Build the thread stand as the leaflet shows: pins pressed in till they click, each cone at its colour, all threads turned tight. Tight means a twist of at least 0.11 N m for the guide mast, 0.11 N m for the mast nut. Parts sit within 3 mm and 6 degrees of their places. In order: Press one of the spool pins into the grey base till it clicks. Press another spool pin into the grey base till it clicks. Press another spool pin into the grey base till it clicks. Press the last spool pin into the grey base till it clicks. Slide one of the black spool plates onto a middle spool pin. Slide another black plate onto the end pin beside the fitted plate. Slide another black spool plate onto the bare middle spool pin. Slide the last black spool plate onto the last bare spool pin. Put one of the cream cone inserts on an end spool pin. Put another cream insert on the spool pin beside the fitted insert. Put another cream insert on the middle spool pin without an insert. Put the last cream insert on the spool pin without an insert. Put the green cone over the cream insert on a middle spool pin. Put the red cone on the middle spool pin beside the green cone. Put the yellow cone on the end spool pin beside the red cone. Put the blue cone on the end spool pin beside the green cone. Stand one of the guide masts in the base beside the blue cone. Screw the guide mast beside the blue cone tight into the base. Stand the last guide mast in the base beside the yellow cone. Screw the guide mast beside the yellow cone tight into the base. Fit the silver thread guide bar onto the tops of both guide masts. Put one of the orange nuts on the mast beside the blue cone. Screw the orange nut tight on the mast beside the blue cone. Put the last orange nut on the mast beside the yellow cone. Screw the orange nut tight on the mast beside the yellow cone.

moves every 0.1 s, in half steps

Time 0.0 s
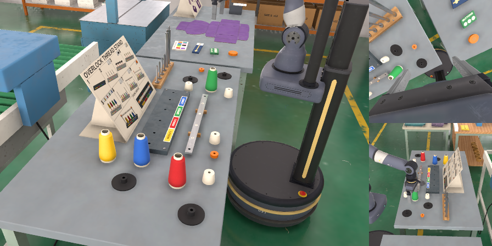C535 R551622683500600500541500591110e625538647

R502500500
B500503501
B501511505
R500498498 B501523509
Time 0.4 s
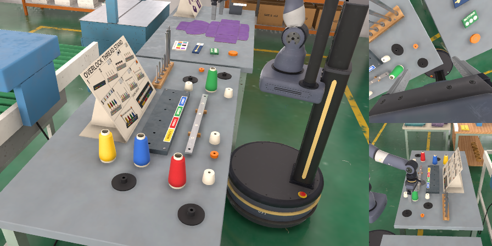C535 R550622679500600500540500591110e624538645

B502534513
B502543517
B503551521
B503558523
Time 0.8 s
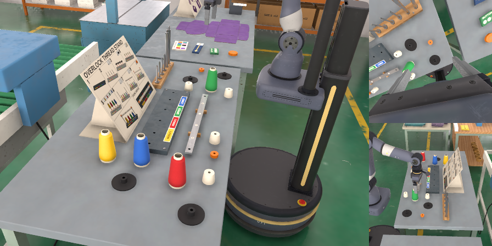C535 R538622655500600500535500594110e615538627

B503562525
B503565526
B503565526
B503563525
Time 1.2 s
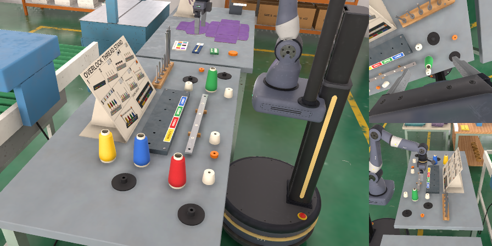C535 R524622620500600500528500596110e603538598

B502559524
B502553522
B502546519
B502537515
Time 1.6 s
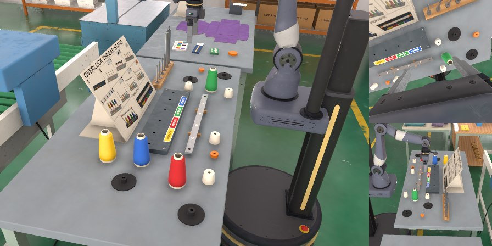C535 R516622591500600500522500598110e595538573

B502526510
B501515506
hold
hold
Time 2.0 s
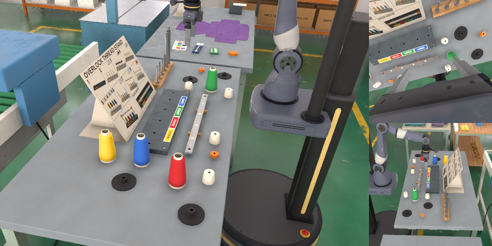C535 R514622584500600500520500598110e593538565

hold
hold
R490508508500500500460
R477518519500500500460
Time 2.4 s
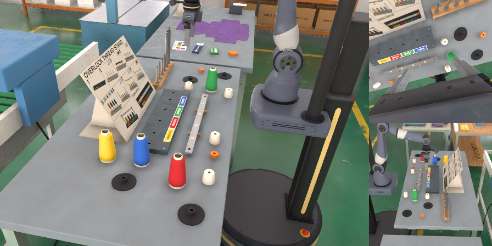C535 R512623586500600500520500598105e592539566

R463530532500500500460
R452540540500500500460
R442550547500500500460
R434554551500500502460
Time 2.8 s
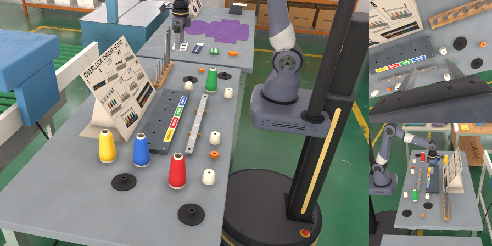C535 R501632595500600500520500598069e579543571

R432556553500500502460
R432556553500500500461
R434558553
R436558551
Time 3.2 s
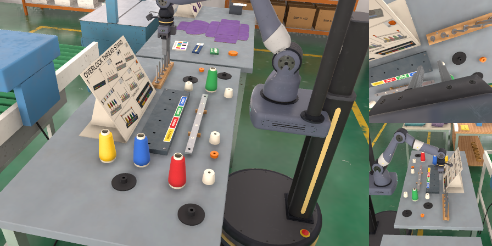C535 R486646607501600499520500598033e562554579

R444552545
R456546536
R471536523
R485526513
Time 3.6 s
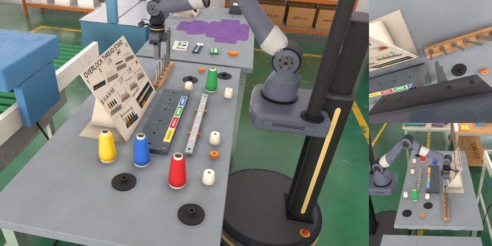C535 R477655614500600500520500598026e551565584

R494512506
hold
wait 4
R504498500
hold
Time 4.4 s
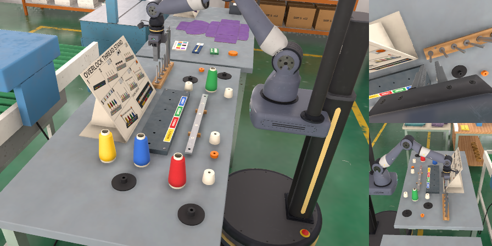C535 R477656614500600500520500598026e550566585

hold
hold
R504510498
R504524498
R504538500
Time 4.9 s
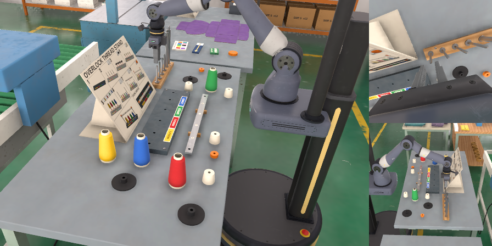C535 R477660614500600500520500598026e550567585

R502546500
R502550500500500502500
R502548500
R502538500
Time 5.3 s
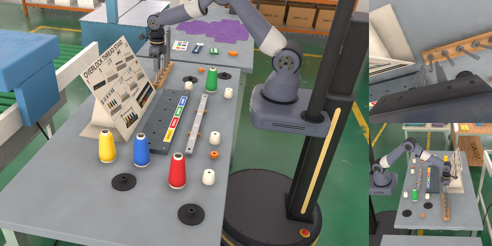C535 R477671614499600500520500598026e547570586

R502524500
R502512500
hold
hold
R502498500500500500475
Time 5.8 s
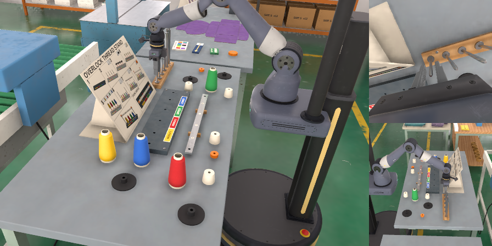C535 R477673614499600500520500598026e546572587

hold
hold
hold
hold
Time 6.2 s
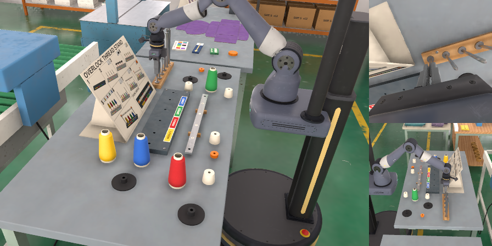C535 R477674614499600500520500598008e546572587

hold
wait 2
R502486500
R504476500
R504468496
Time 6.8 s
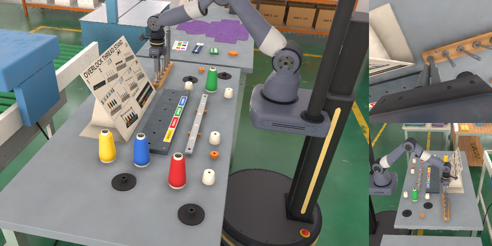C535 R477670614499600500520500598007e547571586

R503466488
R502466464
R505472438
R506478418
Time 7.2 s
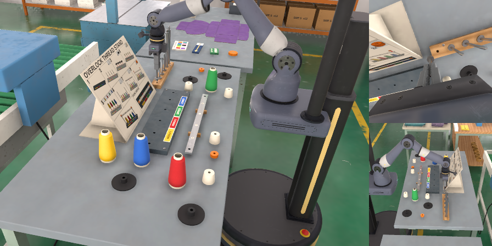C535 R478664604499600500520500598007e549566582

R505484406
R505488400
R507492400
R507494400
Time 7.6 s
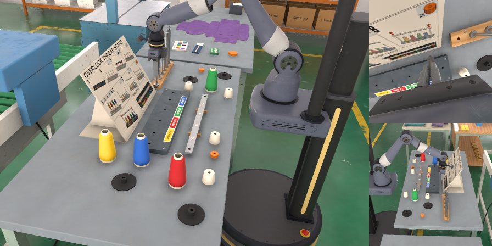C535 R478662582499600500520500598007e551561571

R507494400
R507496400
R505496402
R505498402
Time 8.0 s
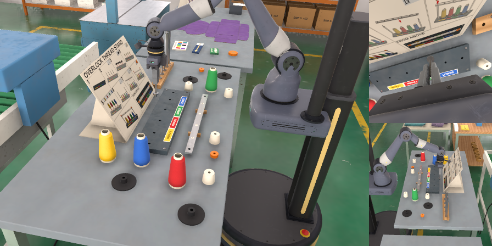C535 R479661559499600500520500598007e553559561

R507498402
R507498402500498500500
R507498402
R505500402
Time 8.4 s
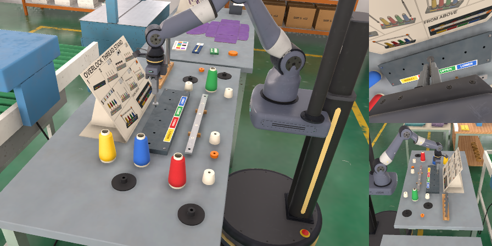C535 R480662537500600501520500598007e553560551

R505502402
R505504402
R505504406
R506504418
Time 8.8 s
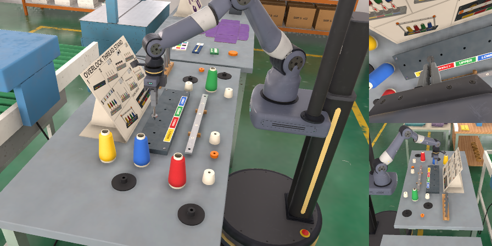C535 R480663516500600501519500598007e552563540

R507506432
R504508452
R503510470
R501504488
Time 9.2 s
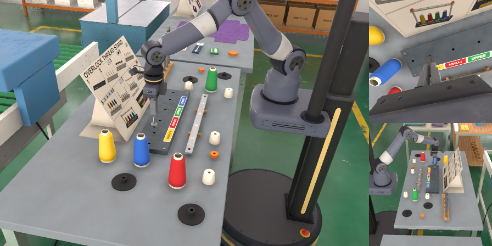C535 R481665506500600500519500598007e551566535

R502500498
hold
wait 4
R502498504
hold
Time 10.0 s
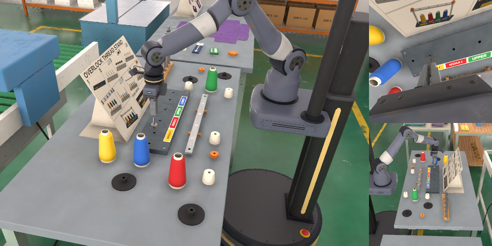C535 R481665506500600500519500598007e551566534

hold
hold
R502510500
R502522498
R502524498
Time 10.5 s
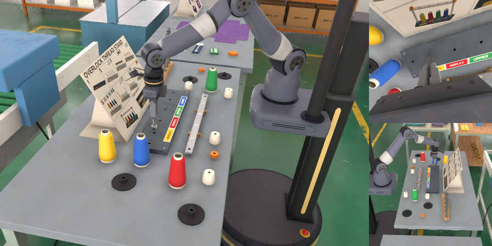C535 R481668506500600500519500598007e550567534

R502518500
R502512502
R502512502
R502514502
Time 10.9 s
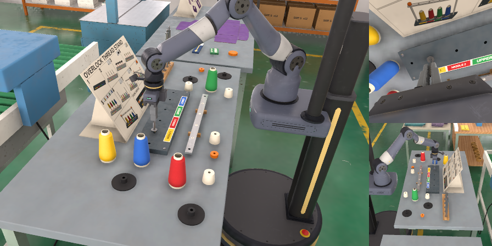C535 R481671506500600500519500598007e549569533

R502516502
R502518502
R502520502
R502518502
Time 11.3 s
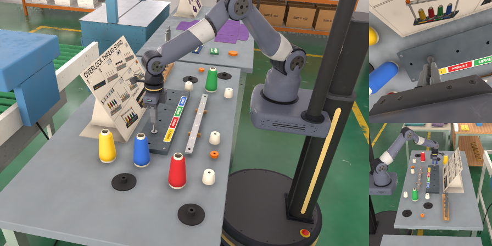C535 R481674506499600500519500598008e548570533

hold
hold
R502504502500500500515
R502500502
R502498502
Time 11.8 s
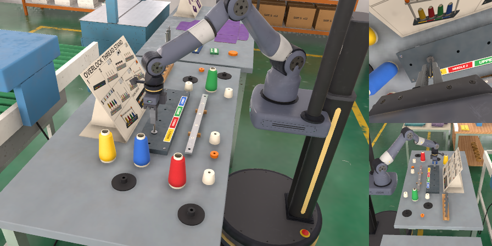C535 R481674506499600500519500598018e548570533

R502492502
R502478502
R502460502500500500504
R502438506
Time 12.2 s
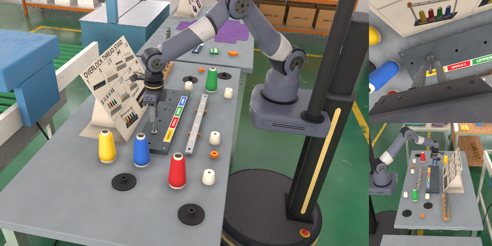C535 R481670506499600500519500598026e550568534

R503428516
R502440552
R500462588
R499476606
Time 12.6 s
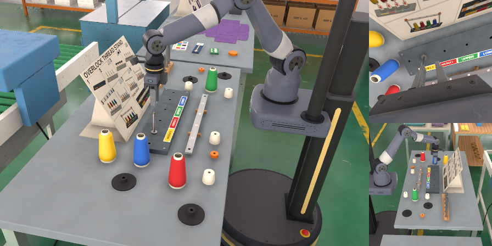C535 R481657516499600500519500598026e554561540

R501486608
R501492610
R499492610
R499494610
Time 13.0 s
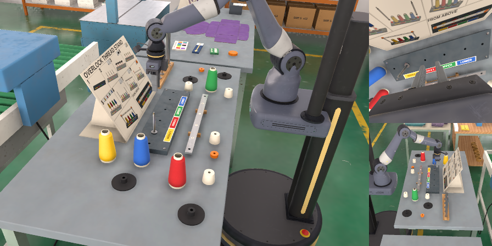C535 R481655540499600500519500598026e556557551

R501496608
R501498608
R499498610
R499498608
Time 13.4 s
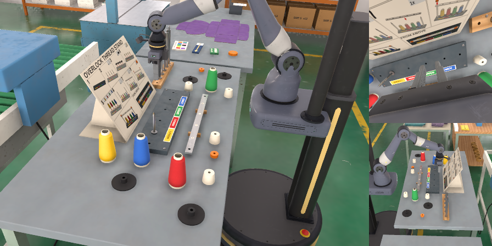C535 R480655564499600500519500598026e556556562

R501498608
R501498608
R499500608
R499502608500500500500
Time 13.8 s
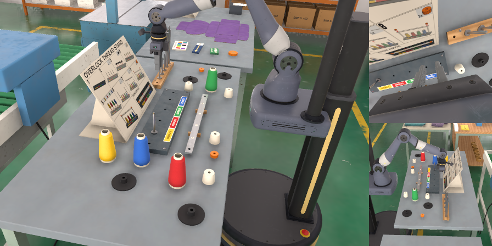C535 R480655588500600500519500598026e555558572

R499502608
R499502608
R499502604
R501506594
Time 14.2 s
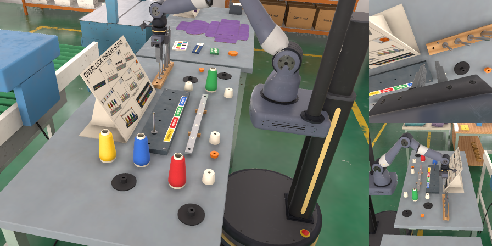C535 R480656612500600500519500598026e553563584

R502508580
R501508558
R500510536
R501506516
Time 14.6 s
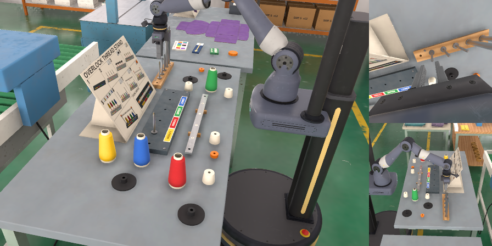C535 R480658626500600500519500598026e551568591

hold
hold
hold
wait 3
R502498498
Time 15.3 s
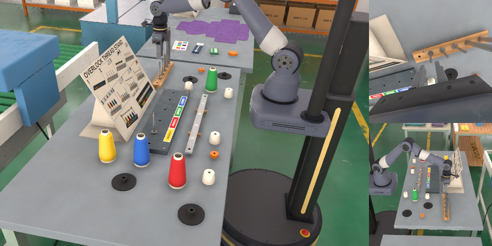C535 R480658626500600500519500598026e551568591

hold
hold
hold
R502516502
R500534502
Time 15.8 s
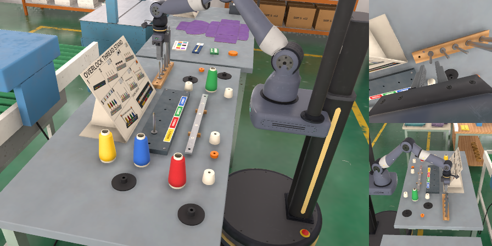C535 R480661626500600500519500598026e551568591

R500550502
R502558500
R502550500
R502534500
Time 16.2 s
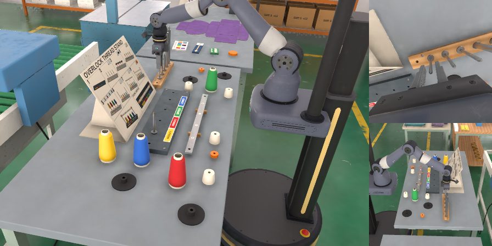C535 R479672626500600500519500598026e547573593

R502516500
hold
hold
R502498500500500500474
hold
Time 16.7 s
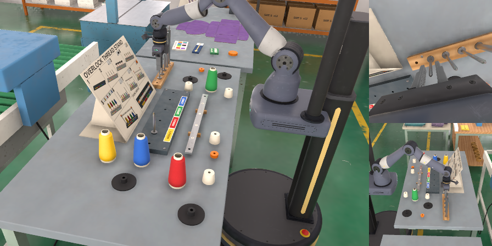C535 R479673626500600500519500598025e547574593

hold
hold
hold
hold
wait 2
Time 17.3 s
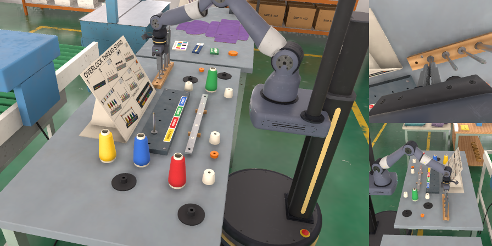C535 R479674626500600500519500598007e547574593

R502488500
R502476498
R502466496
R503464488
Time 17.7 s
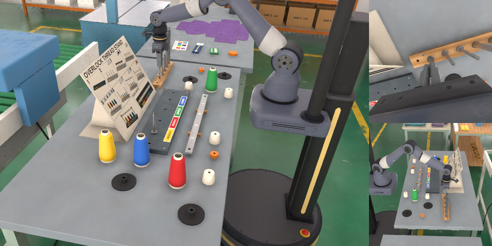C535 R479668626500600500519500598007e548572592

R504466464
R507472436
R508478416
R509484403
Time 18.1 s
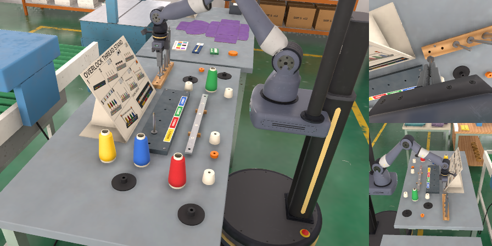C535 R480663611500600500519500598007e551565585

R509490399
R509492399
R509494399
R509494399
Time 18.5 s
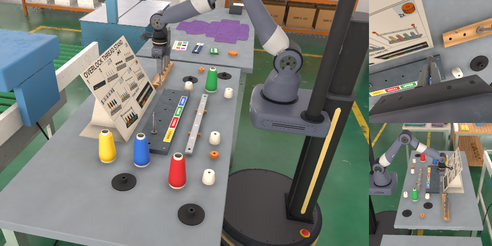C535 R482662588500600500519500598007e553560574

R509496399
R509498399
R509500397
R507498400
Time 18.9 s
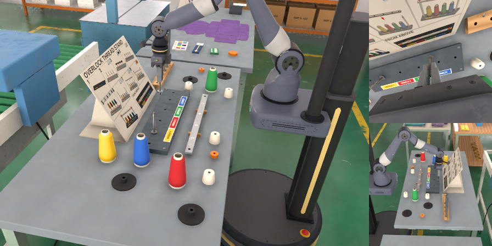C535 R483662565500600500519500598007e555557564

R509498401
R509500401
R509502399
R507504404
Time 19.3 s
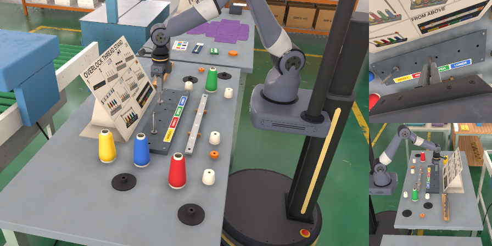C535 R484662543500600500519500598007e556557554

R508506416
R507508430
R504508452
R505510470
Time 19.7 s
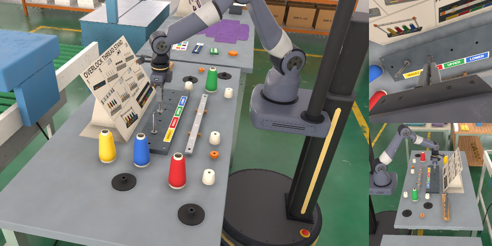C535 R485664529500600500519500598007e555559546

R503506488
hold
hold
hold
hold
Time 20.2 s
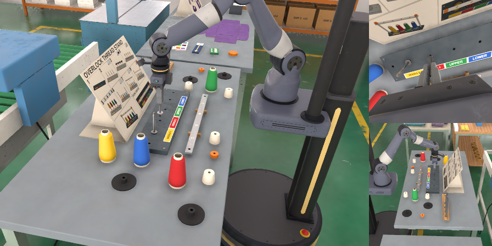C535 R485665528500600500519500598007e554559545

hold
R502498504
hold
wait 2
R502510500
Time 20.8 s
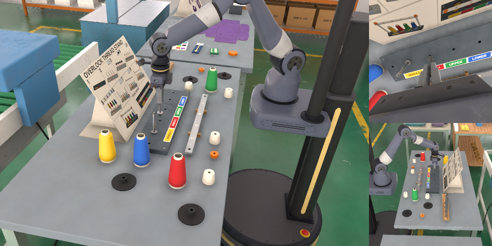C535 R485665528500600500519500598007e554559545

R502524498
R502524500
R502518502
R502514502
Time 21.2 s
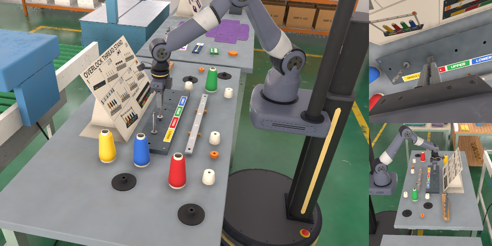C535 R485671528500600500519500598007e552561545

R502512500
R502514502
R502518502
R502518502
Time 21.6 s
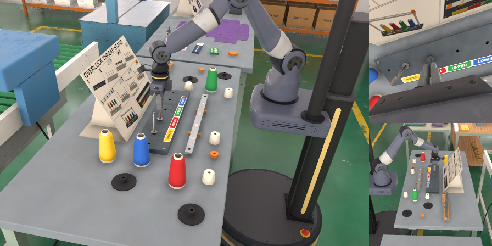C535 R485672528500600500519500598007e551562544

R502520502
R502520502
hold
hold
R502506502500500500515
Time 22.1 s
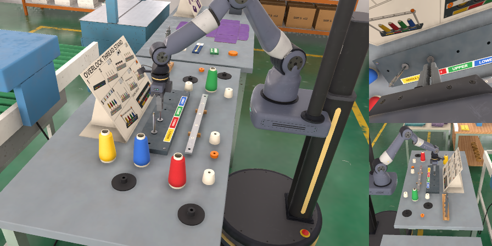C535 R485674528499600500519500598007e551563544

R502500502
R502496502
R502490502
R502480502
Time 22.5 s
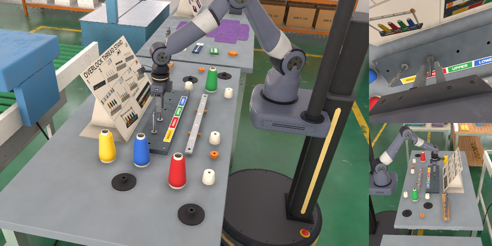C535 R485673528500600500519500598022e551563544

R502464502500502500504
R502446502
R502432508
R502440542
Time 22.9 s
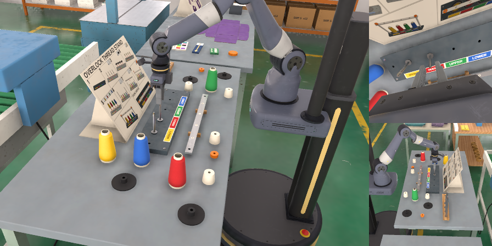C535 R485663528500600500520500598026e556558546

R500456576
R499474594
R499484600
R499490602
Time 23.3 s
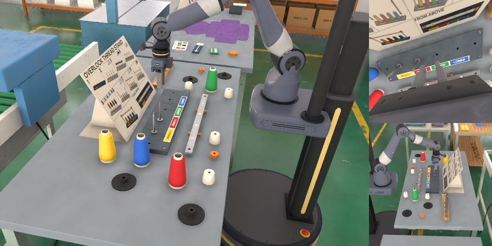C535 R485656548500600500520500598026e559555555

R497492602
R497494602
R497496602
R499496600
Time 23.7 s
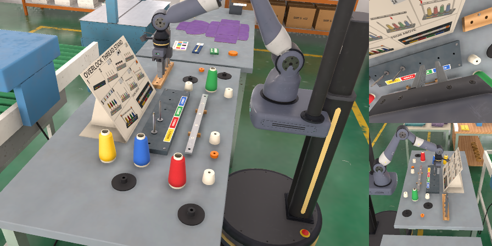C535 R484655570500600500520501598026e558554564

R499498602
R497498600
R497500602
R497498602
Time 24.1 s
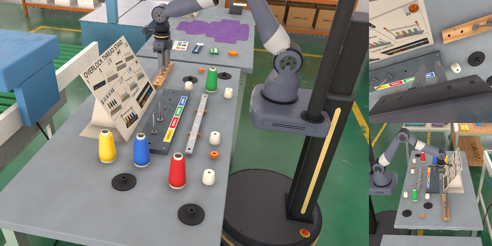C535 R483655592500600500520500598026e557557574

R499500602
R499500602
R499502602
R497502600
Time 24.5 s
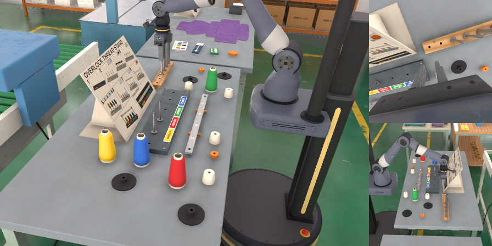C535 R483655615500600500520500598026e555562585

R497504598
R498506586
R499508570
R500510550
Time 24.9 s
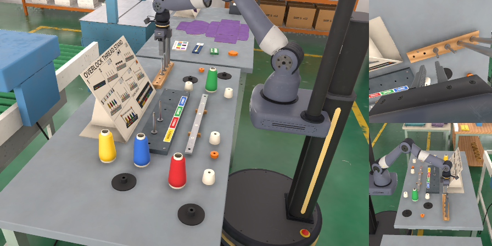C535 R482657634500600500520500598026e552569595

R502510532
R501504514
hold
hold
hold
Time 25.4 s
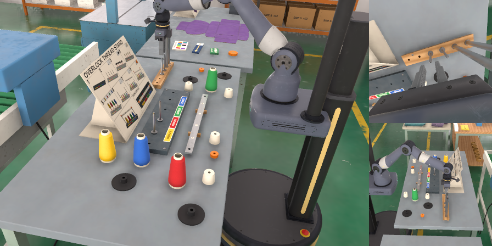C535 R482658638500600500520500598026e551571597

hold
R502500498
hold
R502498498
R502498498
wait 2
R502516502
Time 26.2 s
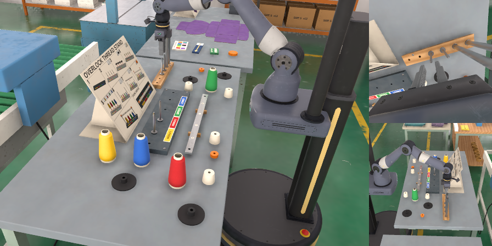C535 R482659638499600500520500598026e551571597

R502534502
R502550502
R500556502
R502550500
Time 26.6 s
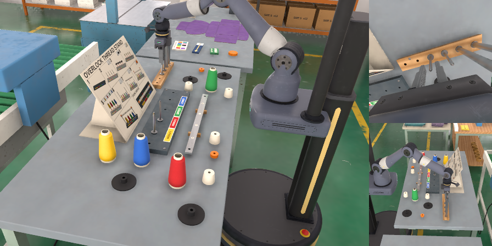C535 R482670639500600500520500598026e549575599

R502534500
R502518500
hold
hold
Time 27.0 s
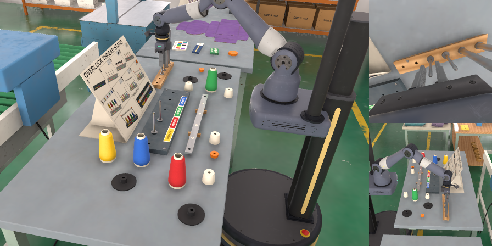C535 R482674639500600500520500598026e548577599

R502498500500500502474
hold
R502496500500500500500
hold
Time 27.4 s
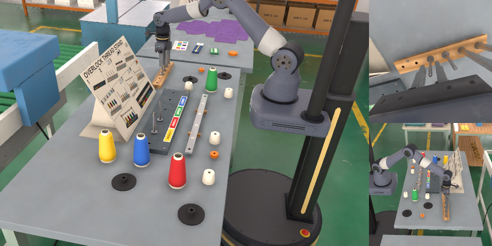C535 R482673639499600500520500598026e548577599

R502498498
hold
hold
hold
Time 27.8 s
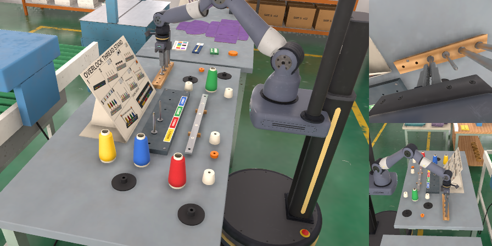C535 R482674638499600500520500598008e548577599

hold
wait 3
R502488500
R502476500
R502466496
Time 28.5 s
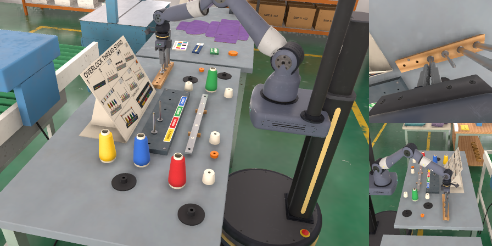C535 R482670639499600500520500598007e548576599

R503462486
R506466460
R509470434
R510478413
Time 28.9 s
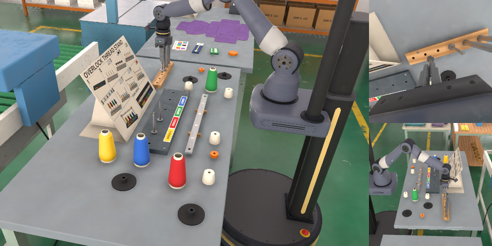C535 R483663628499600500520500598007e551569593

R511484403
R511490397
R513492395
R513494397
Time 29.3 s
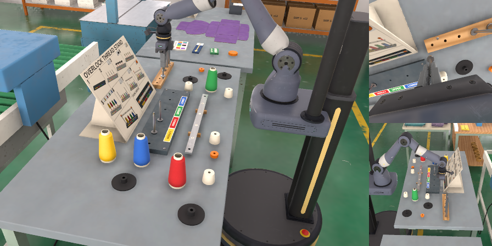C535 R485662605499600501520500598007e554561582

R513496399
R513498399
R511498399
R511500399
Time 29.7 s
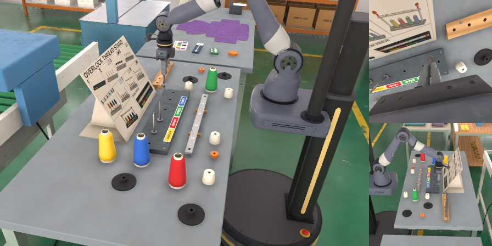C535 R487662583499600500520500598007e557556571

R511502399
R511502397
R511502401
R512506413
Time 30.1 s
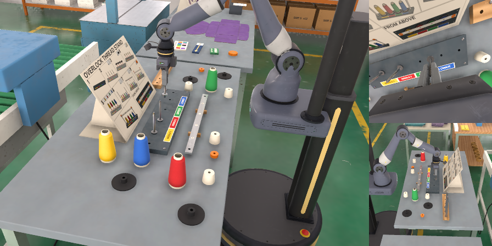C535 R489663560499600500520500598007e558554561

R509508428
R506510450
R505510470
R503506486
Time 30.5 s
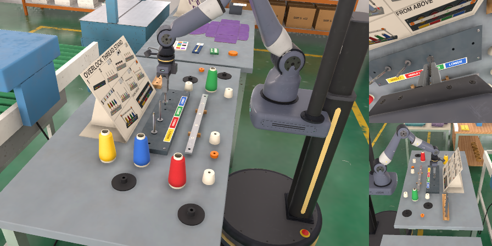C535 R490665550499600500520500598007e558555556

hold
hold
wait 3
R502498504
hold
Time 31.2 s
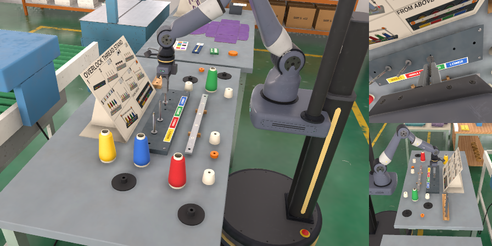C535 R490665550499600500520500598007e558555556

hold
hold
R502512500
R502524500
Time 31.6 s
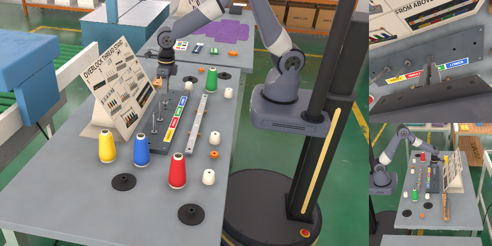C535 R490667550499600500520500598007e557555556

R502524500
R502516500
R502514500
R502512502
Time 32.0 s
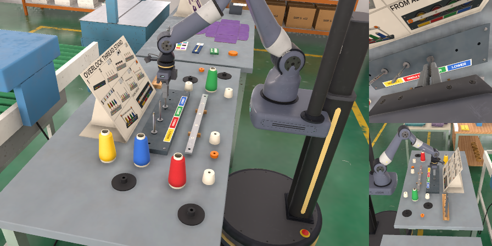C535 R490671550499600500520500598007e555557555

R502514502
R502518502
R502518502
R502520502
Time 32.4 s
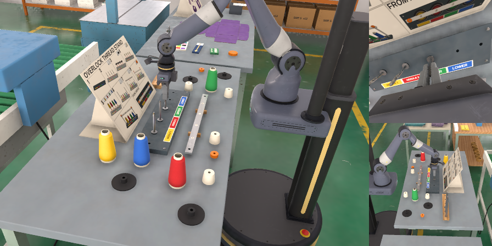C535 R490673550499600500520500598007e554558555

R502518502
hold
hold
R502506502500500500515
R502500502
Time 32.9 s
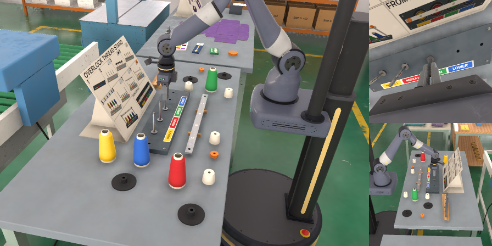C535 R490674550499600500520500598010e554558555

R502498502
R502492502
R502480502
R502464500500500500504
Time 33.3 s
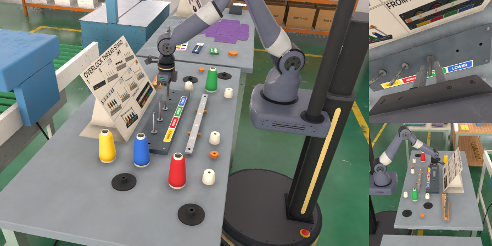C535 R490672550499600500520500598022e555558555

R502444502
R500432510500498500500
R500438542500490500500
R498456576500480500500
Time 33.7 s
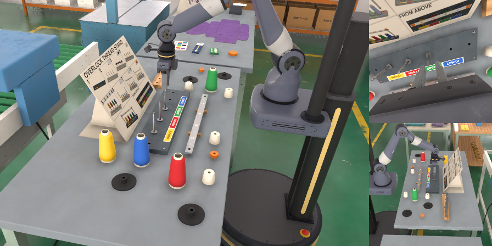C535 R490659554499600500517500599026e561553558

R495474596500474500500
R495484602500470500500
R497490602500466500500
R497492602500464500500
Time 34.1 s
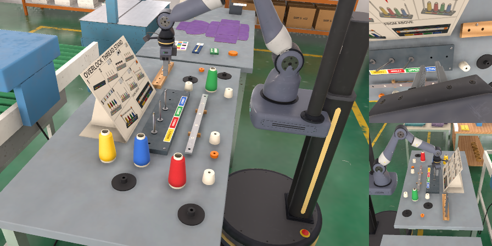C535 R488655576499600499494501600026e561553567

R495496602500460500500
R495498604502458500500
R495498604502458500500
R495498602500458500500
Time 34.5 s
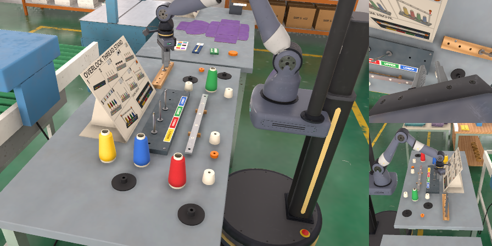C535 R487655599499600499464500593026e559556577

R495498602500458500500
R497500602502460500500
R495500602502460502500
R495502600500462502500
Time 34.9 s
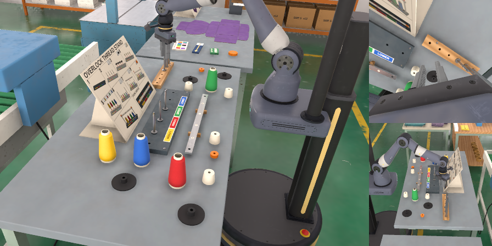C535 R486655621500600499437500578026e556561588

R495502602500466500500
R497504598502470500500
R496506586502476502500
R497508572500482502500
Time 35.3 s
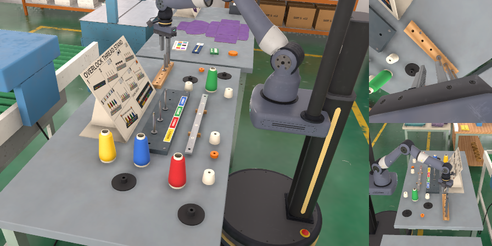C535 R485656643499600499421500561026e553571599

R498510552500488500500
R500510532502492500500
R501504514
hold
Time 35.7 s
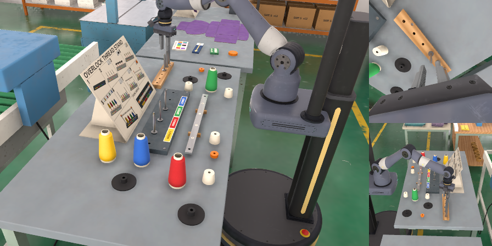C535 R485658651500600500417500556026e552576604

hold
hold
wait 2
R502500496
hold
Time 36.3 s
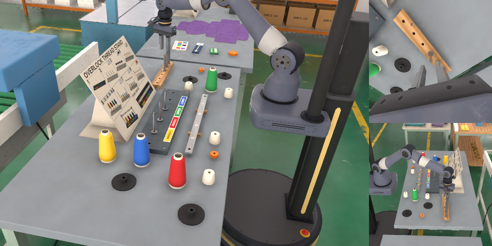C535 R484658651500600500417500556026e551576603

R502498498
hold
hold
R502514502
R502534502
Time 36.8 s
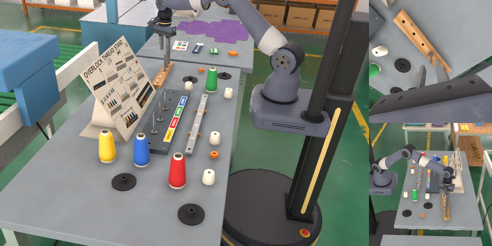C535 R484659651499600500417500556026e551576604

R502552502
R500558502
R502550500
R502534498
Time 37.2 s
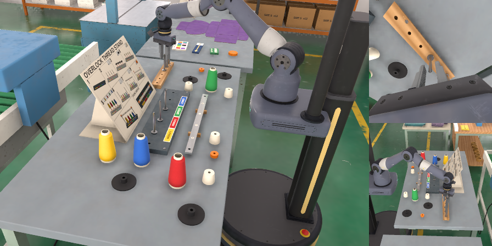C535 R484671651500600500417500556026e549581605

R502516498
R502504500
hold
R502498500500500500474
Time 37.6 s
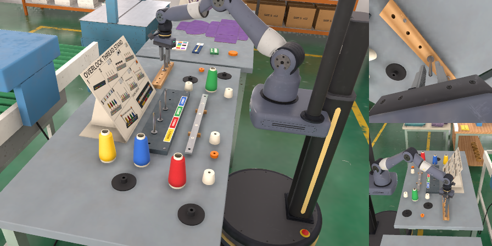C535 R484674651500600500417500556026e549582606

hold
hold
hold
hold
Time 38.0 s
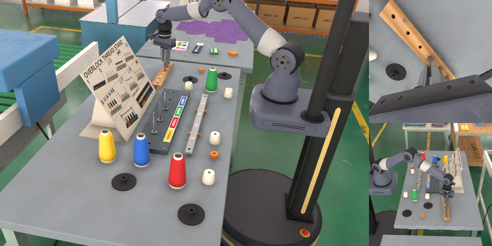C535 R484674651500600500417500556008e548582606

hold
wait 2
R502486500
R502476498
R502466494500502500500
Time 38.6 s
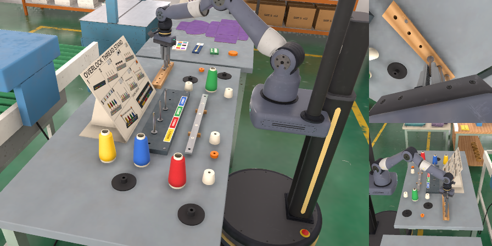C535 R484670651500600500417500556008e549580605

R503462486500506500500
R508464460500514500500
R513470431500524500500
R514478409500534500500
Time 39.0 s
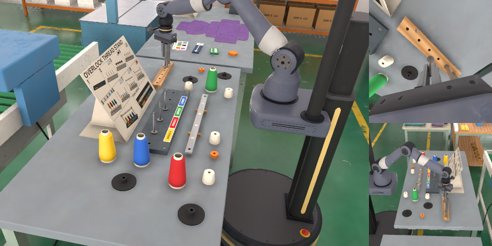C535 R486663640499600500426499567008e552572600

R515484399500540500500
R517490395500546500500
R517494395500550500500
R515496395498552500500
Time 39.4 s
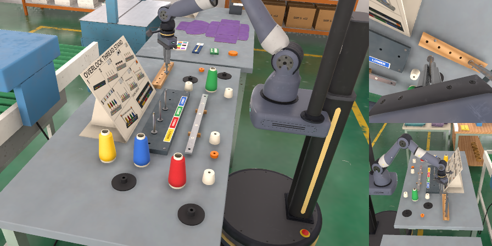C535 R489662617499600501454499589008e556562587

R515496395498554500500
R517498397500554500500
R517500397500552500500
R515502397500548500500
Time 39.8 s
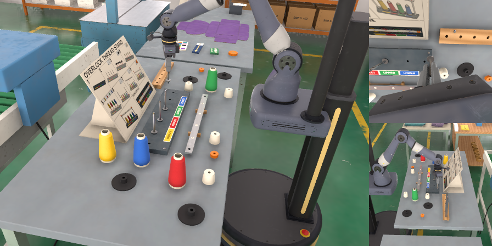C535 R492662594499600501492499600008e559555576

R515504399498544500500
R514506409498536500500
R513508427500526500500
R509512447500516500500
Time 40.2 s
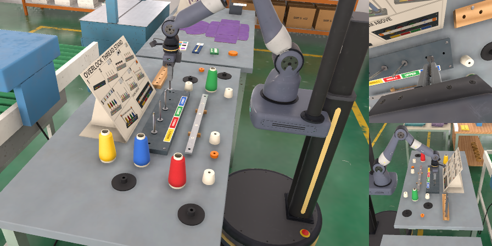C535 R494664575499600501517499599008e561553567

R506512468498510500500
R503506486
hold
hold
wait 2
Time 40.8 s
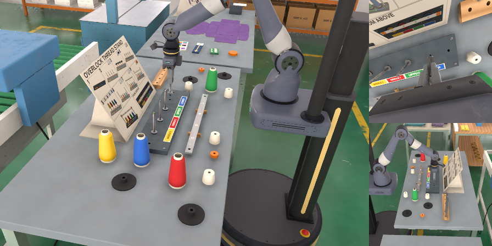C535 R494665572499600500520500598008e561553565

R502500502
hold
hold
R502498502
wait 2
R500510500
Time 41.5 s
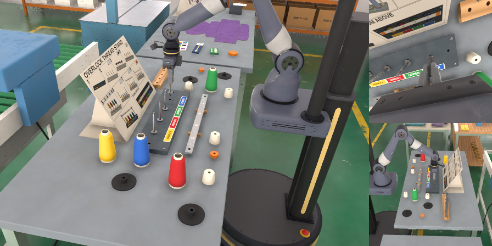C535 R494666573499600500520500598008e560553566

R500522498
R502524498
R502518500
R502514502
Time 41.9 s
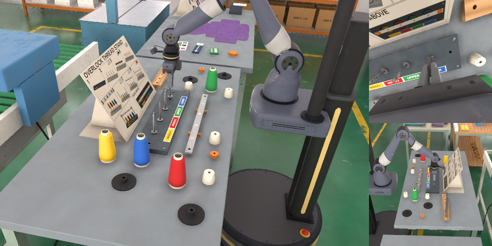C535 R494671572500600500520500598008e558555566

R502512502
R502514502
R502518502
R500518502
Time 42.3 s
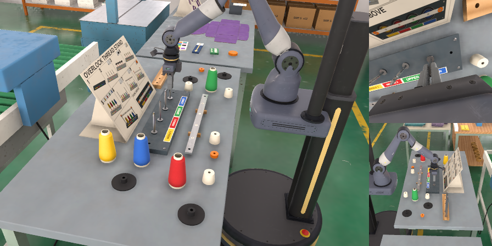C535 R494673572499600500520500598008e557556566

R500520502
R502518502
hold
hold
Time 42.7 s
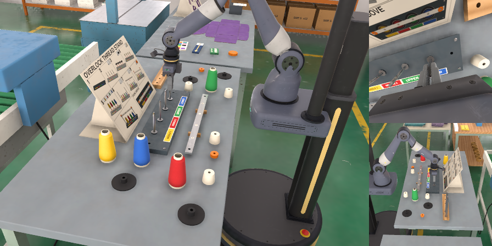C535 R494674572499600500520500598008e556556566

R502506502500500500515
R502500502
R502498502
R502492500
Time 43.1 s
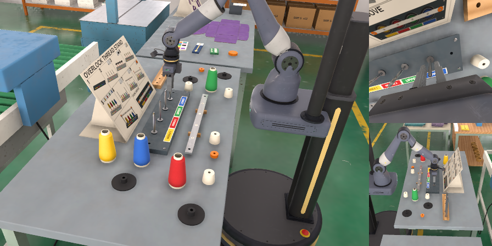C535 R494674572499600500520500598023e556556566

R502482500
R502466500500500500518
R502444502
R504434508
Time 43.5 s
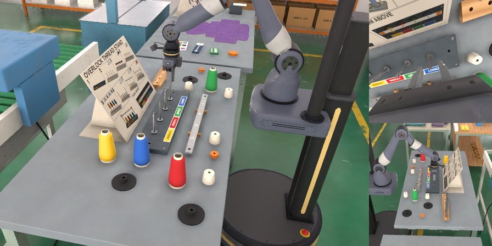C535 R494665573499600500520500598041e560553566

R516444535
R529466565
R544490580
R554508584
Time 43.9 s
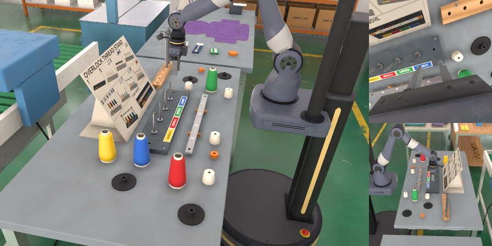C535 R502659587499600500520500598041e567549570

R560516581
R562516579
R564518579
R564518577
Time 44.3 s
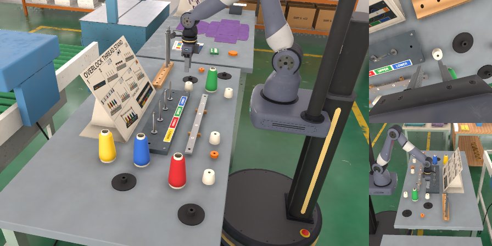C535 R515663604499600500520500598041e573547577

R566520575
R566520573
R566522573
R568522573
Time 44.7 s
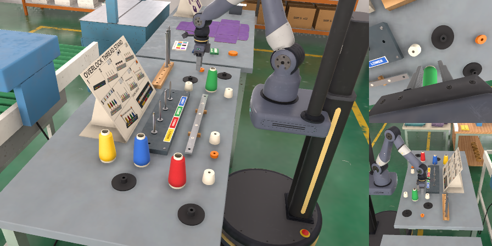C535 R529668620499600500520500598041e577547585

R570522573
R569520571
R571522569
R571522567
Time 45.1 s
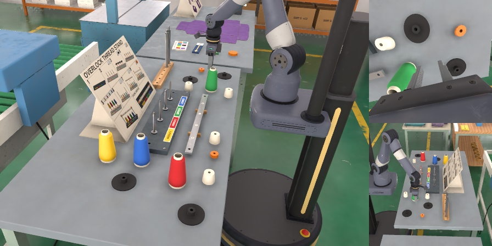C535 R545673636499600500520500598041e581549594

R573524565
R573524561
R566524549
R558522537
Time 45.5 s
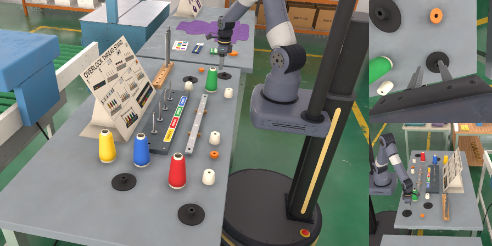C535 R560678648499600500520500598041e586551603

R539520522
R524518509
R510510502
R504502500
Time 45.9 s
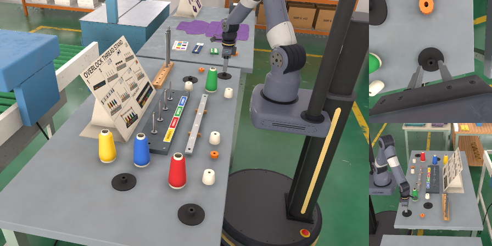C535 R565681650499600500519500598041e588553607

hold
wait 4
R498500500
hold
hold
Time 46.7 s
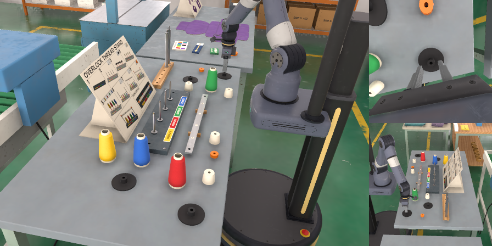C535 R565681650499600500520500598041e588553607

hold
R502516500
R502534502498500500500
R502538502
R500532502
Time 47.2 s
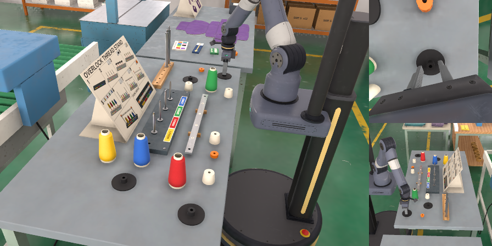C535 R565687651499600499520501598041e586556611

R500518498
hold
hold
R502498500500500500460
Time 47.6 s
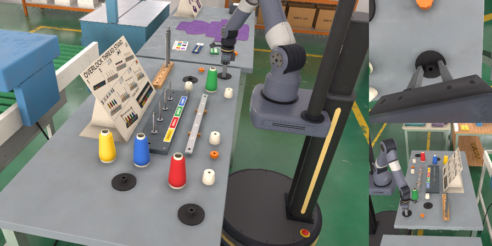C535 R565690650499600500520501598041e585558612

hold
R500500500
hold
hold
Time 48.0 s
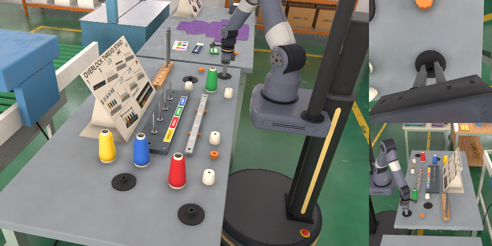C535 R565690650499600500520501598021e585558613

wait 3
R496486496
R488470493
R469462481
R448460468
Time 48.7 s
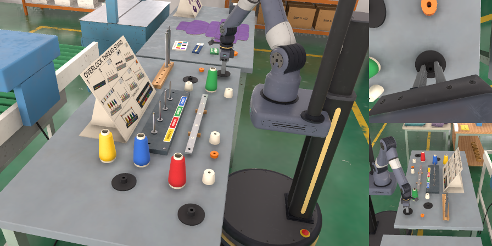C535 R561684649499600500520501598021e585555608

R432460457
R423462450
R423464442
R423466440
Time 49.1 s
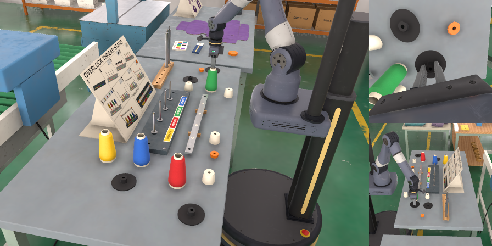C535 R545676638500600500520500598021e580551598

R425468438
R427468433
R431468429
R432470427
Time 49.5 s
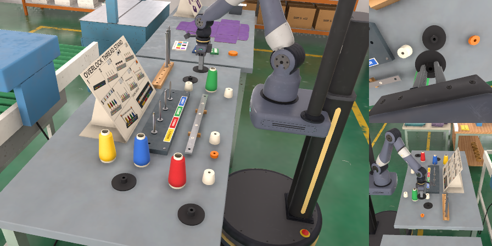C535 R529669623500600500520500598021e576549588

R436470425500500500500
R438472423
R440472423
R444472421
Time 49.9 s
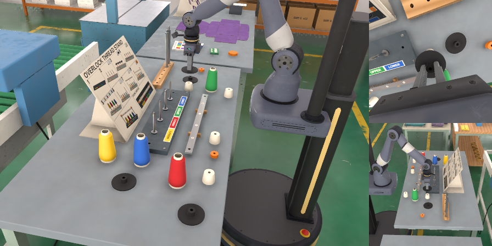C535 R514663606500600500520500598021e572548579

R448474416
R450476414
R454476412
R456476408
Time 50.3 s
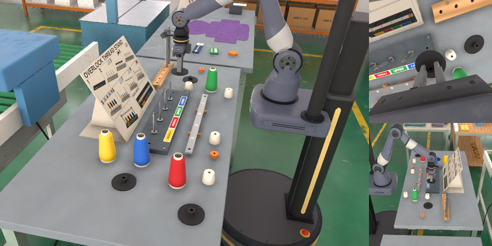C535 R503657587500600500520500598021e569548571

R460480408500500502500
R461484406
R467488405
R472492407
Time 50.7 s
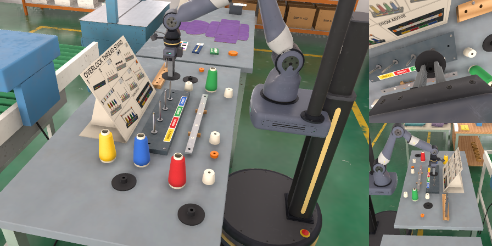C535 R494654566499600501520500598021e566549562

R478500417
R485512429
R492520456
R495520480
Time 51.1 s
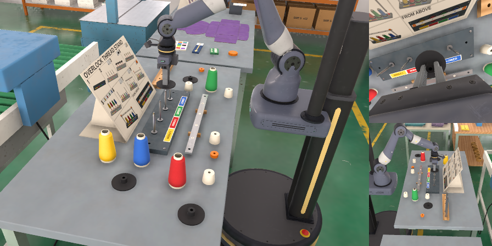C535 R490656551499600500520500598021e562552556

R500514492
hold
hold
hold
hold
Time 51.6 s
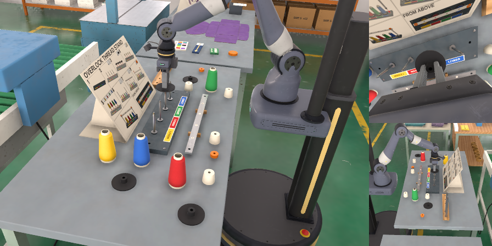C535 R490658550499600500520500598021e561553556

hold
R502498504
hold
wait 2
R504508500
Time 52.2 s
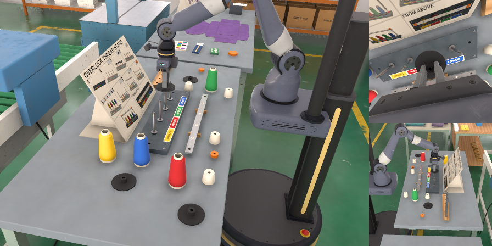C535 R490658550499600500520500598021e561553556

R504518500
R502520500
R502516500
R502520502
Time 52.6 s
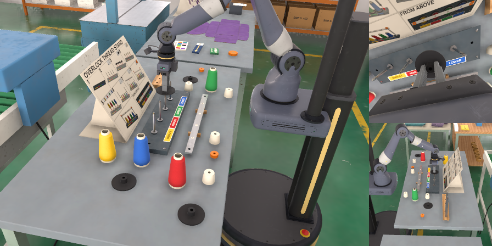C535 R490662550499600500520500598021e559554556

R502530502
R502546502
R502558500
R500560500
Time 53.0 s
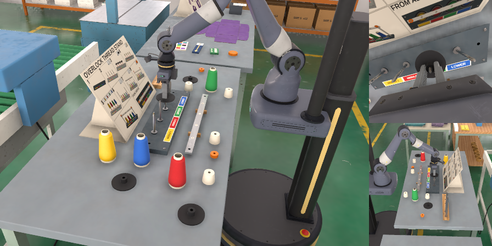C535 R490672550499600500520500598021e554558555

R500558502
R502546502
R502532500
R502514500
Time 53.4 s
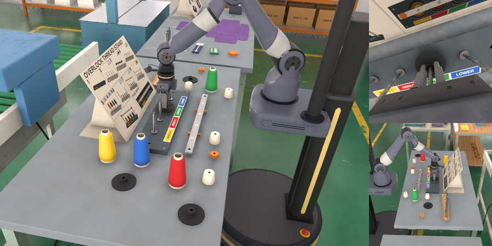C535 R490683550499600500520500598021e549563555

R502504502
hold
hold
R502500502500500500515
R502496502
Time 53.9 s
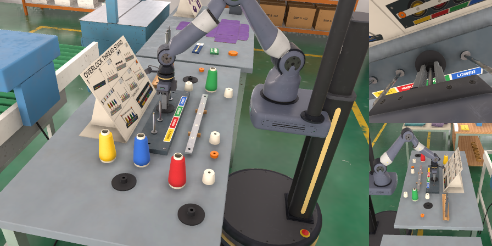C535 R490683550499600500520500598022e549563555

R502482502
R502462500
R502440500
R504424502500500500504
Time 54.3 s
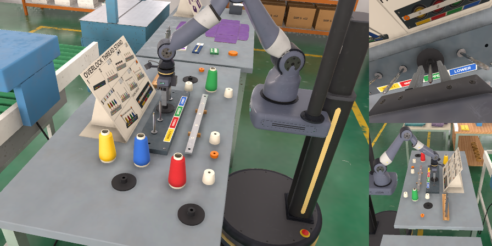C535 R490676550499600500520500598036e553559555

R508410504
R515408511
R532440541
R549484572
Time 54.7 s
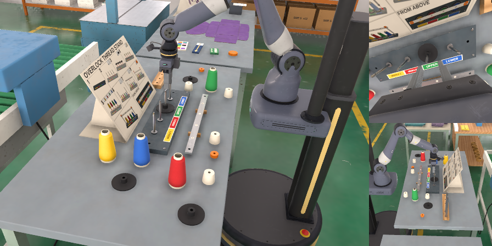C535 R493659554499600500520500598040e563551558

R554508591
R549518594
R545522594
R541522594
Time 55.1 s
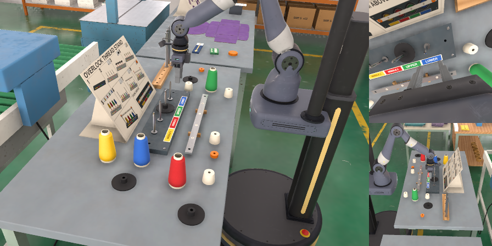C535 R504662574499600500520501598040e569548566

R539522596
R537524596
R535526598
R531526599
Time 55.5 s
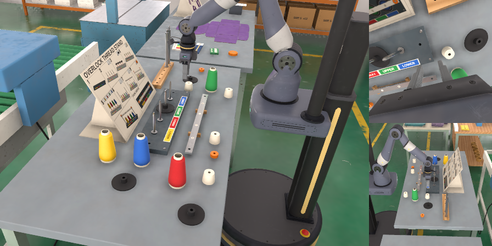C535 R512668595499600500520501598040e569549576

R529526597
R527526599
R523528599
R519528597
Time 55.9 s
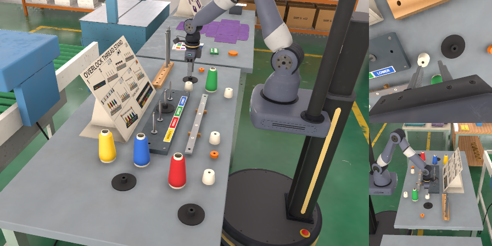C535 R518674617499600500520501598040e568553587

R512528588
R505524572
R500522548
R497520528
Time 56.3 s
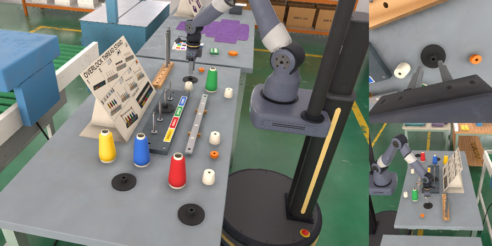C535 R520680633499600500520500598040e566559597

R497512512
hold
hold
R502498498
hold
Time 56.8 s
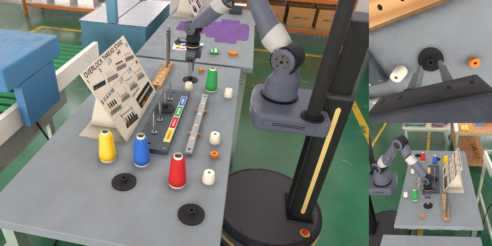C535 R519681635499600500520500598040e565560598

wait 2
R500500498
hold
R502498498
hold
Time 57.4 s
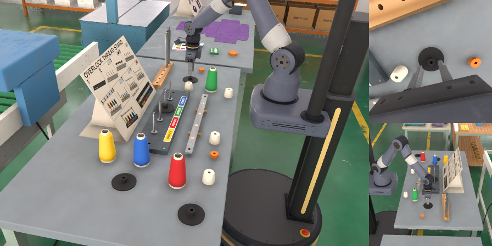C535 R519681634499600500520500598040e565560598

hold
R500510502
R500520502
R500528502498500498500
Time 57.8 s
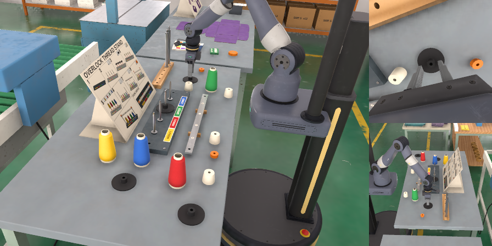C535 R519684634499600500520500598040e564561599

R502530502
R502526502500500500500
R502518500
hold
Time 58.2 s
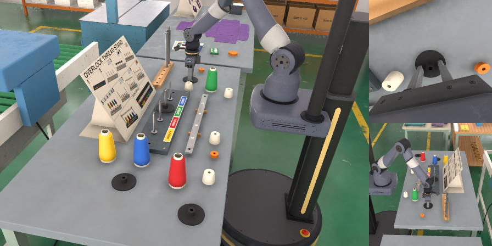C535 R519690635500600500520500598040e561565601

hold
R500498500500500500460
R500500500
hold
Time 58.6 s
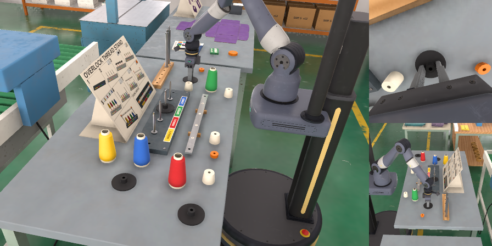C535 R519690635500600499520500598026e561565602

hold
hold
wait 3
R502482498
R500464494
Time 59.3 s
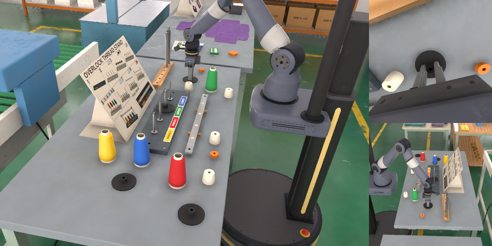C535 R519688635500600500520500598021e561564601

R493450478
R486442461
R479440441
R474442427
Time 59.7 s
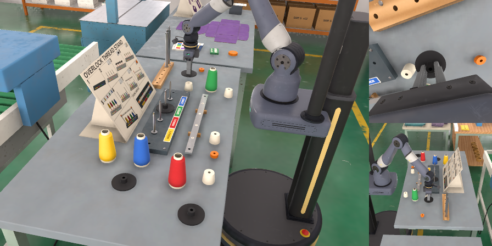C535 R516677627500600500520500598021e565557593

R470446417
R470454415
R468458411
R468460411
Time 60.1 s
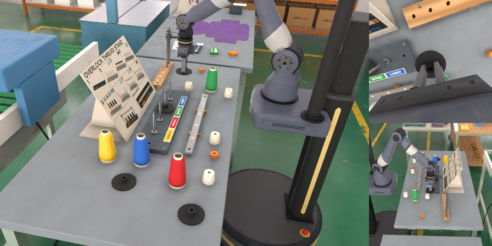C535 R508666608500600500520500598021e567552581

R466462410
R466464410
R466468410
R468474411
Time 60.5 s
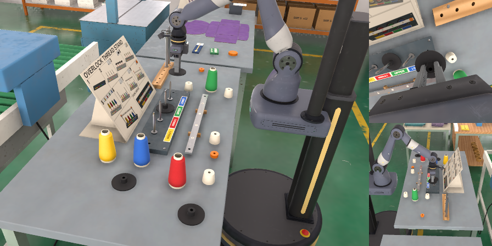C535 R500658588500600500520500598021e567549572

R470482419500500500500
R475492433
R484506457
R491514476
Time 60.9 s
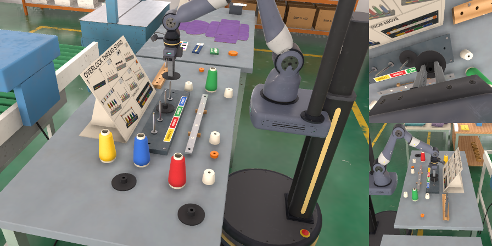C535 R495657573500600500520500598021e564550566

R498510490
hold
hold
R502500502
hold
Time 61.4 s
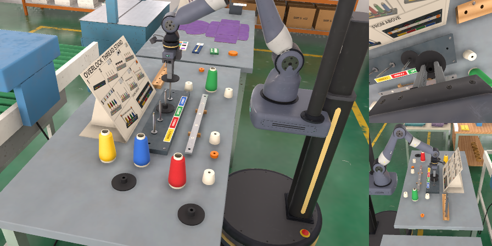C535 R494658572500600500520500598021e563551565

R502508502
R502518504
R502520504
R502516502
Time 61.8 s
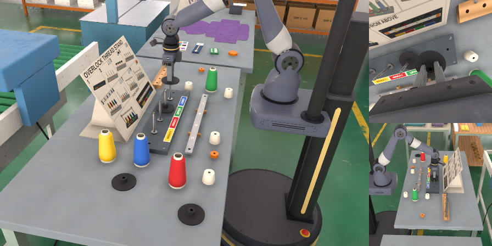C535 R494662572500600500520500598021e562552565

R502520500
R500530500
R502546500
R502558502
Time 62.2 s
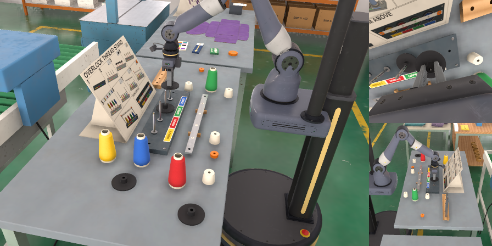C535 R494669572500600500520500598021e558555566

R502560502
R500558500
R500546500
R502532500
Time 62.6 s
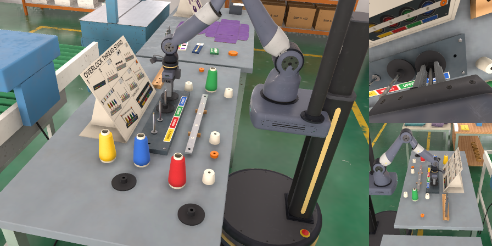C535 R494682572500600500520500598021e551560566

R502516502
hold
hold
R502498500
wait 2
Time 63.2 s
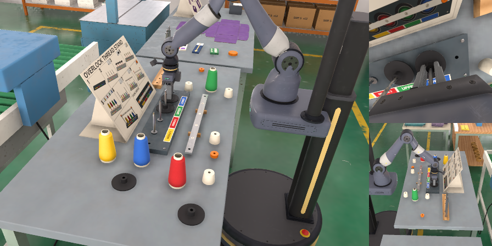C535 R494684572500600500520500598021e551561566

hold
R502500502500500500515
R500498502
R502486502
R502468500
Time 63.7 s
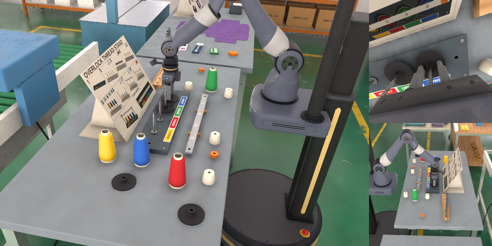C535 R494683572500600500520500598036e551561566

R502448500
R502434500
R504420502
R506412496
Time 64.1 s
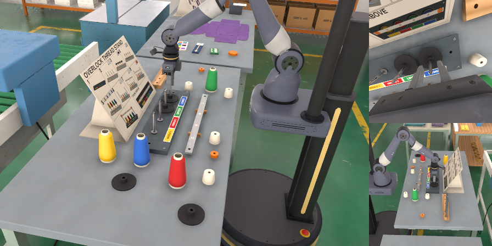C535 R494669572500600500520500598036e558555566

R511424471
R519446445
R526476425500500500500
R528500419
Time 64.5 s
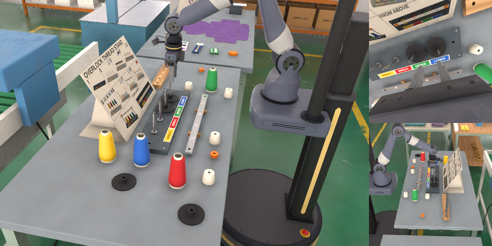C535 R497657561500600500520500598036e567549561

R527512427
R521516441
R514520461
R509520480
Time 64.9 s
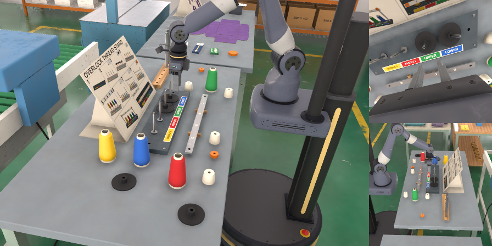C535 R502660548500600500520500598036e568548555

hold
R502502498
hold
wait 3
R502498504
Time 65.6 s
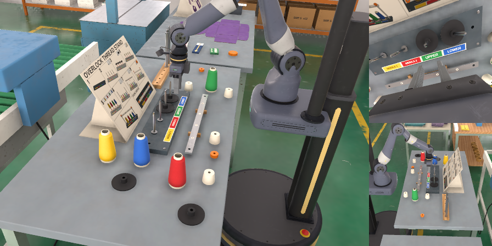C535 R502662547500600500520500598036e567549555

hold
hold
R500500502
hold
hold
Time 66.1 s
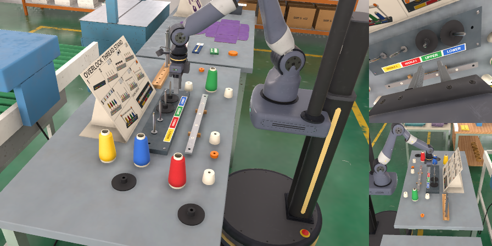C535 R502662547500600500520500598036e567549555

B500503500
B500512500
B500526500
B500539500
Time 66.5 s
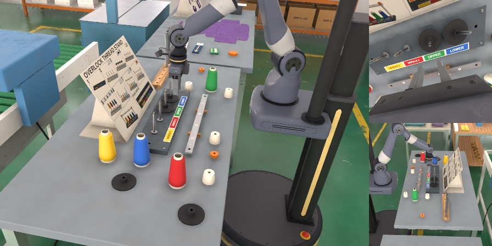C535 R501662542500600499520501598036e566549549

B500549500
B500556501
B499560501
B499561500
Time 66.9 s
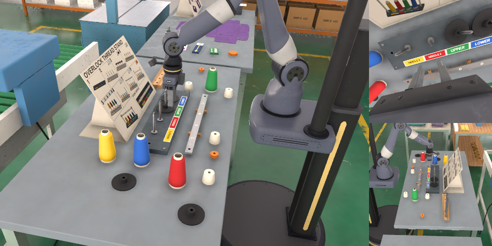C535 R496662518500600500519500598036e562549526

B500559500
B500553501
B500545501
B500535500
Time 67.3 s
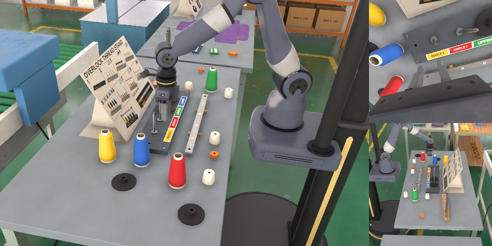C535 R492662494500600500519500598036e557549503

B500522500
B500509500
hold
hold
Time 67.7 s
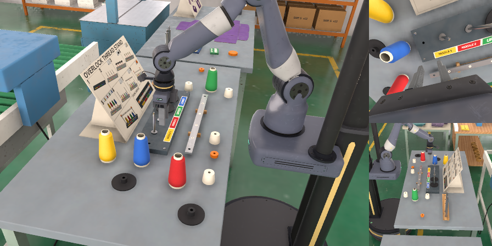C535 R491662489500600500519500598036e556549497

hold
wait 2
R502498502
hold
hold
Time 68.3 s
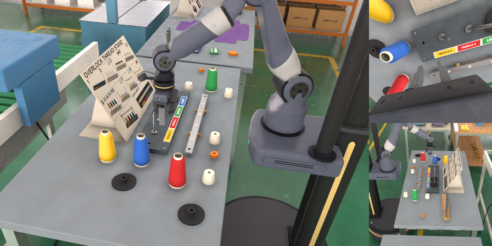C535 R491662489500600500519500598036e556549497

R510492490500500500504
R519484475
R532482454
R541486438
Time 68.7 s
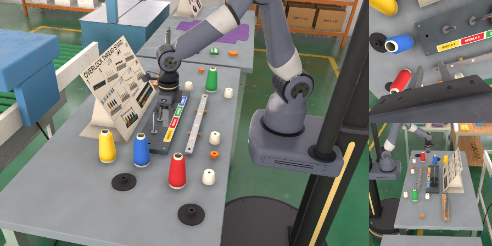C535 R496659481500600500519500598040e560547495

R546490422
R548490412
R544492406
R541496404
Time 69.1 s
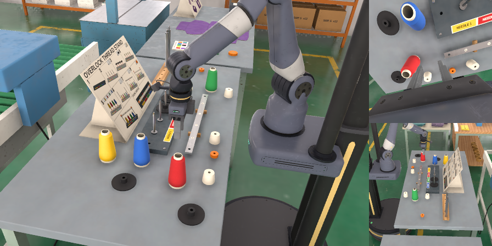C535 R505657461500600500519500598040e566545488

R535498402
R531500400
R527504399
R523510401
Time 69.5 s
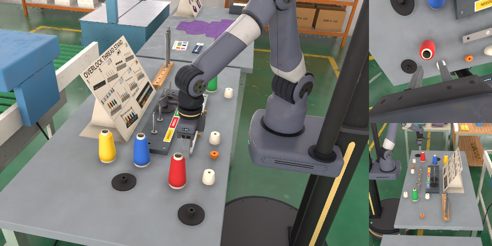C535 R512658439500600500519500598040e567547479

R519518401
R515528403
R510544409498502502500
R504558422
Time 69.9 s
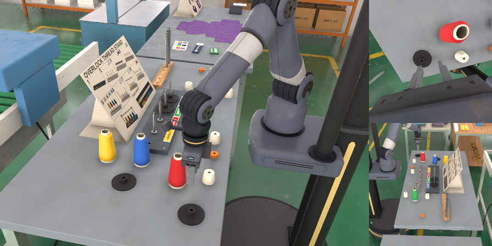C535 R514666418499600500520500598040e564553466

R501566446
R498566468
R499554486
R500536496
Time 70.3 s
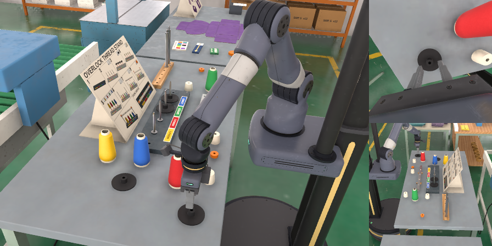C535 R514679411499600500520500598040e558562456

R500518500
hold
R500498502
hold
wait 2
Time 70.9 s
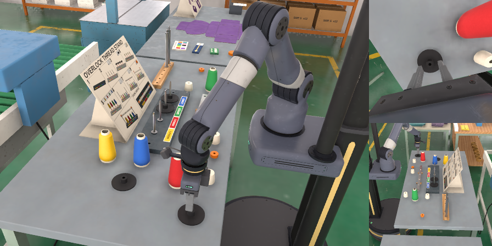C535 R514681411499600500520501598040e558563456

R504508500
R506520496
R506530496
R504532498
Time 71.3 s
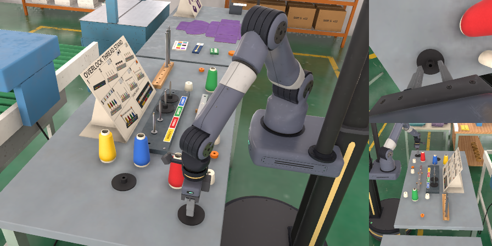C535 R515686410499600500520500598040e557565454

R502528500
R502520502500500500500
R502510502
hold
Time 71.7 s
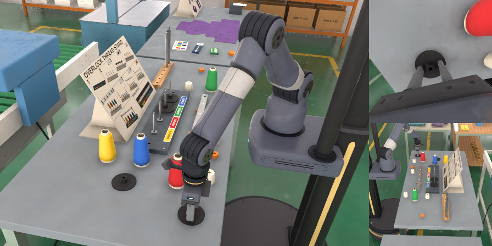C535 R515690410499600500520500598040e555568452

hold
R500498502500500500460
hold
hold
hold
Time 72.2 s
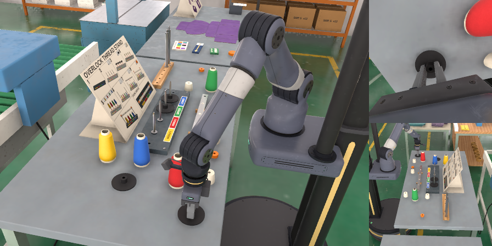C535 R515690410499600500520500598021e555568452

hold
hold
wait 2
R502482502
R500460504
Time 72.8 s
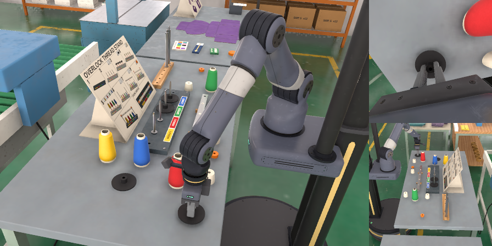C535 R515687410499600500520500598020e556567452

R500438508
R499422514
R495410528
R490408545
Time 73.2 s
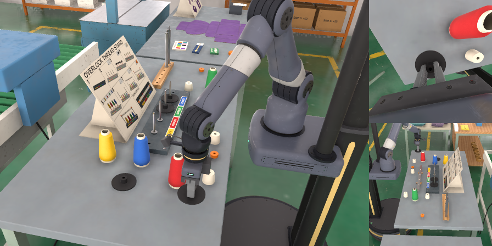C535 R514670414499600499520501598020e561558460

R487414561
R482426575
R478442589
R477456597
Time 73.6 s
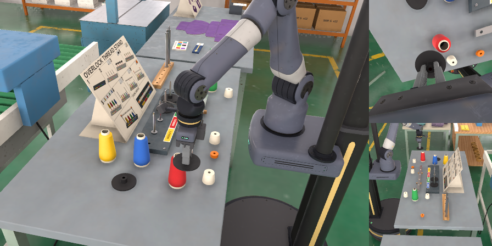C535 R510655432499600499520501598020e566549473

R477470599
R477478601
R475484605
R475490605
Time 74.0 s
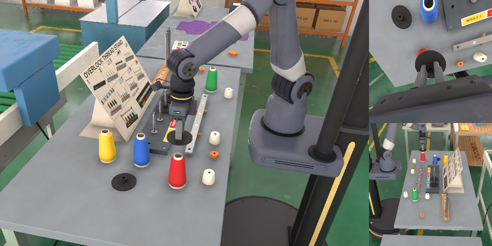C535 R504651454499600499520501598020e568545485

R473496605
R473498605
R473500605
R475504605
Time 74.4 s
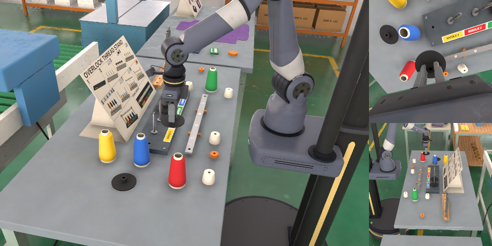C535 R498650477499600499520501598020e567544493

R473506607
R473506605
R473508603
R473510603
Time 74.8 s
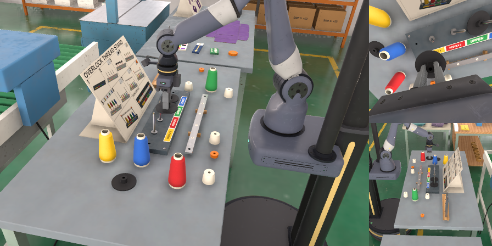C535 R492652501499600500520501598020e563545501

R473512603
R475512601
R476514591
R480514577
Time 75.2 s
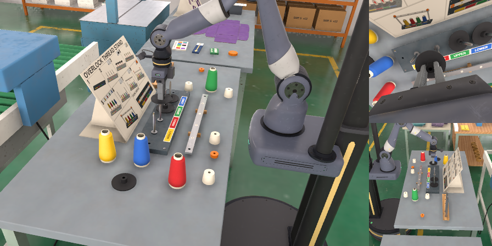C535 R487656522499600500520500598020e557548509

R487514555
R494514534
R499508516
R500502504500500500500
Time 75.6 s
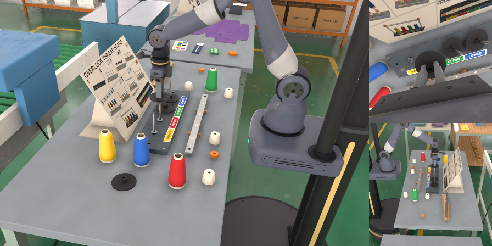C535 R485658528499600500520500598020e554551513

R500498500
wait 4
R502498500
hold
hold
R504510500
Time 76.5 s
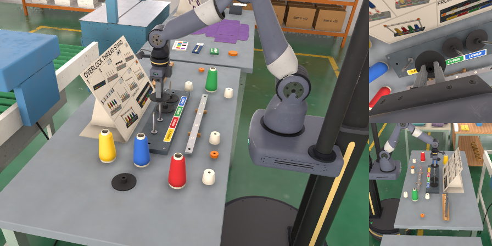C535 R485658528499600500520500598020e554551513

R506520500
R504522500
R502518500
R502520500
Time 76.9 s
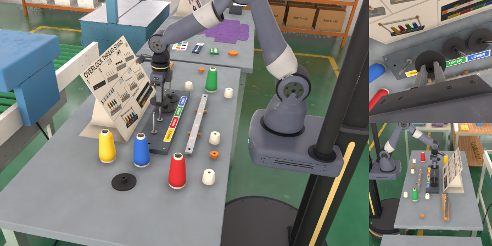C535 R486663528499600500520500598020e552552514

R502528500
R502542500
R500558500
R500562500500500502500
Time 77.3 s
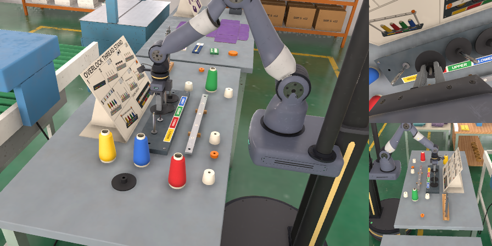C535 R485674528500600500520500598020e547556514

R502560500
R502548500
R500532500
R500516500
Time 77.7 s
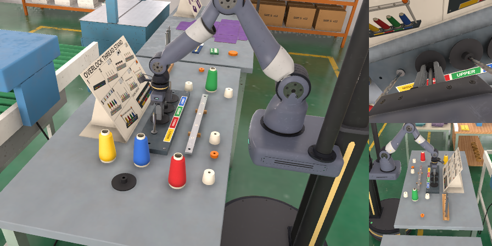C535 R486683528499600500520500598020e541561516

R502504500
hold
hold
R502500500500500500516
R502498500
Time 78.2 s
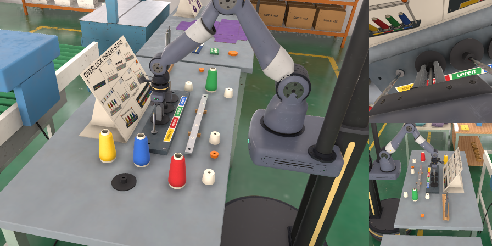C535 R486684528499600500520500598025e541561516

R502484500
R502464500
R502444500
R502428500500500500504
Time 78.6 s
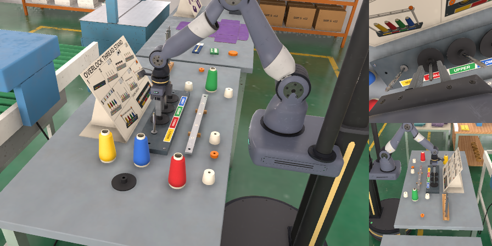C535 R486674528499600500520500598040e545557515

R502414500
R496410496
R473428473
R449456448
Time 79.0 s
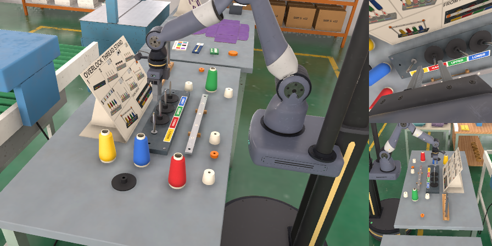C535 R481658524499600500520500598040e552551512

R439484433
R438502425
R444514419
R450518416
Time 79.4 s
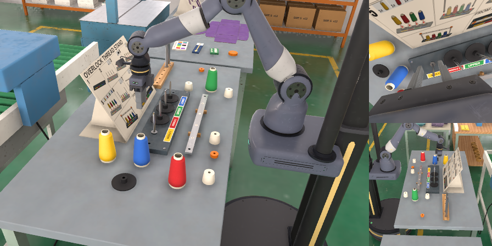C535 R468659507500600501520500598040e544557505

R456520414
R462524412
R470526409
R476526407
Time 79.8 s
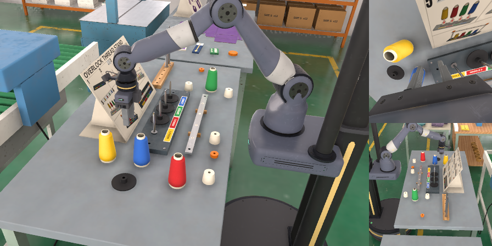C535 R460664487500600501520500598040e536565496

R484526407
R490528406
R497530406
R504530408
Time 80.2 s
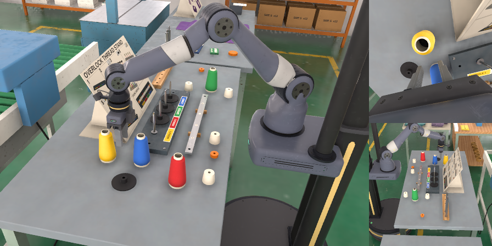C535 R457671466499600501520500598040e531572485

R510530407
R514528413
R516526423
R517524437
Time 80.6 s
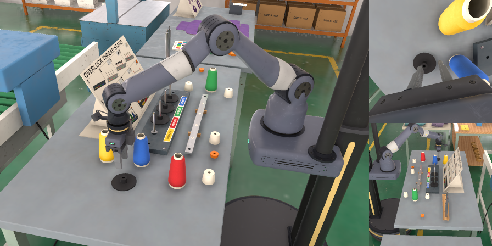C535 R460678447499600501520500598040e530578475

R514522457
R509516474
R505508488
hold
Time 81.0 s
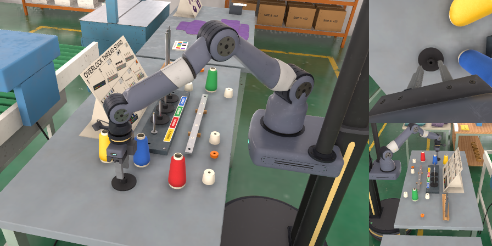C535 R461681442499600500520500598040e530581471

hold
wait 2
R502498504
R502496504
hold
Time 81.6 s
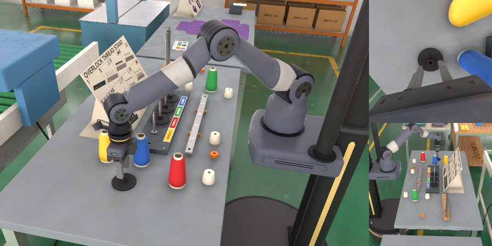C535 R461681442499600500520500598040e530581471

hold
hold
R502508502
R502520502
R502530500
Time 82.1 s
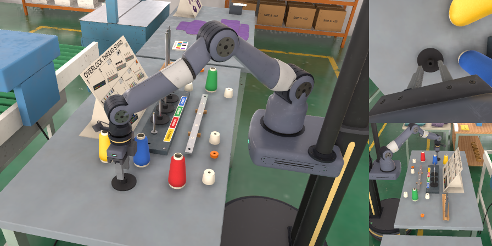C535 R461683442499600500520500598040e530582471

R502532500
R502528502
R502520502
R502508502
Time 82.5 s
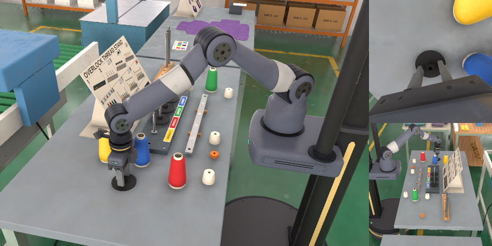C535 R461689442499600500520500598040e528585470

hold
hold
R502498500500500500460
hold
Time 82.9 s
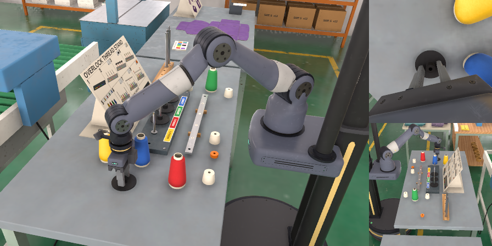C535 R461690442499600500520500598030e528585470

hold
hold
hold
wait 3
R502482502
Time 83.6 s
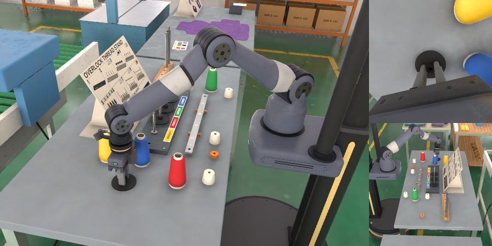C535 R462690442499600500520500598021e528585470

R502462502
R502438504
R504422508
R507408518
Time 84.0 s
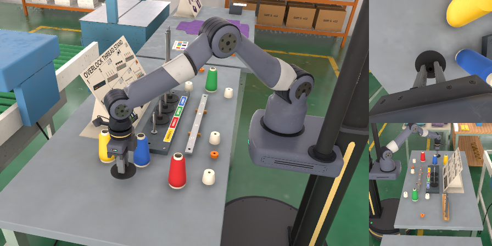C535 R462675443499600500520500598021e531579472

R511400527
R516404541
R521414557
R526434575
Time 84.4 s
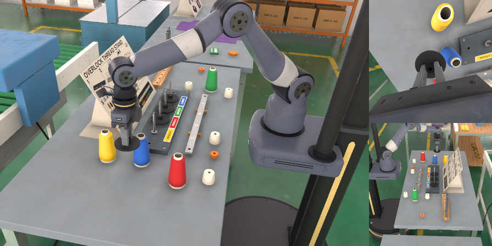C535 R465656453499600500520500598021e539566479

R528450589
R531470597
R531486601
R533498603
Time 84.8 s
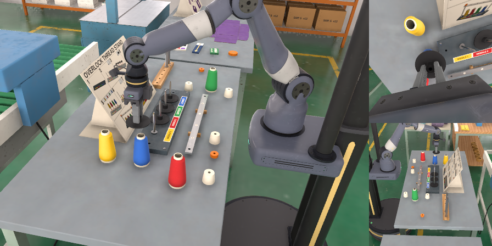C535 R471651474499600500520500598021e547556489

R533506603
R531512603
R531516599
R528518587
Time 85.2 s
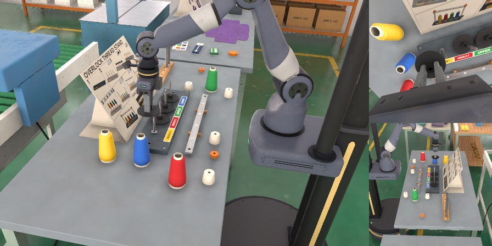C535 R478654496499600500520500598021e551552499

R524520573500498500500
R516520549
R509516530
R505510514
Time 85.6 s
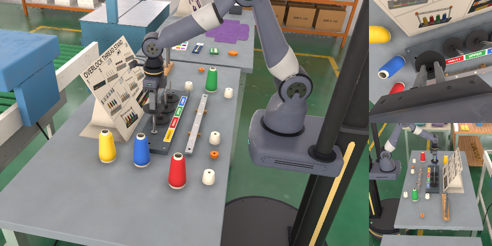C535 R481658506499600500519500598021e552551504

hold
hold
R502498502
R502500502
R502508500
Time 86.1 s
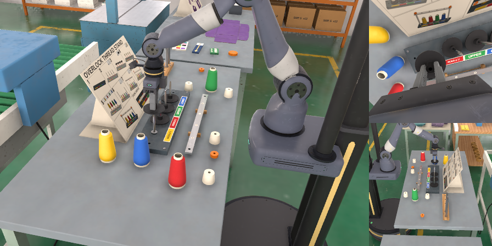C535 R481658506499600500519500598021e552551504

R504518500
R502520500
R502518500
R502518500
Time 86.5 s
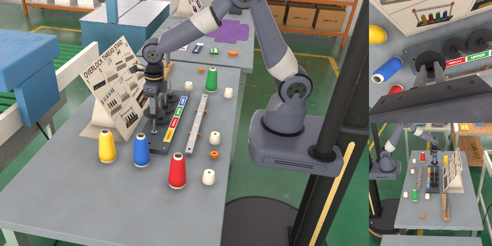C535 R481663506499600500519500598021e550553504

R502526502
R500542502
R500556502
R502562500
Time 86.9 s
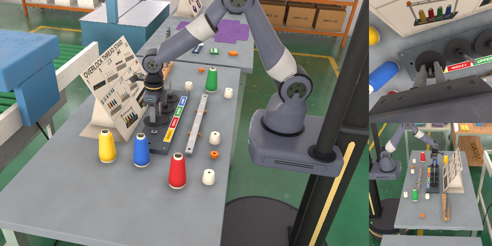C535 R481673506499600500519500598021e545556504

R502562500
R502548500
R502534502
R502516502
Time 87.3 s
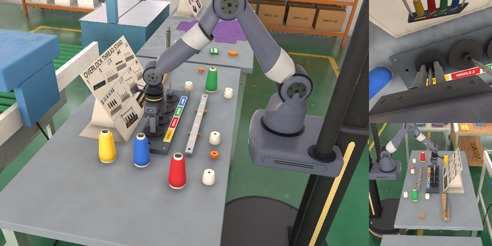C535 R481683506499600500519500598021e539561504

hold
hold
R500500500500500500515
R500498500
R502484500
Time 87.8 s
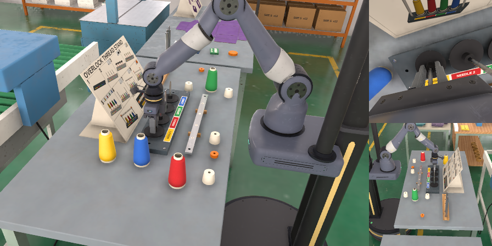C535 R481684506499600500519500598031e539562504

R502464502
R502444502
R504430500
R510422498
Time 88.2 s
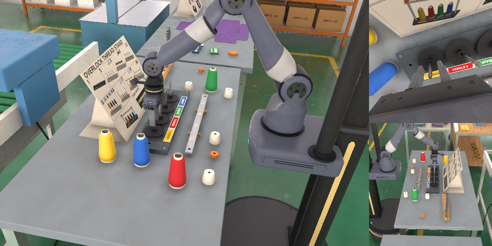C535 R481672506499600500519500598036e545556504

R520426491
R547458472
R572496451
R581514440
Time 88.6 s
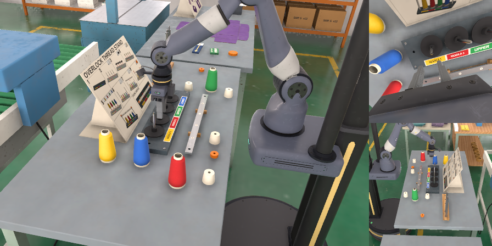C535 R490663500499600500519500598036e555549501

R579514436
R575514434
R571516433
R569516427
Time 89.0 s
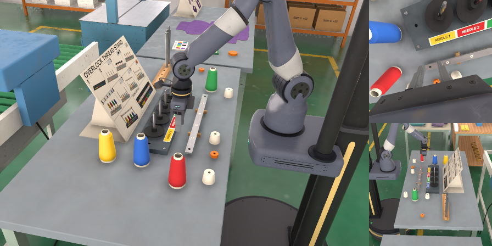C535 R507667485499600500519500598036e563545495

R564516425
R560516423
R556516419
R552518417
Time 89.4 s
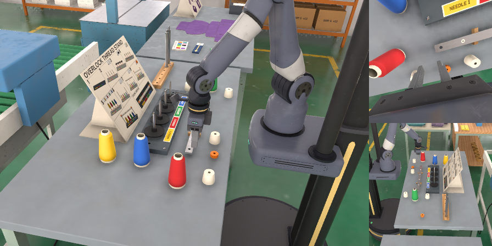C535 R520671467499600500519500598036e568544487

R546520420
R539518426
R529518437
R518518457
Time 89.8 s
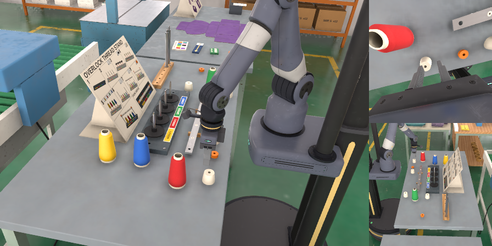C535 R529675450499600500519500598036e568546478

R511516475
R506508490
R502502496
hold
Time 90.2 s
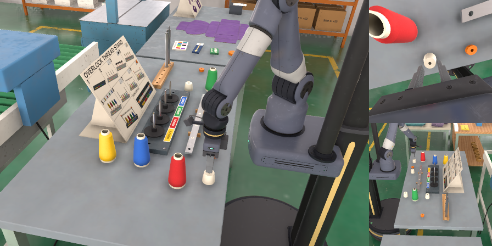C535 R530677447499600500519500598036e567548475

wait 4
R500500502
hold
hold
R500498502
hold
R500506502500500500521
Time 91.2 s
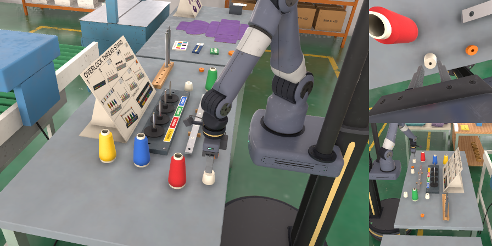C535 R530678447499600500519500598036e567548475

R502520500
R502534498
R502546500
R502546502
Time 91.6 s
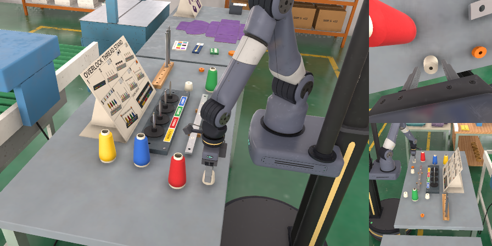C535 R530686446500600500519500598057e563551471

R502536502
R500520502
R500508502
hold
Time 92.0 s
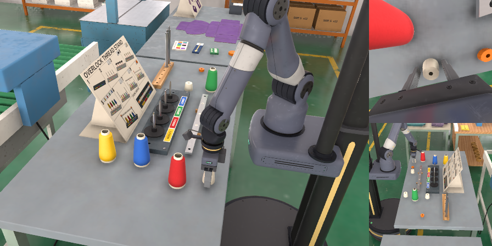C535 R530690446500600500519500598057e559555469

hold
R502498502500500500460
R502498502500500500460
R500500502500500500460
R500500502500500500460
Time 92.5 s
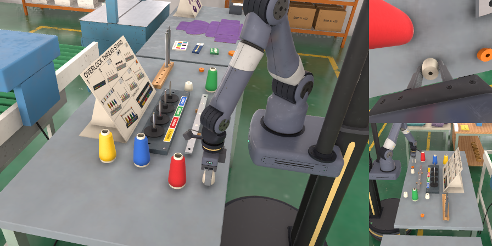C535 R530690446500600500519500598040e559554469

R500500502500500500490
R502500502500500500490
R502500502500500500490
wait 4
R498484504
R494470508
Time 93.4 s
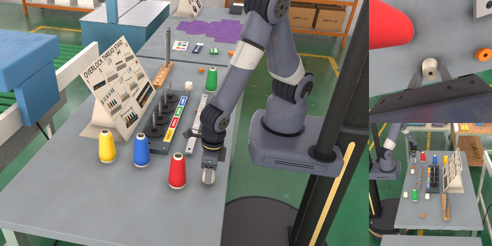C535 R530688447500600500519500598040e560554469

R483458523
R470454539
R457452554
R449454563
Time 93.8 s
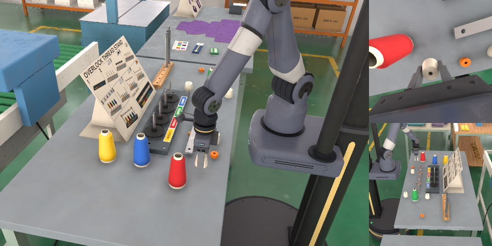C535 R522678456500600500519500598040e563549478

R445456569
R445458571
R443460571
R443462571
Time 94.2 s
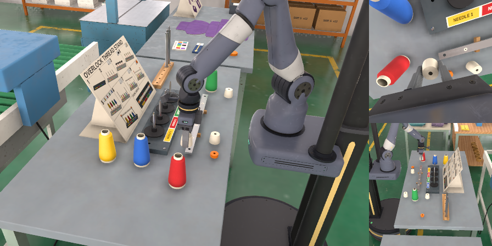C535 R509669471500600500519500598040e563546488

R441462571
R441464571
R441466573
R441468573
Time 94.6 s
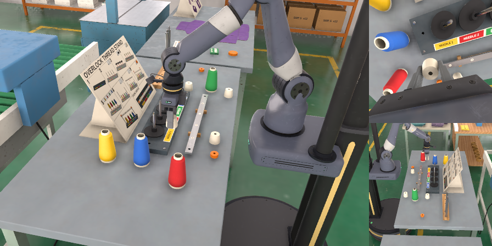C535 R496661487500600500519500598040e561546496

R441470573
R443474571
R449484563500502500500
R458492552
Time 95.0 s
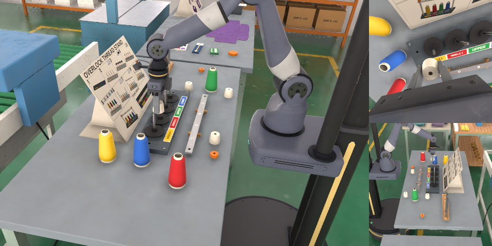C535 R484657502500600500520500598040e555549502

R472504535
R485512521
R494510508
hold
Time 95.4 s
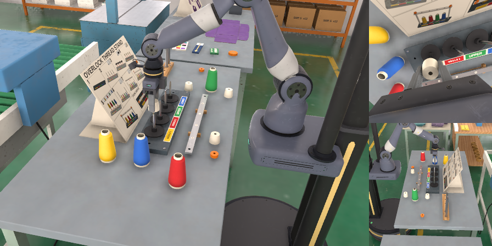C535 R481659506500600500520500598040e551552504

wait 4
R504498500
hold
hold
hold
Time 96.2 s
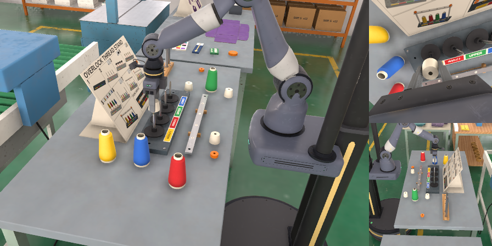C535 R481659506500600500520500598040e552551504

R500510502
R500522502
R502522502
R502518500
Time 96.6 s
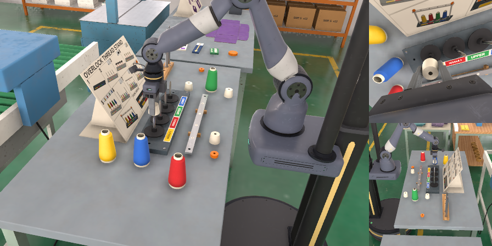C535 R481663506500600500520500598040e550553504

R502524500500500502500
R500536500
R500550502500500502500
R502560502
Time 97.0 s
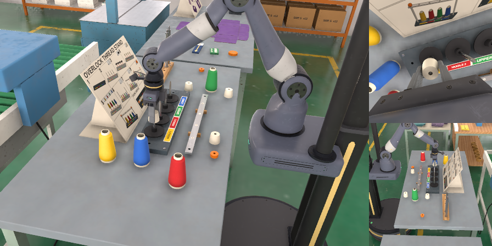C535 R481672506499600500520500598040e546556504

R502552502500500502500
R502534500
R502516500
hold
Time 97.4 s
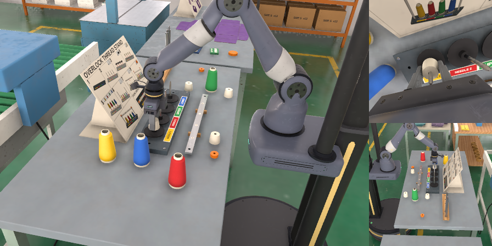C535 R481679506498600500520500598040e542559504

hold
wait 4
R502500500500500500514
hold
R502486500
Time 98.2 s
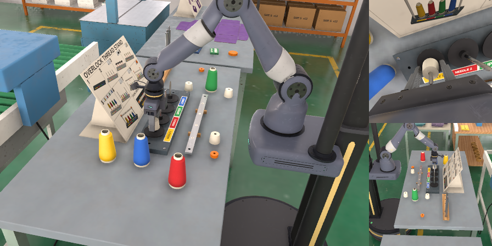C535 R481679506498600500520500598053e541559504

R502464502
R502444502
R506434502
R526444499
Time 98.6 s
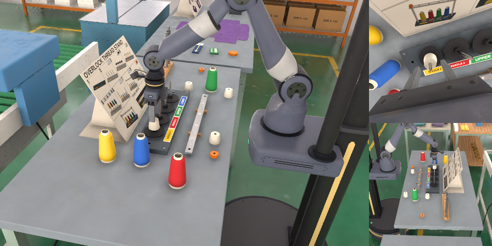C535 R482667506498600500520500598054e547554504

R550462498
R574488494
R592510494
R600520493
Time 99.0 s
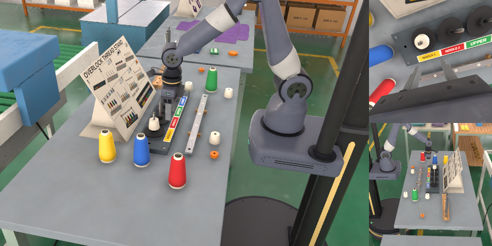C535 R499666504498600500520500598054e558547503

R600520493
R598520493
R600520495
R598522495500500498500
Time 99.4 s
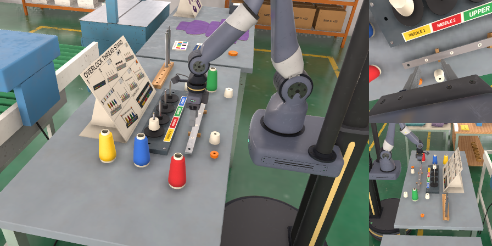C535 R521670503498600500520500598054e569542503

R594524493
R582524494
R568522497
R546520498
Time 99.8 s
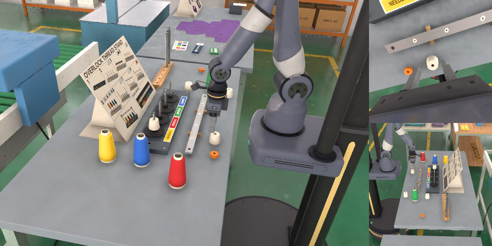C535 R537676501498600500520500598054e574540502

R528518499
R512512499
hold
hold
R500498502
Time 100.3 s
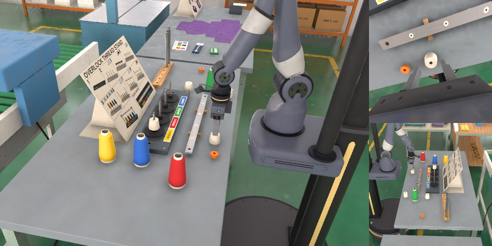C535 R540678501499600500520500598054e573541502

hold
hold
R500500502
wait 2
R500514502500500500504
R498530502
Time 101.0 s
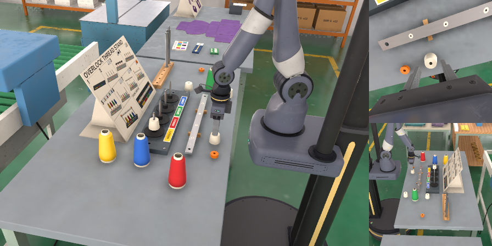C535 R539679501499600500520500598056e571541502

R500542502
R500546502
R500540502
R500528500
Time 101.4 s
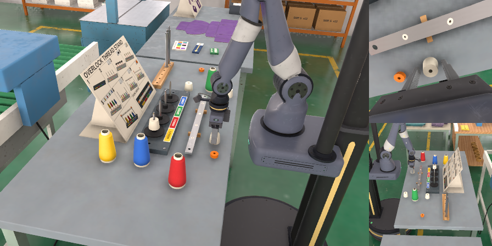C535 R539688501499600500520500598058e559547502

R502514500
hold
hold
R500500502500500500460
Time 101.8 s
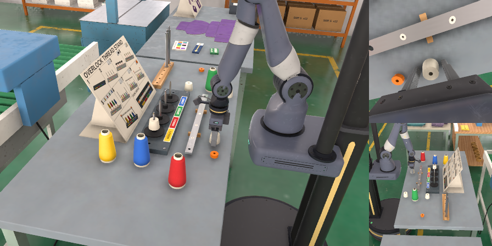C535 R539690501499600500520500598058e557548501

R500500502500500500460
R502498500500500500460
R502498500500500500460
R502500502500500500490
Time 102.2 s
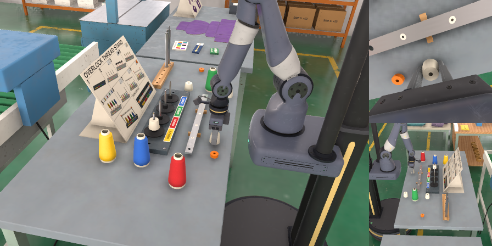C535 R539690501499600501520500598040e557548501

R500500502500500500490
R500500500500500500490
hold
hold
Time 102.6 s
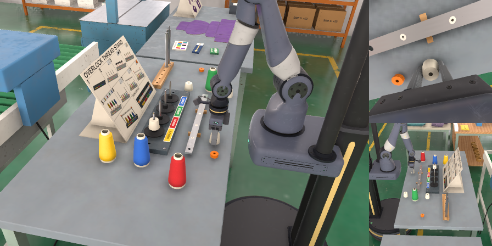C535 R539690501499600501520500598040e556548501

hold
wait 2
R498482502
R492466506
R473454515
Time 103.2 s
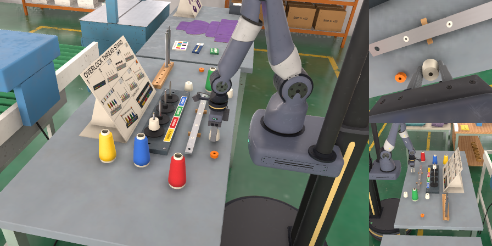C535 R538685502499600501520500598040e561546502

R453446524
R435442531
R424444538
R420448540
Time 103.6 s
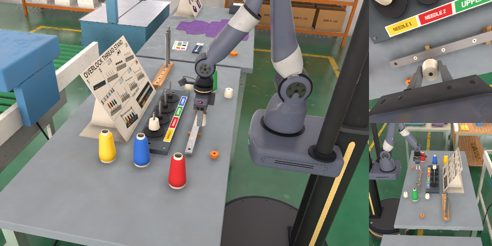C535 R523673510499600500520500598040e568543505

R418450542500500500500
R416452542
R414452542
R414456542
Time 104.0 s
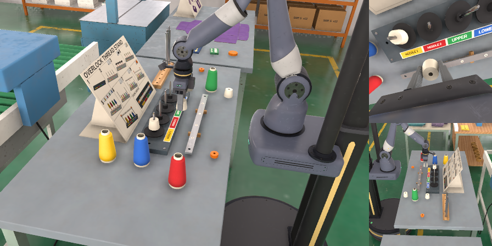C535 R504662519499600500520500598040e565544508

R414460542
R422472540
R434484533
R455500522
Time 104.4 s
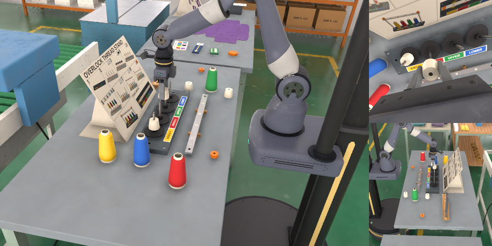C535 R488657527499600500520500598040e557549512

R477512513
R490510506
hold
hold
R502498500
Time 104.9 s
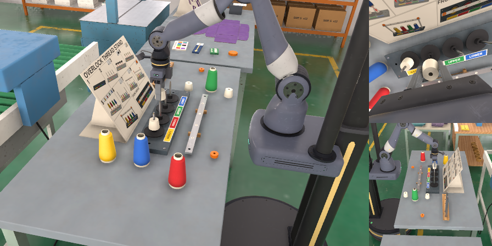C535 R485659528499600500520500598040e554551513

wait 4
R504498500
hold
hold
hold
R500508502
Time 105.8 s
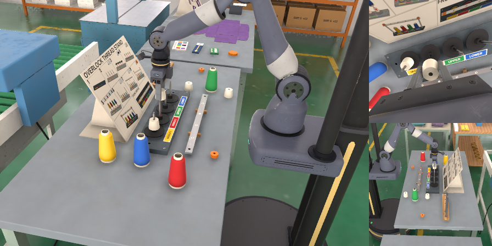C535 R486659528499600500520500598040e554551513

R498516502
R498518502
R500514502
R502514500
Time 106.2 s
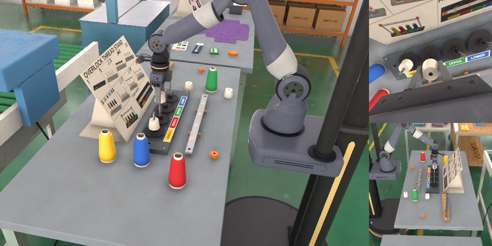C535 R485663528499600500520500598040e552552514

R502518500
R502530500
R502542502500500502500
R502550500
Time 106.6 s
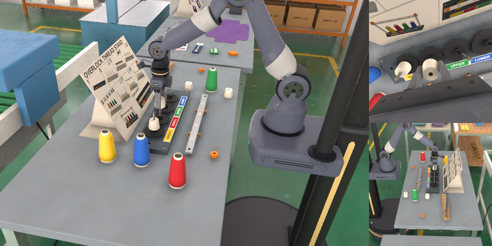C535 R485670528499600500520500598040e548555514

R502550500
R502542500
R502528502
R500512502
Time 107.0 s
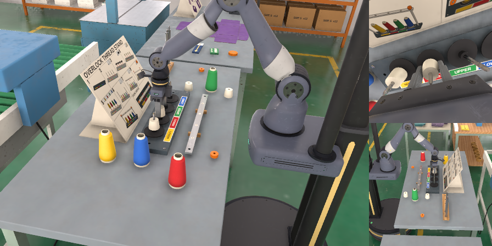C535 R485679528499600500520500598040e544558515

R502502500
hold
hold
R502500500500500500513
R502498500
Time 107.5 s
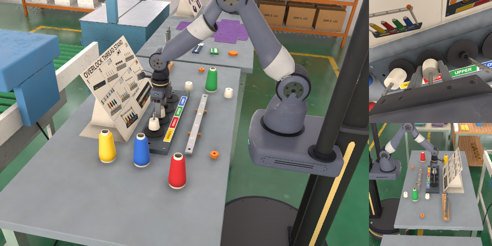C535 R485679528498600501520500598040e543559515

R502484500
R500466502
R502444502
R504428502500500500504
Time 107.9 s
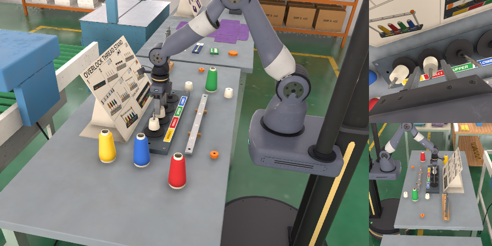C535 R485672528499600501520500598053e547556515

R517424511
R531430527
R552458546
R571488559
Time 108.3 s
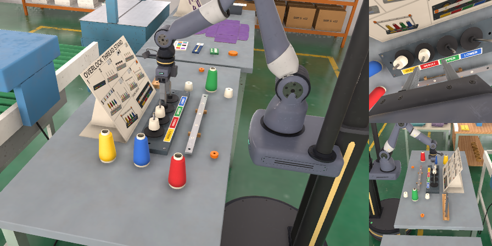C535 R492659534498600501520500598057e558548515

R579506564
R577510564
R577514566
R579516566
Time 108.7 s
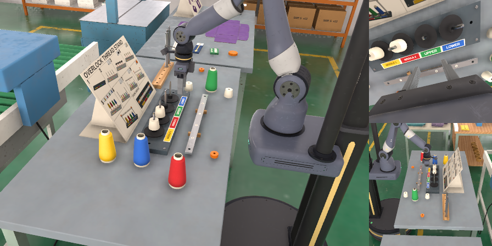C535 R509661548498600500520500598057e566545520

R579516564500500500500
R577516564
R575516564500500498500
R577518564
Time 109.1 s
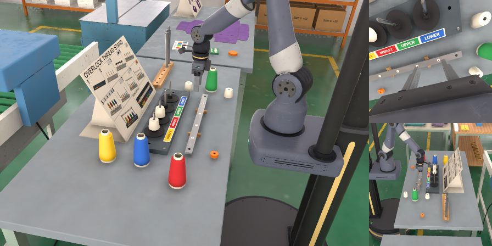C535 R526665562498600500520501598057e573544526

R577518564
R575518564
R575520564
R577522564
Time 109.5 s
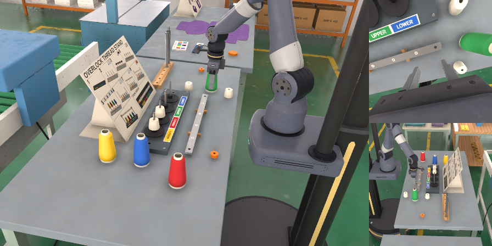C535 R543669577498600500520501598057e577545534

R575520564
R573522563
R563522555
R552520546
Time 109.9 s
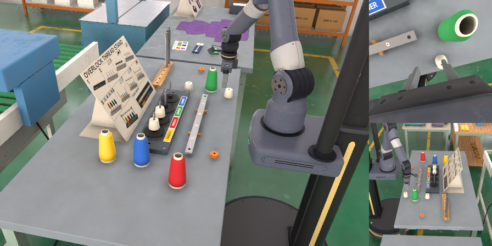C535 R559674590499600500520501598057e582548543

R538520532
R521518519
R508510510
hold
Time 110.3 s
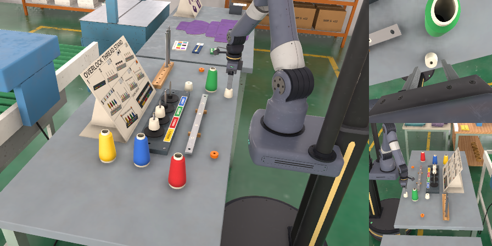C535 R564677595499600500520500598057e584550548

hold
hold
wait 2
R498500498
hold
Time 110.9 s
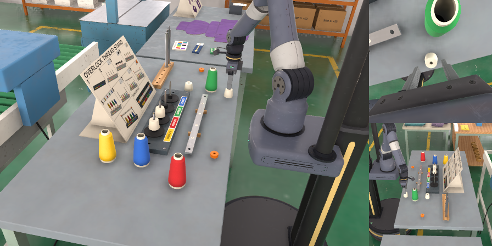C535 R564678595499600500520500598057e583550548

hold
hold
R502512500
R502528502
R500542502
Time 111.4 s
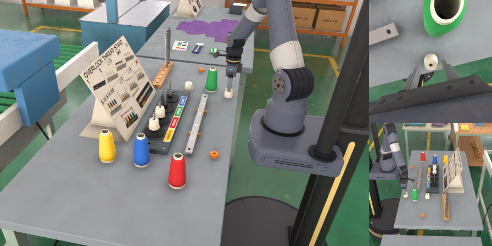C535 R564682595499600500520500598057e583552550

R500548502
R500542500
R500530500500500500500
R500514498
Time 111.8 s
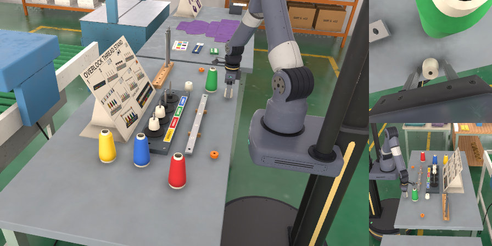C535 R564690595499600500520500598057e580557557

hold
hold
R500500500500500500460
R500500500500500500460
R502500500500500500460
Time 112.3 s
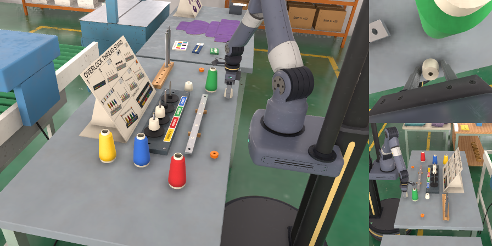C535 R564690595499600500520500598049e580557557

R502498500500500500460
R500498498500500500461
hold
hold
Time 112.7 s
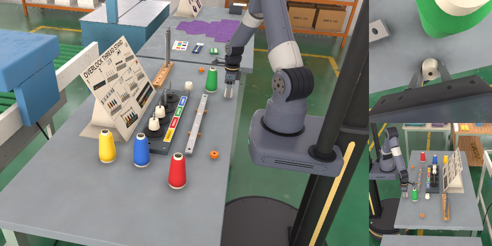C535 R564690595499600500520500598039e580557557

hold
R496484498
R490468492
R471456479
R450452466
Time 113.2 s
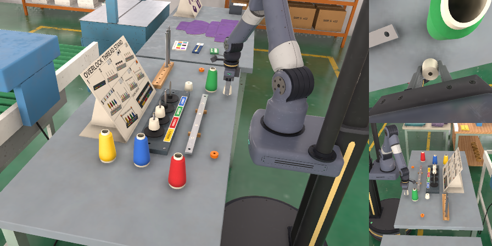C535 R561684593499600500520500598039e580553552

R432452457
R422454452
R417456448
R417460448
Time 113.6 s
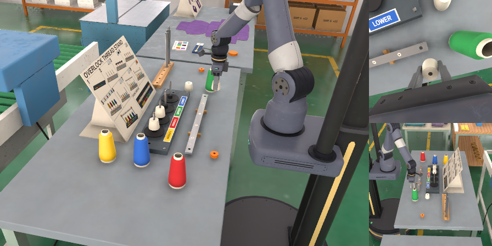C535 R544674583500600500520500598039e575548540

R415462448
R415464448
R415464448
R415466448
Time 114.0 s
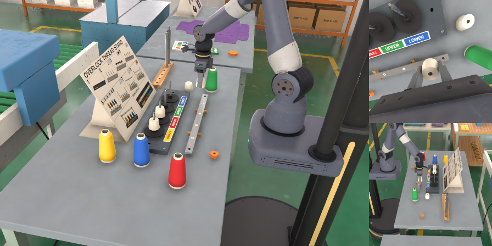C535 R525666571500600500520500598039e570547531

R413468448
R413468446
R413470446
R415476448
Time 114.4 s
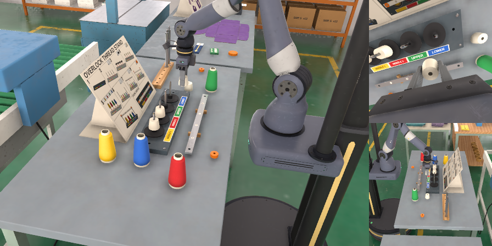C535 R506659560500600500520500598039e564548525

R422484452
R436492461
R457502474
R475512483500500500500
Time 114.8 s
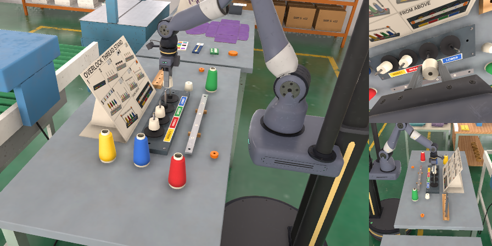C535 R491657551499600500520500598039e556551523

R490510492
hold
hold
hold
hold
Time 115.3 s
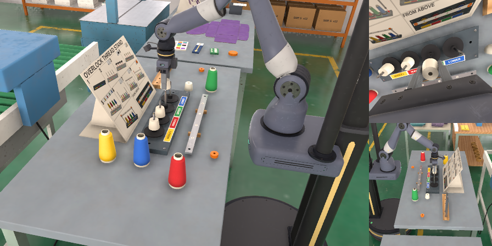C535 R490659550500600500520500598039e555552523

hold
R504498502
hold
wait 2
R500510500
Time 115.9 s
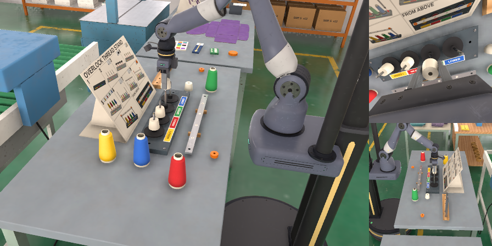C535 R490659550499600500520500598039e555552523

R500520502
R500522502
R502518500
R502526500
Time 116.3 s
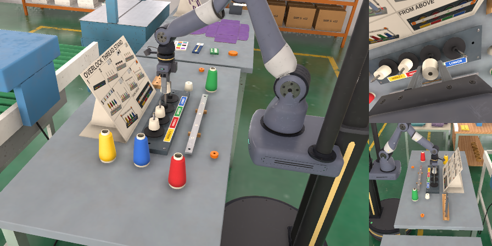C535 R490664550500600500520500598039e553553524

R502538500500500502500
R502552500
R502558500500500502500
R500550500
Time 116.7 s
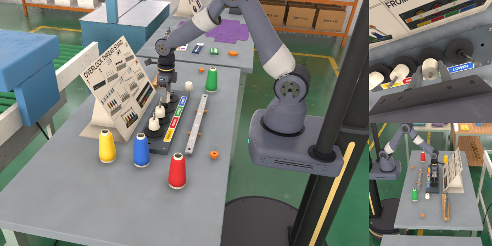C535 R490676550499600500520501598039e548558526

R500536500
R502520500
hold
hold
R502498500
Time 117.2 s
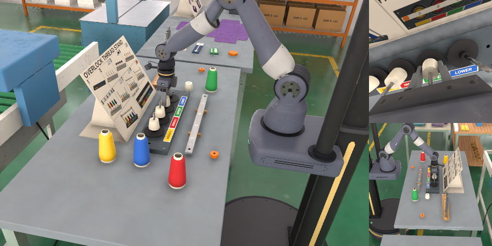C535 R490679550498600500520501598039e546560527

hold
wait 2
R502500500500500500515
R502498500
R502484502
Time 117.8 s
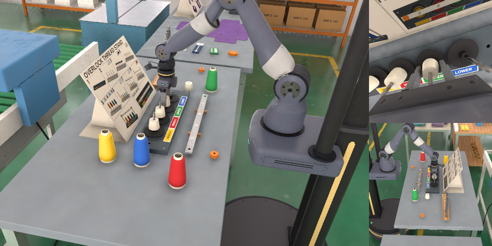C535 R490679550499600500520500598052e546560527

R502466502
R502446500
R504432500500500500503
R514424507
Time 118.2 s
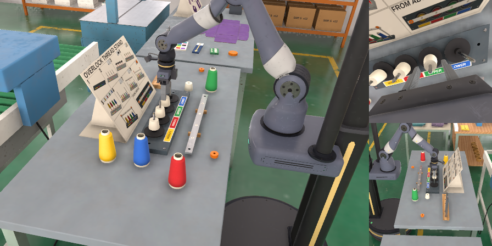C535 R490668550498600500520500598057e551555525

R527428521
R544458544
R557494565
R558516577
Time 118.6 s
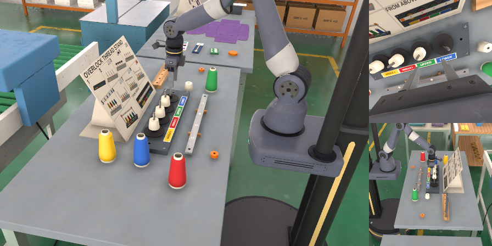C535 R499659560498600500520501598057e560550526

R552522582
R548524584
R544524586
R538528588
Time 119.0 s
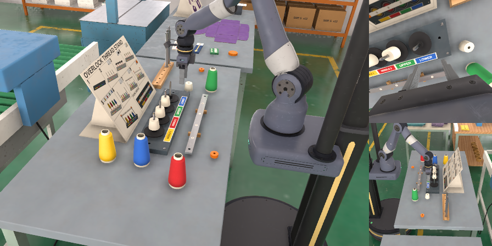C535 R510665578498600499520501598057e562552536

R534528588
R528528587
R524530587502500498500
R516528577
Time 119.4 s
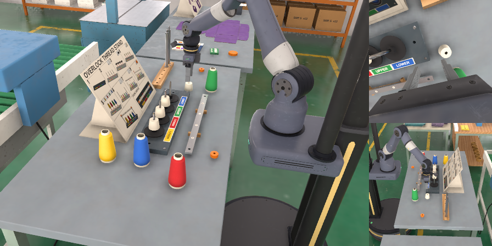C535 R516671598499600500520501598057e561560548

R507526564
R502522542
R499520524
R498510510
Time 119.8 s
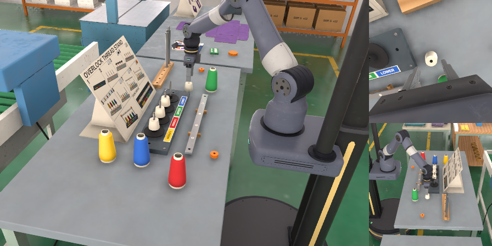C535 R517677608500600500520500598057e559566555

R500502502
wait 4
R500498498
hold
hold
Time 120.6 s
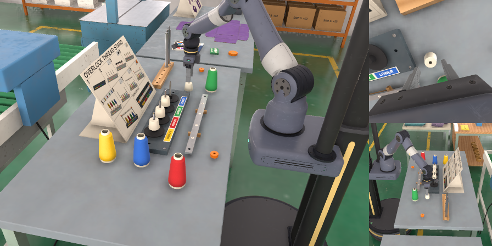C535 R517677608499600500520500598057e559566555

hold
R500514498
R500530500
R500544500
R500548500
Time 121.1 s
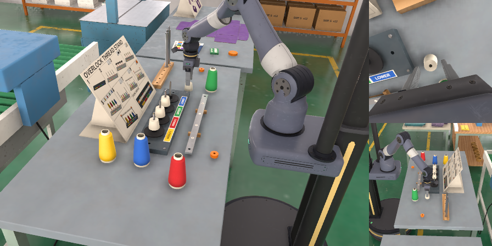C535 R516683608500600500520500598057e557569557

R502544498
R502530498
R502514500
hold
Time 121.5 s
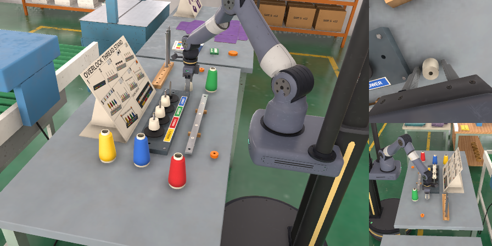C535 R517690608500600500520500598057e556573560

hold
R500500498500500500460
R500500498500500500460
R500498498500500500460
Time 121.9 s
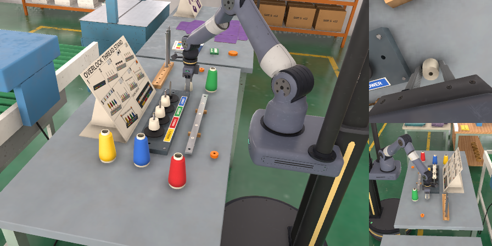C535 R516690608500600500520500598042e555573560

R502498500500500500460
R502498500500500500490
R502498500500500500490
R500498498500500500490
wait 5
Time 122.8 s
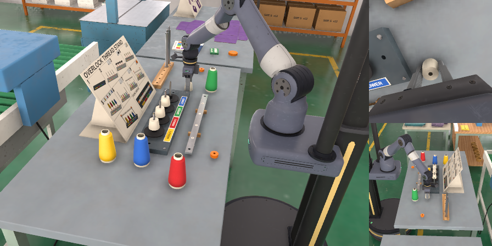C535 R516690608500600500520500598040e555573560

R502482498
R500464496
R493444484
R485434471
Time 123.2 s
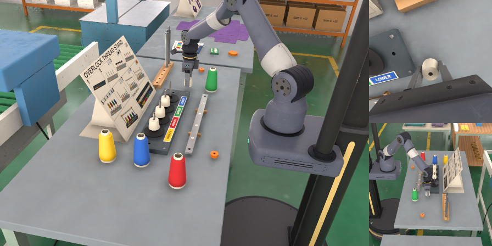C535 R515681606500600500520500598040e557569557

R474428455
R465428440
R461430430
R458440426
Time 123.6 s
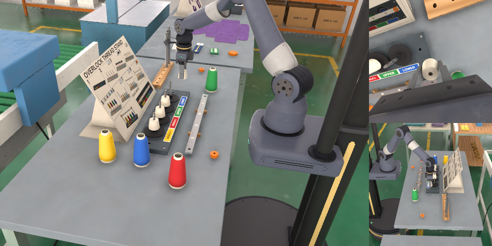C535 R507666593500600501520500598040e558560546

R456446424
R456452424
R459462430
R465478440
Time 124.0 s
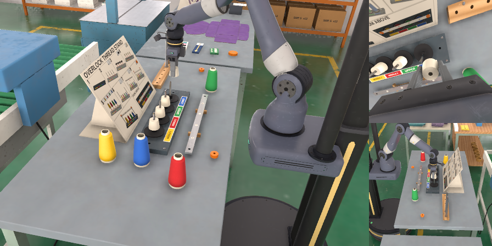C535 R497657577500600500520500598040e557555535

R476498459
R487512477
R496512490
hold
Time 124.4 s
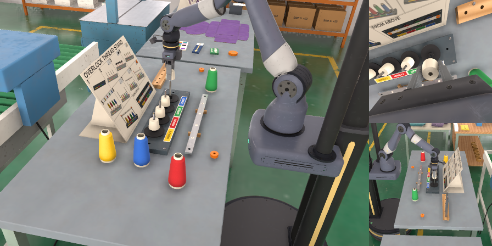C535 R494659572500600500520500598040e555555533

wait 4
R502500502
hold
hold
hold
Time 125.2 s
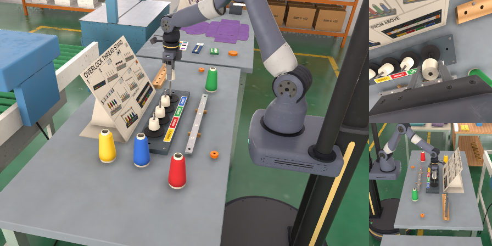C535 R494659573500600500520500598040e555555533

R502510500
R502520500
R502522500
R502518500
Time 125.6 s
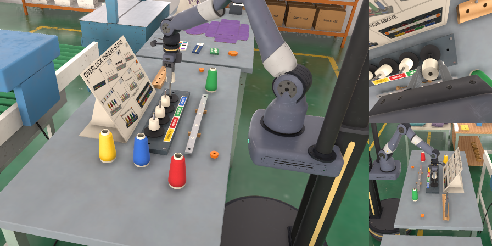C535 R494662573500600500520500598040e554556534

R502524500500500502500
R500536500
R500552500500500502500
R502560498
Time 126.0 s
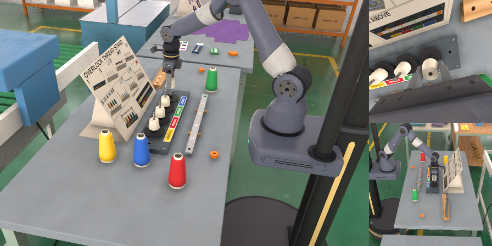C535 R494671573499600500520500598040e551559536

R502550500
R500534500
R502516500
R502506500
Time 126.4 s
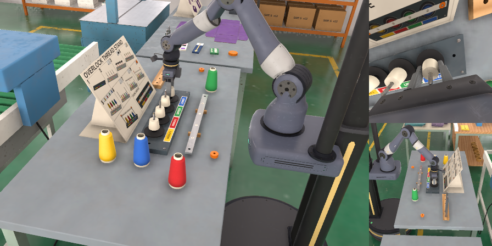C535 R494679573499600500520500598040e548563538

hold
hold
R502500500500500500513
R502498500
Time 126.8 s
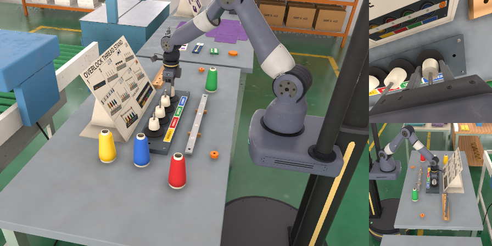C535 R494679573499600500520500598050e548563538

R502482500
R502464500
R502442500
R506428502500500500513
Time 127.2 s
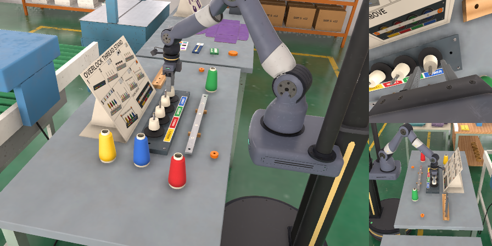C535 R495670573498600500520500598057e551560536

R521426513
R539434526
R560454543
R577476554
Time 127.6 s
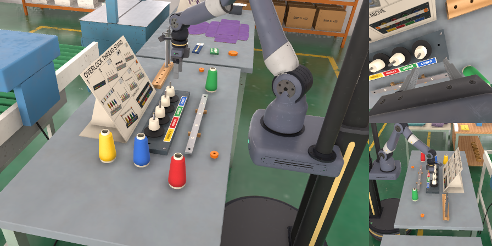C535 R504658580498600500520500598066e560553535

R585488560
R585488562
R583490560
R583492560
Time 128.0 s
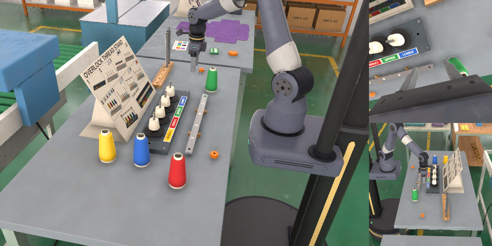C535 R523656593498600500520501598066e569550539

R583496558
R581498558
R571500553
R560504543
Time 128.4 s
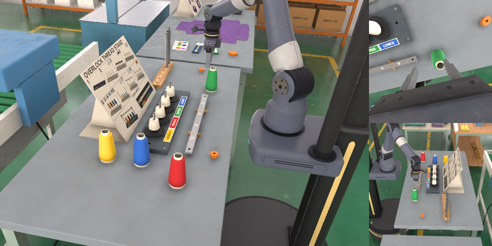C535 R540656605498600500520501598066e576550544

R543508530
R527510519
R510508508
hold
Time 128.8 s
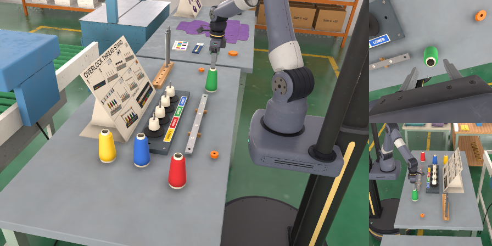C535 R545658609499600500520500598066e578551547

R500500498500500498500
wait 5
R500498498
hold
hold
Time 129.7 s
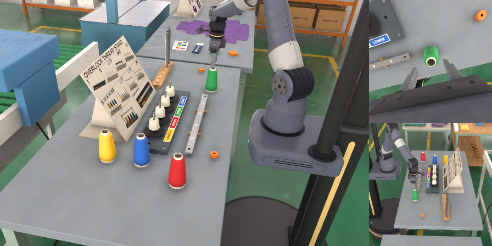C535 R545658609499600500520500598066e578551547

hold
R500512500
R500526502
R500538502
R500546502
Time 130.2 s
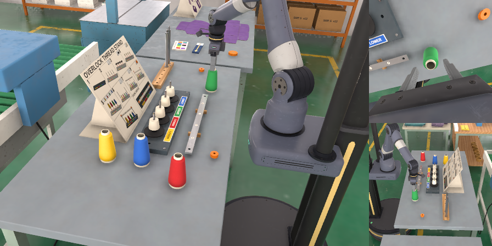C535 R544663609499600500520500598066e577553549

R500550500
R502548498
R502536498
R500524500
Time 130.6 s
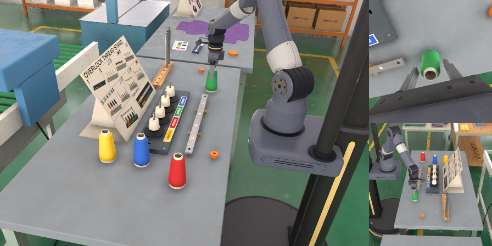C535 R544673609499600500520500598066e574557554

hold
hold
R500498498
R502500498502500500460
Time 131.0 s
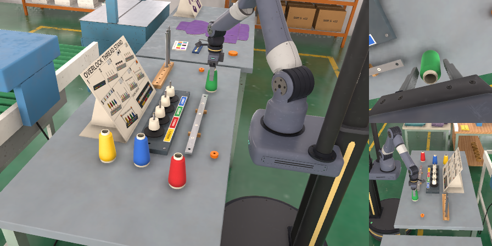C535 R544674609499600500520500598066e574558555

R502500500502500500460
R500498500500500500460
R500498500500500500460
R500500498500500500460
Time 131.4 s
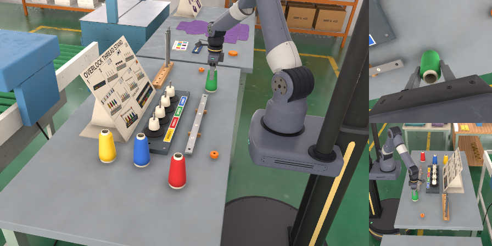C535 R544675609500600500520500598048e574557555

R502500498500500500490
R502500498500500500490
R502498498500500500490
hold
R500500500
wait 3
R498484496
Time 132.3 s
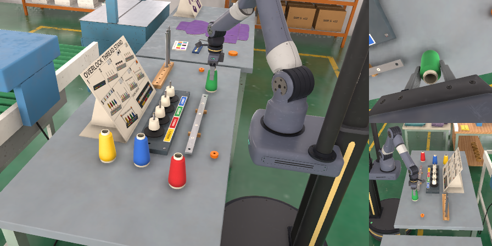C535 R544675609500600500520500598048e574557554

R495468488
R488458469
R478452451
R467450434
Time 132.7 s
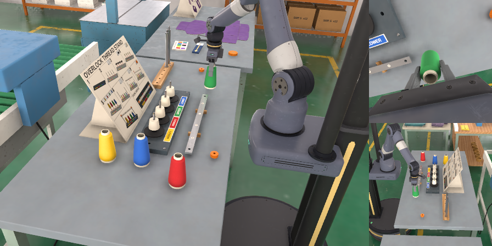C535 R541666603500600501520499598048e575552547

R458452424
R452454422
R448456422
R444458425
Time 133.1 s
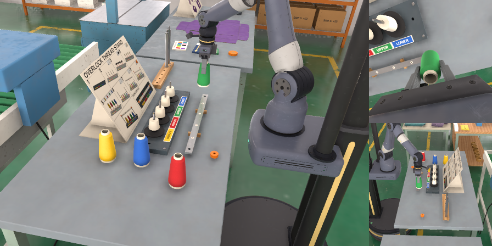C535 R531656587500600501520499598048e575546534

R442460425
R438460427
R435462429
R431464433
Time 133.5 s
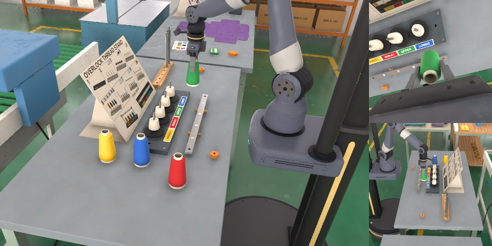C535 R517648570500600501520499598048e574544525

R429466435
R425468440
R425472442
R429480449
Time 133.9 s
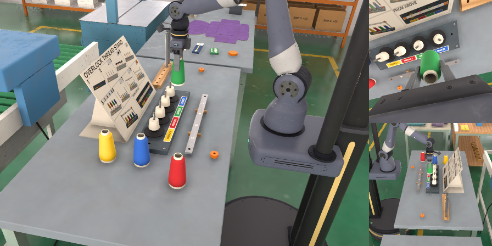C535 R500641557500600501520499598048e568544521

R440490461
R459504474
R477512487
R490508494
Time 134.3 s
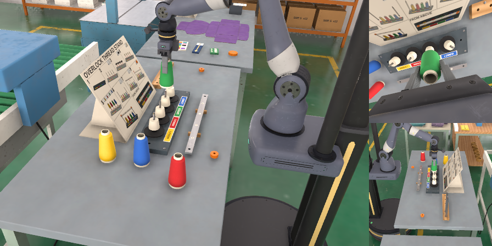C535 R490641550500600500520500598048e562547520

hold
hold
hold
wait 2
R504498504
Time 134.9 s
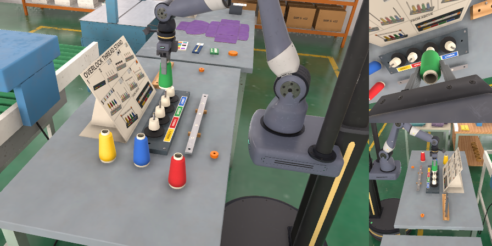C535 R490642550499600500520500598048e562547520

hold
hold
hold
R500512498
R500526498
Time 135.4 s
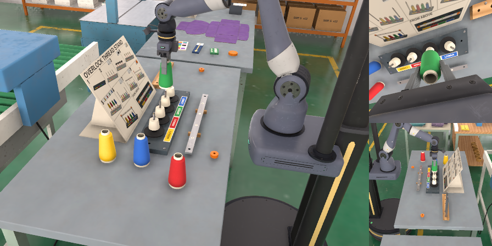C535 R490643550499600500520500598048e561548520

R500526500
R500518500
R502518500
R502524500
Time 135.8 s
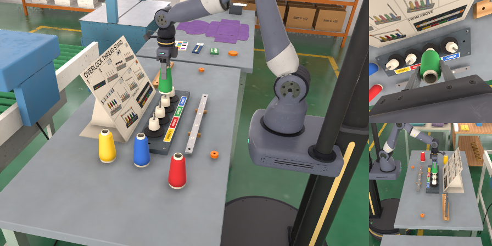C535 R490648550499600500520500598048e559549521

R502538500
R502552500
R502560500
R502562500
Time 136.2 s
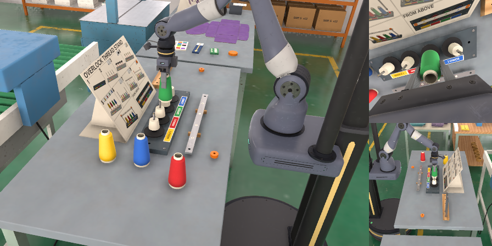C535 R490659550500600500520500598048e555552523

R502550500
R502534500
R502516500
hold
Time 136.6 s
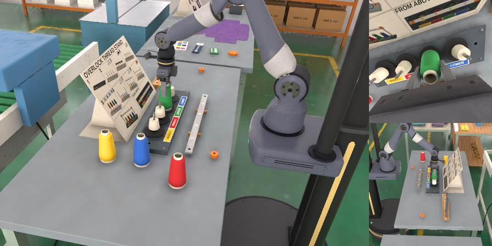C535 R490667550499600500520500598048e551555524

hold
R500500500500500502514
R500498500
R502484500500500500500
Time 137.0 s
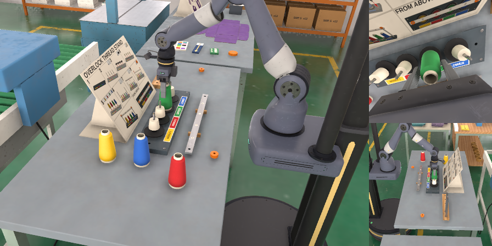C535 R490667550499600500520500598062e551555524

R504464500
R504444500
R504432496500500500504
R507434470
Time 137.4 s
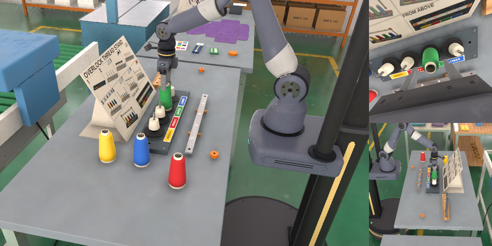C535 R490656550499600500520500598066e556551522

R509446439
R514468417
R515488405
R515498401
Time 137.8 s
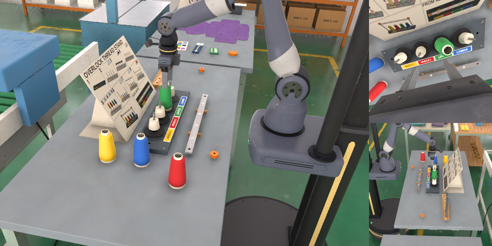C535 R492649533499600501520500598066e563546513

R515500401
R515502399
R515504401
R515504401
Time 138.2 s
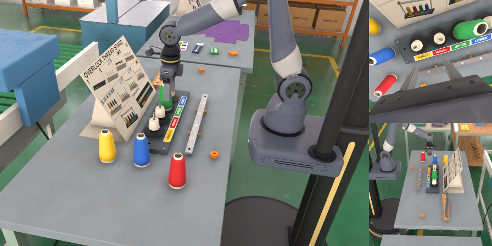C535 R495649511499600501520499598066e566543505

R515506401
R515506401
R515506401
R515506401
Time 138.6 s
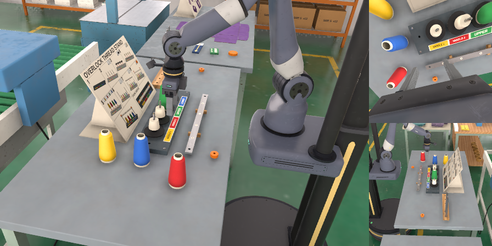C535 R498651488499600501520500598066e568543498

R513506403
R513506403
R515508401
R515510403
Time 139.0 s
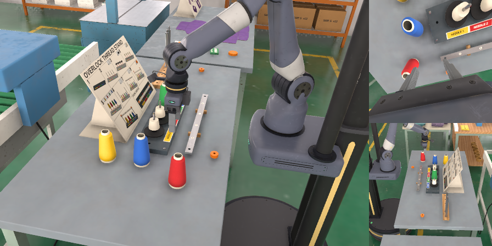C535 R501653466499600501520500598066e567544490

R514510407
R512510415
R511512431
R508514454
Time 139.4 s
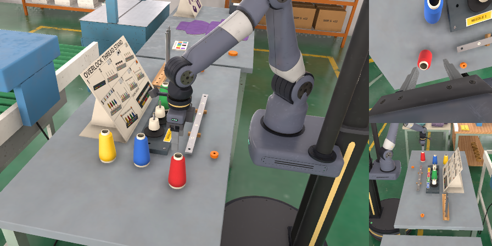C535 R503655447499600501520500598066e564547481

R505514472
hold
hold
hold
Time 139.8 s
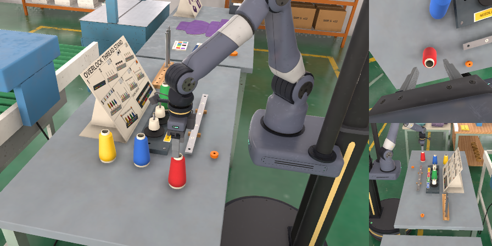C535 R504657443499600500520500598066e563548479

R502500500
R502502500
R502510498
R502522496
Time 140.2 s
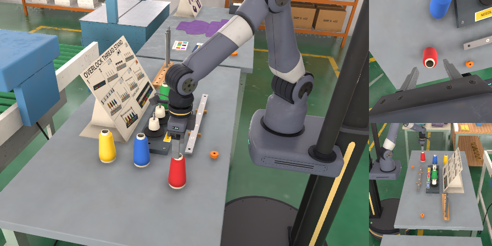C535 R504658443499600500520500598066e563549478

R502536498
R502546500
R502550500
R502546500
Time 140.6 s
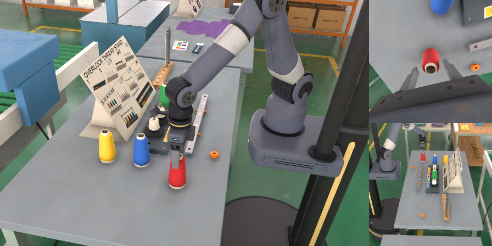C535 R504668442499600500520500598066e558552475

R500536502
R500524502
R502512502
hold
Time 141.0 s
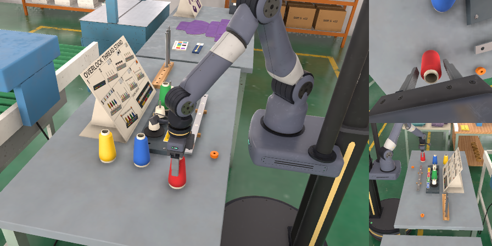C535 R504674442499600500520500598066e555555473

hold
R500498502500500500460
R500498502500500500460
R502500502500500500460
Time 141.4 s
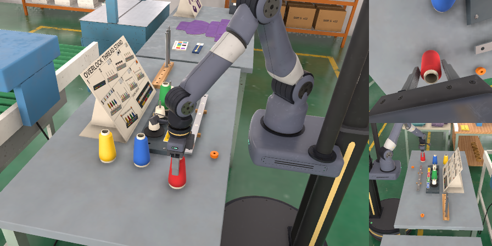C535 R504674442499600500520500598054e555555473

R502500502500500500460
R502500502500500500490
R502500502500500500490
R502500502500500500490
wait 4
R502486504
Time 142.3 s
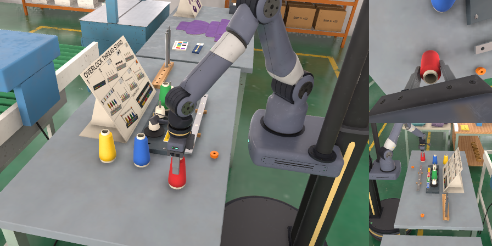C535 R504674442499600500520500598048e555555474

R503470512
R502458532
R503454554
R501454572
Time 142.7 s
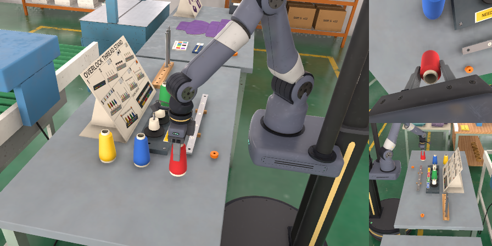C535 R504665451499600500520500598048e560550479

R502454584
R498458590
R494460592
R490462593
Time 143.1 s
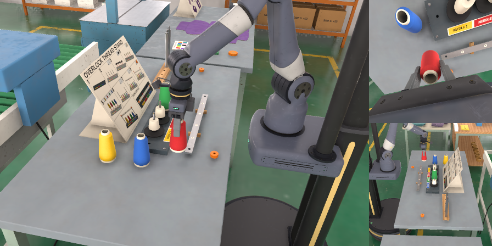C535 R504656470499600500520501598048e566544490

R488462593
R484464593
R482464593
R478466591
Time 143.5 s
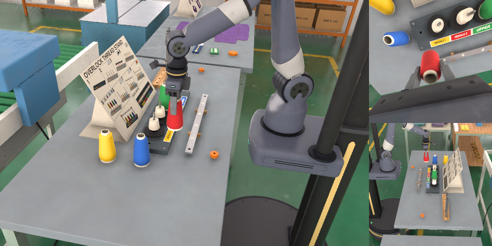C535 R500649491499600500520500598048e570542498

R476468591
R472468591
R468468592
R466474590
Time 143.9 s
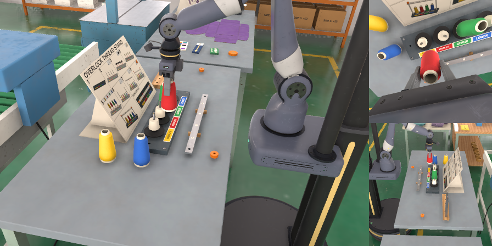C535 R494642511499600500520500598048e569542505

R466478586
R468486576
R471494561
R478504543
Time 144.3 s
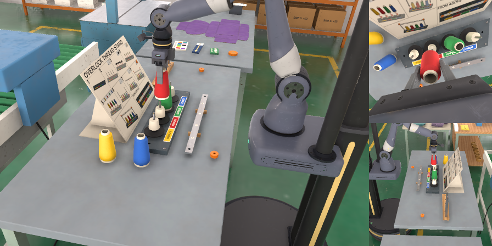C535 R487640526499600500520500598048e563545510

R489512525
R496508510
R500502502
hold
hold
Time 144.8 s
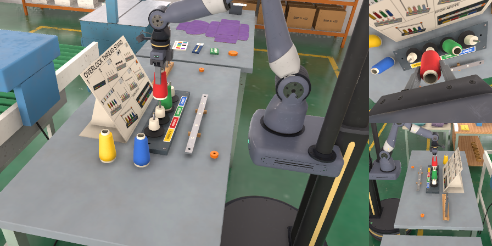C535 R486642528499600500520500598048e561546512

R500512500
R500524500
R502524500
R502518500
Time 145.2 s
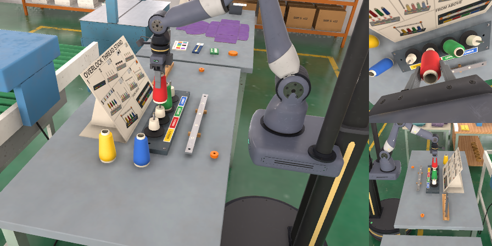C535 R485646528499600500520500598048e559547512

R502518500
R502524500
R502538500
R500554500
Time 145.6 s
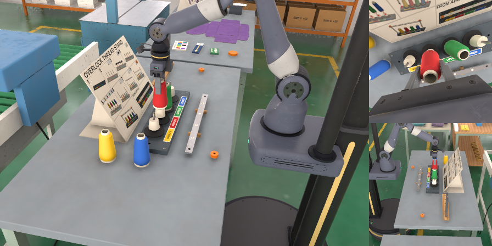C535 R485654528499600500520500598048e557549512

R500562500
R502560500
R502548502
R502532502
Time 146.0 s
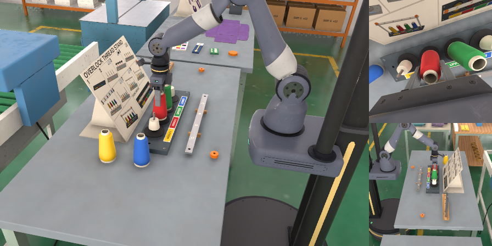C535 R485666528499600500520500598048e550553514

R502516500
R502504500
hold
hold
R502498500
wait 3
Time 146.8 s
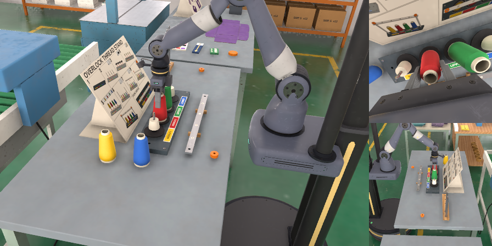C535 R485667528499600500520500598048e550554514

R500500500500500500514
hold
R502486500
R504466502
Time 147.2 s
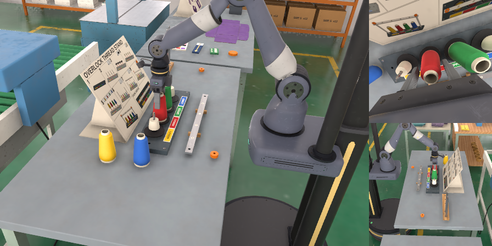C535 R485666528499600501520500598062e550553514

R504446502
R500434496500500500504
R485436477
R468446455
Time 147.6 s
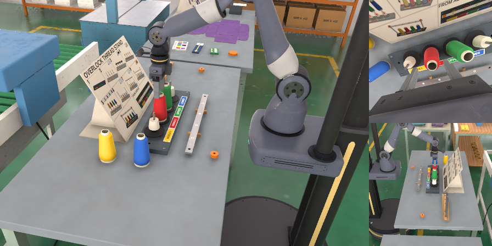C535 R484653526499600501520500598066e555550512

R455468438
R447488428
R442500423
R442502423
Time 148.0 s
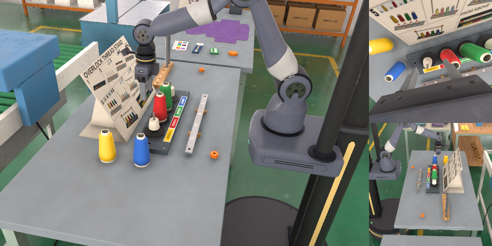C535 R472649511500600501520499598066e549553506

R442504423
R442508423
R444510423
R444510423
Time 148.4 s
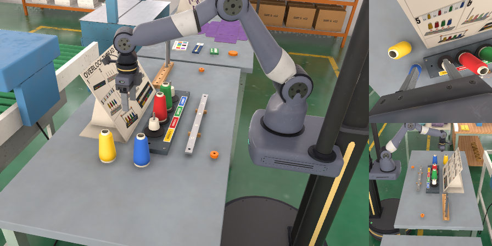C535 R459651494500600501520499598066e539562498

R444510425
R447512428
R453514438
R461514448
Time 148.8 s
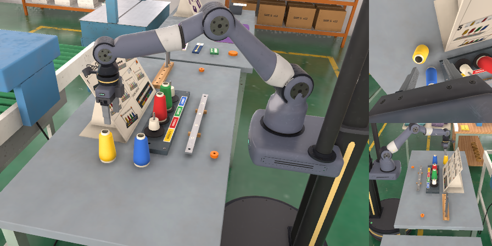C535 R447654478500600501520499598066e529575490

R474514465
R485514479
R494508492
hold
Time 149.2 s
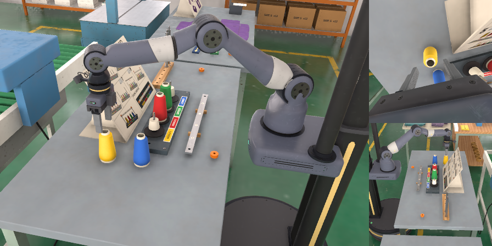C535 R443657472500600501520500598066e525581487

hold
hold
hold
R502496502
hold
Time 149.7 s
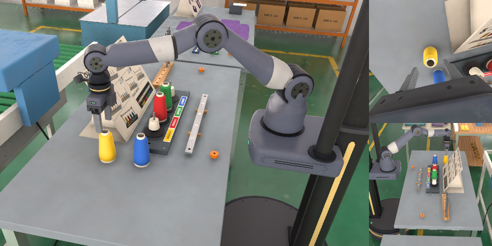C535 R443657472499600500520500598066e525581487

hold
hold
R502510502
R504526502
R504540500498500500500
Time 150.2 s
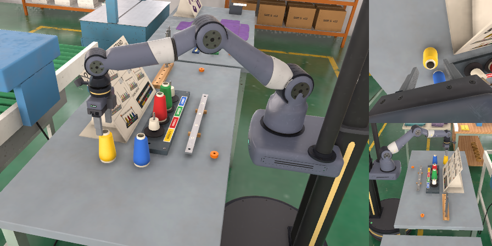C535 R443661472499600500520500598066e525582487

R504546500
R504550502
R502548502
R502536502
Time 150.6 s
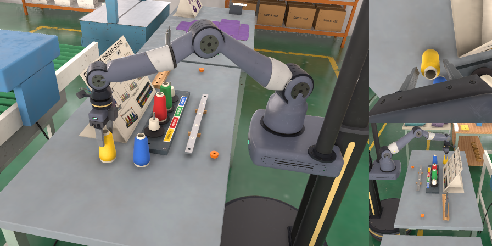C535 R443672472499600500520500598066e523585487

R502524502
R502512502
hold
hold
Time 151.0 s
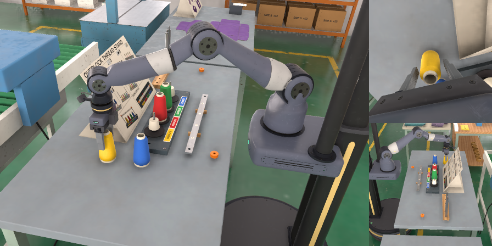C535 R443675472499600500520501598066e522587487

R502496500500500500460
R502496500500500500460
R502498502500500500460
R502498502500500500460
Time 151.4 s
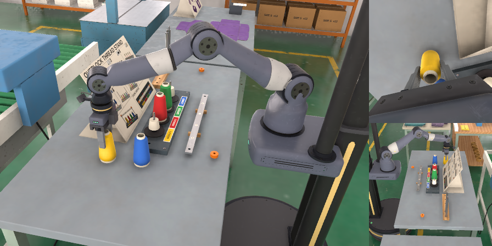C535 R443675472499600500520500598049e522587487

R502498502500500500490
R502498502500500500490
R502498502500500500490
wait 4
R504482504
R508466508
R521448517
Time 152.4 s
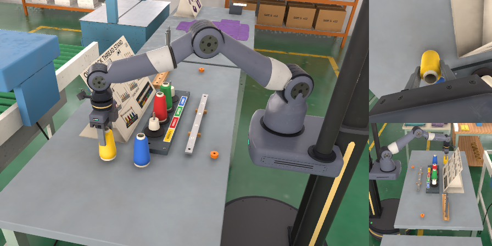C535 R443671473500600500520500598049e523585487

R533440528
R546432542
R556432549
R563432555
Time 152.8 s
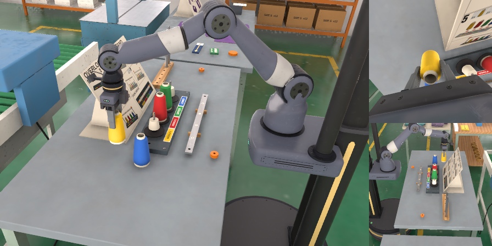C535 R453658481499600500520501598049e532569492

R563434557
R563438557
R565440559
R569444561
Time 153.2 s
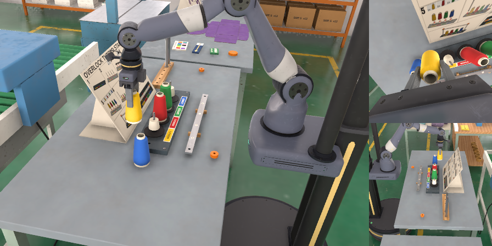C535 R466644493499600500520501598049e546555499

R569452559
R563474555
R550494548
R531512529
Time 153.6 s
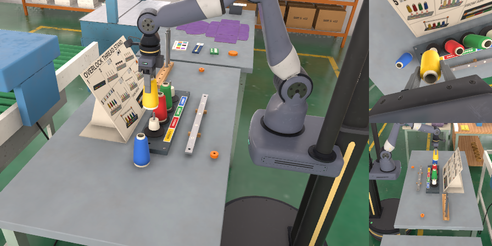C535 R479638505499600500520501598049e559547503

R515520511
R506516504
hold
hold
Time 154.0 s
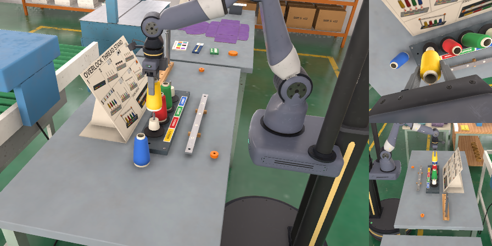C535 R481641506500600500520500598049e559547504

hold
hold
hold
R502500500
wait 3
R500512500
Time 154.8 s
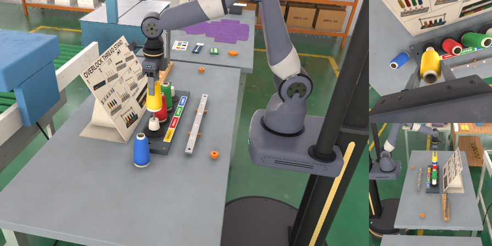C535 R481642506499600500520500598049e559547504

R500524500
R502524502
R502516502
R502518502
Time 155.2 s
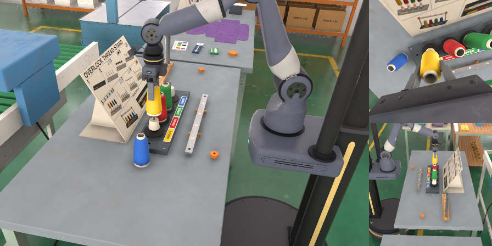C535 R481647506500600500520500598049e557548504

R502526500
R502540500
R500552500
R500560502
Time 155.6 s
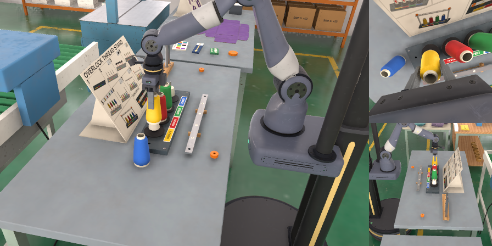C535 R481657506500600500520500598049e553551504

R502562502
R502550502500500502500
R502532500
R502516500
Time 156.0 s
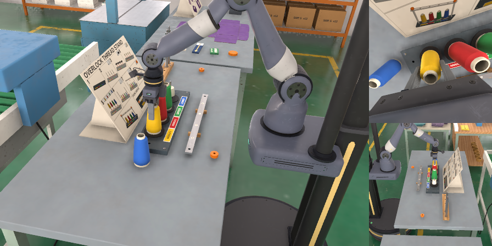C535 R481667506499600500520500598049e547554504

hold
hold
R502498500
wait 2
R502498502
R502500502500500500514
hold
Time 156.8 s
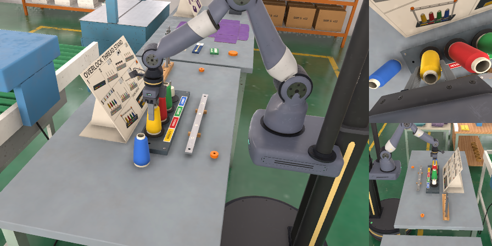C535 R481667506499600500520500598054e547554504

R502494502
R502478502
R502460500
R502440500
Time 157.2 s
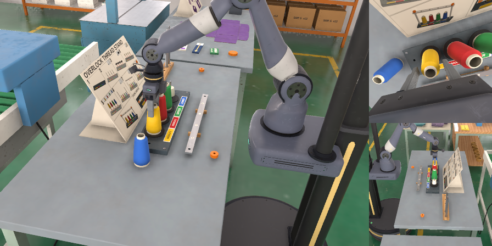C535 R481661506499600500520500598063e549553504

R500432490500500500504
R494436464
R489454436
R486482417
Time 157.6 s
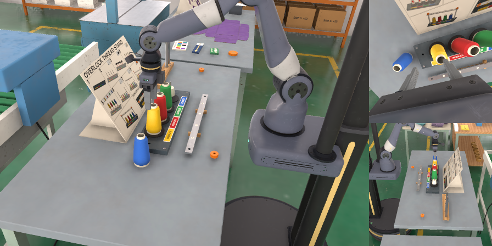C535 R479649496499600500520500598067e554550501

R484504407
R481514403
R484518411
R486520425
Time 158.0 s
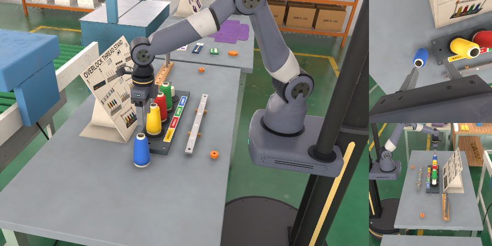C535 R475653475499600500520500598067e549554492

R489520442
R494520462
R497516480
R500510494
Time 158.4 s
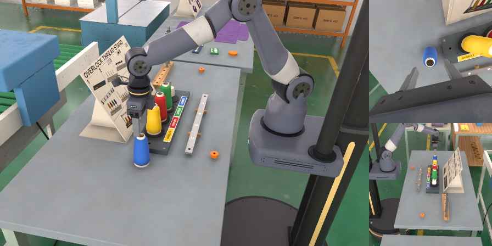C535 R473657468499600500520500598067e546557487

R502502500
hold
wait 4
R502496504
hold
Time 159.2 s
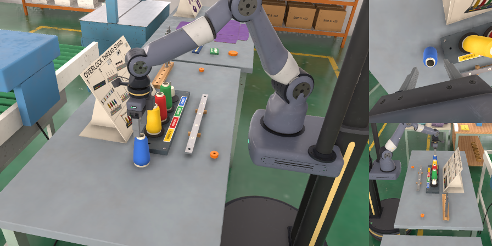C535 R473657468499600500520500598067e546557487

R502498502
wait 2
R502508500
R504522500
R504536500
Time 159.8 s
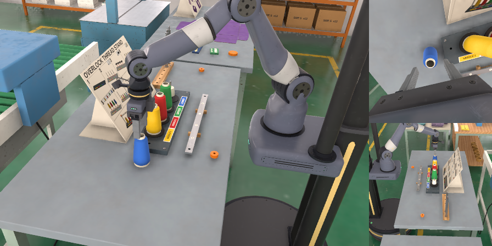C535 R473660468499600500520500598067e545558487

R502546500
R502550500
R502548502
R502540502
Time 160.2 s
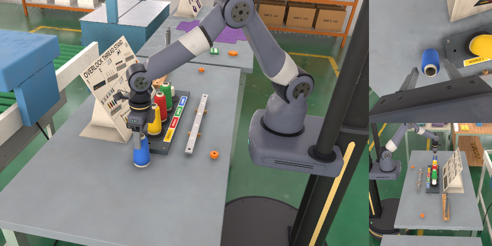C535 R473670467499600500520500598067e541562486

R500528502
R502514502
R502502502
hold
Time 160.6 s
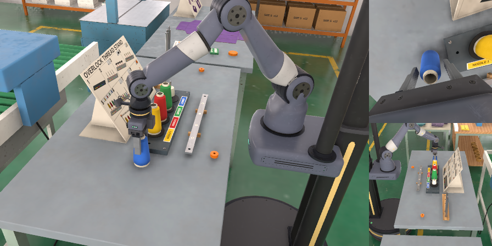C535 R473675467499600500520500598067e539564485

R502498502500500500460
R502498502500500500460
R502498502500500500460
R502498500500500500460
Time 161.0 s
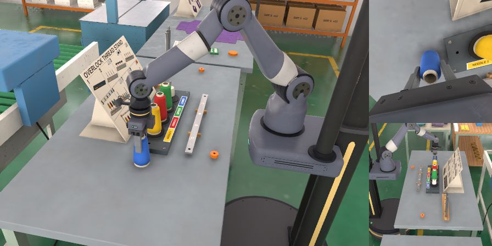C535 R473675468499600500520500598050e539564485

R502498500500500500490
R502498502500500500490
R502498502500500500490
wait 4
R504482502
R508464504
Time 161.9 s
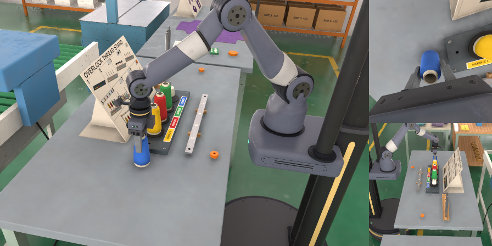C535 R473673467500600500520500598049e540563485

R522448509
R539442518
R558440533
R568444549
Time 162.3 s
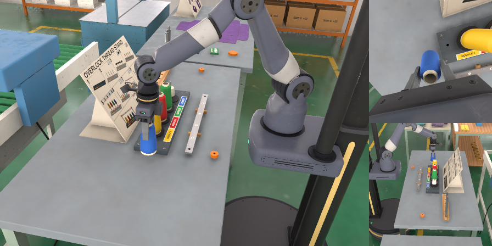C535 R481662471499600500520500598049e549554489

R571450561
R569458569
R564462575
R558466581
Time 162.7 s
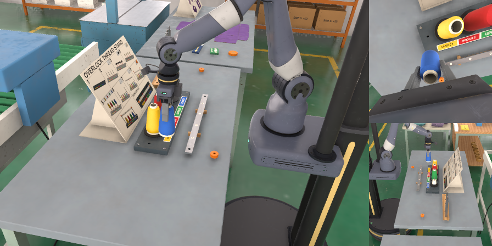C535 R496652485499600500520500598049e565544497

R552468588
R546470590
R538472592
R533472597
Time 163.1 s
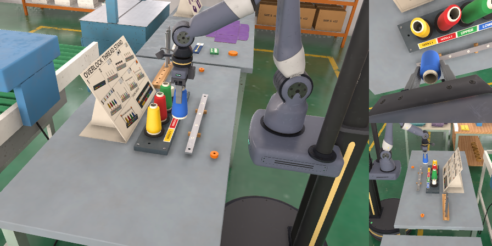C535 R506646505499600500520500598049e577540503

R525474597
R517474599500500500500
R509476602
R503476604
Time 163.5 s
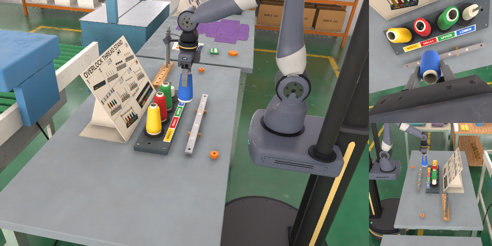C535 R510640526499600499520501598049e582538508

R497480602
R489482603
R481486601
R473488599
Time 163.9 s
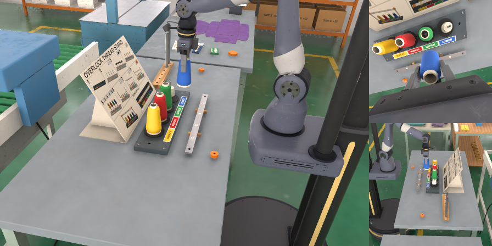C535 R508636548499600499520501598049e577540515

R463494596
R454500590
R454512574
R459522554
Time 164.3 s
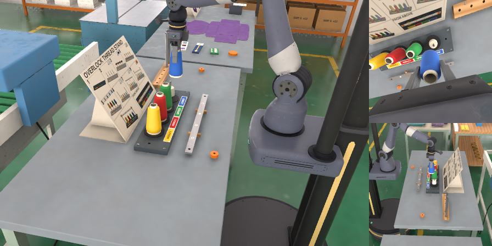C535 R499637568499600500520501598049e566547526

R471526531
R487524515
R496512504
hold
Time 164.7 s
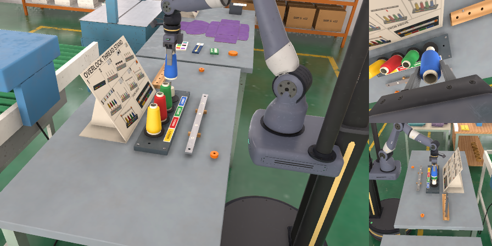C535 R495642572499600500520500598049e561550529

hold
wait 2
R502500498
hold
hold
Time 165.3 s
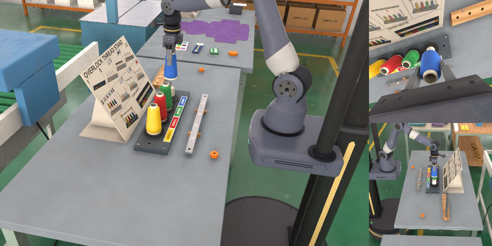C535 R495642572499600500520500598049e561550529

R502498498
hold
hold
R500512502
R500524504
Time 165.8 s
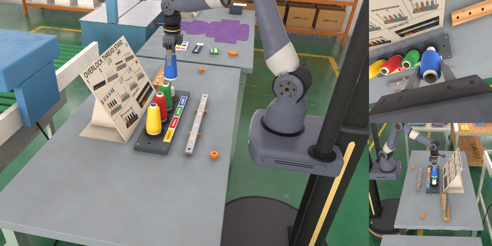C535 R495643572499600500520500598049e561550529

R502524504
R502518502
R502518500
R502524498
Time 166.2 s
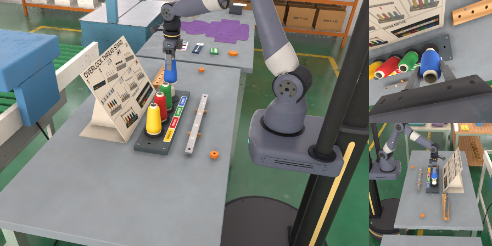C535 R495648573499600500520500598049e559552531

R500540498
R500554500
R500562500
R502560500
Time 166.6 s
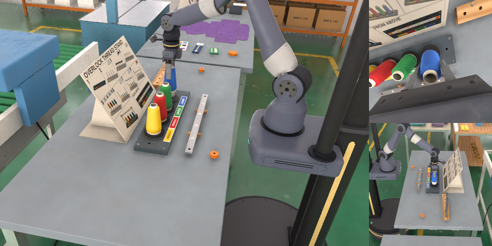C535 R494659573499600500520500598049e555555533

R502548500
R502532500
R502516500
R502504500
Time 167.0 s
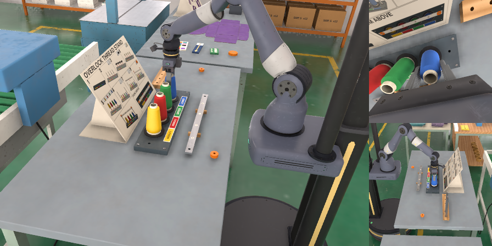C535 R494667573499600500520500598049e552558535

hold
hold
R502500500500500500513
R500498500
R502484500
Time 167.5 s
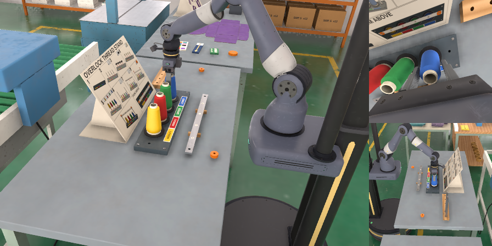C535 R494667573499600500520500598061e552558535

R502466498
R502442498
R500426502
R485418513
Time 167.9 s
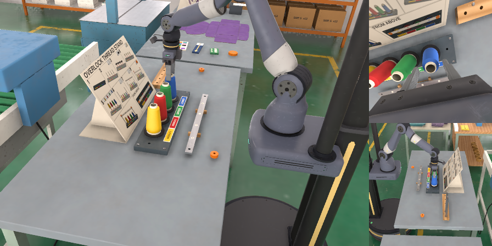C535 R494656573499600500520500598062e556554532

R469420524
R459434530
R459452530
R469476524
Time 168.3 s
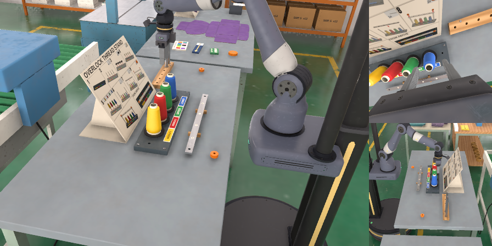C535 R486641579499600500520500598062e554556534

R481496515
R490502506
hold
hold
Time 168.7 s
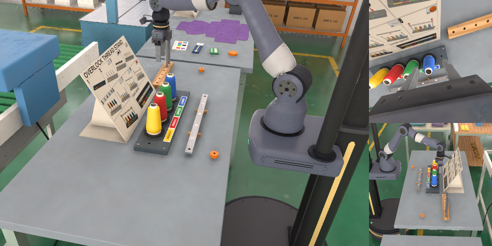C535 R483641581499600500520500598062e552559536

R502500500
hold
B500494500
B500485500
B500474500
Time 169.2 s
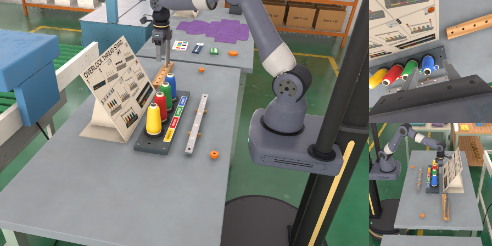C535 R484641583499600500520500598062e552559538

B500464500
B500456500
B499448499
B499442499
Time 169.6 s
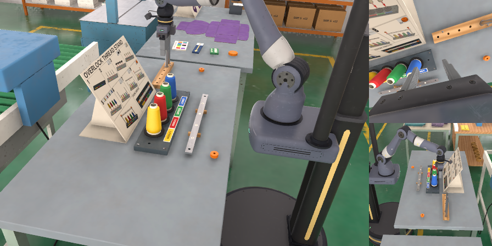C535 R487641602499600500520500598062e556559557

B499437500
B500435500
B500434499
B500435499
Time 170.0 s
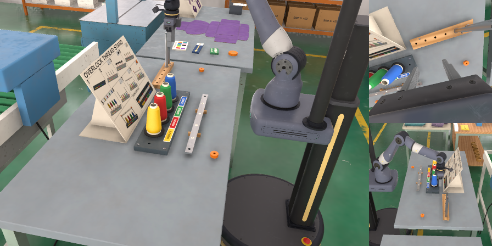C535 R493641630499600500520500598062e562559585

B499437500
B499441500
B500448500
B500456500
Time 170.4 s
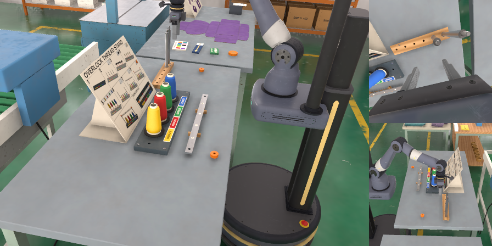C535 R499641656499600500520500598062e567559610

B500464500
B500474499
B500485499
hold
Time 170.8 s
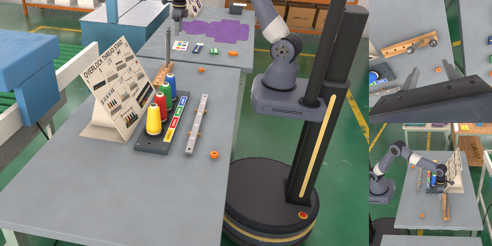C535 R501641668499600500520500598062e570559622

hold
R500484498500500500470 B500500500
R496466504
R485452513
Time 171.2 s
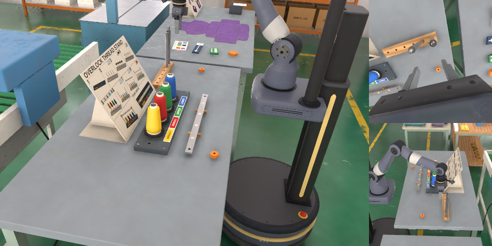C535 R501638668499600500520500598053e570558622

R473446519
R461450526
R459462528
R467484522
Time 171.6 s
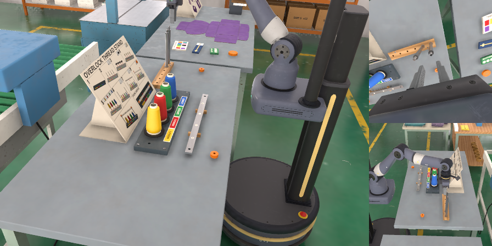C535 R493628673499600500520500598032e564565626

R479502515
hold
R500502502
hold
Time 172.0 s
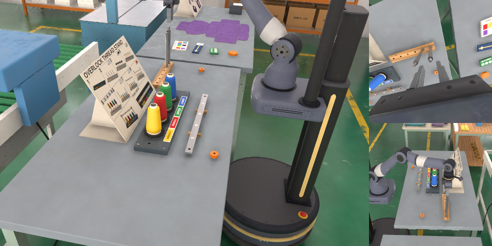C535 R490628675499600500520500598032e561569628

hold
R498514500502500500500
R496530500
R498546498
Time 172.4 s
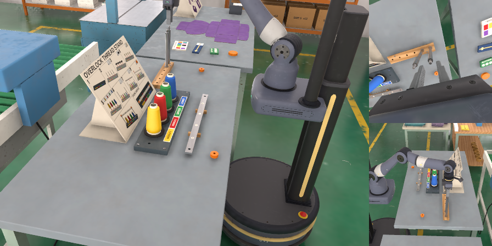C535 R489632675500600500520500598032e560570628

R500556500
R502562500
R502560500
R502546500
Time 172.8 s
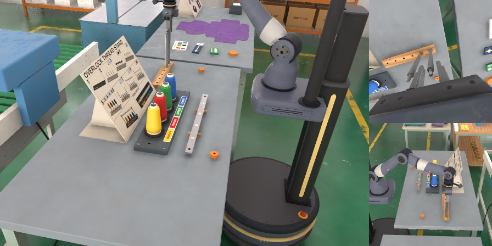C535 R489645675500600500520500598032e559572629

R502532500
R502514498
hold
R502498500
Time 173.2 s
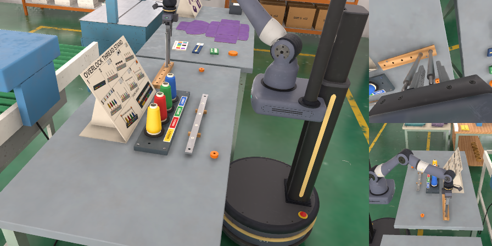C535 R489650675500600500520500598032e559573629

R502498500500500500468
hold
hold
hold
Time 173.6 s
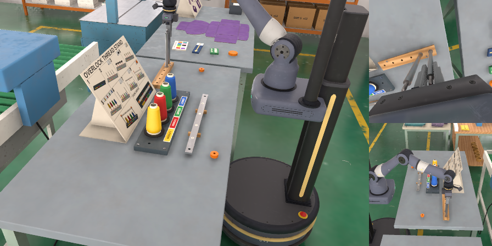C535 R489650675500600500520500598016e558573629

hold
hold
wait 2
R502488500
R502476498
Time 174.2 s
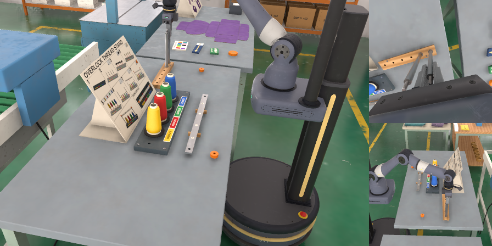C535 R489648675500600500520500598016e559573629

R502464498
R506456498500498500500
R518442493500494500500
R533434480500490500500
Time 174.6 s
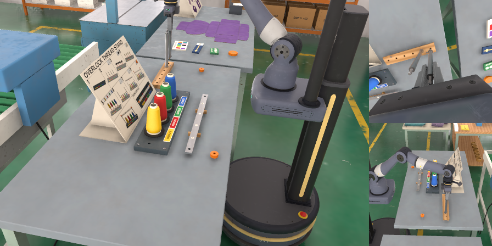C535 R491638674500600501517500599016e561569628

R548444456500486500500
R555462429500484500500
R550478414500482500500
R544488406500480500500
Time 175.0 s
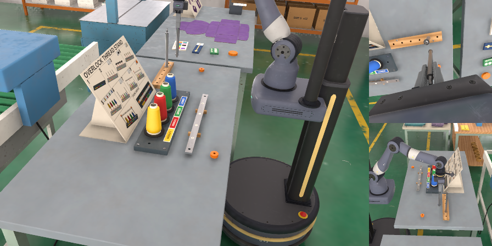C535 R501631658499600501504499600016e572555617

R535498402500478500500
R529500398498476500500
R521504399498476498500
R517506397500476498500
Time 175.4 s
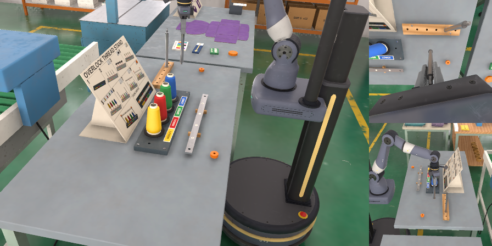C535 R507631636500600501486499599016e581546606

R511508397500476500500
R505508400498478500500
R499508398498478500500
R493510398500480500500
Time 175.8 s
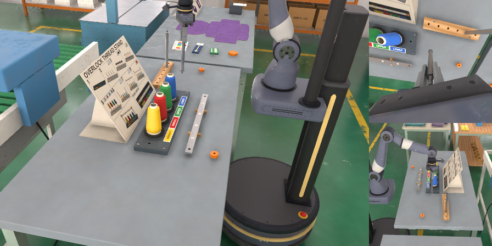C535 R507633613499600501469499595016e585543597

R487512400500482500500
R479512405498482500500
R472514419498486500500
R467514438498490500500
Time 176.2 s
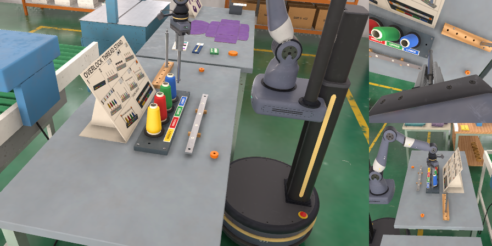C535 R501637594500600501459499591016e581545591

R470514461500492500500
R479512481
R490508492
hold
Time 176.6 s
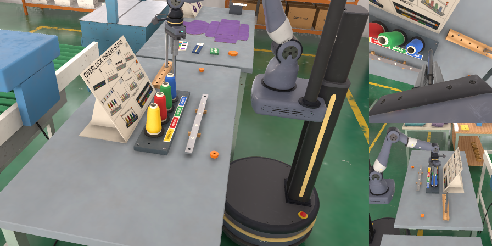C535 R497639589500600501456499590016e576547589

hold
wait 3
R504498504
hold
hold
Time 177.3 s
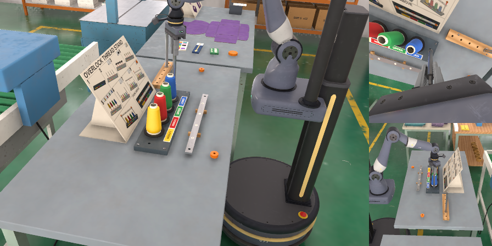C535 R497639590500600501456499590016e576547589

hold
R500512500
R500524498
R500528498
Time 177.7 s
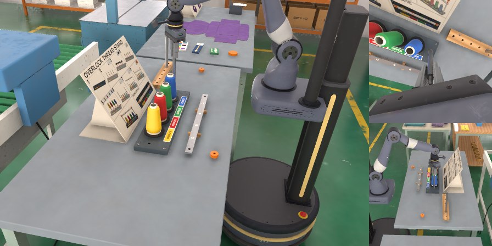C535 R497643589500600501456499590016e575548589

R500522498
R502518500
R502514502
R502512502498500502500
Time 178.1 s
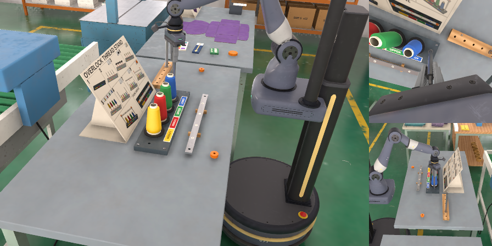C535 R497647589500600501456499590016e573549589

R502510504
R502506504
hold
hold
R502502502500544500500
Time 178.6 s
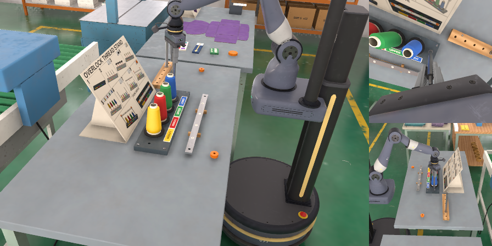C535 R497648589499600500456500590016e573549589

R502502502500588500500
R502502502500604500500
R502502502498606500500
R502502502500606502500
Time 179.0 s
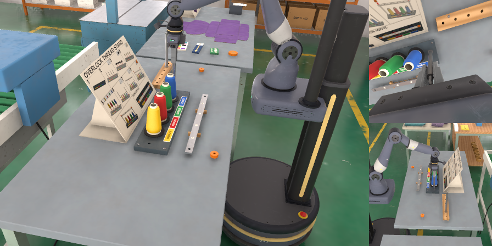C535 R497648589499600500527500596016e573549589

R502502500500606500500
R502502502500608500500
R502502502500608502500
R502502500500608502500
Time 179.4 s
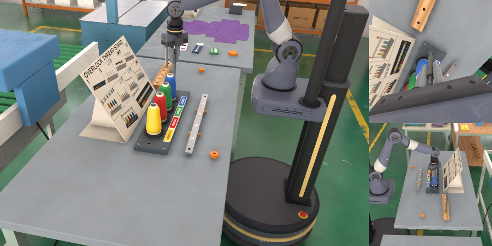C535 R497648589499600500588501548016e573549589

R502502500500606500500
R502502500498606500500
R502502500500606502500
R502502500500608500500
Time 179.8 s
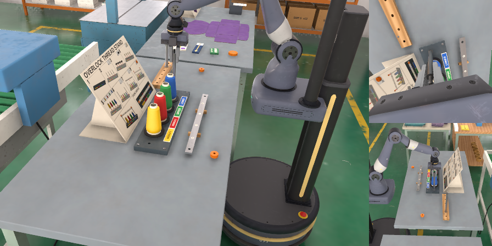C535 R497648589499600501595501470016e573549589

R502502500498606500500
R502502500500608502500
R502502500500604502500
R500502502498580500500
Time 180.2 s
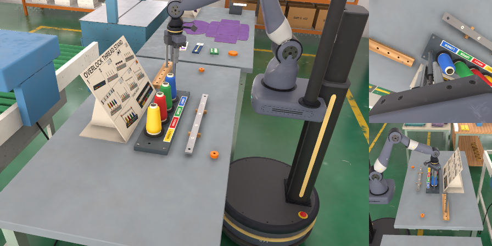C535 R497648589500600500546500411016e573549589

R500502502500556500510
R500502500500530502508
hold
R502500502500502500500
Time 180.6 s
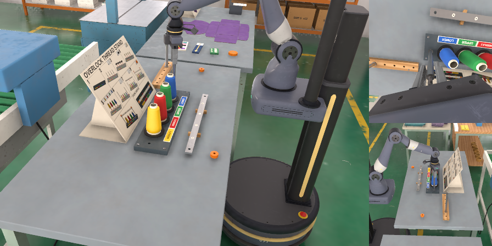C535 R497649589499600500521500402024e572549589

hold
hold
R502498500
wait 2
R502498502500456500500
R502498502500412500500
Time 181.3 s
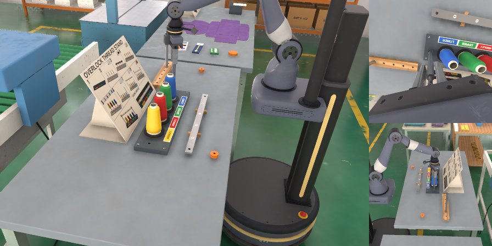C535 R497649589500600500534500406024e572549589

R502498502500398500500
R502498500500396500500
R502498500500396500500
R502500502500398500500
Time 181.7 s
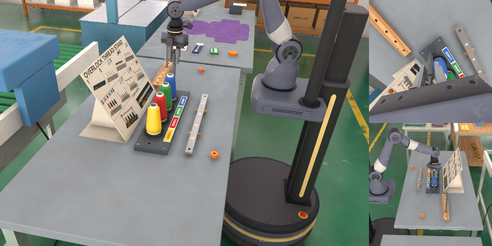C535 R497649589499600501590501457024e572549589

R502500502500396500500
R502498502500396500500
R502498500500398500500
R502500500500398500500
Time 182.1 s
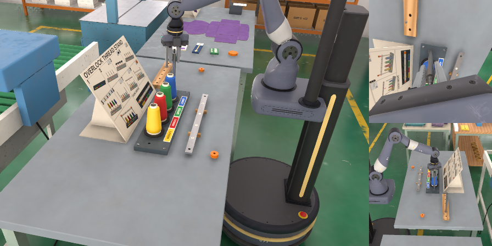C535 R497649589499600500594501533024e573549589

R502500500500396500500
R502498502500396500500
R502498502500396500500
R502498502500398500500
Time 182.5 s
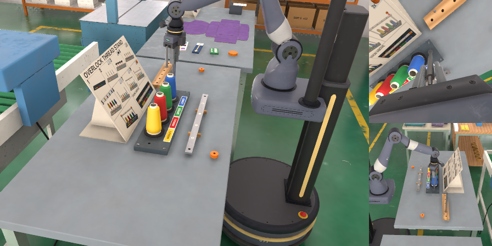C535 R497649589499600500543501590024e573549589

R502500502500396500500
R502500500500398500500
R502498500500398500500
R502498500500396500500
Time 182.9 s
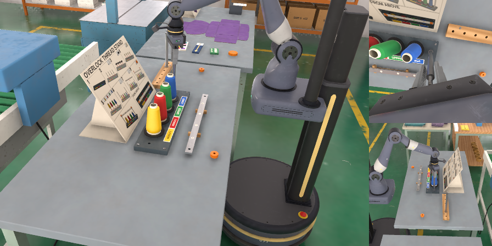C535 R497649589499600499466500594024e573549589

R502498502500396500500
R502498502500396500500
R502498502500396500500
R502500502502398502500
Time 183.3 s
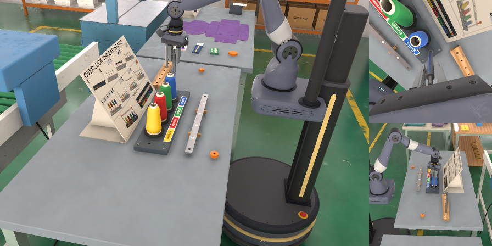C535 R497649589500600499409500542024e572549589

R500500502500398502500
R502498500500396500500
R502498500500396500500
R502498500500396500500
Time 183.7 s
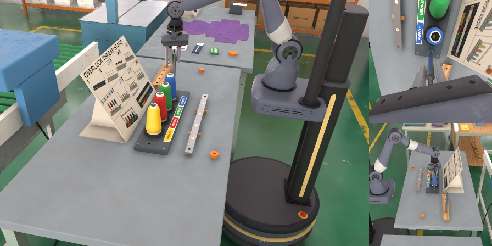C535 R497649589500600499406499466024e572549589

R502500502500396500500
R502500502500400502500
R502498502500420502500
R502498500500446500500
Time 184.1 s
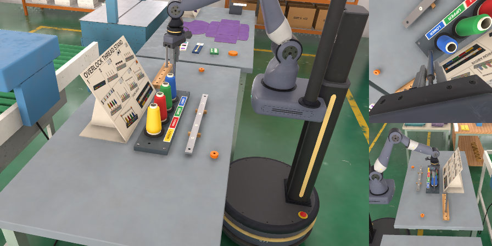C535 R497649589499600500452499412024e573549589

R502498500500474500500
R502498502500492500500
R502498502
R500500502500500500477
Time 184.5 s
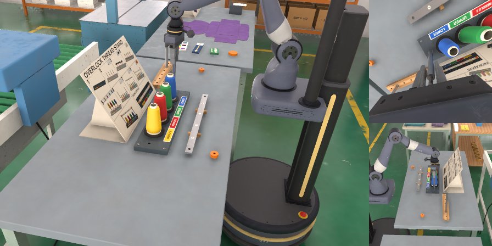C535 R497649589500600500463500407024e572549589

hold
R502498500
hold
hold
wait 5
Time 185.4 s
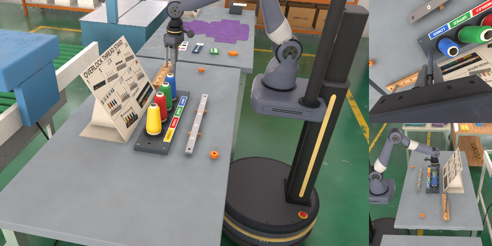C535 R497649589500600500463500407016e572549589

R502496500500544500500
R502498500500588500500
R502498500500604500500
R502498500500604500500
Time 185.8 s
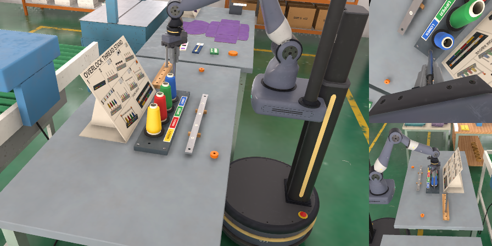C535 R497649589500600500422500438016e572549589

R502498500500604500500
R502496500500604500500
R502498500500604500500
R502498500500604500500
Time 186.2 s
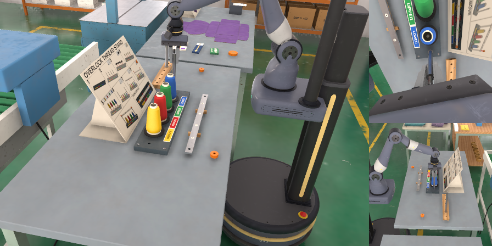C535 R497649589499600500401500512016e572549589

R502498500500604500500
R502498500500602500500
R502498500500604500500
R502498500500604500500
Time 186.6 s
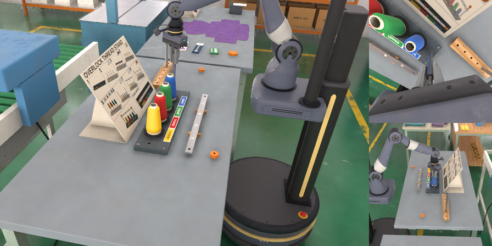C535 R497649589499600500439500579016e572549589

R502498500500604500500
R502496500500604500500
R502496500500602500500
R502498500500604500500
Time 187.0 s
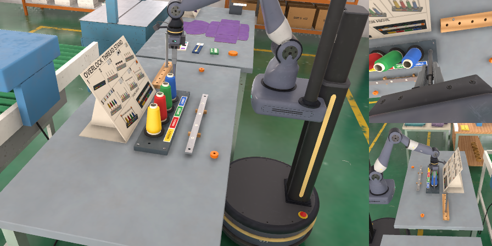C535 R497649589499600500512500599016e573549589

R502498500500604500500
R502498500500602500500
R502498500500602500500
R502498502500604500500
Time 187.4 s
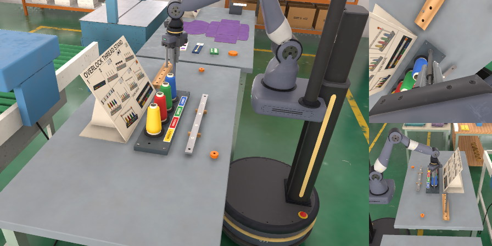C535 R497649589499600500579500561016e572549589

R502498502500604500500
R502498502500604500500
R502498500500604500500
R502496500500604500500
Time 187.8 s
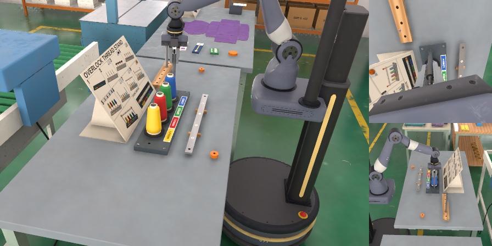C535 R497649589500600500599500487016e572549589

R502496502500604502500
R502498502500604500500
R502498502500606500500
R504498500500600500500
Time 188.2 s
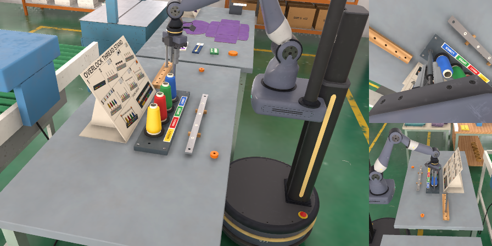C535 R497649589500600500560500420016e572549589

R502496500500578500500
R502496500500554500510
R504496500500528500508
hold
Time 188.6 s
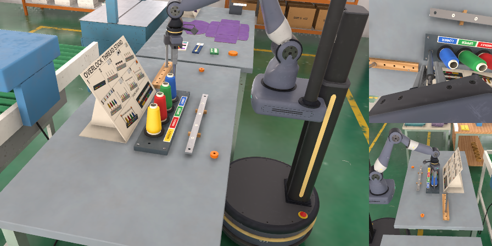C535 R497649589500600500520500402024e572549589

R502500502
hold
hold
hold
hold
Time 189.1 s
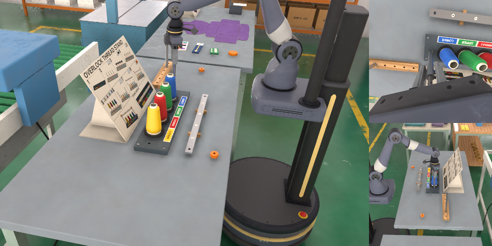C535 R497649589500600500520500402024e572549589

R502498500500456502500
R502498500500414500500
R502498502500398500500
R502500502500398500500
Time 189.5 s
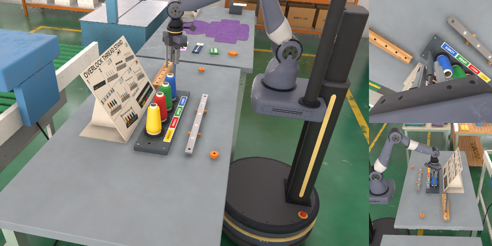C535 R497649589499600500573501432024e572549589

R502498502500398500500
R502498500500396500500
R502498500500396500500
R502498502500396500500
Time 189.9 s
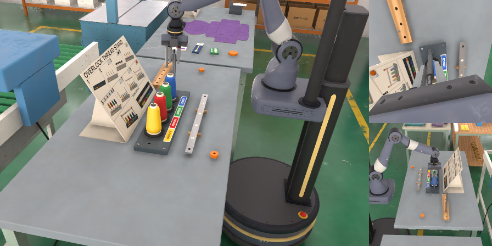C535 R497649589499600500600501504024e573549589

R502500502500396500500
R502500502500398500500
R502498500500396500500
R502498500500396500500
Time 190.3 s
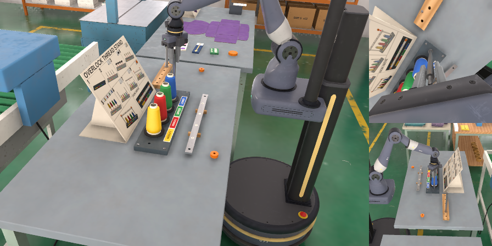C535 R497649589499600500568501574024e573549589

R502498500500396500500
R502500502500398500500
R500498502500398500500
R502498502500398500500
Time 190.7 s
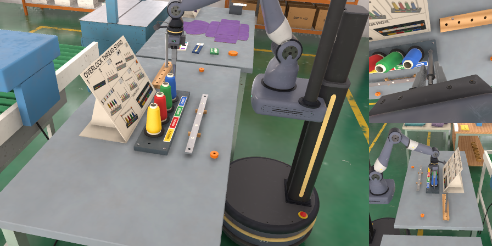C535 R497649589499600500496500600024e573549589

R502498502500396500500
R502500500500396500500
R502500500500398500500
R502498502500398500500
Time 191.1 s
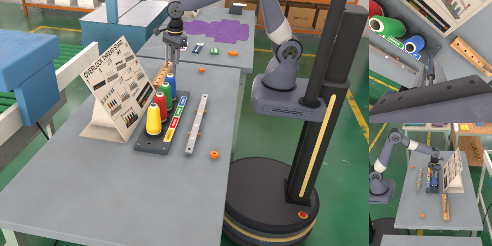C535 R497649589499600499427500568024e572549589

R502498502500396502500
R502498500500396502500
R502498500500396500500
R502498502502396500500
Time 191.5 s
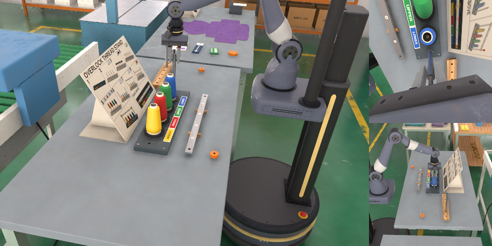C535 R497649589500600499400499495024e572549589

R502500502502398500500
R502500500500398500500
R502498502500398500500
R502498502500400500500
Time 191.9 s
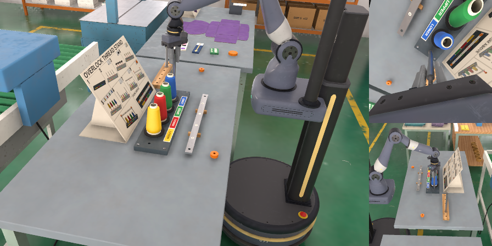C535 R497649589500600500432500426024e572549589

R502498500500420500500
R500500500500446500500
R500498502500474502500
R502498502498492502500
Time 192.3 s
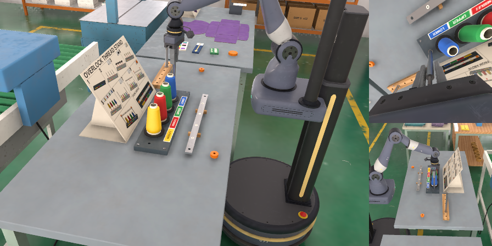C535 R497649589499600500461500408024e572549589

hold
R502500502500500500477
hold
R502498500
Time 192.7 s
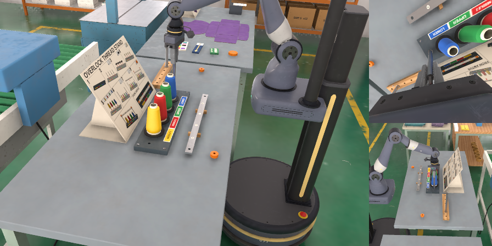C535 R497649589499600500462500408016e572549589

hold
hold
hold
R502498500500544500500
R502498500500588500500
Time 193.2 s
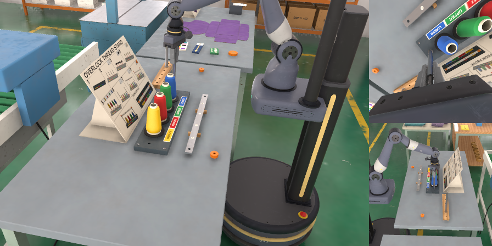C535 R497649589499600500441500419016e572549589

R502498500498602500500
R502498500498602500500
R502498500498604500500
R502498500498604500500
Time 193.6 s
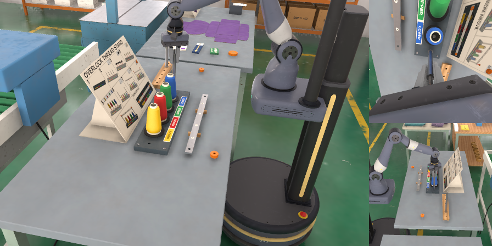C535 R497649589499600500401499484016e572549589

R502498500498604500500
R502498500498602500500
R502498500498602500500
R502498500498602500500
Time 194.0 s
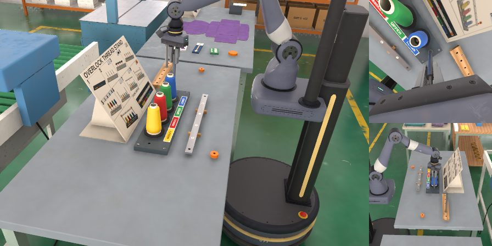C535 R497649589499600500419499558016e572549589

R502498500498604500500
R502498500498604502500
R502498500498604502500
R502498500498602502500
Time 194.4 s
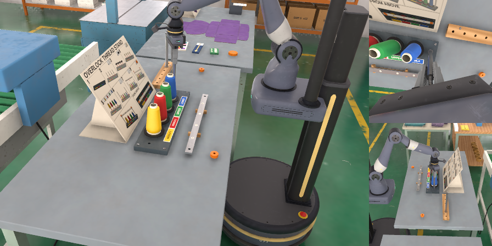C535 R497649589499600500484500599016e572549589

R502498500500602502500
R502498500500604502500
R502498500500604502500
R502498500500602502500
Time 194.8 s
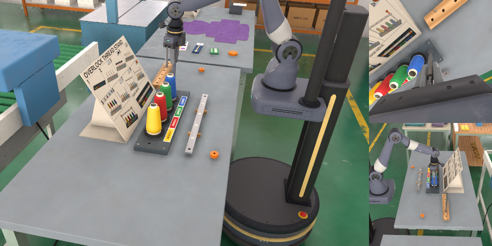C535 R497649589499600500558500581016e572549589

R502498500500604502500
R502498500500604502500
R502498500500604502500
R502498500500602502500
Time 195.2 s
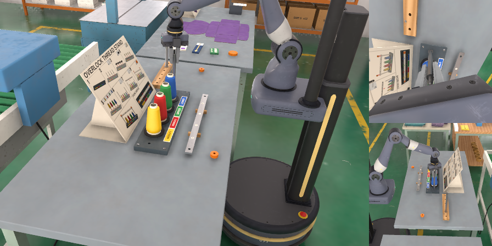C535 R497649589499600500599501516016e572549589

R502498500500602500500
R502498500500604500500
R502498500500604502500
R502498500500604500500
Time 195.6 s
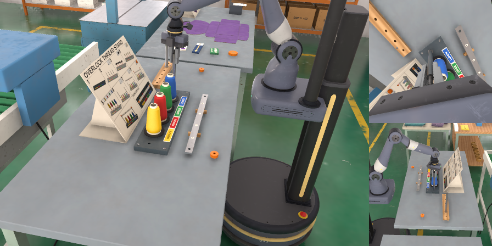C535 R497649589500600500581500441016e572549589

R502498500500604500500
R502498500500598500500
R502498500500578500500
R502498500500554500510
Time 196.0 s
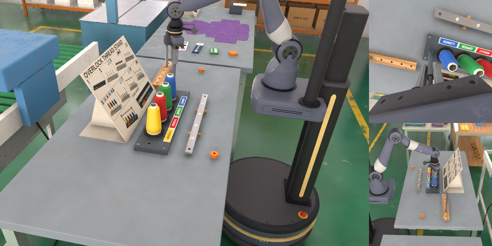C535 R497649589500600500528500404017e572549589

R502498500500528500508
R502498502500510500500
hold
hold
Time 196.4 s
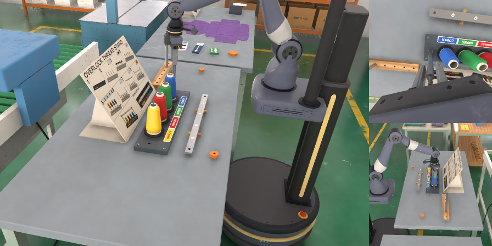C535 R497649589500600500520500402026e572549589

hold
hold
R502500500
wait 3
R502498502500456500500
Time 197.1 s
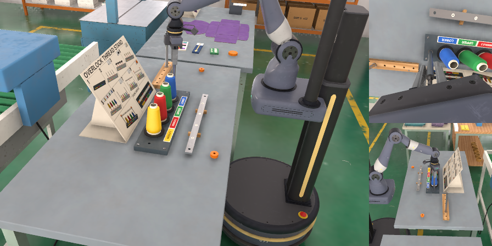C535 R497649589500600500520500402024e572549589

R502498502500412500500
R502498502500398500500
R502498500500396500500
R502498500500396500500
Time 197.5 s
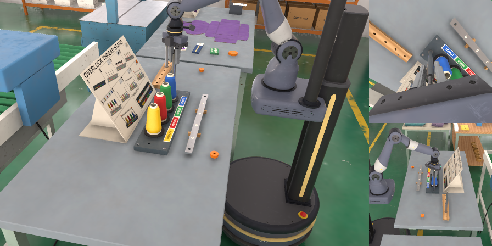C535 R497649589500600500580500439024e572549589

R502500502500396500500
R502500502500396500500
R502498502500398500500
R502498500500396500500
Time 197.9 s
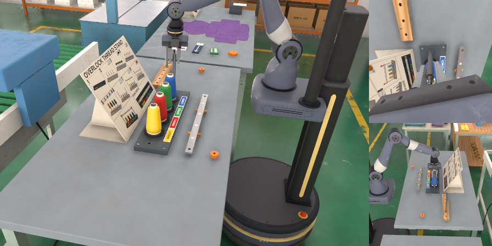C535 R497649589499600501599501514024e572549589

R500498500500396500500
R500498500500396500500
R502500502500398500500
R502500502500398500500
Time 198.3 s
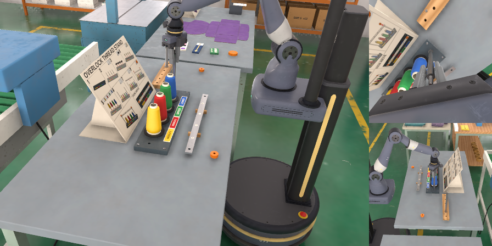C535 R497649589499600500560500580024e572549589

R502498502500396500500
R502498500500396500500
R502498500500398500500
R502498502500396500500
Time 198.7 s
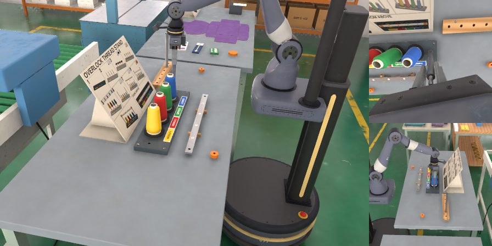C535 R497649589499600500486500599024e573549589

R502498502500396500500
R502500500500398500500
R502500500500398500500
R502498502500396500500
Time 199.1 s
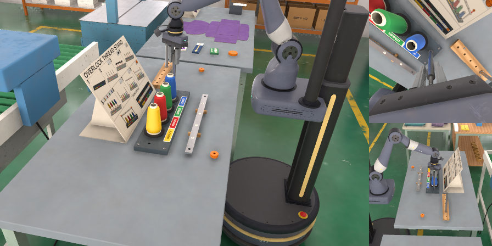C535 R497649589499600499420500560024e572549589

R502498502500396500500
R502498502500398500500
R502498502500398500500
R502500502500396502500
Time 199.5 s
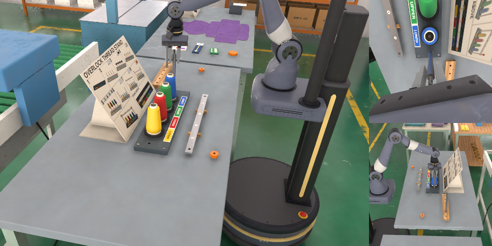C535 R497649589500600499401500486024e572549589

R502500500500396502500
R502498500500396500500
R502498500502400500500
R502498502500420500500
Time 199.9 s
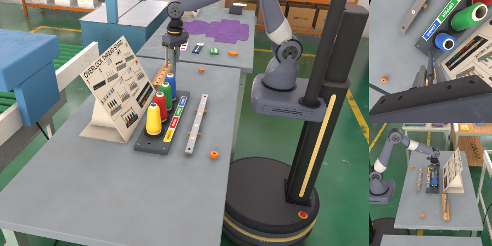C535 R497649589500600500440500420024e572549589

R502498502500446500500
R502500502500472502500
hold
hold
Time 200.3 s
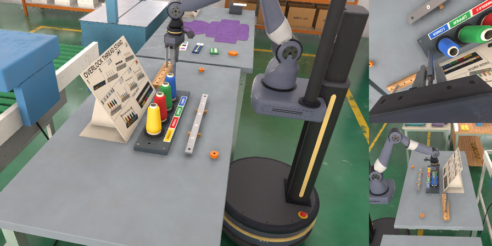C535 R497649589499600500462500407024e572549589

R500498500500502500477
hold
R502498502
hold
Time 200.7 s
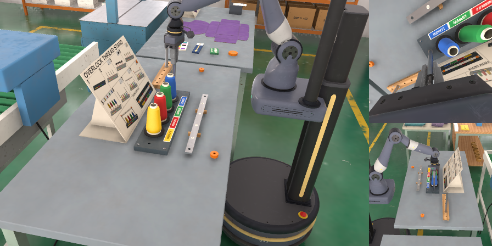C535 R497649589499600500461500408016e572549589

hold
hold
R502498500500542500500
R502498500500586500500
R502498500498602500500
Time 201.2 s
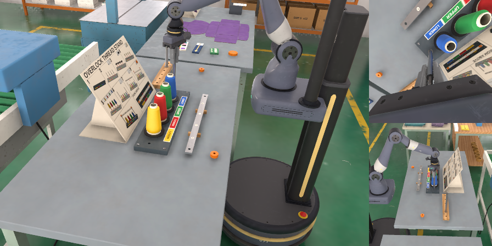C535 R497649589499600500434500425016e572549589

R502498500498604500500
R502498500498604500500
R502498500498604500500
R502498500498604500500
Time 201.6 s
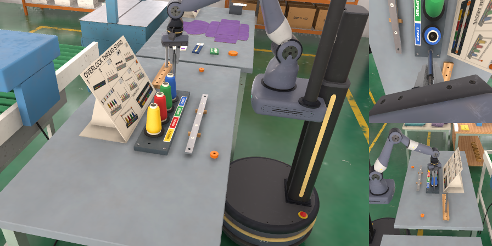C535 R497649589499600500400499493016e572549589

R502498500498602500500
R502498500498602500500
R502498500498602500500
R502498500498604502500
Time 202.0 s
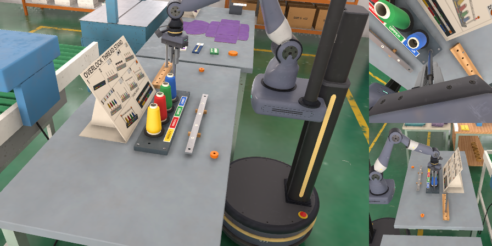C535 R497649589500600500424500565016e572549589

R502498500498604502500
R502498500498604502500
R502498500498604502500
R502498500500604500500
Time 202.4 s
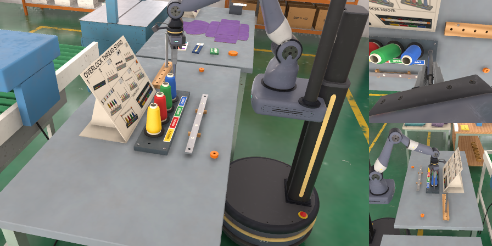C535 R497649589499600500494500600016e572549589

R502498500500602500500
R502498500500602502500
R502498500500604502500
R502498500500604502500
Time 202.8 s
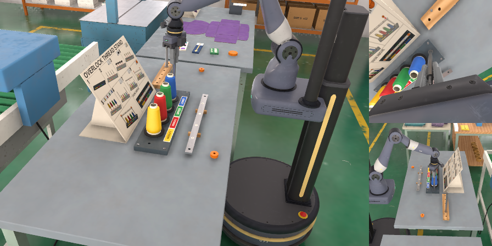C535 R497649589499600500566500575016e572549589

R502498500500604502500
R502498500500604500500
R502498500500602500500
R502498500500602502500
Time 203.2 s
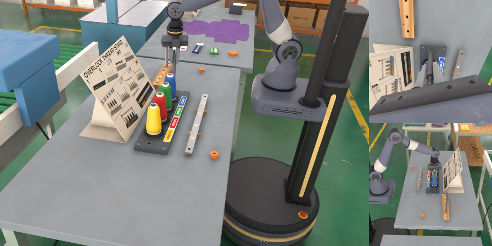C535 R497649589500600500600500507016e572549589

R502498500500604500500
R502498500500604500500
R502498500500604500500
R502498500500602500500
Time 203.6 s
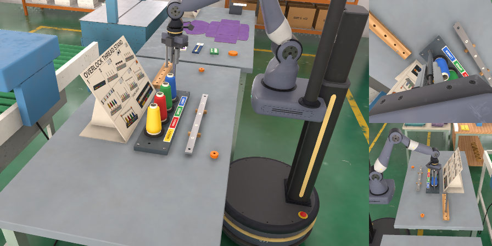C535 R497649589500600500575500434016e572549589

R502498500500598500500
R502498500500580500500
R502498500500556500510
R502498500500530500508
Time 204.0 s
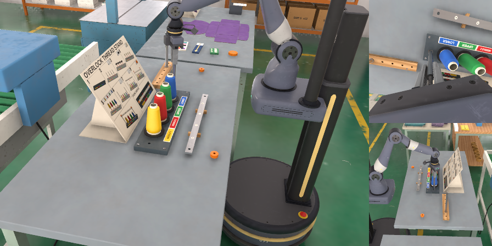C535 R497649589500600500525500403018e572549589

hold
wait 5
R502500502
hold
hold
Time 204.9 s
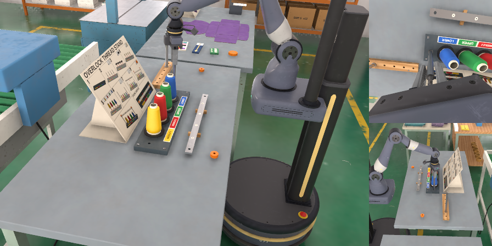C535 R497650589500600500521500402024e572550589

hold
R500500502500456500500
R500500502500412500500
R502498502500398500500
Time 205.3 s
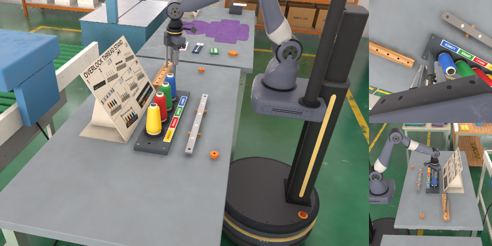C535 R497650589500600500559500420024e572550589

R502498500500396502500
R502498500500396502500
R502498500500398500500
R502498502500398500500
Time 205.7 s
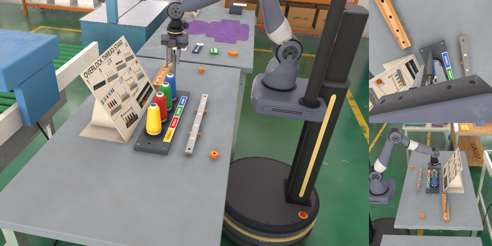C535 R497650589499600500599501485024e572549589

R502500502500396500500
R502500502500396500500
R502498500500396500500
R502498500500398500500
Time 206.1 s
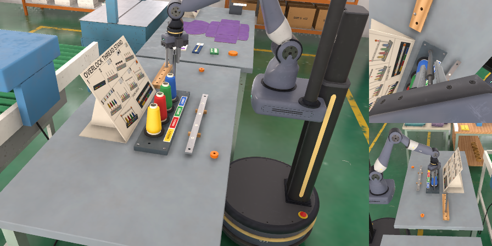C535 R497650589499600500580501560024e572549589

R502498502500398500500
R500498502500396500500
R500498500500396500500
R502500500500398500500
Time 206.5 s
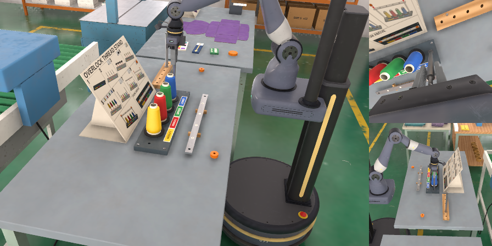C535 R497650589499600499514501599024e572549589

R502500502500398500500
R502498502500396500500
R502498502500398500500
R502498500500398502500
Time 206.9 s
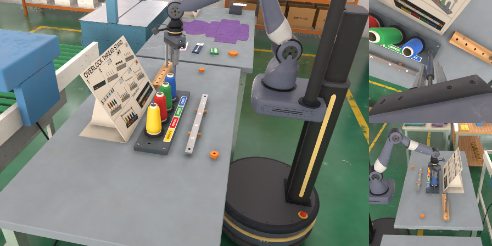C535 R497650589499600499440500580024e572550589

R502500500500396502500
R502500502502396500500
R502498502502396500500
R502498500500398500500
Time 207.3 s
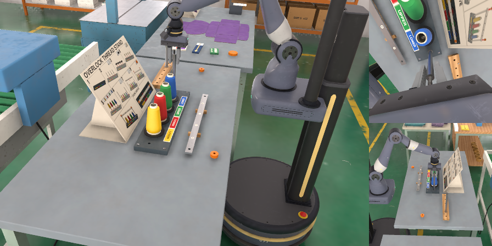C535 R497650589499600500401499514024e572550589

R502498500500396500500
R502500502500396500500
R502498502500396500500
R502498502500396500500
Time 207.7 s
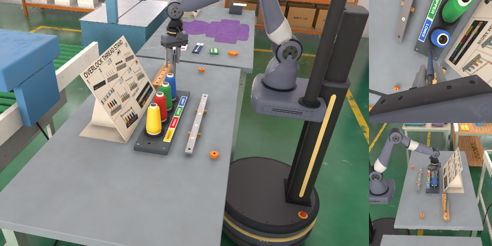C535 R497650589500600500420500439024e572550589

R502498500500400500500
R502500500500422500500
R502500502500446502500
R502498502500472502500
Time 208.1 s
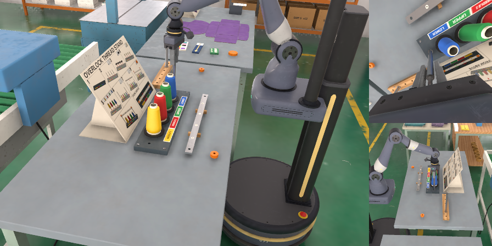C535 R497650589499600500462500408024e572550589

hold
hold
R502500500500500500477
hold
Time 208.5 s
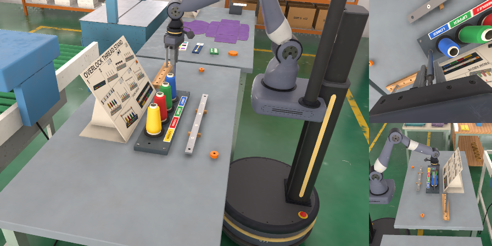C535 R497650589499600500463500407017e572549589

hold
hold
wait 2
R502498502498546500500
R502498502498590500500
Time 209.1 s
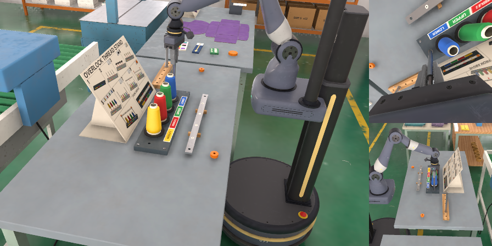C535 R497650589499600500450500413016e572549589

R502498500500604500500
R502498500498604500500
R502498500498606500500
R502498500498606500500
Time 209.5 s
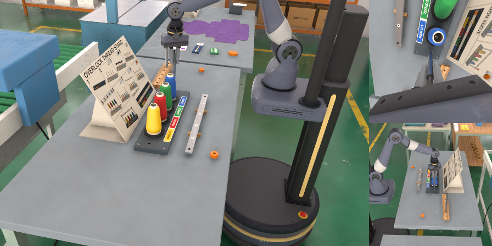C535 R497650589499600500403499474016e572549589

R502498500498606500500
R502498500498606500500
R502498500498606500500
R502498500498604500500
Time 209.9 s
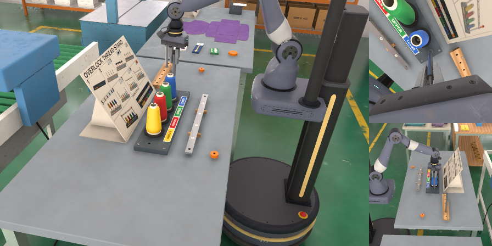C535 R497650589499600500415500553016e572549589

R502498500498604502500
R502498502498606502500
R502498502498608502500
R502498500500608500500
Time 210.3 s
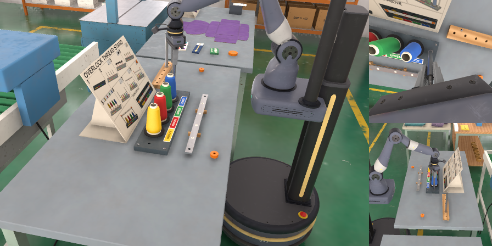C535 R497650589499600500479500598016e572549589

R502498500500606500500
R502498502500604502500
R502498502500606502500
R502498502500606502500
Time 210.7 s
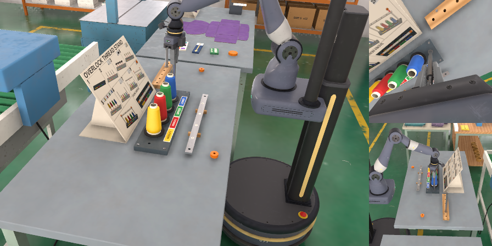C535 R497650589499600500556500583016e572549589

R502498502500606502500
R502498500500606502500
R502498500500606500500
R502498502500602500500
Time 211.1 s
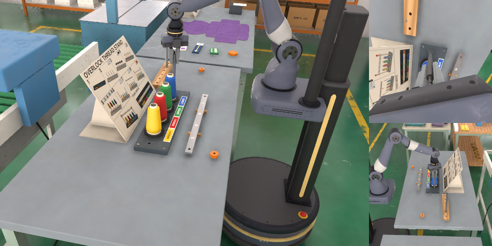C535 R497650589500600500599500517016e572550589

R502498502500592502500
R502498500500580500500
R502498500500562500500
R502498502500550500500
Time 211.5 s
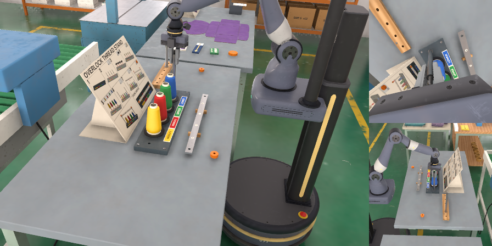C535 R497650589500600500591500458016e572550589

R502498502500540500500
R502498502500530500500
R502498500500516500500
hold
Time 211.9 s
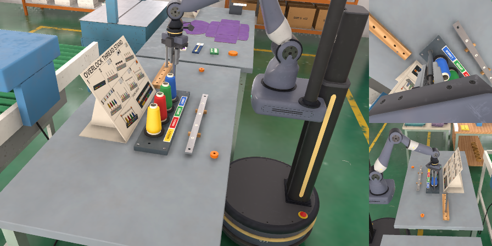C535 R497650589500600500579500439016e572550589

hold
R502498500500502500513
hold
hold
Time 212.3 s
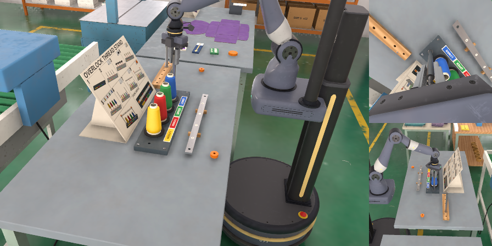C535 R497650589500600500579500439024e572550589

hold
R502496502
R502482502
R502466502
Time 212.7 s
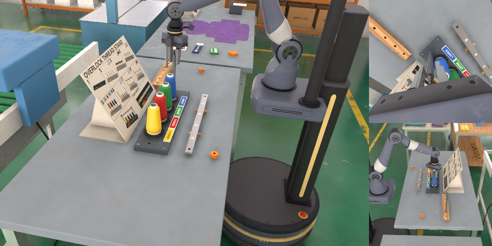C535 R497648589500600500579500439029e572549589

R502444502
R502426504500498502504
R501420520500488500500
R496424540500474500500
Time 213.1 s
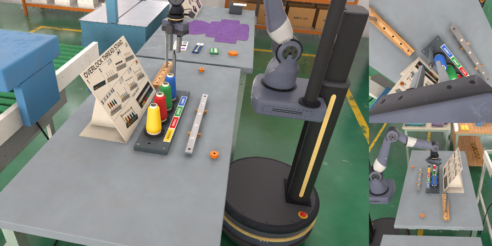C535 R497634591499600500581501442033e578546590

R491446566500456500500
R488470587500440500500
R486488593500430500500
R488492589500426500500
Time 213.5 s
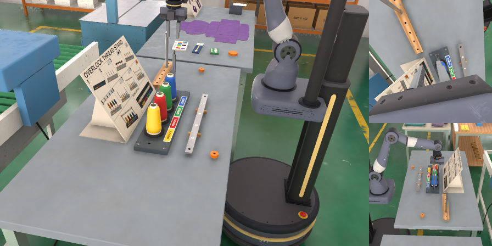C535 R495626608499600500598501480033e577547596

R490494585500424500500
R488496583500424500500
R490498581500424500500
R490498581500424502500
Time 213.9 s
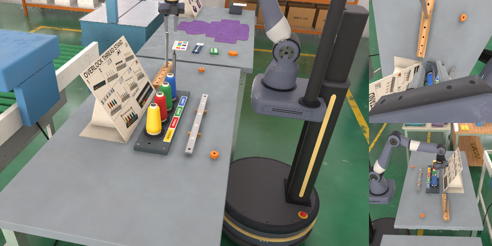C535 R492625626499600499593501537033e573550603

R490500583502422502500
R488500585502422500500
R486502591500424500500
R486504593500428500500
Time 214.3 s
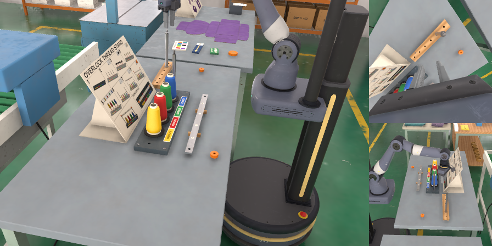C535 R489625645499600499557501582033e567556612

R490506585502438500500
R491508570502454502500
R495510552500470502500
R498512532500482500500
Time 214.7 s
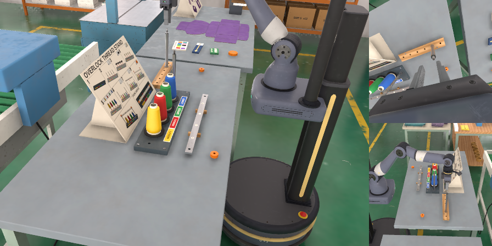C535 R487628661499600499524501597033e562564621

R499506514502490500500
hold
hold
hold
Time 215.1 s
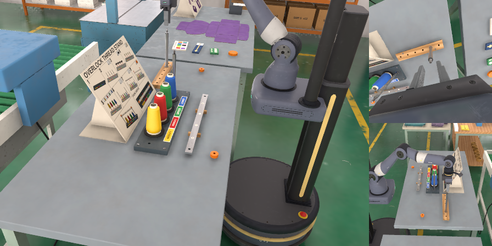C535 R487629663500600500520500598033e561565622

hold
hold
hold
R502498498
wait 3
R502514500
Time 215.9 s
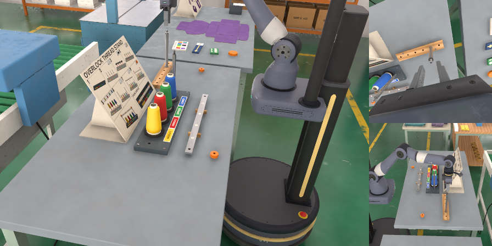C535 R487629663499600500520500598033e561565622

R502530502
R502546502
R502556500
R502562500
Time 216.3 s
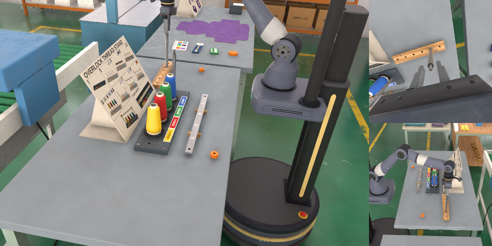C535 R486640663500600500520500598033e560567622

R502558500
R502546500
R502530500
R502516500
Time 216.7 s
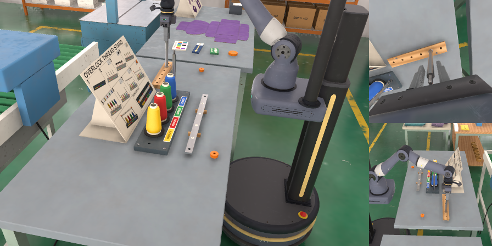C535 R486649663500600500520500598033e559569623

hold
hold
R504498498500500500468
hold
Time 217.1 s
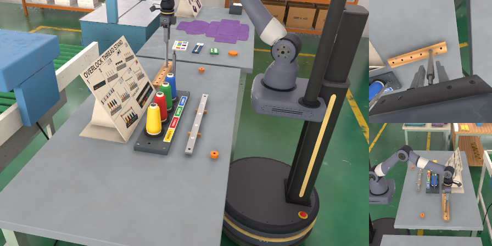C535 R487650663500600500520500598026e558569623

R502498500
hold
R502498500
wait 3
R502488500
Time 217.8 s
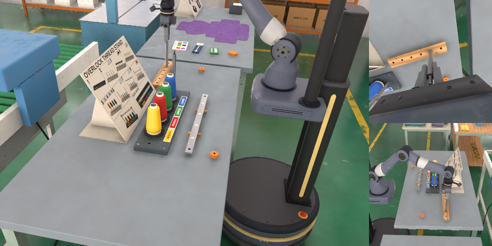C535 R487650663500600500520500598016e558569623

R502476498
R502468496
R499466488500496500500
R496468464500488500500
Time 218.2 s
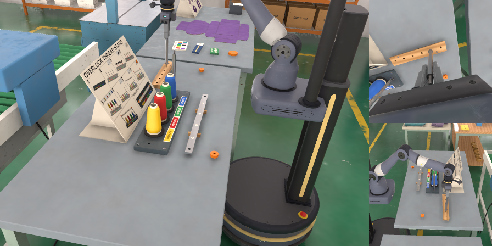C535 R486644662500600500519500598016e559567622

R493472440500478500500
R492474420500468500500
R490474410500460500500
R488476406500452500500
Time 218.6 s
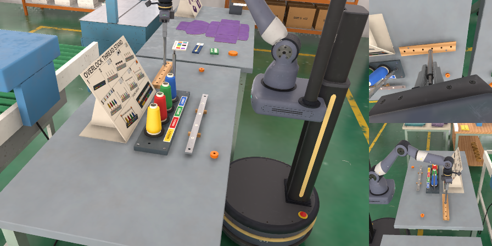C535 R484638646500600500496500600016e561562614

R488478406500448500500
R488480406500446500500
R489482404498444500500
R489482404498446500500
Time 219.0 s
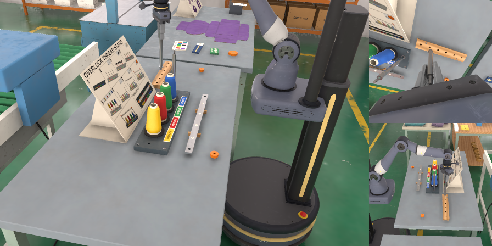C535 R480634625500600500456500590016e561559604

R488482406500448500500
R488484406500450500500
R488486408500456500500
R490490420500466500500
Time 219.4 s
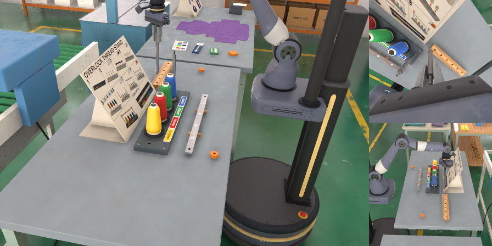C535 R477631604500600501426500567016e561558595

R493496434500476500500
R496502454498484500500
R499506470498490500500
R499504488
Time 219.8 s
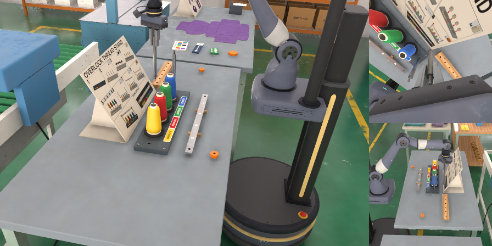C535 R475632593500600500418500557016e559559591

hold
R502498502500500502500
hold
hold
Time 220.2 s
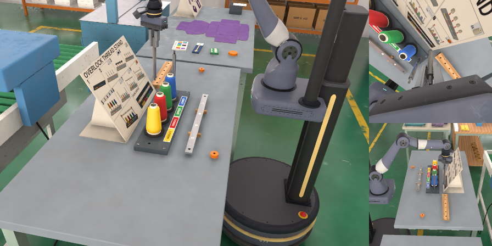C535 R475632593500600500417500556016e559559590

hold
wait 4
B500504500
B500516500
B501532500
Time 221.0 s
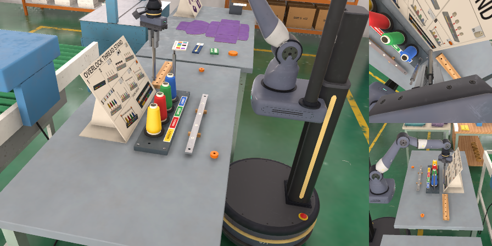C535 R474632589499600500417500556016e559559588

R502498494 B501544500
R502498496 B501549500
B501547500
B501540500
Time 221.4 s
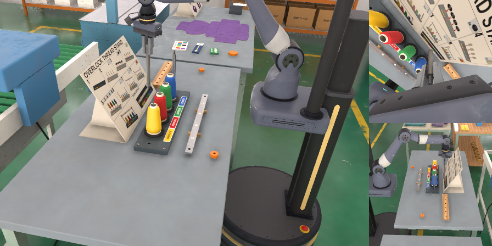C535 R470632568500600500417499556016e555559568

B500526500
hold
hold
hold
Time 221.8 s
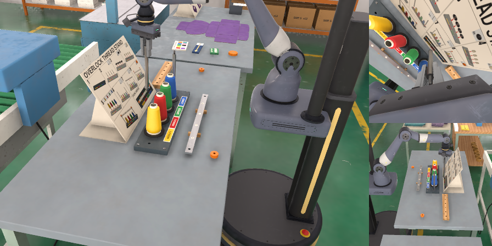C535 R469632565499600500417500556016e553559562

hold
hold
hold
hold
R496486494
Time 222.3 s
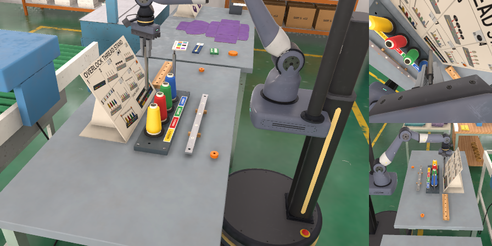C535 R469632564500600500417499556016e553559562

R485474481
R474476457
R467486436
R468494415
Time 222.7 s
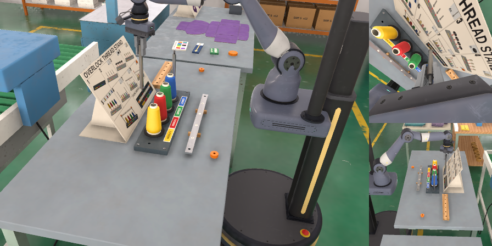C535 R463628555500600500417500556016e548564558

R475500403
R485506397
R495510394
R505510394
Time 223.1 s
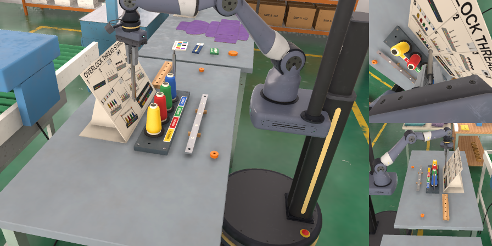C535 R459629532500600501417500556016e543571547

R513510397
R523512399
R531514400
R541516404500498500500
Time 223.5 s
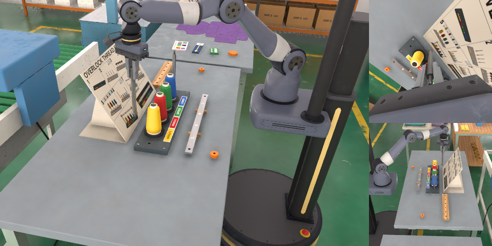C535 R463633509500600500417499556016e544574536

R550518410
R552516425
R551514443
R542514464
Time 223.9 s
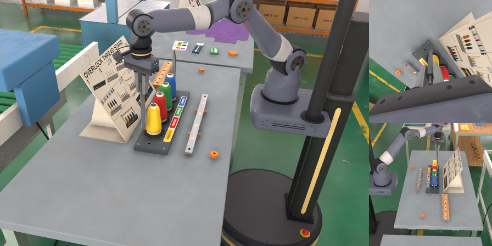C535 R473637492500600501417499556016e550570529

R529514481
R516508495
hold
hold
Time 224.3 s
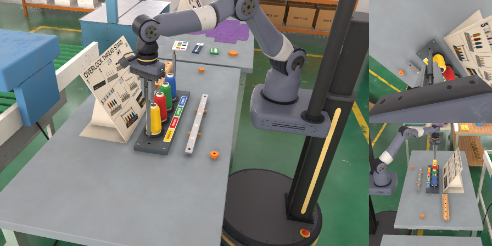C535 R477639489500600500417500556016e552568528

hold
R502510498
R504524496
R504528496
R502522498
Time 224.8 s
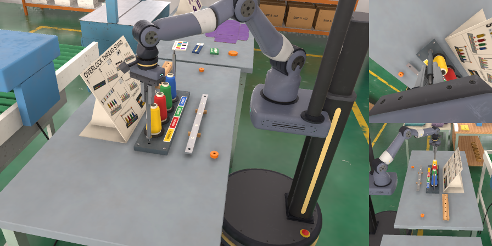C535 R477644488500600501417500556016e552569527

R502518500
R502514502
R504510504
R504510504498500502500
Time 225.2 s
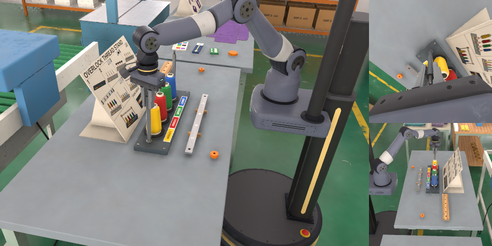C535 R478648488500600501417500556016e551570527

hold
hold
R502500500500544500500
R502500500500590500500
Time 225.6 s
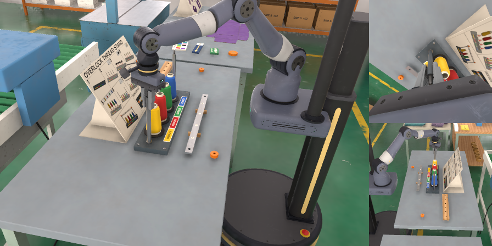C535 R478648488499600500425500566016e551570527

R502500500500606502500
R502500500500606502500
R502500502500608502500
R502500502500608502500
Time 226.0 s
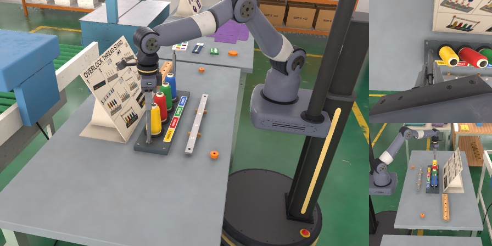C535 R478648488500600500496500600016e551570527

R502500500500608502500
R502500500500608502500
R502500500500606502500
R502500502500608502500
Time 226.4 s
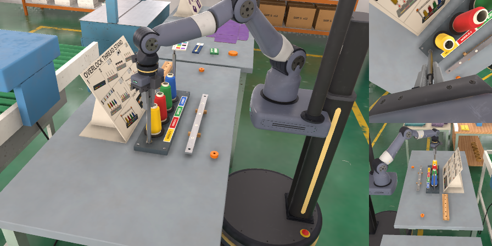C535 R478648488500600500570500572016e551570527

R502500502500608502500
R502500502500606502500
R502500500500606502500
R502500500500608502500
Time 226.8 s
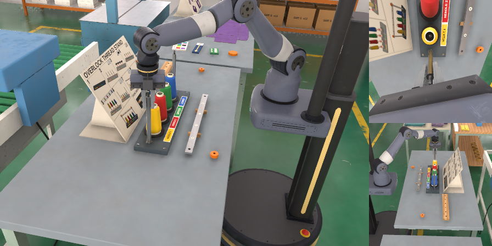C535 R478648488500600500600500498016e551570527

R502500500500606500500
R502500502500602500500
R502500502500580502500
R502500502500556500510
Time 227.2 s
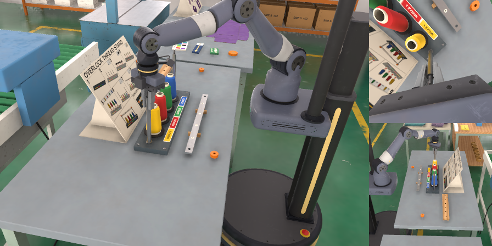C535 R478648488500600500573500432016e551570527

R502500500500528500508
hold
hold
hold
hold
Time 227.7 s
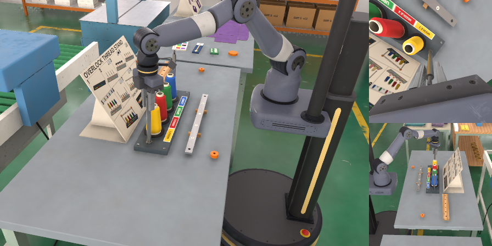C535 R478649488500600500564500424024e551570527

R502498502500458500500
R502498502500414500500
R502498502500398500500
R502498502500398500500
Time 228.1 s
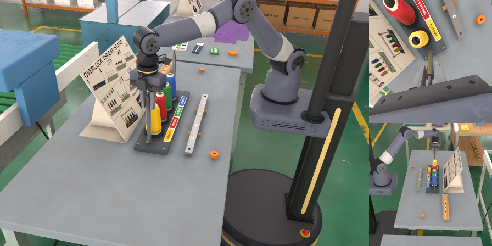C535 R478649488500600500594500465024e551570527

R502498502500396500500
R502498502500396500500
R502498502500396500500
R502498502500396500500
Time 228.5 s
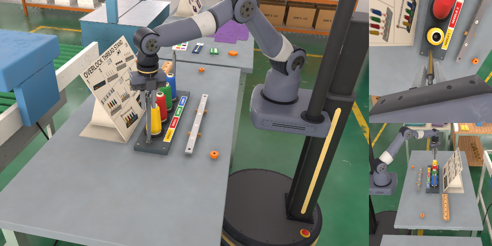C535 R478649488499600500591500542024e551570527

R502498502500398500500
R502498502500398500500
R502498502500398500500
R502498502500396500500
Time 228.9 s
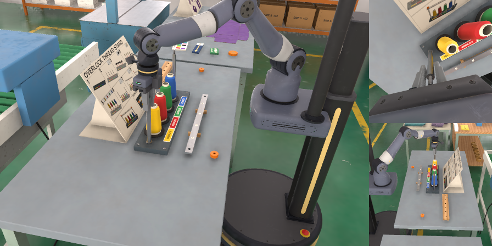C535 R478649488499600500534500594024e551570527

R502498502500396500500
R502498502500396500500
R502498502500398500500
R502498502500398500500
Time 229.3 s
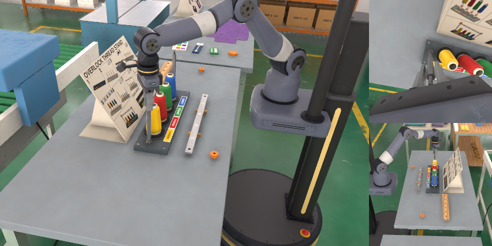C535 R478649488499600500458500591024e551569527

R502498502502396500500
R502498500502396500500
R502498500500396500500
R502498502500396500500
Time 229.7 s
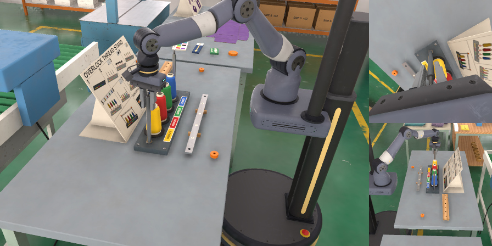C535 R478649488499600500406499534024e551570527

R502498502500398500500
R502498502500396500500
R502498502500398500500
R502498502500398500500
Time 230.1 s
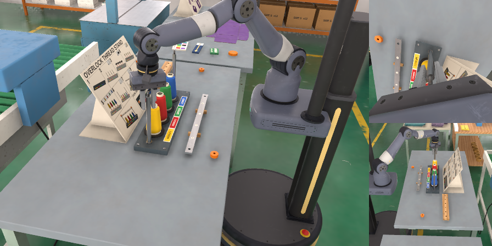C535 R478649488499600500409499458024e551570527

R502498502500396500500
R502498502500396500500
R502498502500398500500
R502498502500402500500
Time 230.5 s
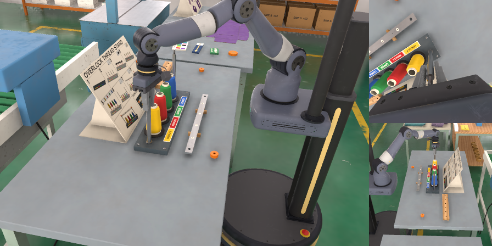C535 R478649488500600500466500406024e551570527

R502498502500422500500
R502498500500444500500
R504498500500470500500
R504498502
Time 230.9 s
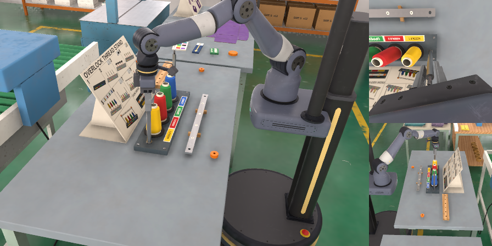C535 R478649488500600500510500400024e551570527

hold
R502498502500502502477
hold
R502498502500500500500
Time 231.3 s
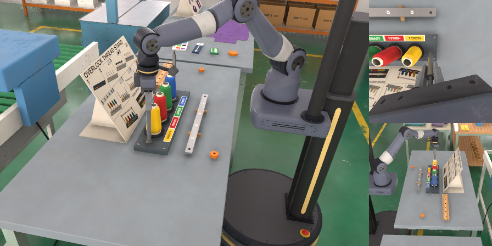C535 R478649488499600500509500400016e551570527

hold
hold
hold
R502498500500544500500
R502498500500588500500
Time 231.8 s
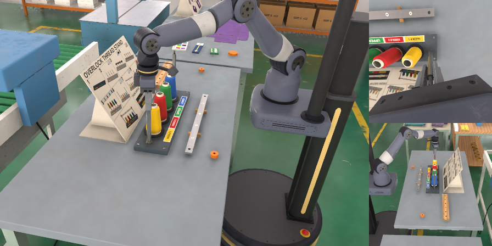C535 R478649488499600500497500400016e551570527

R502498500500602500500
R502498502500602500500
R502498502500604500500
R502498502500604502500
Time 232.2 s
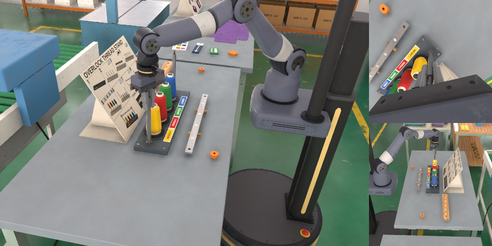C535 R478649488500600500427500432016e551570527

R502498502500604502500
R502498502500602500500
R502498502500602500500
R502498502500604502500
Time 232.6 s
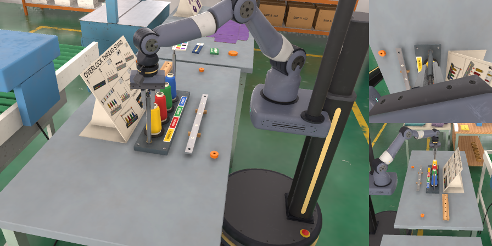C535 R478649488500600500400500504016e551570527

R502498502500602502500
R502498502500604502500
R502498502500604502500
R502498502500604502500
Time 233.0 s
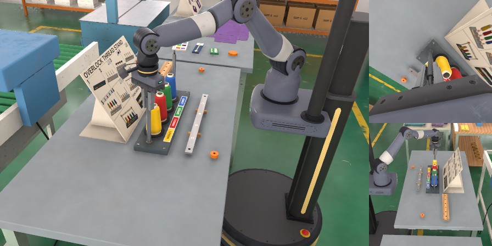C535 R478649488500600500432500573016e551570527

R502498502500602502500
R504498502500602502500
R504498502500604502500
R504498500500604502500
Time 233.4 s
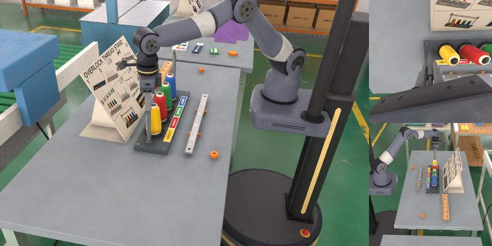C535 R477649488500600500504500600016e551570527

R504498500500604502500
R504498500500604502500
R504498500500604502500
R502498500500602502500
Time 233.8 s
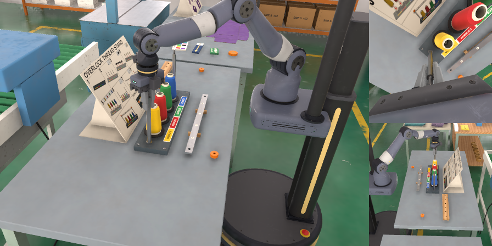C535 R478649489500600500574500567016e551570527

R502498500500602502500
R502498500500604502500
R502498500500604502500
R502498500500604502500
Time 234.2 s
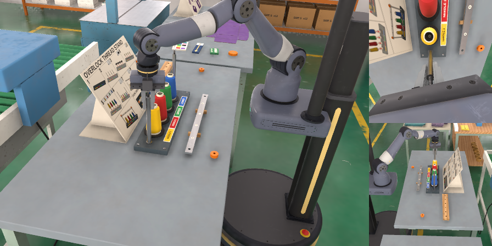C535 R478649489500600500600500496016e551570527

R502498500500602502500
R502498500500598500500
R502498500500580500500
R502498500500556500510
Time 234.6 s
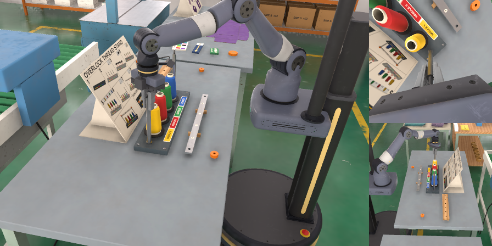C535 R478649489500600500573500432016e551570527

R502498500500528500508
hold
hold
hold
hold
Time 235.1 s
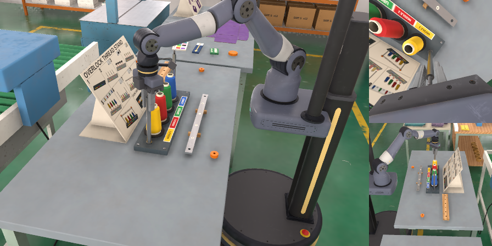C535 R478649488500600500564500423024e551570527

R502498502500456500500
R502498502500412500500
R502498502500398500500
R502498502500398500500
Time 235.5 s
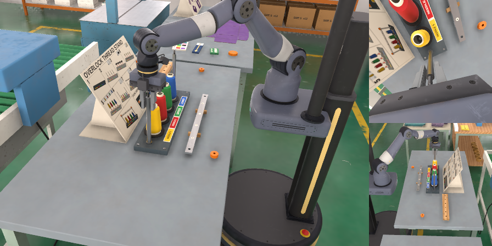C535 R478649488500600500597500474024e551570527

R502498502500396500500
R502498502500396500500
R502498502500396500500
R502496502500396500500
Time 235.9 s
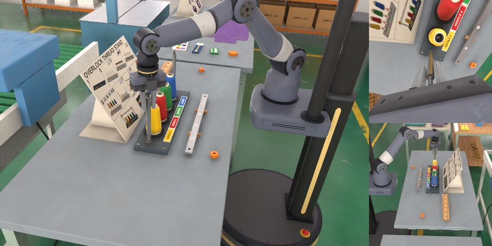C535 R478649488499600500586500551024e551570527

R502496502500398500500
R502498502500398500500
R502500500500398500500
R502498500500398500500
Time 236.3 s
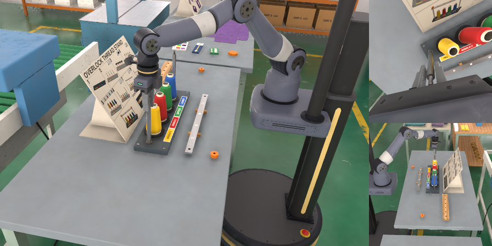C535 R478649488499600500525500597024e551570527

R502498502500396500500
R502498502500396500500
R502498502500396500500
R502498502500396500500
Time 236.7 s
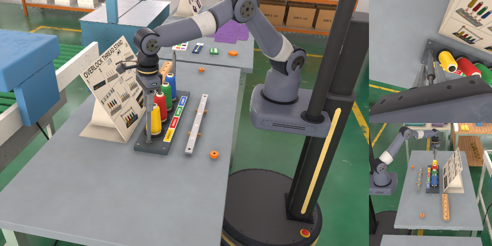C535 R478649488499600500449500586024e551570527

R502498502500396500500
R502498502500396500500
R502498502502398500500
R502498502502398500500
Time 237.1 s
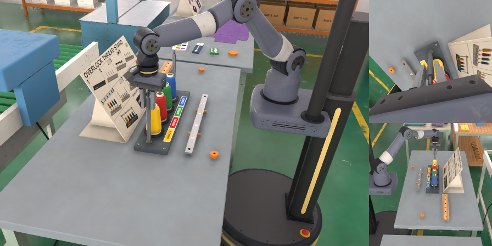C535 R478649488499600500403499525024e551570527

R504498500500396500500
R502498502500396500500
R502498502500398500500
R502498502500398500500
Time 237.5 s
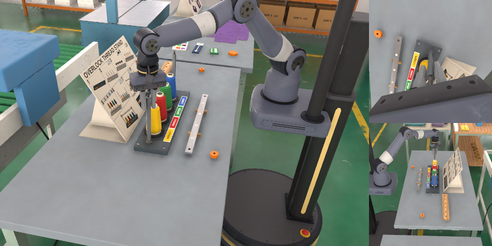C535 R478649488500600500414500449024e551570527

R502498502500396500500
R502498502500396500500
R502498502500396500500
R502498502500400500500
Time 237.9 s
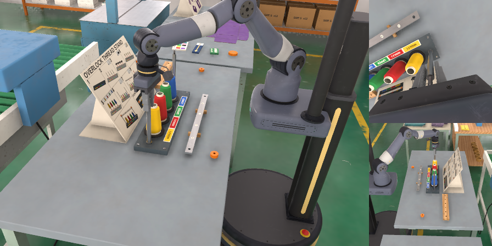C535 R478649488500600500475500403024e551570527

R502498502500422500500
R502498502500446500500
R502498502500472500500
R502498502500492500500
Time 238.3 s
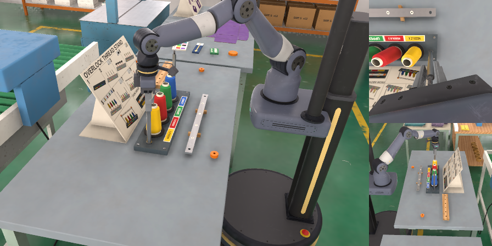C535 R478649488500600500509500400024e551570527

hold
R502498500500500500477
hold
hold
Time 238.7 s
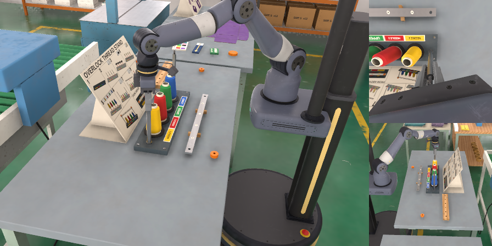C535 R478649488500600500509500400016e551570527

hold
hold
hold
R502498502500544502500
R502498502500588502500
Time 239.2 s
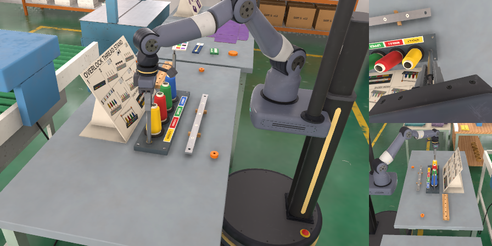C535 R478649488500600500487500401016e551570527

R502498500500602502500
R502498500500602502500
R502498500500602502500
R502498500500604502500
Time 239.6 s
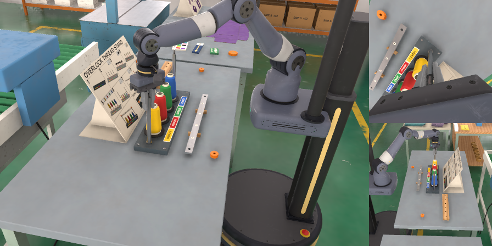C535 R478649488500600500421500439016e551570527

R502498500500604502500
R502498500500602500500
R502498500500602500500
R502498500500604502500
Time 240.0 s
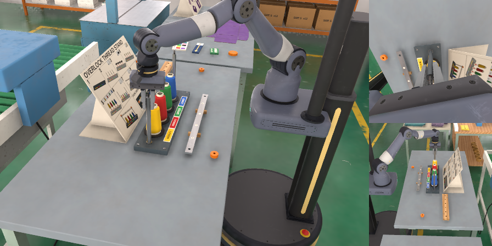C535 R478649488500600500401500513016e551570527

R502498500500604502500
R502498500500604502500
R502498500500604502500
R502498500500604502500
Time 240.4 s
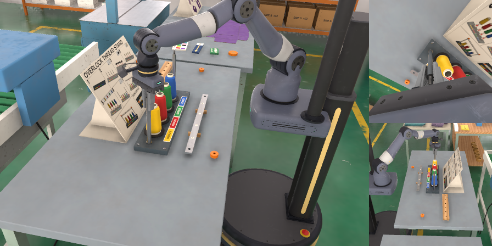C535 R478649488500600500440500580016e551570527

R502498500500602502500
R502498500500602502500
R502498500500604502500
R502498500500604502500
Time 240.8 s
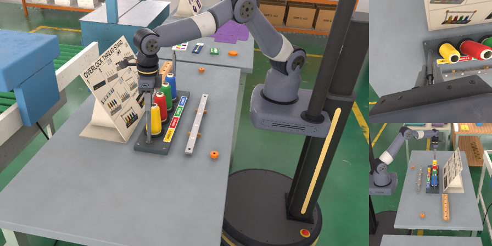C535 R478649488500600500514500599016e551570527

R502498502500602502500
R502498502500602502500
R502498502500604502500
R502498500500604502500
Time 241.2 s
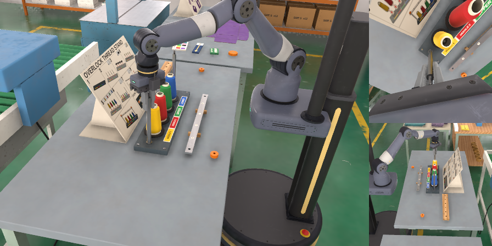C535 R478649488500600500580500560016e551570527

R502498500500604502500
R502498502500604502500
R502498502500602502500
R502498502500604500500
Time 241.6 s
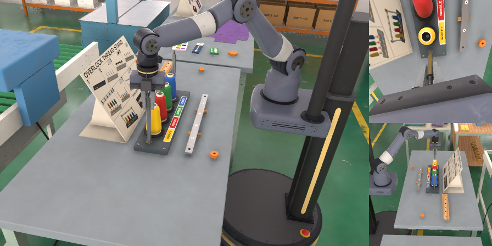C535 R478649488500600500599500486016e551570527

R502498502500604500500
R502498502500600502500
R502498500500578500500
R502498500500554500510
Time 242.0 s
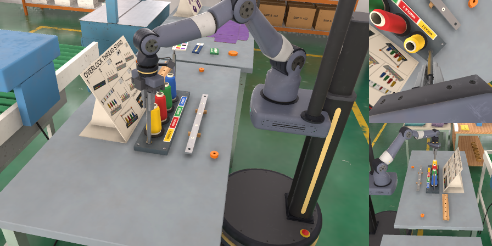C535 R478649488500600500570500429016e551570527

R504498502500528500508
hold
R502498502
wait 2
R502498502500456502500
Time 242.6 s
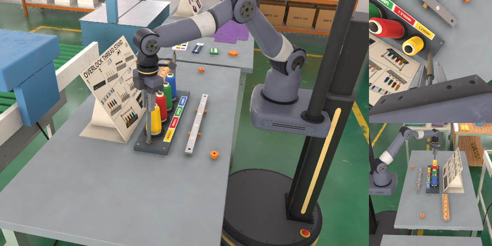C535 R478649488500600500564500423024e551570527

R502498502500414500500
R502496502500400500500
R502498502500398500500
R502498502500396500500
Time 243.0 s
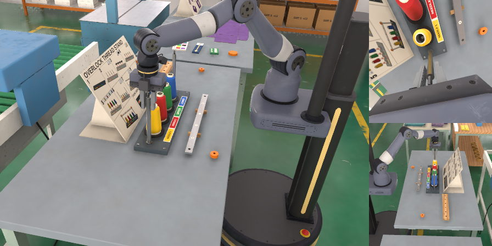C535 R478649488499600500599501484024e551570527

R502498502500396500500
R502498502500396500500
R502498502500396500500
R502498500500396500500
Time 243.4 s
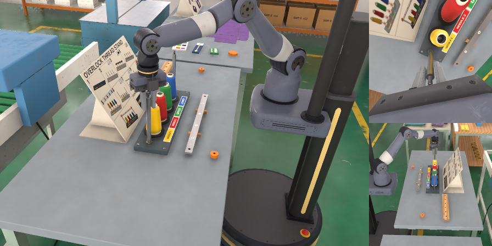C535 R478649488499600500581501559024e551570527

R502498502500398500500
R502498502500398500500
R502498502500396500500
R502498502500398500500
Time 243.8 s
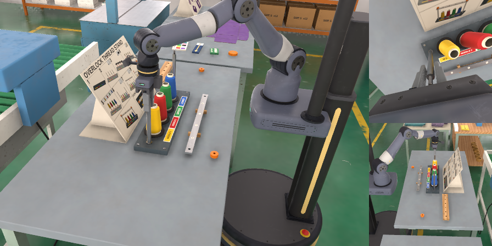C535 R478649488499600500515500599024e551570527

R502498502502398500500
R502498502502398500500
R502498500500396500500
R502498502500396500500
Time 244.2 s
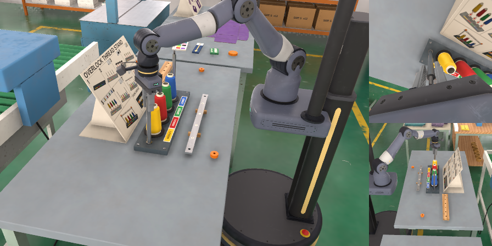C535 R478649488499600500441500581024e551570527

R502498502500398500500
R502498502500398500500
R502498502500398500500
R502498502500396500500
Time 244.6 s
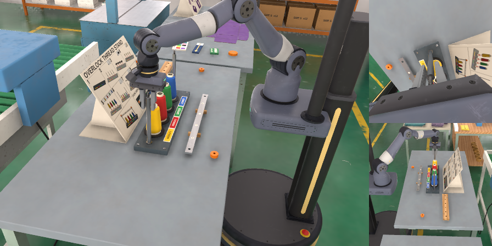C535 R478649488499600500401499516024e551570527

R502498502500396500500
R502498502500398500500
R502498502500398500500
R502498502500396500500
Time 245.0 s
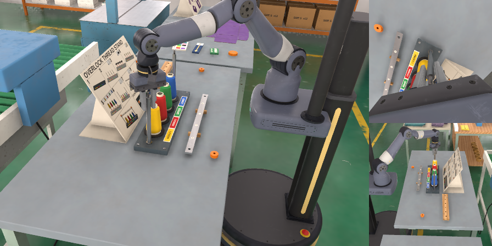C535 R478649488500600500419499441024e551570527

R502498500500396500500
R502498500500398500500
R502498502500402500500
R502498502500420502500
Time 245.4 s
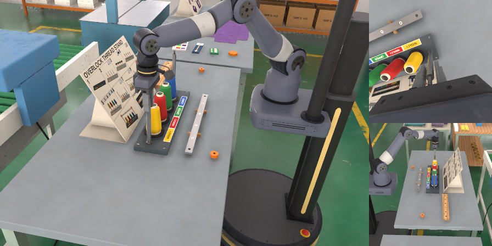C535 R478649488500600500483500401024e551570527

R502498502500444502500
R504498502500472500500
R502498502500492500500
hold
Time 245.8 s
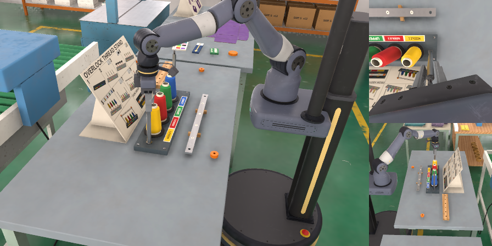C535 R478649488499600500509500400024e551570527

R502498502500500500477
hold
hold
hold
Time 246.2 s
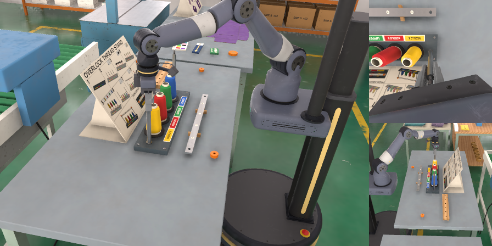C535 R478649488500600500510500400016e551570527

hold
hold
R502498500500544500500
R502498500500588500500
R502498500500602500500
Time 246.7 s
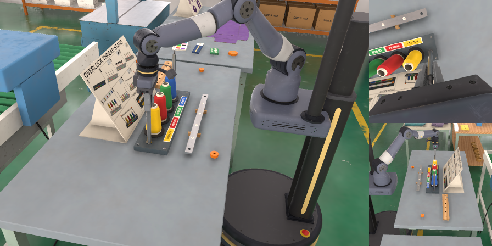C535 R478649488500600500477500403016e551570527

R502498502500604500500
R502498502500602502500
R502498502500604502500
R502498502500602500500
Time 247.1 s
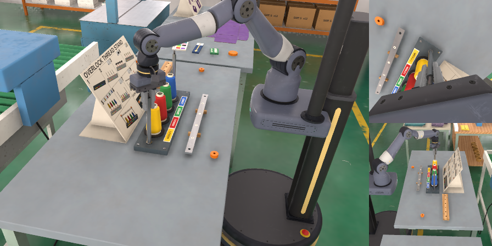C535 R478649488500600500415500448016e551570527

R502498502500602500500
R502498502500604502500
R502498502500604502500
R502498502500604500500
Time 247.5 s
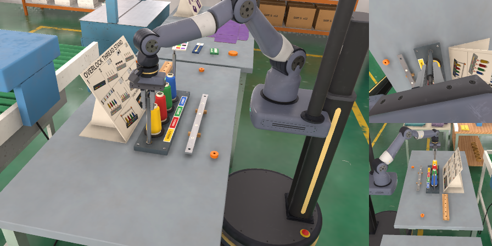C535 R478649488500600500403500523016e551570527

R502498502500602500500
R502498502500602502500
R502498502500604502500
R502498502500604502500
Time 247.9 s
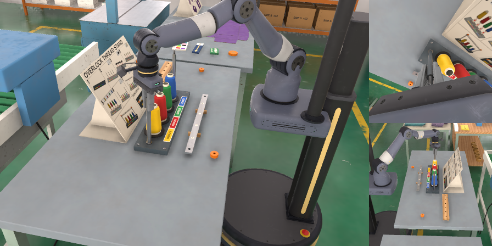C535 R478650488500600500448500585016e551570527

R502498502500602502500
R502498500500604502500
R502498500500604502500
R502498502500602502500
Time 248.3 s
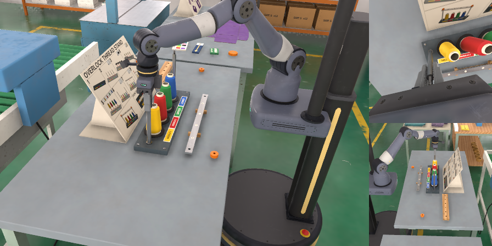C535 R478650488500600500523500597016e551570527

R502498502500604502500
R502498500500602502500
R502498500500604502500
R502498500500604502500
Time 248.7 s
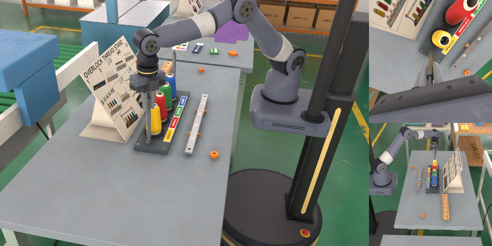C535 R478650489500600500585500552016e551570527

R502498500500604502500
R502498500500602502500
R502498500500602502500
R502498500500602500500
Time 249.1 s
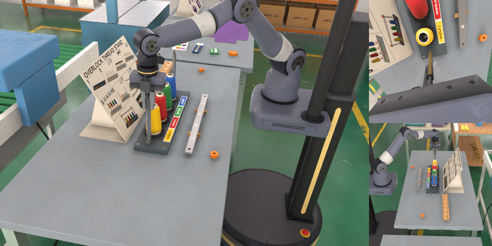C535 R478650489500600500597500476016e551570527

R502498500500598500500
R502498500500578500500
R502498500500556500510
R502498500500528500508
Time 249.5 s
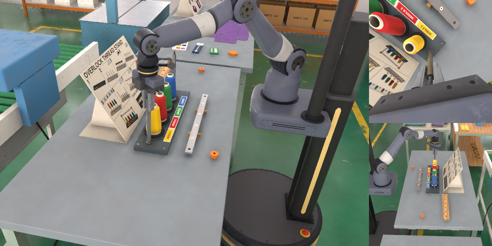C535 R478650488500600500567500426021e551570527

hold
hold
R502498502500500500500
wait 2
R502498502500456500500
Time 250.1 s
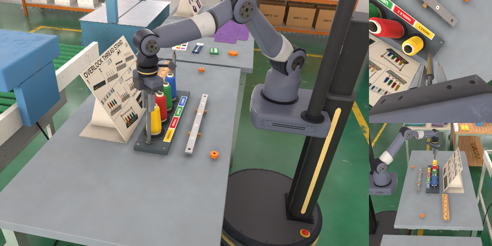C535 R478650488500600500564500423024e551570527

R502498502500412500500
R502498502500398500500
R502498502500398500500
R502498502500398500500
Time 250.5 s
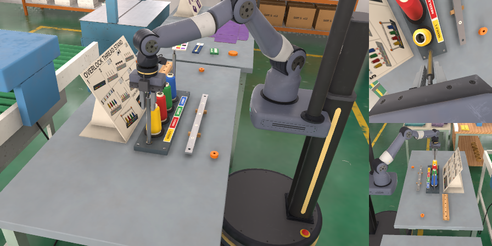C535 R478650488500600500599500484024e551570527

R502498502500398500500
R502496502500398500500
R502496502500398500500
R502498502500396500500
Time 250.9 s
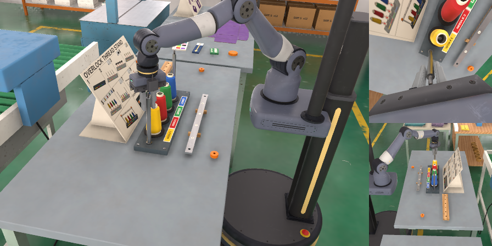C535 R478649488499600500581500558024e551570527

R502498502500396500500
R502498502500396500500
R502498502500398500500
R502498502500398500500
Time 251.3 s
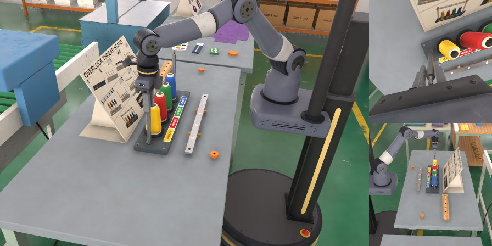C535 R478650488499600500516500599024e551570527

R502498502500398500500
R504498502500398500500
R504498502500396500500
R502498502502396500500
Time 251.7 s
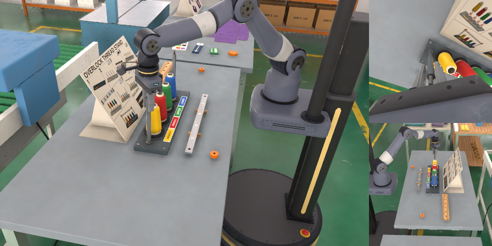C535 R478649488499600499441500581024e551570527

R502498502502396500500
R502498500500398500500
R502498502500396500500
R502498502500398500500
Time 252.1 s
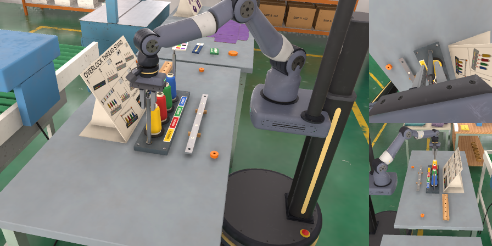C535 R478650488499600500401499515024e551570527

R502498502500398500500
R502498502500396500500
R502498502502398500500
R502498502502398500500
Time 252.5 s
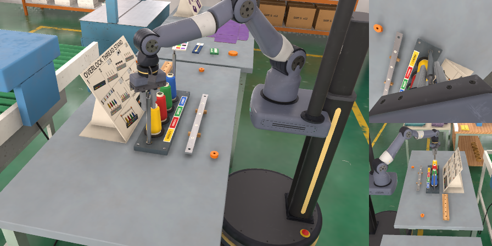C535 R478650488499600500419500442024e551570527

R502498500500396500500
R502498502500396500500
R502498502500402500500
R502498502500422500500
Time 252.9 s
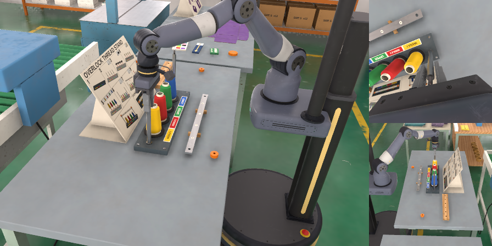C535 R478650488499600500483500401024e551570527

R502498502500446500500
R502498502500472500500
hold
hold
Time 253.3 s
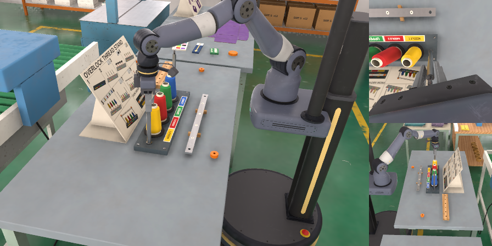C535 R478650488500600500508500400024e551570527

R502498502500500500477
hold
hold
hold
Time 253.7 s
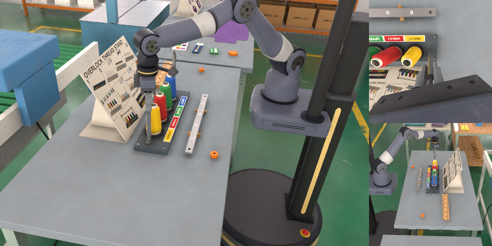C535 R478650488500600500509500400016e551570527

hold
hold
R502498500500544500500
R502498500500590500500
R502498500500604502500
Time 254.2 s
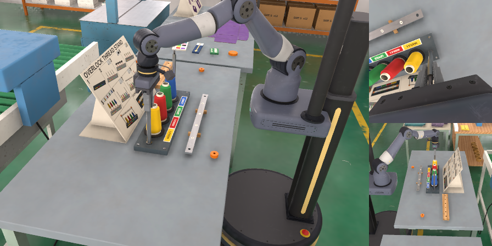C535 R478650488500600500466500406016e551570527

R502498502500604502500
R502498502500606502500
R502498502500606502500
R502498502500604500500
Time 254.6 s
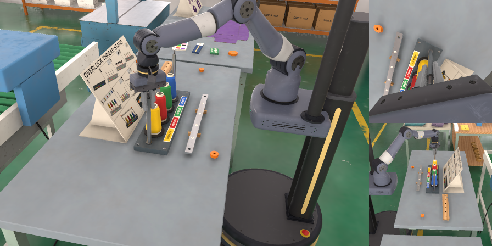C535 R478650488500600500409500458016e551570527

R502498502500606500500
R502498502500608502500
R502498502500606502500
R502498502500604500500
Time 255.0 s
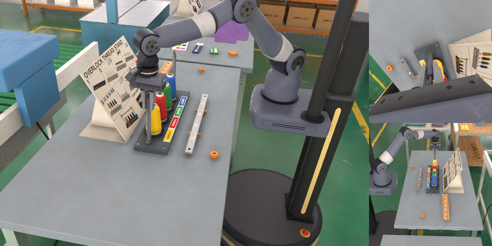C535 R478650488500600500407500537016e551570527

R502498502500604500500
R502498502500604502500
R502498502500606502500
R502498502500606502500
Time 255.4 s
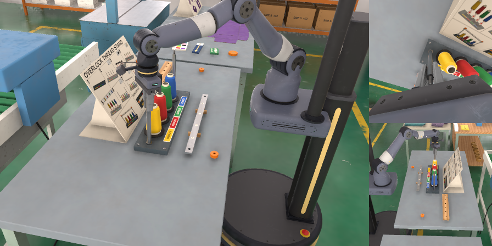C535 R478650488500600500462500592016e551570527

R502498502500606502500
R502498502500606502500
R504498500500606502500
R504498500500606502500
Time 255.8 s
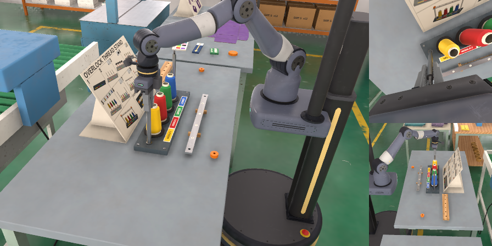C535 R478650489500600500541500591016e551570527

R502498500500604502500
R502498500500604502500
R502498500500604502500
R502498500500592502500
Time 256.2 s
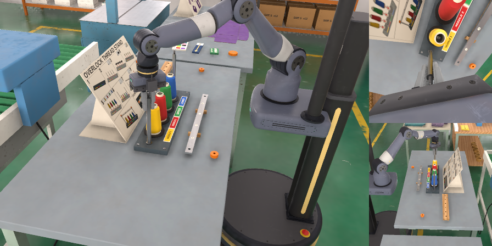C535 R478650489500600500593500537016e551570527

R502498500500578502500
R502498500500564502500
R502498500500550502500
R502498500500538500500
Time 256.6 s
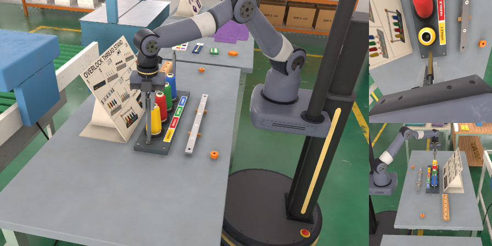C535 R478650489499600500600501493016e551570527

R502498500500530500500
R502498500500518500500
hold
hold
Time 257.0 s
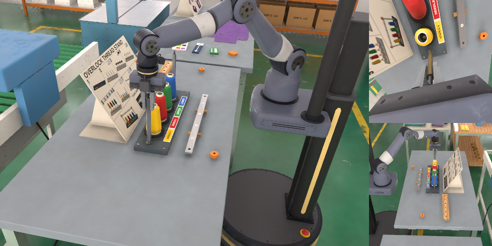C535 R478650488500600500598500482016e551570527

R502498502500500502513
hold
R502498502500500500500
hold
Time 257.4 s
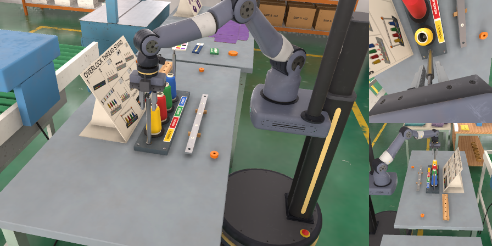C535 R478650488499600500598501482029e551570527

R502496502
R504480502
R504460502
R502438502
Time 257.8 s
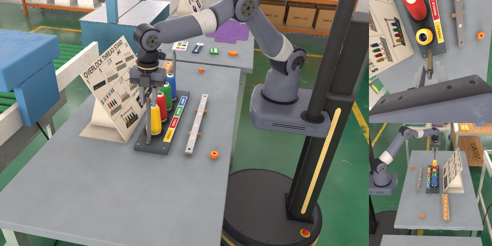C535 R478644488499600500598501482029e552569527

R504424506500496500516
R513428523500478500500
R524444543500458500500
R535484558500436500500
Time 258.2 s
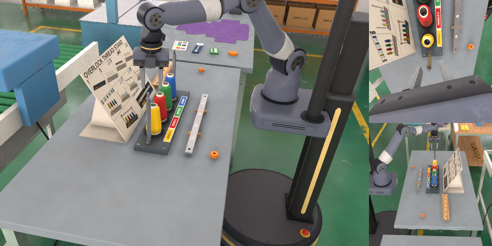C535 R481631494499600500600501505045e556563531

R541526564500422500500
R543544562500416500500
R541544554500414500500
R538544546500414498500
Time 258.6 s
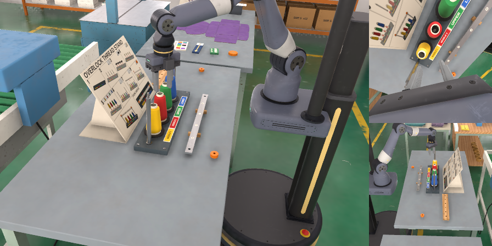C535 R490640507499600499577501564045e564554539

R538544542502412498500
R538542540500414500500
R540542538500414500500
R540542536500414500500
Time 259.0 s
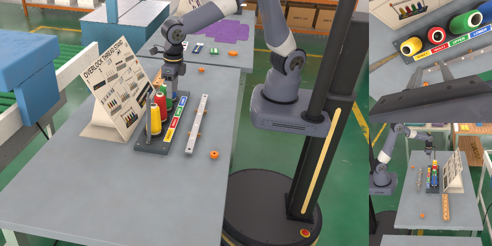C535 R498650515499600500522501598045e568551542

R540542534500414500500
R540542534500414500500
R542544532500414500500
R544546532500414500500
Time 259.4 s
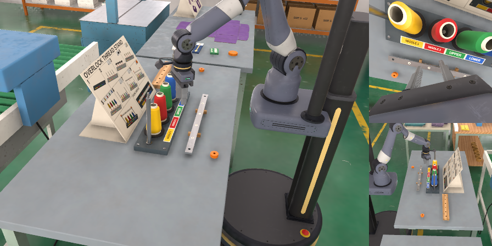C535 R507660522499600499458501591045e570549545

R546548532502414500500
R552552532502414500500
R553554529500416500500
R553556527500424500500
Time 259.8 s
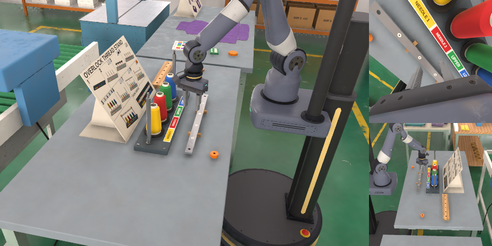C535 R518672528500600500412500547045e570548546

R549554524500438500500
R537542516500458500500
R523528511500474500500
R510514506500488500500
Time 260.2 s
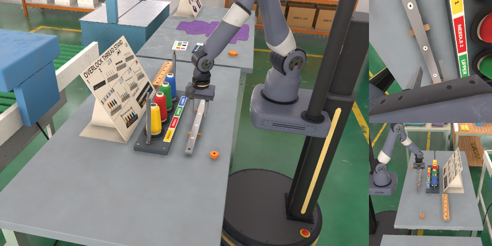C535 R524681531500600500402500520045e568550545

hold
hold
hold
R502508502
R502518502
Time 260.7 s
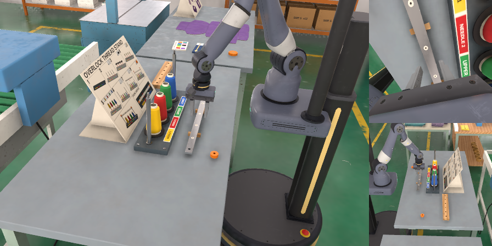C535 R525682531500600500402500520045e567550545

R500528502
R500530502
R500526502
R500518502
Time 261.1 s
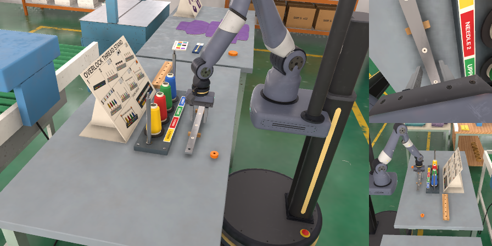C535 R524688531500600500402500520045e562554544

R500510502
hold
hold
R502498500500500500460
R502498500500500500460
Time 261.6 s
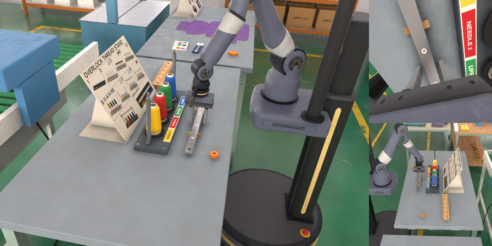C535 R524689531500600500402500520044e561555543

R502498502500500500460
R502498502500500500465
hold
hold
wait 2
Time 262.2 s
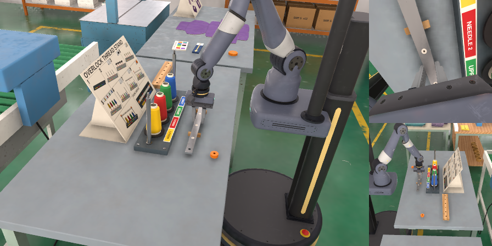C535 R524689531500600500402500520026e561555543

R502484502
R500464502
R498444502
R494428502
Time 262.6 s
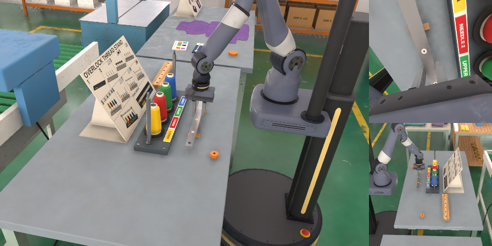C535 R524680532500600500402500520026e566551545

R486412505
R478404507502500500500
R468404508
R460408508
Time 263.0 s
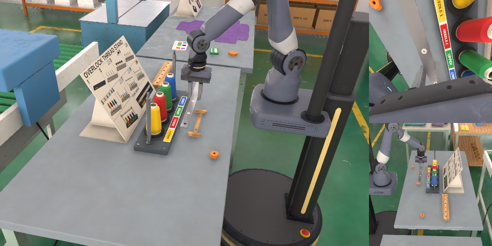C535 R518660533500600501402500520026e578544550

R454412510
R449414512502500500500
R443418513
R437420513
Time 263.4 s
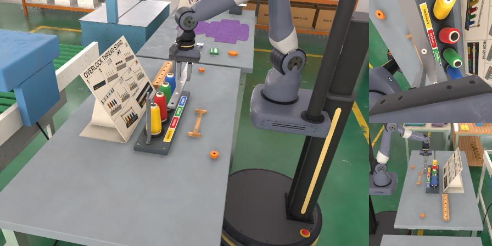C535 R506641535500600502402500520026e580543552

R433426515
R433434515
R437456513502500500500
R442478511
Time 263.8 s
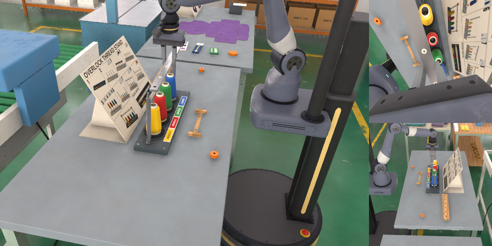C535 R491629538501600503402500520026e573546552

R464504508
R486518505
R498514502
hold
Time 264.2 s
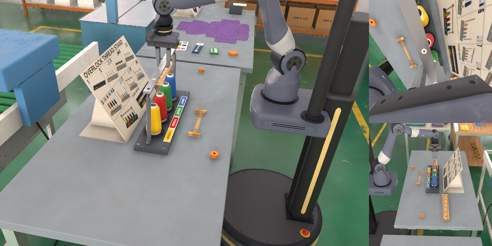C535 R488632539500600503402500520026e568549552

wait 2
R502500502
R500504502
R500508502
R502510502
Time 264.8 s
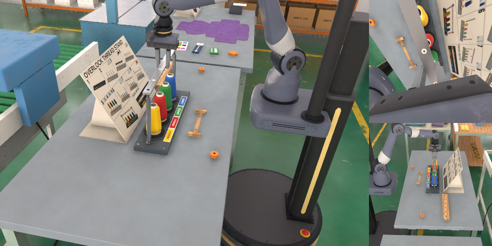C535 R487633539500600503402500520026e567549552

R502508502
R502508502
R502510502
R502510502
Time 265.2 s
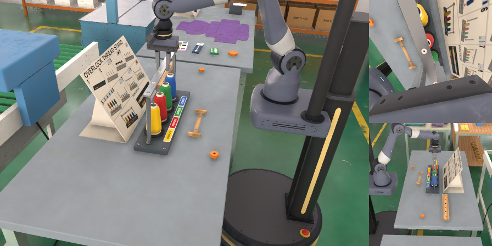C535 R487636539500600503402500520026e567550552

R502508502
R502508502
R502508500498500500500
R502508500496500502500
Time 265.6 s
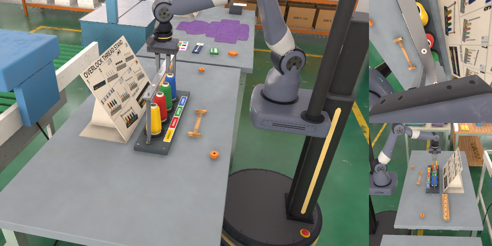C535 R487638539500600502402500520026e566550552

R502508502
R502508502498500502500
R502508502498500500500
R502502502498500500500
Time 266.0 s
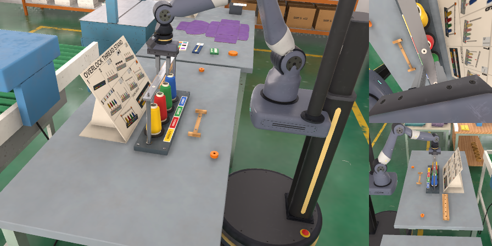C535 R487640539499600500402499520026e566550552

hold
hold
R502502500500500500515
R502498500
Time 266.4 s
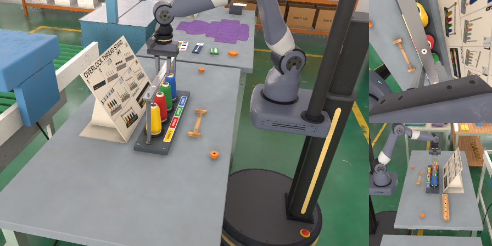C535 R487641539499600500402499520035e566550552

R502482502
R504462506500502500507
R517448517500506500500
R534446532500512500500
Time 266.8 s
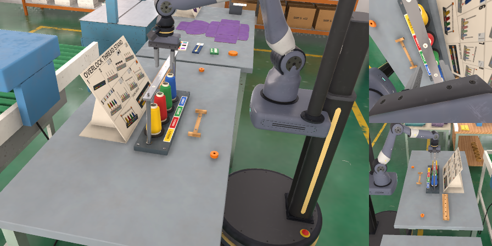C535 R490632541499600500403499523047e569548553

R553466556500518500500
R566492575498522500500
R568510583498526500500
R566520585500530500500
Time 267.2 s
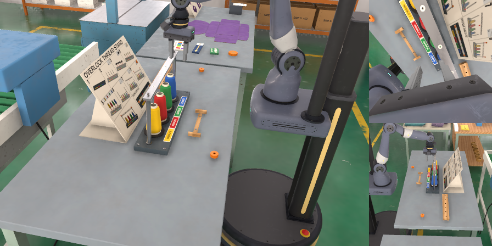C535 R503631557499600499409499540047e582542559

R560526585502532500500
R556530587500532500500
R552534590500534498500
R550536590500538498500
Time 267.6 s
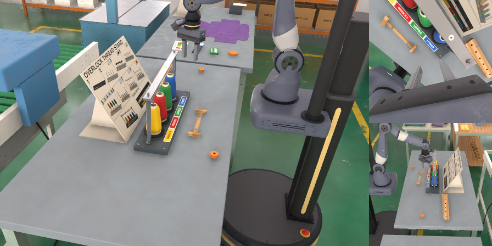C535 R515638576499600499422500563047e589539564

R546538590502538500500
R542540590502538500500
R540540592500540500500
R536542592500540500500
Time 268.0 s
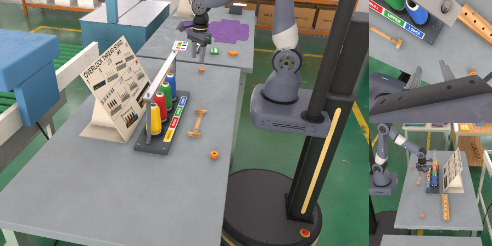C535 R525647596499600499444500583047e590539570

R532542593502538498500
R529544595502538498500
R525544597500538500500
R523544597500538500500
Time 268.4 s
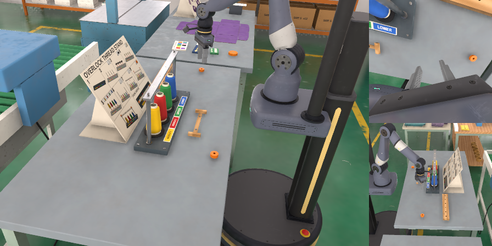C535 R531657617499600499471501596047e585542579

R519544597502538500500
R515546595502536500500
R511546596502532500500
R509546598502530500500
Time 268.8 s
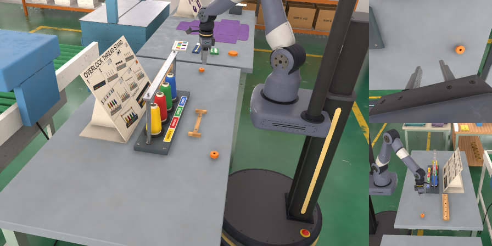C535 R534667638499600499497501600047e579549593

R507548596502528500500
R502550592500526500500
R498548582500522500500
R497544568502516500500
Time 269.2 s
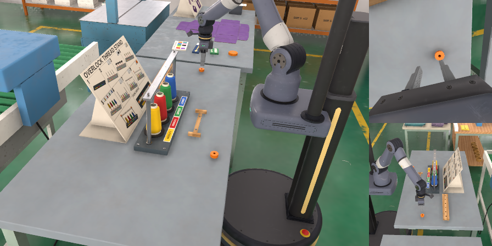C535 R535678658499600499515501599047e575560608

R498534544502510500500
R497526524502506500500
R498514510
R500504502
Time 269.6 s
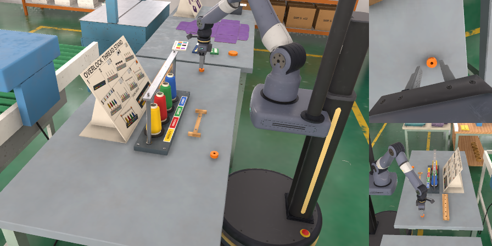C535 R535683662499600499519501598047e572565614

hold
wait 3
R500498498
R500498496
hold
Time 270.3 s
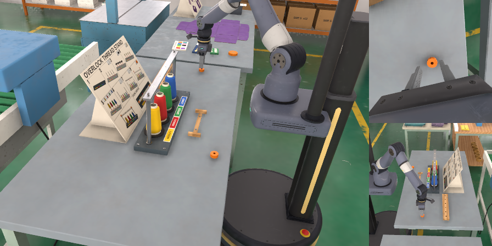C535 R535683662499600500519500598047e572565614

hold
hold
R502516504
R502530508
R502534506
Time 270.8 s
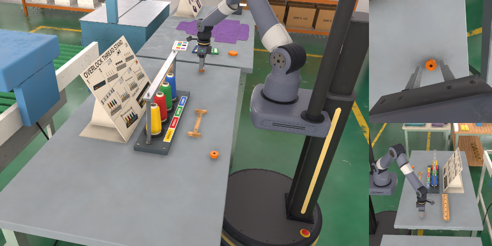C535 R535687663499600500519500598047e571567615

R502530500
R502520498
hold
hold
R502498500500500500460
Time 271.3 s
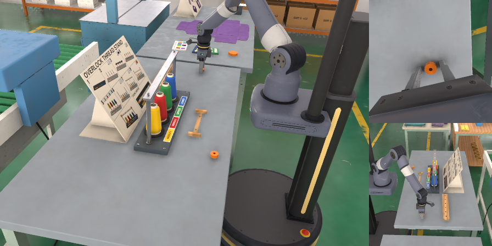C535 R535691663499600500519500598047e570570617

R502498500500500500460
R500498500500500500460
R500498498500500500463
hold
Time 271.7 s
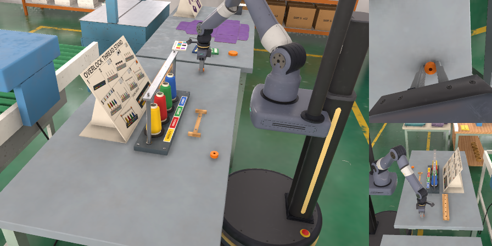C535 R535691663499600500519500598028e570570617

hold
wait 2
R500482496
R498464490
R489448475500496500500
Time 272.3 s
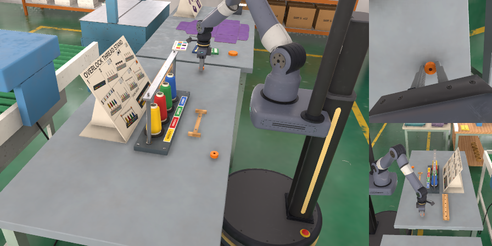C535 R534687662499600500519500598028e571568615

R480438457500494500500
R473432441500492500500
R469428431500490500500
R466428428498488500500
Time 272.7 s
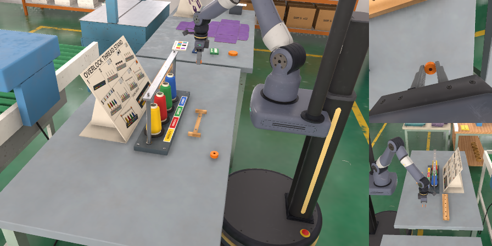C535 R529673651499600500513500599028e573558604

R464428426498488500500
R464430424498488500500
R464432424500486500500
R464434426500486500500
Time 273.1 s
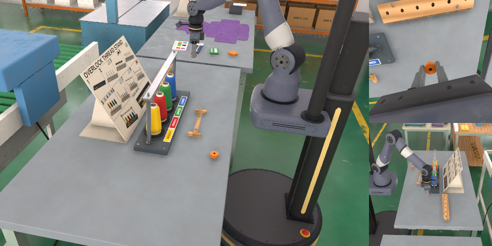C535 R520657634499600500503500600028e575550591

R462434424500486500500
R462434424498486500500
R462436424498488500500
R462438424498488500500
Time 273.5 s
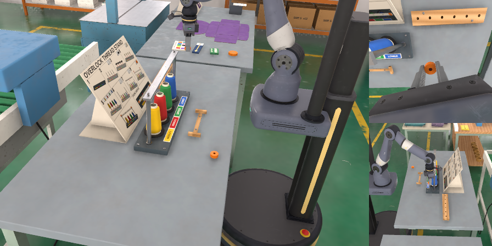C535 R512643617500600500493500600028e578546580

R462438422500488500500
R462440420500488500500
R462448420498490500500
R464462426498492502500
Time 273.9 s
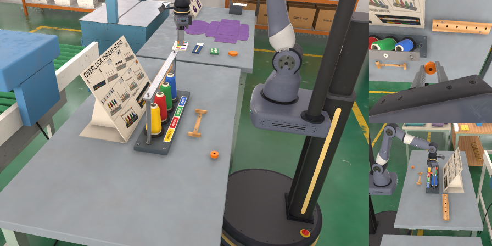C535 R503630599500600500485500599028e579544573

R469478435500494502500
R480500457500496500500
R489516479498496500500
R496514494
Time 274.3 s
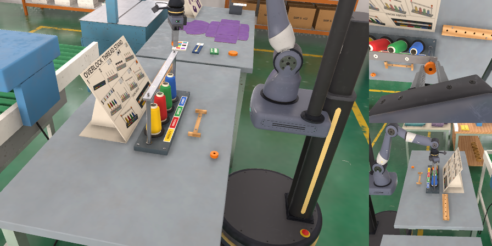C535 R497629589499600499481500598028e576544570

hold
R502500500
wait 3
R502500502
R504500504
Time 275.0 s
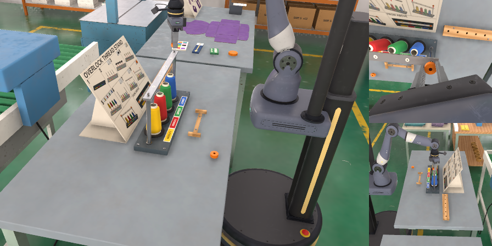C535 R497630589499600499480501598028e576545570

hold
hold
hold
R500508500
R500516502
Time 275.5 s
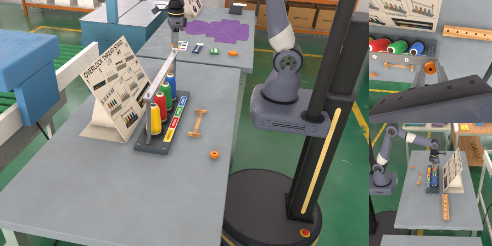C535 R497631589499600499480501598028e576545570

R500518502
R502514502
R502512500
R502510500502500502500
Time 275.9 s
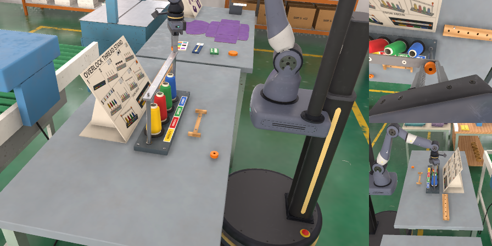C535 R497635589499600499480501598028e575545570

R502506500
hold
hold
R502504502500544500500
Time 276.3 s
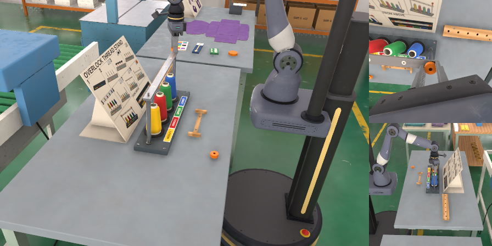C535 R497635589499600500480500598028e575545570

R502504502500590500500
R502504500500604500500
R502504500500606498500
R502504500500606498500
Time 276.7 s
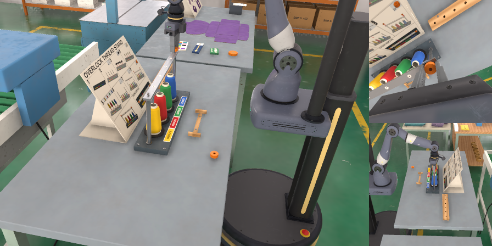C535 R497635590499600500550500586028e575545570

R502504500500606500500
R502504500500606500500
R502504500500606500500
R502504500500606500500
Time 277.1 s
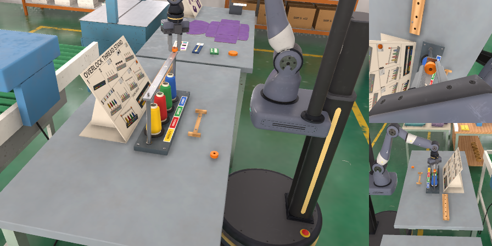C535 R497635590499600501597501524028e575545570

R502504500498606500500
R502504500498606500500
R502504500500606500500
R502504500500606500500
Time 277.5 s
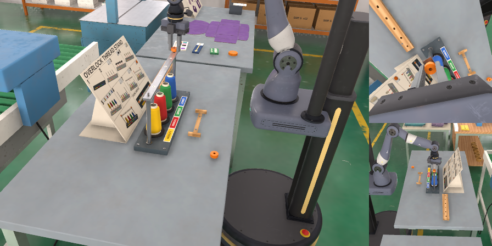C535 R497635590499600500585501447028e575545570

R502504500500606500500
R502504500500608500500
R500504500500602500500
R500504500498582500500
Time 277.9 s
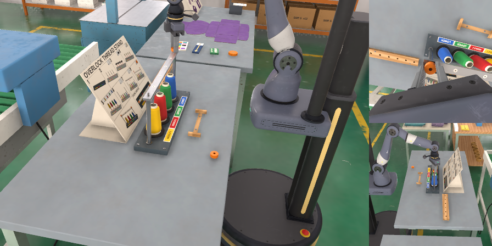C535 R497635590500600500523500403028e574545570

R500504500498556500510
R500504500500530500508
hold
hold
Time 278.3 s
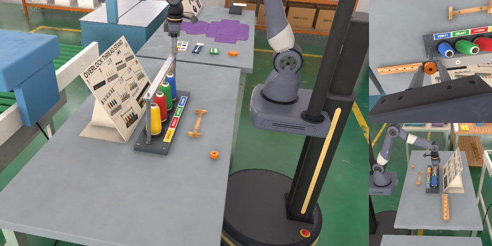C535 R497636590500600500496500400036e574546570

hold
hold
R502498500500456500500
R502498500500412500500
R502498500500396500500
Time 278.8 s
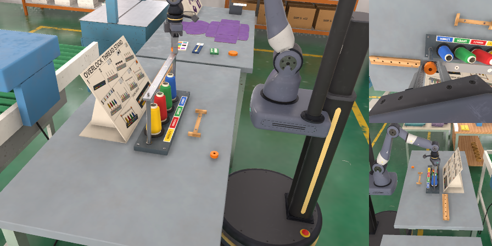C535 R497636589500600500528500404036e574546570

R502500502500394500500
R502500502500394500500
R502500500500396500500
R502498500500396500500
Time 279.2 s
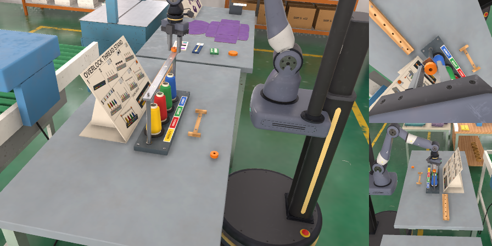C535 R497636589500600501589500454036e574545570

R502498500500396500500
R502498502500394500500
R502500502500396500500
R502500500500396500500
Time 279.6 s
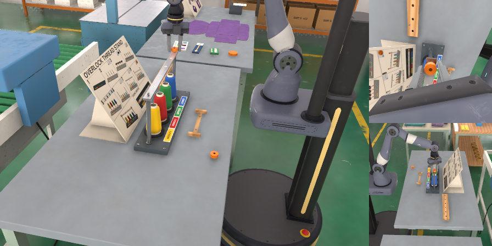C535 R497636590499600501595500531036e575545570

R502498500500394500500
R502498500500394500500
R502500500500396500500
R500500500500396500500
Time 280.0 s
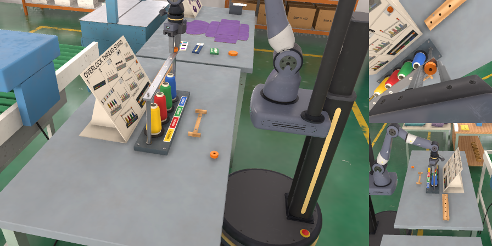C535 R497636589499600500544500590036e575545570

R500498502500396500500
R502498502500396500500
R502500500500396500500
R502500500500394500500
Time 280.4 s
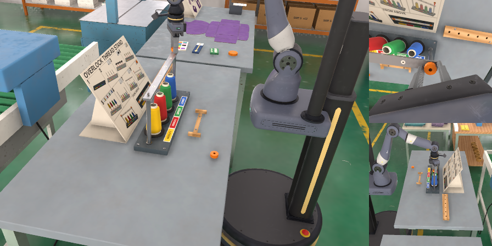C535 R497636589499600500467500594036e575545570

R502498500500394500500
R502498500500394500500
R502498500500396500500
R502500502500396500500
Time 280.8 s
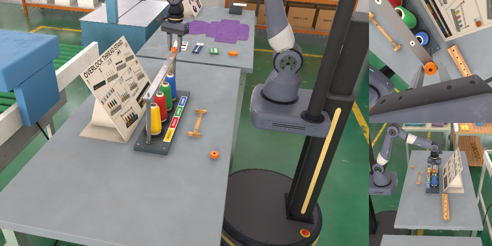C535 R497636589499600499409500541036e574545570

R502500502500396500500
R502500500500396500500
R502498500500396502500
R502498500500396502500
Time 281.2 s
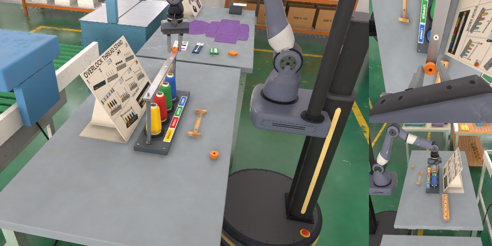C535 R497636589500600499407499464036e574545570

R502498502500398500500
R502500502500420500500
R502500500500446500500
R502498500500472500500
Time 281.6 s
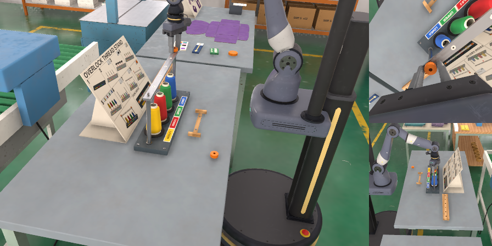C535 R497636589500600499444499417036e574546570

hold
hold
R500500500500500502465
hold
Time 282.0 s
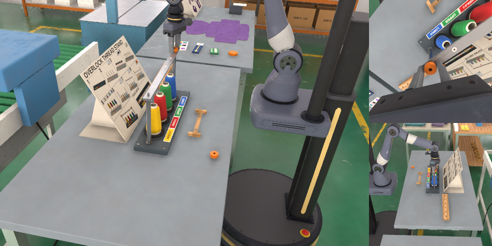C535 R497636589500600500448499415035e574545570

R502498500
hold
hold
hold
R502498500500544500500
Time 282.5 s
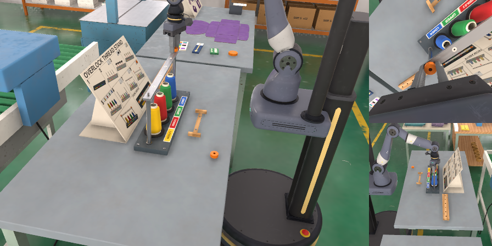C535 R497636589499600500448499415028e574545570

R502498500500590500500
R502498500500604500500
R502498500500604500500
R502498500500604500500
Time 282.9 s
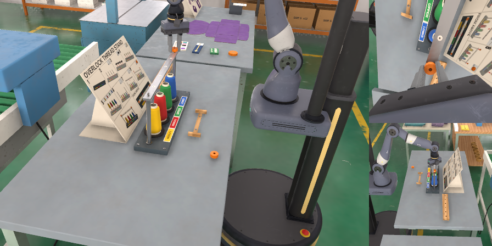C535 R497636590499600500404499471028e575545570

R502498500498606500500
R502498500498606500500
R502498500500606500500
R502498500500604500500
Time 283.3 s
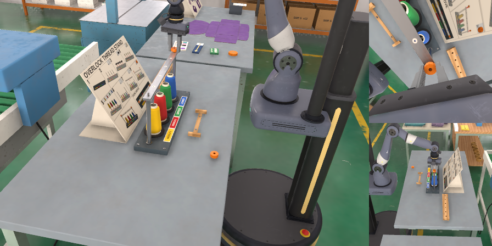C535 R497636590499600500413499549028e575545570

R500498500498606500500
R500498500498606500500
R500498500500606500500
R500498500500604500500
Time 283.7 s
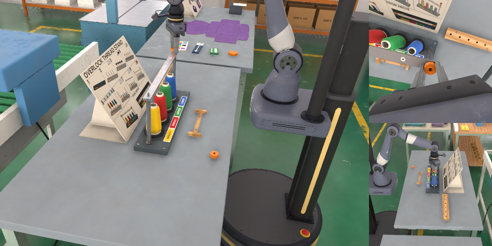C535 R497636590499600500474499597028e575545570

R500498500498604500500
R500498500498606500500
R500498500500606500500
R500498500500604502500
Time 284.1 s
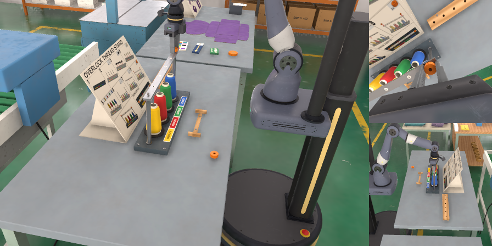C535 R497636589500600501551500586028e574545570

R500498500500604502500
R500498502500604500500
R502498502500606500500
R502498502500606502500
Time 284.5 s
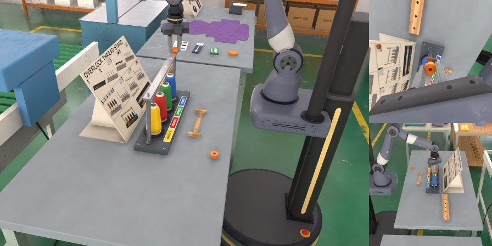C535 R497636589500600500597500523028e574545570

R502498502500606502500
R502498502500606500500
R502498502500604500500
R502498500500604500500
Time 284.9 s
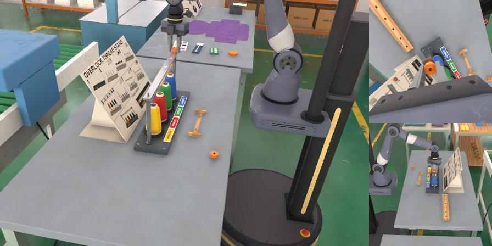C535 R497636589500600500584500446028e574546570

R502498500500604500500
R502498500500604500500
R502498502500602500500
R502498500500582500500
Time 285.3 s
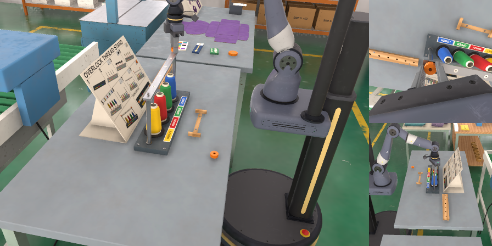C535 R497636589500600500521500402028e574546570

R502498500500554500510
R502498500500528500508
hold
hold
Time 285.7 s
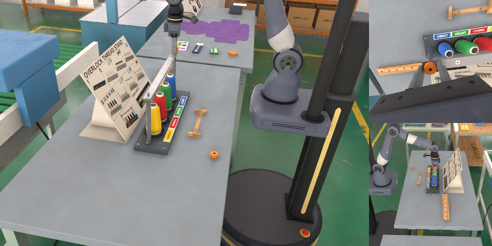C535 R497636589500600500496500400036e574546570

hold
hold
R502500502500456500500
R502500502500412500500
R502498500500396500500
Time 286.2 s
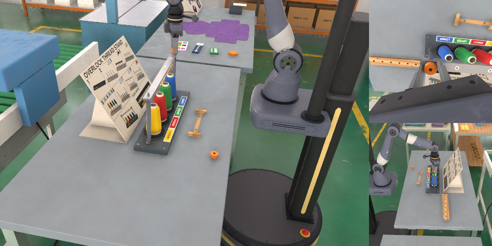C535 R497636590500600500528500404036e574546570

R502498500500394502500
R502498500500394502500
R502500502500394500500
R502500500500394500500
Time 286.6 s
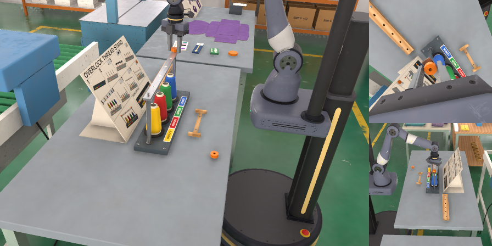C535 R497636590500600500588501453036e574545570

R502498500500396500500
R502498500500396500500
R500498502500394500500
R500500502500394500500
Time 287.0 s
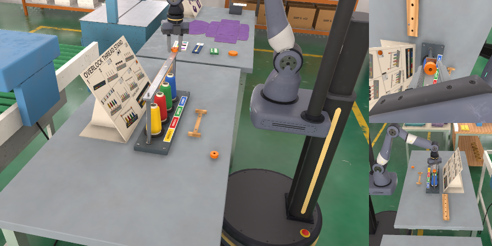C535 R497636590499600500595500531036e574545570

R502500500500396500500
R502500500500396500500
R502498500500396500500
R502498500500394500500
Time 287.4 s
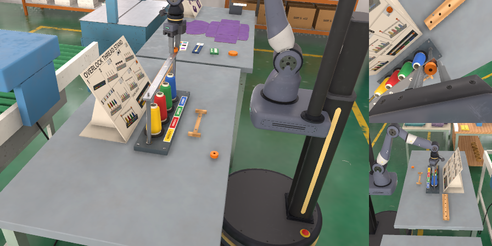C535 R497636589499600500545500590036e574545570

R502498500500394500500
R502498500500396500500
R502498502500396500500
R502500502500394500500
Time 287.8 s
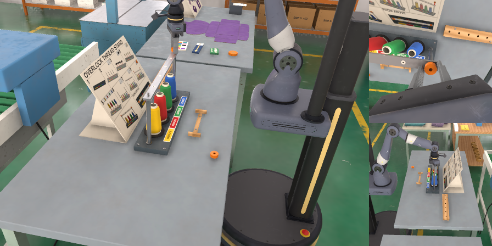C535 R497636589499600500467500594036e574545570

R502500500500394500500
R502500500500396500500
R502498500500394500500
R502498500500396500500
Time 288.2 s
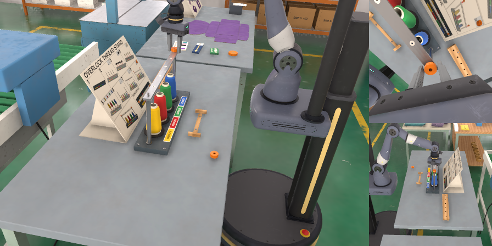C535 R497636589500600500409500541036e574545570

R502498500500396502500
R502500502500396502500
R502500502500396500500
R500498500500396500500
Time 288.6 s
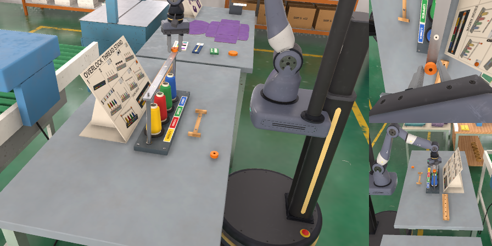C535 R497636589499600499407499464036e574545570

R500498500500400500500
R502500500500420500500
R502500502500444500500
R502498502500472500500
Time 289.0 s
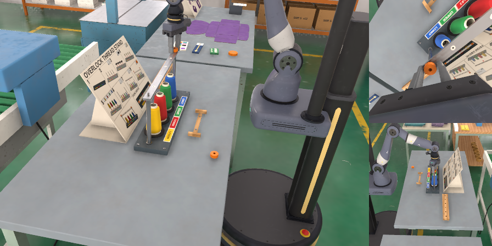C535 R497636589500600500444500417036e574546570

hold
hold
R502500500500500500464
hold
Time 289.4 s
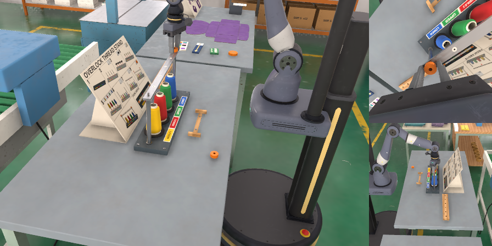C535 R497636590500600500447500415030e574546570

hold
hold
hold
hold
R502498500500544500500
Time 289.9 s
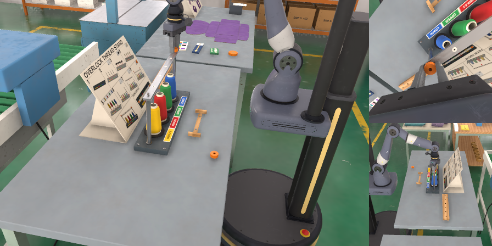C535 R497636590500600500444500417028e574546570

R502498500500590500500
R502498500500604500500
R502498500500604500500
R502498500500604500500
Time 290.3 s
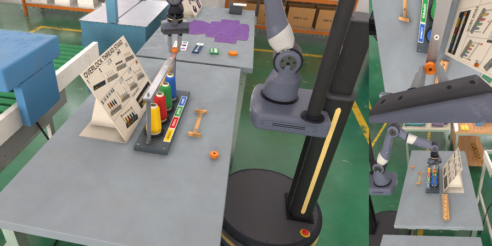C535 R497636590500600499402500481028e574546570

R502498500500604500500
R502498500500606500500
R502498500500606500500
R500498500500604500500
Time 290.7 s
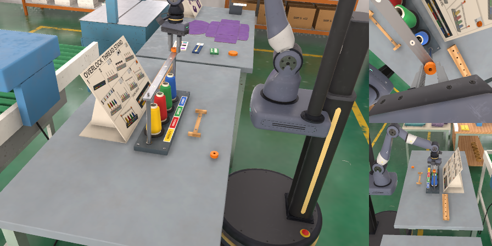C535 R497636590499600500418500557028e574545570

R500498500500606500500
R502498500500604500500
R502498500500604500500
R500498500500606500500
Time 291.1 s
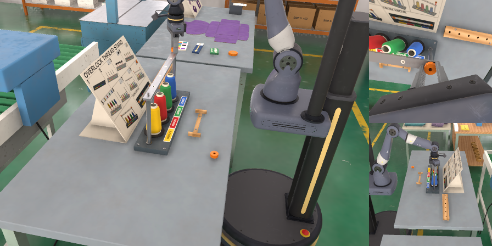C535 R497636589499600500483500599028e575545570

R500498500500606500500
R500498500500606500500
R500498500500604500500
R502498500500604500500
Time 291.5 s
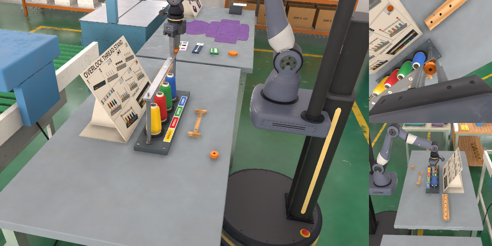C535 R497636589499600500559500581028e574545570

R502498502500604500500
R502498502500606500500
R502498500500606500500
R502498500500604500500
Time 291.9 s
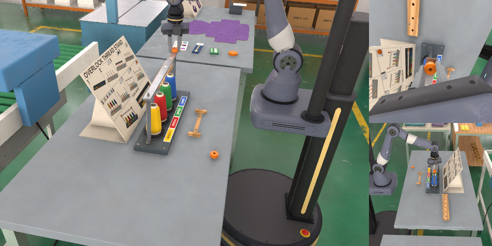C535 R497636589500600501599500513028e574545570

R502498502500606500500
R502498502500604500500
R502498500500604500500
R502498500500604500500
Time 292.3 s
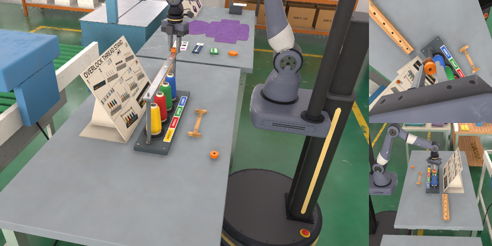C535 R497636589500600500579500439028e574546570

R502498500500606500500
R502498500500606500500
R502498500500602500500
R502498500500580500500
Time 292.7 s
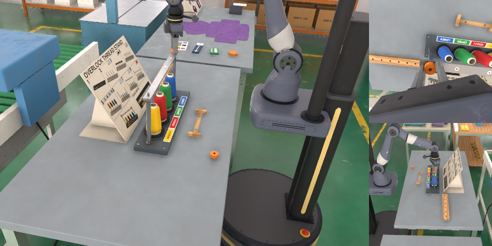C535 R497636589500600500514500401028e574546570

R502498500500554500510
R502498500500528500508
hold
hold
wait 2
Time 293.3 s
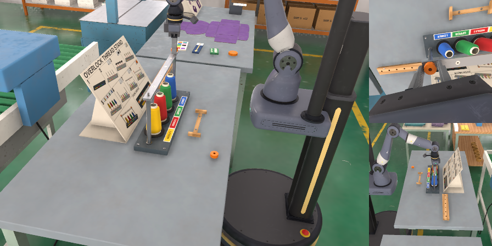C535 R497636589500600500496500400036e574546570

R502500502500456500500
R502500502500412500500
R502500500500398500500
R502498500500396500500
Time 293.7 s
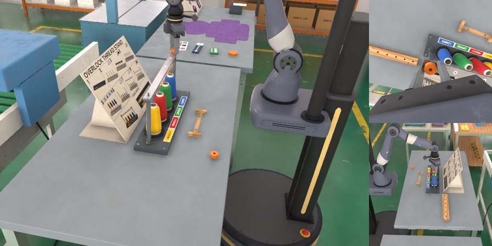C535 R497636589500600500546500411036e574546570

R502498500500394500500
R502498502498394500500
R502500502498394500500
R502500500500394500500
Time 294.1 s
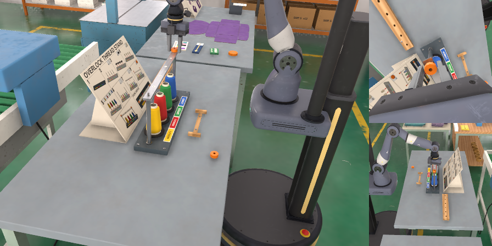C535 R497636590500600500596500472036e574546570

R502498500500396500500
R500498500500396500500
R500498502500396502500
R502500500500396500500
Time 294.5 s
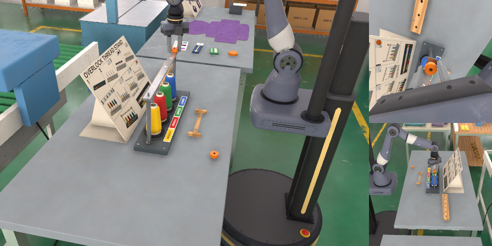C535 R497636590499600500587501549036e574545570

R502500500500396500500
R502500500500394500500
R502498502500394500500
R502498502500396500500
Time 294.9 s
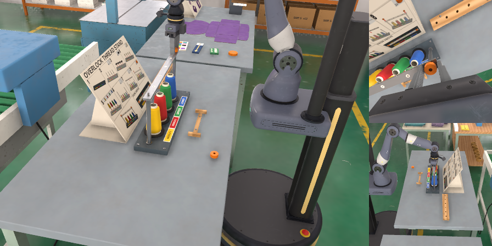C535 R497636589499600500525500597036e574545570

R502498500500396500500
R502498500500396500500
R500498500500394500500
R500500500500396500500
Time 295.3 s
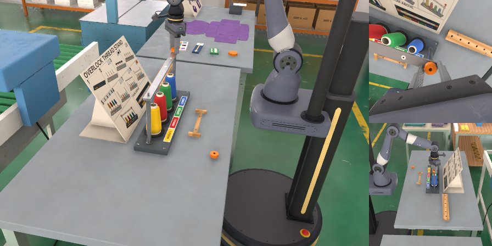C535 R497636589499600500449500586036e574545570

R502500500500394500500
R502500500500396500500
R502498502500396500500
R502498502500396500500
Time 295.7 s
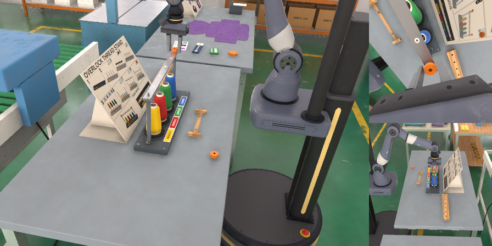C535 R497636589500600500403500523036e574546570

R502498500500396500500
R502500500500396502500
R502500500500396502500
R502498502500400500500
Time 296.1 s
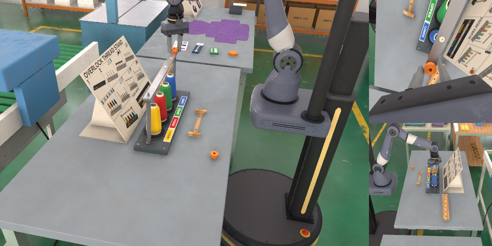C535 R497636589499600500415499447036e574545570

R502498502500418500500
R502500500500444500500
R502500500500472500500
hold
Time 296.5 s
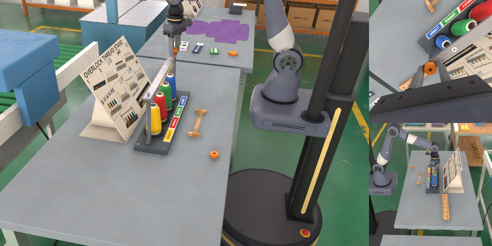C535 R497636589500600500447500415036e574546570

hold
R502498500500500500464
hold
hold
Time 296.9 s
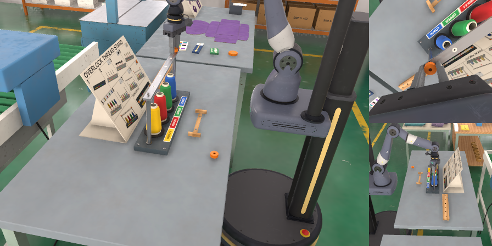C535 R497636589500600500447500415029e574546570

hold
hold
hold
R502498500500546500500
R502498500500590500500
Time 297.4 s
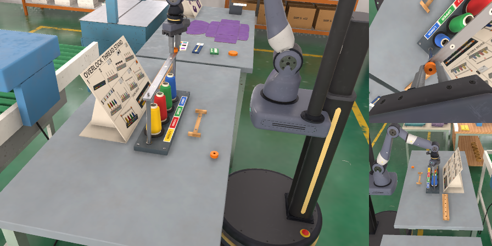C535 R497636589500600500429500430028e574546570

R502498500500604500500
R502498500500604500500
R502498500500604500500
R502498500500606500500
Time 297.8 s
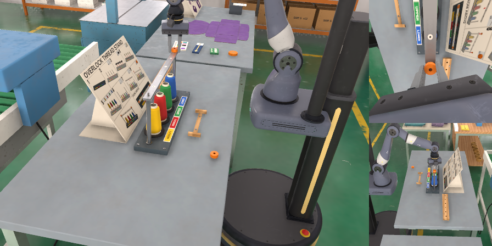C535 R497636589499600500400499501028e574545570

R502498500500606500500
R502498500500604500500
R500498500500604500500
R500498500500606500500
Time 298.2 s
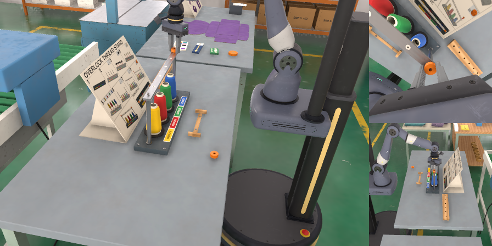C535 R497636589499600500432500573028e574545570

R502498500500604500500
R502498500500604500500
R502498500500604500500
R502498500500606500500
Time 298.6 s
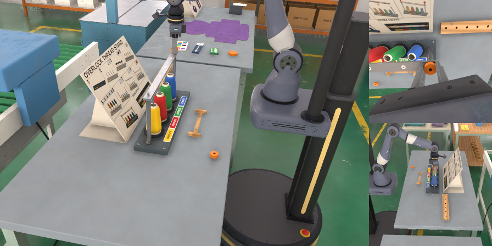C535 R497636589499600500504500600028e574545570

R502498500500604500500
R502498500500604500500
R502498500500606500500
R502498502500606500500
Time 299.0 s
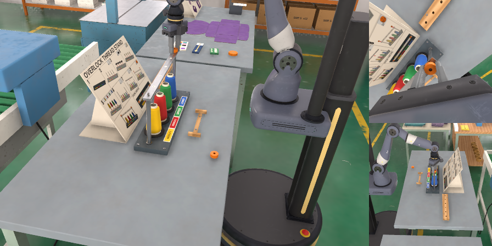C535 R497637589499600501575500566028e574545570

R502498502500604500500
R502498500500604500500
R502498500500604500500
R502498500500604500500
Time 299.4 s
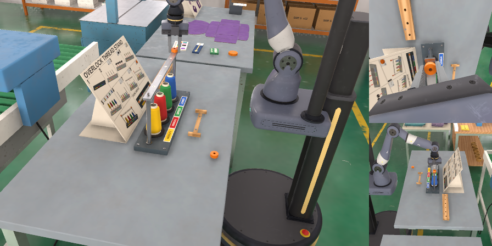C535 R497637589500600501600500494028e574546570

R502498500500606500500
R502498500500606500500
R502498500500604500500
R502498500500604500500
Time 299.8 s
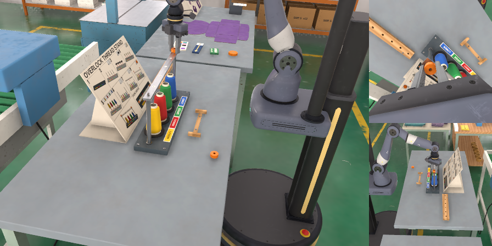C535 R497637589500600500565500424028e574546570

R502498500500604500500
R502498500500600500500
R502498500500580500500
R502498500500556500510
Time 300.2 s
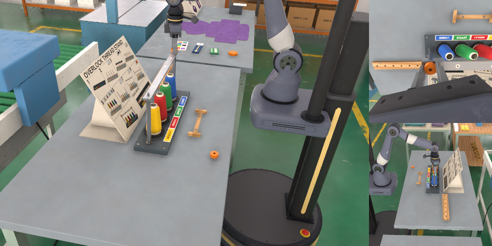C535 R497637589500600500504500400028e574546570

R502498500500528500508
R502498500500508500500
hold
hold
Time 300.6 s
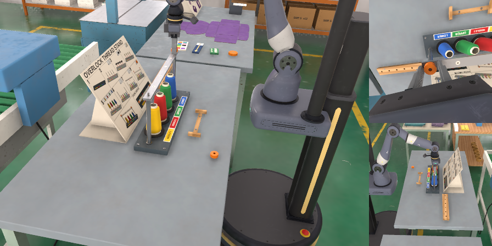C535 R497636589500600500496500400036e574546570

hold
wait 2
R502500502500456500500
R502500502500412500500
R502498500500396500500
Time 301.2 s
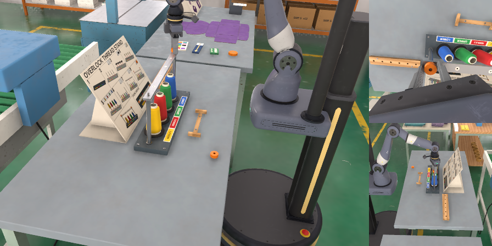C535 R497637590500600500528500404036e574546570

R502498500500396500500
R502498500500396500500
R500500502498394500500
R500500502498396500500
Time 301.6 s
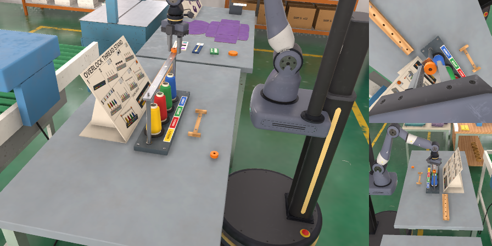C535 R497637589500600500589500454036e574546570

R502500500500396502500
R502498500500396502500
R502498500500396500500
R502498502500396500500
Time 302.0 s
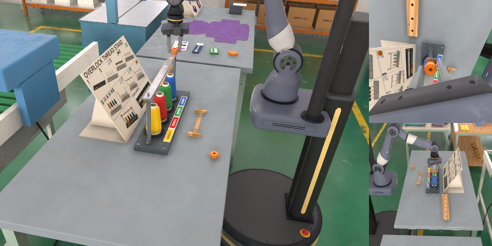C535 R497637589499600500595501530036e574545570

R502498500500394500500
R502498500500396500500
R500500500500396500500
R502500502500394500500
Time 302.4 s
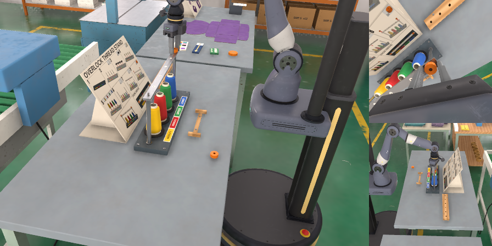C535 R497637589499600500545500589036e574545570

R502500502500396500500
R502498500500396500500
R502498500500396500500
R502498500500394502500
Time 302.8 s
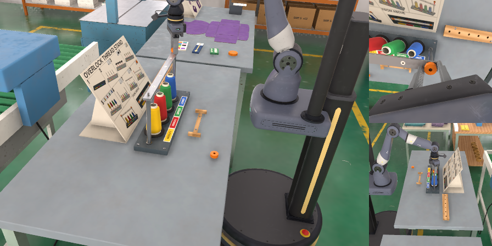C535 R497637589499600500467500595036e574545570

R502500500500394502500
R502500500500394500500
R502498502500396500500
R500498502500396500500
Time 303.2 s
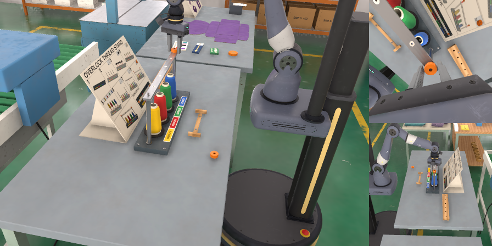C535 R497637589499600499409500542036e574545570

R502498500502396500500
R502500500502396500500
R502500500500394500500
R502500500498396500500
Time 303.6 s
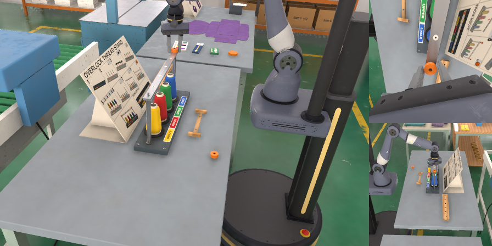C535 R497637589500600500406500465036e574546570

R502498500500400500500
R502498502500420502500
R502498502500446502500
R502498502500472500500
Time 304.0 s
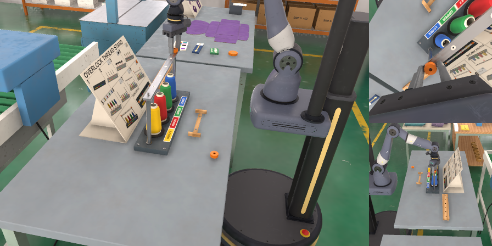C535 R497637590499600500443499418036e574546570

hold
hold
R502500500500500500464
hold
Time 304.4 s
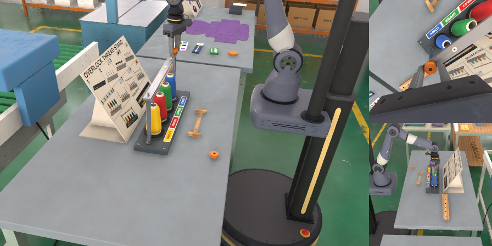C535 R497636590500600500446500416032e574546570

hold
hold
hold
hold
R502500500500546500500
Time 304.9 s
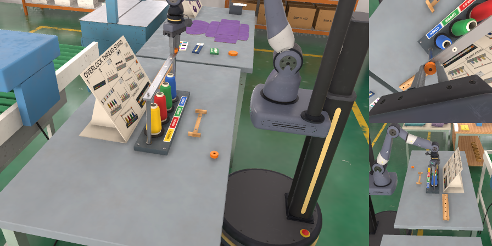C535 R497637590500600500443500418028e574546570

R502500500500590500500
R502500500500606500500
R502500500500608500500
R502500500500608500500
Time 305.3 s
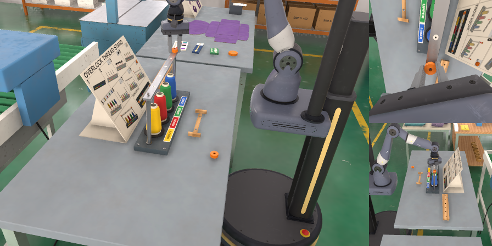C535 R497637589500600500401499485028e574546570

R502500500500608500500
R500500500500608500500
R500500500500606500500
R502500500500606500500
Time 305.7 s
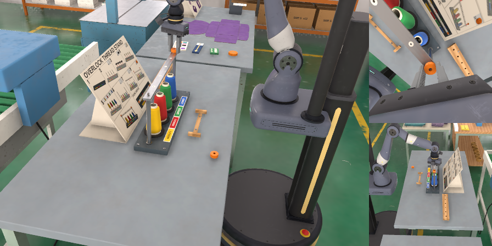C535 R497637589499600500421500561028e574546570

R502500500500608500500
R500500500500608500500
R500500500500606500500
R502500500500606500500
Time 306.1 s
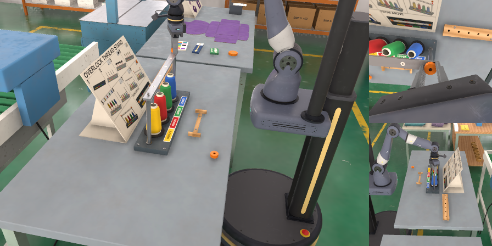C535 R497637589499600500491500600028e574546570

R502500500500608500500
R500500500500608500500
R500500502500608500500
R502500502500606500500
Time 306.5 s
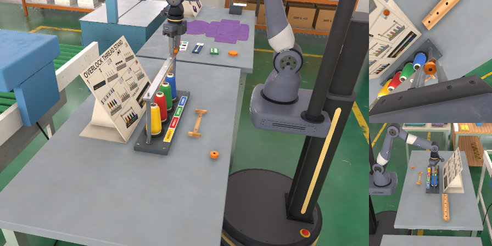C535 R497637589499600500567500574028e574546570

R502500500500608500500
R502500500500606500500
R502500500500608500500
R502500500500608500500
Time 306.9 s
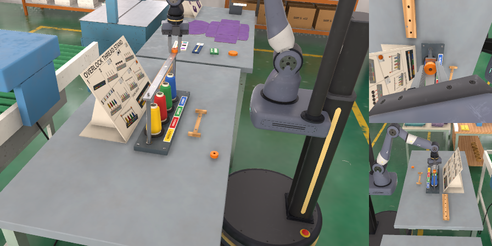C535 R497637589499600500600501502028e574546570

R502500502500606500500
R502500502500592500500
R502500500500578500500
R502500500500562500500
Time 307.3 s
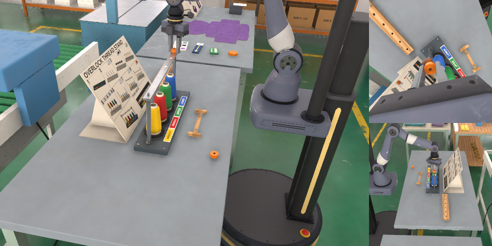C535 R497637589500600500580500441028e574546570

R502500500500550500500
R502500500500540500500
R502500500500530500500
R502500500500516500500
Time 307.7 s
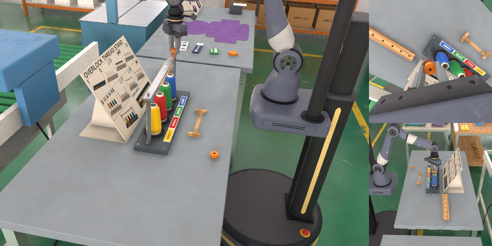C535 R497637589500600500562500422028e574546570

R502500502500506500500
hold
hold
R502500500500522500500
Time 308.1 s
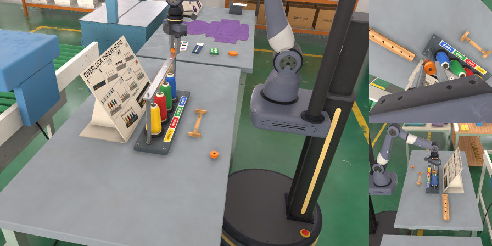C535 R497637589500600500560500420028e574546570

R502500500500540500500
R502498500500528500500
R502498500500510500500
hold
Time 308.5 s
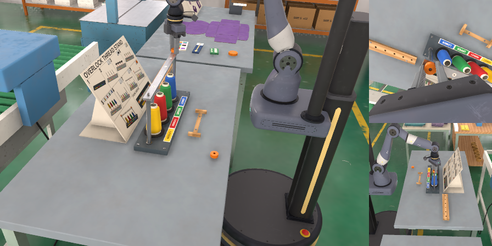C535 R497637589500600500546500411028e574546570

hold
R502498500500502500515
hold
hold
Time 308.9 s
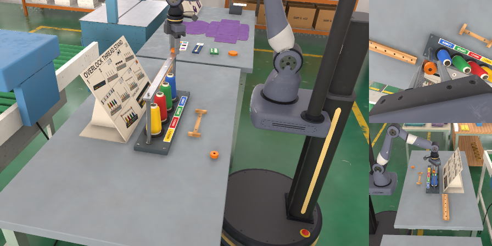C535 R497637589500600500545500411041e574546570

hold
R502500502
hold
R502490502
R502474500
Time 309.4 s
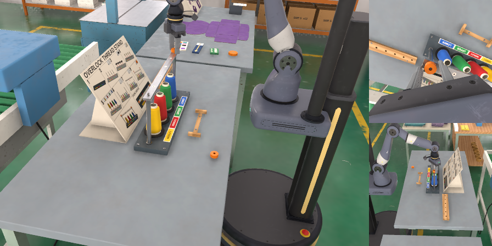C535 R497635590500600500545500411042e574546570

R506456492500494500504
R509444478500486500500
R518454453500476500500
R531482426500466500500
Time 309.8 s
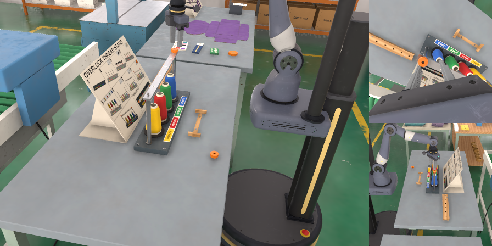C535 R500626582500600501557501418046e579543567

R538510408500456500500
R536526406498450500500
R536534408498446500500
R534540410500444500500
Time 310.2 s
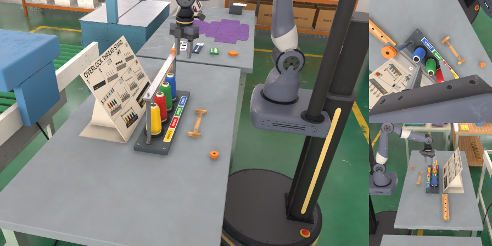C535 R508632561499600501584501446046e586540561

R534542410500440500500
R534544412498438500500
R534546414498434500500
R532546414498432500500
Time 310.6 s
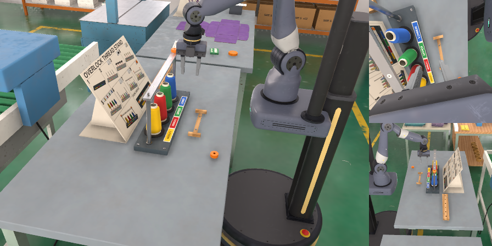C535 R515642541499600501600501492046e587540556

R532548414500432498500
R534548414500432498500
R532548414498434500500
R532550416498434500500
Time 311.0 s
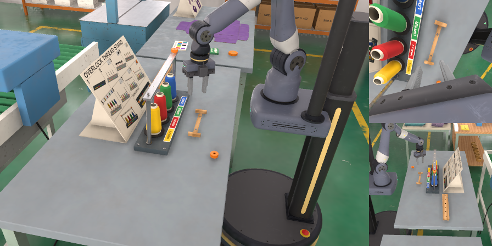C535 R521653522499600501591500542046e584542549

R532550414498434500500
R530550414498438500500
R530550416498440500500
R530552416500442500500
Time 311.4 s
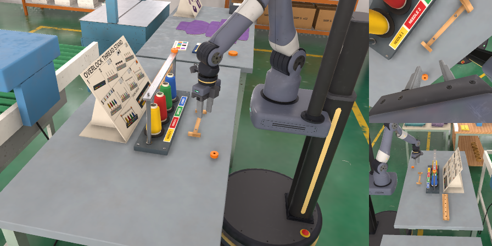C535 R528665502499600501560500580046e579546538

R530552418500448500500
R530552418498452498500
R528550425498458498500
R525546435498468500500
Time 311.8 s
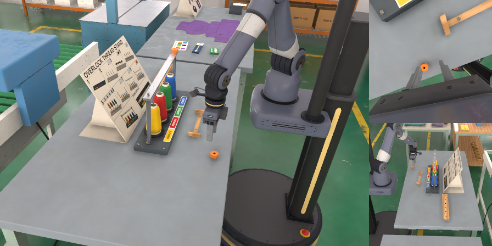C535 R534676485500600501530499595046e575553525

R520538451498478500500
R512528467498486500500
R507518484498492500500
hold
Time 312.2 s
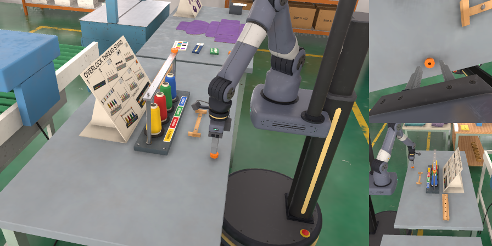C535 R537682478500600500520500598046e574557518

R500500500500500500500
hold
hold
R502508500
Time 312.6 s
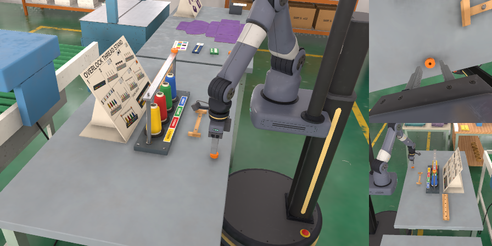C535 R537683478500600500520500598046e574558517

R502518498
R502528498
R502530498
R502526500
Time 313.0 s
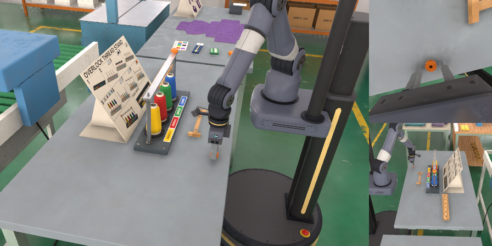C535 R537689477500600500520500598046e572561514

R502518502
R502508502
hold
hold
R500500502500500500460
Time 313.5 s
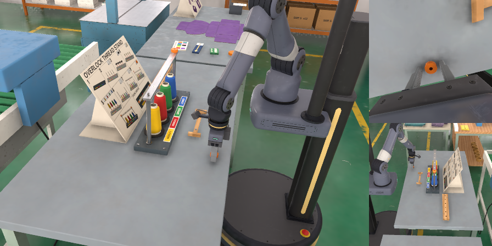C535 R537691477500600500520500598046e571562513

R500500502500500500460
R500498502500500500460
R502498502498500500463
hold
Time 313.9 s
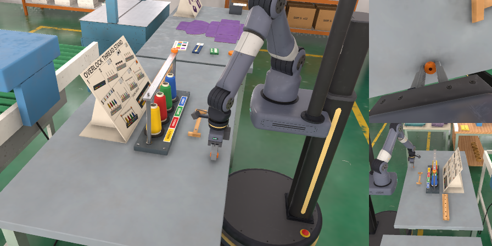C535 R537691477500600500520500598028e571562513

hold
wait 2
R498482502500498500500
R494464506500496500500
R483448515500488500500
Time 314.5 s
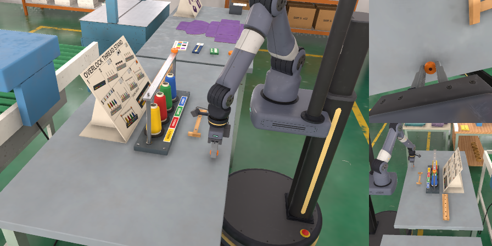C535 R536687478500600500519501598028e572560515

R469436522500480500500
R453426526500474500500
R445420531502466500500
R439420529502460500500
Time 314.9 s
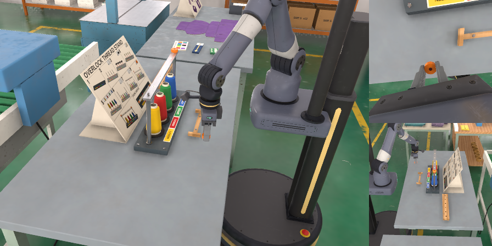C535 R527672483500600500499500600028e573554524

R437420527500458500500
R435422525500454500500
R433422521500452500500
R431424517502454500500
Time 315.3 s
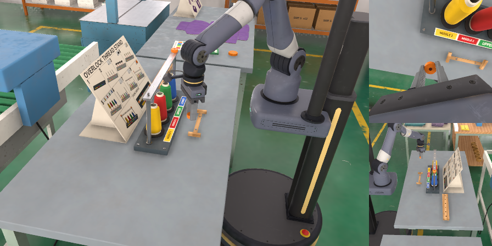C535 R512654488500600500465500594028e572552531

R431424515502454502500
R428426509500454502500
R426426506500456500500
R424430504500460500500
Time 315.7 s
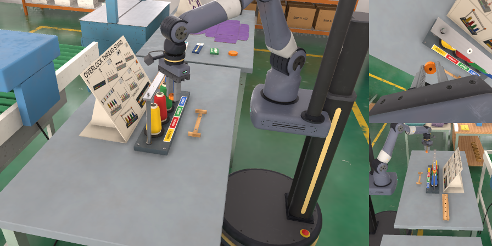C535 R496638491500600500435500576028e567554532

R424436500500464500500
R428452495500470500500
R435472491500478500500
R458498492500486502500
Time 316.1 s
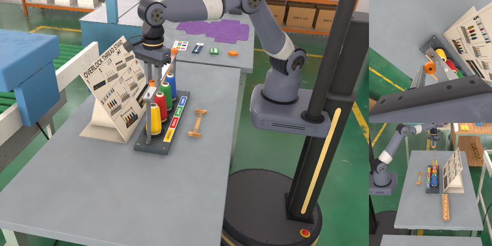C535 R480627490500600500419500559028e555564529

R480516495500492502500
R496514498
hold
hold
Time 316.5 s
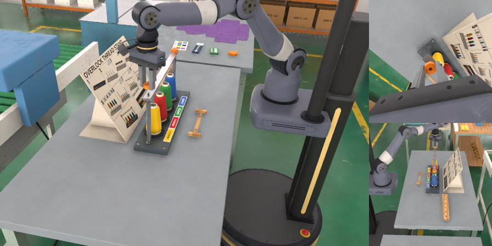C535 R477630489499600500417499556028e553567528

hold
R502508498
R504518494
R504520496
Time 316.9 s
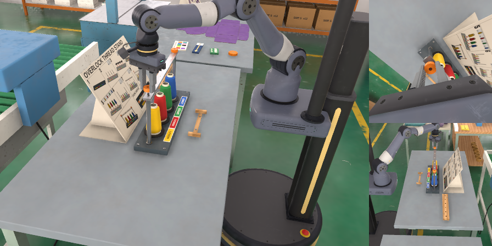C535 R478632488499600500417499556028e553568528

R502514500
R502512502
R502512502
R502510500498500500500
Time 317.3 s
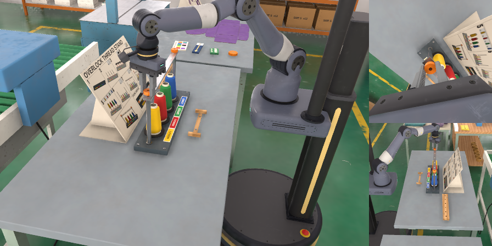C535 R478635488499600501417499556028e553568528

hold
hold
R502502500498544500500
R502502500498590500500
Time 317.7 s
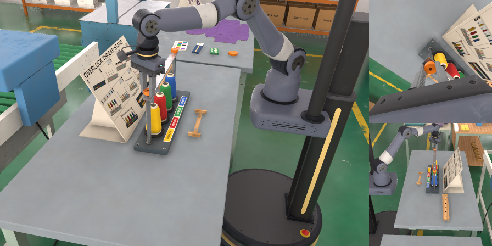C535 R478635488499600500432499574028e553568528

R502502500498606502500
R502502500498606502500
R502502500498608500500
R502502500500608500500
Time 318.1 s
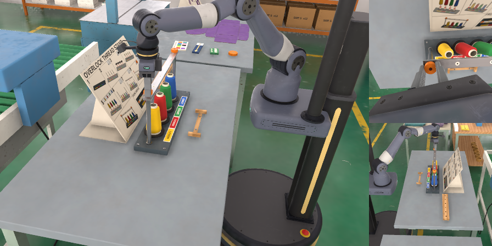C535 R477635488499600500506500600028e553568528

R502502500500608500500
R502502500498608502500
R502502500500606502500
R502502498500608502500
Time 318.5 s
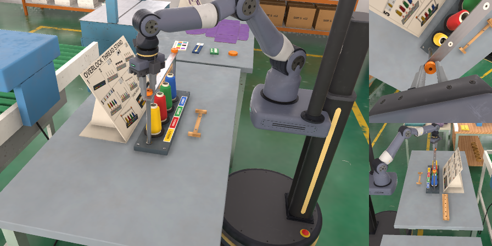C535 R478635488499600501577500564028e553568528

R502502498498608502500
R502502498498608502500
R502502500498608500500
R502502500498606502500
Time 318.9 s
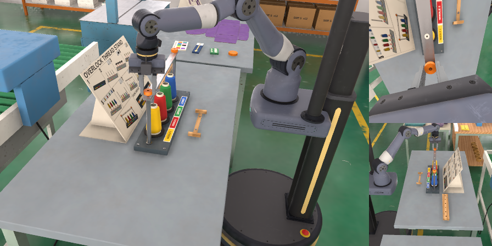C535 R478635488500600501599500489028e553568528

R502502498500608502500
R502502498500604502500
R502502498500582502500
R502502498500556502510
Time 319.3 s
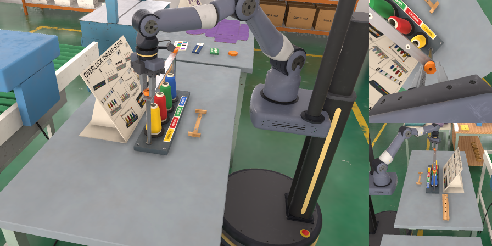C535 R478635488500600501571500429028e552568528

R502502500498530502508
hold
hold
R502500498500500500500
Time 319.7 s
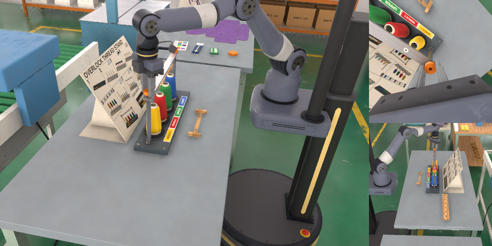C535 R478635488500600500564500423028e553568528

hold
R502500500
hold
hold
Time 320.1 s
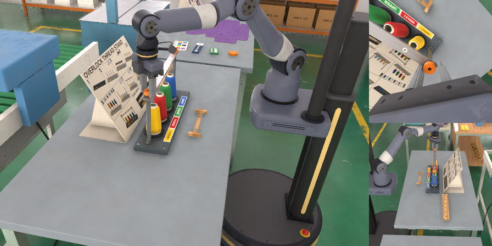C535 R478635488500600500564500423036e553568528

hold
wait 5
R502498504500456500500
R502498504500410500500
R502498502500396500500
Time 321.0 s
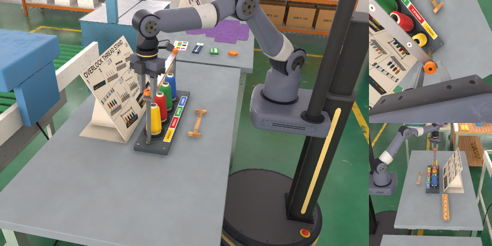C535 R478635488500600500586500448036e553568528

R502498500500396500500
R502498502500396500500
R502498502500394500500
R502498502500396500500
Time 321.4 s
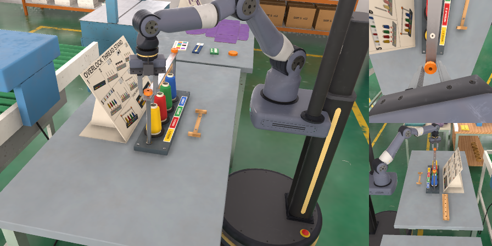C535 R477635488499600500597501526036e553568528

R502498502500396500500
R502498502500396500500
R502498502500394500500
R502498502500394498500
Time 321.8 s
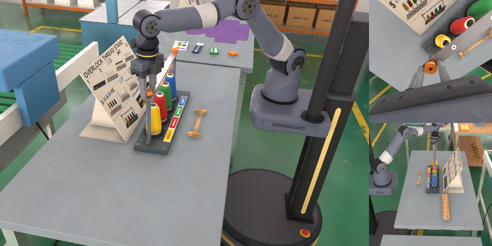C535 R478635488499600500549500587036e553567528

R502498502500396500500
R502498502500396500500
R504496502502396500500
R502498500500396500500
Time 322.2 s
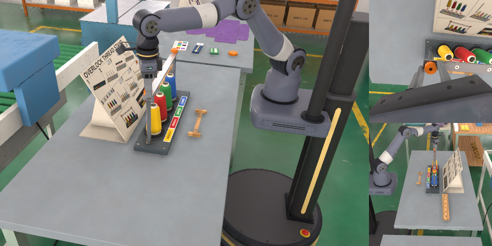C535 R478635488499600500472499596036e553567528

R502498500500396500500
R502498502500394500500
R502498502500394500500
R502498502500396500500
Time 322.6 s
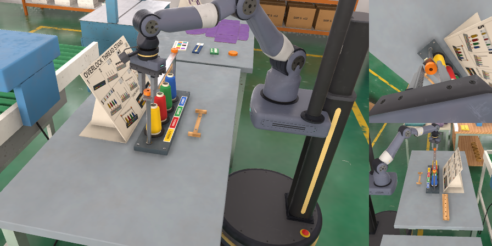C535 R478635488499600500412499547036e553567528

R502498502500396500500
R502498502502396500500
R502498502502396500500
R504498502500394500500
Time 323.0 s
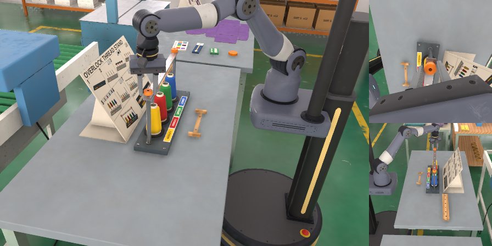C535 R477635488499600500405499470036e553568528

R504498502500396498500
R502498502500396500500
R502500502500396500500
R502498502500396500500
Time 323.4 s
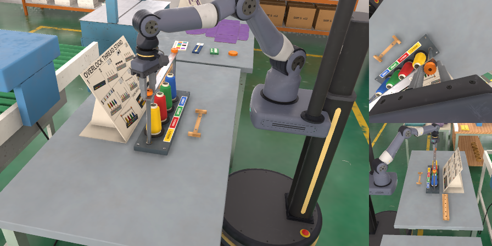C535 R478635488500600500455500411036e553568528

R502498502500398500500
R502498502500420500500
R502498502500446500500
R502498502500472500500
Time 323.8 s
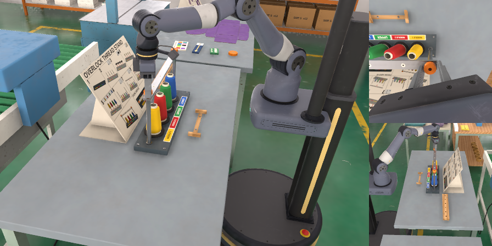C535 R478635488500600500514500401036e553568528

hold
hold
R502498502500500500465
hold
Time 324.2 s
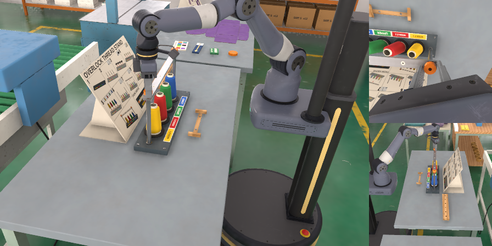C535 R478635488500600500518500402031e553568528

hold
hold
hold
hold
R504498500500546500500
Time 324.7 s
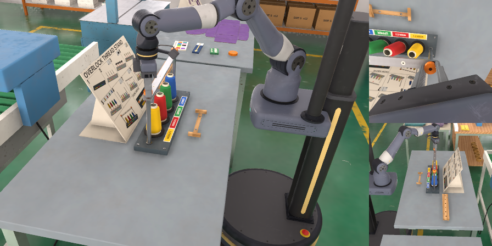C535 R478635488500600500513500401028e553568528

R504498500500590500500
R502498500500602500500
R502498500500604502500
R504498500500606502500
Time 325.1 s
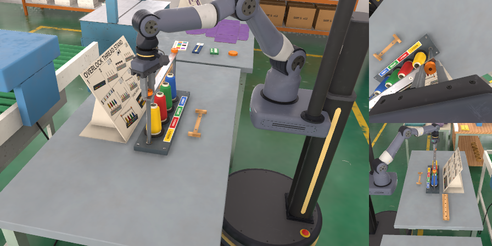C535 R478635488500600500440500420028e553568528

R502498500500606502500
R502498500500604502500
R502498500498606502500
R502498500498606502500
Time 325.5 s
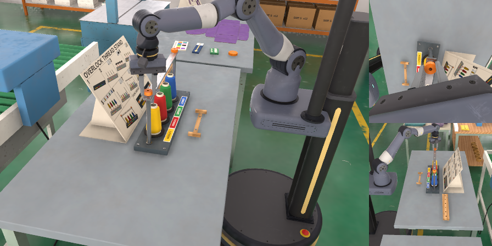C535 R478635489500600500401500487028e553568528

R502498500500606502500
R502498500498606502500
R502498500498604502500
R502498500500604502500
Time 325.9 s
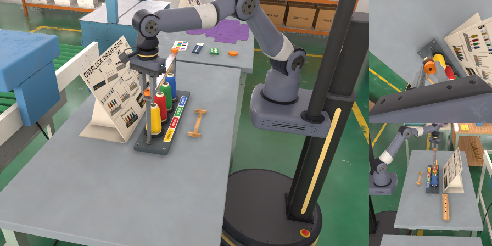C535 R478636488500600500422500563028e553568528

R502498500500606502500
R502498500500604502500
R502498500500606502500
R502498500500606502500
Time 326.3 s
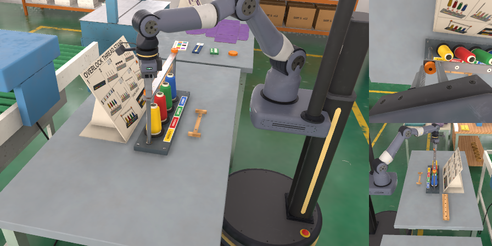C535 R478636488500600500490500600028e553568528

R502498500500604502500
R502498500500604502500
R502498500502604502500
R502498500502604502500
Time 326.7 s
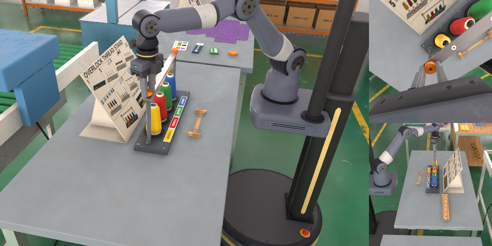C535 R478636488500600500565500576028e553568528

R502498500500604502500
R502498500500604502500
R502498500500606502500
R502498500500604502500
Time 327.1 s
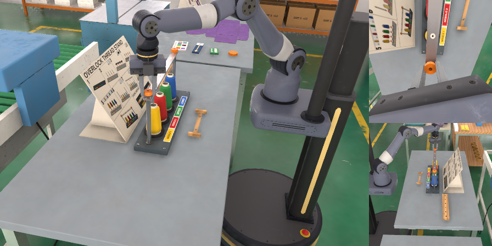C535 R478636488500600501600500507028e553568528

R502498500500604502500
R502498500500604502500
R502498500500602502500
R502498500500582502500
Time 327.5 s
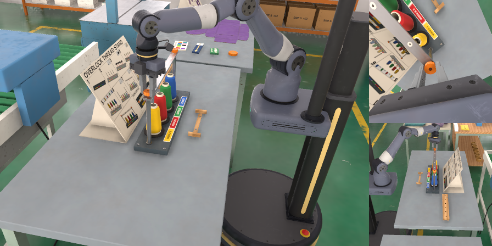C535 R478636488500600501577500436028e553568528

R502498500500556502510
R502498500500528502508
hold
R502498504500500500500
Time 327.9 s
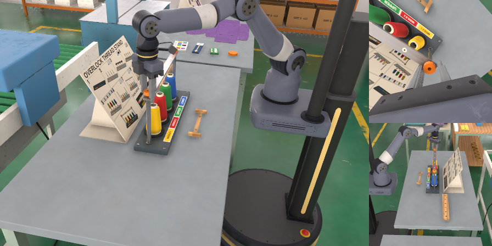C535 R478636488500600501564501423036e553568527

hold
hold
hold
R502498502500456500500
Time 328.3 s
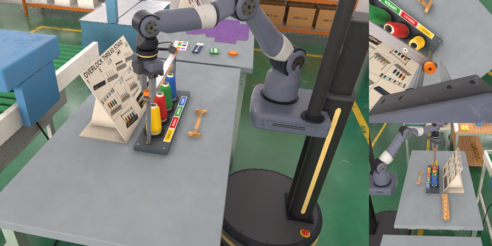C535 R478636488500600500567500426036e553568528

R502498502500412500500
R504498502500396500500
R504498502500396500500
R502498502500394500500
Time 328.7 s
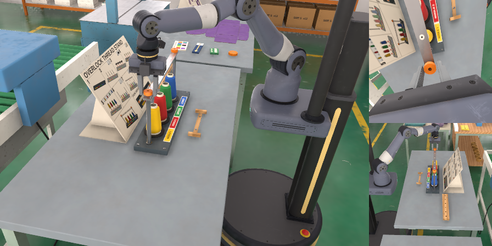C535 R478636488499600501600501495036e553568528

R500498502500394500500
R502498502500396500500
R502496502500396498500
R502496502500394498500
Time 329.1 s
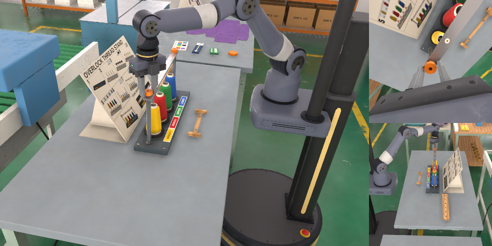C535 R478636488499600501573500568036e553568528

R502498502500396500500
R502498502500396500500
R502498500500394500500
R502500502500394500500
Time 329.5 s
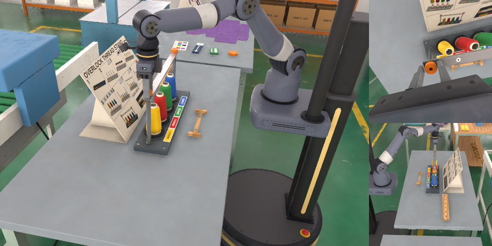C535 R478636488499600500502500600036e553568528

R502498502500396500500
R502496502500396500500
R502498502500396500500
R502498502500396500500
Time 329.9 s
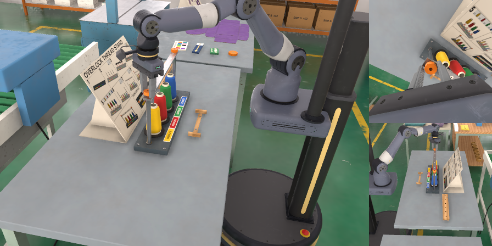C535 R478636488499600500430499572036e553567528

R502498502500394498500
R502498500502394500500
R502500500500396500500
R504498502500396500500
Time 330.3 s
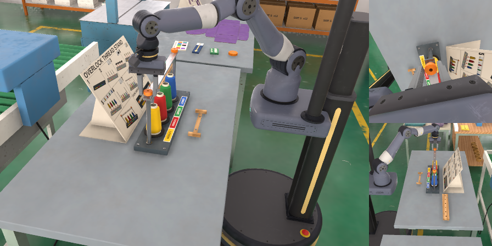C535 R478636488500600500400500500036e553568528

R502498504500396500500
R502498502500396500500
R502498502500396500500
R502498502500396500500
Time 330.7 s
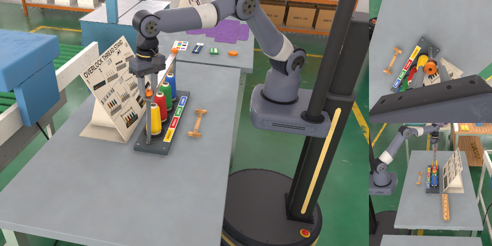C535 R478636488500600500430500429036e553568528

R502498502500396500500
R502498502500394500500
R504498502500398500500
R504498502500420500500
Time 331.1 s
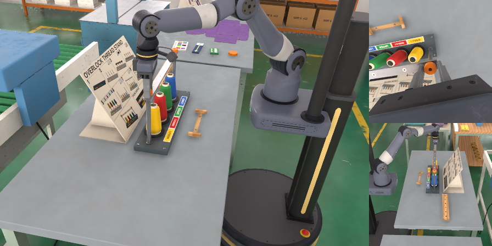C535 R478636488500600500499500400036e553568528

R502498500500446500500
R502498500500472500500
R502498502
hold
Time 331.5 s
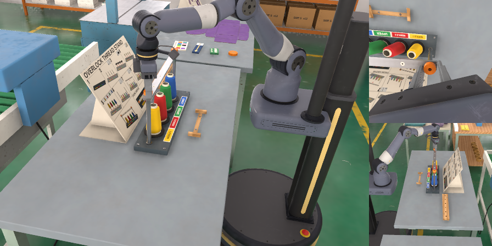C535 R478636488500600500517500402036e553568528

R502498502500502500465
R502498502
hold
hold
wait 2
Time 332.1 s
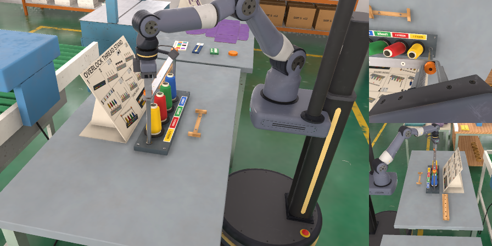C535 R478636488500600500517500401027e553568528

R502498500500544500500
R502498500500588500500
R502498500500604502500
R502498500500604502500
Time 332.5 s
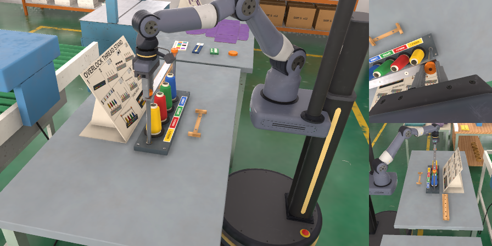C535 R478636488500600500465500406027e553568528

R502498500500604502500
R502498500500606502500
R502498500500606502500
R502498500500606502500
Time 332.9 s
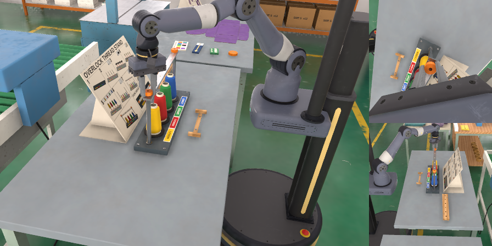C535 R478636488500600500409500459027e553568528

R502498500500606502500
R502498500500606502500
R502498500500606502500
R502498500500608502500
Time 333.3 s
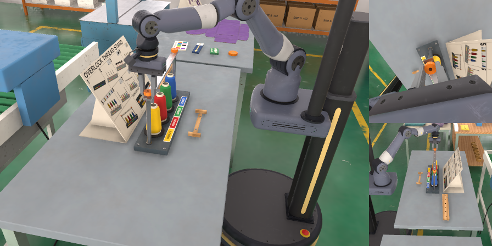C535 R478636488500600500407500536027e553568528

R502498500500606502500
R502498500500606502500
R502498500500606502500
R502498500500606502500
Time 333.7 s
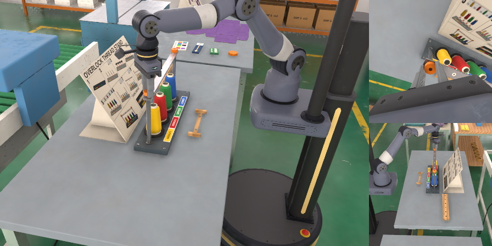C535 R478636488500600500461500592027e553568528

R502498500500606502500
R502498500500606502500
R502498500500606502500
R502498500502606502500
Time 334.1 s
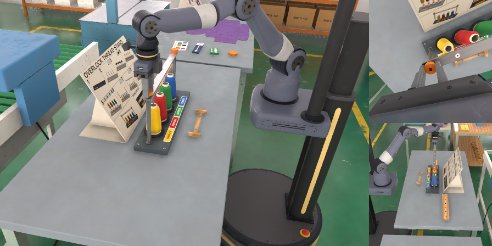C535 R478636488500600500539500592027e553568528

R502498500502606502500
R502498500500606502500
R502498500500606502500
R502498500500604502500
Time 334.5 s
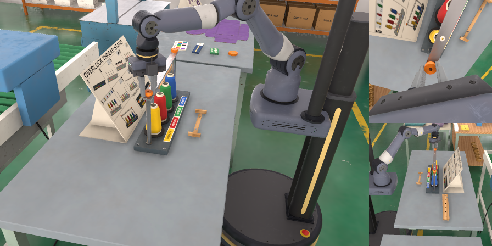C535 R478636488500600501593500537027e553568528

R502498500500604502500
R502498500500606502500
R502498500500606502500
R502498500500602502500
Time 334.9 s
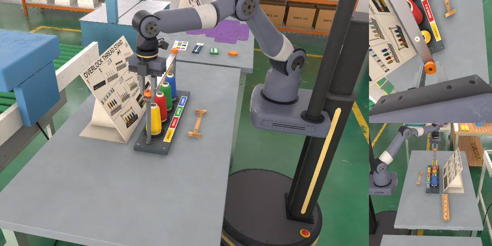C535 R478636488500600501591500460027e553568528

R502498500500582502500
R502498500500556502510
R502498500500530502508
hold
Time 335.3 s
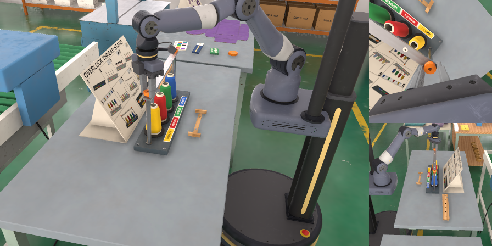C535 R478636488500600500565500424037e553568528

hold
hold
hold
R502498502500456500500
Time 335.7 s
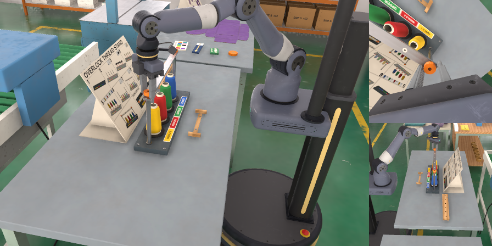C535 R478636488499600500568501427035e553568528

R502498502500412500500
R502498502500396500500
R502498502500394498500
R502498502500396498500
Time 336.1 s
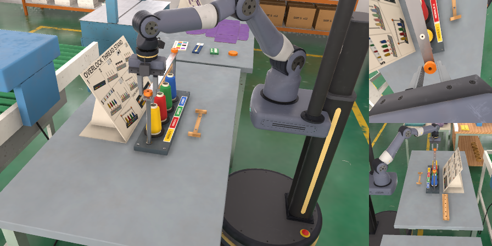C535 R478636488500600501600500496035e553568528

R502498502500396500500
R502498502500394500500
R502498502500394500500
R502498502500396500500
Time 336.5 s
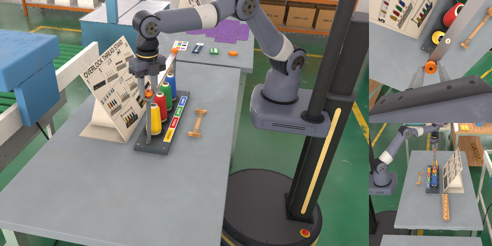C535 R478636488499600501573500569035e553568528

R502498502500396500500
R502498502500394500500
R502498502500396500500
R502498502500396500500
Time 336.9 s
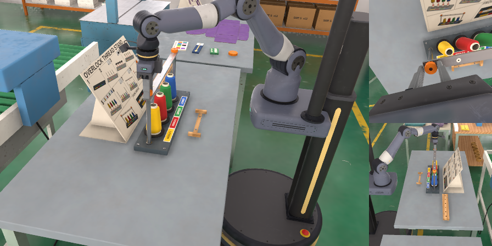C535 R478636488499600500502500600035e553567528

R502498502500396498500
R502498502500394498500
R502498502500394500500
R504498502500396500500
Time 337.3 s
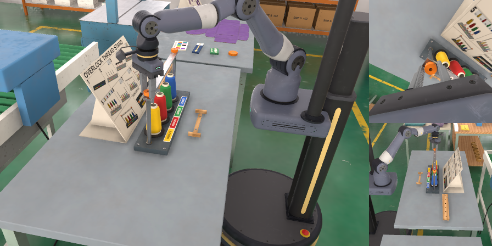C535 R478636488499600500430500571035e553568528

R502498500500396500500
R502498500500394500500
R502498502500394500500
R502498502500396500500
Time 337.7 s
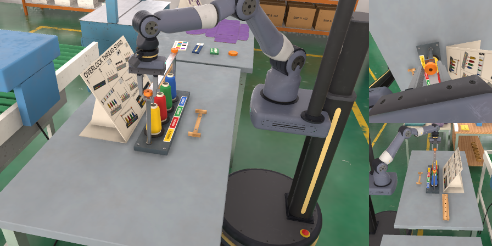C535 R478636488500600500400500499035e553568528

R502498502500394500500
R502498502500396500500
R504498502500396500500
R502498502500396500500
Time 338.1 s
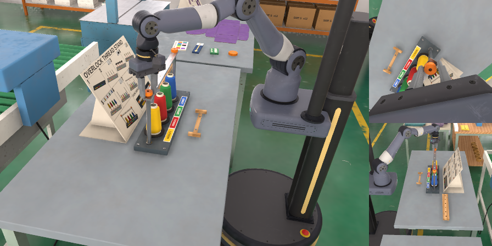C535 R478636488500600500431500428035e553568528

R502498502500396500500
R502498502500394500500
R502498502500400500500
R502498502500420500500
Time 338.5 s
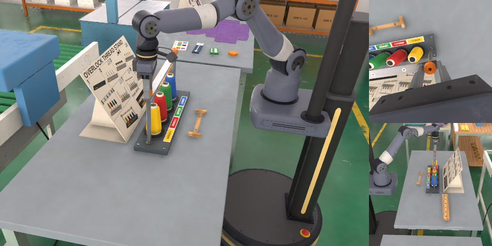C535 R478636488500600500500500400035e553568528

R502498502500446500500
R504498502500472500500
hold
R502498502
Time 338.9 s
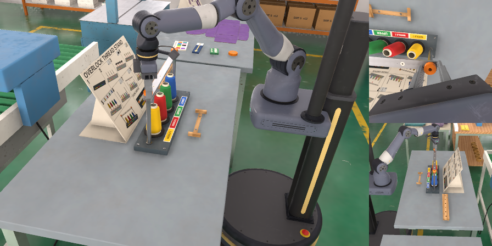C535 R478636488500600500518500402035e553568528

R502498502500500500465
R502498502
hold
hold
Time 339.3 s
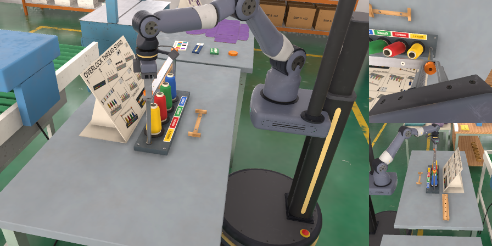C535 R478636488500600501518501402028e553568528

hold
hold
R502498500500546500500
R502498500500590502500
R502498500498604502500
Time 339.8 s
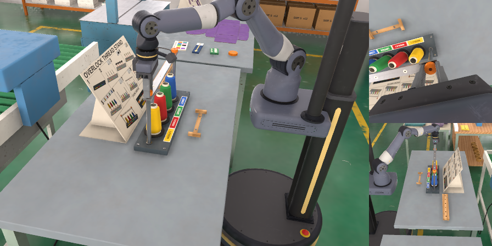C535 R478636488500600500476500403028e553568528

R502498500500606502500
R502498500500606502500
R502498500498606502500
R502498500498604502500
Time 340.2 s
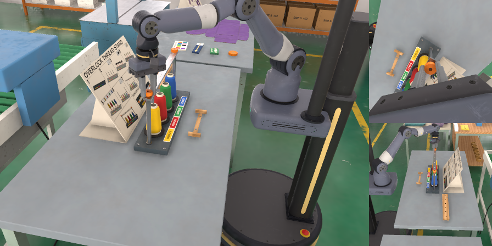C535 R478636488500600500414500450028e553568528

R502498500500606502500
R502498500500606502500
R502498500500606502500
R502498500500604502500
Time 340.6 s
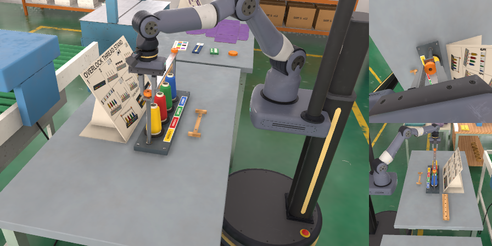C535 R478636488500600500404500527028e553568528

R502498502500604502500
R502498502500606502500
R502498500500604502500
R502498500500606502500
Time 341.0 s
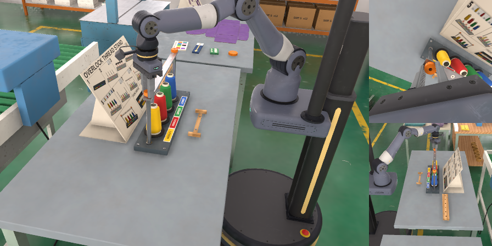C535 R478636488500600500452500588028e553568528

R502498500500606502500
R502498500502604502500
R502498500502604502500
R504498500500604502500
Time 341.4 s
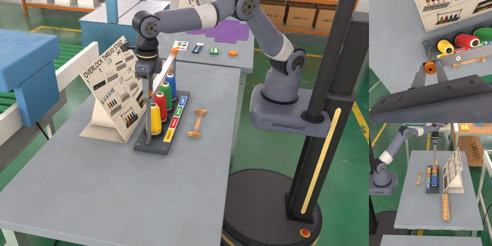C535 R477636488500600500530500595028e553568528

R504498500500606502500
R502498500500604502500
R502498500500604502500
R502498500500606500500
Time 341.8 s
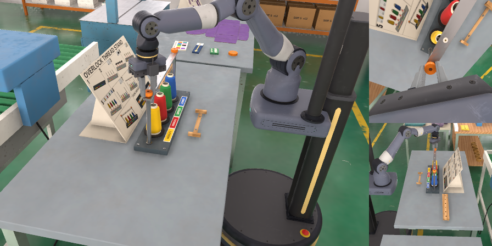C535 R478636489500600500589500545027e553568528

R502498500500606500500
R504498500500606502500
R504498500500604502500
R502498500500604502500
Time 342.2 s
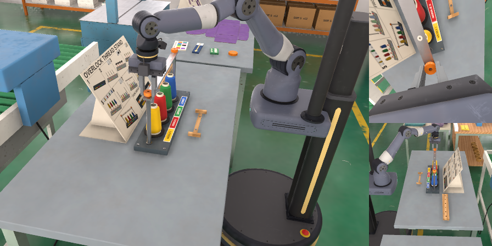C535 R478636489500600500595500468027e553568528

R502498500500602502500
R502498500500580502500
R502498500500554502510
R502498500500528502508
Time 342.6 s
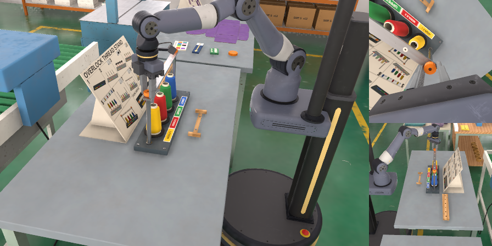C535 R478636488500600500565500424036e553568528

R502498502500510500500
hold
hold
hold
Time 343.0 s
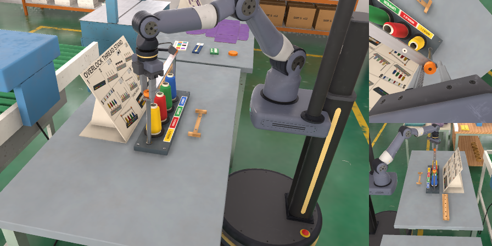C535 R478636488500600500564500423035e553568528

R502498502500456500500
R502498502500412500500
R502498502500396500500
R502498502500396500500
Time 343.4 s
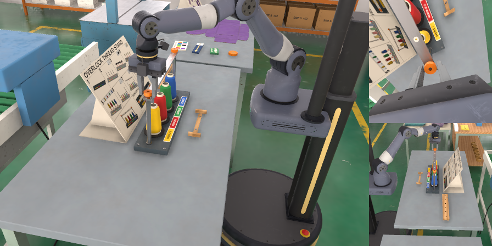C535 R478636488500600500597500475035e552568528

R502498502500396500500
R502498502500396500500
R502498502500396500500
R502498502500396500500
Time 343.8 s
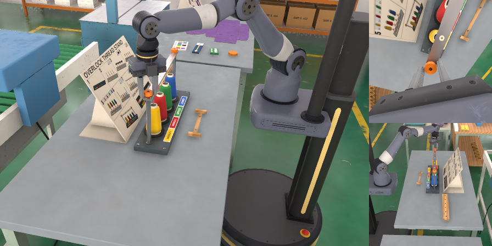C535 R478636488499600501586500551035e553568528

R502498502500396500500
R502496500500394500500
R502496500500394500500
R502498502500396500500
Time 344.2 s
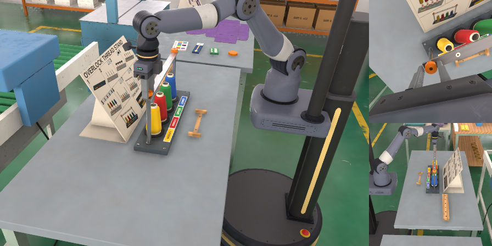C535 R478636488499600500522500597035e553568528

R502498502500396500500
R502498502500396498500
R502498502500396498500
R502500502500396500500
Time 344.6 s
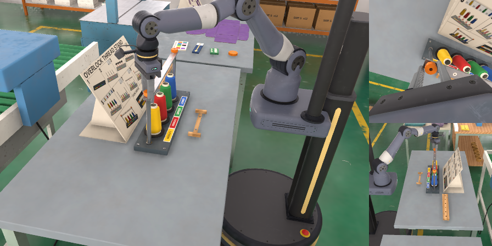C535 R477636488500600500446500584035e553568528

R504498502500396500500
R504498502500394500500
R502498502500394500500
R502498502500396500500
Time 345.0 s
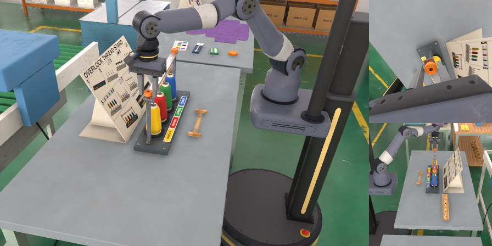C535 R478636488500600500402500520035e553568528

R502498502500396500500
R502498502500396500500
R502498502500396500500
R502498502500396500500
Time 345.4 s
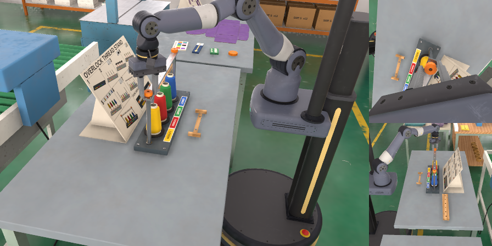C535 R478636488500600500417500444035e553568528

R502498502500396500500
R502498502500396500500
R502498500500396500500
R502498500500400500500
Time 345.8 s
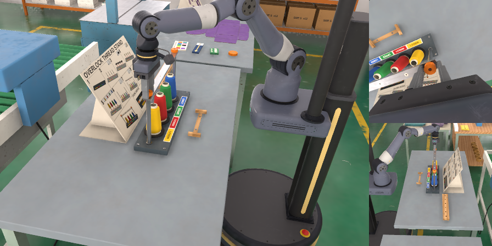C535 R478636488500600500481500402035e553568528

R502498502500420500500
R502498504500446500500
R502498502500472500500
hold
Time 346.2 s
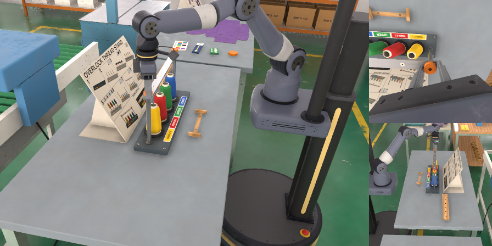C535 R478636488500600500516500401035e553568528

hold
R502498502500500500465
hold
hold
R504498500
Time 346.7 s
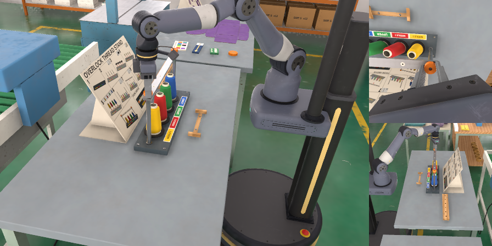C535 R477636488500600500516500401028e552568528

hold
hold
R504498500500546500500
R504498500500590500500
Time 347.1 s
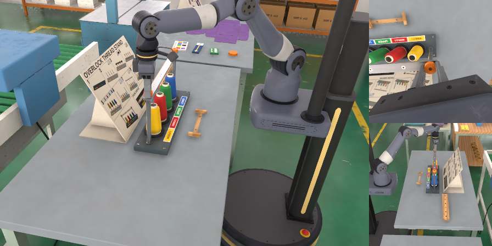C535 R477636488500600500492500400028e553568528

R504498500498606502500
R504498500500608502500
R504498500500608500500
R504498500498610500500
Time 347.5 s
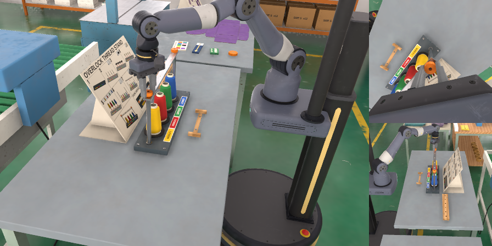C535 R478636489500600500423500437028e553568528

R502498500498610502500
R502498500498608502500
R502498500498608502500
R502498498500608502500
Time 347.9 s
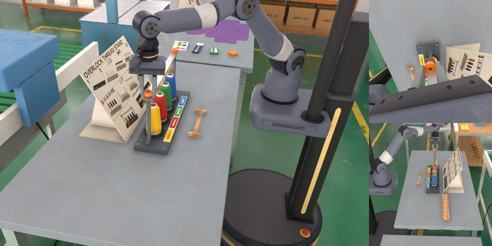C535 R478636489500600500401500513028e553568528

R502498498500608502500
R502498500498608502500
R502498500498608502500
R502498500500608502500
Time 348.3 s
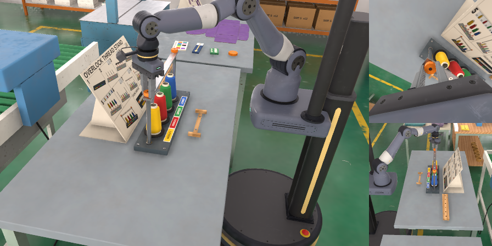C535 R478636488500600500442500582028e553568528

R502498500500606502500
R502498500500606502500
R502498500500608502500
R502498500500606502500
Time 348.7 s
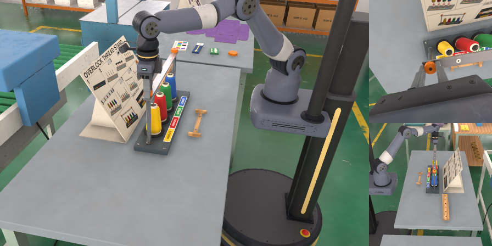C535 R478636488499600500520500598028e553568528

R502498500500608502500
R502498500500608502500
R502498500500606502500
R502498500498606502500
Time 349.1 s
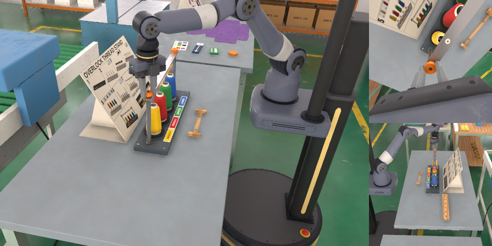C535 R478636488499600501585500553028e553568527

R502498502498594502500
R502498502498578500500
R502498502500562500500
R502498500500550502500
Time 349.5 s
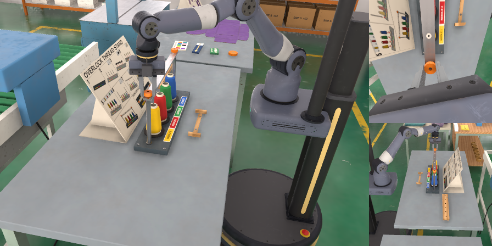C535 R478636488500600501600500501028e553568528

R502498500500540502500
R502498500500530500500
R502498502500516500500
hold
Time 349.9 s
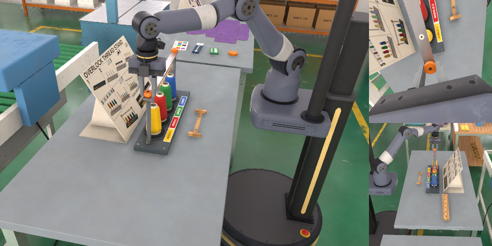C535 R478636488500600501599500483028e552568527

hold
R502498502500502500514
hold
hold
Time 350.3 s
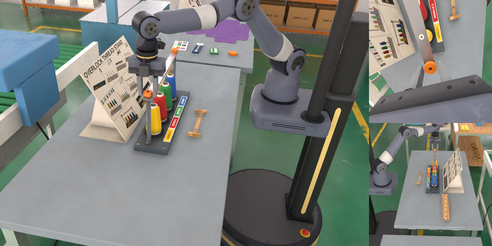C535 R478636488500600501599500483042e552568527

hold
R504496502
R504482502
R506466504
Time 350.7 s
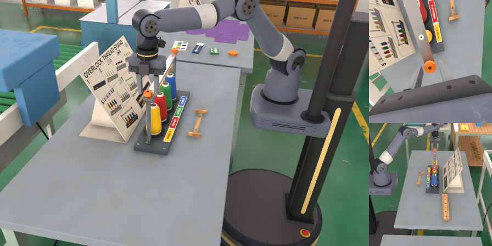C535 R478634488500600501598500483042e553568528

R523454513
R543450524
R566456537498500502500
R580466544
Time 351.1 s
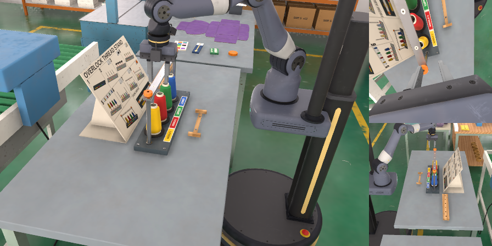C535 R488625494499600500598501483042e561558532

R580476544
R568488537
R549500526
R529508517
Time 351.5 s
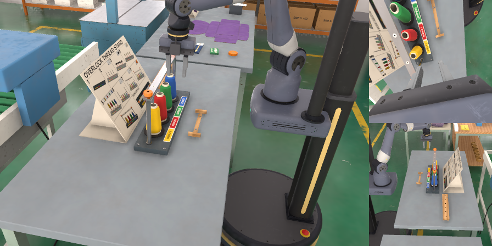C535 R501623501499600500598501483042e575547540

R514508509
hold
hold
hold
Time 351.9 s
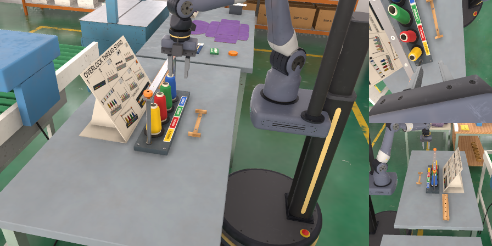C535 R502624501499600500598501483042e576547540

hold
hold
hold
hold
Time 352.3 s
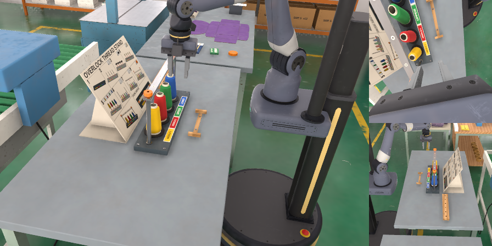C535 R502624501499600500598501483042e576547540

hold
hold
hold
hold
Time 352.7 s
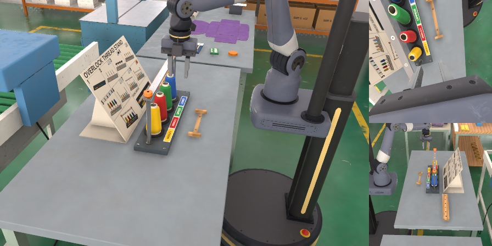C535 R502624501499600500598501483042e576547540

done
